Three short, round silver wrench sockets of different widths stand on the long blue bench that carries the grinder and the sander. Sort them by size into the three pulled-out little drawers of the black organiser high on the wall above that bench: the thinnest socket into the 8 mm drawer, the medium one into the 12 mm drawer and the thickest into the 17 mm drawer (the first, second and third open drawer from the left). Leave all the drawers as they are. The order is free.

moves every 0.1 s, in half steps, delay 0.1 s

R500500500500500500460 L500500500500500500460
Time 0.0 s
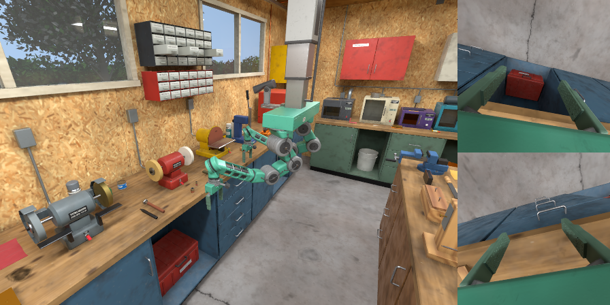C522 R536686680500600500444500417104e622655659 L475686521500600500444500417104e558655553

R494500497502498502460 L491500519501498504460
R484498496505494509460 L478502549507494509460
R475498492508488513500 L463502581510490516500
R468498487511484518460 L454502600511486518500
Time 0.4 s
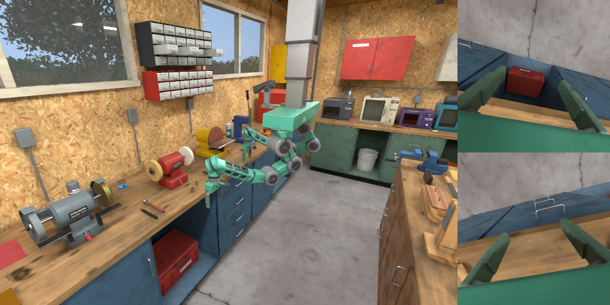C522 R534686679496600502446500416099e622656659 L472686528496600502446500416104e558657553

R464498484511484522460 L451504610513486520460
R462500484510484524460 L448504611513486522460
R464502486511482522463 L448504611512486524460
R462502484511482522500 L448504611512486524460
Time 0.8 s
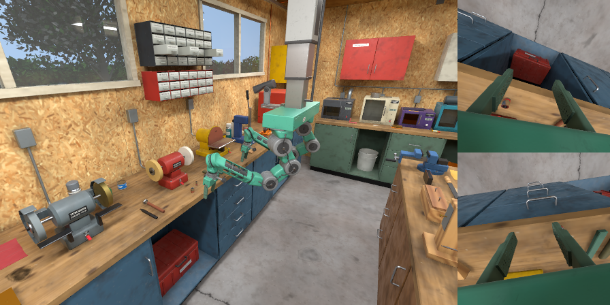C522 R527686676481598509456500410064e623662657 L462687550481598509455499411072e558667555

R462502484510484524500 L449504609511488522500
R464504482508484526500 L449504609511488522500
R464506482508482524500 L449504609510488524500
R464508482507482523500 L451504610508486524500
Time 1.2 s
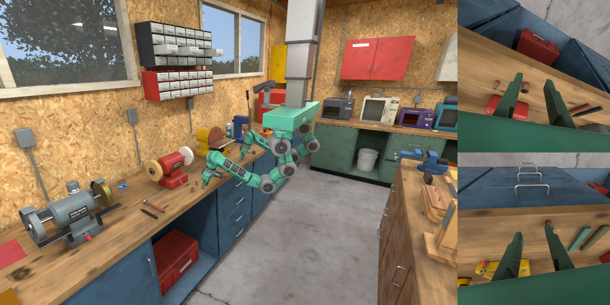C522 R519686673464593512467500405040e626668656 L452687572465593514463500407037e557674558

R465508480507484523500 L449504609508486524500
R467508481504484525500 L449504607507488523500
R472508484503486521500 L457504593507490519500
R481506489502490514500 L467502568504492515500
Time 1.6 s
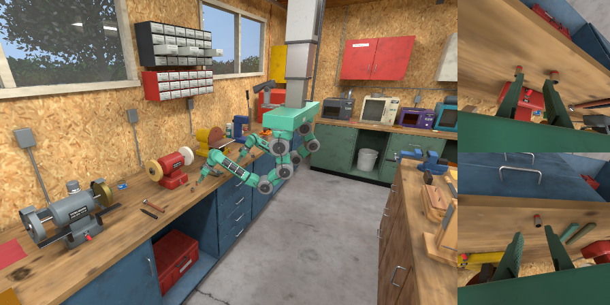C522 R512688669449585511479500402040e630672656 L442688594450585514472500404036e555677562

R487502492503494509500 L480502539502494510500
R493502495501496504500 L487500520
L495500507
hold
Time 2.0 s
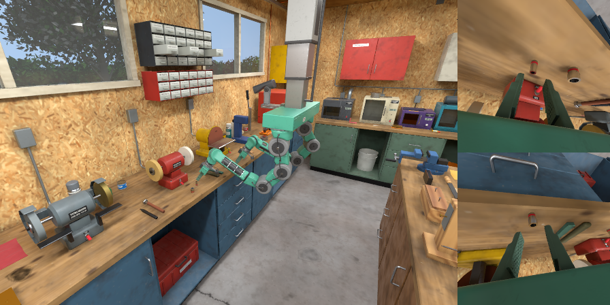C522 R510689668444582510483500401040e632674655 L439689602445582514475500403036e554678564

hold
hold
R490516502 L493518503
R481532505 L487536506
R475544506 L481546507
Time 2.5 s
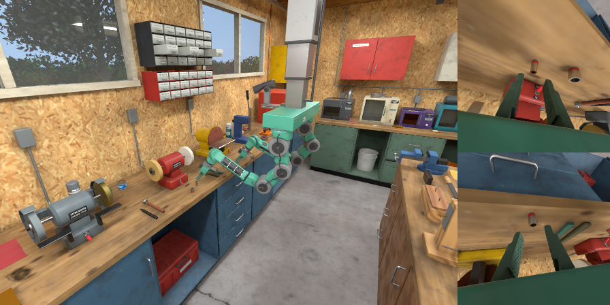C522 R510689668444582510483500401040e632674655 L439689602445582514475500403036e554678564

R475544506500500502488 L477540507502500502488
R477538505 L477536505
R481532503 L481530505500500500500
R490518502 L489516504
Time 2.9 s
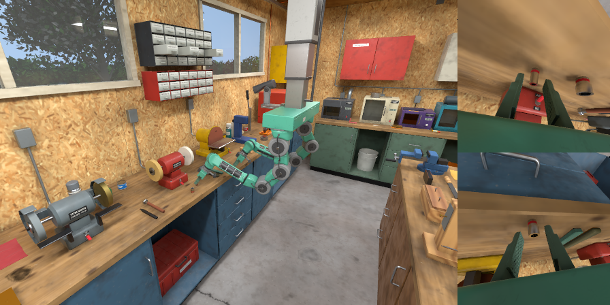C522 R504698669443582510483500401040e630675656 L434698604444582514475500403036e553679564

hold
L500500500
R500500500500500500472 L500500500500500500476
hold
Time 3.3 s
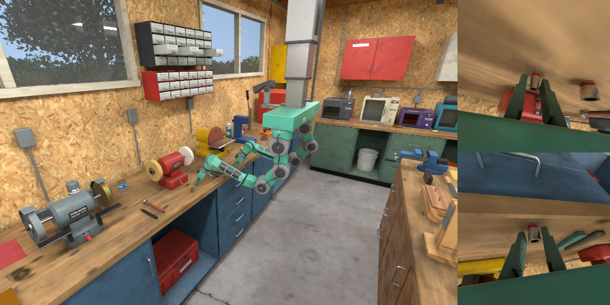C522 R503700670443582510483500401028e629676656 L433700604444582514475500403024e552679565

L500500500
hold
hold
L500500500
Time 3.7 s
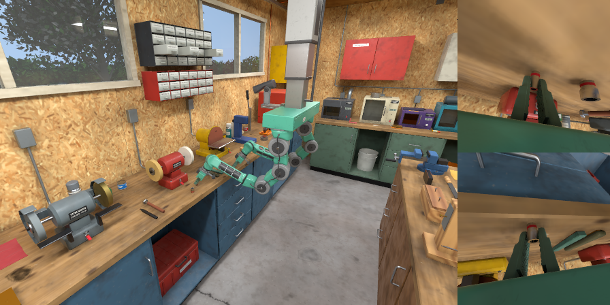C522 R503700670443582510483500401018e629676656 L432700604444582514475500403014e552679565

R500494500 L500494500
R500468500 L502470498
R500442500 L502440498
R500430500 L500430498
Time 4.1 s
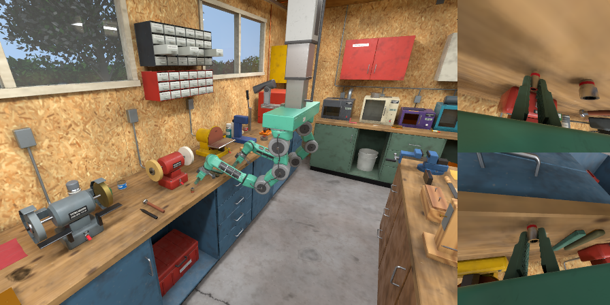C522 R503700670443582510483500401018e629675656 L433700604444582514475500403014e551679565

R500440500e484480502 L500440498e487494504
R500464500 L502466498e487496504
Le494498501
hold
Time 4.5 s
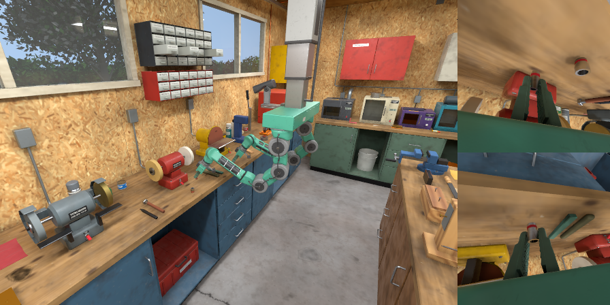C522 R503686670443582510483500401018e625672656 L433686604444582514475500403014e548677566

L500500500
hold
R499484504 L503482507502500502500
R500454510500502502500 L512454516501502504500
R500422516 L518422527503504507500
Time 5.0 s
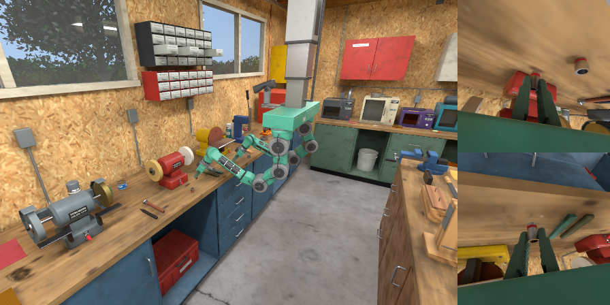C522 R503686670443582510483500401018e625672656 L433686604444582514475500403014e548677566

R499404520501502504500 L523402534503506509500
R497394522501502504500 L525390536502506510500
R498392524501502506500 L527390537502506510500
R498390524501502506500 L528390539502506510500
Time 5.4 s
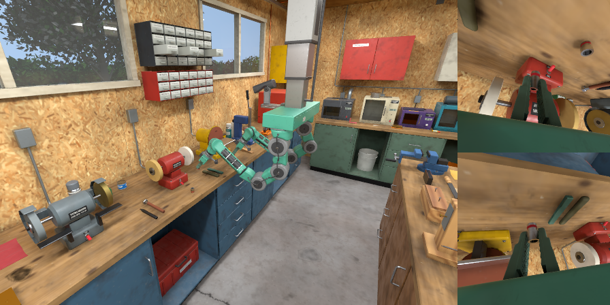C522 R503668673441580511482500402018e619668657 L438667610440578518472500404014e546674568

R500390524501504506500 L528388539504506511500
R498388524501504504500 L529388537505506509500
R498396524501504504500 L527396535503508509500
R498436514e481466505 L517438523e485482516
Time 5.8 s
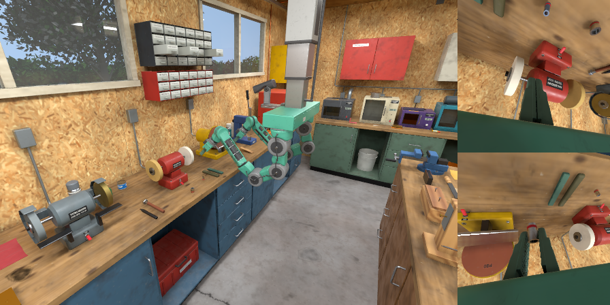C522 R503646678438578513479500402018e611660659 L444645618435573522468501405000e542668573

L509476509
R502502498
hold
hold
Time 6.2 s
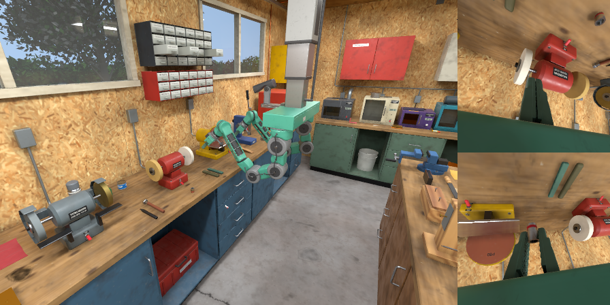C522 R503637680437577514478500402018e608656660 L446637620434571524466500406000e539665576

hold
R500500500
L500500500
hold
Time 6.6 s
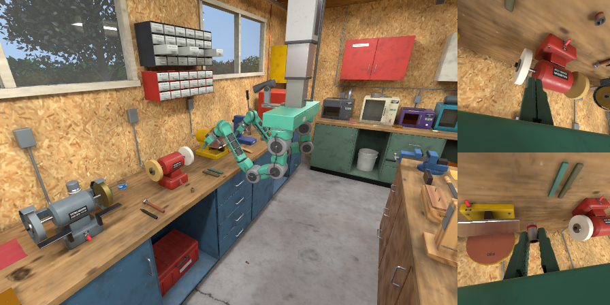C522 R503637680437577514479500402018e608656660 L446637620434571524466500406000e539665576

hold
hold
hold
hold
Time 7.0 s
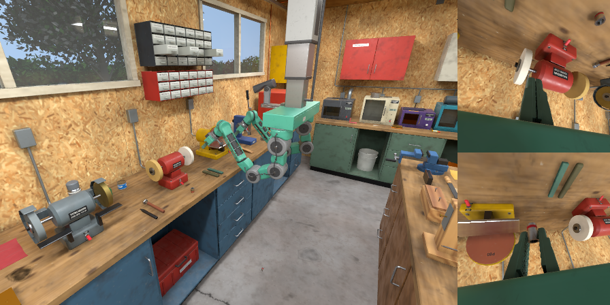C522 R502637680437577514478500402018e608656660 L446636620434571524466500406000e539665576

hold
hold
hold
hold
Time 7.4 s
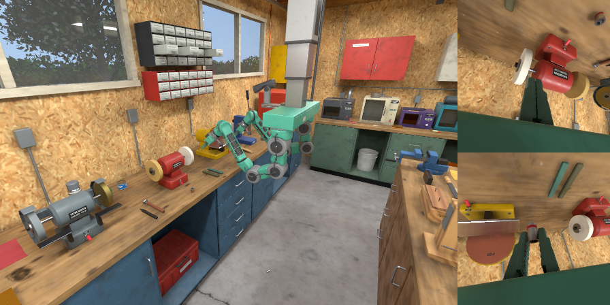C522 R502637680437577514478500402018e608656660 L446636620434571524466500406000e539665576

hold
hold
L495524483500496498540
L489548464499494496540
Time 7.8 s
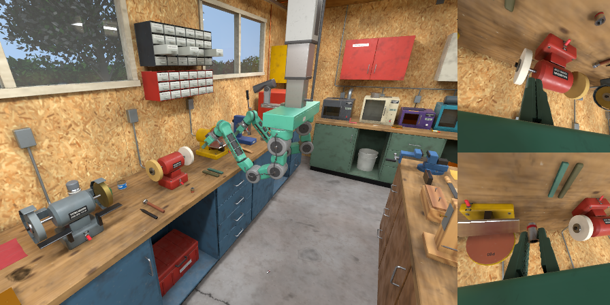C522 R502637680437577514478500402018e608656660 L446636620434571524466500406000e539665576

L486574445497490493540
L485580439497490493540
L481588436497488491540
L482588434499488492538
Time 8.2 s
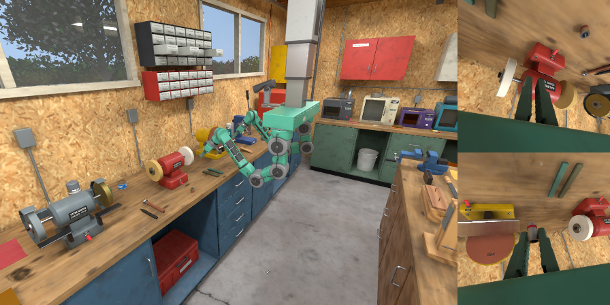C522 R502637680437577514479500402018e608656660 L443651609436574519472500404012e544671571

L482588434499488492500
L484586435499488494500
L484588435497488493500
L483588437497488493500
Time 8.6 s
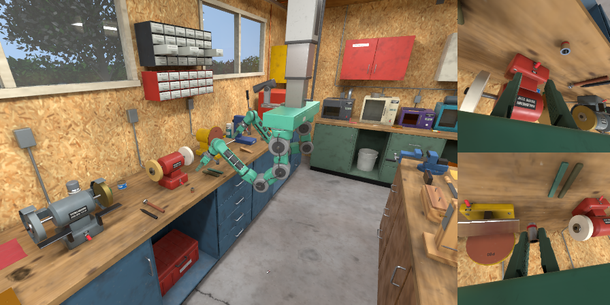C522 R502637680437577514479500402018e608656660 L439669596438578513480500402046e549676565

L481584436499488492500
L483582439499488492500
L485564451499490494500
L491544468498494498500
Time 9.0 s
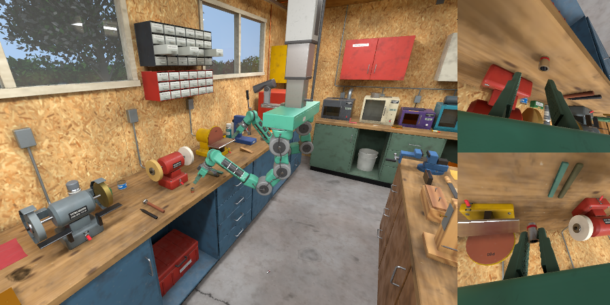C522 R502637680437577514479500402018e608656660 L436686583442581507488500401046e553679562

L495522483500496500500
L498512490
hold
hold
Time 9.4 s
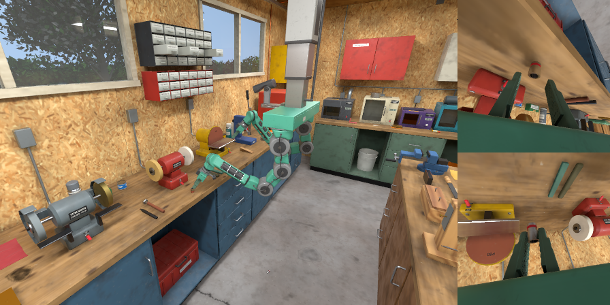C522 R502637680437577514479500402018e608656660 L435691580443582506491500400046e555680561

hold
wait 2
L488520502498500498500
L473540502498500498488
L467550503
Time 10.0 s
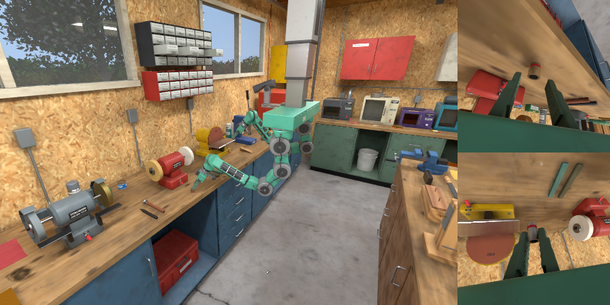C522 R503637680437577514478500402018e608656660 L433693580443582505491500400046e554680561

L473540502
L486524502
hold
hold
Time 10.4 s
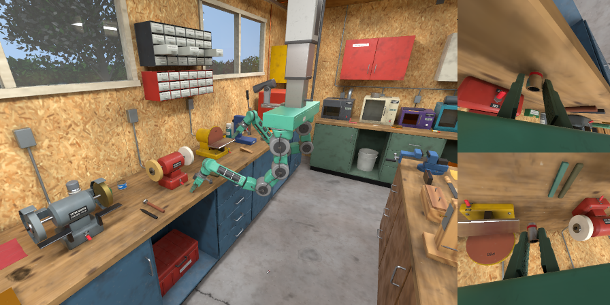C522 R502637680437577514478500402018e608656660 L428700581443582505491500400034e552681561

L500500500500500500466
hold
hold
hold
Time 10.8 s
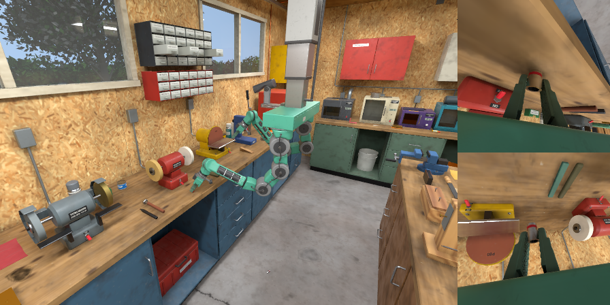C522 R502637680437577514479500402018e608656660 L428700581443582505491500400025e552681561

hold
hold
L500494500
L500470500
L498440500
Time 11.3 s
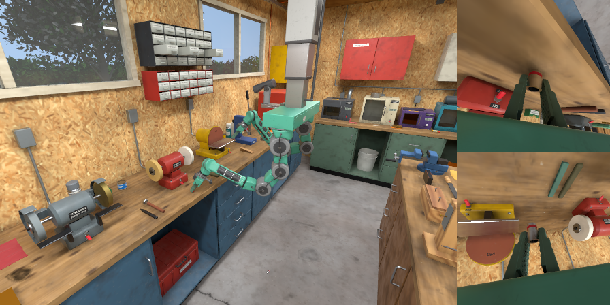C522 R502637680437577514478500402018e608656660 L429700581444582505491500400025e552680561

L498430500
L500438500
L500464500
hold
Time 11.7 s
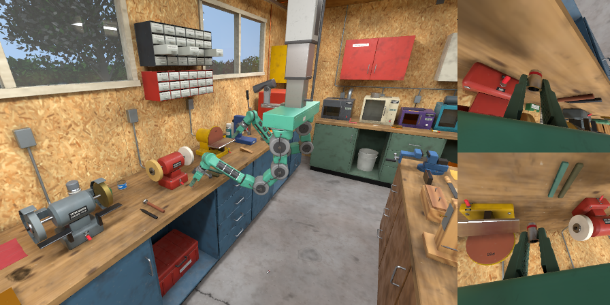C522 R502637680437577514479500402018e608656660 L428688581443582505491500400025e548678562

hold
hold
R502482502 L508470513501502504500
R501462506502500502500 L516436527501506508500
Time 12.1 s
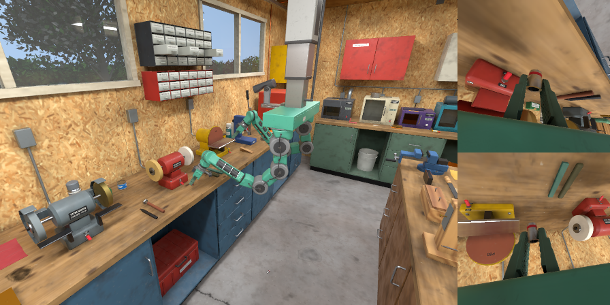C522 R502637680437577514478500402018e608656660 L428686581443582505491500400025e547678562

R500440510501502504500 L522404540502508510500
R500434512501502504500 L526396544502508510500
R502426514501502504500 L527386547502510512500
R502424514501502506500 L527388547500510510500
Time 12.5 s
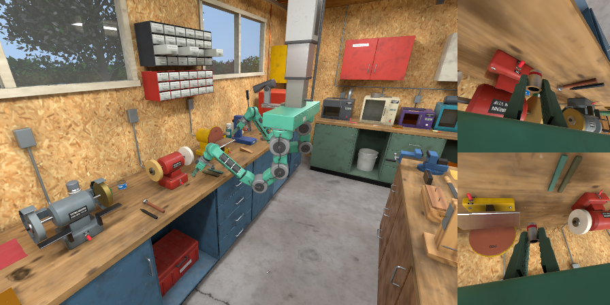C522 R503627682436575515478500403018e604651661 L433670587438578509486500401025e546676564

R502424514501502506500 L527388547502510510500
R500424514501502506500 L527388547502510510500
R502424514501502504500 L527390547502510510500
R502426514501502504500 L529390547502510510500
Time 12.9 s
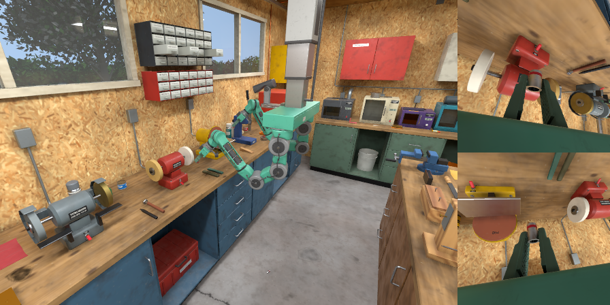C522 R503612685433573516476500403018e599643663 L438647597433573514479500402025e541671568

R502424514501504506500 L529386547502510510500
R502424514501504506500 L529388547502510510500
R502422514501504506500e464458513 L529388547502512510500
R502424514501504504500 L531390545503512509500
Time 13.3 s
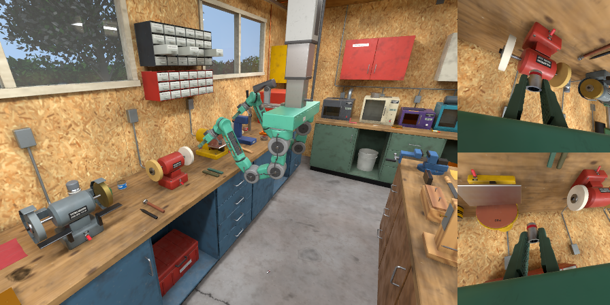C522 R504597687431570518474500403018e594633665 L445624606429568520473500404025e535662574

R502424512501504504500 L531388545503512509500
R504426513501504504500 L531390545503510509500
R504426513501504504500 L531390545503512507500
R504422513501504504500 L534388544505512507500
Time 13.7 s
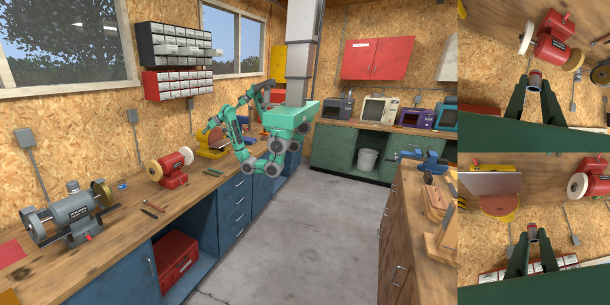C522 R504581690430568521472500404018e589623667 L451602616427563527465499406025e530649580

R504422511501504504500 L536386544505512507500
R504424513501504504500 L536388542503512507500
R504424511501504504500 L538388542503512507500
R504424511501506504500 L538390542503512507500
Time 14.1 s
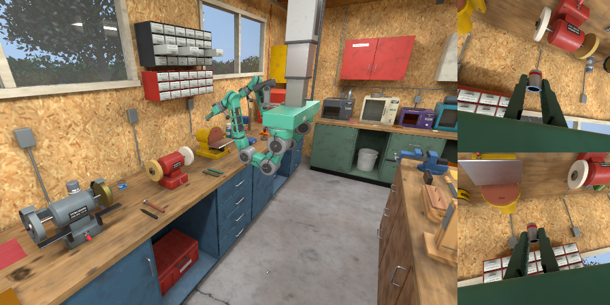C522 R505566693429566523469500405018e586611669 L458579624427559534457500410025e527632587

R505424509501506504500 L540390541503512507500
R505426509502506502500 L541392539501512504500
R505430507502506502500 L541392539501512504500
R505436507 L541394537504512503500
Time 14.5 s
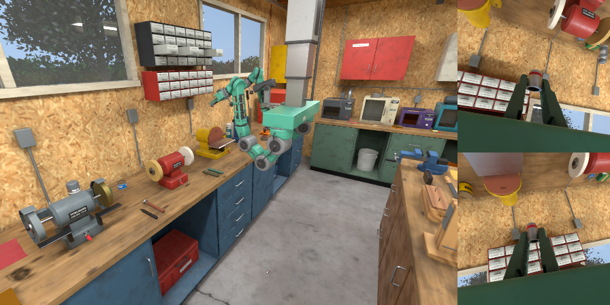C522 R506551695429565527465500406018e584598669 L466557633428556541450500413025e528614593

R505452505500504500500 L536412528504510503500
R505466505 L527434520502508502500
R502482502 L516466513
L506488503
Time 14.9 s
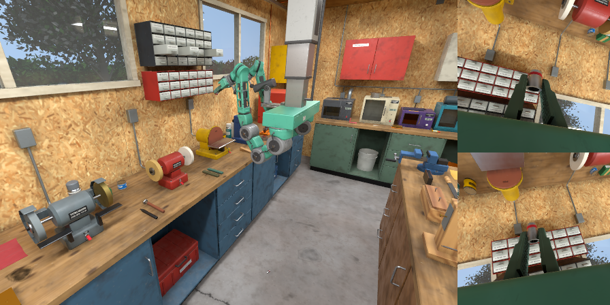C522 R507540696429565529462500407018e584588669 L474539639431555547444500417025e531597596

Re513496496 L500500500
hold
hold
hold
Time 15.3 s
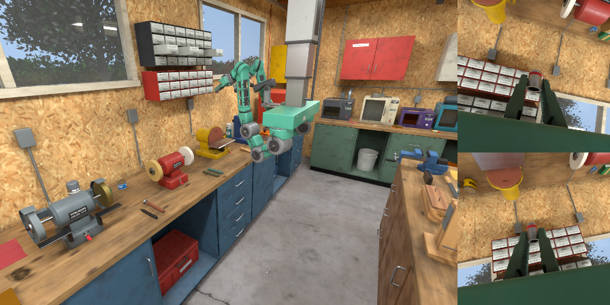C522 R507539696429564529462500407018e586586669 L474538639431554547444500417025e531596597

hold
Le517494484
R500496500 L500496500
R500490500 L500488500
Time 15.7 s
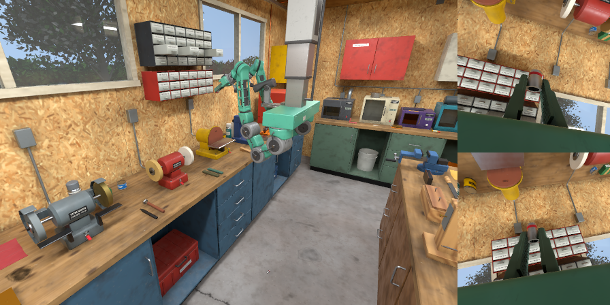C522 R507539696429564529462500407018e586586669 L474538639431555547444500417025e532596596

R500480500e500482498 L500480500e500482500
R500470500e500474498 L500472500e500472500
R502464498e500466498 L502464500e500466500
R500460500e500460500 L500458500e500458500
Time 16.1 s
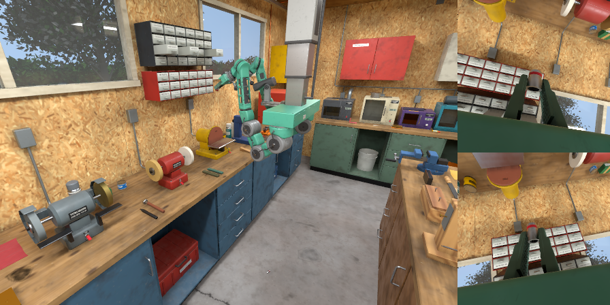C522 R507535696429564529462500407018e586583669 L474533639431554547444500417025e533592595

R500452500e500454500 L500452500e500452500
R500446502e500446500 L500446500e500446500
R500442500e500444500 L500442500e500442500
R500446500e500446500 L500446500e500446500
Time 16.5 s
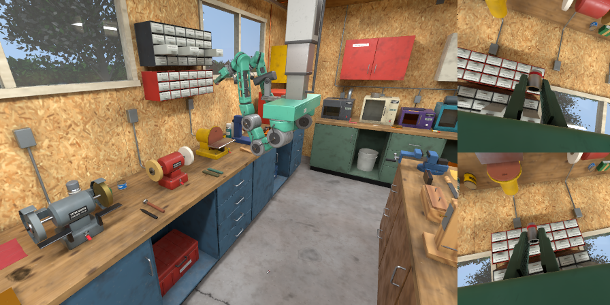C522 R507524696429564529462500407018e586573669 L474523639431554547444500417025e533582595

R500448500e500450500 L500450500e500450500
R500454500e500454500 L500454500e500454502
R500454500e500456500 L500454500e500454502
R500458500e500458500 L500456500e500458500
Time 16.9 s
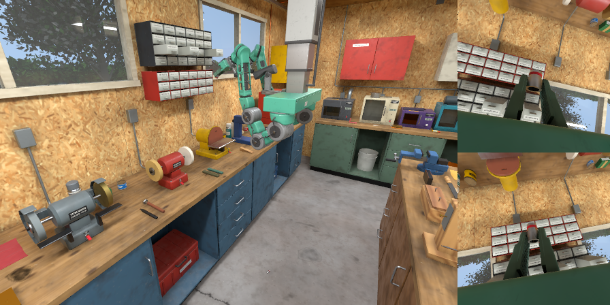C522 R507514696429564529462500407018e586562669 L474513639431554547444500417025e533571595

R500456500e500456500 L500454500e500456500
R500456500e500458500 L500456500e500456500
R500456500e500458500 L500458500e500458500
R498460500e500460500 L500460500e500460500
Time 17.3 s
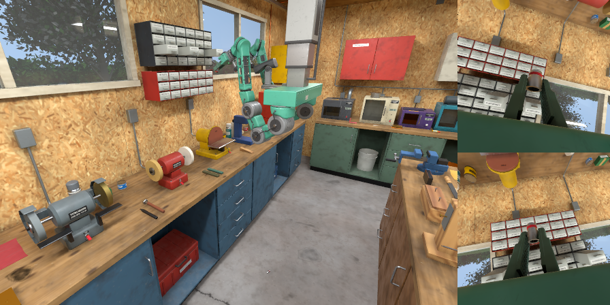C522 R507505696429564529462500407018e586553669 L474503639431554547444500417025e533562595

R500460500e500460500 L500458500e500460500
R500458500e500460500 L500458500e500458500
R500458500e500460500 L500460500e500460500
R500458500e500458500 L500458500e500458500
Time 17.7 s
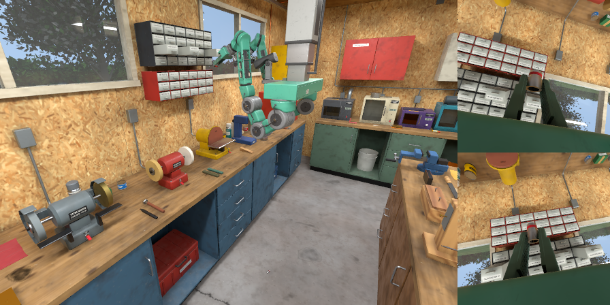C522 R507497696429564529462500407018e586545669 L474495639431554547444500417025e533554595

R500458500e500458500 L500458500e500458500
R500458500e500460500 L500458500e500458500
R500458500e500460500 L500458500e500458500
R500458500e502460500 L500458500e500458500
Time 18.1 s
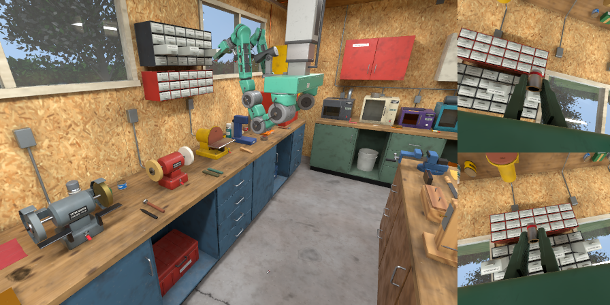C522 R507488696429564529462500407018e586537669 L474487639431554547444500417025e533546595

R500460500e502462500 L500460500e500460500
R500462500e500462500 L500460500e500462500
R500462500e500462500 L500462500e500462500
R500462500e500464500 L500462500e500462500
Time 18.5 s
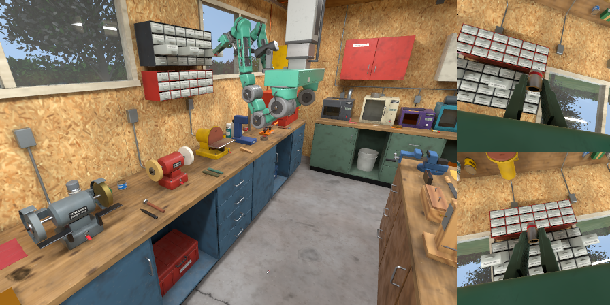C522 R507480696429564529462500407018e586528669 L474479639431554547444500417025e533537595

R500462500e500464500 L500464500e500464500
R500462500e500464500 L500464500e500464500
R500466500e500466500 L500466500e500466500
R500466500e500468500 L500464498e500466500
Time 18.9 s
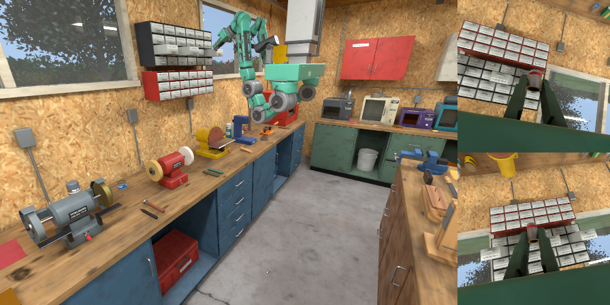C522 R507473696429564529462500407018e586521669 L474471639431554547444500417025e533530595

R500464500e500466500 L500464498e500464500
R500464500e500464500 L500464500e500464500
R500466500e502466500 L500466500e500466502
R500468500e500468500 L500468500e500468502
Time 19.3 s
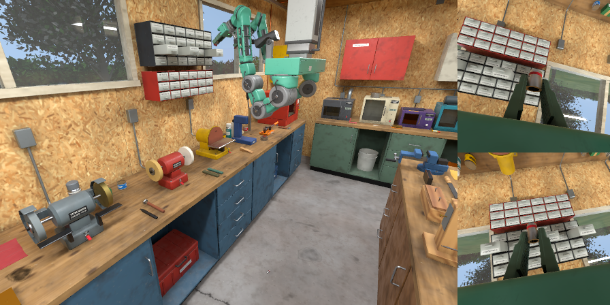C522 R507467696429564529462500407018e586514669 L474465639431554547444500417025e533523595

R500468500e500468500 L500466500e500468500
R500466500e500468500 L500466500e500466500
R500466500e500468500 L500468500e500468500
R500470500e500470500 L500470500e502470500
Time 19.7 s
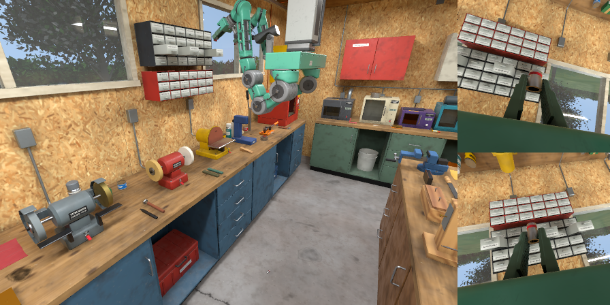C522 R507459696429564529462500407018e586507669 L474458639431554547444500417025e533516595

R500474500e500476500 L500474500e502474500
R500482500e500482500 L500482500e502482500
Re500490500 L500490500e500490500
hold
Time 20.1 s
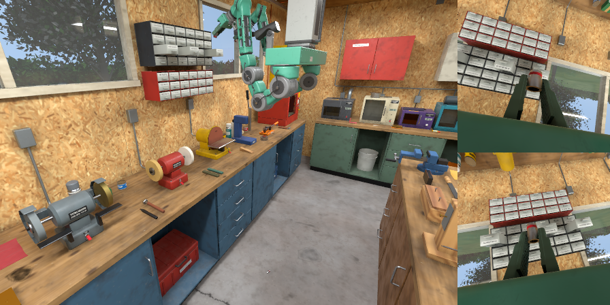C522 R507455696429564529462500407018e586502669 L474453639431554547444500417025e533511595

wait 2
B501501500
B508504500
B518509500
B530516500
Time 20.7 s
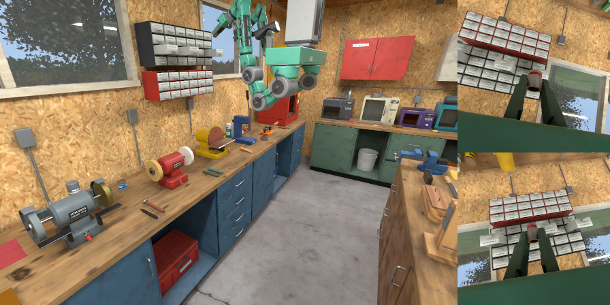C522 R506455696429565529462500407018e585502669 L473453639431554547444500417025e532511595

B541522500
B549526500
R500498500 B555529500
B558530500
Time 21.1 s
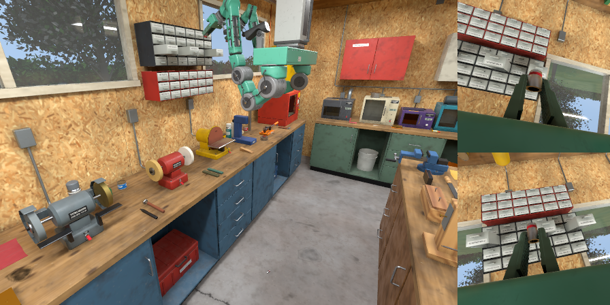C522 R488455698429564529462500407018e567502671 L456453641431554547444500417025e515511597

B558530501
B556529501
B552527500
B544523500
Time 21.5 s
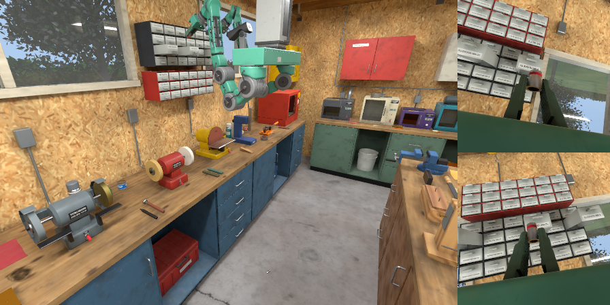C522 R461455701429564529463500407018e540502674 L429453644431554547444500417025e488511600

B534518500
B523513500
B511506500
hold
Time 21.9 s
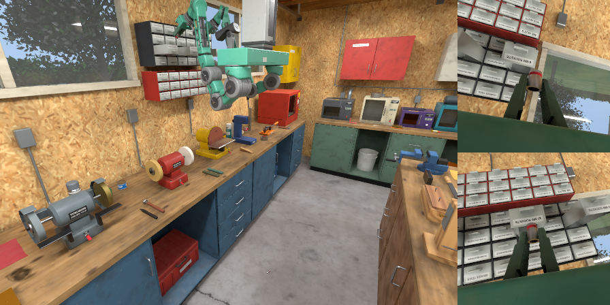C522 R444455703429564529462500407018e523502676 L411453646431554547444500417025e470511602

hold
hold
L500500500
hold
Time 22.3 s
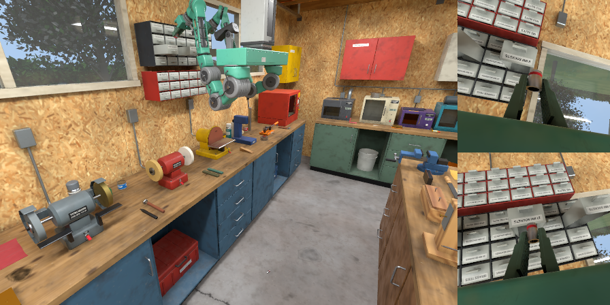C522 R444455703429564529463500407018e522502676 L411453646431554547444500417025e470511602

hold
R475502518498500498500
R448502536497500493500
R425504551496500489500
R420504557496500489500
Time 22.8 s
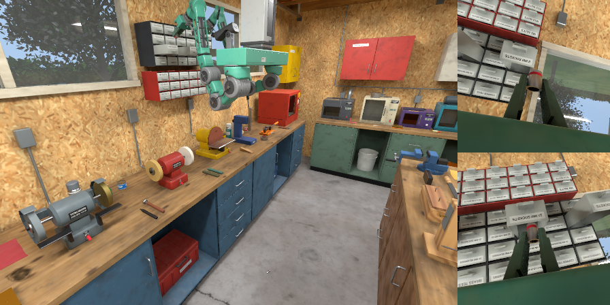C522 R437455708432568528462500407018e520499678 L411453646430554547444500417025e470511602

R416510558496500489500
R418514558496500489500
R434534546496500489500
R454554533494500487500e494478513
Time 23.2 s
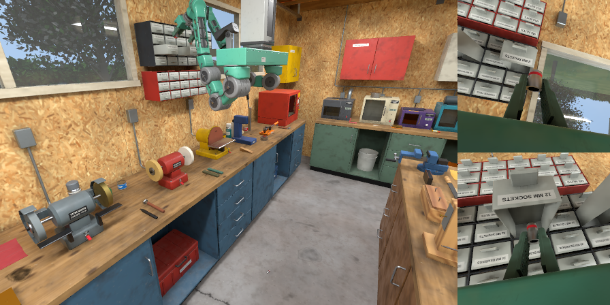C522 R421458719438575525463500407018e514488684 L411453646430554547444500417025e470511602

R473572518494500485500
R489570508494500485500
R495564503496500489500e483544505
R500544502e480546509
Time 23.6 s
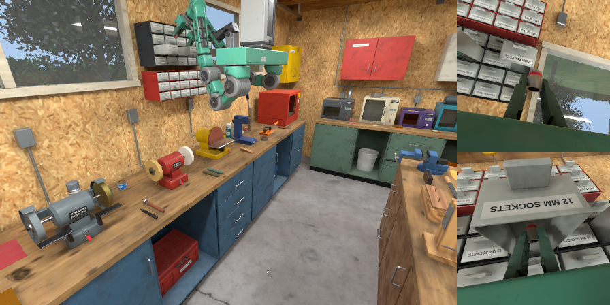C522 R416472723446581522463500407018e512487686 L411453646431554547444500417025e470511602

R500522500
R500508500
hold
hold
R500504500500500498513
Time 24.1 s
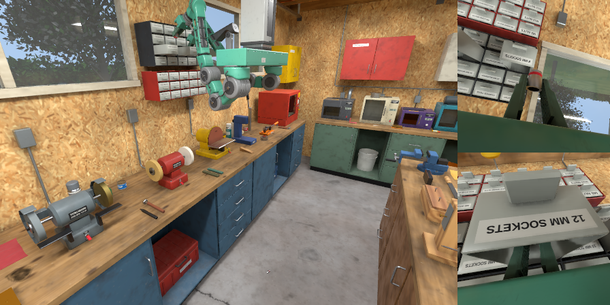C522 R416475723446582522463500407018e510493687 L411453646431554547444500417025e470511602

hold
hold
hold
hold
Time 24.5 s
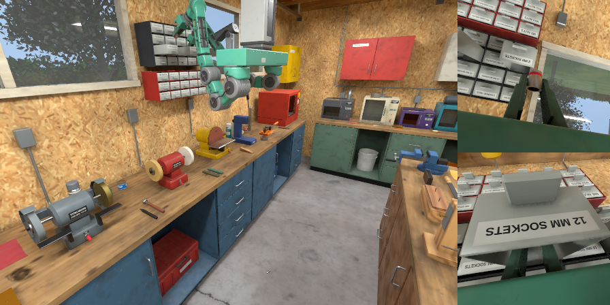C522 R416476723447582522463500407026e510493687 L411453646431554547444500417025e470511602

hold
R507490497500500502500
R520470491
R535448485501502504500
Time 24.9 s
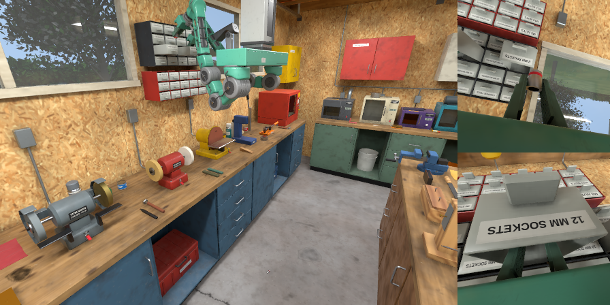C522 R417475722447582522463500407031e510493687 L411453646431554547444500417025e470511602

R543434482503502507500
R546430475505500509500
R548426465506500515500
R543432460507500517500
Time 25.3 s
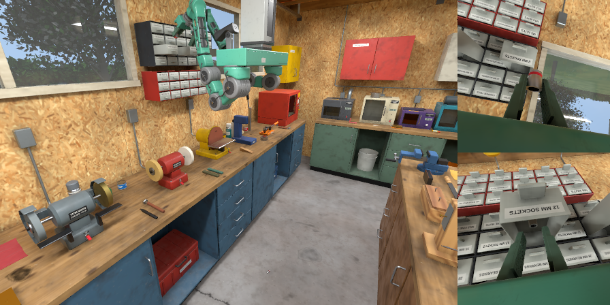C522 R424463719443579524462500408031e513489685 L411453646431554547444500417025e470511602

R533450467506500515500
R522466477504500511500
R510484489
R503496496
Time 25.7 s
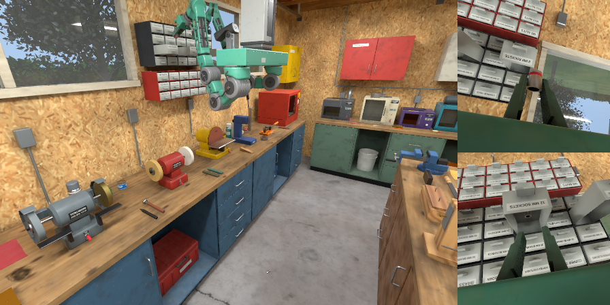C522 R431452712435571527462500408031e516490681 L411453646431554547444500417025e470511602

hold
hold
R525502510501504504500 L506504529495500493500
R554502520505510509500e505520505 L511508558492500487500e526464516
R578504530506516513500 L514512569490500484500
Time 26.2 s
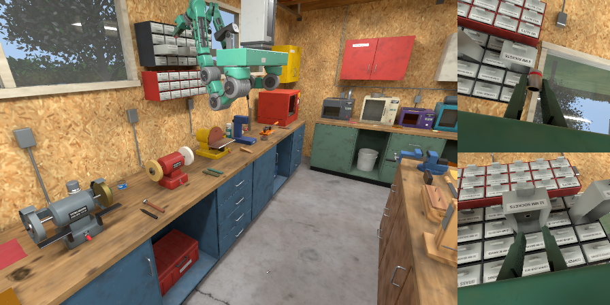C522 R433452712435570528461500408031e516491681 L411453648431556547444500417025e470510602

R588506532507518517500 L514506555494500489500
R594506535509518518500 L509504534495500493500
R594504535510518516500
R576504530506514511500
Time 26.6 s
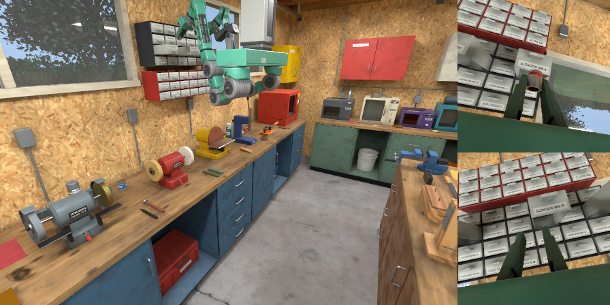C522 R450453718431561539451500413031e521504683 L414455659437565543444500417025e475503606

R555504521505510507500
R529502511504506503500
R512500504e520500491 Le507498491
hold
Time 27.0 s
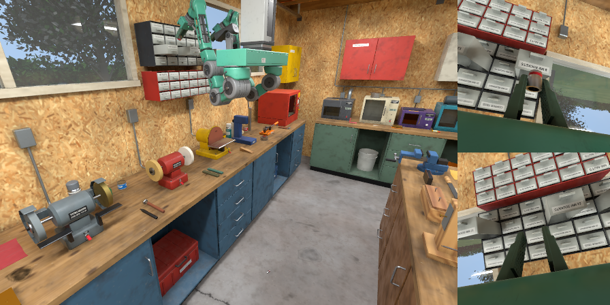C522 R462453723430554547444500417031e525511685 L414455659437565543444500417025e475503606

hold
L500500502
B500498500
B500493500
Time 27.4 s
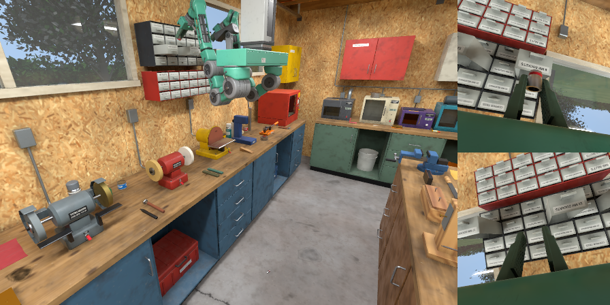C522 R462453723431555547444500417031e527510684 L413455659437565543444500417025e476502605

B500485500
L500500500 B500476500
B500468500
B500460500
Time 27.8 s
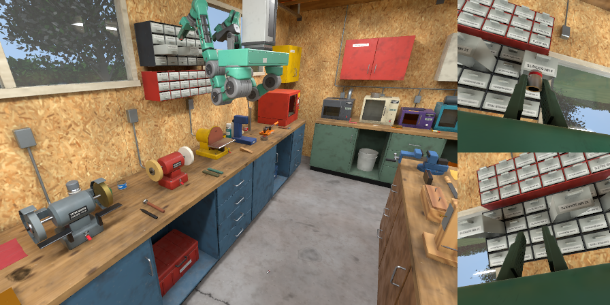C522 R465453727431555547444500417031e530510688 L417455664437565543444500417025e479502609

B501453500
B501447500
B501441500
B500437500
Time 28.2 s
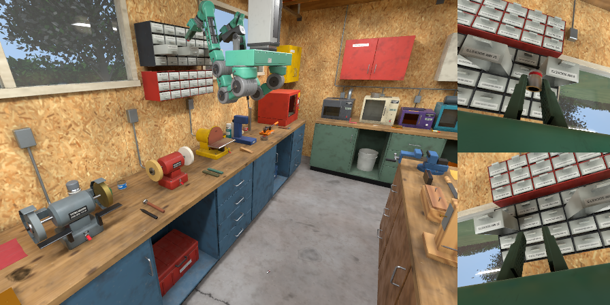C522 R476453743431555547444500417031e540510704 L427455680437565543444500417025e489502625

B501434500
B501430501
B501427501
B501426500
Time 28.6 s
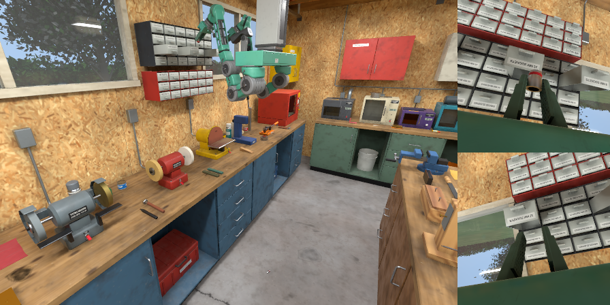C522 R491453766431555547444500417031e556510727 L442455702437565543444500417025e504502648

B501426500
B501427500
B500427500
B500430500
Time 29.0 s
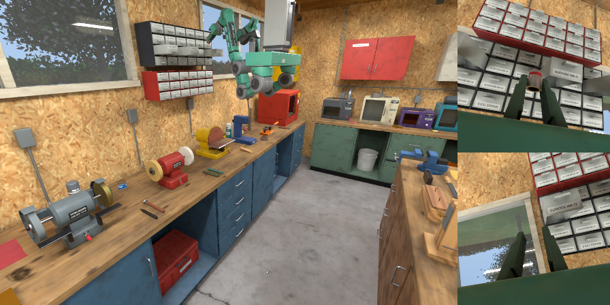C522 R508453792431555547444500417031e573510753 L459455728437565542444500417025e521502674

B501434500
B501439500
B501443500
B501449500
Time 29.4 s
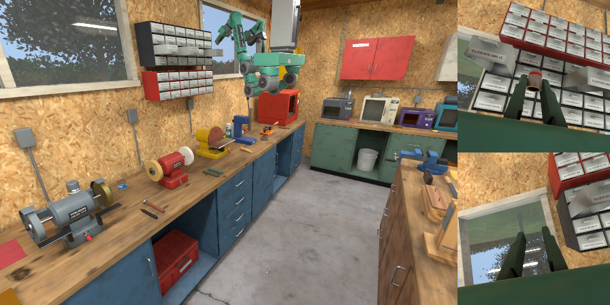C522 R523453815431555547444500417031e588510776 L475455752437565543444500417025e537502697

B501455500
B500463500
B500470501
B500478501
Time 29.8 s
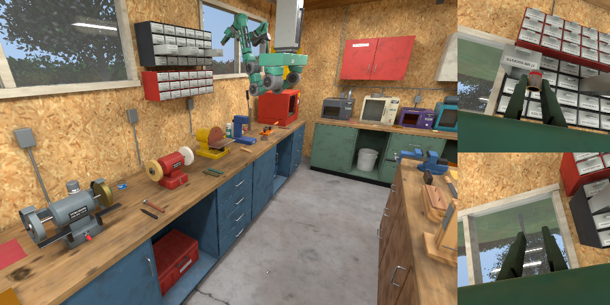C522 R534453831431555547444500417031e599510792 L485455768437565542444500417025e547502714

B500486500
hold
hold
hold
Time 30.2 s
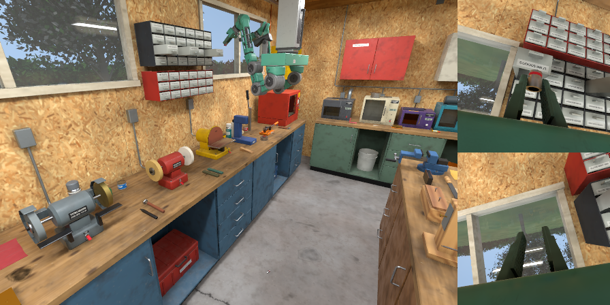C522 R538453837431555547444500417031e602510798 L489455773437565542444500417025e551502719

hold
hold
L475500516498500498500
L450502535497500493500
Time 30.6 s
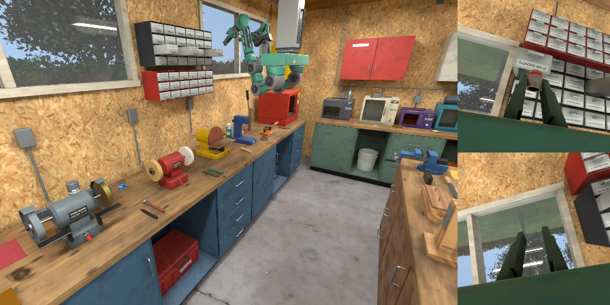C522 R537453836431555547444500417031e602510797 L489455773437565543444500417025e551502719

L428504550493500491500
L423502553493500491500
L418508556493500491500
L423518555494502489500
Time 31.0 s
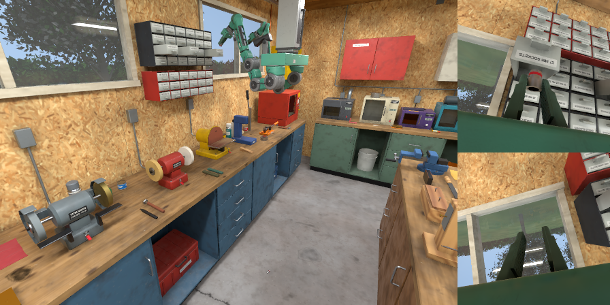C522 R538453837431555547444500417031e602510797 L478456780440569540444500417025e544494723

L441538543494502487500e479466505
L459556528492500487500
L477568515492500487500
L491570507492500489500
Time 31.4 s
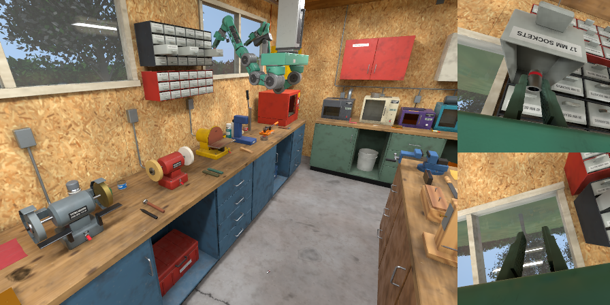C522 R537453837431554547444500417031e602510797 L464463791448578536444500417025e539487725

L498556502495500493500
L500538500
L500520500
hold
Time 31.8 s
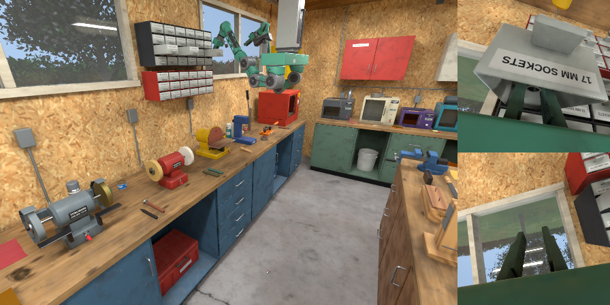C522 R538453837431555547444500417031e602510797 L463475792452582533444500417025e537494726

L500504500498500498500
hold
hold
hold
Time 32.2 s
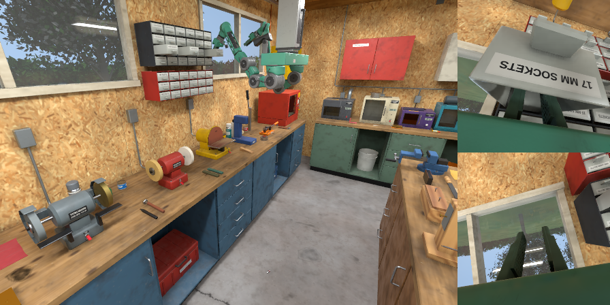C522 R537453837431555547444500417031e602510797 L463475791452582532444500417024e537494726

L500504500500500500513
hold
hold
hold
hold
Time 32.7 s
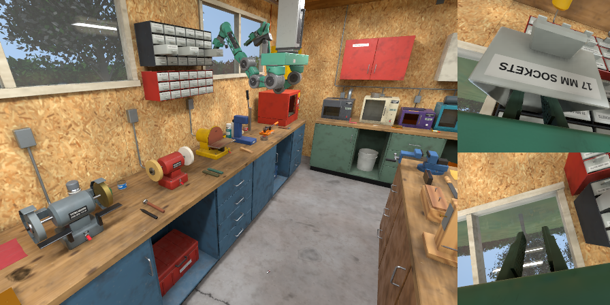C522 R538453837431555547444500417031e602510797 L463476791452582532444500417030e537495726

hold
L507488497
L518470489502500502500
L530448478503500505500
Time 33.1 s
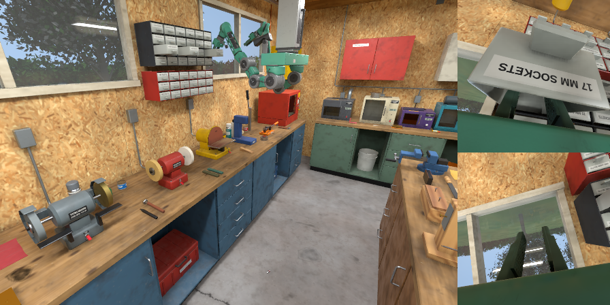C522 R538453837431555547444500417031e602510797 L463475791453582532444500417038e537494726

L538434474503500507500
L545424471507500509500
L552426467510500514500
L547436469510500516500
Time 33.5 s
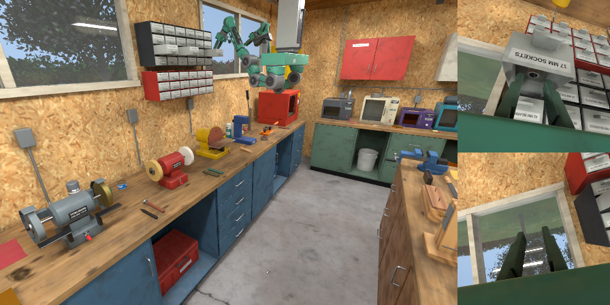C522 R538453837431555547444500417031e602510797 L470463786449579535444500417038e541489724

L536450475508500513500
L523468485505500509500
L511486492
hold
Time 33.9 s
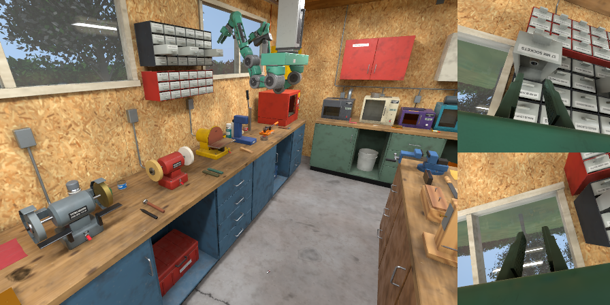C522 R538453837431555547444500417031e602510797 L478452781442571539444500417038e545490722

hold
hold
L491504466504498503500
L480508430505496505500
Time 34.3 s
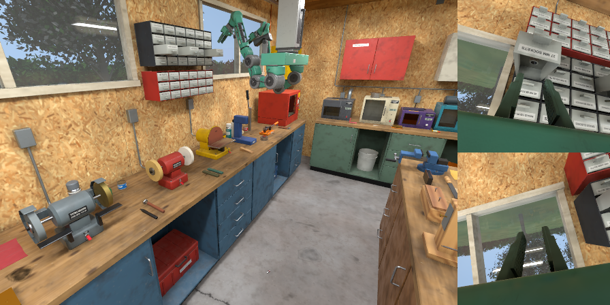C522 R538453837431555547444500417031e602510797 L478452780442571539444500417038e546490722

L471512400505494507500
L466516390505494507500
L465518383505494507500
L465520383503494507500e486542433
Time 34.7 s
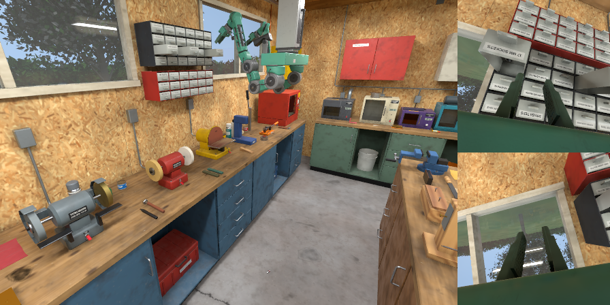C522 R538453837431555547444500417031e602510797 L472455760436566540447501415038e541499714

L463524383503492505500
L463526383501492504500
L463526383501494504500
L463530385502494502500
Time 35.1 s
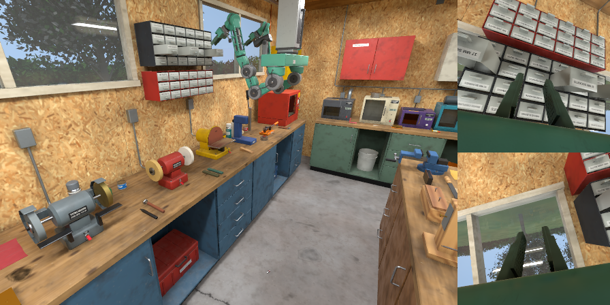C522 R538453836431555547444500417031e602510798 L465459736432562539451500413038e537508701

L461536385
L463536385500494500500
L463538385
L463540387498496500500
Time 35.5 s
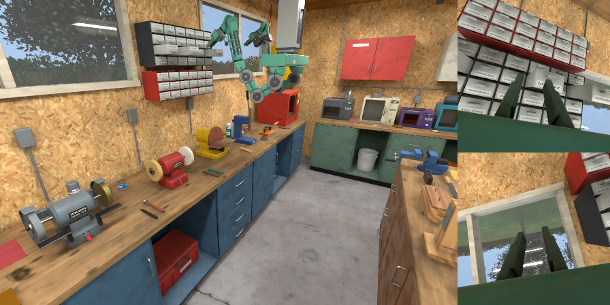C522 R538453837431555547444500417031e602510798 L457466713430561537454501411038e532516687

L463544387498496498500
L464544389499496496500e501522439
L464548389497496495500e509514443
L468548392497496495500e510512447
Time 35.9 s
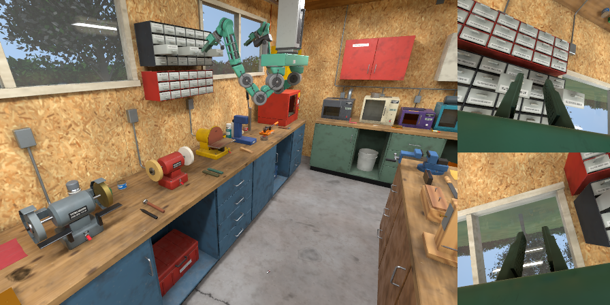C522 R538453837431555547444500417031e602510798 L451474693430562535456501410038e529523674

L468552390497496493500e504514448
L468552390497496491500e500510449
L470554392495498491500e497508451
L474558393494498489500
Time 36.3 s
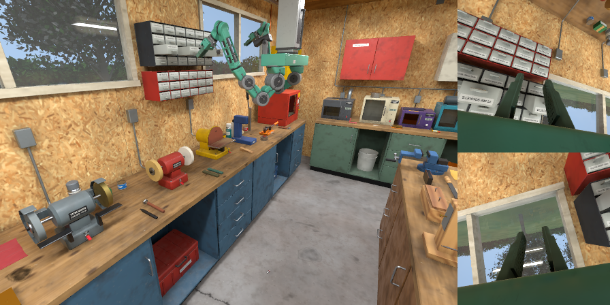C522 R537453837431555547444500417031e602510798 L443485668433567532458501409038e530525663

L476560391494498489500
L478560393494500487540
L481564390494500485540
L484564392492500485540
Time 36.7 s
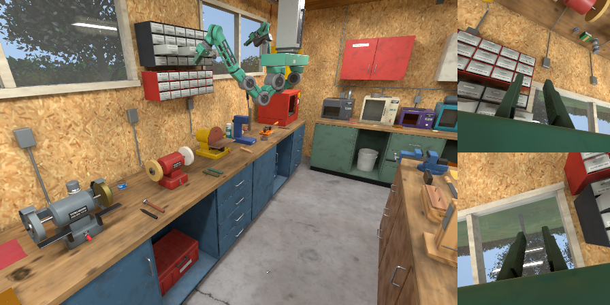C522 R538453837431555547444500417031e602510798 L438498646439574529458501409038e530526654

L488566393492500485540
L492566392491502482540
L499568391489502480540
L505568391489502478540
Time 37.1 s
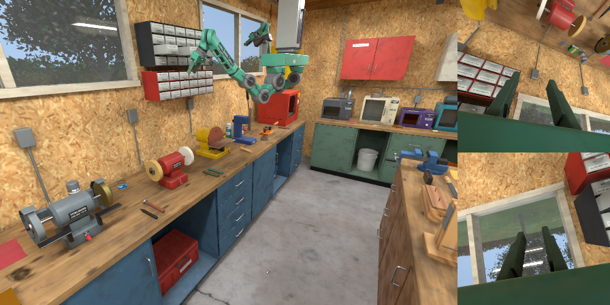C522 R538453837431555547444500417031e602510798 L436511624449582525457501410055e529522646

L511570392489504478540e488482460
L517570391487504478535
L522568394488506476500
L530568395486506474500
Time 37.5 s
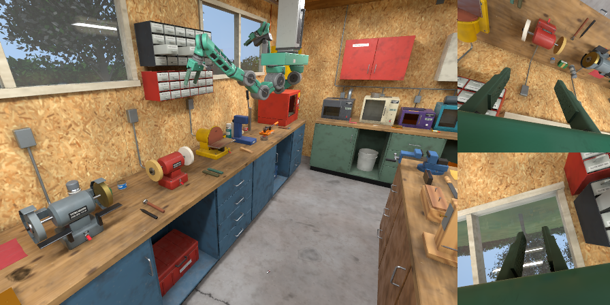C522 R538453837431555547444500417031e602510797 L438525602463591520455501411091e527517638

L541564395484508473500
L550564396484508473500
L560558400484510473500
L568554401482510473500e496524463
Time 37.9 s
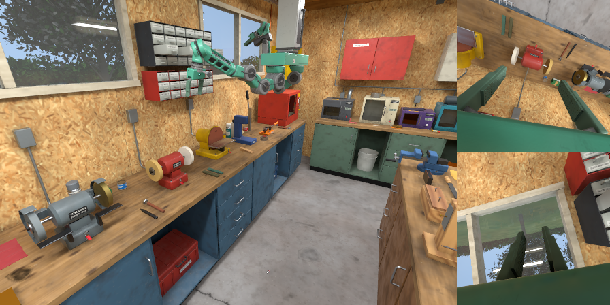C522 R538453837431555547444500417031e602510797 L447538581482598512449501414104e527509631

L577550405482512473500
L585550408482512475500e511536471
L592538415482514475500e515532480
L599536420482514475500
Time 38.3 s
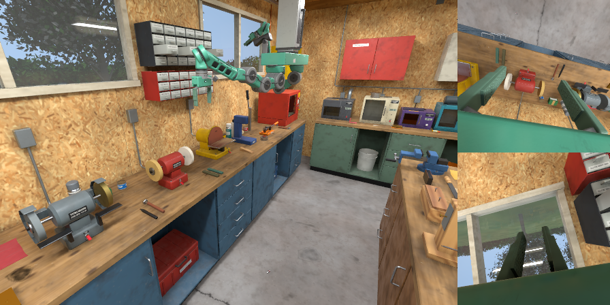C522 R537453836431555547444500417031e602510798 L463548561500600500442500418104e527512625

L604528427481514477500
L608522430483516479500
L613518435483516481500
L610514442485514481500
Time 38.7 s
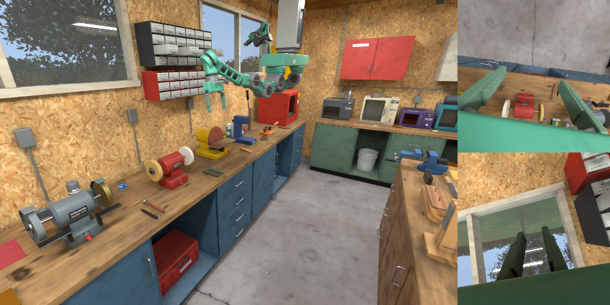C522 R538453837431555547444500417031e602510797 L484554546515598487434501425104e533520622

L594508454486512486500
L570506466490510488500
L539500482
hold
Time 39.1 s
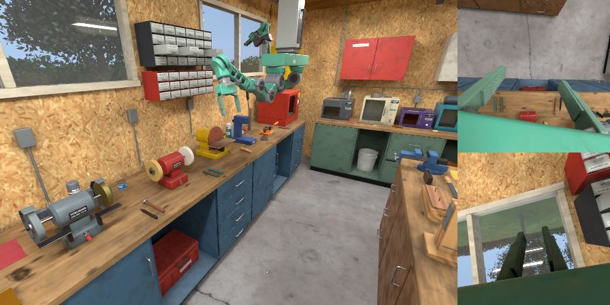C522 R538453837431555547444500417031e602510797 L502556537522595477428500431104e541527623

hold
hold
hold
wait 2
L500502500
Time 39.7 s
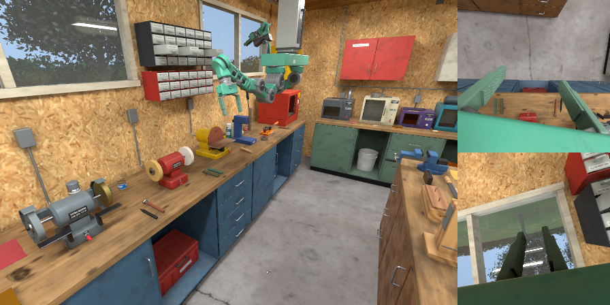C522 R538453837431555547444500417031e602510797 L503556537523595477428500431104e542528623

L500502498498502500500
L503504494496504497500
L503506492497506495500
L504510490495506495500
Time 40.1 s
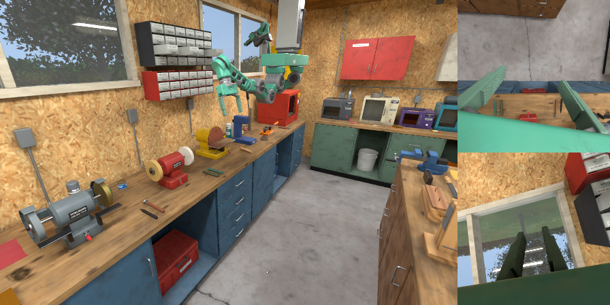C522 R538453837431555547444500417031e602510797 L503556536523594475427500432104e542529623

L504512488493508495500
L504514486491510493500
L505514483489512490500
L505514481487514490500
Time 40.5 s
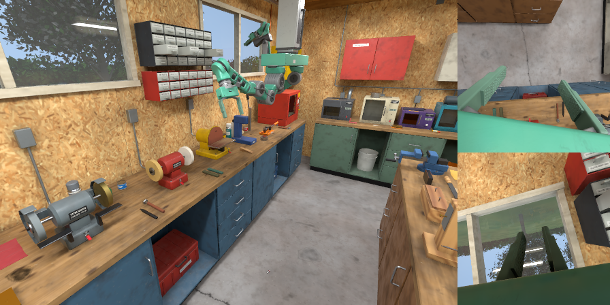C522 R538453837431555547444500417031e602510797 L504559534526592469423500437104e542533624

L507516479488516488500
L505516479486518488500
L504516476484520487500
L504516476482522485500
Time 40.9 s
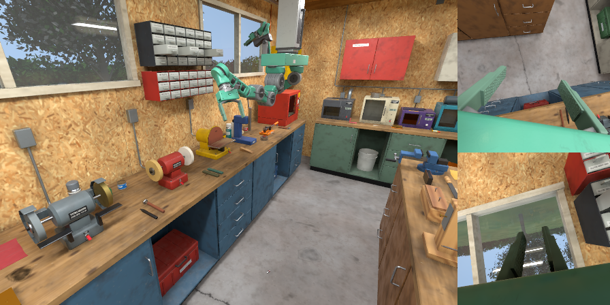C522 R537453836431555547444500417031e602510797 L505562529529586457416501446104e542539626

L502512476480522485500
L499510478478524482500
L499510480476526482500
L497504481474526482500
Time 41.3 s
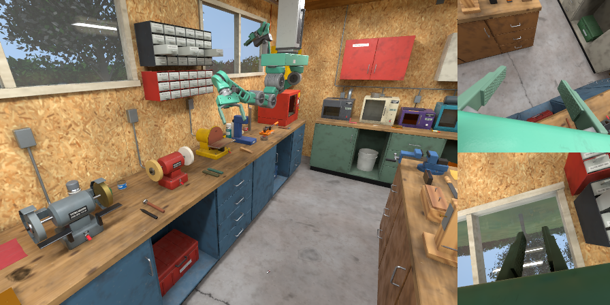C522 R538453837431555547444500417031e602510797 L505564525529575441408505460104e543549629

L493500481474526482500
L490496486472528482500
L487492490471530481500
L484488498469532479500
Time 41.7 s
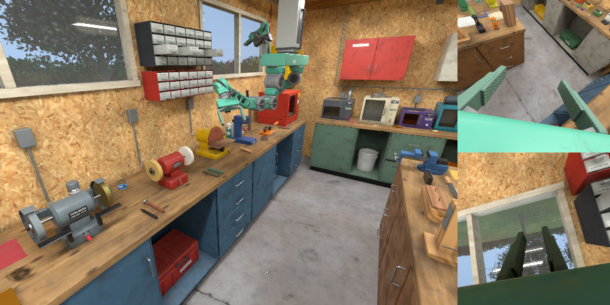C522 R537453836431555547444500417031e602510797 L503564521525559423403511477104e546559635

L479482503469532479500
L476474510467532479500
L473472518465532478500
L470466526465532480500
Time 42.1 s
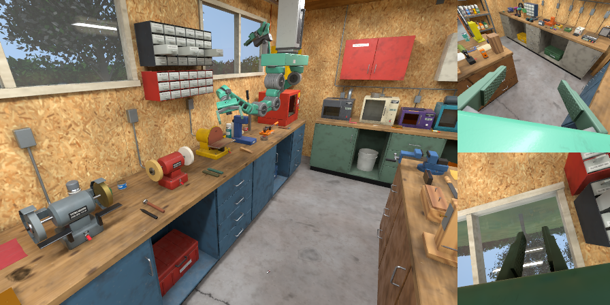C522 R538453837431555547444500417031e602510797 L499560523513538408403522496104e551570644

L464460535463534480500
L458456548461538478500
L448454561459542477500
L434454573457544477500e544530555
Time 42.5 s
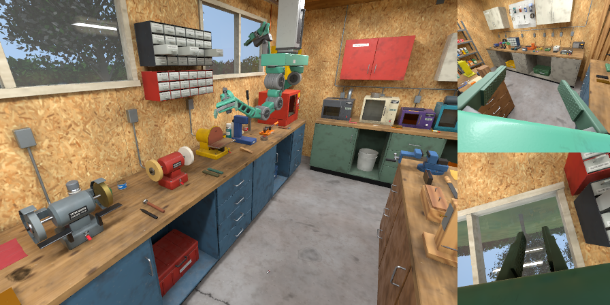C522 R538453837431555547444500417031e602510797 L491552531492512401408537512104e558579653

L422456585457546477500e543522551
L412462598459550479500e541516549
L408468609458552481500
L406474621458552483500
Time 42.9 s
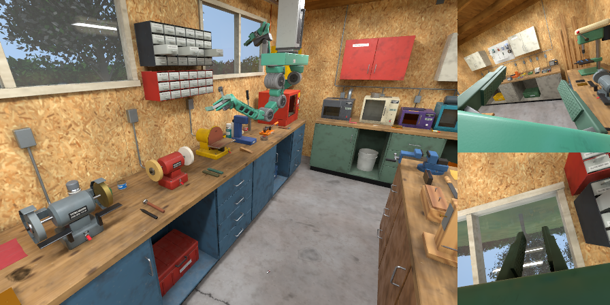C522 R537453837431555547444500417031e602510797 L476543549460487409422556527104e567584664

L411478630457550487500
L419482641457550491500
L430484649457550493500
L443482661456550497500
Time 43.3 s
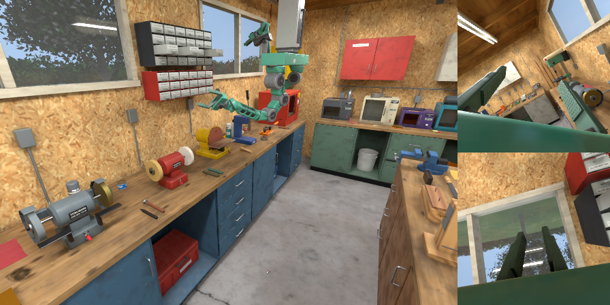C522 R538453837431555547444500417031e602510797 L461539573434470431436569532104e574586671

L453480671454550499500
L463480689449550500500
L472480704445548502500
L478482731439550503500
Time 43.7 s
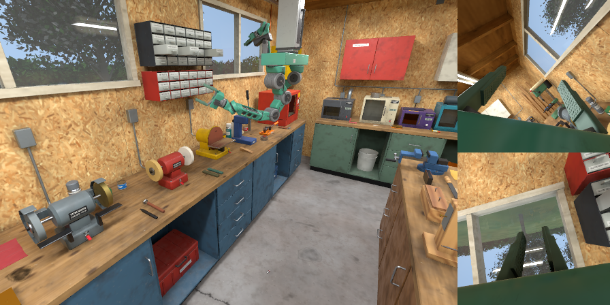C522 R538453837431555547444500417031e602510797 L451535607416455469447580527104e581587677

L486490759431554501500
L498506785421556498500
L516528802413558497500
L534550789412556494500
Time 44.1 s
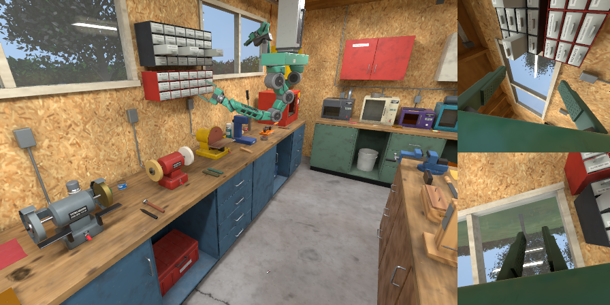C522 R538453837431555547444500417031e602510797 L450533666416455530453588500104e587589680

L549568757414552495500
L561580720416546495500
L569588685421542498500
L572588649425538499500
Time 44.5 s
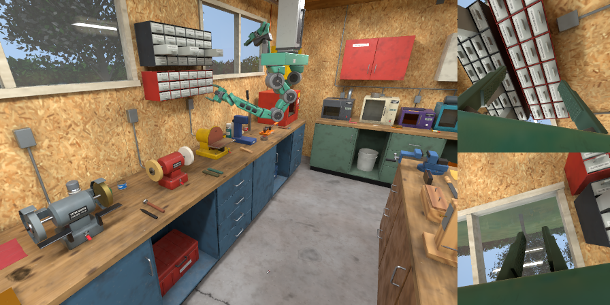C522 R538453837431555547444500417031e602510797 L461547716433489573449579466104e591588680

L573590619427532499500
L571584590431528501500
L567580567435526502500
L562570546441522503500
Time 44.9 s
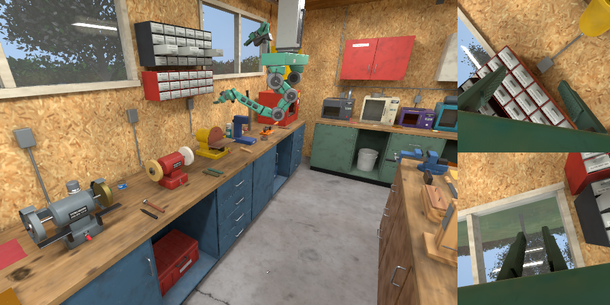C522 R538453837431555547444500417031e602510797 L474562736448523582440559446104e593586678

L554560529445518504500
L548554514449514502500
L540544504455512503500
L537536498459510504500
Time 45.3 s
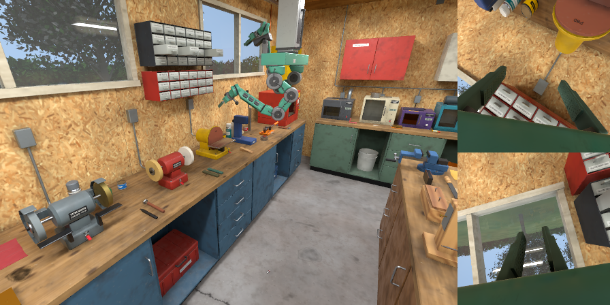C522 R538453837431555547444500417031e602510797 L486576743458556572431531435104e594585676

L531528493463510504500
L526520490467508505500
L520516489473506506500
L516514488477504505500
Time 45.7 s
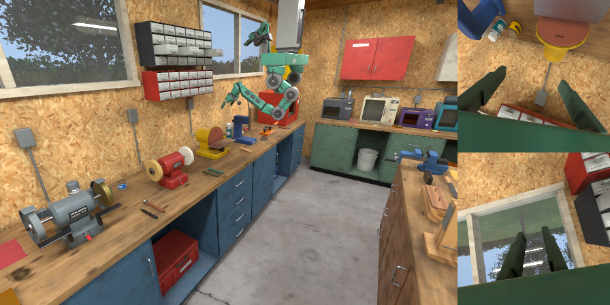C522 R538453837431555547444500417031e602510797 L492582741459570558426512434104e595584674

L512510490481502503500
L509506491486500502500
L505502493490500502500
L503502496494502501500
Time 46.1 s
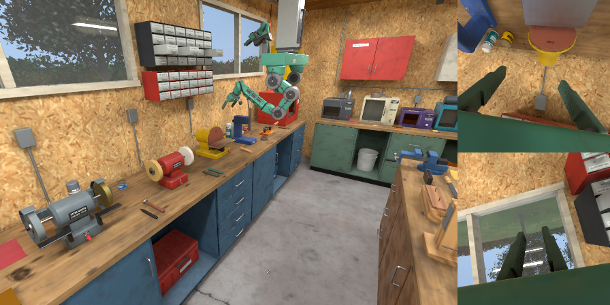C522 R538453837431555547444500417031e602510797 L495584739458576550425502434104e595583673

hold
hold
hold
B499502500
B497506500
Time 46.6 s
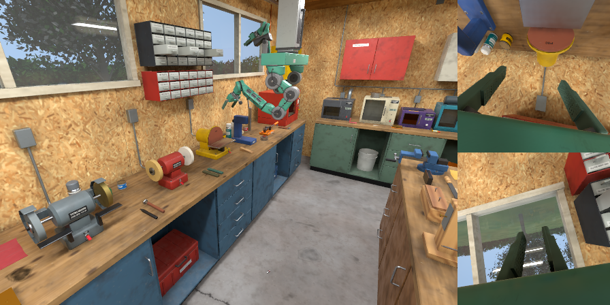C522 R538453837431555547444500417031e602510797 L495584739458577549424500435104e595583673

B493512500
B489519500
B485525500
B481531500
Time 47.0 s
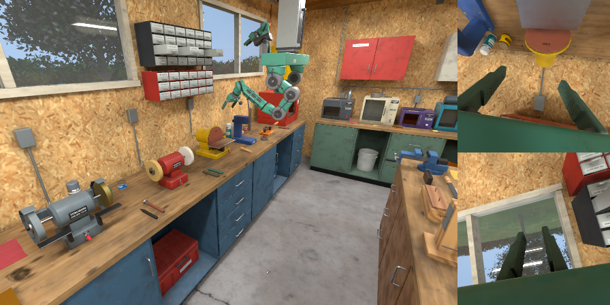C522 R537453831431555547444500417031e602510792 L495584734458577549424500435104e595583668

B478537500
B474542500
B472546500
B469551500
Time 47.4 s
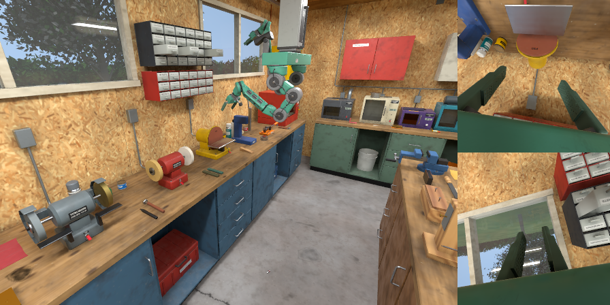C522 R536453814431555547444500417031e601510775 L494584717458577549424500435104e594583651

B467555500
B465558500
B464560500
B463562500
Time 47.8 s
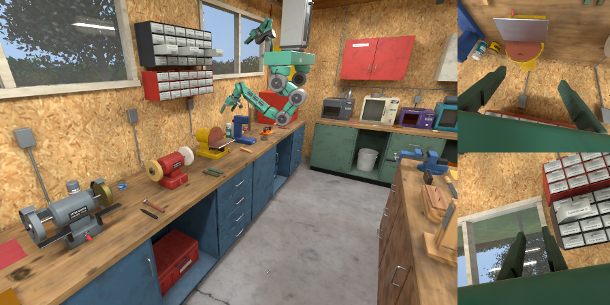C522 R535453788431555547444500417031e600510749 L492584691458577549424500435104e593583624

B462563500
B461564500
B461565500
B462564500
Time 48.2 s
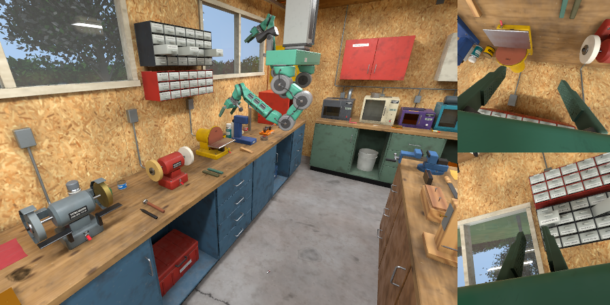C522 R534453761431555547444500417031e598510718 L491584664458577549424500435104e591583594

B463563500
B463561500
B465557500
B468553500
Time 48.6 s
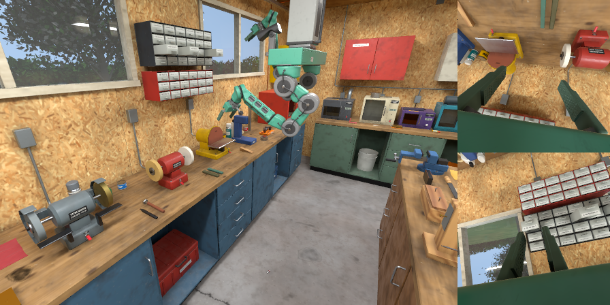C522 R532453726431555547444500417031e597510687 L489584629458577549424500435104e589583563

B470550500
B472546500
B475541500
B479535500
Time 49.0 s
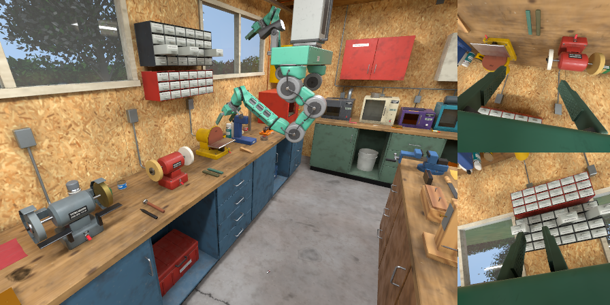C522 R531453701431555547444500417031e595510662 L488584604458577549424500435104e588583538

B482530500
B485524500
B489518500
B493512500
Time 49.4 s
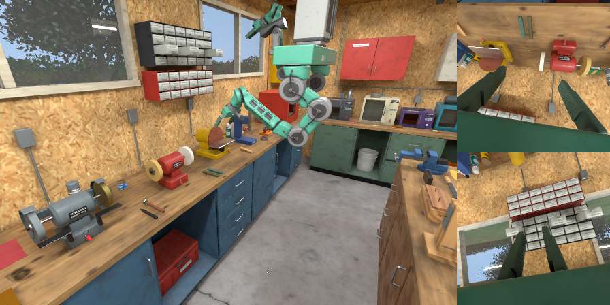C522 R530453686431555547444500417031e595510647 L487584589458577549424500435104e587583523

hold
hold
hold
hold
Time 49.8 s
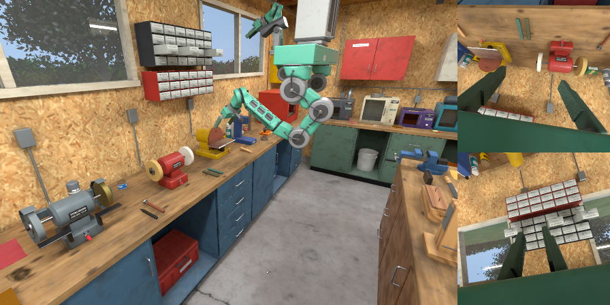C522 R530453682431555547444500417031e594510643 L487584585458577549424500435104e587583519

hold
hold
R502500502502500500500
R503498507506502499500
R504496513510502498500
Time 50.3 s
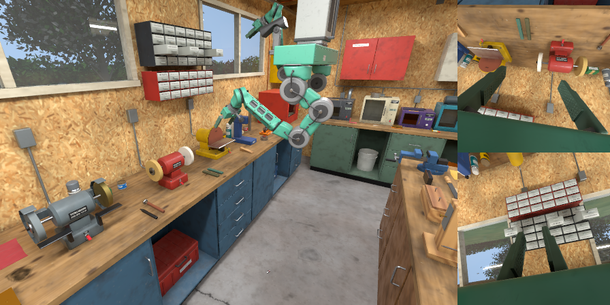C522 R530453683431554547444501417031e594511644 L487584585458577549424500435104e587583519

R505494519513502496500
R508494526519504495500
R514490528523506493500
R515488533528506492500
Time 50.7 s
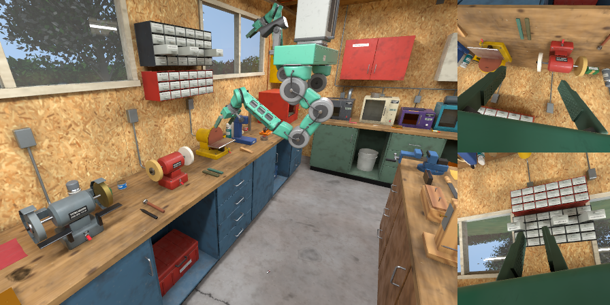C522 R531452687433551555442512419031e594511644 L487584585458577549424500435104e587583519

R519484537532508491500
R522482542534510489500
R526478544538512488500
R529474545541514484500
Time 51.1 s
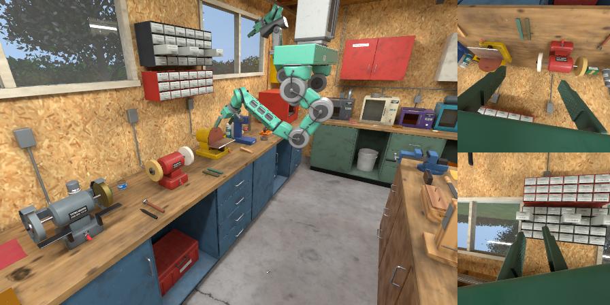C522 R535449695440542569440533427031e593514643 L487584585458577549424500435104e587583519

R533472546545516483500
R537466546548518479500
R542464545548520477500
R544460541549524473500
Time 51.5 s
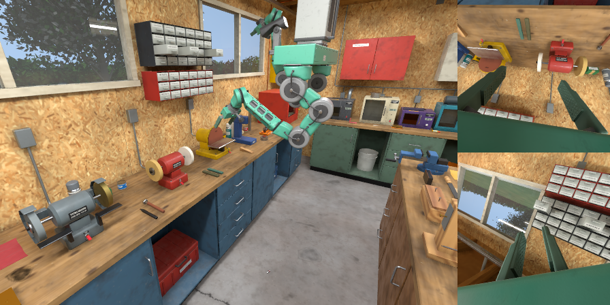C522 R542442704453524585440561449031e591519643 L487584585458577549424500435104e587583519

R543458537551526471500
R542454531552528467500
R543452525554532464500
R538450516552534462500
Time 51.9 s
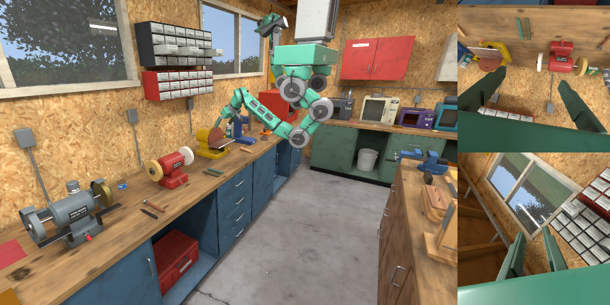C522 R551433711473500596450585486031e590525642 L487584585458577549424500435104e587583519

R532448505555536458500
R528444492555538456500e490542500 Le500498500
R517448480556538454500e490546500 Le500496500
R505448466556540452500
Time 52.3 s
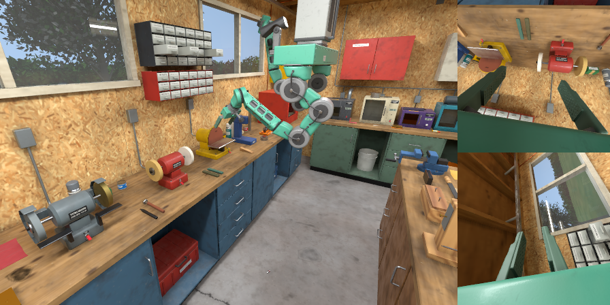C522 R558423711492468595480593530031e589532642 L487584585458577549424500435104e587583519

R493450452558542450500
R479454438559544446500
R467464428559542444500
R454474416561542445500
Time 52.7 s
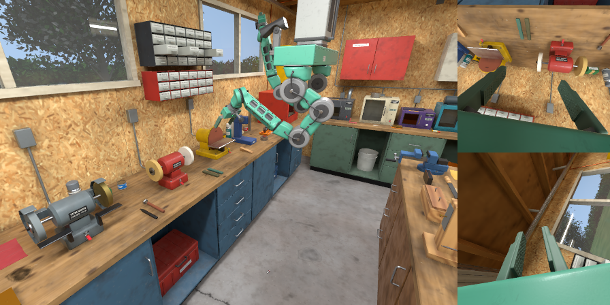C522 R556413701500435576526574562031e589541641 L487584585458577549424500435104e587582519

R439486408563544443500
R426500402561544443500
R411518397563544443500
R401538394565542443500
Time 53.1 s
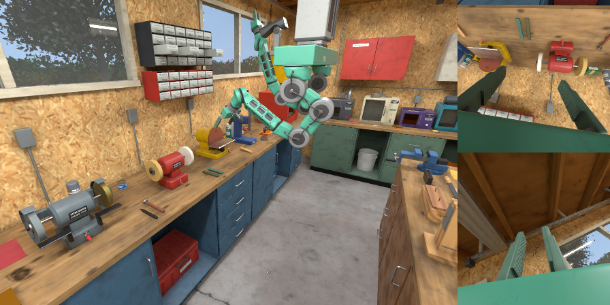C522 R543411682487412545568525569031e591550640 L487584585458577549424500435104e587582519

R395558397565542443500
R390576400566540441500
R387596408565538443500
R388616414565536443500e515548494
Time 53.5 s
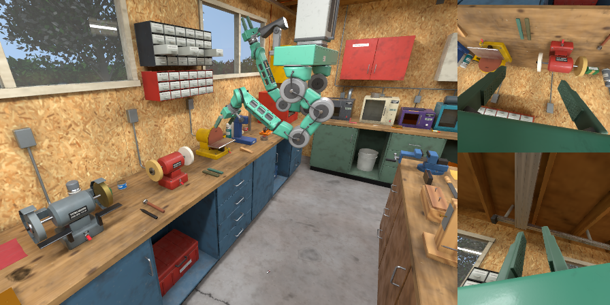C522 R521424661458410512583467545031e594560638 L487584585458577549424500435104e587582519

R393634423567534444500e528540492 Le498502500
R399650432567530444500e530538490 Le498502502
R409662446565528445500
R422670458565524445500
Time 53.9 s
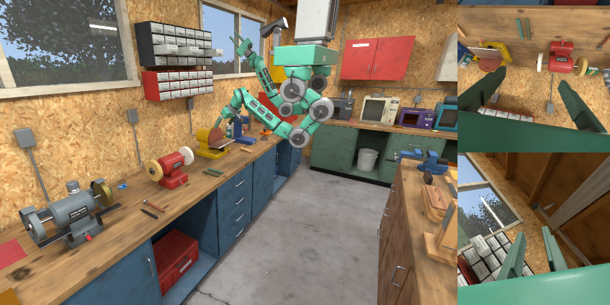C522 R500452647426433489567426501031e598570637 L487584585458577549424500435104e587583519

R434678470563522445500
R448684482563518447500
R463686490561516447500
R478682499559514448500
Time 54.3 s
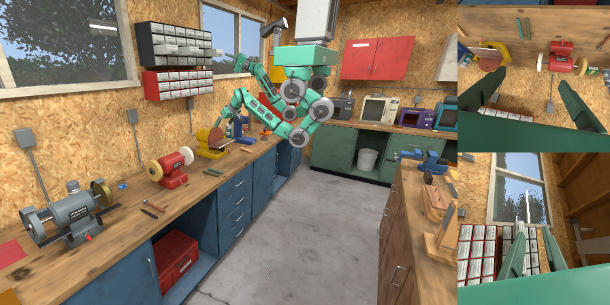C522 R487488641406472481533416457031e605576634 L487584585458577549424500435104e587583519

R493676507554512450500
R506668515550508451500
R517658521548506453500
R526646526545504454500
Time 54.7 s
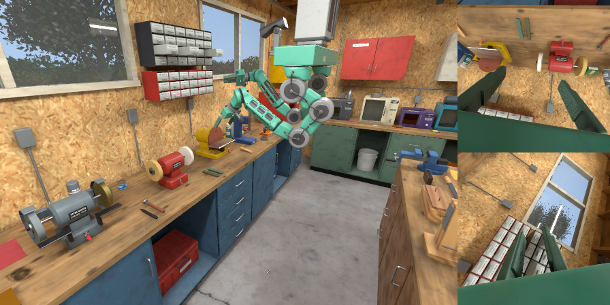C522 R487523643402513486502432426031e612581632 L487584585458577549424500435104e587583519

R534638528543504456500
R542624531539502457500
R546614529537502459500
R548598532534502463500
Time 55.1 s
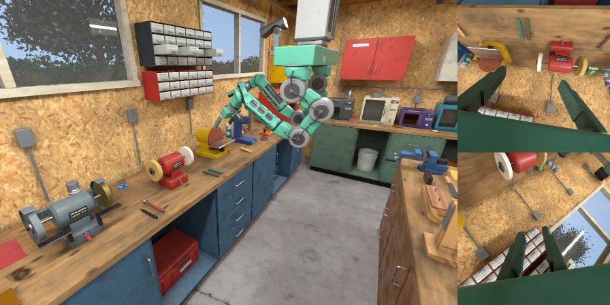C522 R494550649410544497483459410031e619584630 L487584585458577549424500435104e587583519

R548586530530500466500
R548576530525500467500
R545562525523500471500
R541552523520500475500
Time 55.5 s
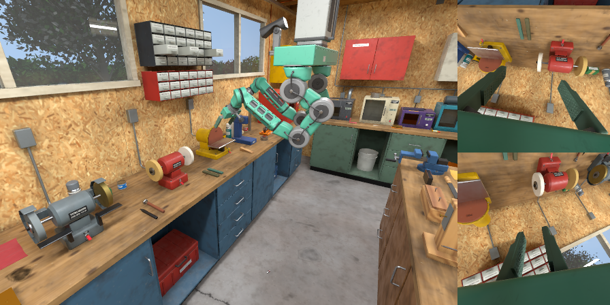C522 R504567655423563508476483404031e624585628 L487584585458577549424500435104e587583519

R535544520516498478500
R532536517513498484500
R524526514510500487500
R519518509507500491500
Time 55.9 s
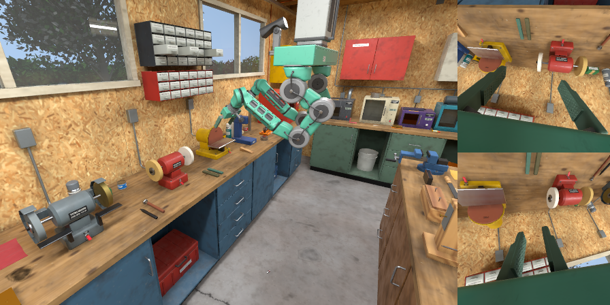C522 R511576659432572514476497403031e627586627 L487584585458577549424500435104e587583519

R509510505503500492500
hold
R500500500
hold
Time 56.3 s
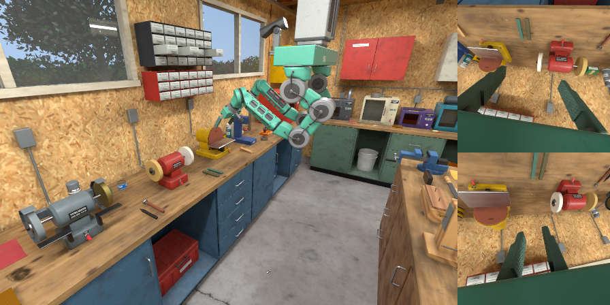C522 R513577660435574516476500403031e627586627 L487584585458577549424500435104e587583519

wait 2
R500502500
R500506500 L500506500
R500512500e500514500 L500512500e500512500
R500520500e500522500 L500520500e500522500
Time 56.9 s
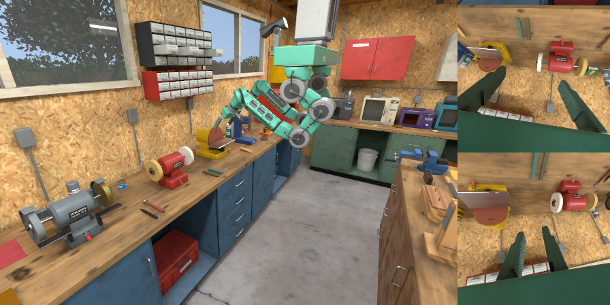C522 R513578659435575516476500403031e628586627 L487585585458577549424500435104e587583519

R500526500e498530500 L500526500e498530502
R500530500e500532500 L500530500e500534500
R500538500e500538500 L500540500e500538500
R500546500e502542498 L500544500e502542498
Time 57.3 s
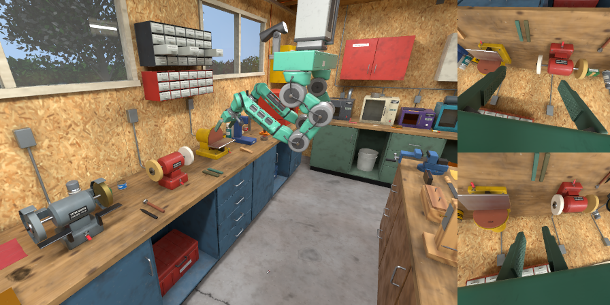C522 R513584659435574516476500403031e627591627 L487590585458577549424500435104e587588519

R500552500e504546499 L500552500e504544499
R500552500e504548499 L500552500e502546498
R500548500e502548500 L500548500e502546500
R500544500e500546500 L500544500e500546500
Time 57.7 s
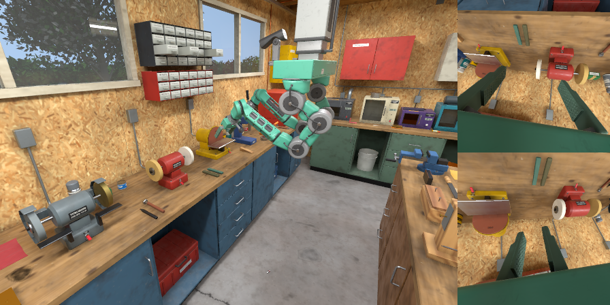C522 R513594659435575516476500403031e628600627 L487601585458577549424500435104e588597519

R500548500e502546500 L500546500e500546500
R500546500e502546500 L500546500e500546500
R500546500e500546500 L500544500e500546500
R500544500e500546500 L500546500e500546500
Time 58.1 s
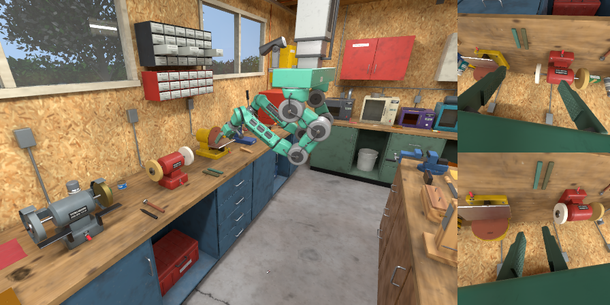C522 R513604659435574516476500403031e628610626 L487610585458577549424500435104e588606519

R500546500e500546500 L500546500e500546500
R500544500e500546500 L500544500e500546500
R500546500e500546500 L500544500e500546500
R500542500e500544500 L500542500e500544500
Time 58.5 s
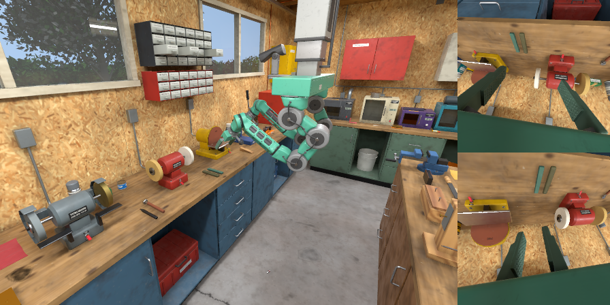C522 R513612659435575516476500403031e628619626 L487618585458577549424500435104e588616519

R500546500e500546500 L500548500e500546500
R500544500e500546500 L500544500e500544500
R500544500e500544500 L500544500e500544500
R500540500e500542500 L500542500e500542500
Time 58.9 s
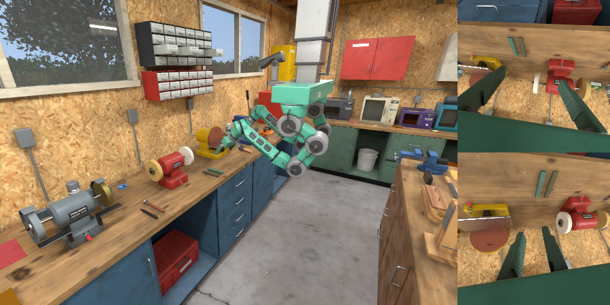C522 R513621659435574516476500403031e628628626 L487628585458577549424500435104e588625519

R500542500e500542500 L500542500e500544500
R500542500e500544500 L500542500e500544500
R500546500e502544500 L500546500e500544500
R500546500e500544500 L500546500e500544500
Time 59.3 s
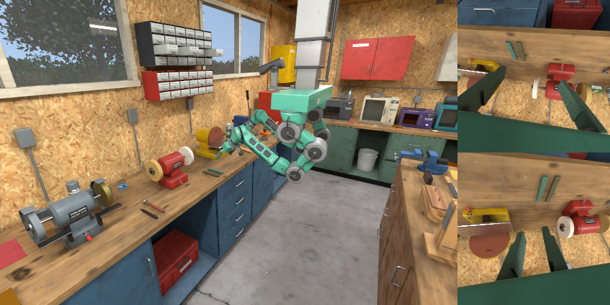C522 R513631659435574516476500403031e628637626 L487637585458577549424500435104e588634519

R500544500e500544500 L500544500e500544500
R500540500e498544500 L500540500e500542500
R500544500e500544500 L500544500e500544500
R500544500e500544500 L500544500e500544500
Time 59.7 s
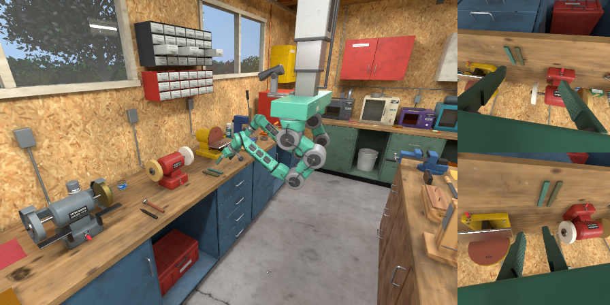C522 R513639659435574516476500403031e628646626 L487645585458577549424500435104e588643519

R500546500e500544500 L500546500e500544500
R500542500e500544500 L500542500e500544500
R500542500e500542500 L500542500e500544500
R500544500e500542500 L500544500e500544500
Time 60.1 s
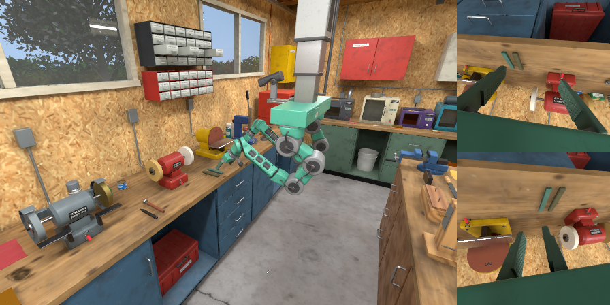C522 R513648659435574516476500403031e628655626 L487654585458577549424500435104e588652519

R500544500e500544500 L500544500e500542500
R500542500e500544500 L500542500e500542500
R500540500e500542500 L500542500e500542500
R500540502e500540500 L500540500e500542500
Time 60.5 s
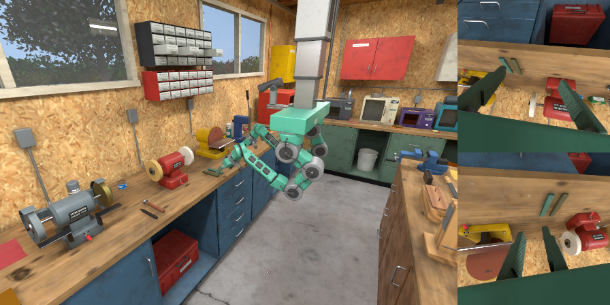C522 R513658659435574516476500403031e628664626 L487664585458577549424500435104e588660519

R500540500e500540500 L500538500e500540500
R500540500e500542500 L500540500e500540500
R500540500e500542500 L500542500e500540500
R500542500e500542500 L500542500e500542500
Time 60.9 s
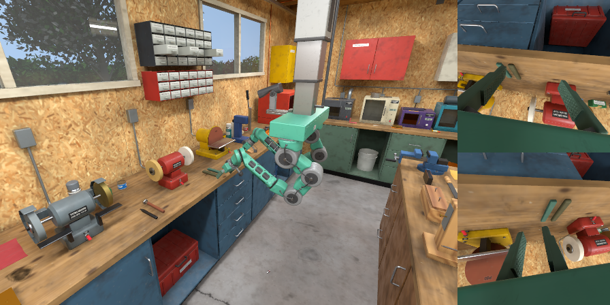C522 R513666659435574516476500403031e628672626 L487672585458577549424500435104e588669519

R500540500e500540500 L500540500e500542500
R500538500e500540500 L500538500e498540500
R500534500e498538500 L500534500e498538502
R500528500e496534501 L500526500e496536501
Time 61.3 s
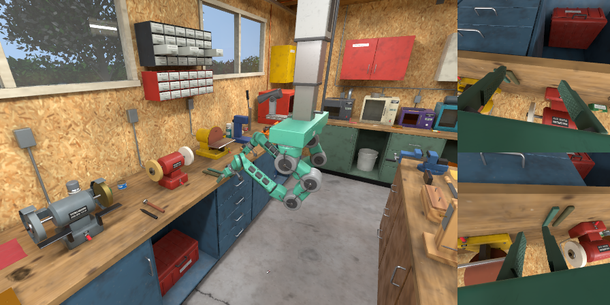C522 R513674659435574516476500403031e628680627 L487680585458577549424500435104e588677519

R498518500e496526501 L500518500e496526501
R498512500e498514500 L500512500e498514500
hold
hold
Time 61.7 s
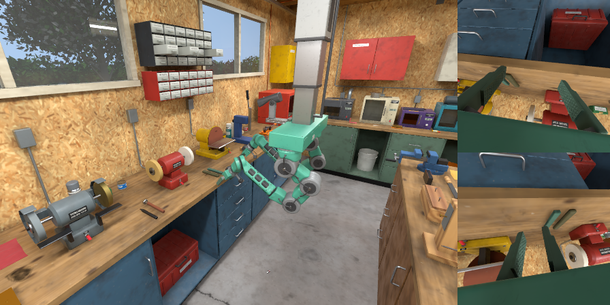C522 R513677659435574516476500403031e627685627 L487684585458577549424500435104e587682519

hold
Re500498500 L498508528505496507460e499522496
L495514558512494514460
L495522584517492519460
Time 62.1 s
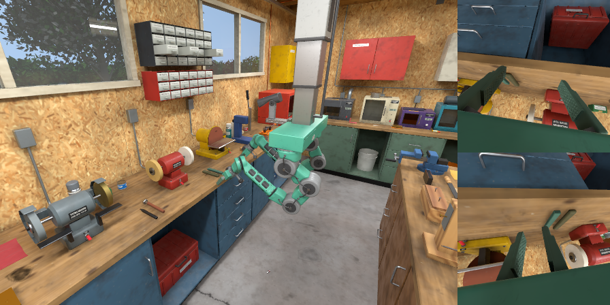C522 R513678659435575516476500403031e627685627 L487685588455574550425500433104e587684519

L492518594519490521500
L493522598521488523460
L493520598521488523460
L493522596521488523460
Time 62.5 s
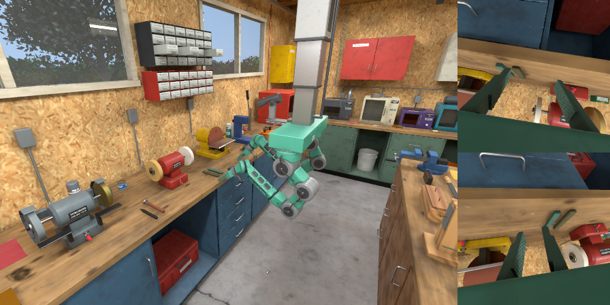C522 R513677659435574516476500403031e627685627 L485689607442560555431498428081e587689515

L493522598521488523462
L493522598521490523500
L495520596521490523500
L496520594521488523500
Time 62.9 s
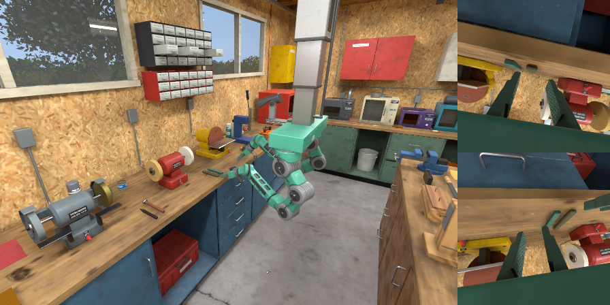C522 R513677659435574516476500403031e627685627 L484693627429542556437498422045e582694516

L496520592521488523500
L496516578517492521500
L499512559514494514500
L499506530
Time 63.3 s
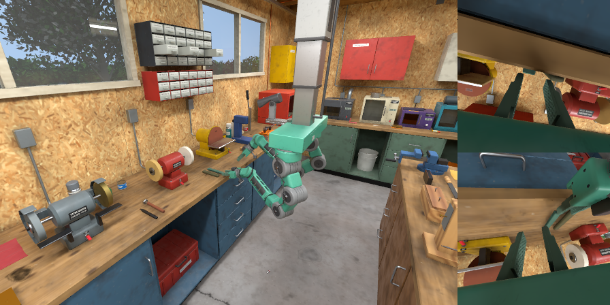C522 R513677660435574516476500403031e627685627 L483696644420524555443499418038e576698524

L500504510504500503500
L500502500500500502500
hold
L500500500
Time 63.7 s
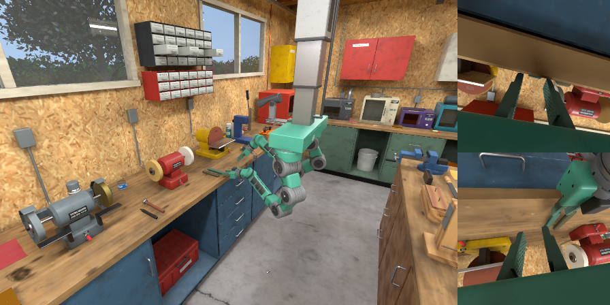C522 R513678659435574516476500403031e627685627 L484697646419521555444500417038e575699527

L491502505
L476504514
L466506521
L468506521
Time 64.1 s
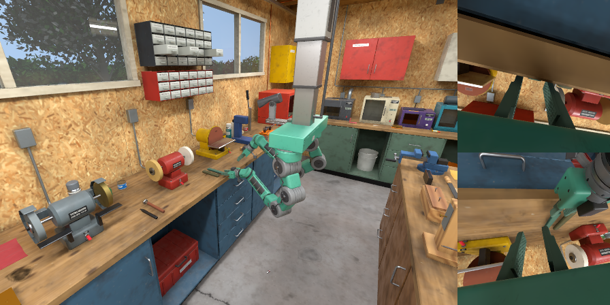C522 R513678659435574516476500403031e627685627 L481697648419521555444500417038e574699529

L473506518
L477504515
L482502511
hold
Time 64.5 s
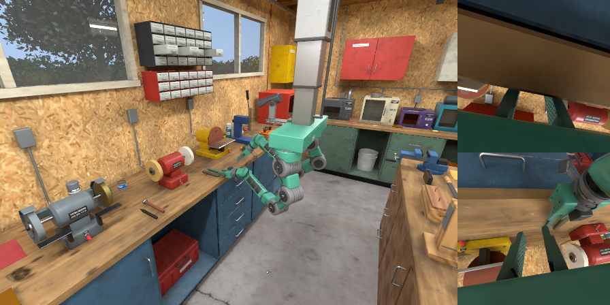C522 R513678659435574516476500403031e627685627 L475698652419521555444500417038e571698534

hold
hold
L500500500500500500462
L500500500
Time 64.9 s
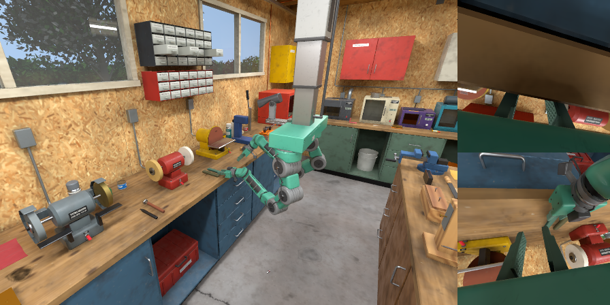C522 R513678659435574516476500403031e627685627 L475699652419521555444500417038e570698535

hold
hold
hold
hold
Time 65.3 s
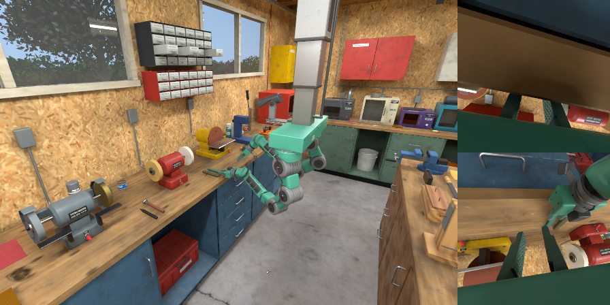C522 R513678659435574516476500403031e627685627 L475699652419521555444500417027e570698535

hold
hold
hold
L500496500
L500492500
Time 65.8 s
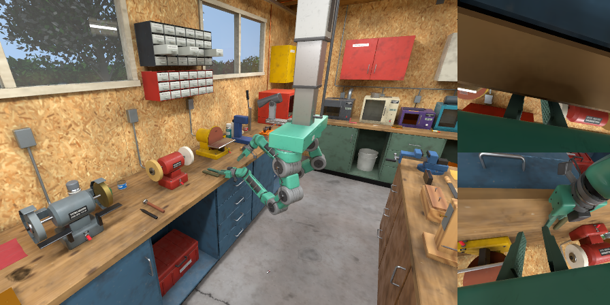C522 R513678659435574516476500403031e627685627 L474699652419521555444500417025e570698535

L500486502
L500480502
L500476502
L500478500
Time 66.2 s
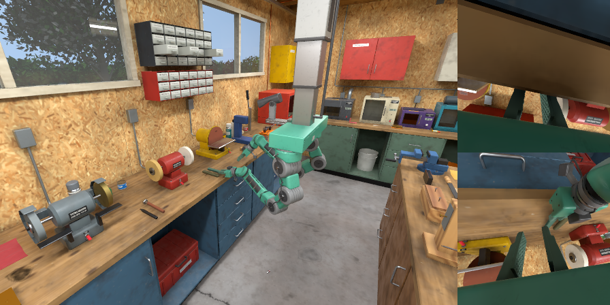C522 R513678659435575516476500403031e627685627 L475697652419522555444500417025e570698535

L500486500
hold
L498496500503500505500
hold
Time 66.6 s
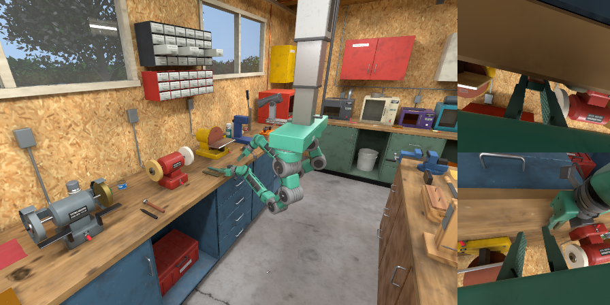C522 R513678659435574516476500403031e627685627 L475695652419522555444500417025e570697535

hold
R500500500500500500514 L519480479
L539464455
L556452436
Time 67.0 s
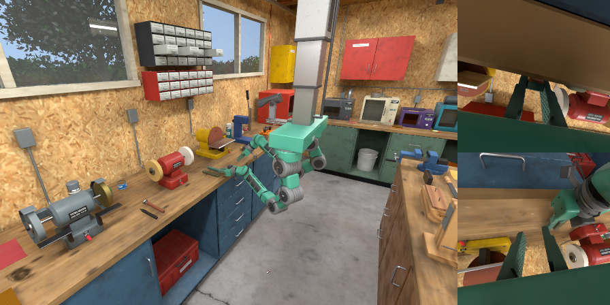C522 R513677660435574516476500403031e628685627 L476694651419521555444500417025e571698534

L561454431500500502500
L571450434498500498500
L578452439493502495500
L588456443489502490500
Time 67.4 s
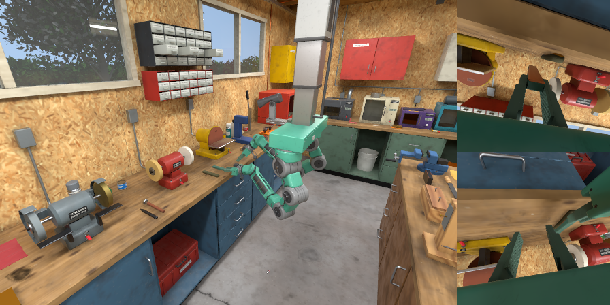C522 R513678659435575516476500403045e628685627 L488685637419522555444500417025e578697520

L596462444488502488500
L602474445484504483500
L603490447483504481500
Re500498500 L603516447481506477500e491486454
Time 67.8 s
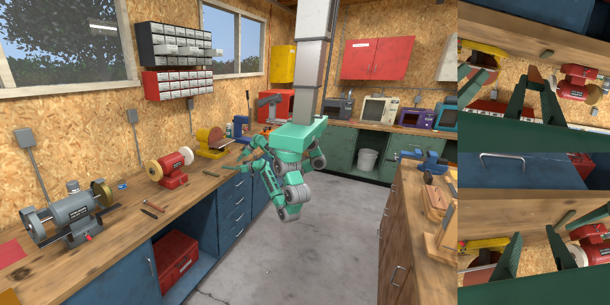C522 R513678659435575516476500403045e628685627 L508678625423535553442497419025e581693508

L601542451480506473500
L590570457478508470500
L578590464479508468500
L565608470481508469500
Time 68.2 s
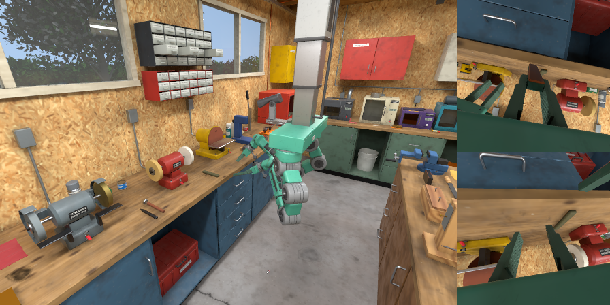C522 R513678659435575516476500403045e628685627 L527685615434556550438497421025e578690498

L555614474484508471500
L544620476486508474500
L538618479488508476500
L533618481487508478500
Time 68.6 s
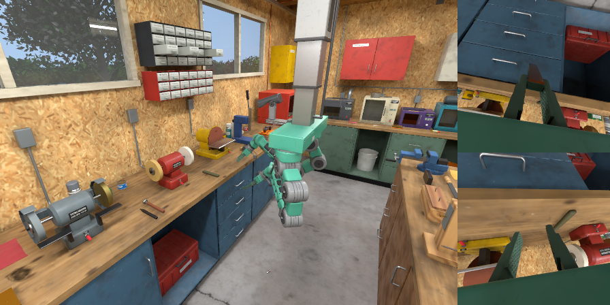C522 R513678659435575516476500403045e628685627 L539708610451575545433501426025e579687490

L531618483489508478500
L527616482489508478500
L527612484491508478500
L525614482491508480500
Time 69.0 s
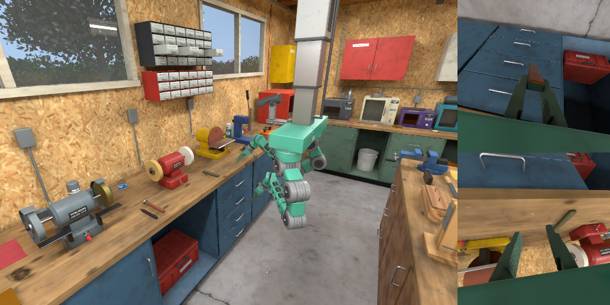C522 R513678659435575516476500403045e628685627 L546733606467585540430506429025e582687487

R496502499502500502500 L525614482491508480500
R479510489505504509500 L523614479491510480500
R462520474508510515500 L523612481491510480500
R449526464509514522500 L524614477493508483500
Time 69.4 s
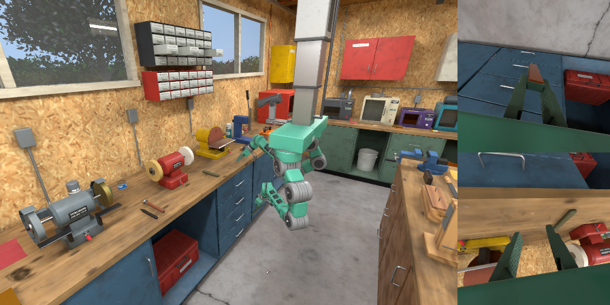C522 R512678659434573518475501403045e628686626 L551757602482592536427512433025e585689488

R444528459510514526500 L524612477493508483500
R443530461512514526500 L524612475493510483500
R441530461512514526500 L524610477493510481500
R441528461512516528500 L522612473493510481500
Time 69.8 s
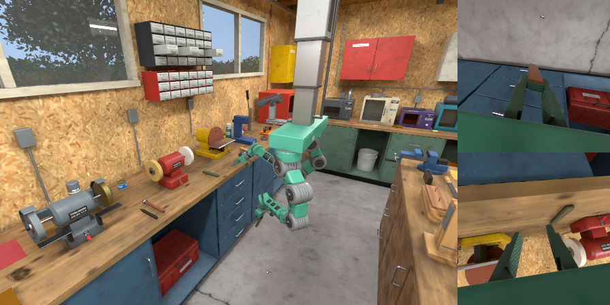C522 R501684651426560529465503406045e631691624 L556780598497595531424518437025e586693493

R444528459510516528500 L522608473493510483500
R444530459510514526500 L525610471493510483500
R443528461512514526500 L527610472495510483500
R445528461512514526500 L525608469495510483500
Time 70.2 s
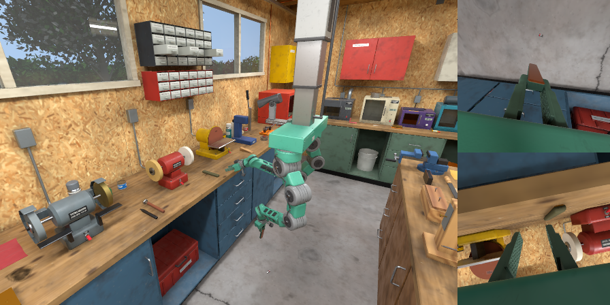C522 R489690643420543542455502411045e629694622 L561804593511596525423524441025e586698500

R448526460512514526500 L523602469494510485500
R455522465511512522500 L520584473496510487500
R464518472507510517500 L515562480498508490500
R480510485504506511500 L508534489
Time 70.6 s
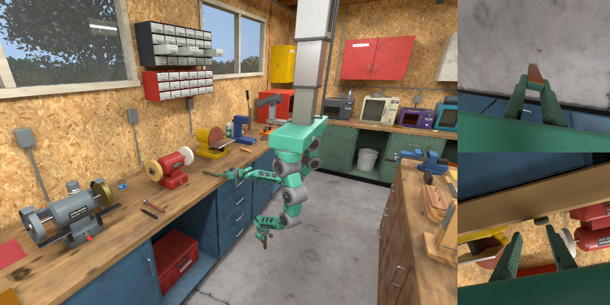C522 R478695635419525552446501416045e621696619 L565825587523595520422531446025e583703510

L503510496498500498500
Le502508498
hold
hold
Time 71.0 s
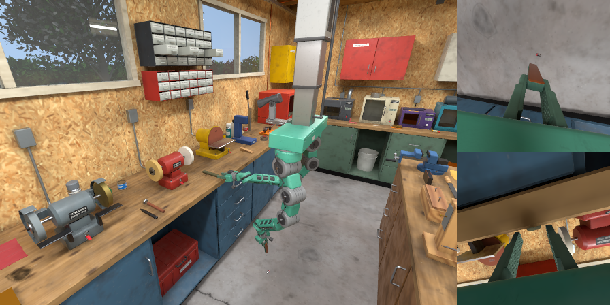C522 R476697633419521555444500417045e619696618 L567830585526595519422532447025e582704513

L498496500500500498500
hold
hold
R482502511 L500498500
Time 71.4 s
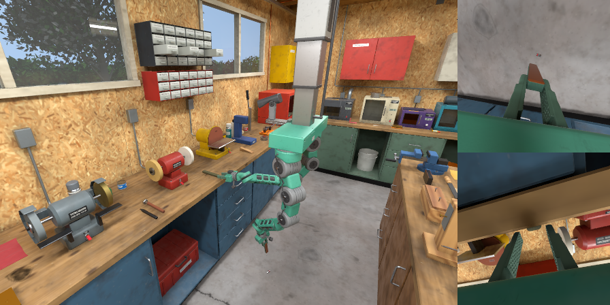C522 R476697633419521555444500417045e619696618 L567830585527595519422533446025e582704513

R466506521
R462506524
R466506521
R473506518
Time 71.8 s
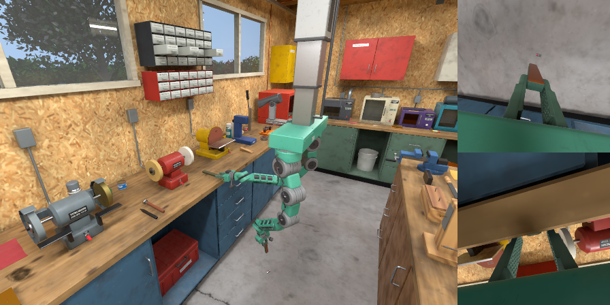C522 R471698637419521555444500417045e615695618 L566830585526595519422532446025e582704513

R477504515
R487500508
hold
hold
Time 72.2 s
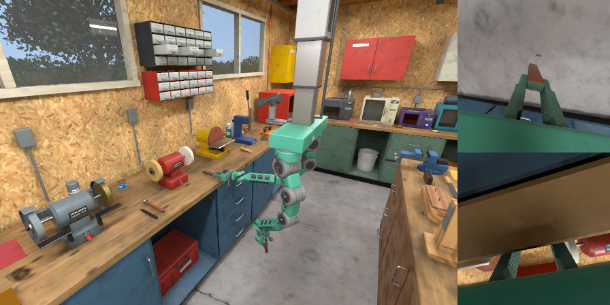C522 R466698640419521555444500417045e611694618 L567830585527595519422532447025e582704513

R502502500500500500460
R500500500500500500460
R500500500500500500460
hold
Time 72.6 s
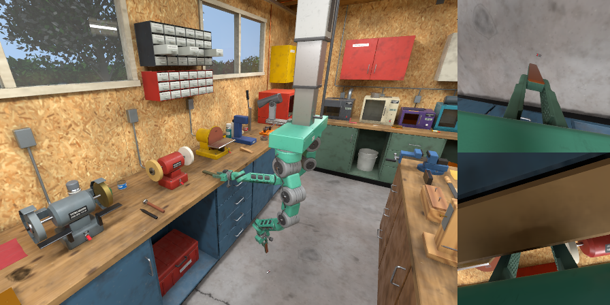C522 R466699640419521555444500417045e611694618 L567830585527595519422532447025e582704513

R500500500500500500460
hold
hold
hold
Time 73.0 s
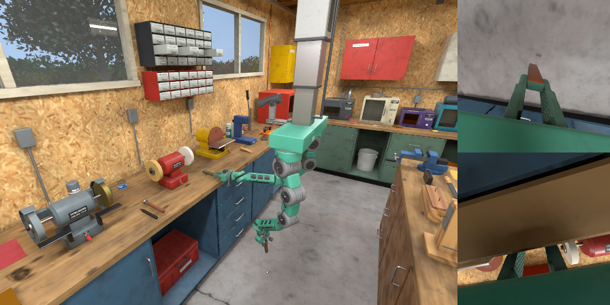C522 R466698640419521555444500417030e611694618 L567830585527595519422532447025e582704513

hold
R500496502
R500494502
R500488500
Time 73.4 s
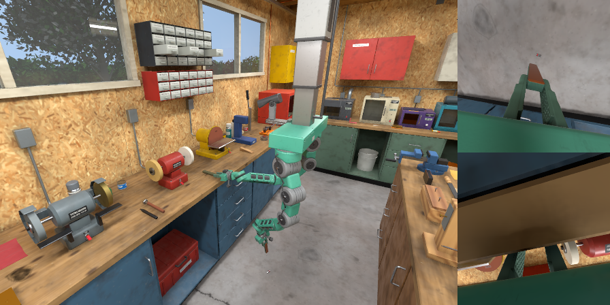C522 R466698640419521555444500417030e611694618 L567830585527595519422532447025e582704513

R500480500
R501470496
R505468497
R509464493
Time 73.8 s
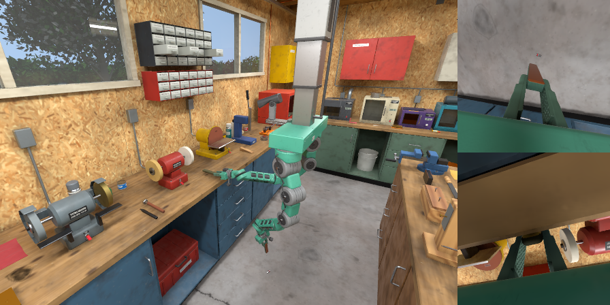C522 R467696640419522555444500417030e610693618 L567830585527595519422532447025e582704513

R513466492
R509472493
R503490496502500502500
hold
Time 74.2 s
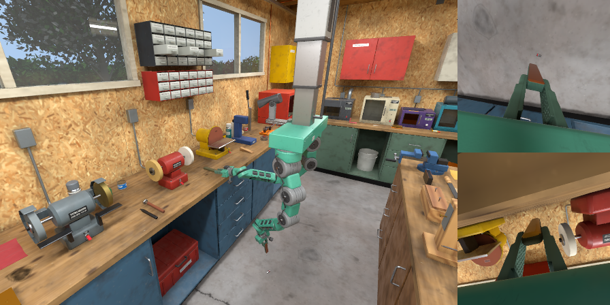C522 R469690638419522555444500417030e612693618 L567830585527595519422532446025e582704513

hold
hold
hold
R527490494 L498498502
R557480487 L497498504500502500500
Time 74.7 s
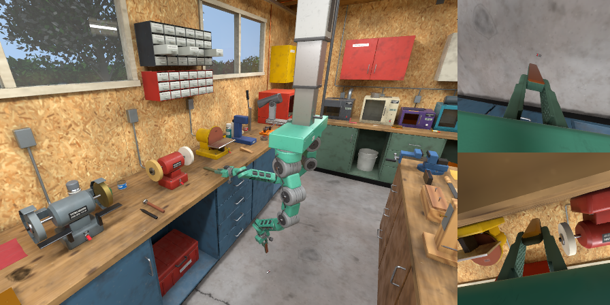C522 R469689638419521555444500417030e612693618 L567830585527595519422532446025e582704513

R582474480
R588472483 L502500502502504500500
R592466484496500497500 L497500504
R593460488491498493500 L495500503502502500500
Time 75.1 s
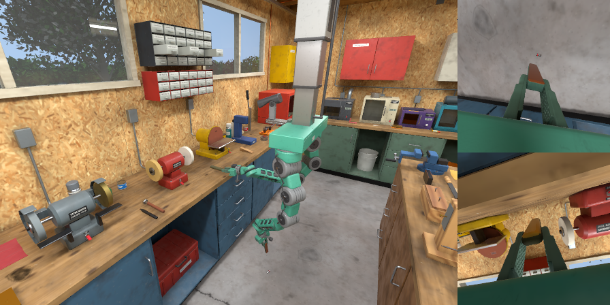C522 R485685634419521555444500417030e623696619 L567830586527595519421533448025e581705514

R597456491487498490500 L497498504
R600460493486498488500 L499500504502502500500
R604468494484500483500
R606480492483500481500 L498500502500504500500
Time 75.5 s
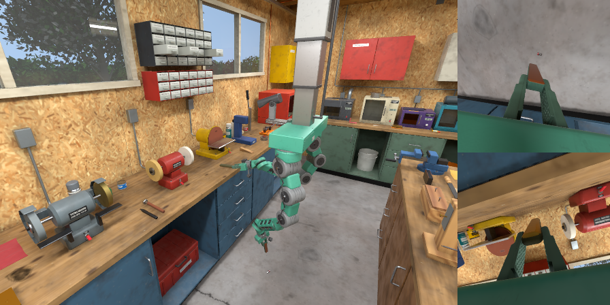C522 R505677632420534550445496416030e637696621 L566831586527594519420533450025e581705514

R611496491481500479500 L495498503
R613516489477502476500 L495498505502502500500
R609538489476504474500
R599558487476504472500
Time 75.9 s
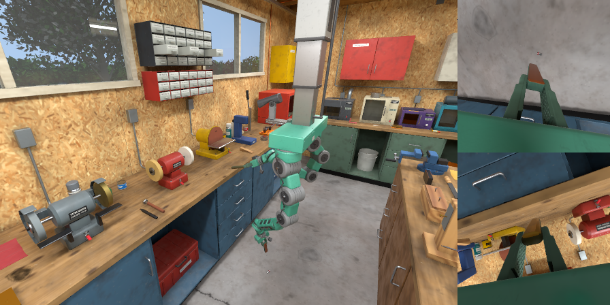C522 R528678629428553544444492417030e649693625 L566831587527594519419533451025e581705515

R589576487478504472500
R581588488480506475500e552504516 Le500498498
R573598489479506477500e547510513
R563602487479506477500e545512511 Le503500496
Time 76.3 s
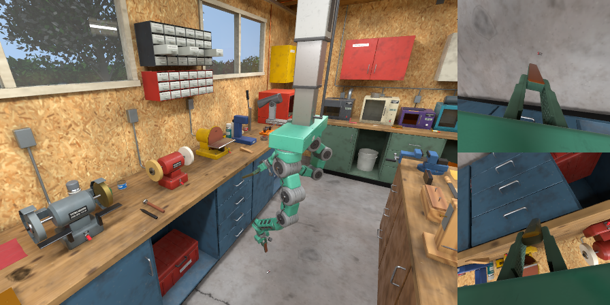C522 R545693626441572536440490421030e662691629 L566831587527594519419533451025e581705515

R556604488481506479500e543504509 L500498498e502498498
R552606488483506481500e543500509 Le500496500
R549606487485506481500e540502506 Le500496500
R546606489484506483500
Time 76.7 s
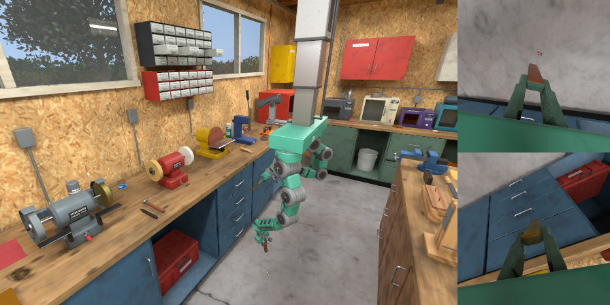C522 R556715624453584527435489425030e671692631 L566831587527594519419533451025e581705515

R542606488484506483500
R540604488484504483500
R538604490486504486500
R538606490486506486500
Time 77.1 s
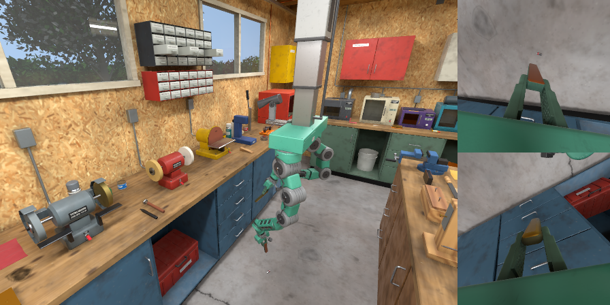C522 R565737621465592518431488428030e678692631 L566831587527594519419533451025e581705515

R538604490486506486500
R536606487486504486500
R536604489486504488500
R536604489486504488500
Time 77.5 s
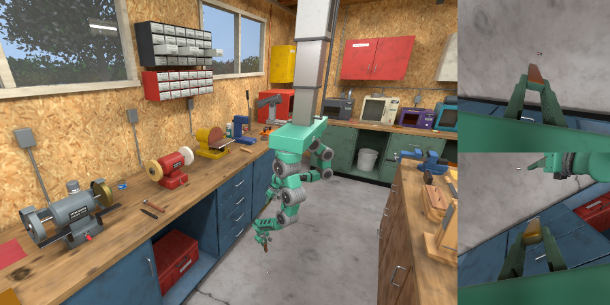C522 R573759619475596510428488432030e681692630 L566831587527594519419533451025e581705515

R536604489486504488500
R534602489488506488500
R534602489488506488500
R534602491488504488500
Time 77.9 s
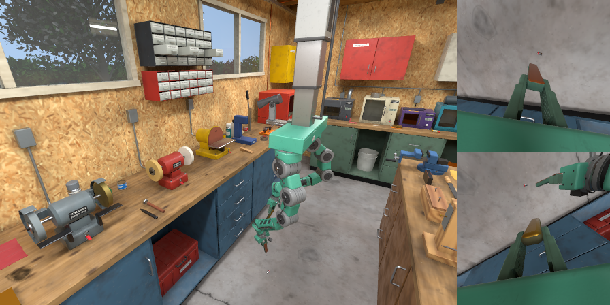C522 R580781616484599501424488436030e681693628 L566831587526595519419533451025e581705515

R536602491488504488500
R536604489488504488500
R534600489488504488500
R536602489488504488500
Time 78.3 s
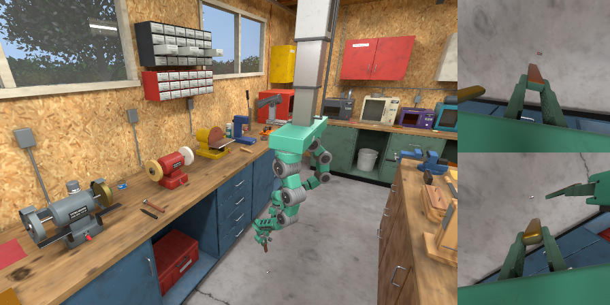C522 R587802614492599492422489439030e677697625 L566831587526595519419533451025e581705515

R536600491487504490500
R536596491487504490500
R529580494489504490500
R521560495493504493500
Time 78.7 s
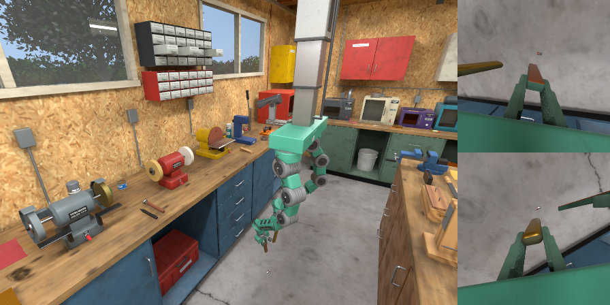C522 R594823612500599483419490442030e670701623 L566831587526595519419533451025e581705515

R510530498
hold
hold
hold
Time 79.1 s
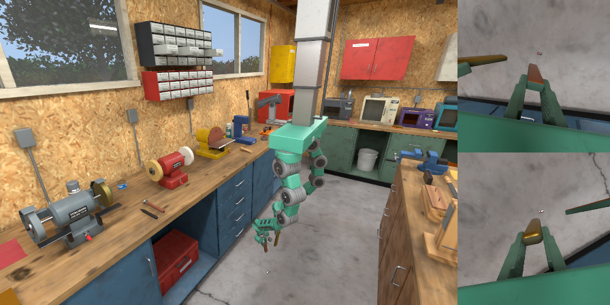C522 R596829611502598481418491443030e665703622 L566831587527594519419533451025e581705515

R498498500498500498500
hold
hold
hold
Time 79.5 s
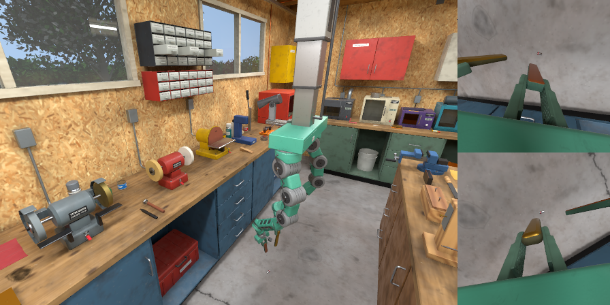C522 R596829611503598481418491444030e665704622 L566831587527594519419533451025e581705515

hold
hold
L500496502
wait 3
R500500500 L500500500
R500508500e500498500 L500508502e500512498
R500520502e500518500 L500520502e500522498
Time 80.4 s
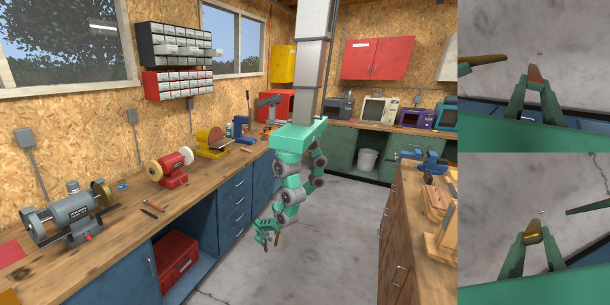C522 R596829611503598481418491443030e665704622 L566831587527594519419533451025e581705515

R500532502e502534498 L500530500e503534496
R498540500e504546499 L500540498e503544494
R500550498e502552500 L500550498e503552496
R500560500e496554499 L498558500e497554504
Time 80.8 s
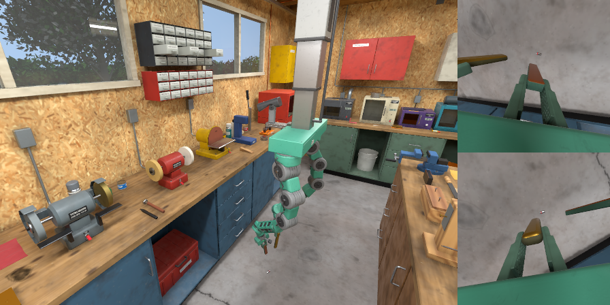C522 R596836611503598481418491443030e664709622 L566837587527594519419533451025e581711515

R498560502e494552499 L497558504e497552506
R498550502e498548500 L498550502e498548502
R500544500e502546500 L500542500e500546498
R502542500e504546501 L500542498e501546496
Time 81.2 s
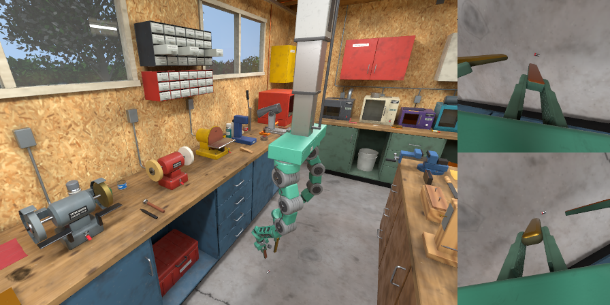C522 R596848611503598481418491443030e663720622 L566849587526594519419533451025e580722516

R502544500e504546501 L502544498e501546496
R500544502e502546500 L500544500e500548498
R498544502e502546500 L500542502e500546498
R498546500e500546500 L498546502e500546500
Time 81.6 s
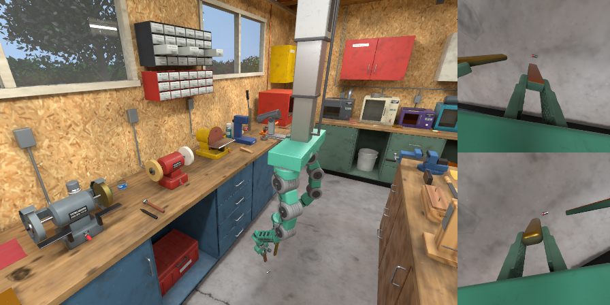C522 R597857611503598481418491443030e663730622 L566859587527594519419533451025e580731516

R498544500e502546500 L498544500e500546498
R500544500e502546500 L500544498e500546498
R500544500e502546500 L500542500e501546496
R500546500e502546500 L500544500e500546498
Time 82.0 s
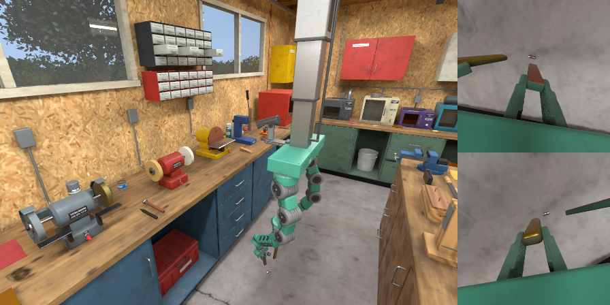C522 R596867611503598481418491443030e663739622 L566868587527594519419533451025e580741516

R500544500e502546500 L500542502e501546496
R500542502e504546501 L500542502e503546496
R500534500e508544499 L500534500e505546491
R500524500e510536500 L500524500e506538489
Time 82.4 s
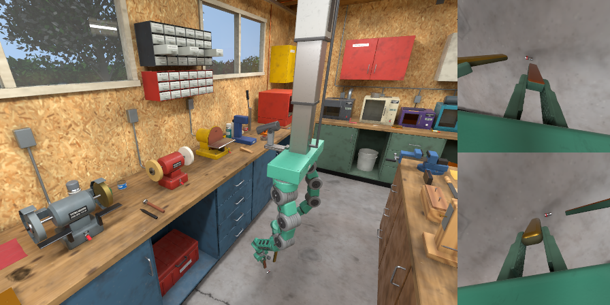C522 R596876611503598481418491443030e663749622 L566878587526594519419533451025e580750516

R498512500e506520501 L500512500e503522494
hold
hold
hold
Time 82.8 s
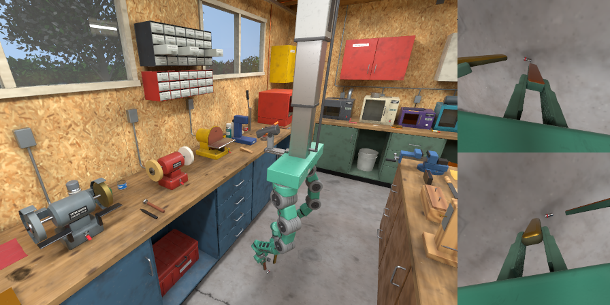C522 R597880611503598481418491443030e665754622 L566881587527594519419533451025e581755515

hold
L500498500
R500502500 L500500500
R492516497 L503516505500500502500
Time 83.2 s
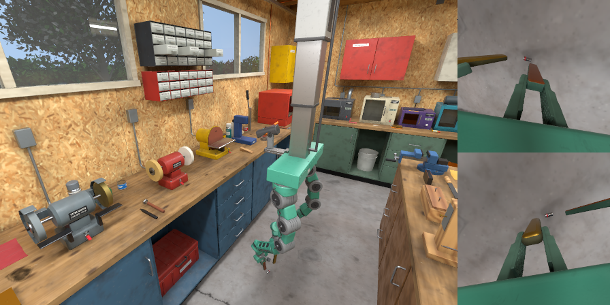C522 R596880611503598481418491443030e665754622 L566881587527594519419533451025e581755515

R483532495 L506534511499500504500
R477542494498500502500 L508542513497500504500
R477542494 L506540515497500504500
R484536496 L506534511
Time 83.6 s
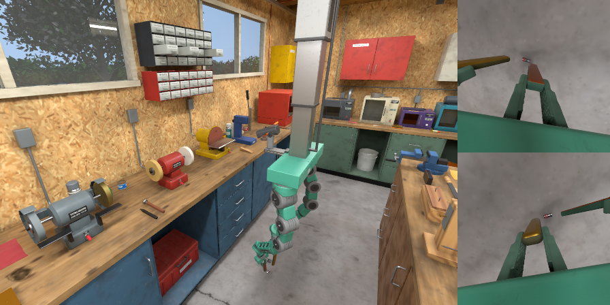C522 R594885610502598480418491443030e658756622 L567887588524595518418530451025e578756520

R490528496 L507528505500498502500
R497522495 L506522503
R497520495 L504522501
R496522497 L502520502
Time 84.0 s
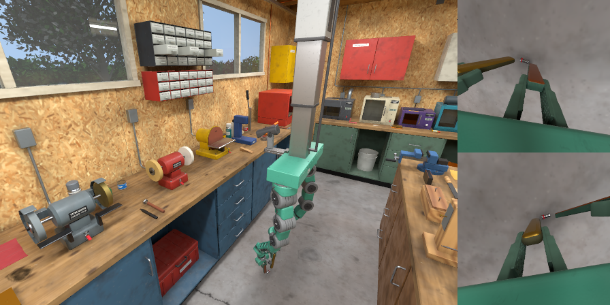C522 R591892610502598480418490443030e650757622 L569894590522596518418528450025e575757527

R494520499 L501518504
R496512501 L499510504
hold
hold
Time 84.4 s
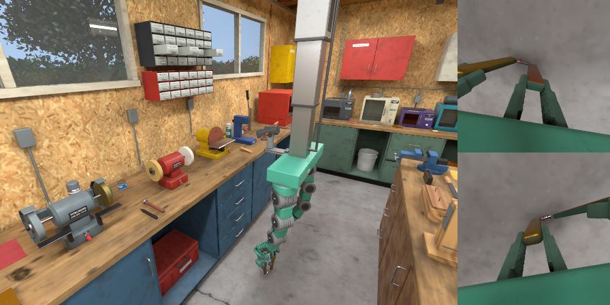C522 R591896609502598480418490443030e645758622 L569898591522596518418528450025e573757532

R502498498
hold
R498500500 L500498502
R498502498 L504498503502502498500
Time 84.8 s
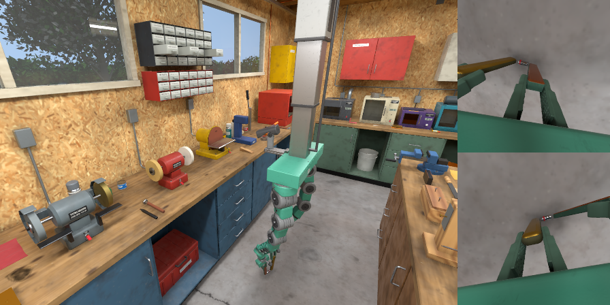C522 R591896609502598480418490444030e645758622 L569898590522596517418528450025e573757532

R501504496 L506500501
R501504496 L504502499500502498500
R498502498 L504502501
R496500499 L501500504
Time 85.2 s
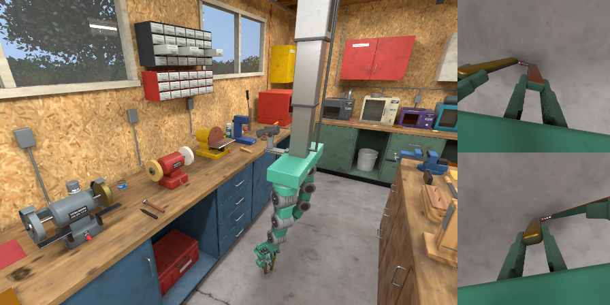C522 R591897608502598480418490443030e644758622 L570898590523596518418529451025e573757533

R496500499 L501498504
R496500497 L502498502
hold
L502498500
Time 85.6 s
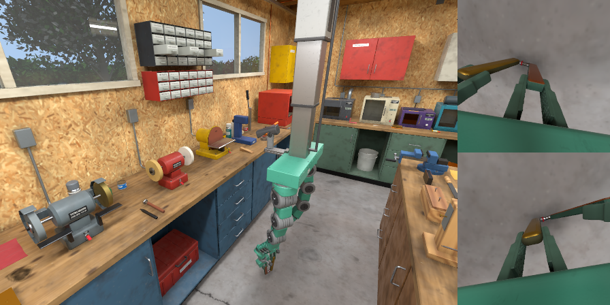C522 R590898608502598480418490443030e643758622 L571899591523596518418529451025e572757534

R496500497 L502498500
hold
R495500495 L502498500
hold
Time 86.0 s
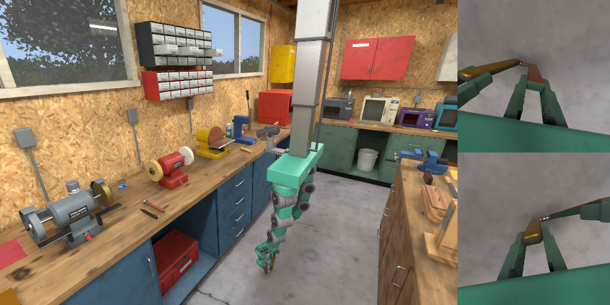C522 R590898608503598480418491443030e643758622 L571899591523596517418529451025e572757534

R495500495 L502498500
R495500495498500502500
hold
hold
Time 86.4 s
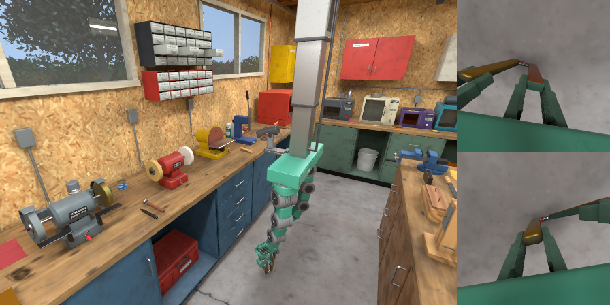C522 R590898608503598481418492443030e642758622 L571899591523596517418528451025e572757534

hold
R497494495 L500492500e500496502
R497484495e502484500 L500482500e501484496
R494472497e502474500 L500470502e501474496
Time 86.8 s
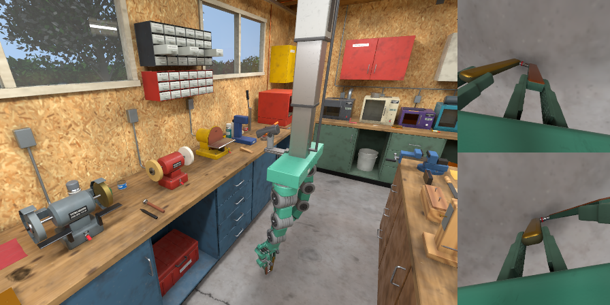C522 R590897608504598481418492443030e642758622 L571899591523596517418528451025e572757534

R494470501e502472500 L502470502e501472496
R496480501e500482500 L502480502e499480504
Le500494502
hold
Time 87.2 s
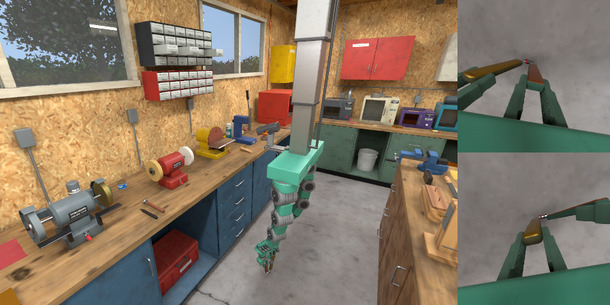C522 R589893607502598480418490443030e642753622 L572894591523596517418529451025e572752534

hold
hold
hold
R502498498 L494498497
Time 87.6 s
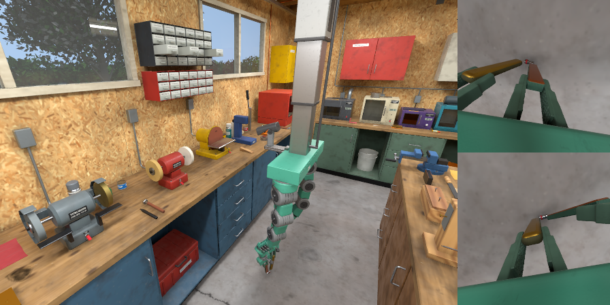C522 R589893607502598480418490443030e642753622 L572894591523596517418529451025e572752534

R507500497 L491502491
R508502499 L490506488502498500500
R506506501 L489508490
R502512502 L492512497
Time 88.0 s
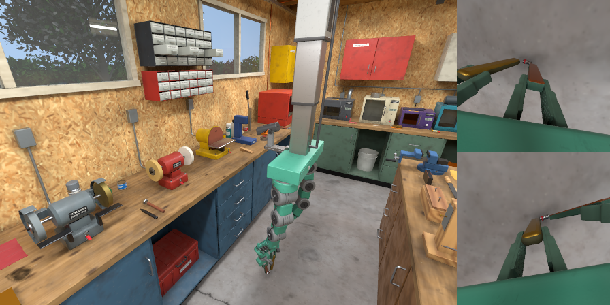C522 R590893607502598480418490443030e642753622 L570895590523596518418529451025e572752534

R498518502 L495516503
R495516503 L497516504
R496512501 L499512504
R496508497
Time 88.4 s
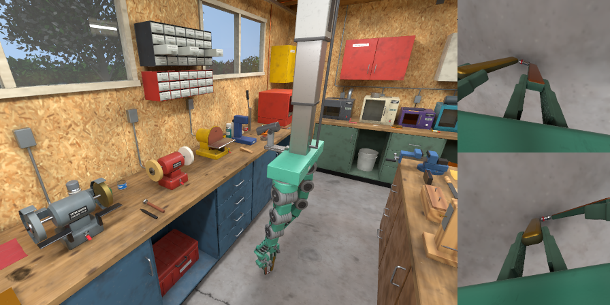C522 R590896607502598480418490443030e638753622 L570898590523596519418529450025e569751541

R499504496 L504504499498500500500
R497502495 L504500501e489490535
R496500497 L503498505e492492527
R494500497 L501498504e502502502
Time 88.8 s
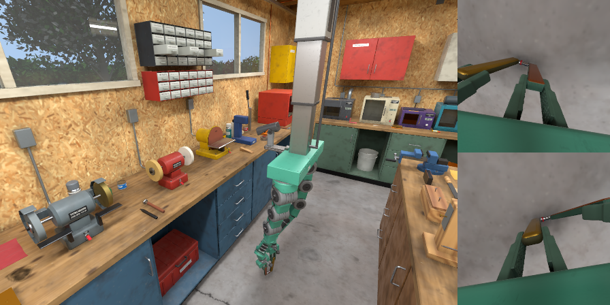C522 R590898606503598480418491443030e634753622 L570899590523596518418529450025e567750548

Le509508481
R493500495 L503500496e509510479
R491500495 Le506506487
R491500495
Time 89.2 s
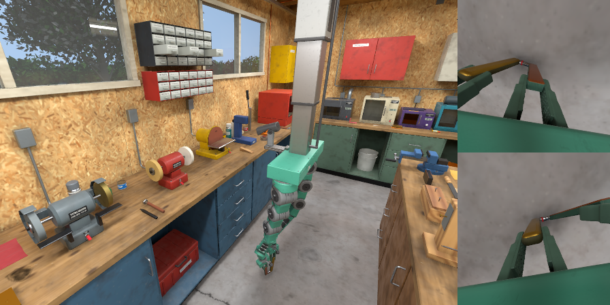C522 R590898606503598480418492443030e633753622 L571899590523596517418529450025e568750547

R491500495 L497498504
R491500495
hold
R493498495 L500498500
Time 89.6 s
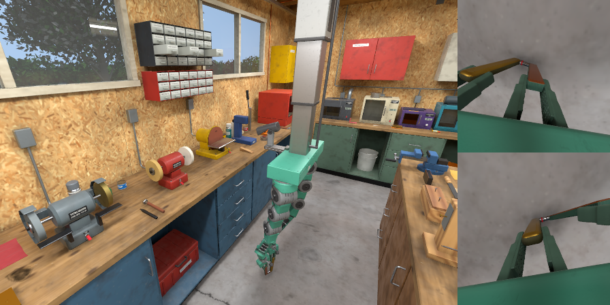C522 R589898606504598481418493443030e632753622 L571899590522596517418528450025e568750547

R493496495 L502498502
L502496502
R490494496 L502494502e504506484
R490492498 Le508508475
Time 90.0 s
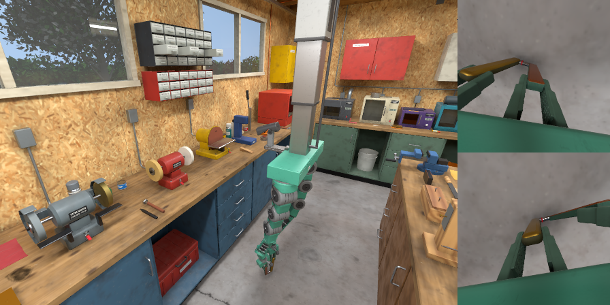C522 R589898606504598481418492443030e633753622 L571899590522596517418528450025e568750547

R492492499 L500492502
R492494499
hold
hold
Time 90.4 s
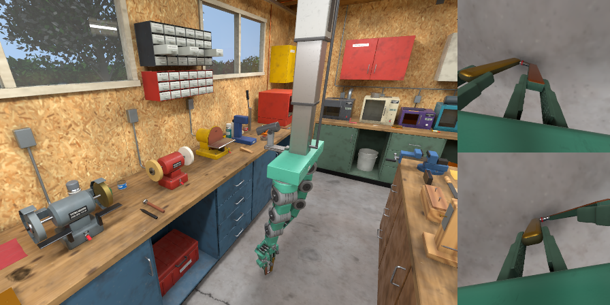C522 R589897606504598481418492443030e634753622 L571898590522596517418527450025e570751542

R492496499
hold
hold
hold
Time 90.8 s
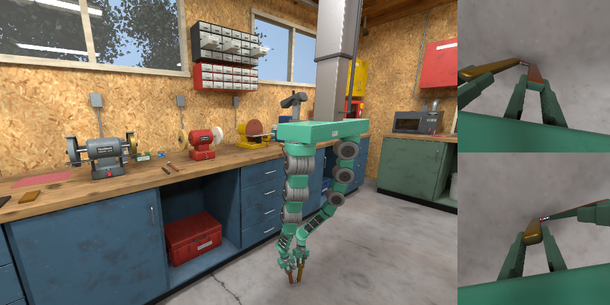C512 R624790541497598481403492477030e672647540 L602792533526596508405527483025e583645489

R494490501e504494499 L502490502e499496496
R494480501e508484498 L503480503e499488486
R492474502e508478498 L503472503e499480488
R492478502e502482500 L502478502e498482502
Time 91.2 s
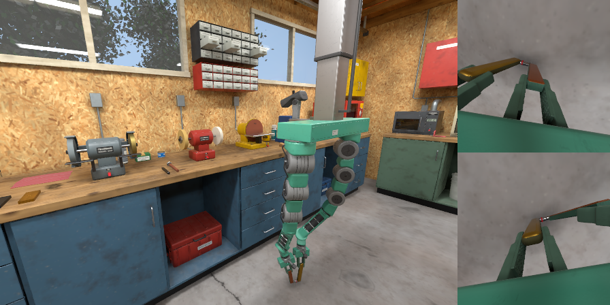C512 R624788541497598481403492477030e673645540 L602790534526596508405527483025e583644489

Re500490500 Le499490506
R502498500 Le500500502
Le500504498
Le500504498
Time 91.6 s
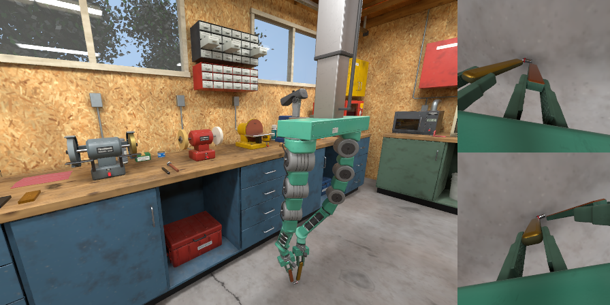C512 R623786541495598480403490477030e672643540 L602788534528596508406529483025e583641489

Le500502498
Le499502496
Le499502496
Le500504492
Re513508495 Le500512473
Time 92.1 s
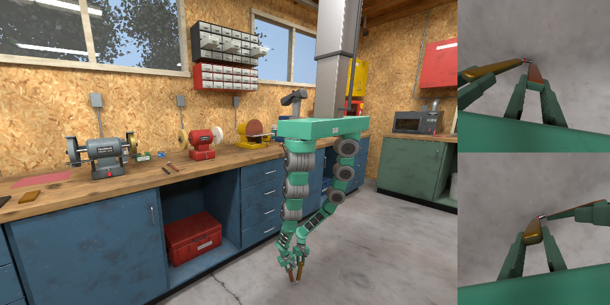C512 R623786541495598480403490477030e673643540 L602788534528596508406529483025e583641489

R500496500e531516491 Le498526445
Re541524489 Le499534431
Re544528486 Le499538431
Re541528489 Le499534441
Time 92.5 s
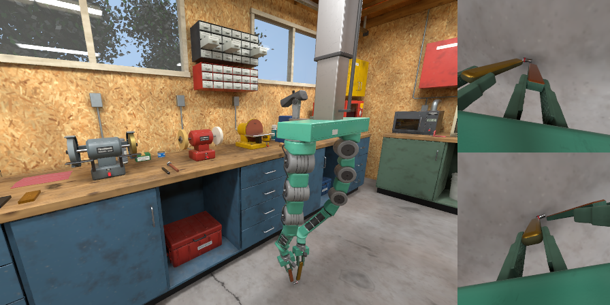C512 R623786541495598480403490477030e677645538 L602788534527596508406528483025e583645481

R498500502e535526490 Le500530453
Re525520492 Le499522467
L499498504
hold
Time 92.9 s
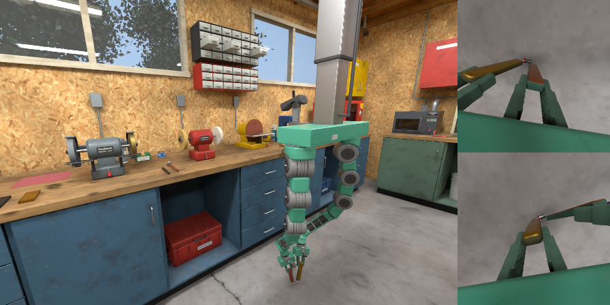C512 R623786541495598480403490477030e684651536 L602788534528596508406529483025e582651472

hold
hold
hold
R504498499500496500500 L501498494502496500500
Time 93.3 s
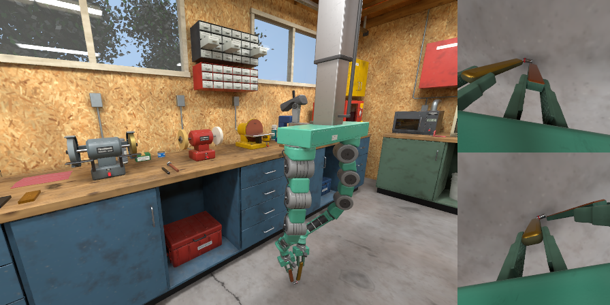C512 R623786541495598480403490477030e684651536 L602788534528596508406529483025e582652472

R508498498500490500500 L501496487502490500500
R510500498500486500500 L502496481500486498500
R510500498500486500500 L502496483500486498500
R509502504500490500500 L498500490
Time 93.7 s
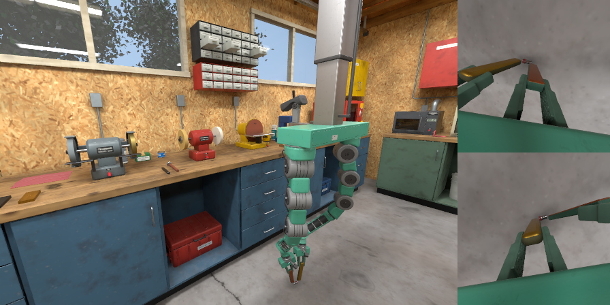C512 R625786541496598480405491470030e684651536 L602788531527596510407529477025e582652468

R508504507 L498504498
R505512505 L497512503
R503516503 L499518504
R498518502 L500518500
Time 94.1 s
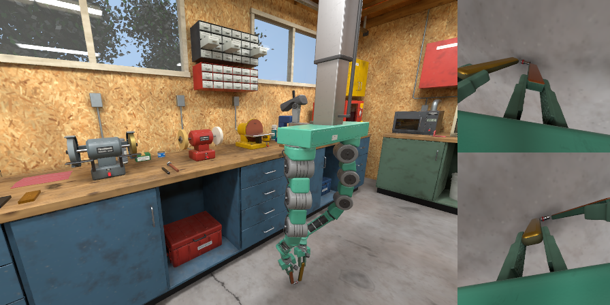C512 R627788542497598480406491467030e684651536 L602790530527596511408529475025e582652468

R498514500 L500512500
R496508499 L502506500
R496504499 L504504501
R495500497 L507500503
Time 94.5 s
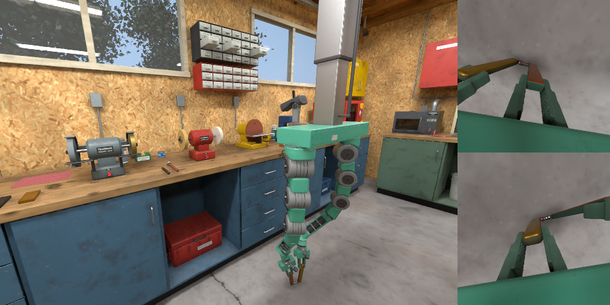C512 R626791542497598480406490467030e680651538 L602793530527596511408529475025e583652473

R496500499
R495500497 L504498499
hold
R493500497 L502498500
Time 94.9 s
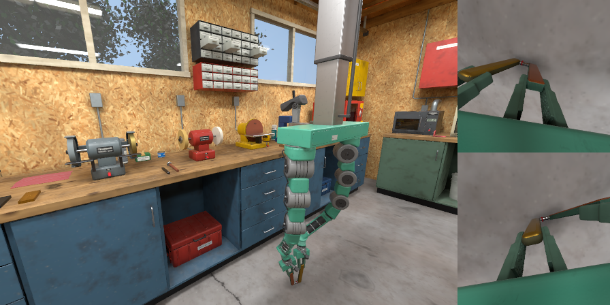C512 R626791541498598480406491467030e679651538 L603793531527596511408529475025e583652474

R493500497
R491500496 L502498500
R491500496
L502498500
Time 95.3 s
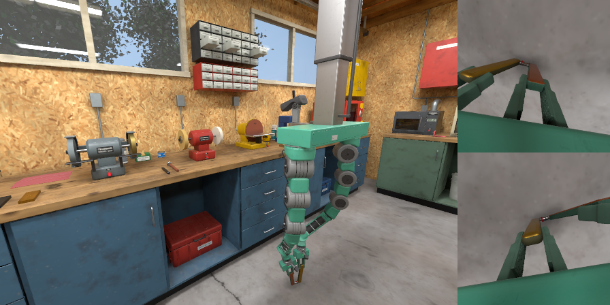C512 R625791541499598481406493467030e678651538 L603793531526596511408528474025e583652474

hold
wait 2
R491498498 L502496500
R491496498
L502494500
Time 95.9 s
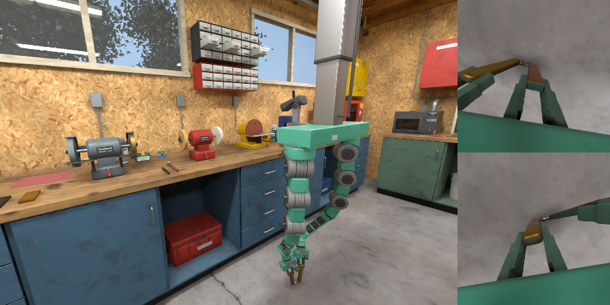C512 R625791541499598481406493467030e678651538 L603793531526596511408528474025e583652474

R491494498 L502492502
R492492500 L503492503
R494492501 L503492505
R494492501 L504490507
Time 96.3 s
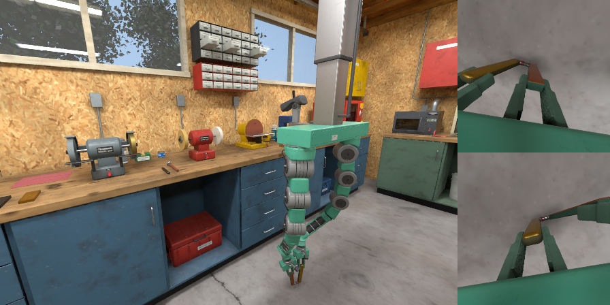C512 R625791541499598481406492467030e678651538 L603792530526596511407528474025e583652472

R492490502 L501490506
R492490500 L501490506
R492492500 L501492504
R494492499 L503492503
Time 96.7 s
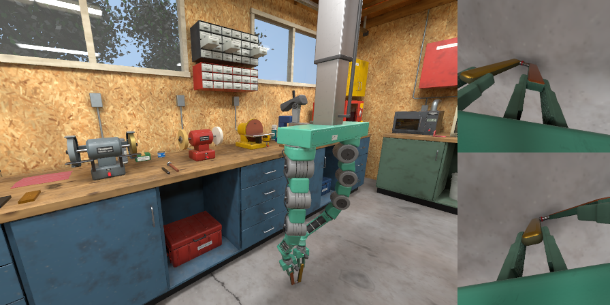C512 R625790541499598481406492467030e680651538 L603791530526596510407528474025e582652471

L503492505
R494492501 L503492505
hold
R492494500
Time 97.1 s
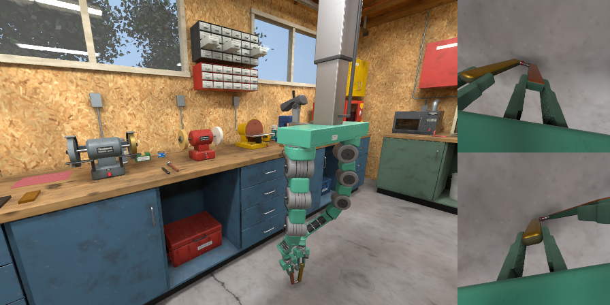C512 R625789541499598481406492467030e681651537 L603790530526596510407528475025e582652470

hold
hold
L503494505
hold
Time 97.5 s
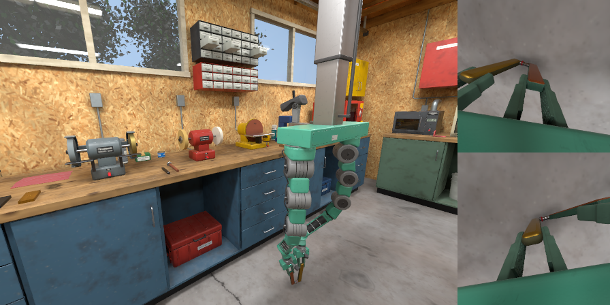C512 R625789541499598481406492467030e681651537 L603790530526596510407528474025e582652470

hold
hold
L501498506
Re492490502 Le501490514
Re481480506 L503496505e502480528
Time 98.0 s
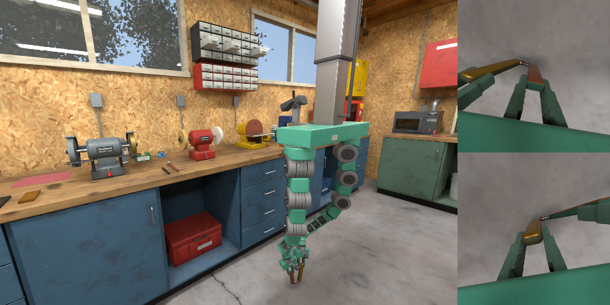C512 R625789541499598481406492467030e681651537 L603790530526596510407528474025e582652470

Re471474508 Le502474536
Re475478508 L502494508e503478532
R490496502 Le501488522
hold
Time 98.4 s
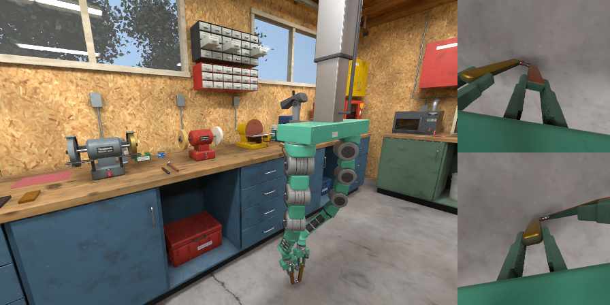C512 R625789541499598481406492467030e676647539 L603790530526596510407528474025e583647476

hold
hold
hold
hold
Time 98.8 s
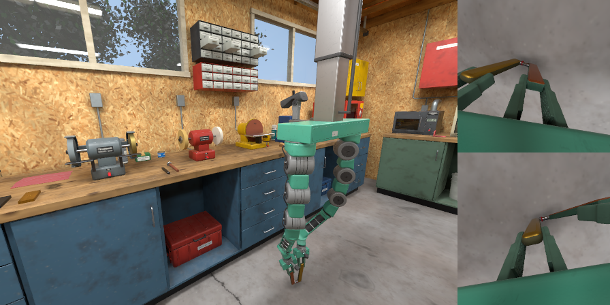C512 R625789541499598481406492467030e675647539 L604790530526596510407528475025e583647478

hold
hold
R492494502 L501494506
R492492502 L501492506
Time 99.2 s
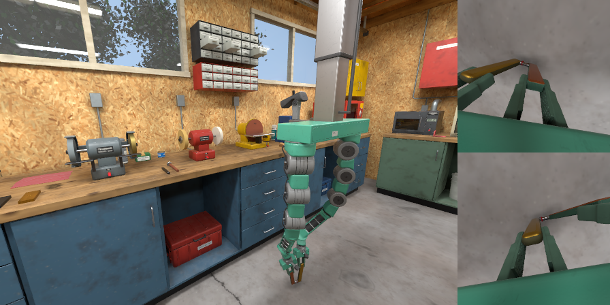C512 R625789541499598481406492467030e675647539 L603790530526596510407528475025e583647478

R491488504 L500488508
R489484507 L498484511
R488480509 L497478513
R486476509 L495474515
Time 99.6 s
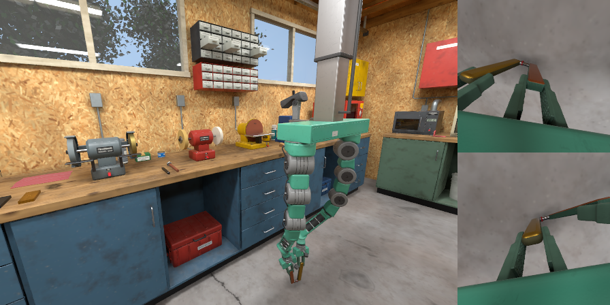C512 R624787542499598481406492467030e676647539 L603788531526596510407528474025e583647476

R486472511 L493472516
R484468512 L494468518
R485468514 L494468518
R485468514 L494466518
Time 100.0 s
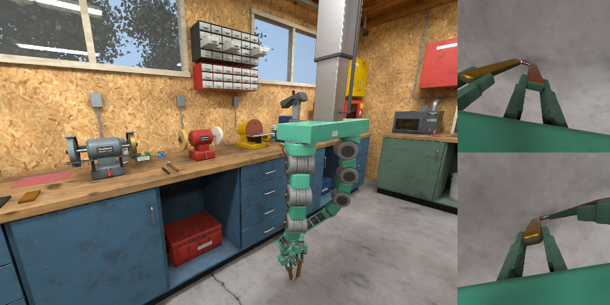C512 R623782544499598481406492467030e680646538 L601783533526596510407528474025e582647471

R485468514 L492466518
R485466514 L492466520
R485466514 L492468518
R485468514 L494468518
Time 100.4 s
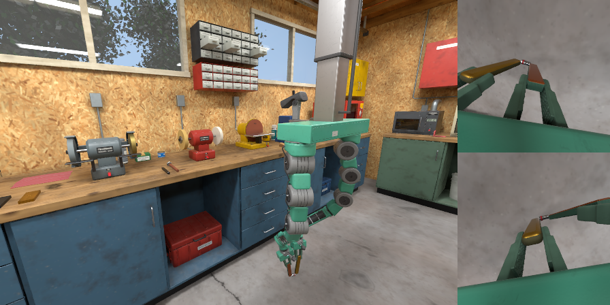C512 R621776547499598481406492467030e683646536 L599777536526596510407528474025e582646466

R485470514 L494468518
R486472511 L493470516
R486476511 L495476515
R490482508 L498482511
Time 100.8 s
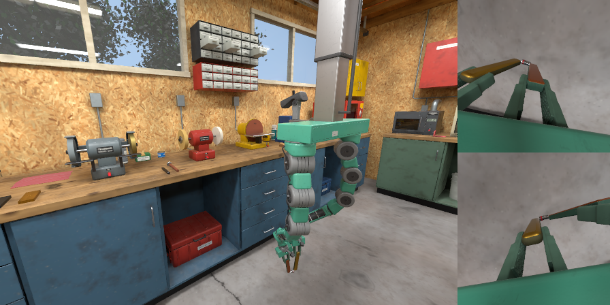C512 R619770549499598481406492467030e685645535 L598772539526596510407528475025e583646464

R491486506 L500486510
hold
R492492502 L501492506
L501494506
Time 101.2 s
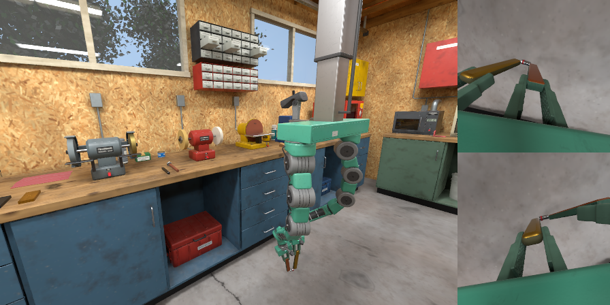C512 R619769550499598481406492467030e686645535 L597770539526596510407528474025e583646463

hold
hold
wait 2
R494500499 L503498503
R496502499 L503500503
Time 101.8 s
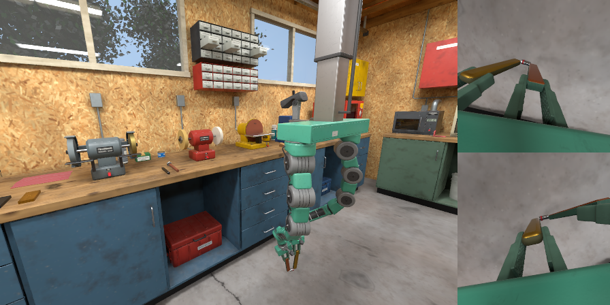C512 R619769550499598481406492467030e686645535 L597770539526596510407528474025e583646463

R495504497 L504504501
R497506497 L506506501
R499510494 L508508498
R499512494 L508510498
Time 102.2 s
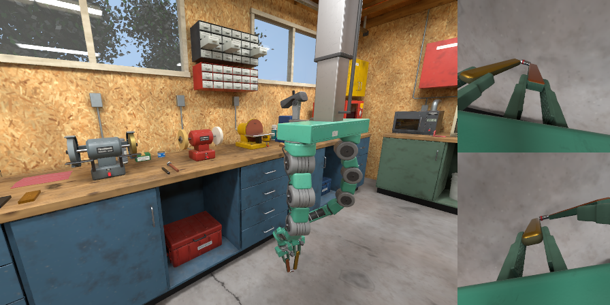C512 R619770549499598481406492467030e686645535 L598772539526596510407528474025e583646463

R498512492 L507512496
R498512492 L507512496
R498512492 L507512496
R498512492 L507512496
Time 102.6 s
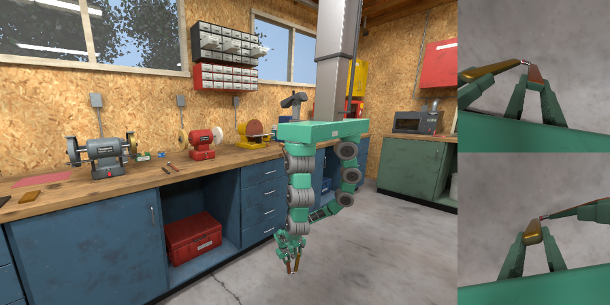C512 R620773548499598481406492467030e685646536 L599775537526596510407528474025e582646465

R498512492 L508512498
R498512492 L507512496
R499512494 L507512496
R499512494 L507512496
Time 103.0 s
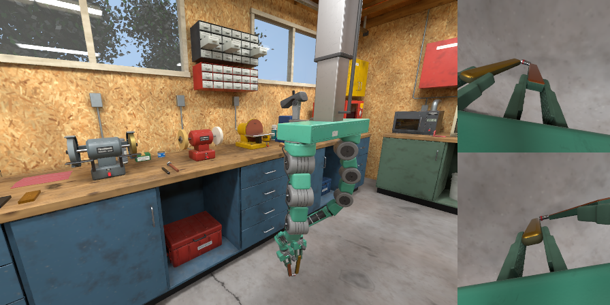C512 R621777546499598481406492467030e684646536 L600778536526596510407528475025e582646466

R498514492 L507512496
R498512492 L507512496
R498512492 L508512498
R499512494 L507512496
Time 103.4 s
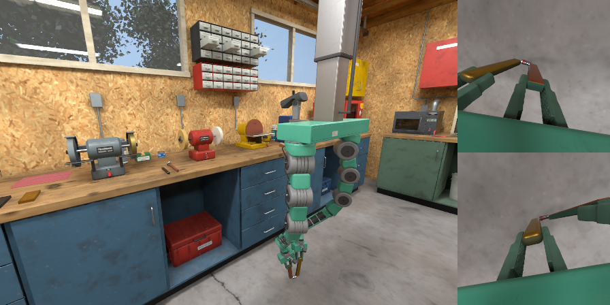C512 R622780544499598481406492467030e682646537 L601781534526596511407528475025e582647468

R499514494 L507512496
R499512494 L507512496
R496510493 L507510496
R497508495 L505508497
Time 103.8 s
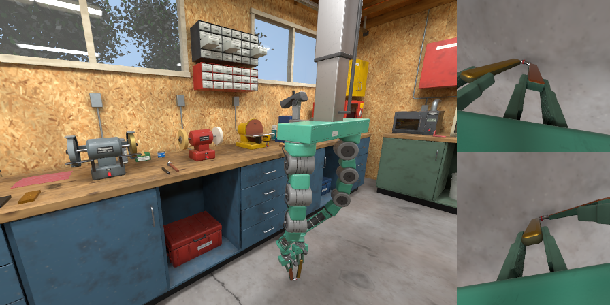C512 R623783543499598481406492467030e680646538 L602784533526596511407528475025e582647471

R495506495 L506506499
R495504497
L503500503
L503498503
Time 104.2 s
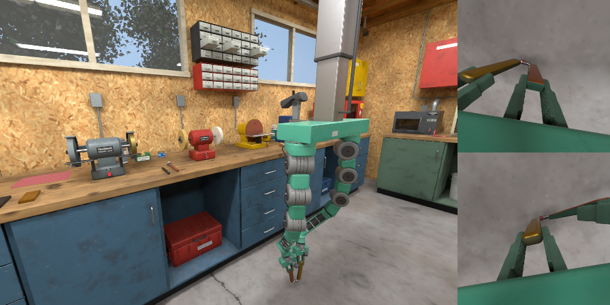C512 R624785542499598481406492467030e678647538 L603787531526596510407528475025e583647473

hold
hold
R494498499 L502498502
R494500499 L502500502
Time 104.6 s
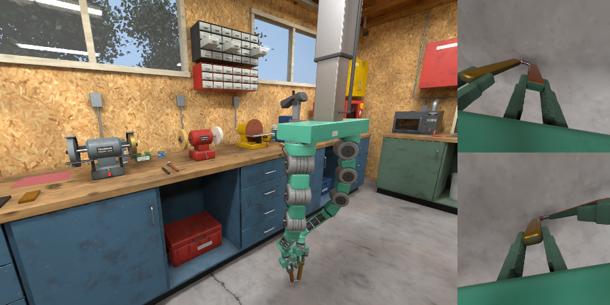C512 R624786542499598481406492467030e678647538 L603787531526596510407528475025e583647474

R495504497 L504502501
R495506497 L504504501
R495506497 L504506501
R494506499 L504506501
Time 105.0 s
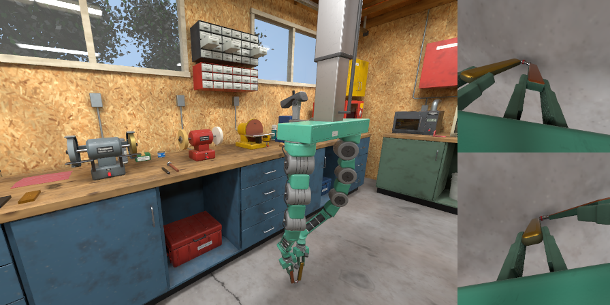C512 R625787541499598481406492467030e677647539 L603789531526596510407528475025e583647475

R494504499 L505504503
R494504499 L502502502
L502500502
R494500499 L502500502
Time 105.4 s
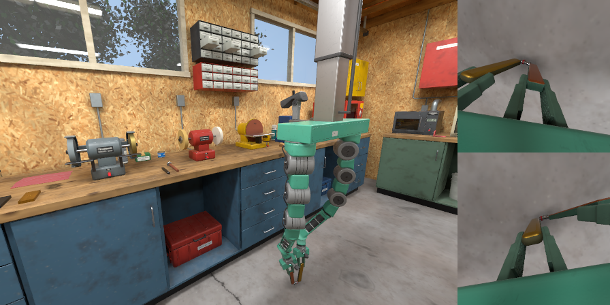C512 R625789541499598481406492467030e675647539 L603790531526596511407528475025e583647478

R496498499
R498498502 L501496504
R501498504 L499496504
R503498503 L498496502
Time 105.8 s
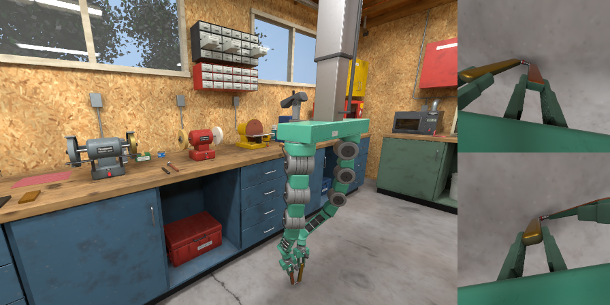C512 R625789541498598480406492467030e674647539 L603790530526596511408528475025e583647478

R502498502 L496496501
R504498501 L496498499
R506498501 L495498497
L496498499
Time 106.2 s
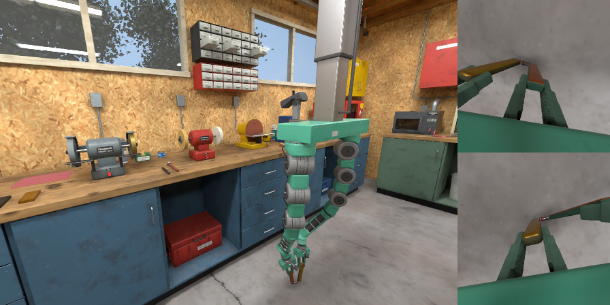C512 R626789541497598480406490468030e676647539 L603790530527596511408529475025e583647478

hold
hold
hold
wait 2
Re517508494 L500496500e500508480
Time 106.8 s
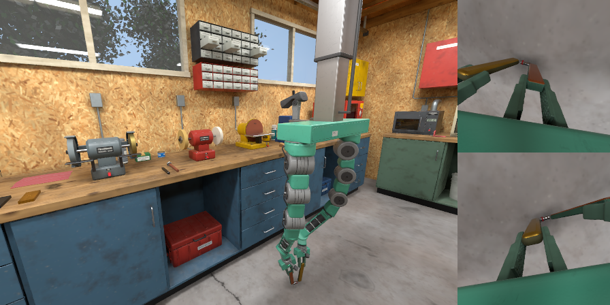C512 R626789541497598480406490468030e676647539 L602790530527596511408529475025e583647478

Re529516492 Le498518464
R500498500e535522490 Le498526455
Re531520491 L502500498e499524459
Le499518478
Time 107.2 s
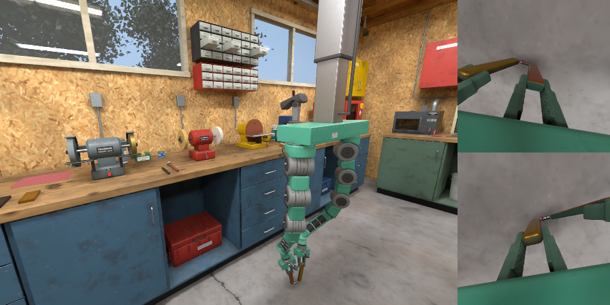C512 R626789542497598480406491467030e680649538 L602790530527596511408529475025e582650473

hold
hold
hold
L498498500
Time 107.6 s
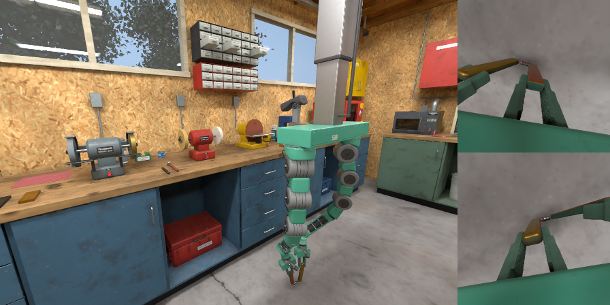C512 R626789541497598480406491468030e682651537 L602790530527596511408529475025e582652470

hold
hold
R500500502 L498500500
R498502502 L497502503
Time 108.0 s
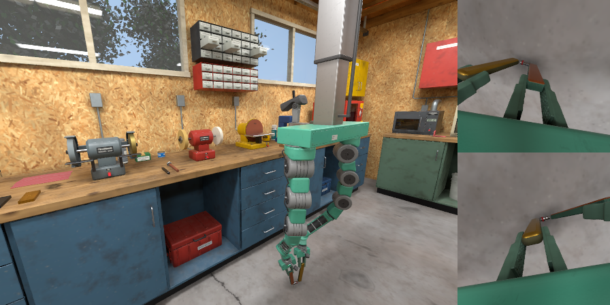C512 R626789541497598480406491468030e682651537 L602790530527596511408529475025e582652470

R497504503 L497506505
R497506503 L497506503
R500506502 L498506502
R500506500 L500504500
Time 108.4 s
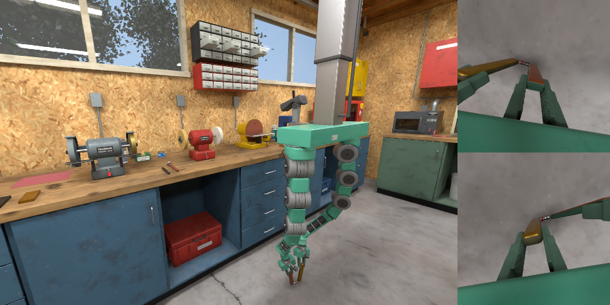C512 R626789542497598480406490468030e681651537 L602792530527596511408529475025e582652472

R498504498 L502502502
L502500502
R494498501 L502500502
R496498499 L504498501
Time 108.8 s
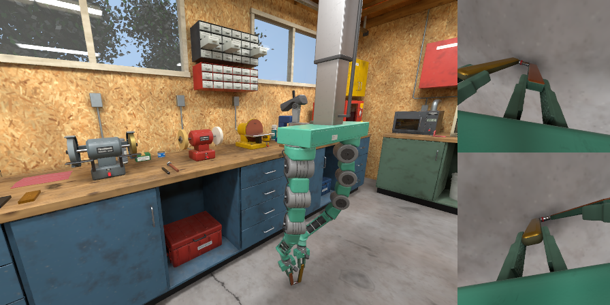C512 R626791542497598480406491467030e679651538 L602793531527596511408529475025e583652474

R496498499
R496500499 L505498503
R494498499
R492498500 L503498503
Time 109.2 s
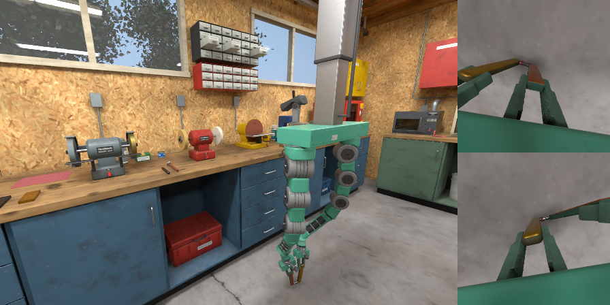C512 R625791541497598480406491468030e678651538 L603793531527596511408529475025e583652474

R490498500 L505498503
R489498498
R487496499 L507498503
R487496499
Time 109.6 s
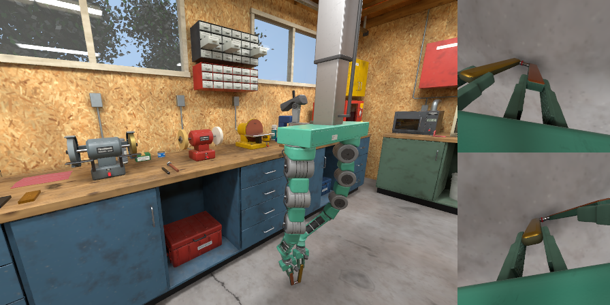C512 R625791541499598481406493467030e677651539 L603793531526596511407528474025e583652474

hold
L505498503501500496500
R489494498 L505496503
R489492498 L505494503
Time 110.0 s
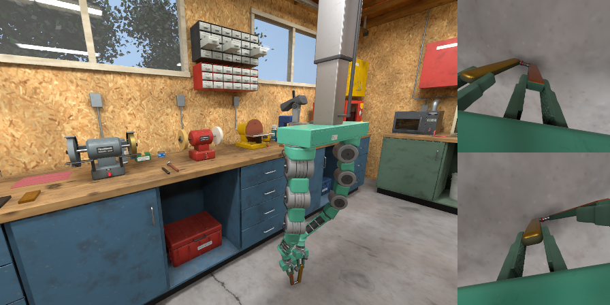C512 R624791541500598481406493467030e676651539 L603793531525596511407527474025e583652474

R489490498 L505492503
R488490501 L505490505
R488490501 L505488505
R488488501 L505488505
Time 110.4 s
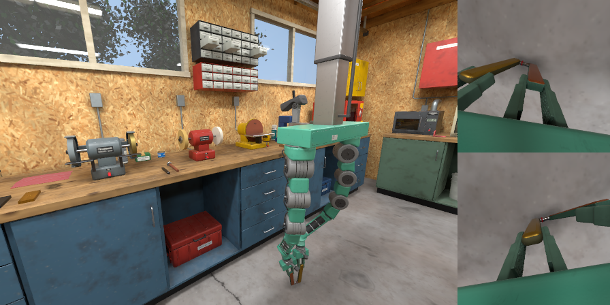C512 R624790541500598481406493467030e677651538 L603792531525596510407527474025e583652473

R490488500 L503488505
R490488500 L505490505
R490490500 L505490505
R490490500 L505490505
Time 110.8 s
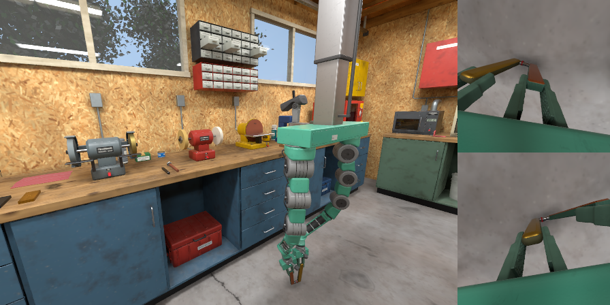C512 R624789541500598481406493467030e679651538 L603791531525596510407527474025e582652471

hold
R488492501 L503494505
L503494505
hold
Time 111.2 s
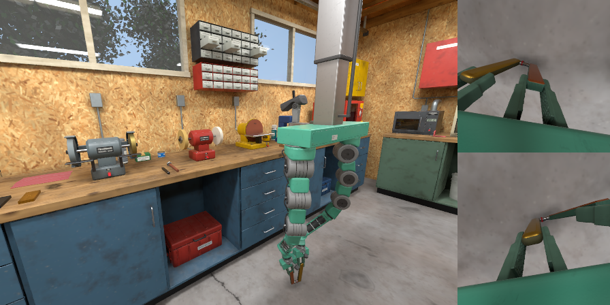C512 R624788541500598481406493467030e680651538 L603790531525596510407527474025e582652470

hold
hold
R488492501 L505492505
R486488501 L504490507
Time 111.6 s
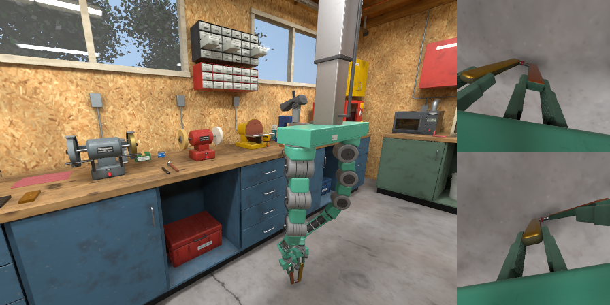C512 R624788541500598481406493467030e680651538 L603790531525596510407527474025e582652470

R484484502 L504486507
R486484501 L504484509
R486484503 L504484509
R486482503 L504484509
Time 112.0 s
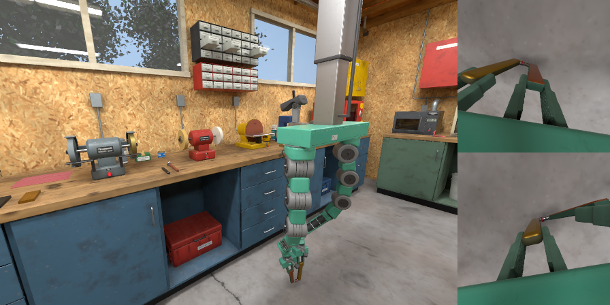C512 R624786541500598481406494467030e681651537 L603788531525596510407527474025e582651468

R484482503 L502482510
R484482503 L502482510
R484482503 L502482510
R486480503 L502482510
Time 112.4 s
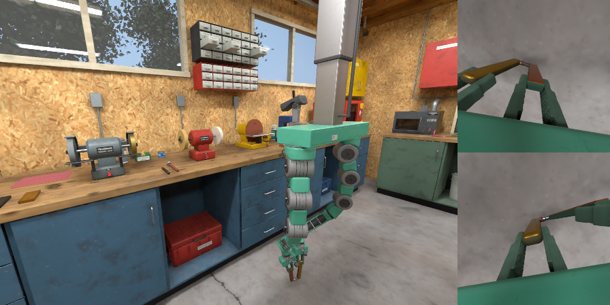C512 R623784542500598481406494467030e683651537 L602785532525596510407527474025e582651466

R486480503 L502480510
R486480503 L502480510
R485480505 L502482510
R485480505 L503482512
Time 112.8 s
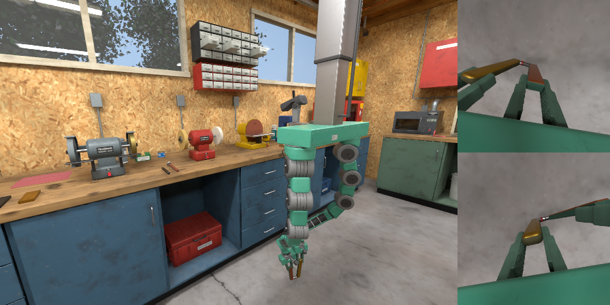C512 R623781543500598481406494467030e685650536 L602782533525596510407527474025e582651463

R487480505 L502480510
R486478503 L503480512
R486478503 L502480510
R486478503 L502480510
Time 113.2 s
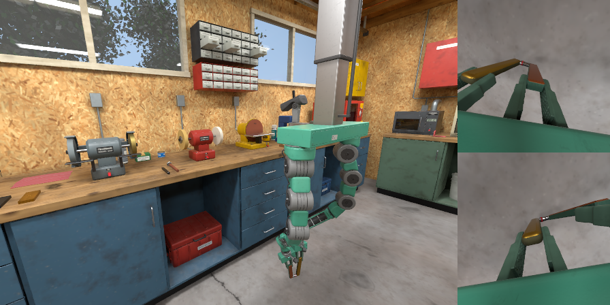C512 R622778544500598481406494467030e687650535 L601779534525596510407527474025e582651461

R484478503 L502478510
R484478503 L502480510
R485478505 L503480512
R487478505 L502480510
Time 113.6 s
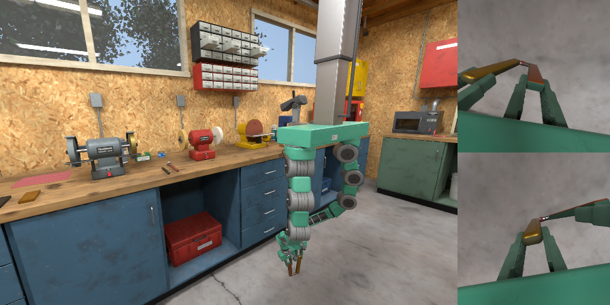C512 R621774545500598481406494467030e689650535 L601776534525596510407526474025e582650459

R485478505 L503478512
R486478503 L503478512
R486478503 L502478510
R486478503 L502480510
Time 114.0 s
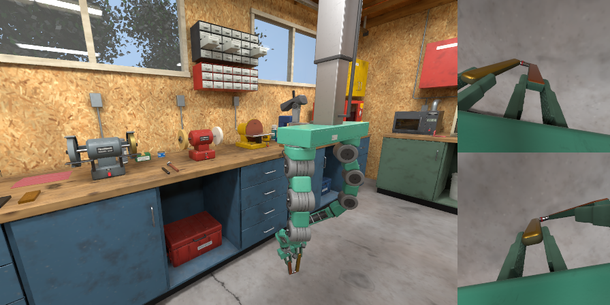C512 R621771545500598481406494467030e690649534 L600773535525596510407526474025e582650458

R488482503 L502484510
R488484503 L502486510
L502490508
hold
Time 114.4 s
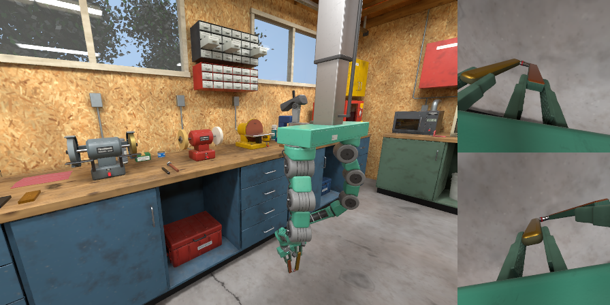C512 R620768546500598481406494467030e691649534 L600770536525596510407527474025e582649457

hold
hold
R488492503 L504492507
R487490505 L503490512
R483486508 L501488514
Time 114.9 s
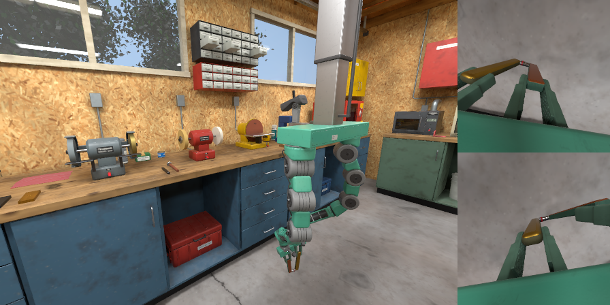C512 R620768546500598481406494467030e691649534 L599770536525596510407527474025e582649456

R481484508 L500484516
R480480511 L496480519
R478478513 L494478520
R479474515 L495478522
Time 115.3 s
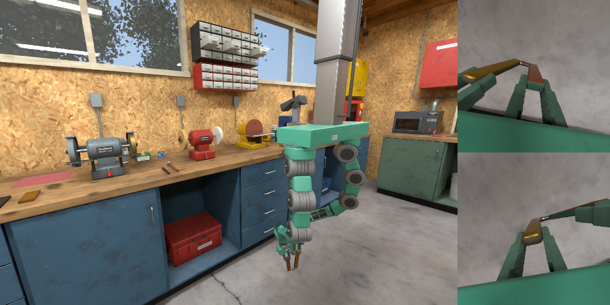C512 R619766548500598481406494467030e691649534 L598767538525596510407527474025e582649457

R477474517 L493476524
R477474517 L493476524
R477474517 L493474524
R477472517 L493474524
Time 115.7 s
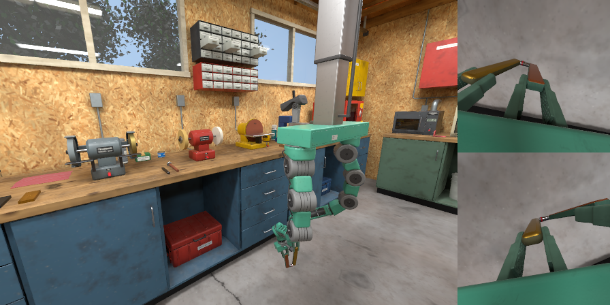C512 R617762552500598481406494467030e690649533 L596764541525596510407527474025e583649457

R477472517 L493474524
R477472515 L493474524
R477470515 L493472524
R475470518 L493472524
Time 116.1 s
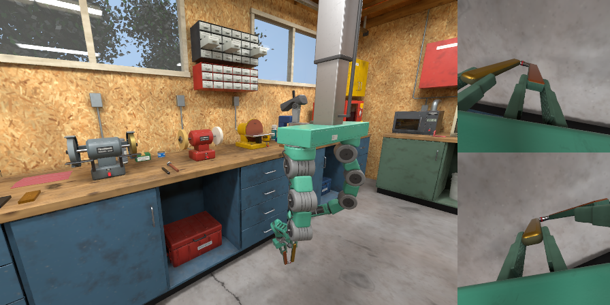C512 R614758555500598481406494467030e689648533 L594759545525596510407526474025e583649458

R475470518 L493472524
R477470517 L493472524
R477468517 L493470524
R477468517 L493468524
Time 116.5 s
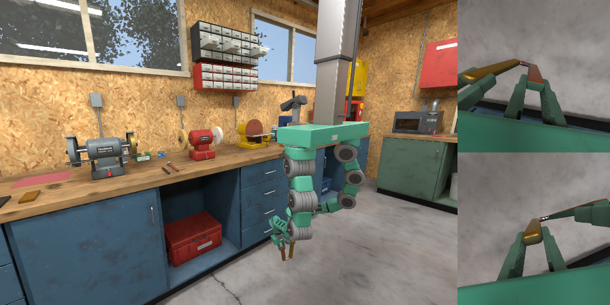C512 R612753559500598481406494467030e688648534 L591754548525596510407526474025e583649459

R475468518 L493468524
R475468518 L491470525
R475466518 L491468525
R477464517 L493468524
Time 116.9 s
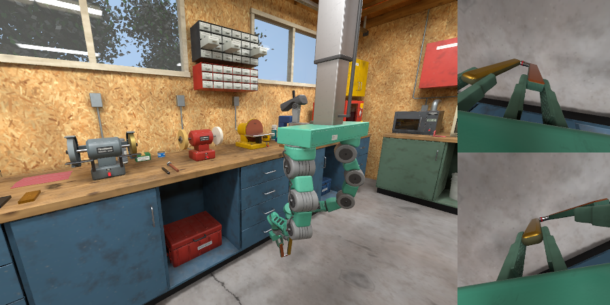C512 R609748562500598481406494467030e686648534 L589749552525596510407526474025e584649460

R477464517 L493468524
R479466517 L493468524
R477464517 L493464524
R477462517 L493464524
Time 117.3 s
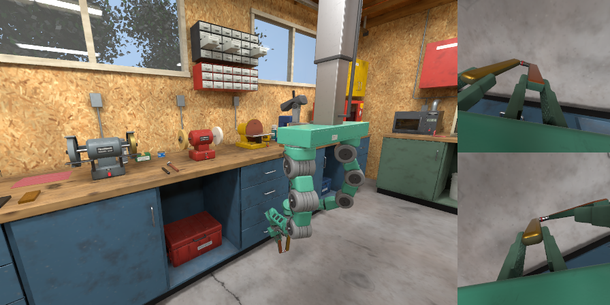C512 R607742566500598481406494467030e685648535 L586743556525596510407526474025e584649462

R477462515 L493464522
R477464515 L493466522
R479466515 L495466522
R481468515 L497470521
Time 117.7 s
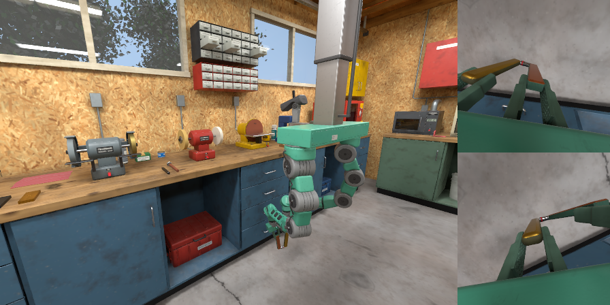C512 R604736569500598481406494467030e683647536 L584737559524596510407526474025e584648464

R482470512 L496472519
R484474510 L498476517
R485478507 L499478515
R487482507 L501484512
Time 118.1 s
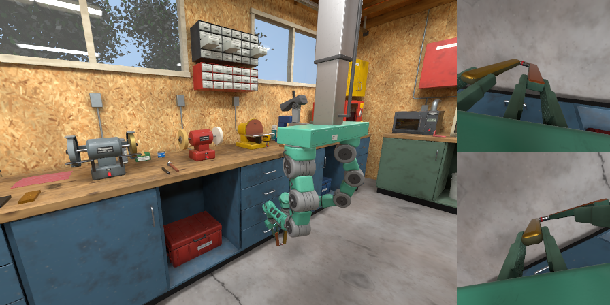C512 R603731571500598481406494467030e682647536 L582733561525596510407526474025e583648465

R489484505 L500486510
hold
hold
hold
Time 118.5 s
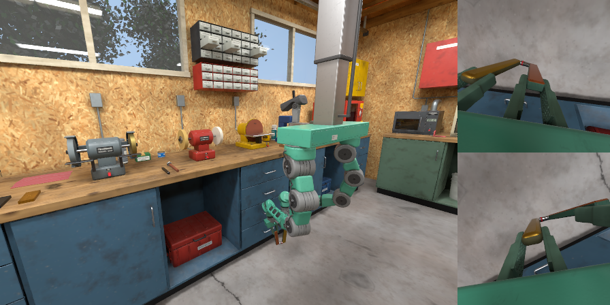C512 R602730572500598481406494467030e681647537 L582731562525596510407527474025e583648466

R490492500 L504494507
R488488503 L502490508
R487484505 L501484512
R485480507 L501480512
R485476507 L499478515
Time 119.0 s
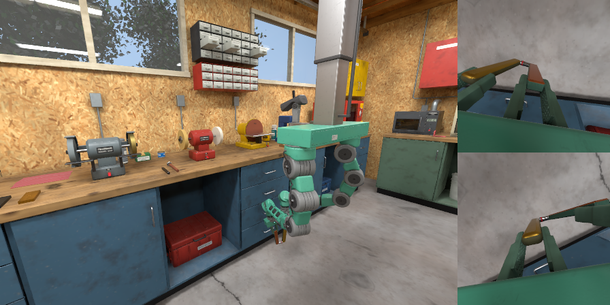C512 R602728573500598481406494467030e681647537 L581730563525596510407526474025e583648466

R485472507 L499476515
R484470510 L498472517
R482466510 L498468517
R480464513 L496464519
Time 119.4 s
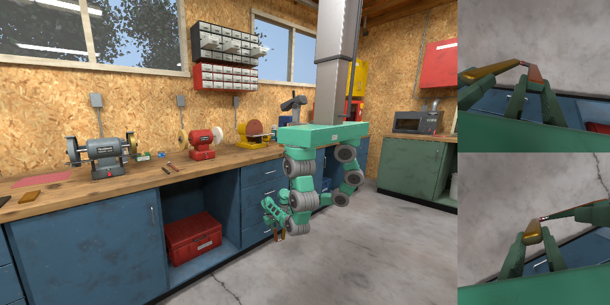C512 R601724575500598481406494467030e680646537 L580726564525596510407526474025e583648467

R482462512 L496462519
R482460510 L498462517
R484460510 L498462517
R484460510 L498462517
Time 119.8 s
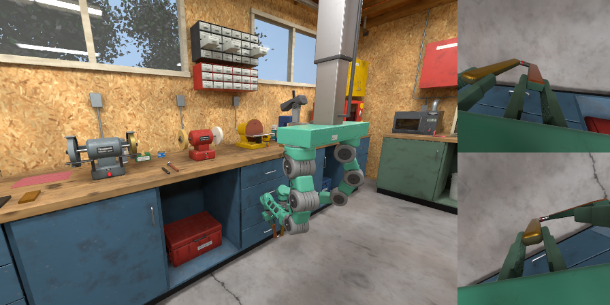C512 R599718577500598481406494468030e678645538 L579720567524596510407526474025e583647469

R484460510 L498460517
R482458510 L498458517
R484458510e497502503 L498460517
R484458510 L497460515
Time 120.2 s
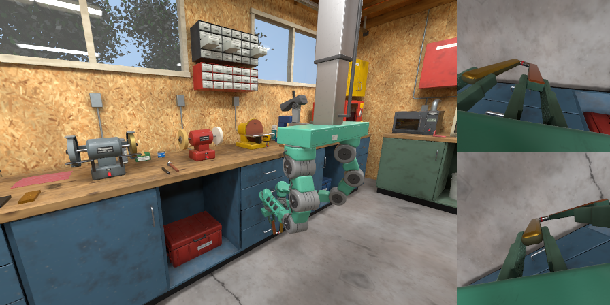C512 R597711579500598481406494467030e677644540 L577712569524597510407526474025e582647471

R486456509 L497458515
R486456509 L499458515
R485458507 L499458515
R487460507 L499460515
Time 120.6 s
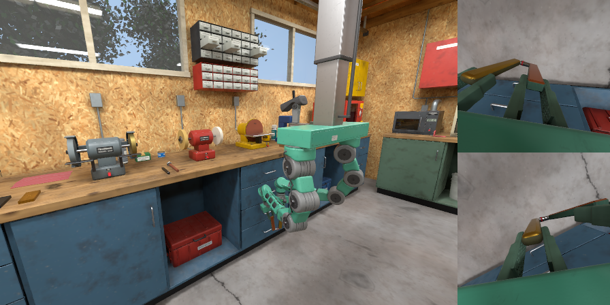C512 R596703581500598481406494467030e675644541 L576705571525596510407526474025e582647473

R487462507 L501462512
R489464505 L500466510
R491468504 L502470510
R490474502 L502474510
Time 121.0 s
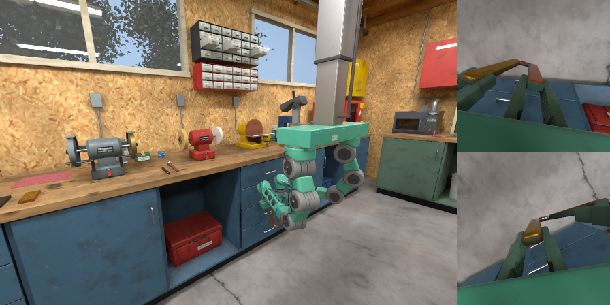C512 R595697583500598481406494467030e673643542 L575699572525596510407526474025e581646474

R490478502 L502478508
R492482502 L502482508
R492484502 L503486505
L503490505
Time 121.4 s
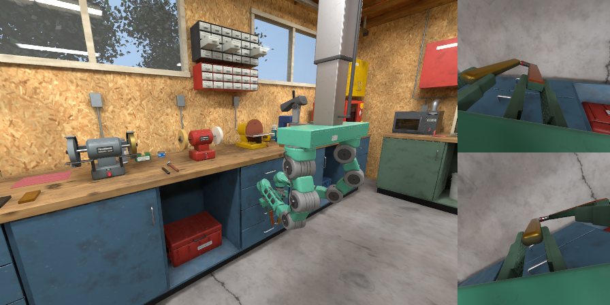C512 R595694583500598481406493467030e673642542 L574695573525596510407527474025e581645476

hold
hold
L505496505
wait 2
R493496497e505498497 Le502498498
Re507490494 L505498505e501490496
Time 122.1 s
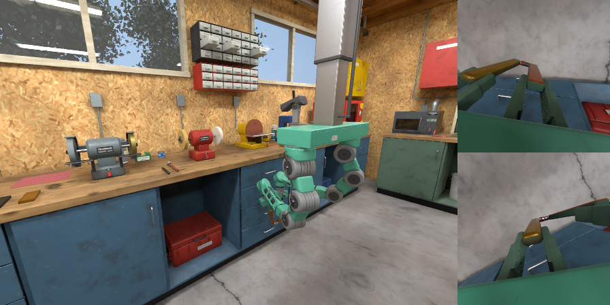C512 R595693583500598481406493467030e673642542 L574695573525596510407527474025e581645476

R494496499e507484494 Le501482496
Re505482497 Le501480496
Re505486497 Le501482496
Re505488497 Le502484498
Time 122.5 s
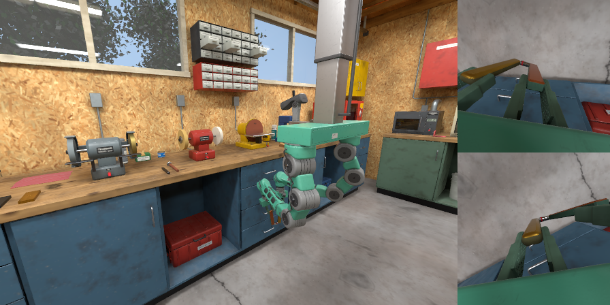C512 R595694583500598481406493468030e673639542 L574695573525596510407527474025e581642475

Re505488497 Le502486498
Re505488497 Le502488498
Re505490497 Le502490498
Re505492497 Le502490498
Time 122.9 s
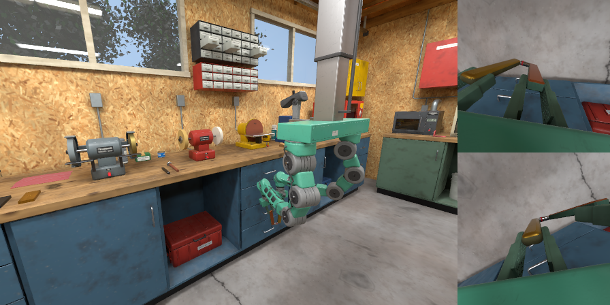C512 R595694583500598481406493467030e673636542 L574695573525596510407527474025e581639475

Re505492497 Le502490498
Re505492497 Le502490498
Re505492497 Le502492498
Re505494497 Le502492498
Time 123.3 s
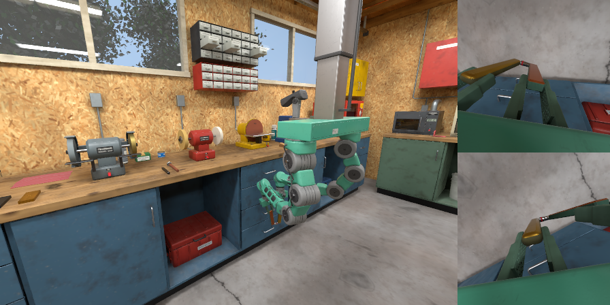C512 R595694583500598481406493468030e673634542 L574695573525596510407527474025e581637475

Re505494497 Le500492498
Re505494497 Le500492498
Re505494497 Le500494498
Re505496497 Le500494498
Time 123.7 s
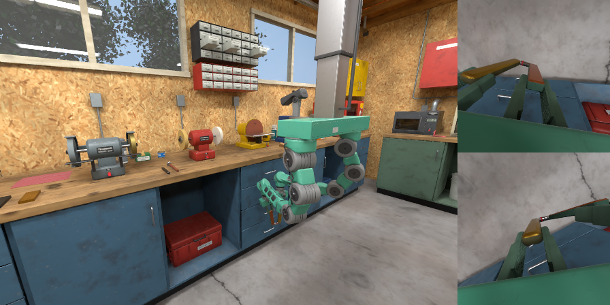C512 R595694583500598481406493467030e673633542 L574695573525596510407527474025e581636475

Re505496497 Le500496498
Re506496499 Le502496498
Re505496497 L503494505e502496498
Re505496497 Le500496498
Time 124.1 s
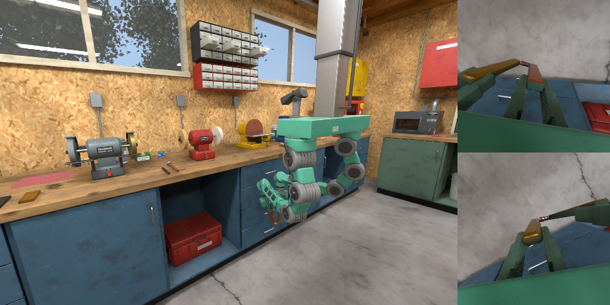C512 R595694583500598481406493467030e673632542 L574695573525596510407527474025e581635475

Re505496497 Le500496498
Re503488497 Le500486498
Re503480497 Le500476498
R492492500e503476497 Le500474500
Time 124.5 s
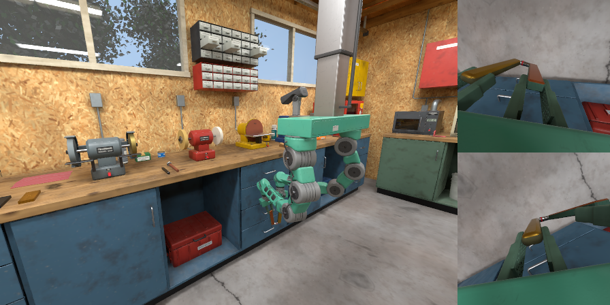C512 R595694583500598481406493467030e673631542 L574695573525596510407527474025e581633475

Re503480497 L505496503
hold
hold
hold
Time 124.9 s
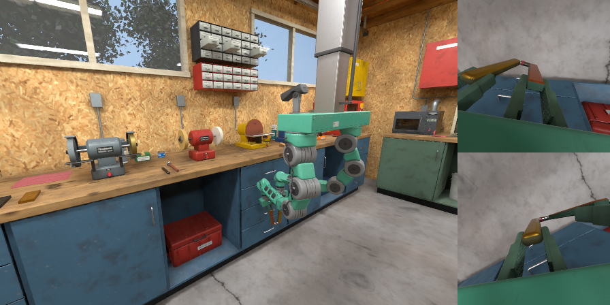C512 R595693583500598481406493467030e673627542 L574695573525596510407527474025e581629475

hold
L503494505
hold
R494496499 L503496505
Re505492497 Le500490500
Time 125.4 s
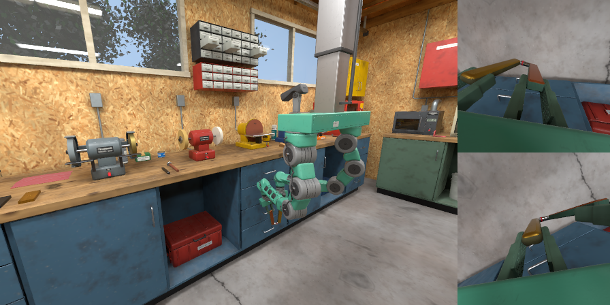C512 R595693583500598481406493467030e673627542 L574695573525596510407527474025e581629475

Re505484497 Le500484500
Re504480499 Le500478500
Re502478500 Le500478500
R492496500e502476500 Le500474500
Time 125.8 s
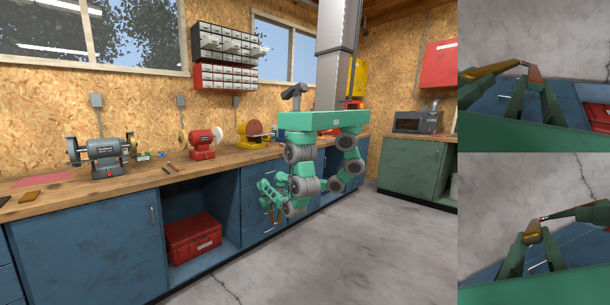C512 R595693583499598481406493467030e673624542 L574695573525596510407527474025e581627475

Re502474500 Le498470502
Re502472500 L505498505e498470502
Re500472500 Le499470504
Re500472500 Le499472504
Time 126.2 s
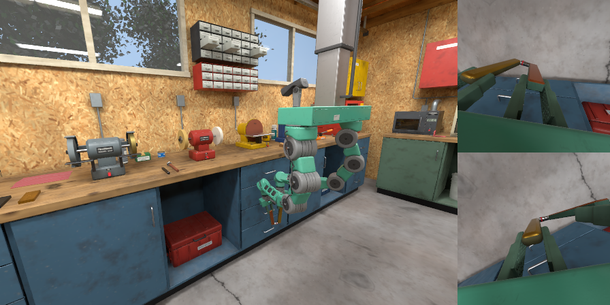C512 R595694583500598481406493467030e673619542 L574695573525596510407527474025e581621476

Re500474500 Le499474504
Re500476500 Le499476504
Re500478500 Le499476504
Re500480500 Le499478504
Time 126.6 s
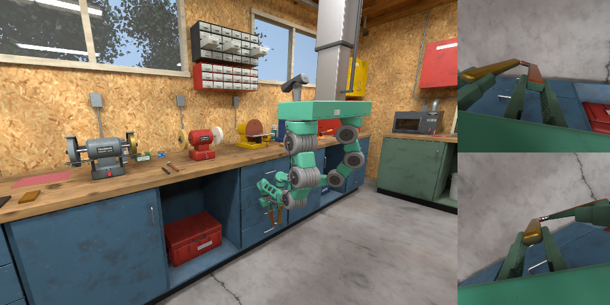C512 R595694583500598481406494467030e672614543 L574695573525596510407527474025e581616477

Re502480500 Le499480504
Re502482500 Le499482504
Re500484500 Le499482504
Re500484500 Le498484502
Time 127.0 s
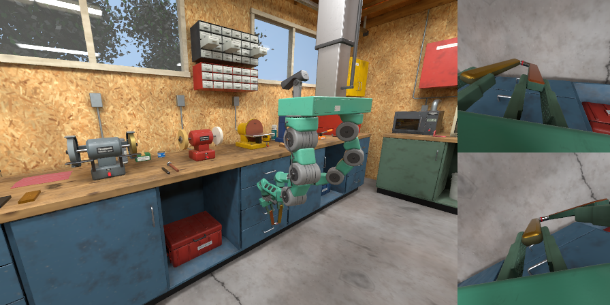C512 R595694583500598481406493467030e671610543 L574695573525596510407527474025e581612478

Re500484500 Le498484502
Re502486500 Le498484502
Re502488500 Le498486502
Re502488500 Le498488502
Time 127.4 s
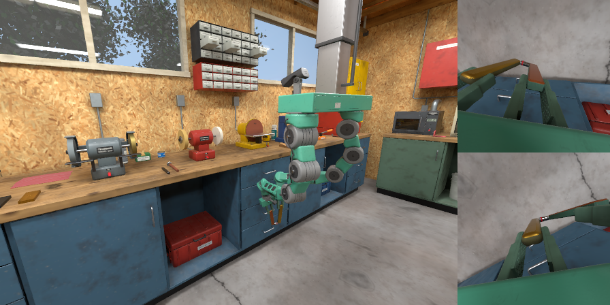C512 R595694583500598481406493467030e670607544 L574695573525596510407527474025e580608479

Re502488500 Le498488502
Re502488500 Le498488502
Re502490500 Le498488502
Re502490500 L503494505e498490502
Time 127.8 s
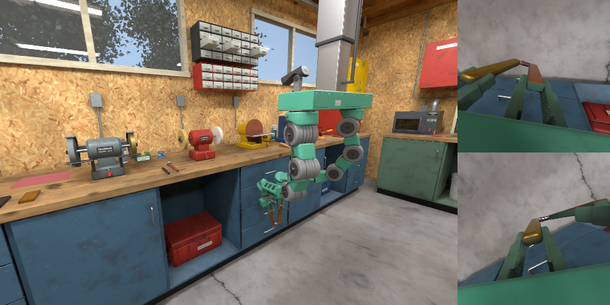C512 R595694583500598481406493467030e670604544 L574696573525596510407527474025e580606479

Re502490500 Le498490502
Re502490500 Le498490502
Re502490500 Le498490502
Re502492500 Le498490502
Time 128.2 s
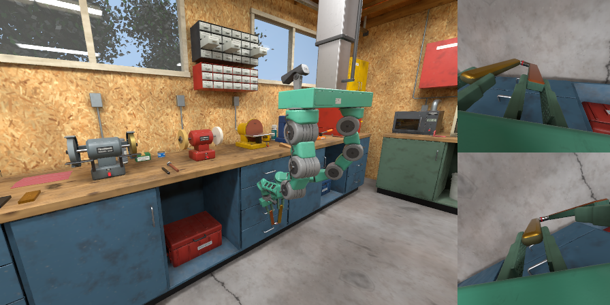C512 R595694583500598481406493467030e669602545 L574695573525596510407527474025e580604480

Re502492500 Le498492502
Re502492500 Le498492502
Re502492500 Le498492502
Re502494500 Le498492502
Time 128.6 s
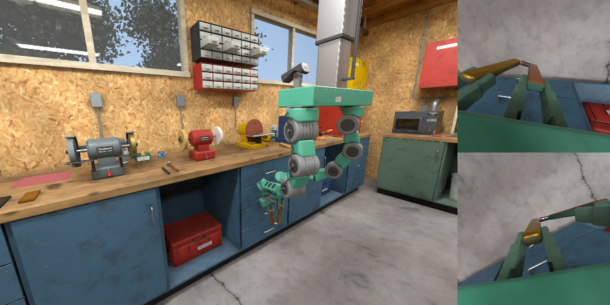C512 R595694583500598481406493467030e669600545 L574695573525596510407527474025e580602481

Re504494499 Le498494502
Re504494499 Le498494502
Re502494500 Le498494502
Re502494500 Le498494502
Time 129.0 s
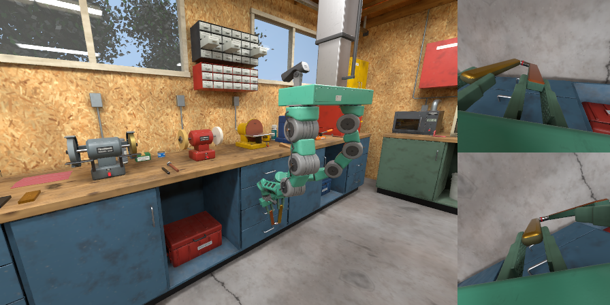C512 R595694583500598481406493467030e669599545 L574695573525596510407527474025e580601481

Re502494500 Le498494500
Re502494500 Le498494500
Re502496500 Le498494500
Re504496499 Le498494500
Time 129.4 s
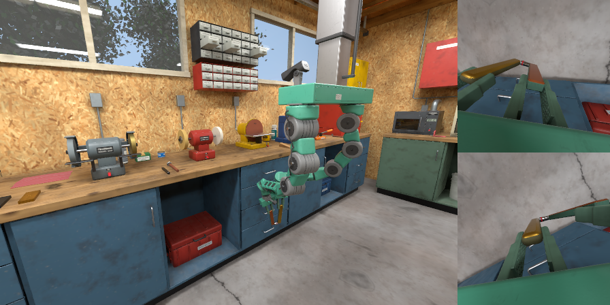C512 R595694583500598481406493467030e668598545 L574695573525596510407527474025e580599482

Re504496499 Le498496500
Re504496499 Le498496500
Re504496499 Le498496500
Re504496499 Le498496500
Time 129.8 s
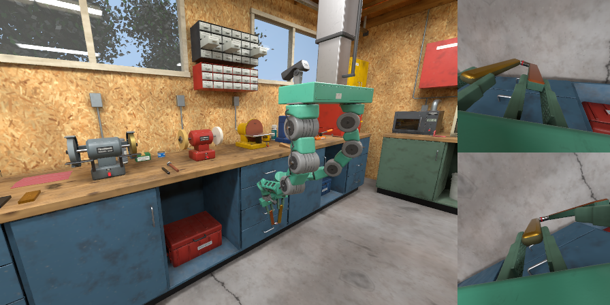C512 R595694583500598481406493467030e668597546 L574695573525596510407527474025e580599482

Re504496499 Le498496500
Re504496499 Le498496500
Re504496499 Le498496500
Re500486500 Le497484507
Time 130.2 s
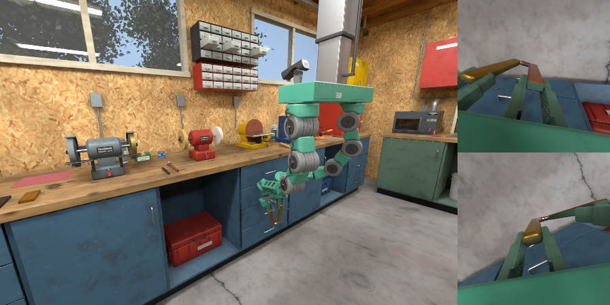C512 R595694583500598481406493467030e668596546 L574695573525596510407527474025e580598482

R492494500e497476503 Le496474511
Re493470506 Le495468513
Re493472506 Le495472513
Re493474506 Le497474513
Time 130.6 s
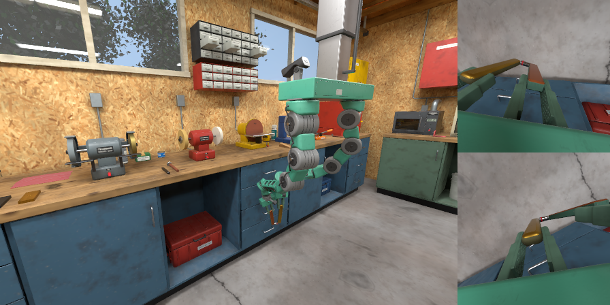C512 R595693583500598481406493468030e666592547 L574695573525596510407527474025e579593484

Re495476505 Le496474511
Re495478505 Le496476511
R492494500e497482503 L503494505e496480509
Re498486502 Le497484507
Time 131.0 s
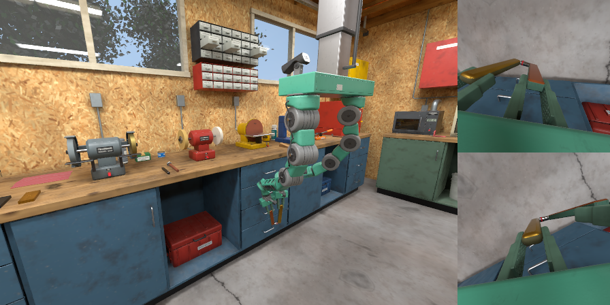C512 R595693583500598481406493467030e664587548 L574695573525596510407527474025e578588487

L503494505
hold
hold
hold
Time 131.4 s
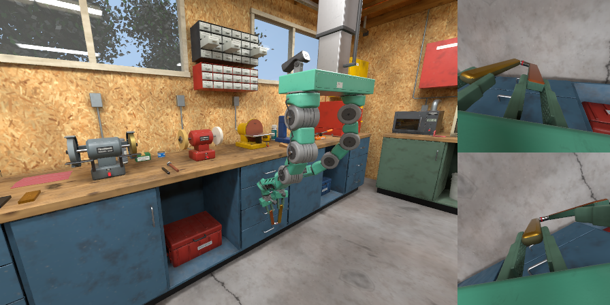C512 R595693583500598481406493467030e663585549 L574695573525596510407527474025e578586488

hold
R490492502 L503492505
R490488500 L503488505
R490482500 L504484507
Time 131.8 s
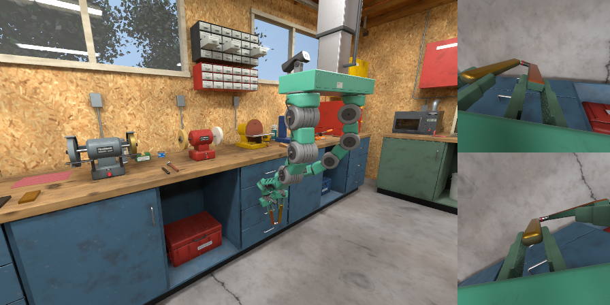C512 R595693583500598481406493467030e663585549 L574695573525596510407527474025e578586487

R490480500 L504480507
R490476502 L504476507
R488472503 L504472507
R488466503 L502468508
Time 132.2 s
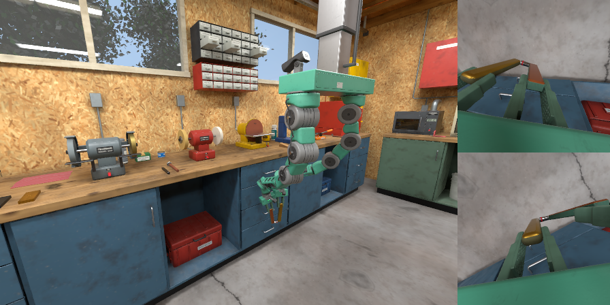C512 R595690583500598481406494467030e664585548 L574691573525596510407527474025e578586486

R488464503 L502466508
R488462503 L502462510
R488460503 L504460509
R489458505 L502458510
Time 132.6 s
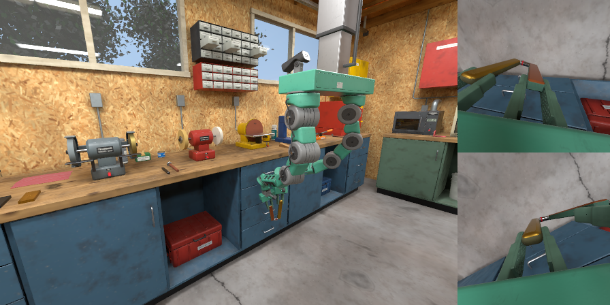C512 R594684584500598481406494467030e666584547 L574685574525596510407526474025e579586484

R488456503 L502458510
R488456503 L502458508
R488454503 L502456510
R489454505 L502454510
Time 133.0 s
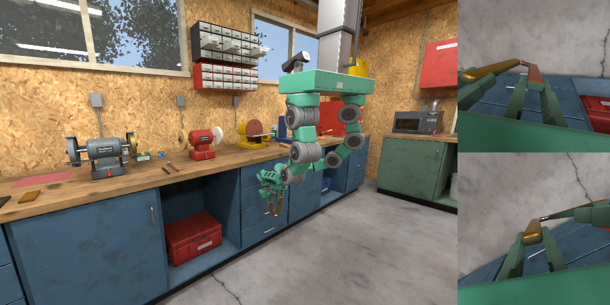C512 R594676585500598481406494467030e667583546 L573678575525596510407526474025e579585482

R489454505 L502454510
R487454505 L502456510
R488454503 L502454508
R488452503 L502454508
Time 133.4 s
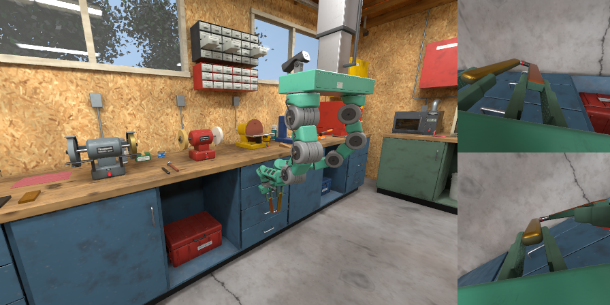C512 R593668585500598481406494467030e668582545 L573670575524596510407526474025e580584481

R488452503 L502454510
R489452505 L502454510
R489450505 L502452510
R489450505 L502450510
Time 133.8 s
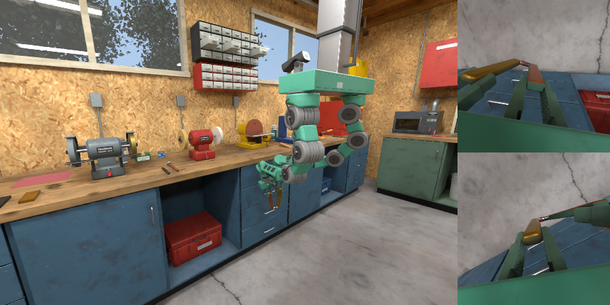C512 R593660586500598481406494467030e669581545 L572661576525596510407526474025e580583480

R488450503 L502450510
R488450503 L502450510
R486448503 L500450510
R487448505 L502450510
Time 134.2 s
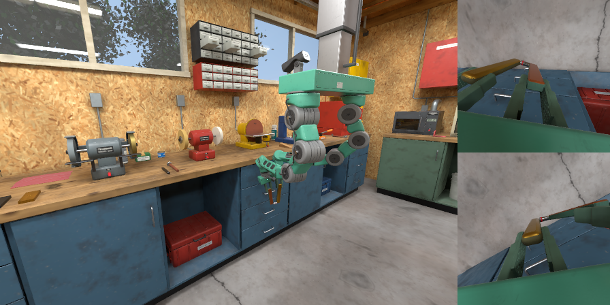C512 R592651587500598481406494467030e669579545 L572652577524596510407526474025e580581480

R489446505 L502448510
R489448505 L502448510
R490448502 L502448510
R488448503 L502450508
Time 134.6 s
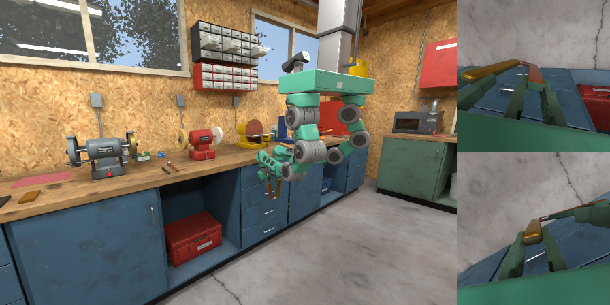C512 R591641588500598481406494467030e669577545 L571643578524596510407526474025e580579480

R490452502 L502452508
R490456502 L502458508
R490462502 L502462510
R490464502 L504466507
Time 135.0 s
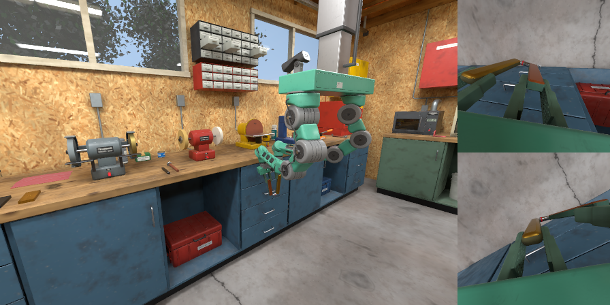C512 R591633588500598481406494467030e668574546 L570635578525596510407526474025e580578481

R492468502 L504468507
R492472502 L503474505
R492478502 L504478507
R492482502 L503482505
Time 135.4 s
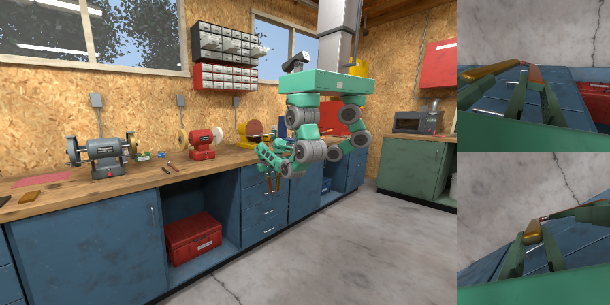C512 R591628589500598481406494467030e668573546 L570630579525596510407527474025e579576482

R494486499 L503484505
R493490497
hold
R494494499
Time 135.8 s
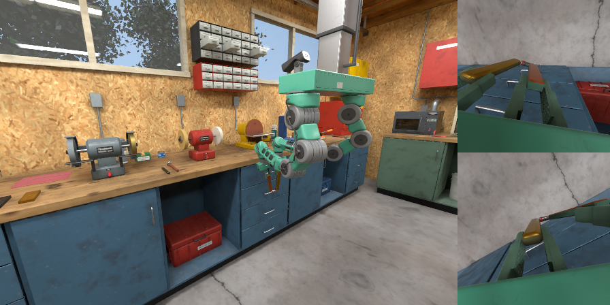C512 R591626589500598481406493467030e667572546 L570628579525596510407527474025e579576482

hold
hold
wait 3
R494496499e505500497 L505496505e502496498
Re505496497 Le499490496
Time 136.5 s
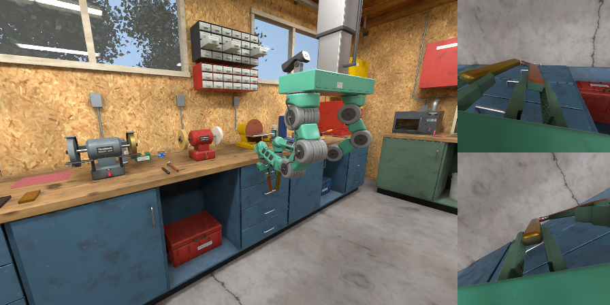C512 R591626589500598481406493467030e667572546 L570628579525596510407527474025e579576482

Re505490497 Le501484496
Re505488497 Le499484496
R493498497e505488497 Le499486496
Re505490497 L505498503e502488498
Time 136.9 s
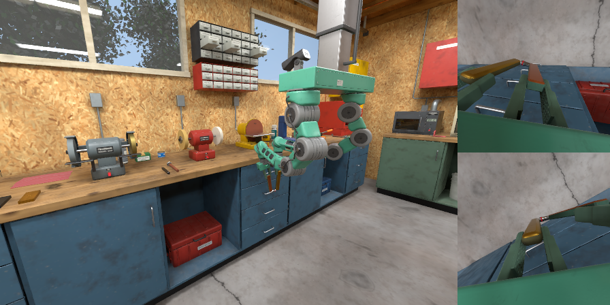C512 R591626589500598481406493467030e667570546 L570628579525596510407527474025e579573482

Re505492497 Le502490498
Re505494497 Le502492498
Re503494497 Le500494498
Re503496497 Le500494498
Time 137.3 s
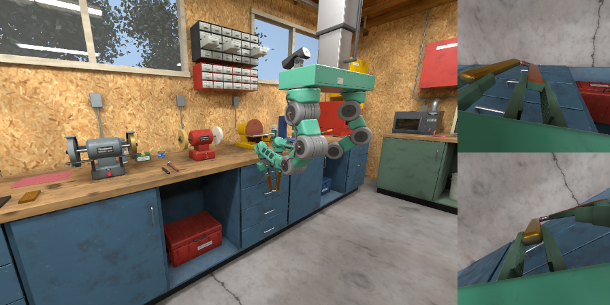C512 R591627589499598481406493467030e668568546 L570628579525596510407527474025e579571482

Re504490499 Le500486500
Re503484497
Le500480498
hold
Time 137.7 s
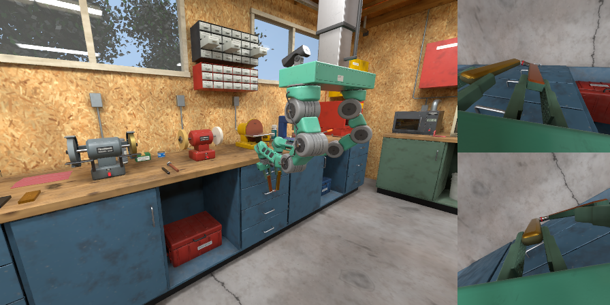C512 R591626589500598481406493467030e668566546 L570628579525596510407527474025e579569482

hold
hold
hold
hold
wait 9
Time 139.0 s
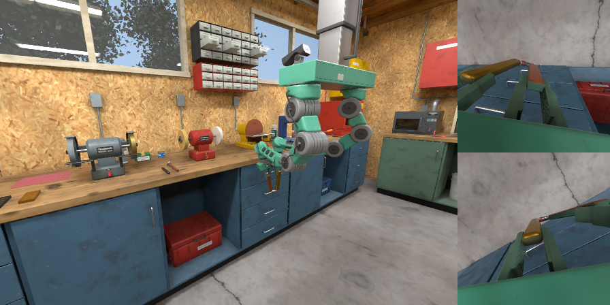C512 R591627589500598481406493467030e668565546 L570628579525596510407527474025e579568482

hold
R492496500 L505496505
Re504494499 Le500492500
Re503488497 Le500486500
Re505482497 Le500480500
Re505480497 L505498505e500478498
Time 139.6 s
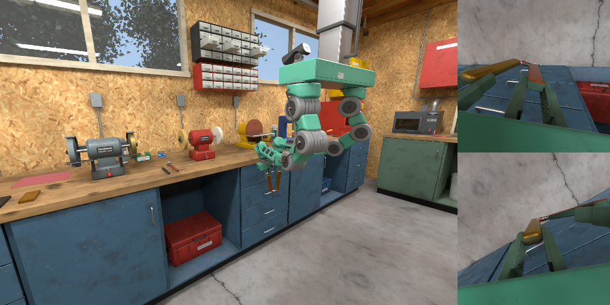C512 R591627589500598481406493467030e668564546 L570628579525596510407527474025e579566482

R494496499e505478497 Le498476500
Re505480497 Le498478500
Re504484499 Le498480500
Re502486500 Le498484500
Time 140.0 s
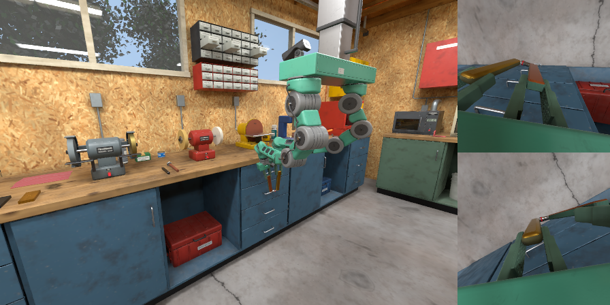C512 R591627589500598481406493467030e668560546 L570629579525596510407527474025e579562482

Re502488500 Le498486500
Re504490499 Le498488500
Re504490499 Le498490500
Re504492499 Le498490500
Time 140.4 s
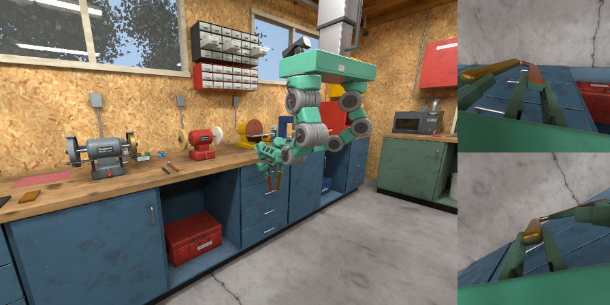C512 R591627589500598481406493467030e667557546 L570629579525596510407527474025e579559482

Re504492499 Le498492500
Re504494499 Le498492500
Re504494499 Le498494500
Re504496499 Le498494500
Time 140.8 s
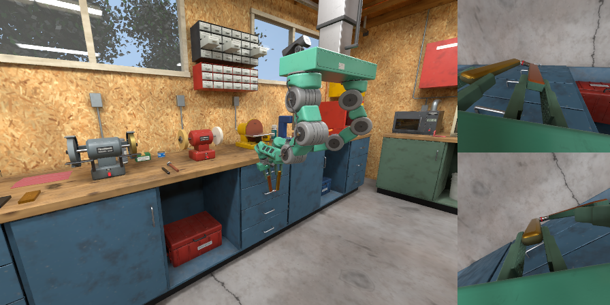C512 R591627589500598481406493467030e667555546 L570629579525596510407527474025e579557482

Re504496499 Le498496500
Re504498499 Le498496500
Re504488499 Le500488500
Re502480500 Le498480500
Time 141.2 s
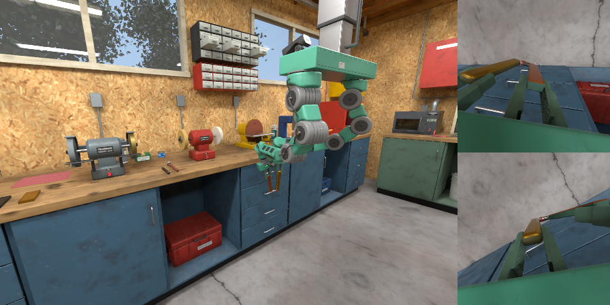C512 R591627589500598481406493467030e667554546 L570629579525596510407527474025e579556483

Re502478500 Le498476502
hold
hold
hold
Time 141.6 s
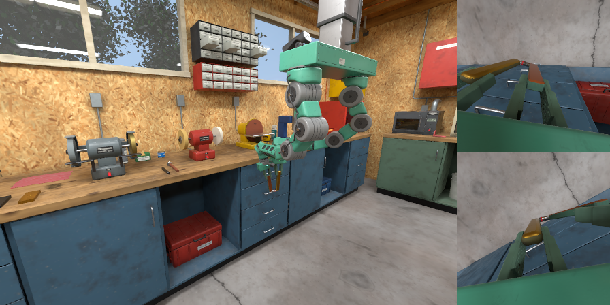C512 R591627589500598481406493467030e667551547 L570629579525596510407527474025e579552483

hold
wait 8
R492496500 L503496503
hold
hold
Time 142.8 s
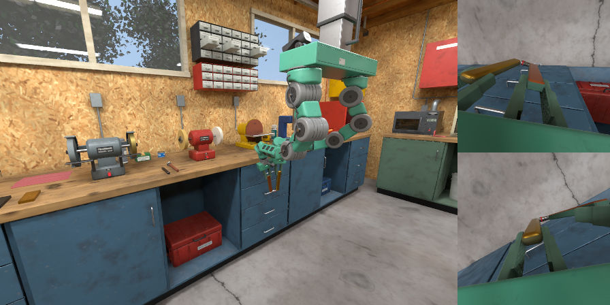C512 R591627589500598481406493467030e667551547 L570629579525596510407527474025e579553483

hold
L505496505
hold
R494496499e505494497 Le500492500
Re503488497 Le498486502
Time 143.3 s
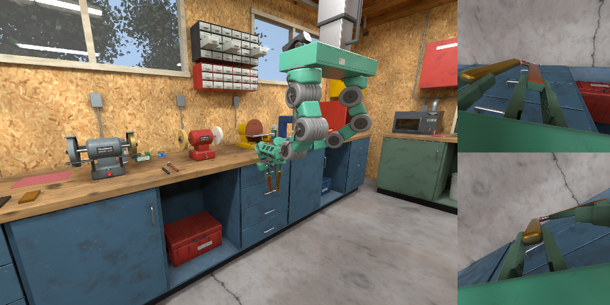C512 R591627589500598481406493467030e667551547 L570629579525596510407527474025e579553483

Re502480500 Le498480502
Re500476502 L505498505e497476505
R492496500e500474502 Le497472505
Re500476502 Le497474505
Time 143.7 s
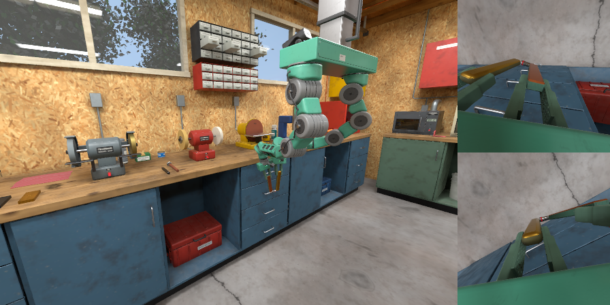C512 R591627589500598481406493467030e666547547 L570629579525596510407527474025e579549484

Re500480502 Le497478505
Re502484500 Le497482505
Re502486500 Le498484502
Re502488500 Le498488502
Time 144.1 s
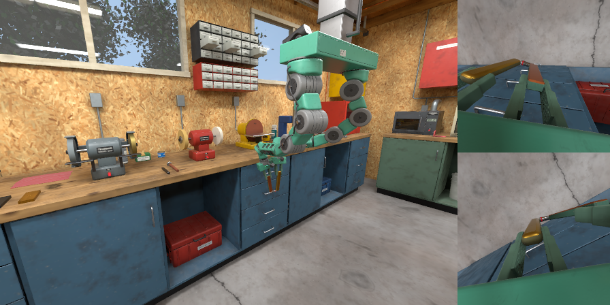C512 R591627589500598481406493467030e666543548 L570629579525596510407527474025e579544485

Re502490500 Le498490502
Re502492500 Le498492502
Re502492500 Le498492502
Re504492499 Le498492500
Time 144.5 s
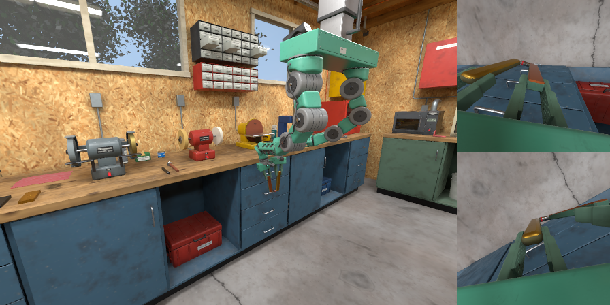C512 R591627589500598481406493467030e665541548 L570629579525596510407527474025e578542485

Re504494499 Le498492500
Re504496499 Le498494500
Re504496499 Le498496500
Re504496499 Le498496500
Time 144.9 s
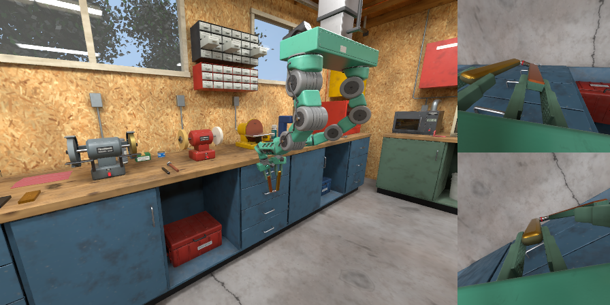C512 R591627589500598481406493467030e665540548 L570629579525596510407527474025e578541486

Re504496499 Le498496500
Re502488500 Le499486504
Re500480502 Le497478507
R492494500e498478502 L503494505e497476507
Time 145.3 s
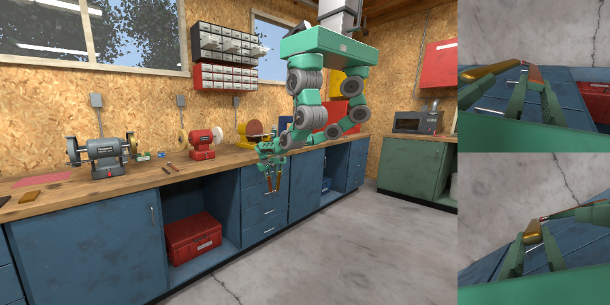C512 R591627589500598481406493467030e665538548 L570629579525596510407527474025e578540486

Re500482502 Le497482507
hold
hold
hold
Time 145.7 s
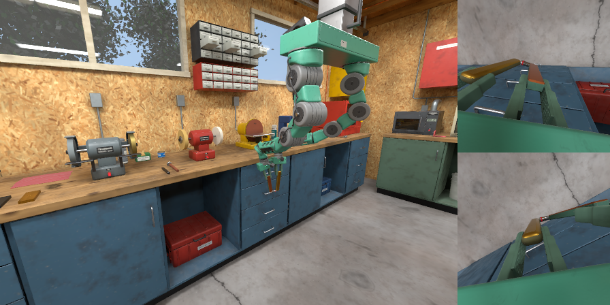C512 R591627589500598481406493467030e664535549 L570629579525596510407527474025e578536487

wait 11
R492496500 L505496505
Re502492500 Le498492502
Re500484502 Le497482505
Re497474505 L503496505e496474509
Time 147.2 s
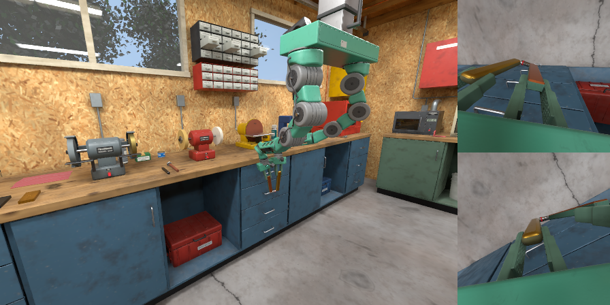C512 R591627589500598481406493467030e663534549 L570629579525596510407527474025e578535487

Re497474505 L503496505e494472511
Re497476505 Le496474509
Re498480502 Le495480507
R492494500e500486502 L505494505e497486505
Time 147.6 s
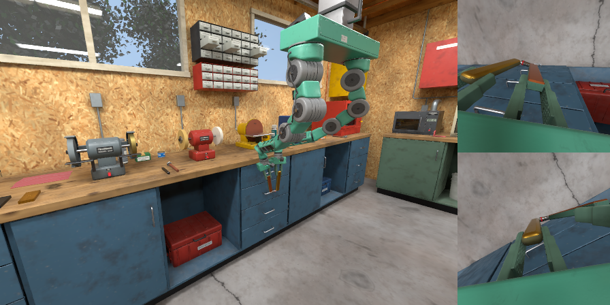C512 R591627589500598481406493467030e662529550 L570629579525596510407527474025e577530489

L503494505
hold
hold
hold
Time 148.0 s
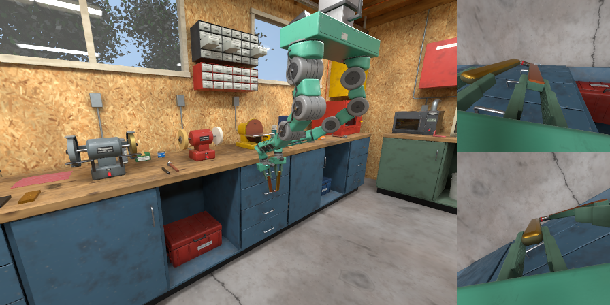C512 R591627589500598481406493467030e661527551 L570629579525596510407527474025e577528490

hold
R492492500 L503492505
R490488502 L504488507
R489484505 L502484510
R487480505 L500482510
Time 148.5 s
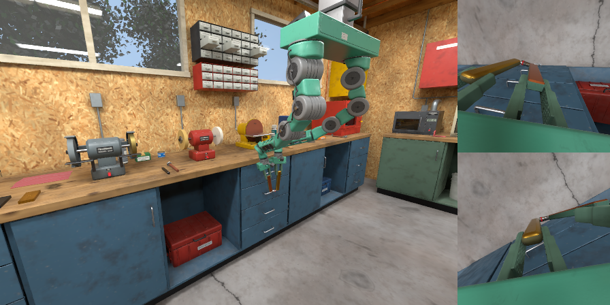C512 R591626589500598481406493467030e661527551 L570628579525596510407527474025e577528490

R487476505 L500478510
R485474505 L500474510
R485470507 L499470515
R484464512 L498466517
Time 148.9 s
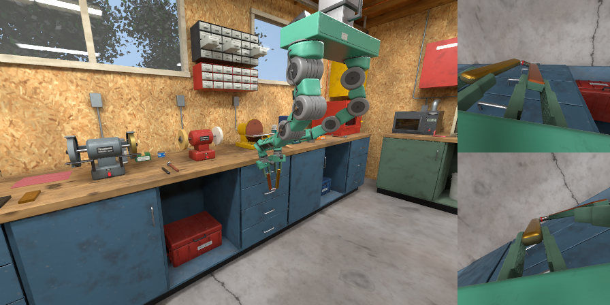C512 R590623590500598481406494467030e661526551 L569625580525596510407526474025e577528490

R482460512 L496460519
R482458512 L496458517
R480456513 L494454520
R481454515 L494454520
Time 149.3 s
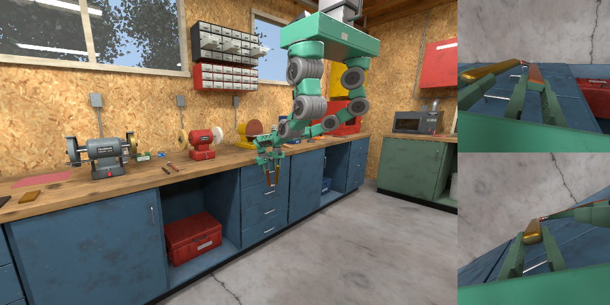C512 R588617593500598481406494467030e661525552 L568619583525596510407526474025e577526491

R481452516 L495452522
R481450516 L495450522
R479448515 L493448522
R479448515 L493448522
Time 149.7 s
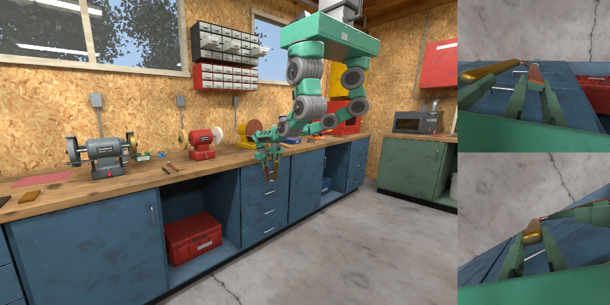C512 R586607596500598481406494467030e659522553 L565609586525596510407526474025e576524492

R479448517 L493448522
R481446516 L495446522
R481444516 L495446522
R481444515 L495444522
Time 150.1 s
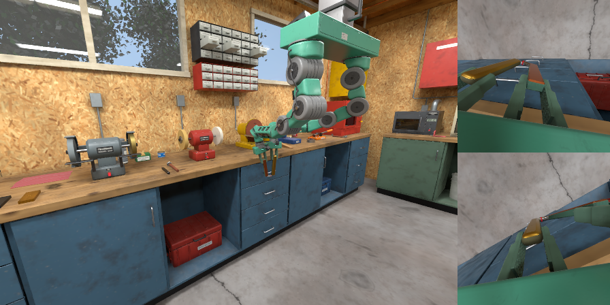C512 R584598599500598481406494467030e658520554 L563600589525596510407526474025e575522494

R481444515 L495444522
R483442514 L496442519
R483442514 L496442519
R485442514 L498442519
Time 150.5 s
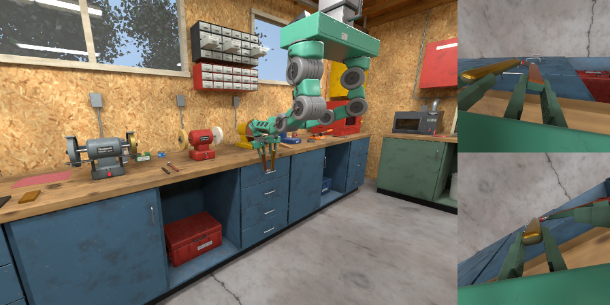C512 R582588602500598481406494467030e656516556 L561589592525596510407526474025e574519496

R484442512 L498442519
R486440511 L498440519
R486442511 L500442516
R486444511 L500444516
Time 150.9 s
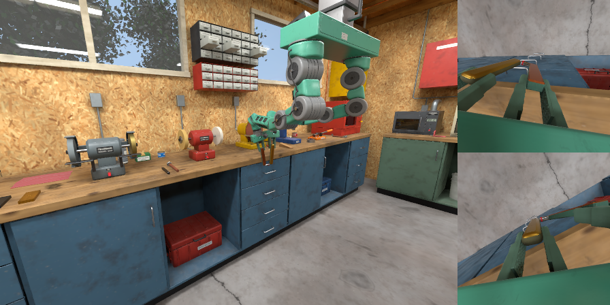C512 R580577605500598481406494467030e654512558 L560579595524596510407526474025e573515498

R486442511 L500444516
R485442514 L496442519
R482444520 L493444526
R479448525 L490448531
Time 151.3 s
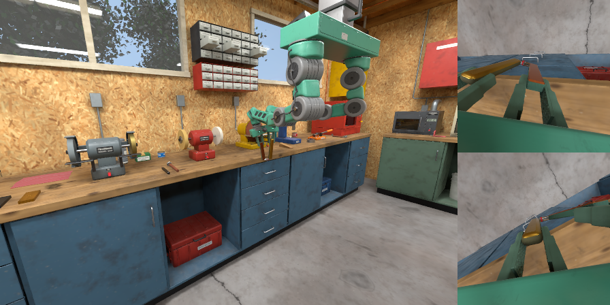C512 R579567607500598481406494467030e653508559 L559569597525596510407526474025e573511501

R476456530 L487456536
R475464534 L486462540
R473474537 L485474542
R474478539 L485478542
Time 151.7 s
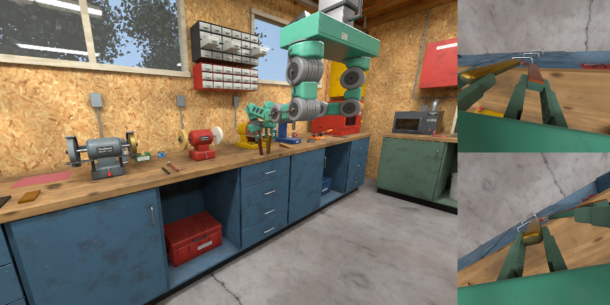C512 R576560614500598481406494467030e648503564 L555561604525596510407526474025e570507507

R473486537 L485486542
R473490535 L484490540
R474494532 L486494538
R476494530 L487494536
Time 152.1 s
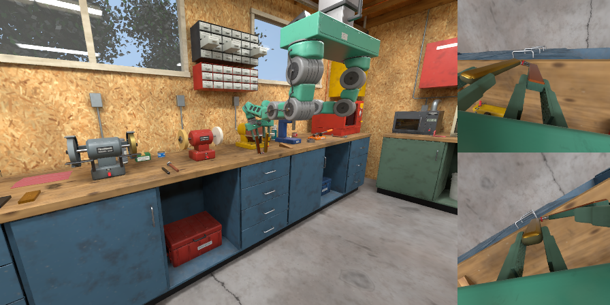C512 R572558621500598481406494467030e643500570 L551560611525596510407527474025e567503515

R479496525 L490496531
R480496521 L492496526
R482496518 L493494524
R483494516 L497494521
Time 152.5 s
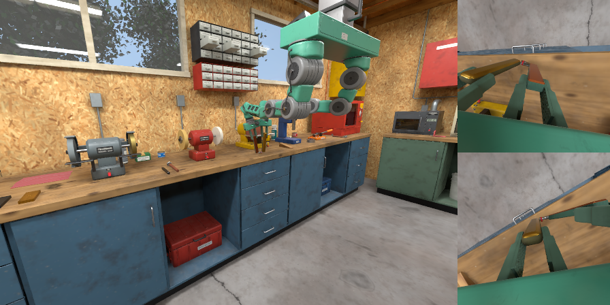C512 R569558626500598481406494468030e639497574 L548560616525596510407527474025e565501520

R486494511 L498494517
R487496507 L501496512
R491496504 L502494510
hold
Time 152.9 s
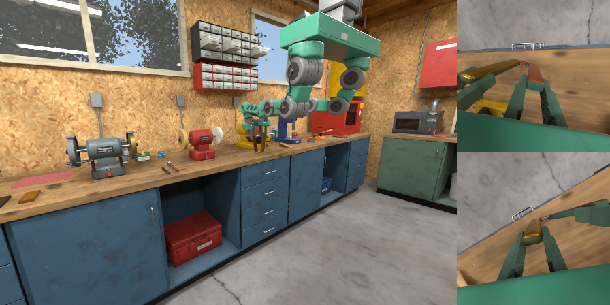C512 R568558628500598481406494467030e638496576 L547560618525596510407527474025e564499523

hold
hold
hold
R490494502 L502494508
R489496505 L502496510
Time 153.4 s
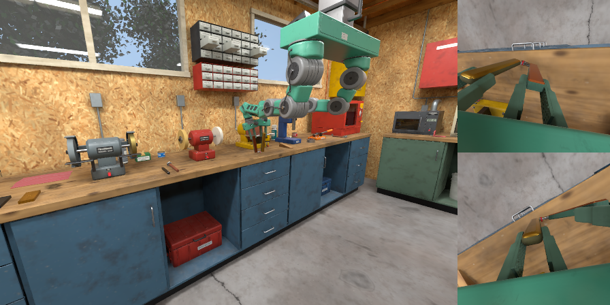C512 R568558629500598481406493467030e638496577 L547560619525596510407527474025e563499523

R488496509 L499496515
R488496511 L500496516
R487496513 L498496519
R485496516 L497496521
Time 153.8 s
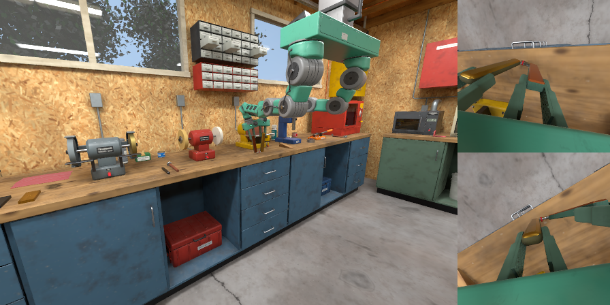C512 R567558631500598481406493468030e636495578 L546560620525596510407527474025e563498525

R484498518 L495496524
R482498522 L496496528
R481498525 L494498530
R481498525 L494500530
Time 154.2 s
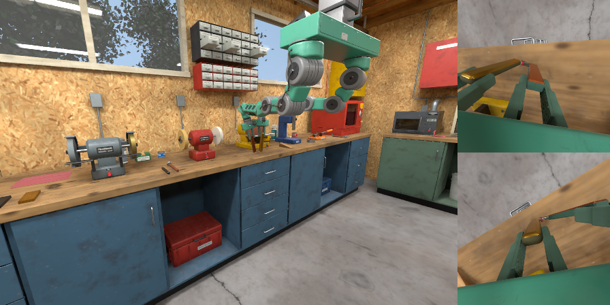C512 R565559634500598481406494467030e634493581 L545561624525596510407527474025e561496529

R482502522 L494502528
R484506518 L495506524
R487510513 L498508519
R488512509 L501510514
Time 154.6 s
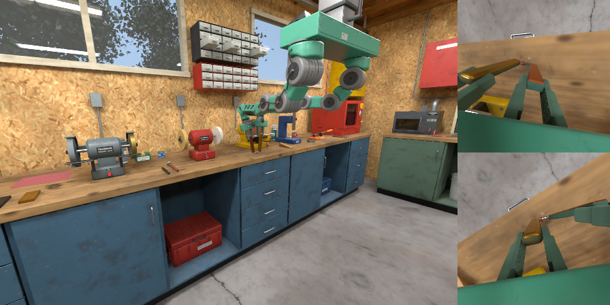C512 R563561639500598481406493468030e631491585 L543563629525596510407527474025e559493534

R491510504 L502508510
R490508502 L504508507
R492504502 L504504507
R492502500 L506502507
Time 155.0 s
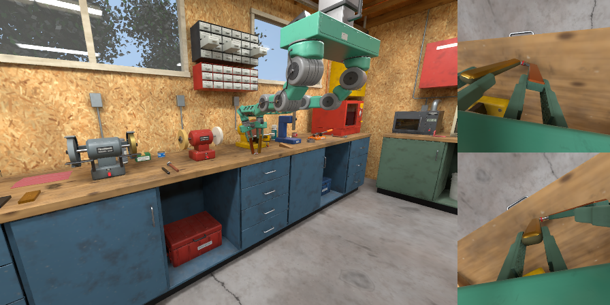C512 R563564640500598481406493467030e630491586 L542566630525596510407527474025e559492535

hold
L505496505
hold
Re507526496 Le499518496
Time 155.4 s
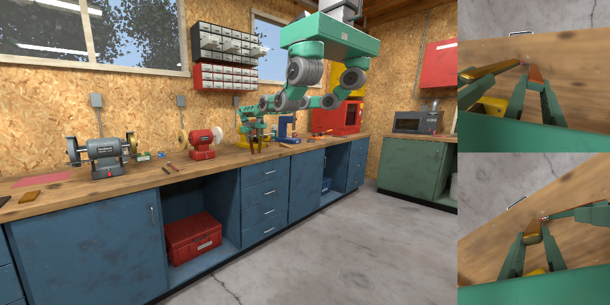C512 R563564640500598481406493468030e630491586 L542566630525596510407526474025e559492536

Re507526496
hold
hold
hold
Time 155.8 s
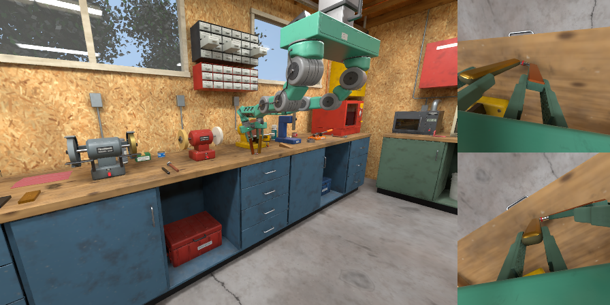C512 R563564640500598481406493468030e630493586 L542566630525596510407526474025e559495535

R494496501 L503494505
R496496501 L503494503
R498496502 L501494504
R500496502 L498494502
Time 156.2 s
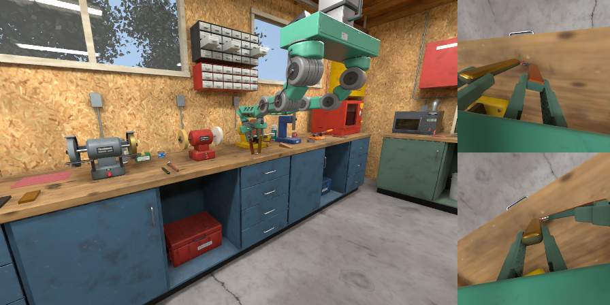C512 R563564640499598481406493468030e631494586 L542566630525596510407527474025e559495535

R500496502
R500498502 L498494502
R503498503 L497494503
R503496503 L494496501
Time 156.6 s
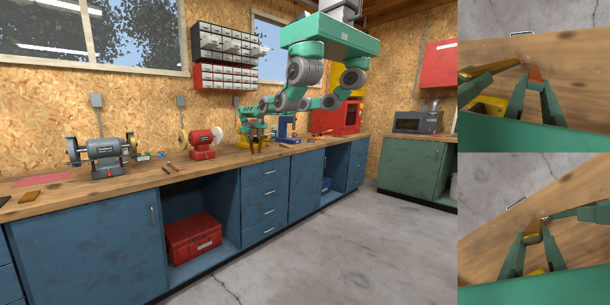C512 R564564640498598480406491467030e632494586 L542566630526596511408528474025e558495535

R505496505500500502500 L492494500
L491496498
R505500503
hold
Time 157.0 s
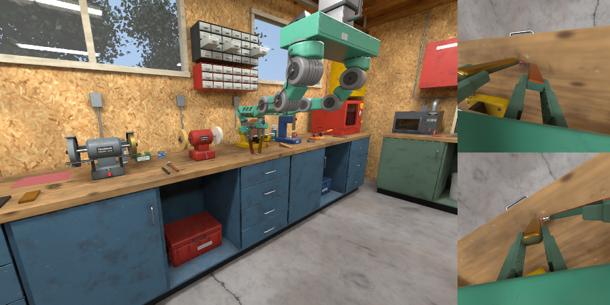C512 R565564640497598480406490467030e633495586 L541566629527596511408529474025e557495535

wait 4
R498496502 L498496502
hold
hold
L498496500
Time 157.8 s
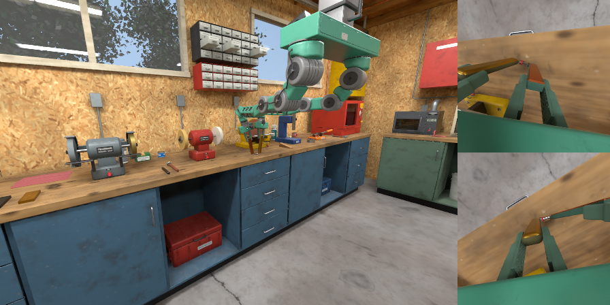C512 R565564641497598480406490467030e633495586 L540566629527596511408529474025e557494535

hold
hold
R503488503 L494488501
R509476504 L487476497
R511458502 L475460481
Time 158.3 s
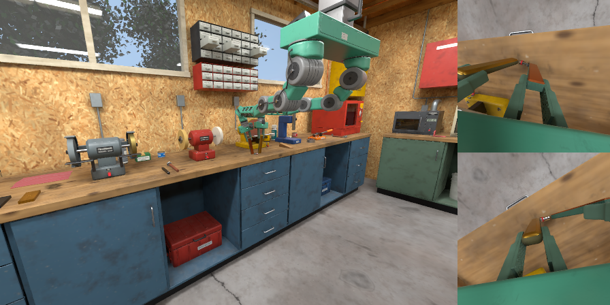C512 R565564641497598480406490467030e633495586 L540566629527596511408529474025e557494535

R507450496e507500492 L467454464502500500500
R496460493507500503500 L469468452507496505500
R489478494513498505500 L477486450512494510500e519564428
R484490491518498508500e513524468 L483500442515492513500e527584418
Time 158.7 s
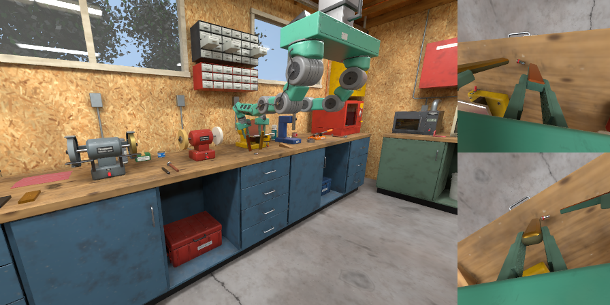C512 R566555641496598482406490467030e635495584 L534558623526596513408528474025e557497528

R477498491523498509500 L480504439520490516500
R467500491530498514500 L474504436524486517500
R462510488532496515500 L468514429525486519500
R462514486534496517500 L465514426525486521500
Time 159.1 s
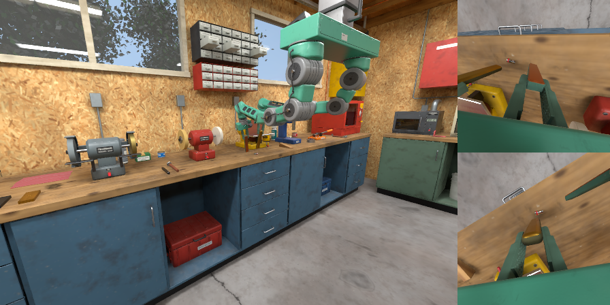C512 R562555639490599498407490464030e637502576 L530559611513595528407522470025e563513510

R461514488536496516500 L458512431528484523500
R458514487536496516500 L453510435529484522500
R459518482534496517500 L447512438528486523500
R459518482536496516500 L441512439528486525500
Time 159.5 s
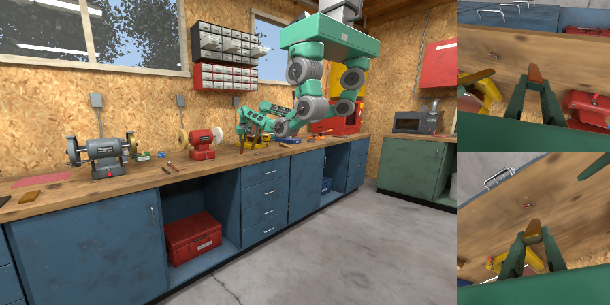C512 R554558636479595522409489459030e642513566 L522563597495589546408514464025e572525488

R461522482536496516500 L438512444528484525500
R461524480536496516500 L435514447530484524500
R462526478536496516500 L434514451528484523500
R462526478536496516500 L428514452528484525500
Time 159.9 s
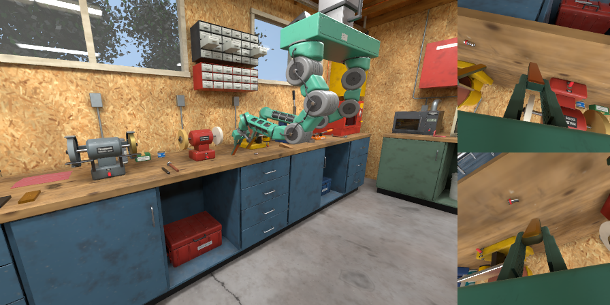C512 R546562632468584544412490454030e647522557 L510566585476576561410507456025e582530472

R462528478537496518500 L425512455530486524500
R462530476537496518500 L425514457530486524500
R463532473536496516500 L433510464525486521500
R463532471536496516500 L447508473518488516500
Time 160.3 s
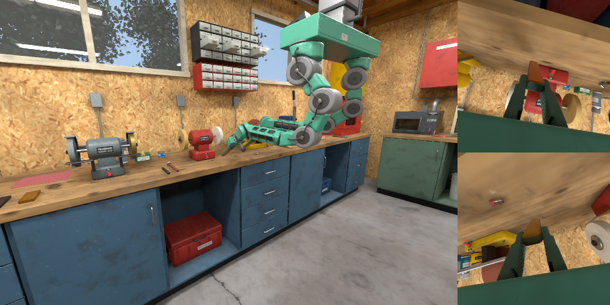C512 R540567628459569560414492450030e652529550 L497569576460559570414502449025e589533464

R465534471536496516500 L466502487512494510500
R464536469537496518500 L485500495
R466536467536496516500
R466538465534496517500 L498498502502500502500
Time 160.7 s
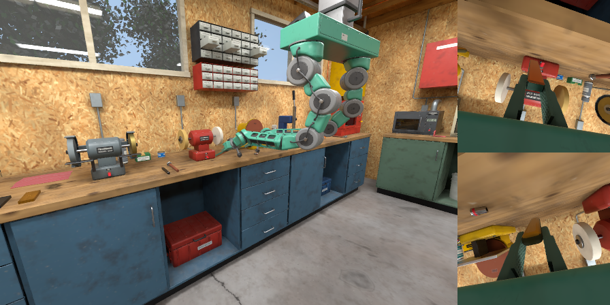C512 R532575622450544575416496446030e653533546 L488571571450548573418500443025e591534464

R467538472528496514500
R470540484521496510500
R475538497 L498494502502500502500
R479536505
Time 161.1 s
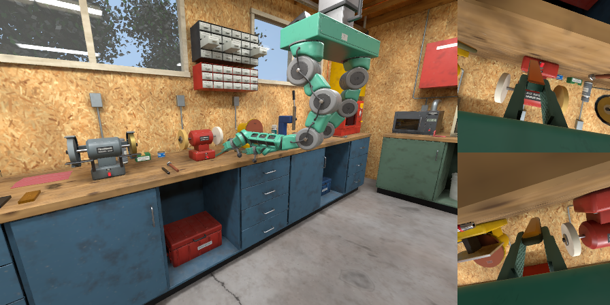C512 R526584616445523580417500444030e646534545 L488571571450547573418500443025e590534464

R485530507
R491522506
R497514503e488492503 Le500512500
R498510500502500502500e486488503
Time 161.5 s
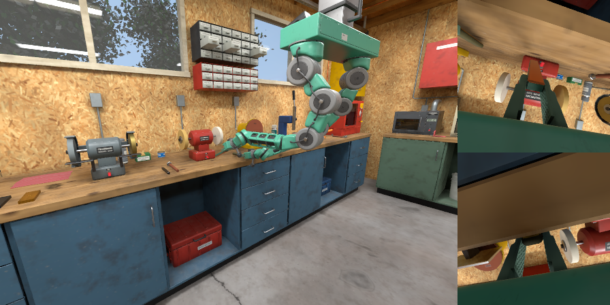C512 R523590617445522580417500444030e639532547 L488571571450547573418500443025e591534464

R500506500
hold
hold
R500504500
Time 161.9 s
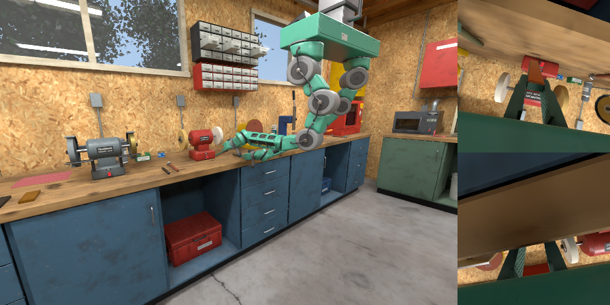C512 R522591617445520581417500444030e637530548 L488571571450547573418500443025e591536464

R498506500498500498515
hold
hold
hold
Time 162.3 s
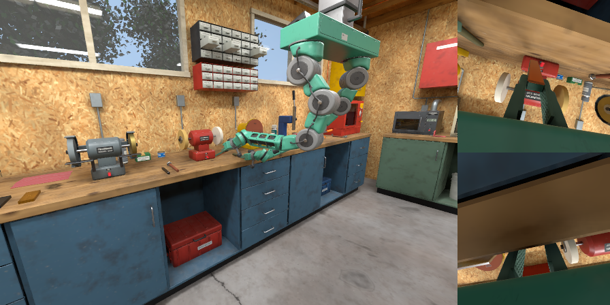C512 R523592617445520581417500444030e636530548 L488571571450547573418500443025e591536464

hold
hold
hold
hold
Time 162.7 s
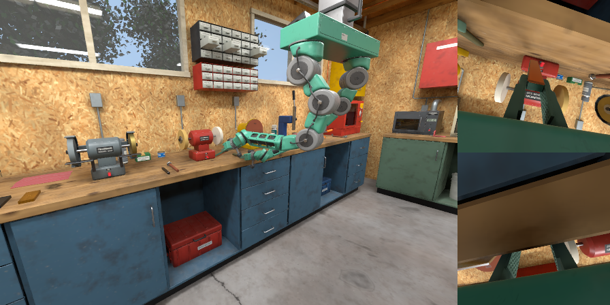C512 R522592617445521581417500444045e636530548 L488571571450547573418500443025e591536464

R502498498
R516494478
R532490458
R548488446
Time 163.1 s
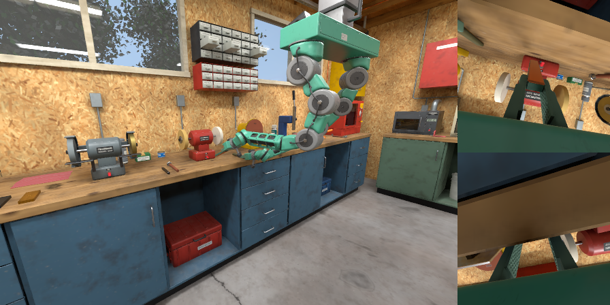C512 R524591615445521581417500444045e639531547 L487571572450547573418500443025e591536464

R557480451
R572470464
R588462481 L503496505
R598456499495500497500 L521502522505498503500
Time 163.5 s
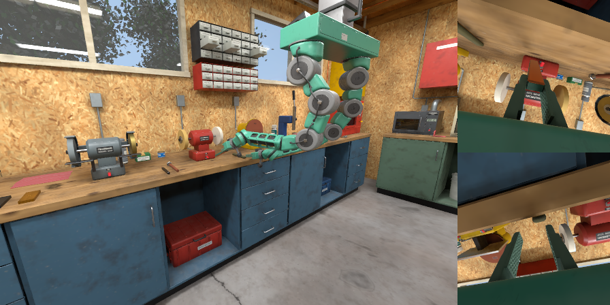C512 R537587605445522580418500443045e656538541 L487571571450547573418500443025e591536464

R599454513490500492500 L541506544505496505500
R597452523483500487500e603496483 L559510563507496505500
R595452530480500486500e592490480 L567510573510496506500
R593450531480500486500 L572512576510498506500
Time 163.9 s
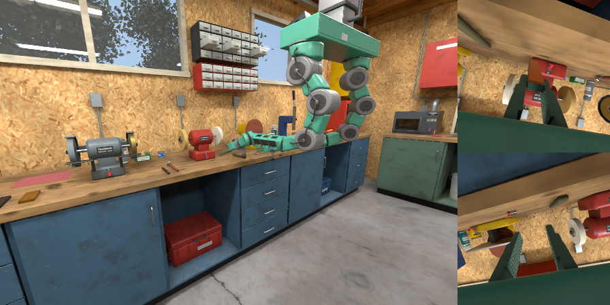C512 R557578607446533578418500443045e679539538 L496573581447544573419500441025e590535462

R595452530480502486500 L575512578510500508500
R597454530480502484500 L573512578512500510500
R592452529478500484500 L570512577512500510500
R594452528478500484500 L568512577514500509500
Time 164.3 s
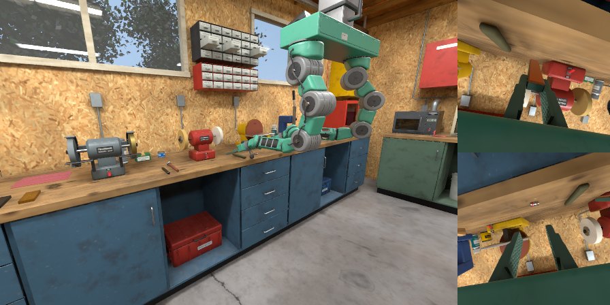C512 R577568613451549572418500443045e694534532 L511576596444536575420500440025e586537463

R594452528478500484500 L568512577515502511500
R594454528480500484500 L570514577515504513500
R596452528478500484500e500486463 L568512577517504513500e492508528
R596454528478502484500 L561512572517504513500
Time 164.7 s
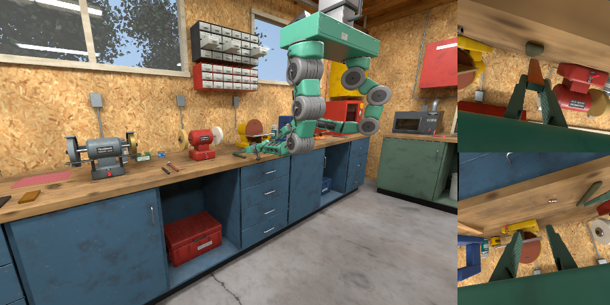C512 R596558618456564563418500443045e700528524 L526579612443525578419499441025e582541471

R596452526478502484500 L551516564515504511500
R596452528478500484500 L534522550512504508500
R592454527480500486500 L515530531
R577462522483500487500 L500536516
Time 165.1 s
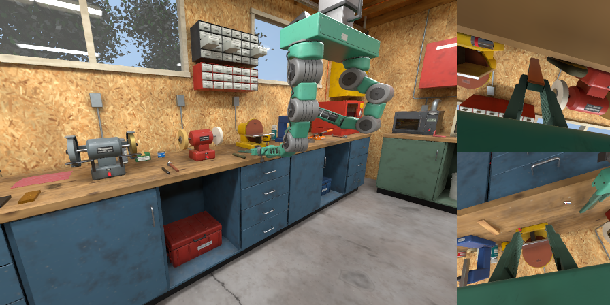C512 R616548623463577553418500443045e696526518 L535584624444514582418500443025e581542483

R557474516487502488500 L497532513
R533486511492502493500e478522519 L498522509e498496517
L499518504e499494515
L498516500e500494508
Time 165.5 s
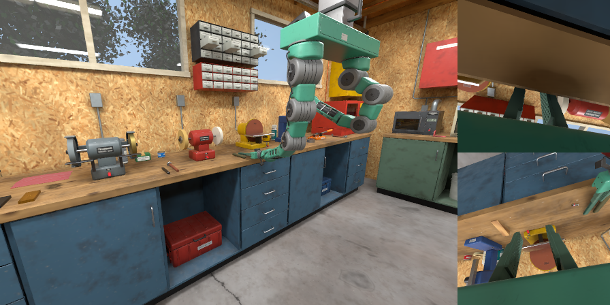C512 R626542626467582547418500443045e690526519 L535589626444512582418500443025e580542488

L500516498e499496506
L500512498e500500502
Le500500500
hold
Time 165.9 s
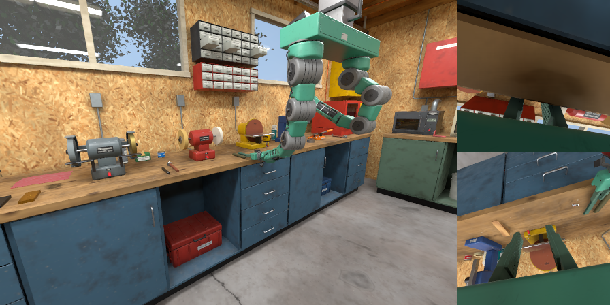C512 R626543626468582547418500443045e689527520 L535591626444512582418500443025e580541490

hold
hold
L498504500495500497513
hold
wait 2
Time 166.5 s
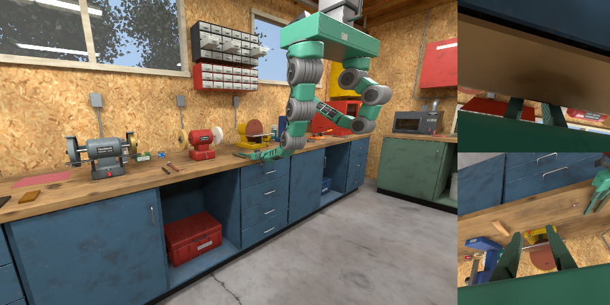C512 R626543626468582547418500443045e689527520 L535591626444514582417500444025e580541490

hold
hold
L503498497500500500504
L516490478
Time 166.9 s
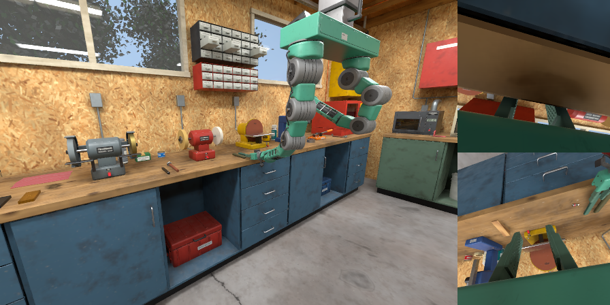C512 R626543626468582547418500443045e689527520 L535592626444515582418500443039e580541490

L528480461
L539464456
L540450469
L533450493493502497500
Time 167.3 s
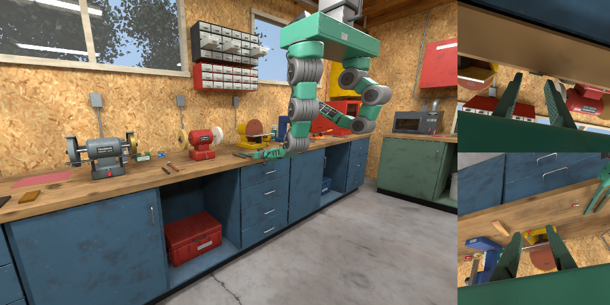C512 R626543626468582547418500443045e689527520 L541587619444515582417500444042e582542481

L525466511484506491500e501498487
L518484525477510489500e499496504
L514500528473510488500e498496517
L514508528470510486500
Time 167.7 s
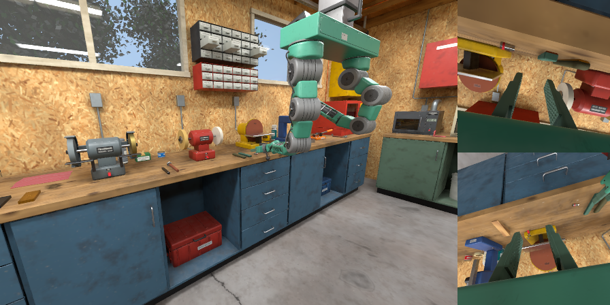C512 R626543626468582547418500443045e689527520 L545581621449527581415498447042e582542477

L516510527472512486500
L516508525472512486500
L513510524470512486500
L514508526470512486500
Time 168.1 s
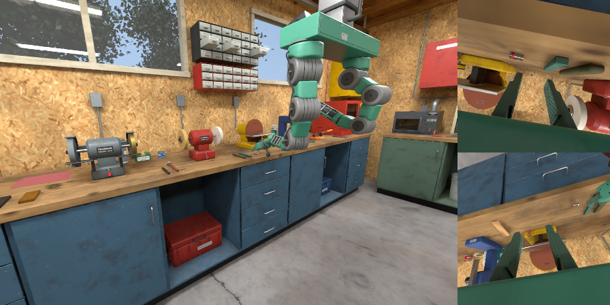C512 R626543626468582547418500443045e689527520 L548582626458548577411496454042e582540483

L516508525472512486500
L517508523472512486500
L515506521470512484500
L515506521470512484500
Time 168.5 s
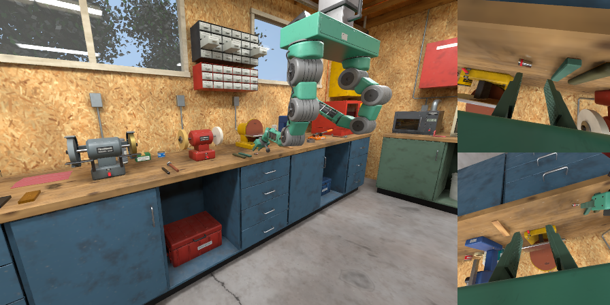C512 R626543626468582547418500443045e689527520 L552584631470566569407497463042e580537492

L515504521472510486500
L514506515477508489500
L509502512482506492500
L506502507489504494500
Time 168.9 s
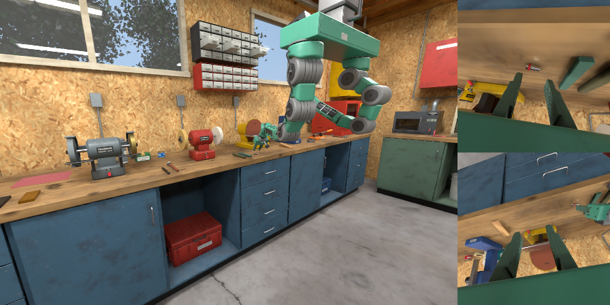C512 R626543626468582547418500443045e689527520 L554585635481579558405499470042e578532503

L503500503495502497500
hold
hold
hold
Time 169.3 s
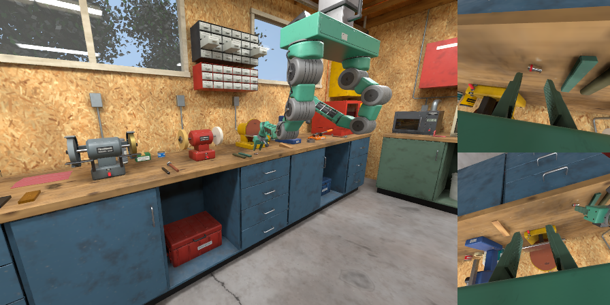C512 R626543626468582547418500443045e689527520 L555585635483582555404500471042e578530507

L496518509
L493534516
L492542520498500498500
L494532520
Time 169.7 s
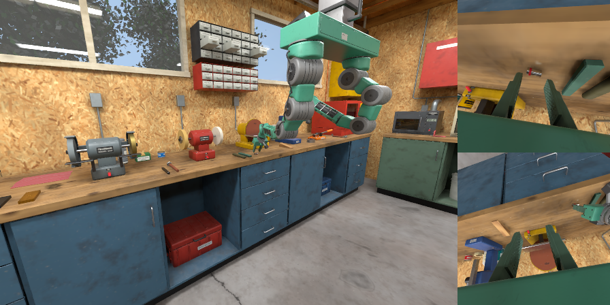C512 R626543626468582547418500443045e689527520 L554590638483582555404500471042e577529509

L495528515
L496522511
L497514507
hold
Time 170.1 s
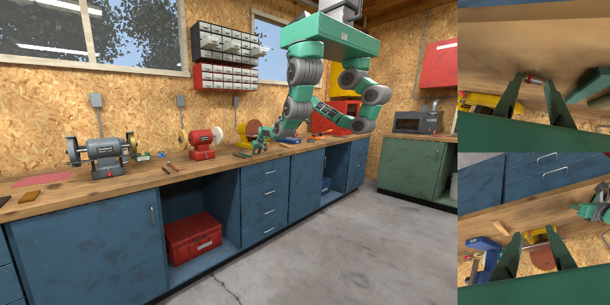C512 R626543626468582547418500443045e689527520 L553595641484582554404500471042e576527513

hold
L502502498500500500460
L502500500500500500460
L500500500500500500460
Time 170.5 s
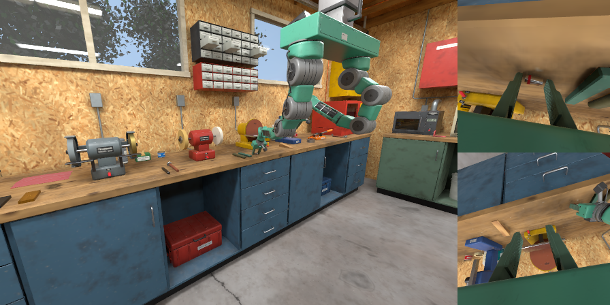C512 R626543626468582547418500443045e689527520 L553595641483582555404500471042e576527514

hold
hold
L500500500500500500465
hold
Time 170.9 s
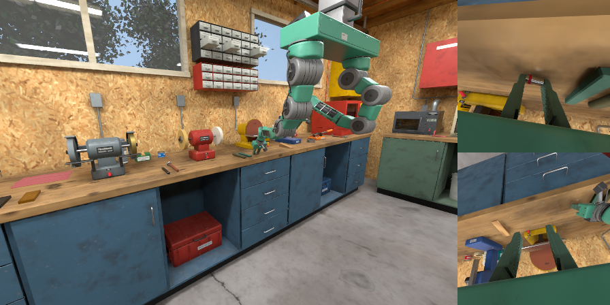C512 R626543626468582547418500443045e689527520 L553595641483582555404500471030e576527514

hold
L500496500
L500472500
L500446500
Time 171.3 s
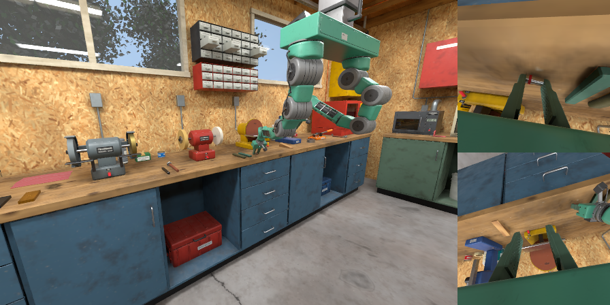C512 R626543626468582547418500443045e689527520 L553595641483582554404500471029e576527514

L500436502
L500446502
L500468500
hold
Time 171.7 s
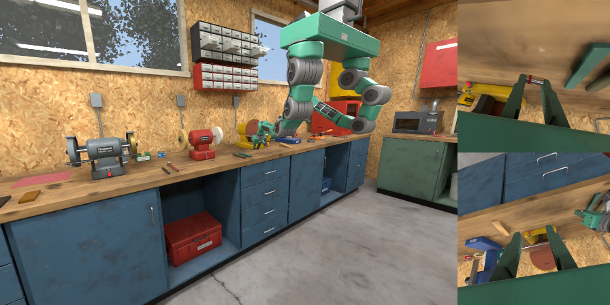C512 R626543626468582547418500443045e689527520 L553583641483582555404500471029e577527513

hold
hold
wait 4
L496468493502500502500
L493434485504498501500
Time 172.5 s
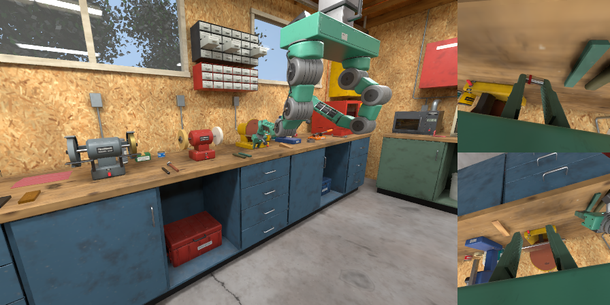C512 R626543626468582547418500443045e689527520 L553583641483582555404500471029e577526513

L487404478504494501500
L485394477504494501500
L483386477504494501500
L482386475504494501500
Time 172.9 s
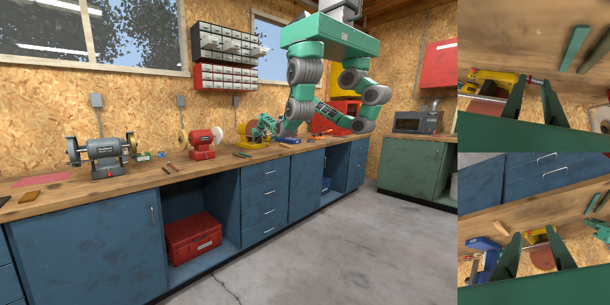C512 R626543626468582547418500443045e689527520 L551566637481580557405500468029e577527508

L482386473505494503500
L482386473505494503500
L482386473505494503500
L482384475504494501500e494484510
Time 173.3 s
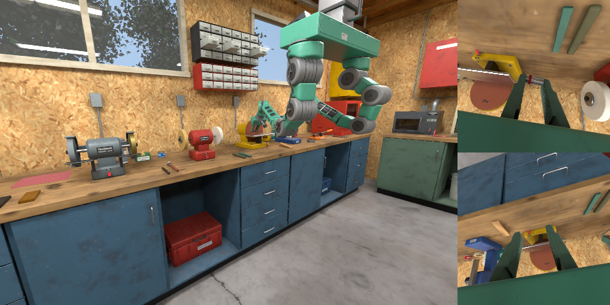C512 R626543626468582547418500443045e689527520 L547543632478578559406500465029e576525506

L482384475504494501500e493482514
L482384475504494501500e494476518
L482384473505494503500e492472518
L484388473505494503500
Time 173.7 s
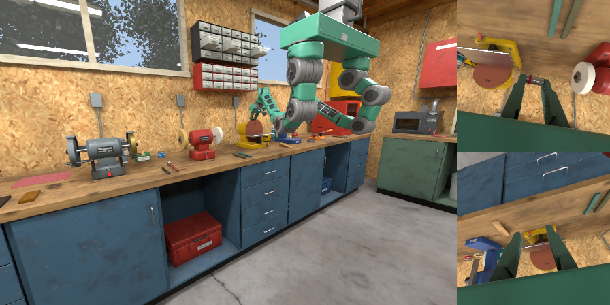C512 R626543626468582547418500443045e689527520 L544519626475575561408500461029e575521509

L483388471505494503500
L484384473505494503500
L482386473504494501500
R500500500 L483386471504496501500
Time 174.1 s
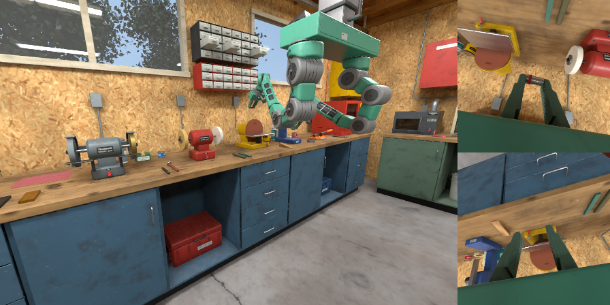C512 R626543626468582547418500443045e689527520 L540496621470572562410500457029e574514513

L483388471505496503500
L483388471505494503500
L485388470504494501500
L485384469504494501500
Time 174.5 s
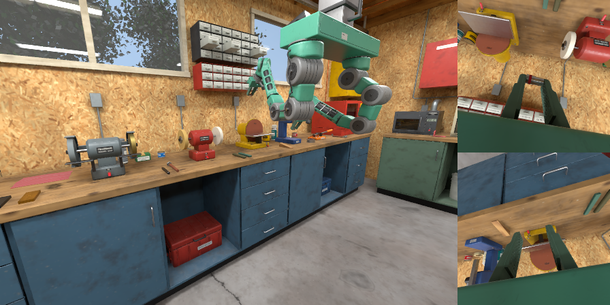C512 R626543626468582547418500443045e689527520 L537473615467570564411500454029e571504518

L485386469503496503500
L485386469503494503500e488430527
Re497506505 L485386469505494503500
L487386468504494501500
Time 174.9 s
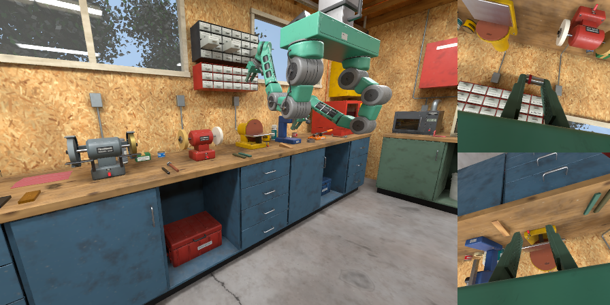C512 R626543626468582547418500443045e689527520 L534450608464568564413500451029e569489523

L487388468502496502500
L489384468503496503500
Re500502500 L489388468503494503500e496404491
L488388466504494501500
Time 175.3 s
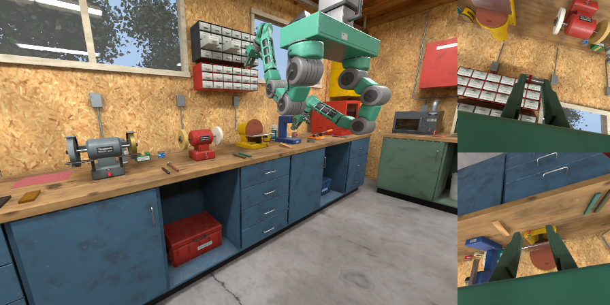C512 R626543626468582547418500443045e689528520 L531427602461566564415500448029e567472525

L488390466504494501500
L491394467502496502500
L494408473502496502500
L495434479
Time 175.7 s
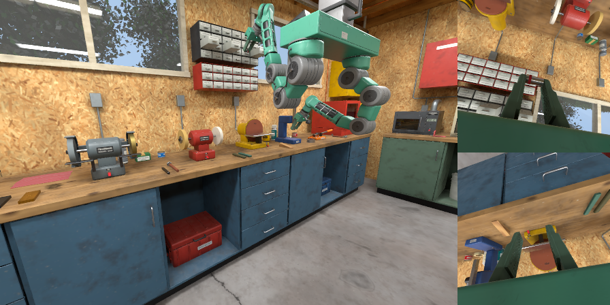C512 R626543626468582547418500443045e689528520 L529407596458565564417500445029e566452522

Re500502500 L495466489500498502500e503464485
hold
hold
hold
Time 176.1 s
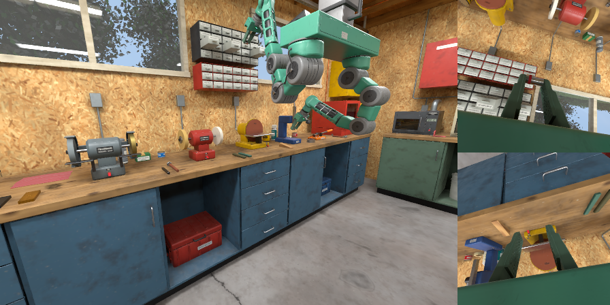C512 R626543626468582547418500443045e689528520 L528396592456564563418500443029e566443520

hold
R500498500 L500498500
R500490500 L500488500
R500478500e500472500 L500476500e500476500
R500464500e502454498 L500464500e500464500
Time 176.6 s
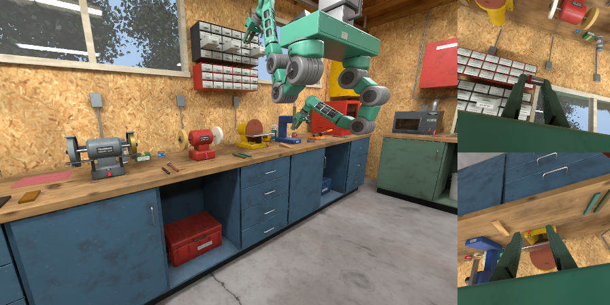C512 R626542626468582547418500443045e689528521 L528395592456564563418500443029e566443520

R500454500e502444498 L502454500e500454500
R500448500e498448502 L500448500e500448500
R500438500e497448505 L500438500e500436500
R500440500e497448505 L500442500e500440500
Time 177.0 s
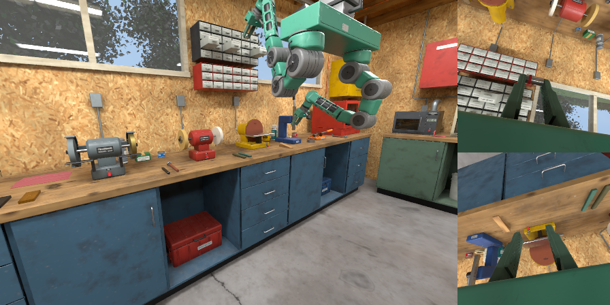C512 R626533626468582547418500443045e689518520 L528386592456564563418500443029e566434520

R500450500e498450502 L500450500e500448500
R500452500e498450502 L500450500e500450500
R500452500e500452500 L500450500e500450500
R500452500e500452500 L500452500e500452500
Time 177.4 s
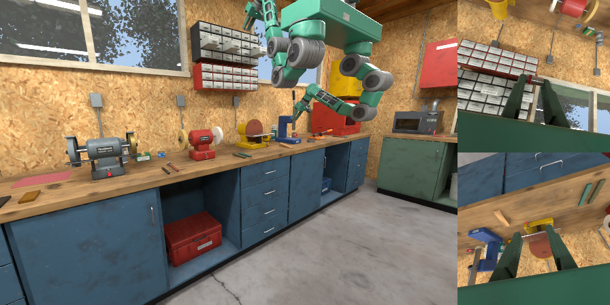C512 R626522626468582547418500443045e689508521 L528375592456564563418500443029e566422519

R500456500e500454500 L500456500e500456500
R500456500e498454500 L500456500e498456500
R500456500e500454500 L500456500e498456500
R500456500e500454500 L500456500e500456500
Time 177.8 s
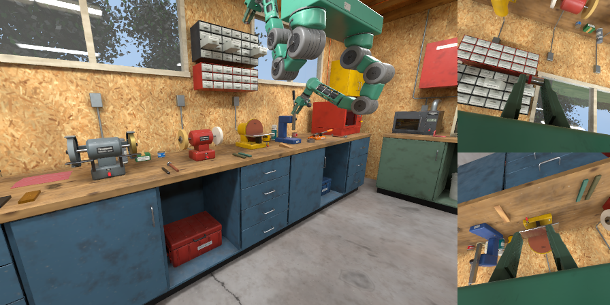C512 R626512626468582547418500443045e689499521 L528365592456564563417500443029e566413519

R500452500e498454502 L500454500e500452500
R500452500e498454502 L500454500e500454500
R500456500e500454500 L500456500e498456500
R500462500e500456498 L500462500e498460500
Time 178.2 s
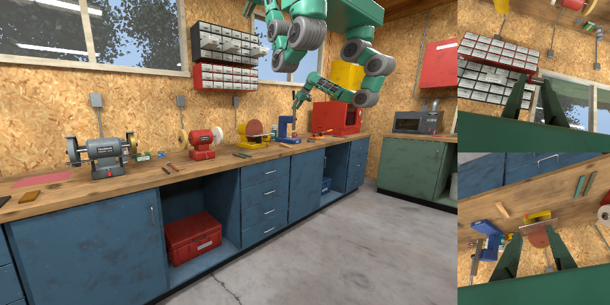C512 R626503626468582547418500443045e689489521 L528356592456564563418500443029e566403519

R500470500e502458498 L500468500e500468500
R500480500e502470498 L500480500e500480500
Le500490500
hold
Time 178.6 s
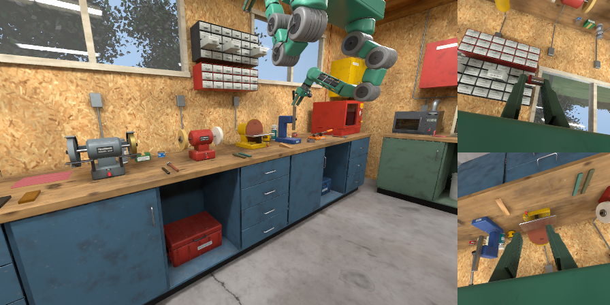C512 R626497626468582547418500443045e689481520 L528349592456564563418500443029e566397519

hold
hold
hold
hold
B504500500
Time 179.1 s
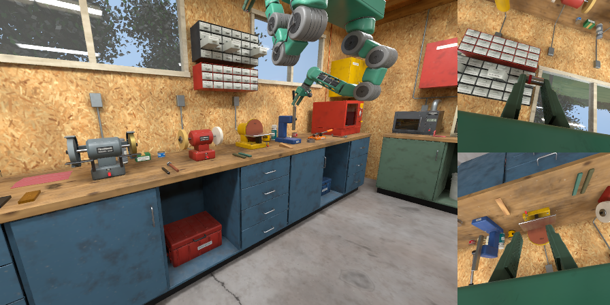C512 R626496626468582547418500443045e689481520 L528349592456564563418500443029e566397519

B512501500
B524502500
B536502500
B547503500
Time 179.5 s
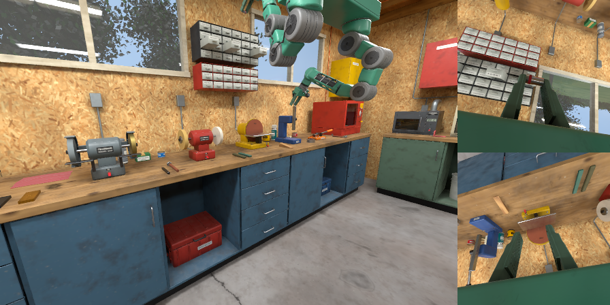C512 R622496631468582547418500443045e686481524 L524349597456564563418500443029e563397523

B555503500
B562504500
B566504500
B569504499
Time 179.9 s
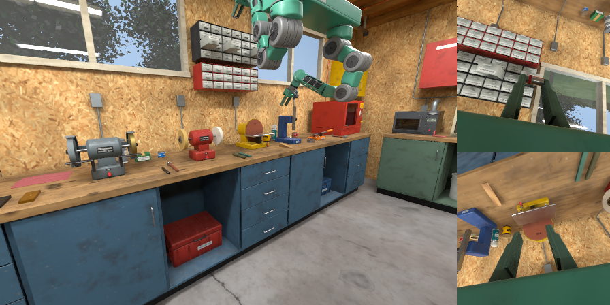C512 R608496649468582547418500443045e673481541 L509349616456564563418500443029e550397540

B568504499
B567504500
B562504500
B557504500
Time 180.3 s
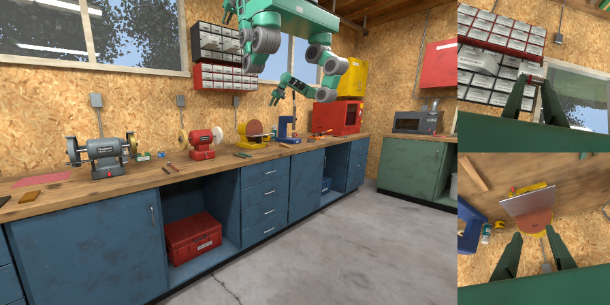C512 R590496672468582547418500443045e655481563 L492349638456564563417500444029e532397563

B548503500
B539503500
B528502500
B516501500
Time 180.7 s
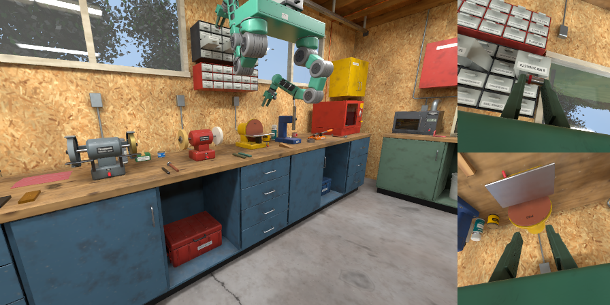C512 R578496687468582547417500444045e642481580 L480349654457564563417500444029e519397579

hold
hold
hold
hold
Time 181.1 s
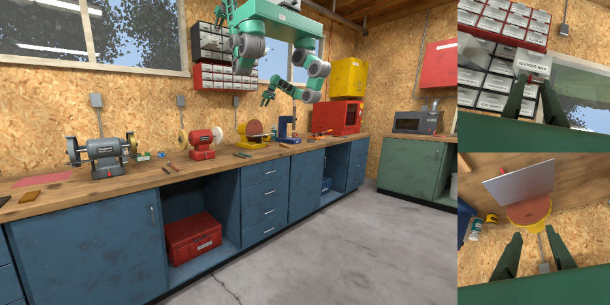C512 R577496689468582547418500443045e639481583 L478349655456564563417500444029e517397583

hold
L483502524495500497500
L466504551492500493500
L452506572490500492500
L448506579488500492500
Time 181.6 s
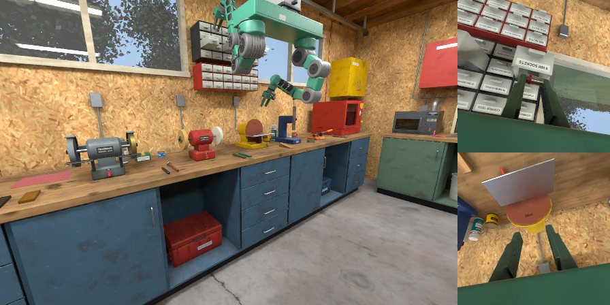C512 R577496689468582547418500443045e640481583 L475350660458567561417500444029e515393584

L444514582486500491500
L448522579485500489500
L459540562483500487500
Re500502500 L474558541483500487500e476488532
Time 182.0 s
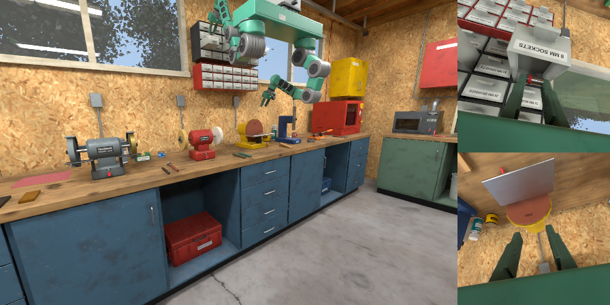C512 R576496689468582547418500443045e640481583 L465353676463576554417500444029e510380590

Re500504500 L486570521481500488500e480516531
L494574510481500488500e487518517
L498558500485500489500e497508503
L502542498490500492500e497512503
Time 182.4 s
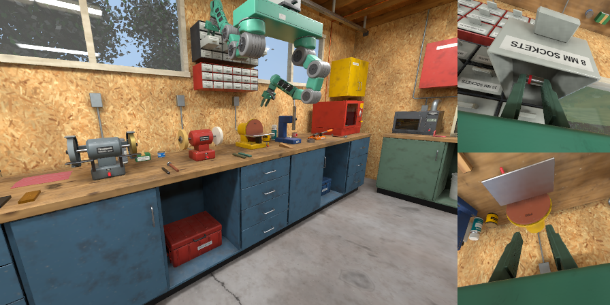C512 R576496689468582547417500443045e639482583 L461365682470585543417500444029e506379594

Re502496498 L502520500e497510505
L500508500498500498500e500504502
Le500502500
hold
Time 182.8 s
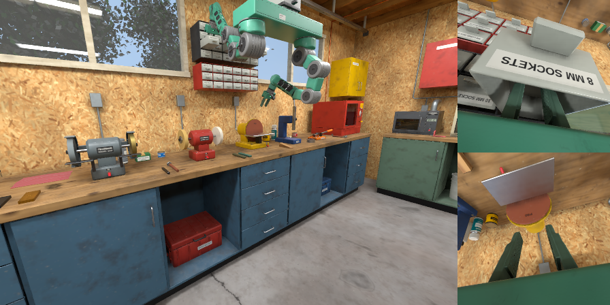C512 R576496689468582547418500443045e639481583 L461370682473588539417500444029e506381595

hold
L500506502498500500513
hold
hold
L500506500500500498500
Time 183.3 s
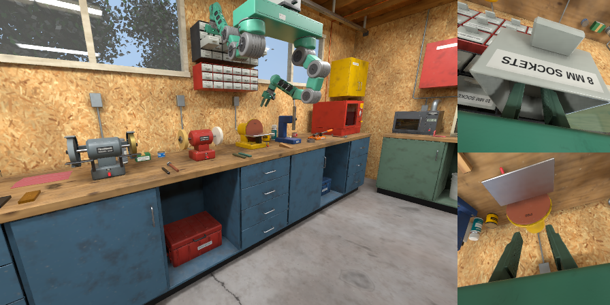C512 R576496689468582547418500443045e639481583 L461370682473588539417500444029e506381595

hold
hold
hold
hold
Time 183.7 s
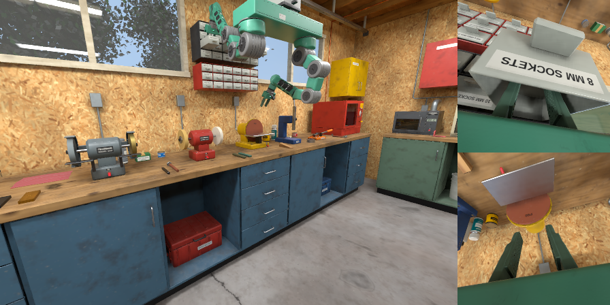C512 R576496689468582547417500443045e639481583 L461371682474588539417500444042e506381595

L503490495502500502500
L511464485507500505500
L519436475512500508500
L522420471515500511500
L524414468515500511500
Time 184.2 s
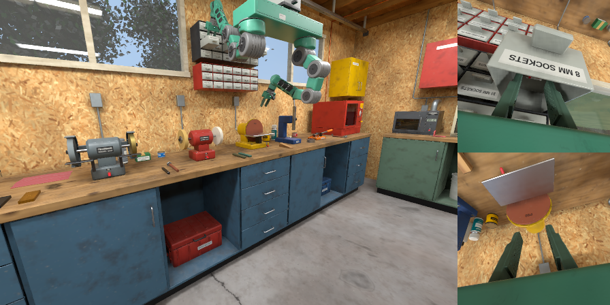C512 R576496689468582547418500443045e639481583 L463364679471586543417500444042e507380593

L525406464517500513500e515478486
Re500502500 L523410466515500511520e514478491
L519428473512500510500
L513454483508498507500
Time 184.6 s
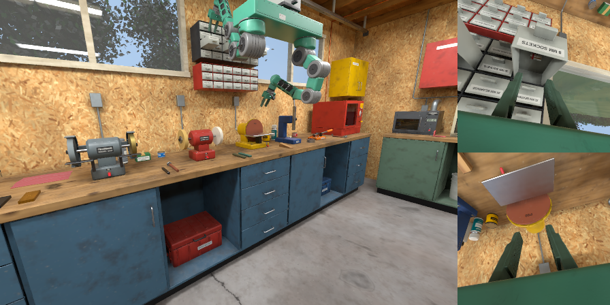C512 R576496689468582547417500443045e639481583 L468346672464578552417500444042e510376590

L507480492
L502496500502500500500
hold
hold
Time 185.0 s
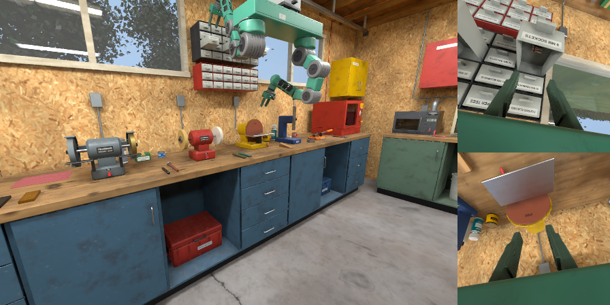C512 R576496689468582547417500443045e639481583 L470340670462575555418500443057e511374590

hold
hold
hold
hold
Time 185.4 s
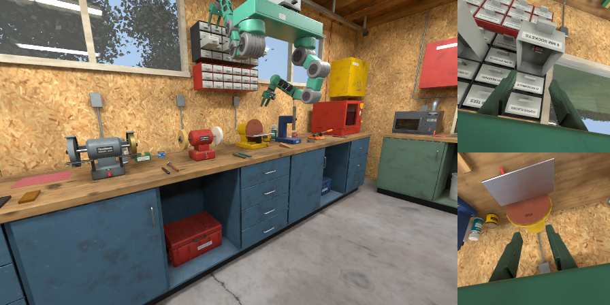C512 R576496689468582547418500443045e639481583 L470340670462575555418500443062e511374590

hold
hold
hold
hold
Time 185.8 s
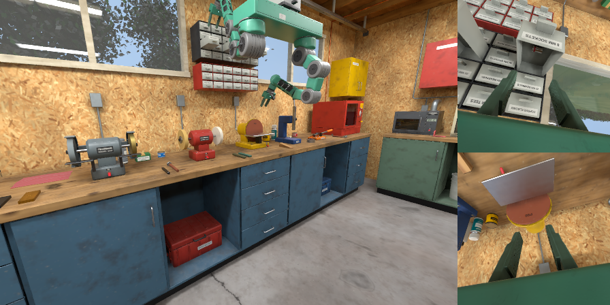C512 R576496689468582547418500443045e639481583 L470340670462575555418500443062e511374590

done
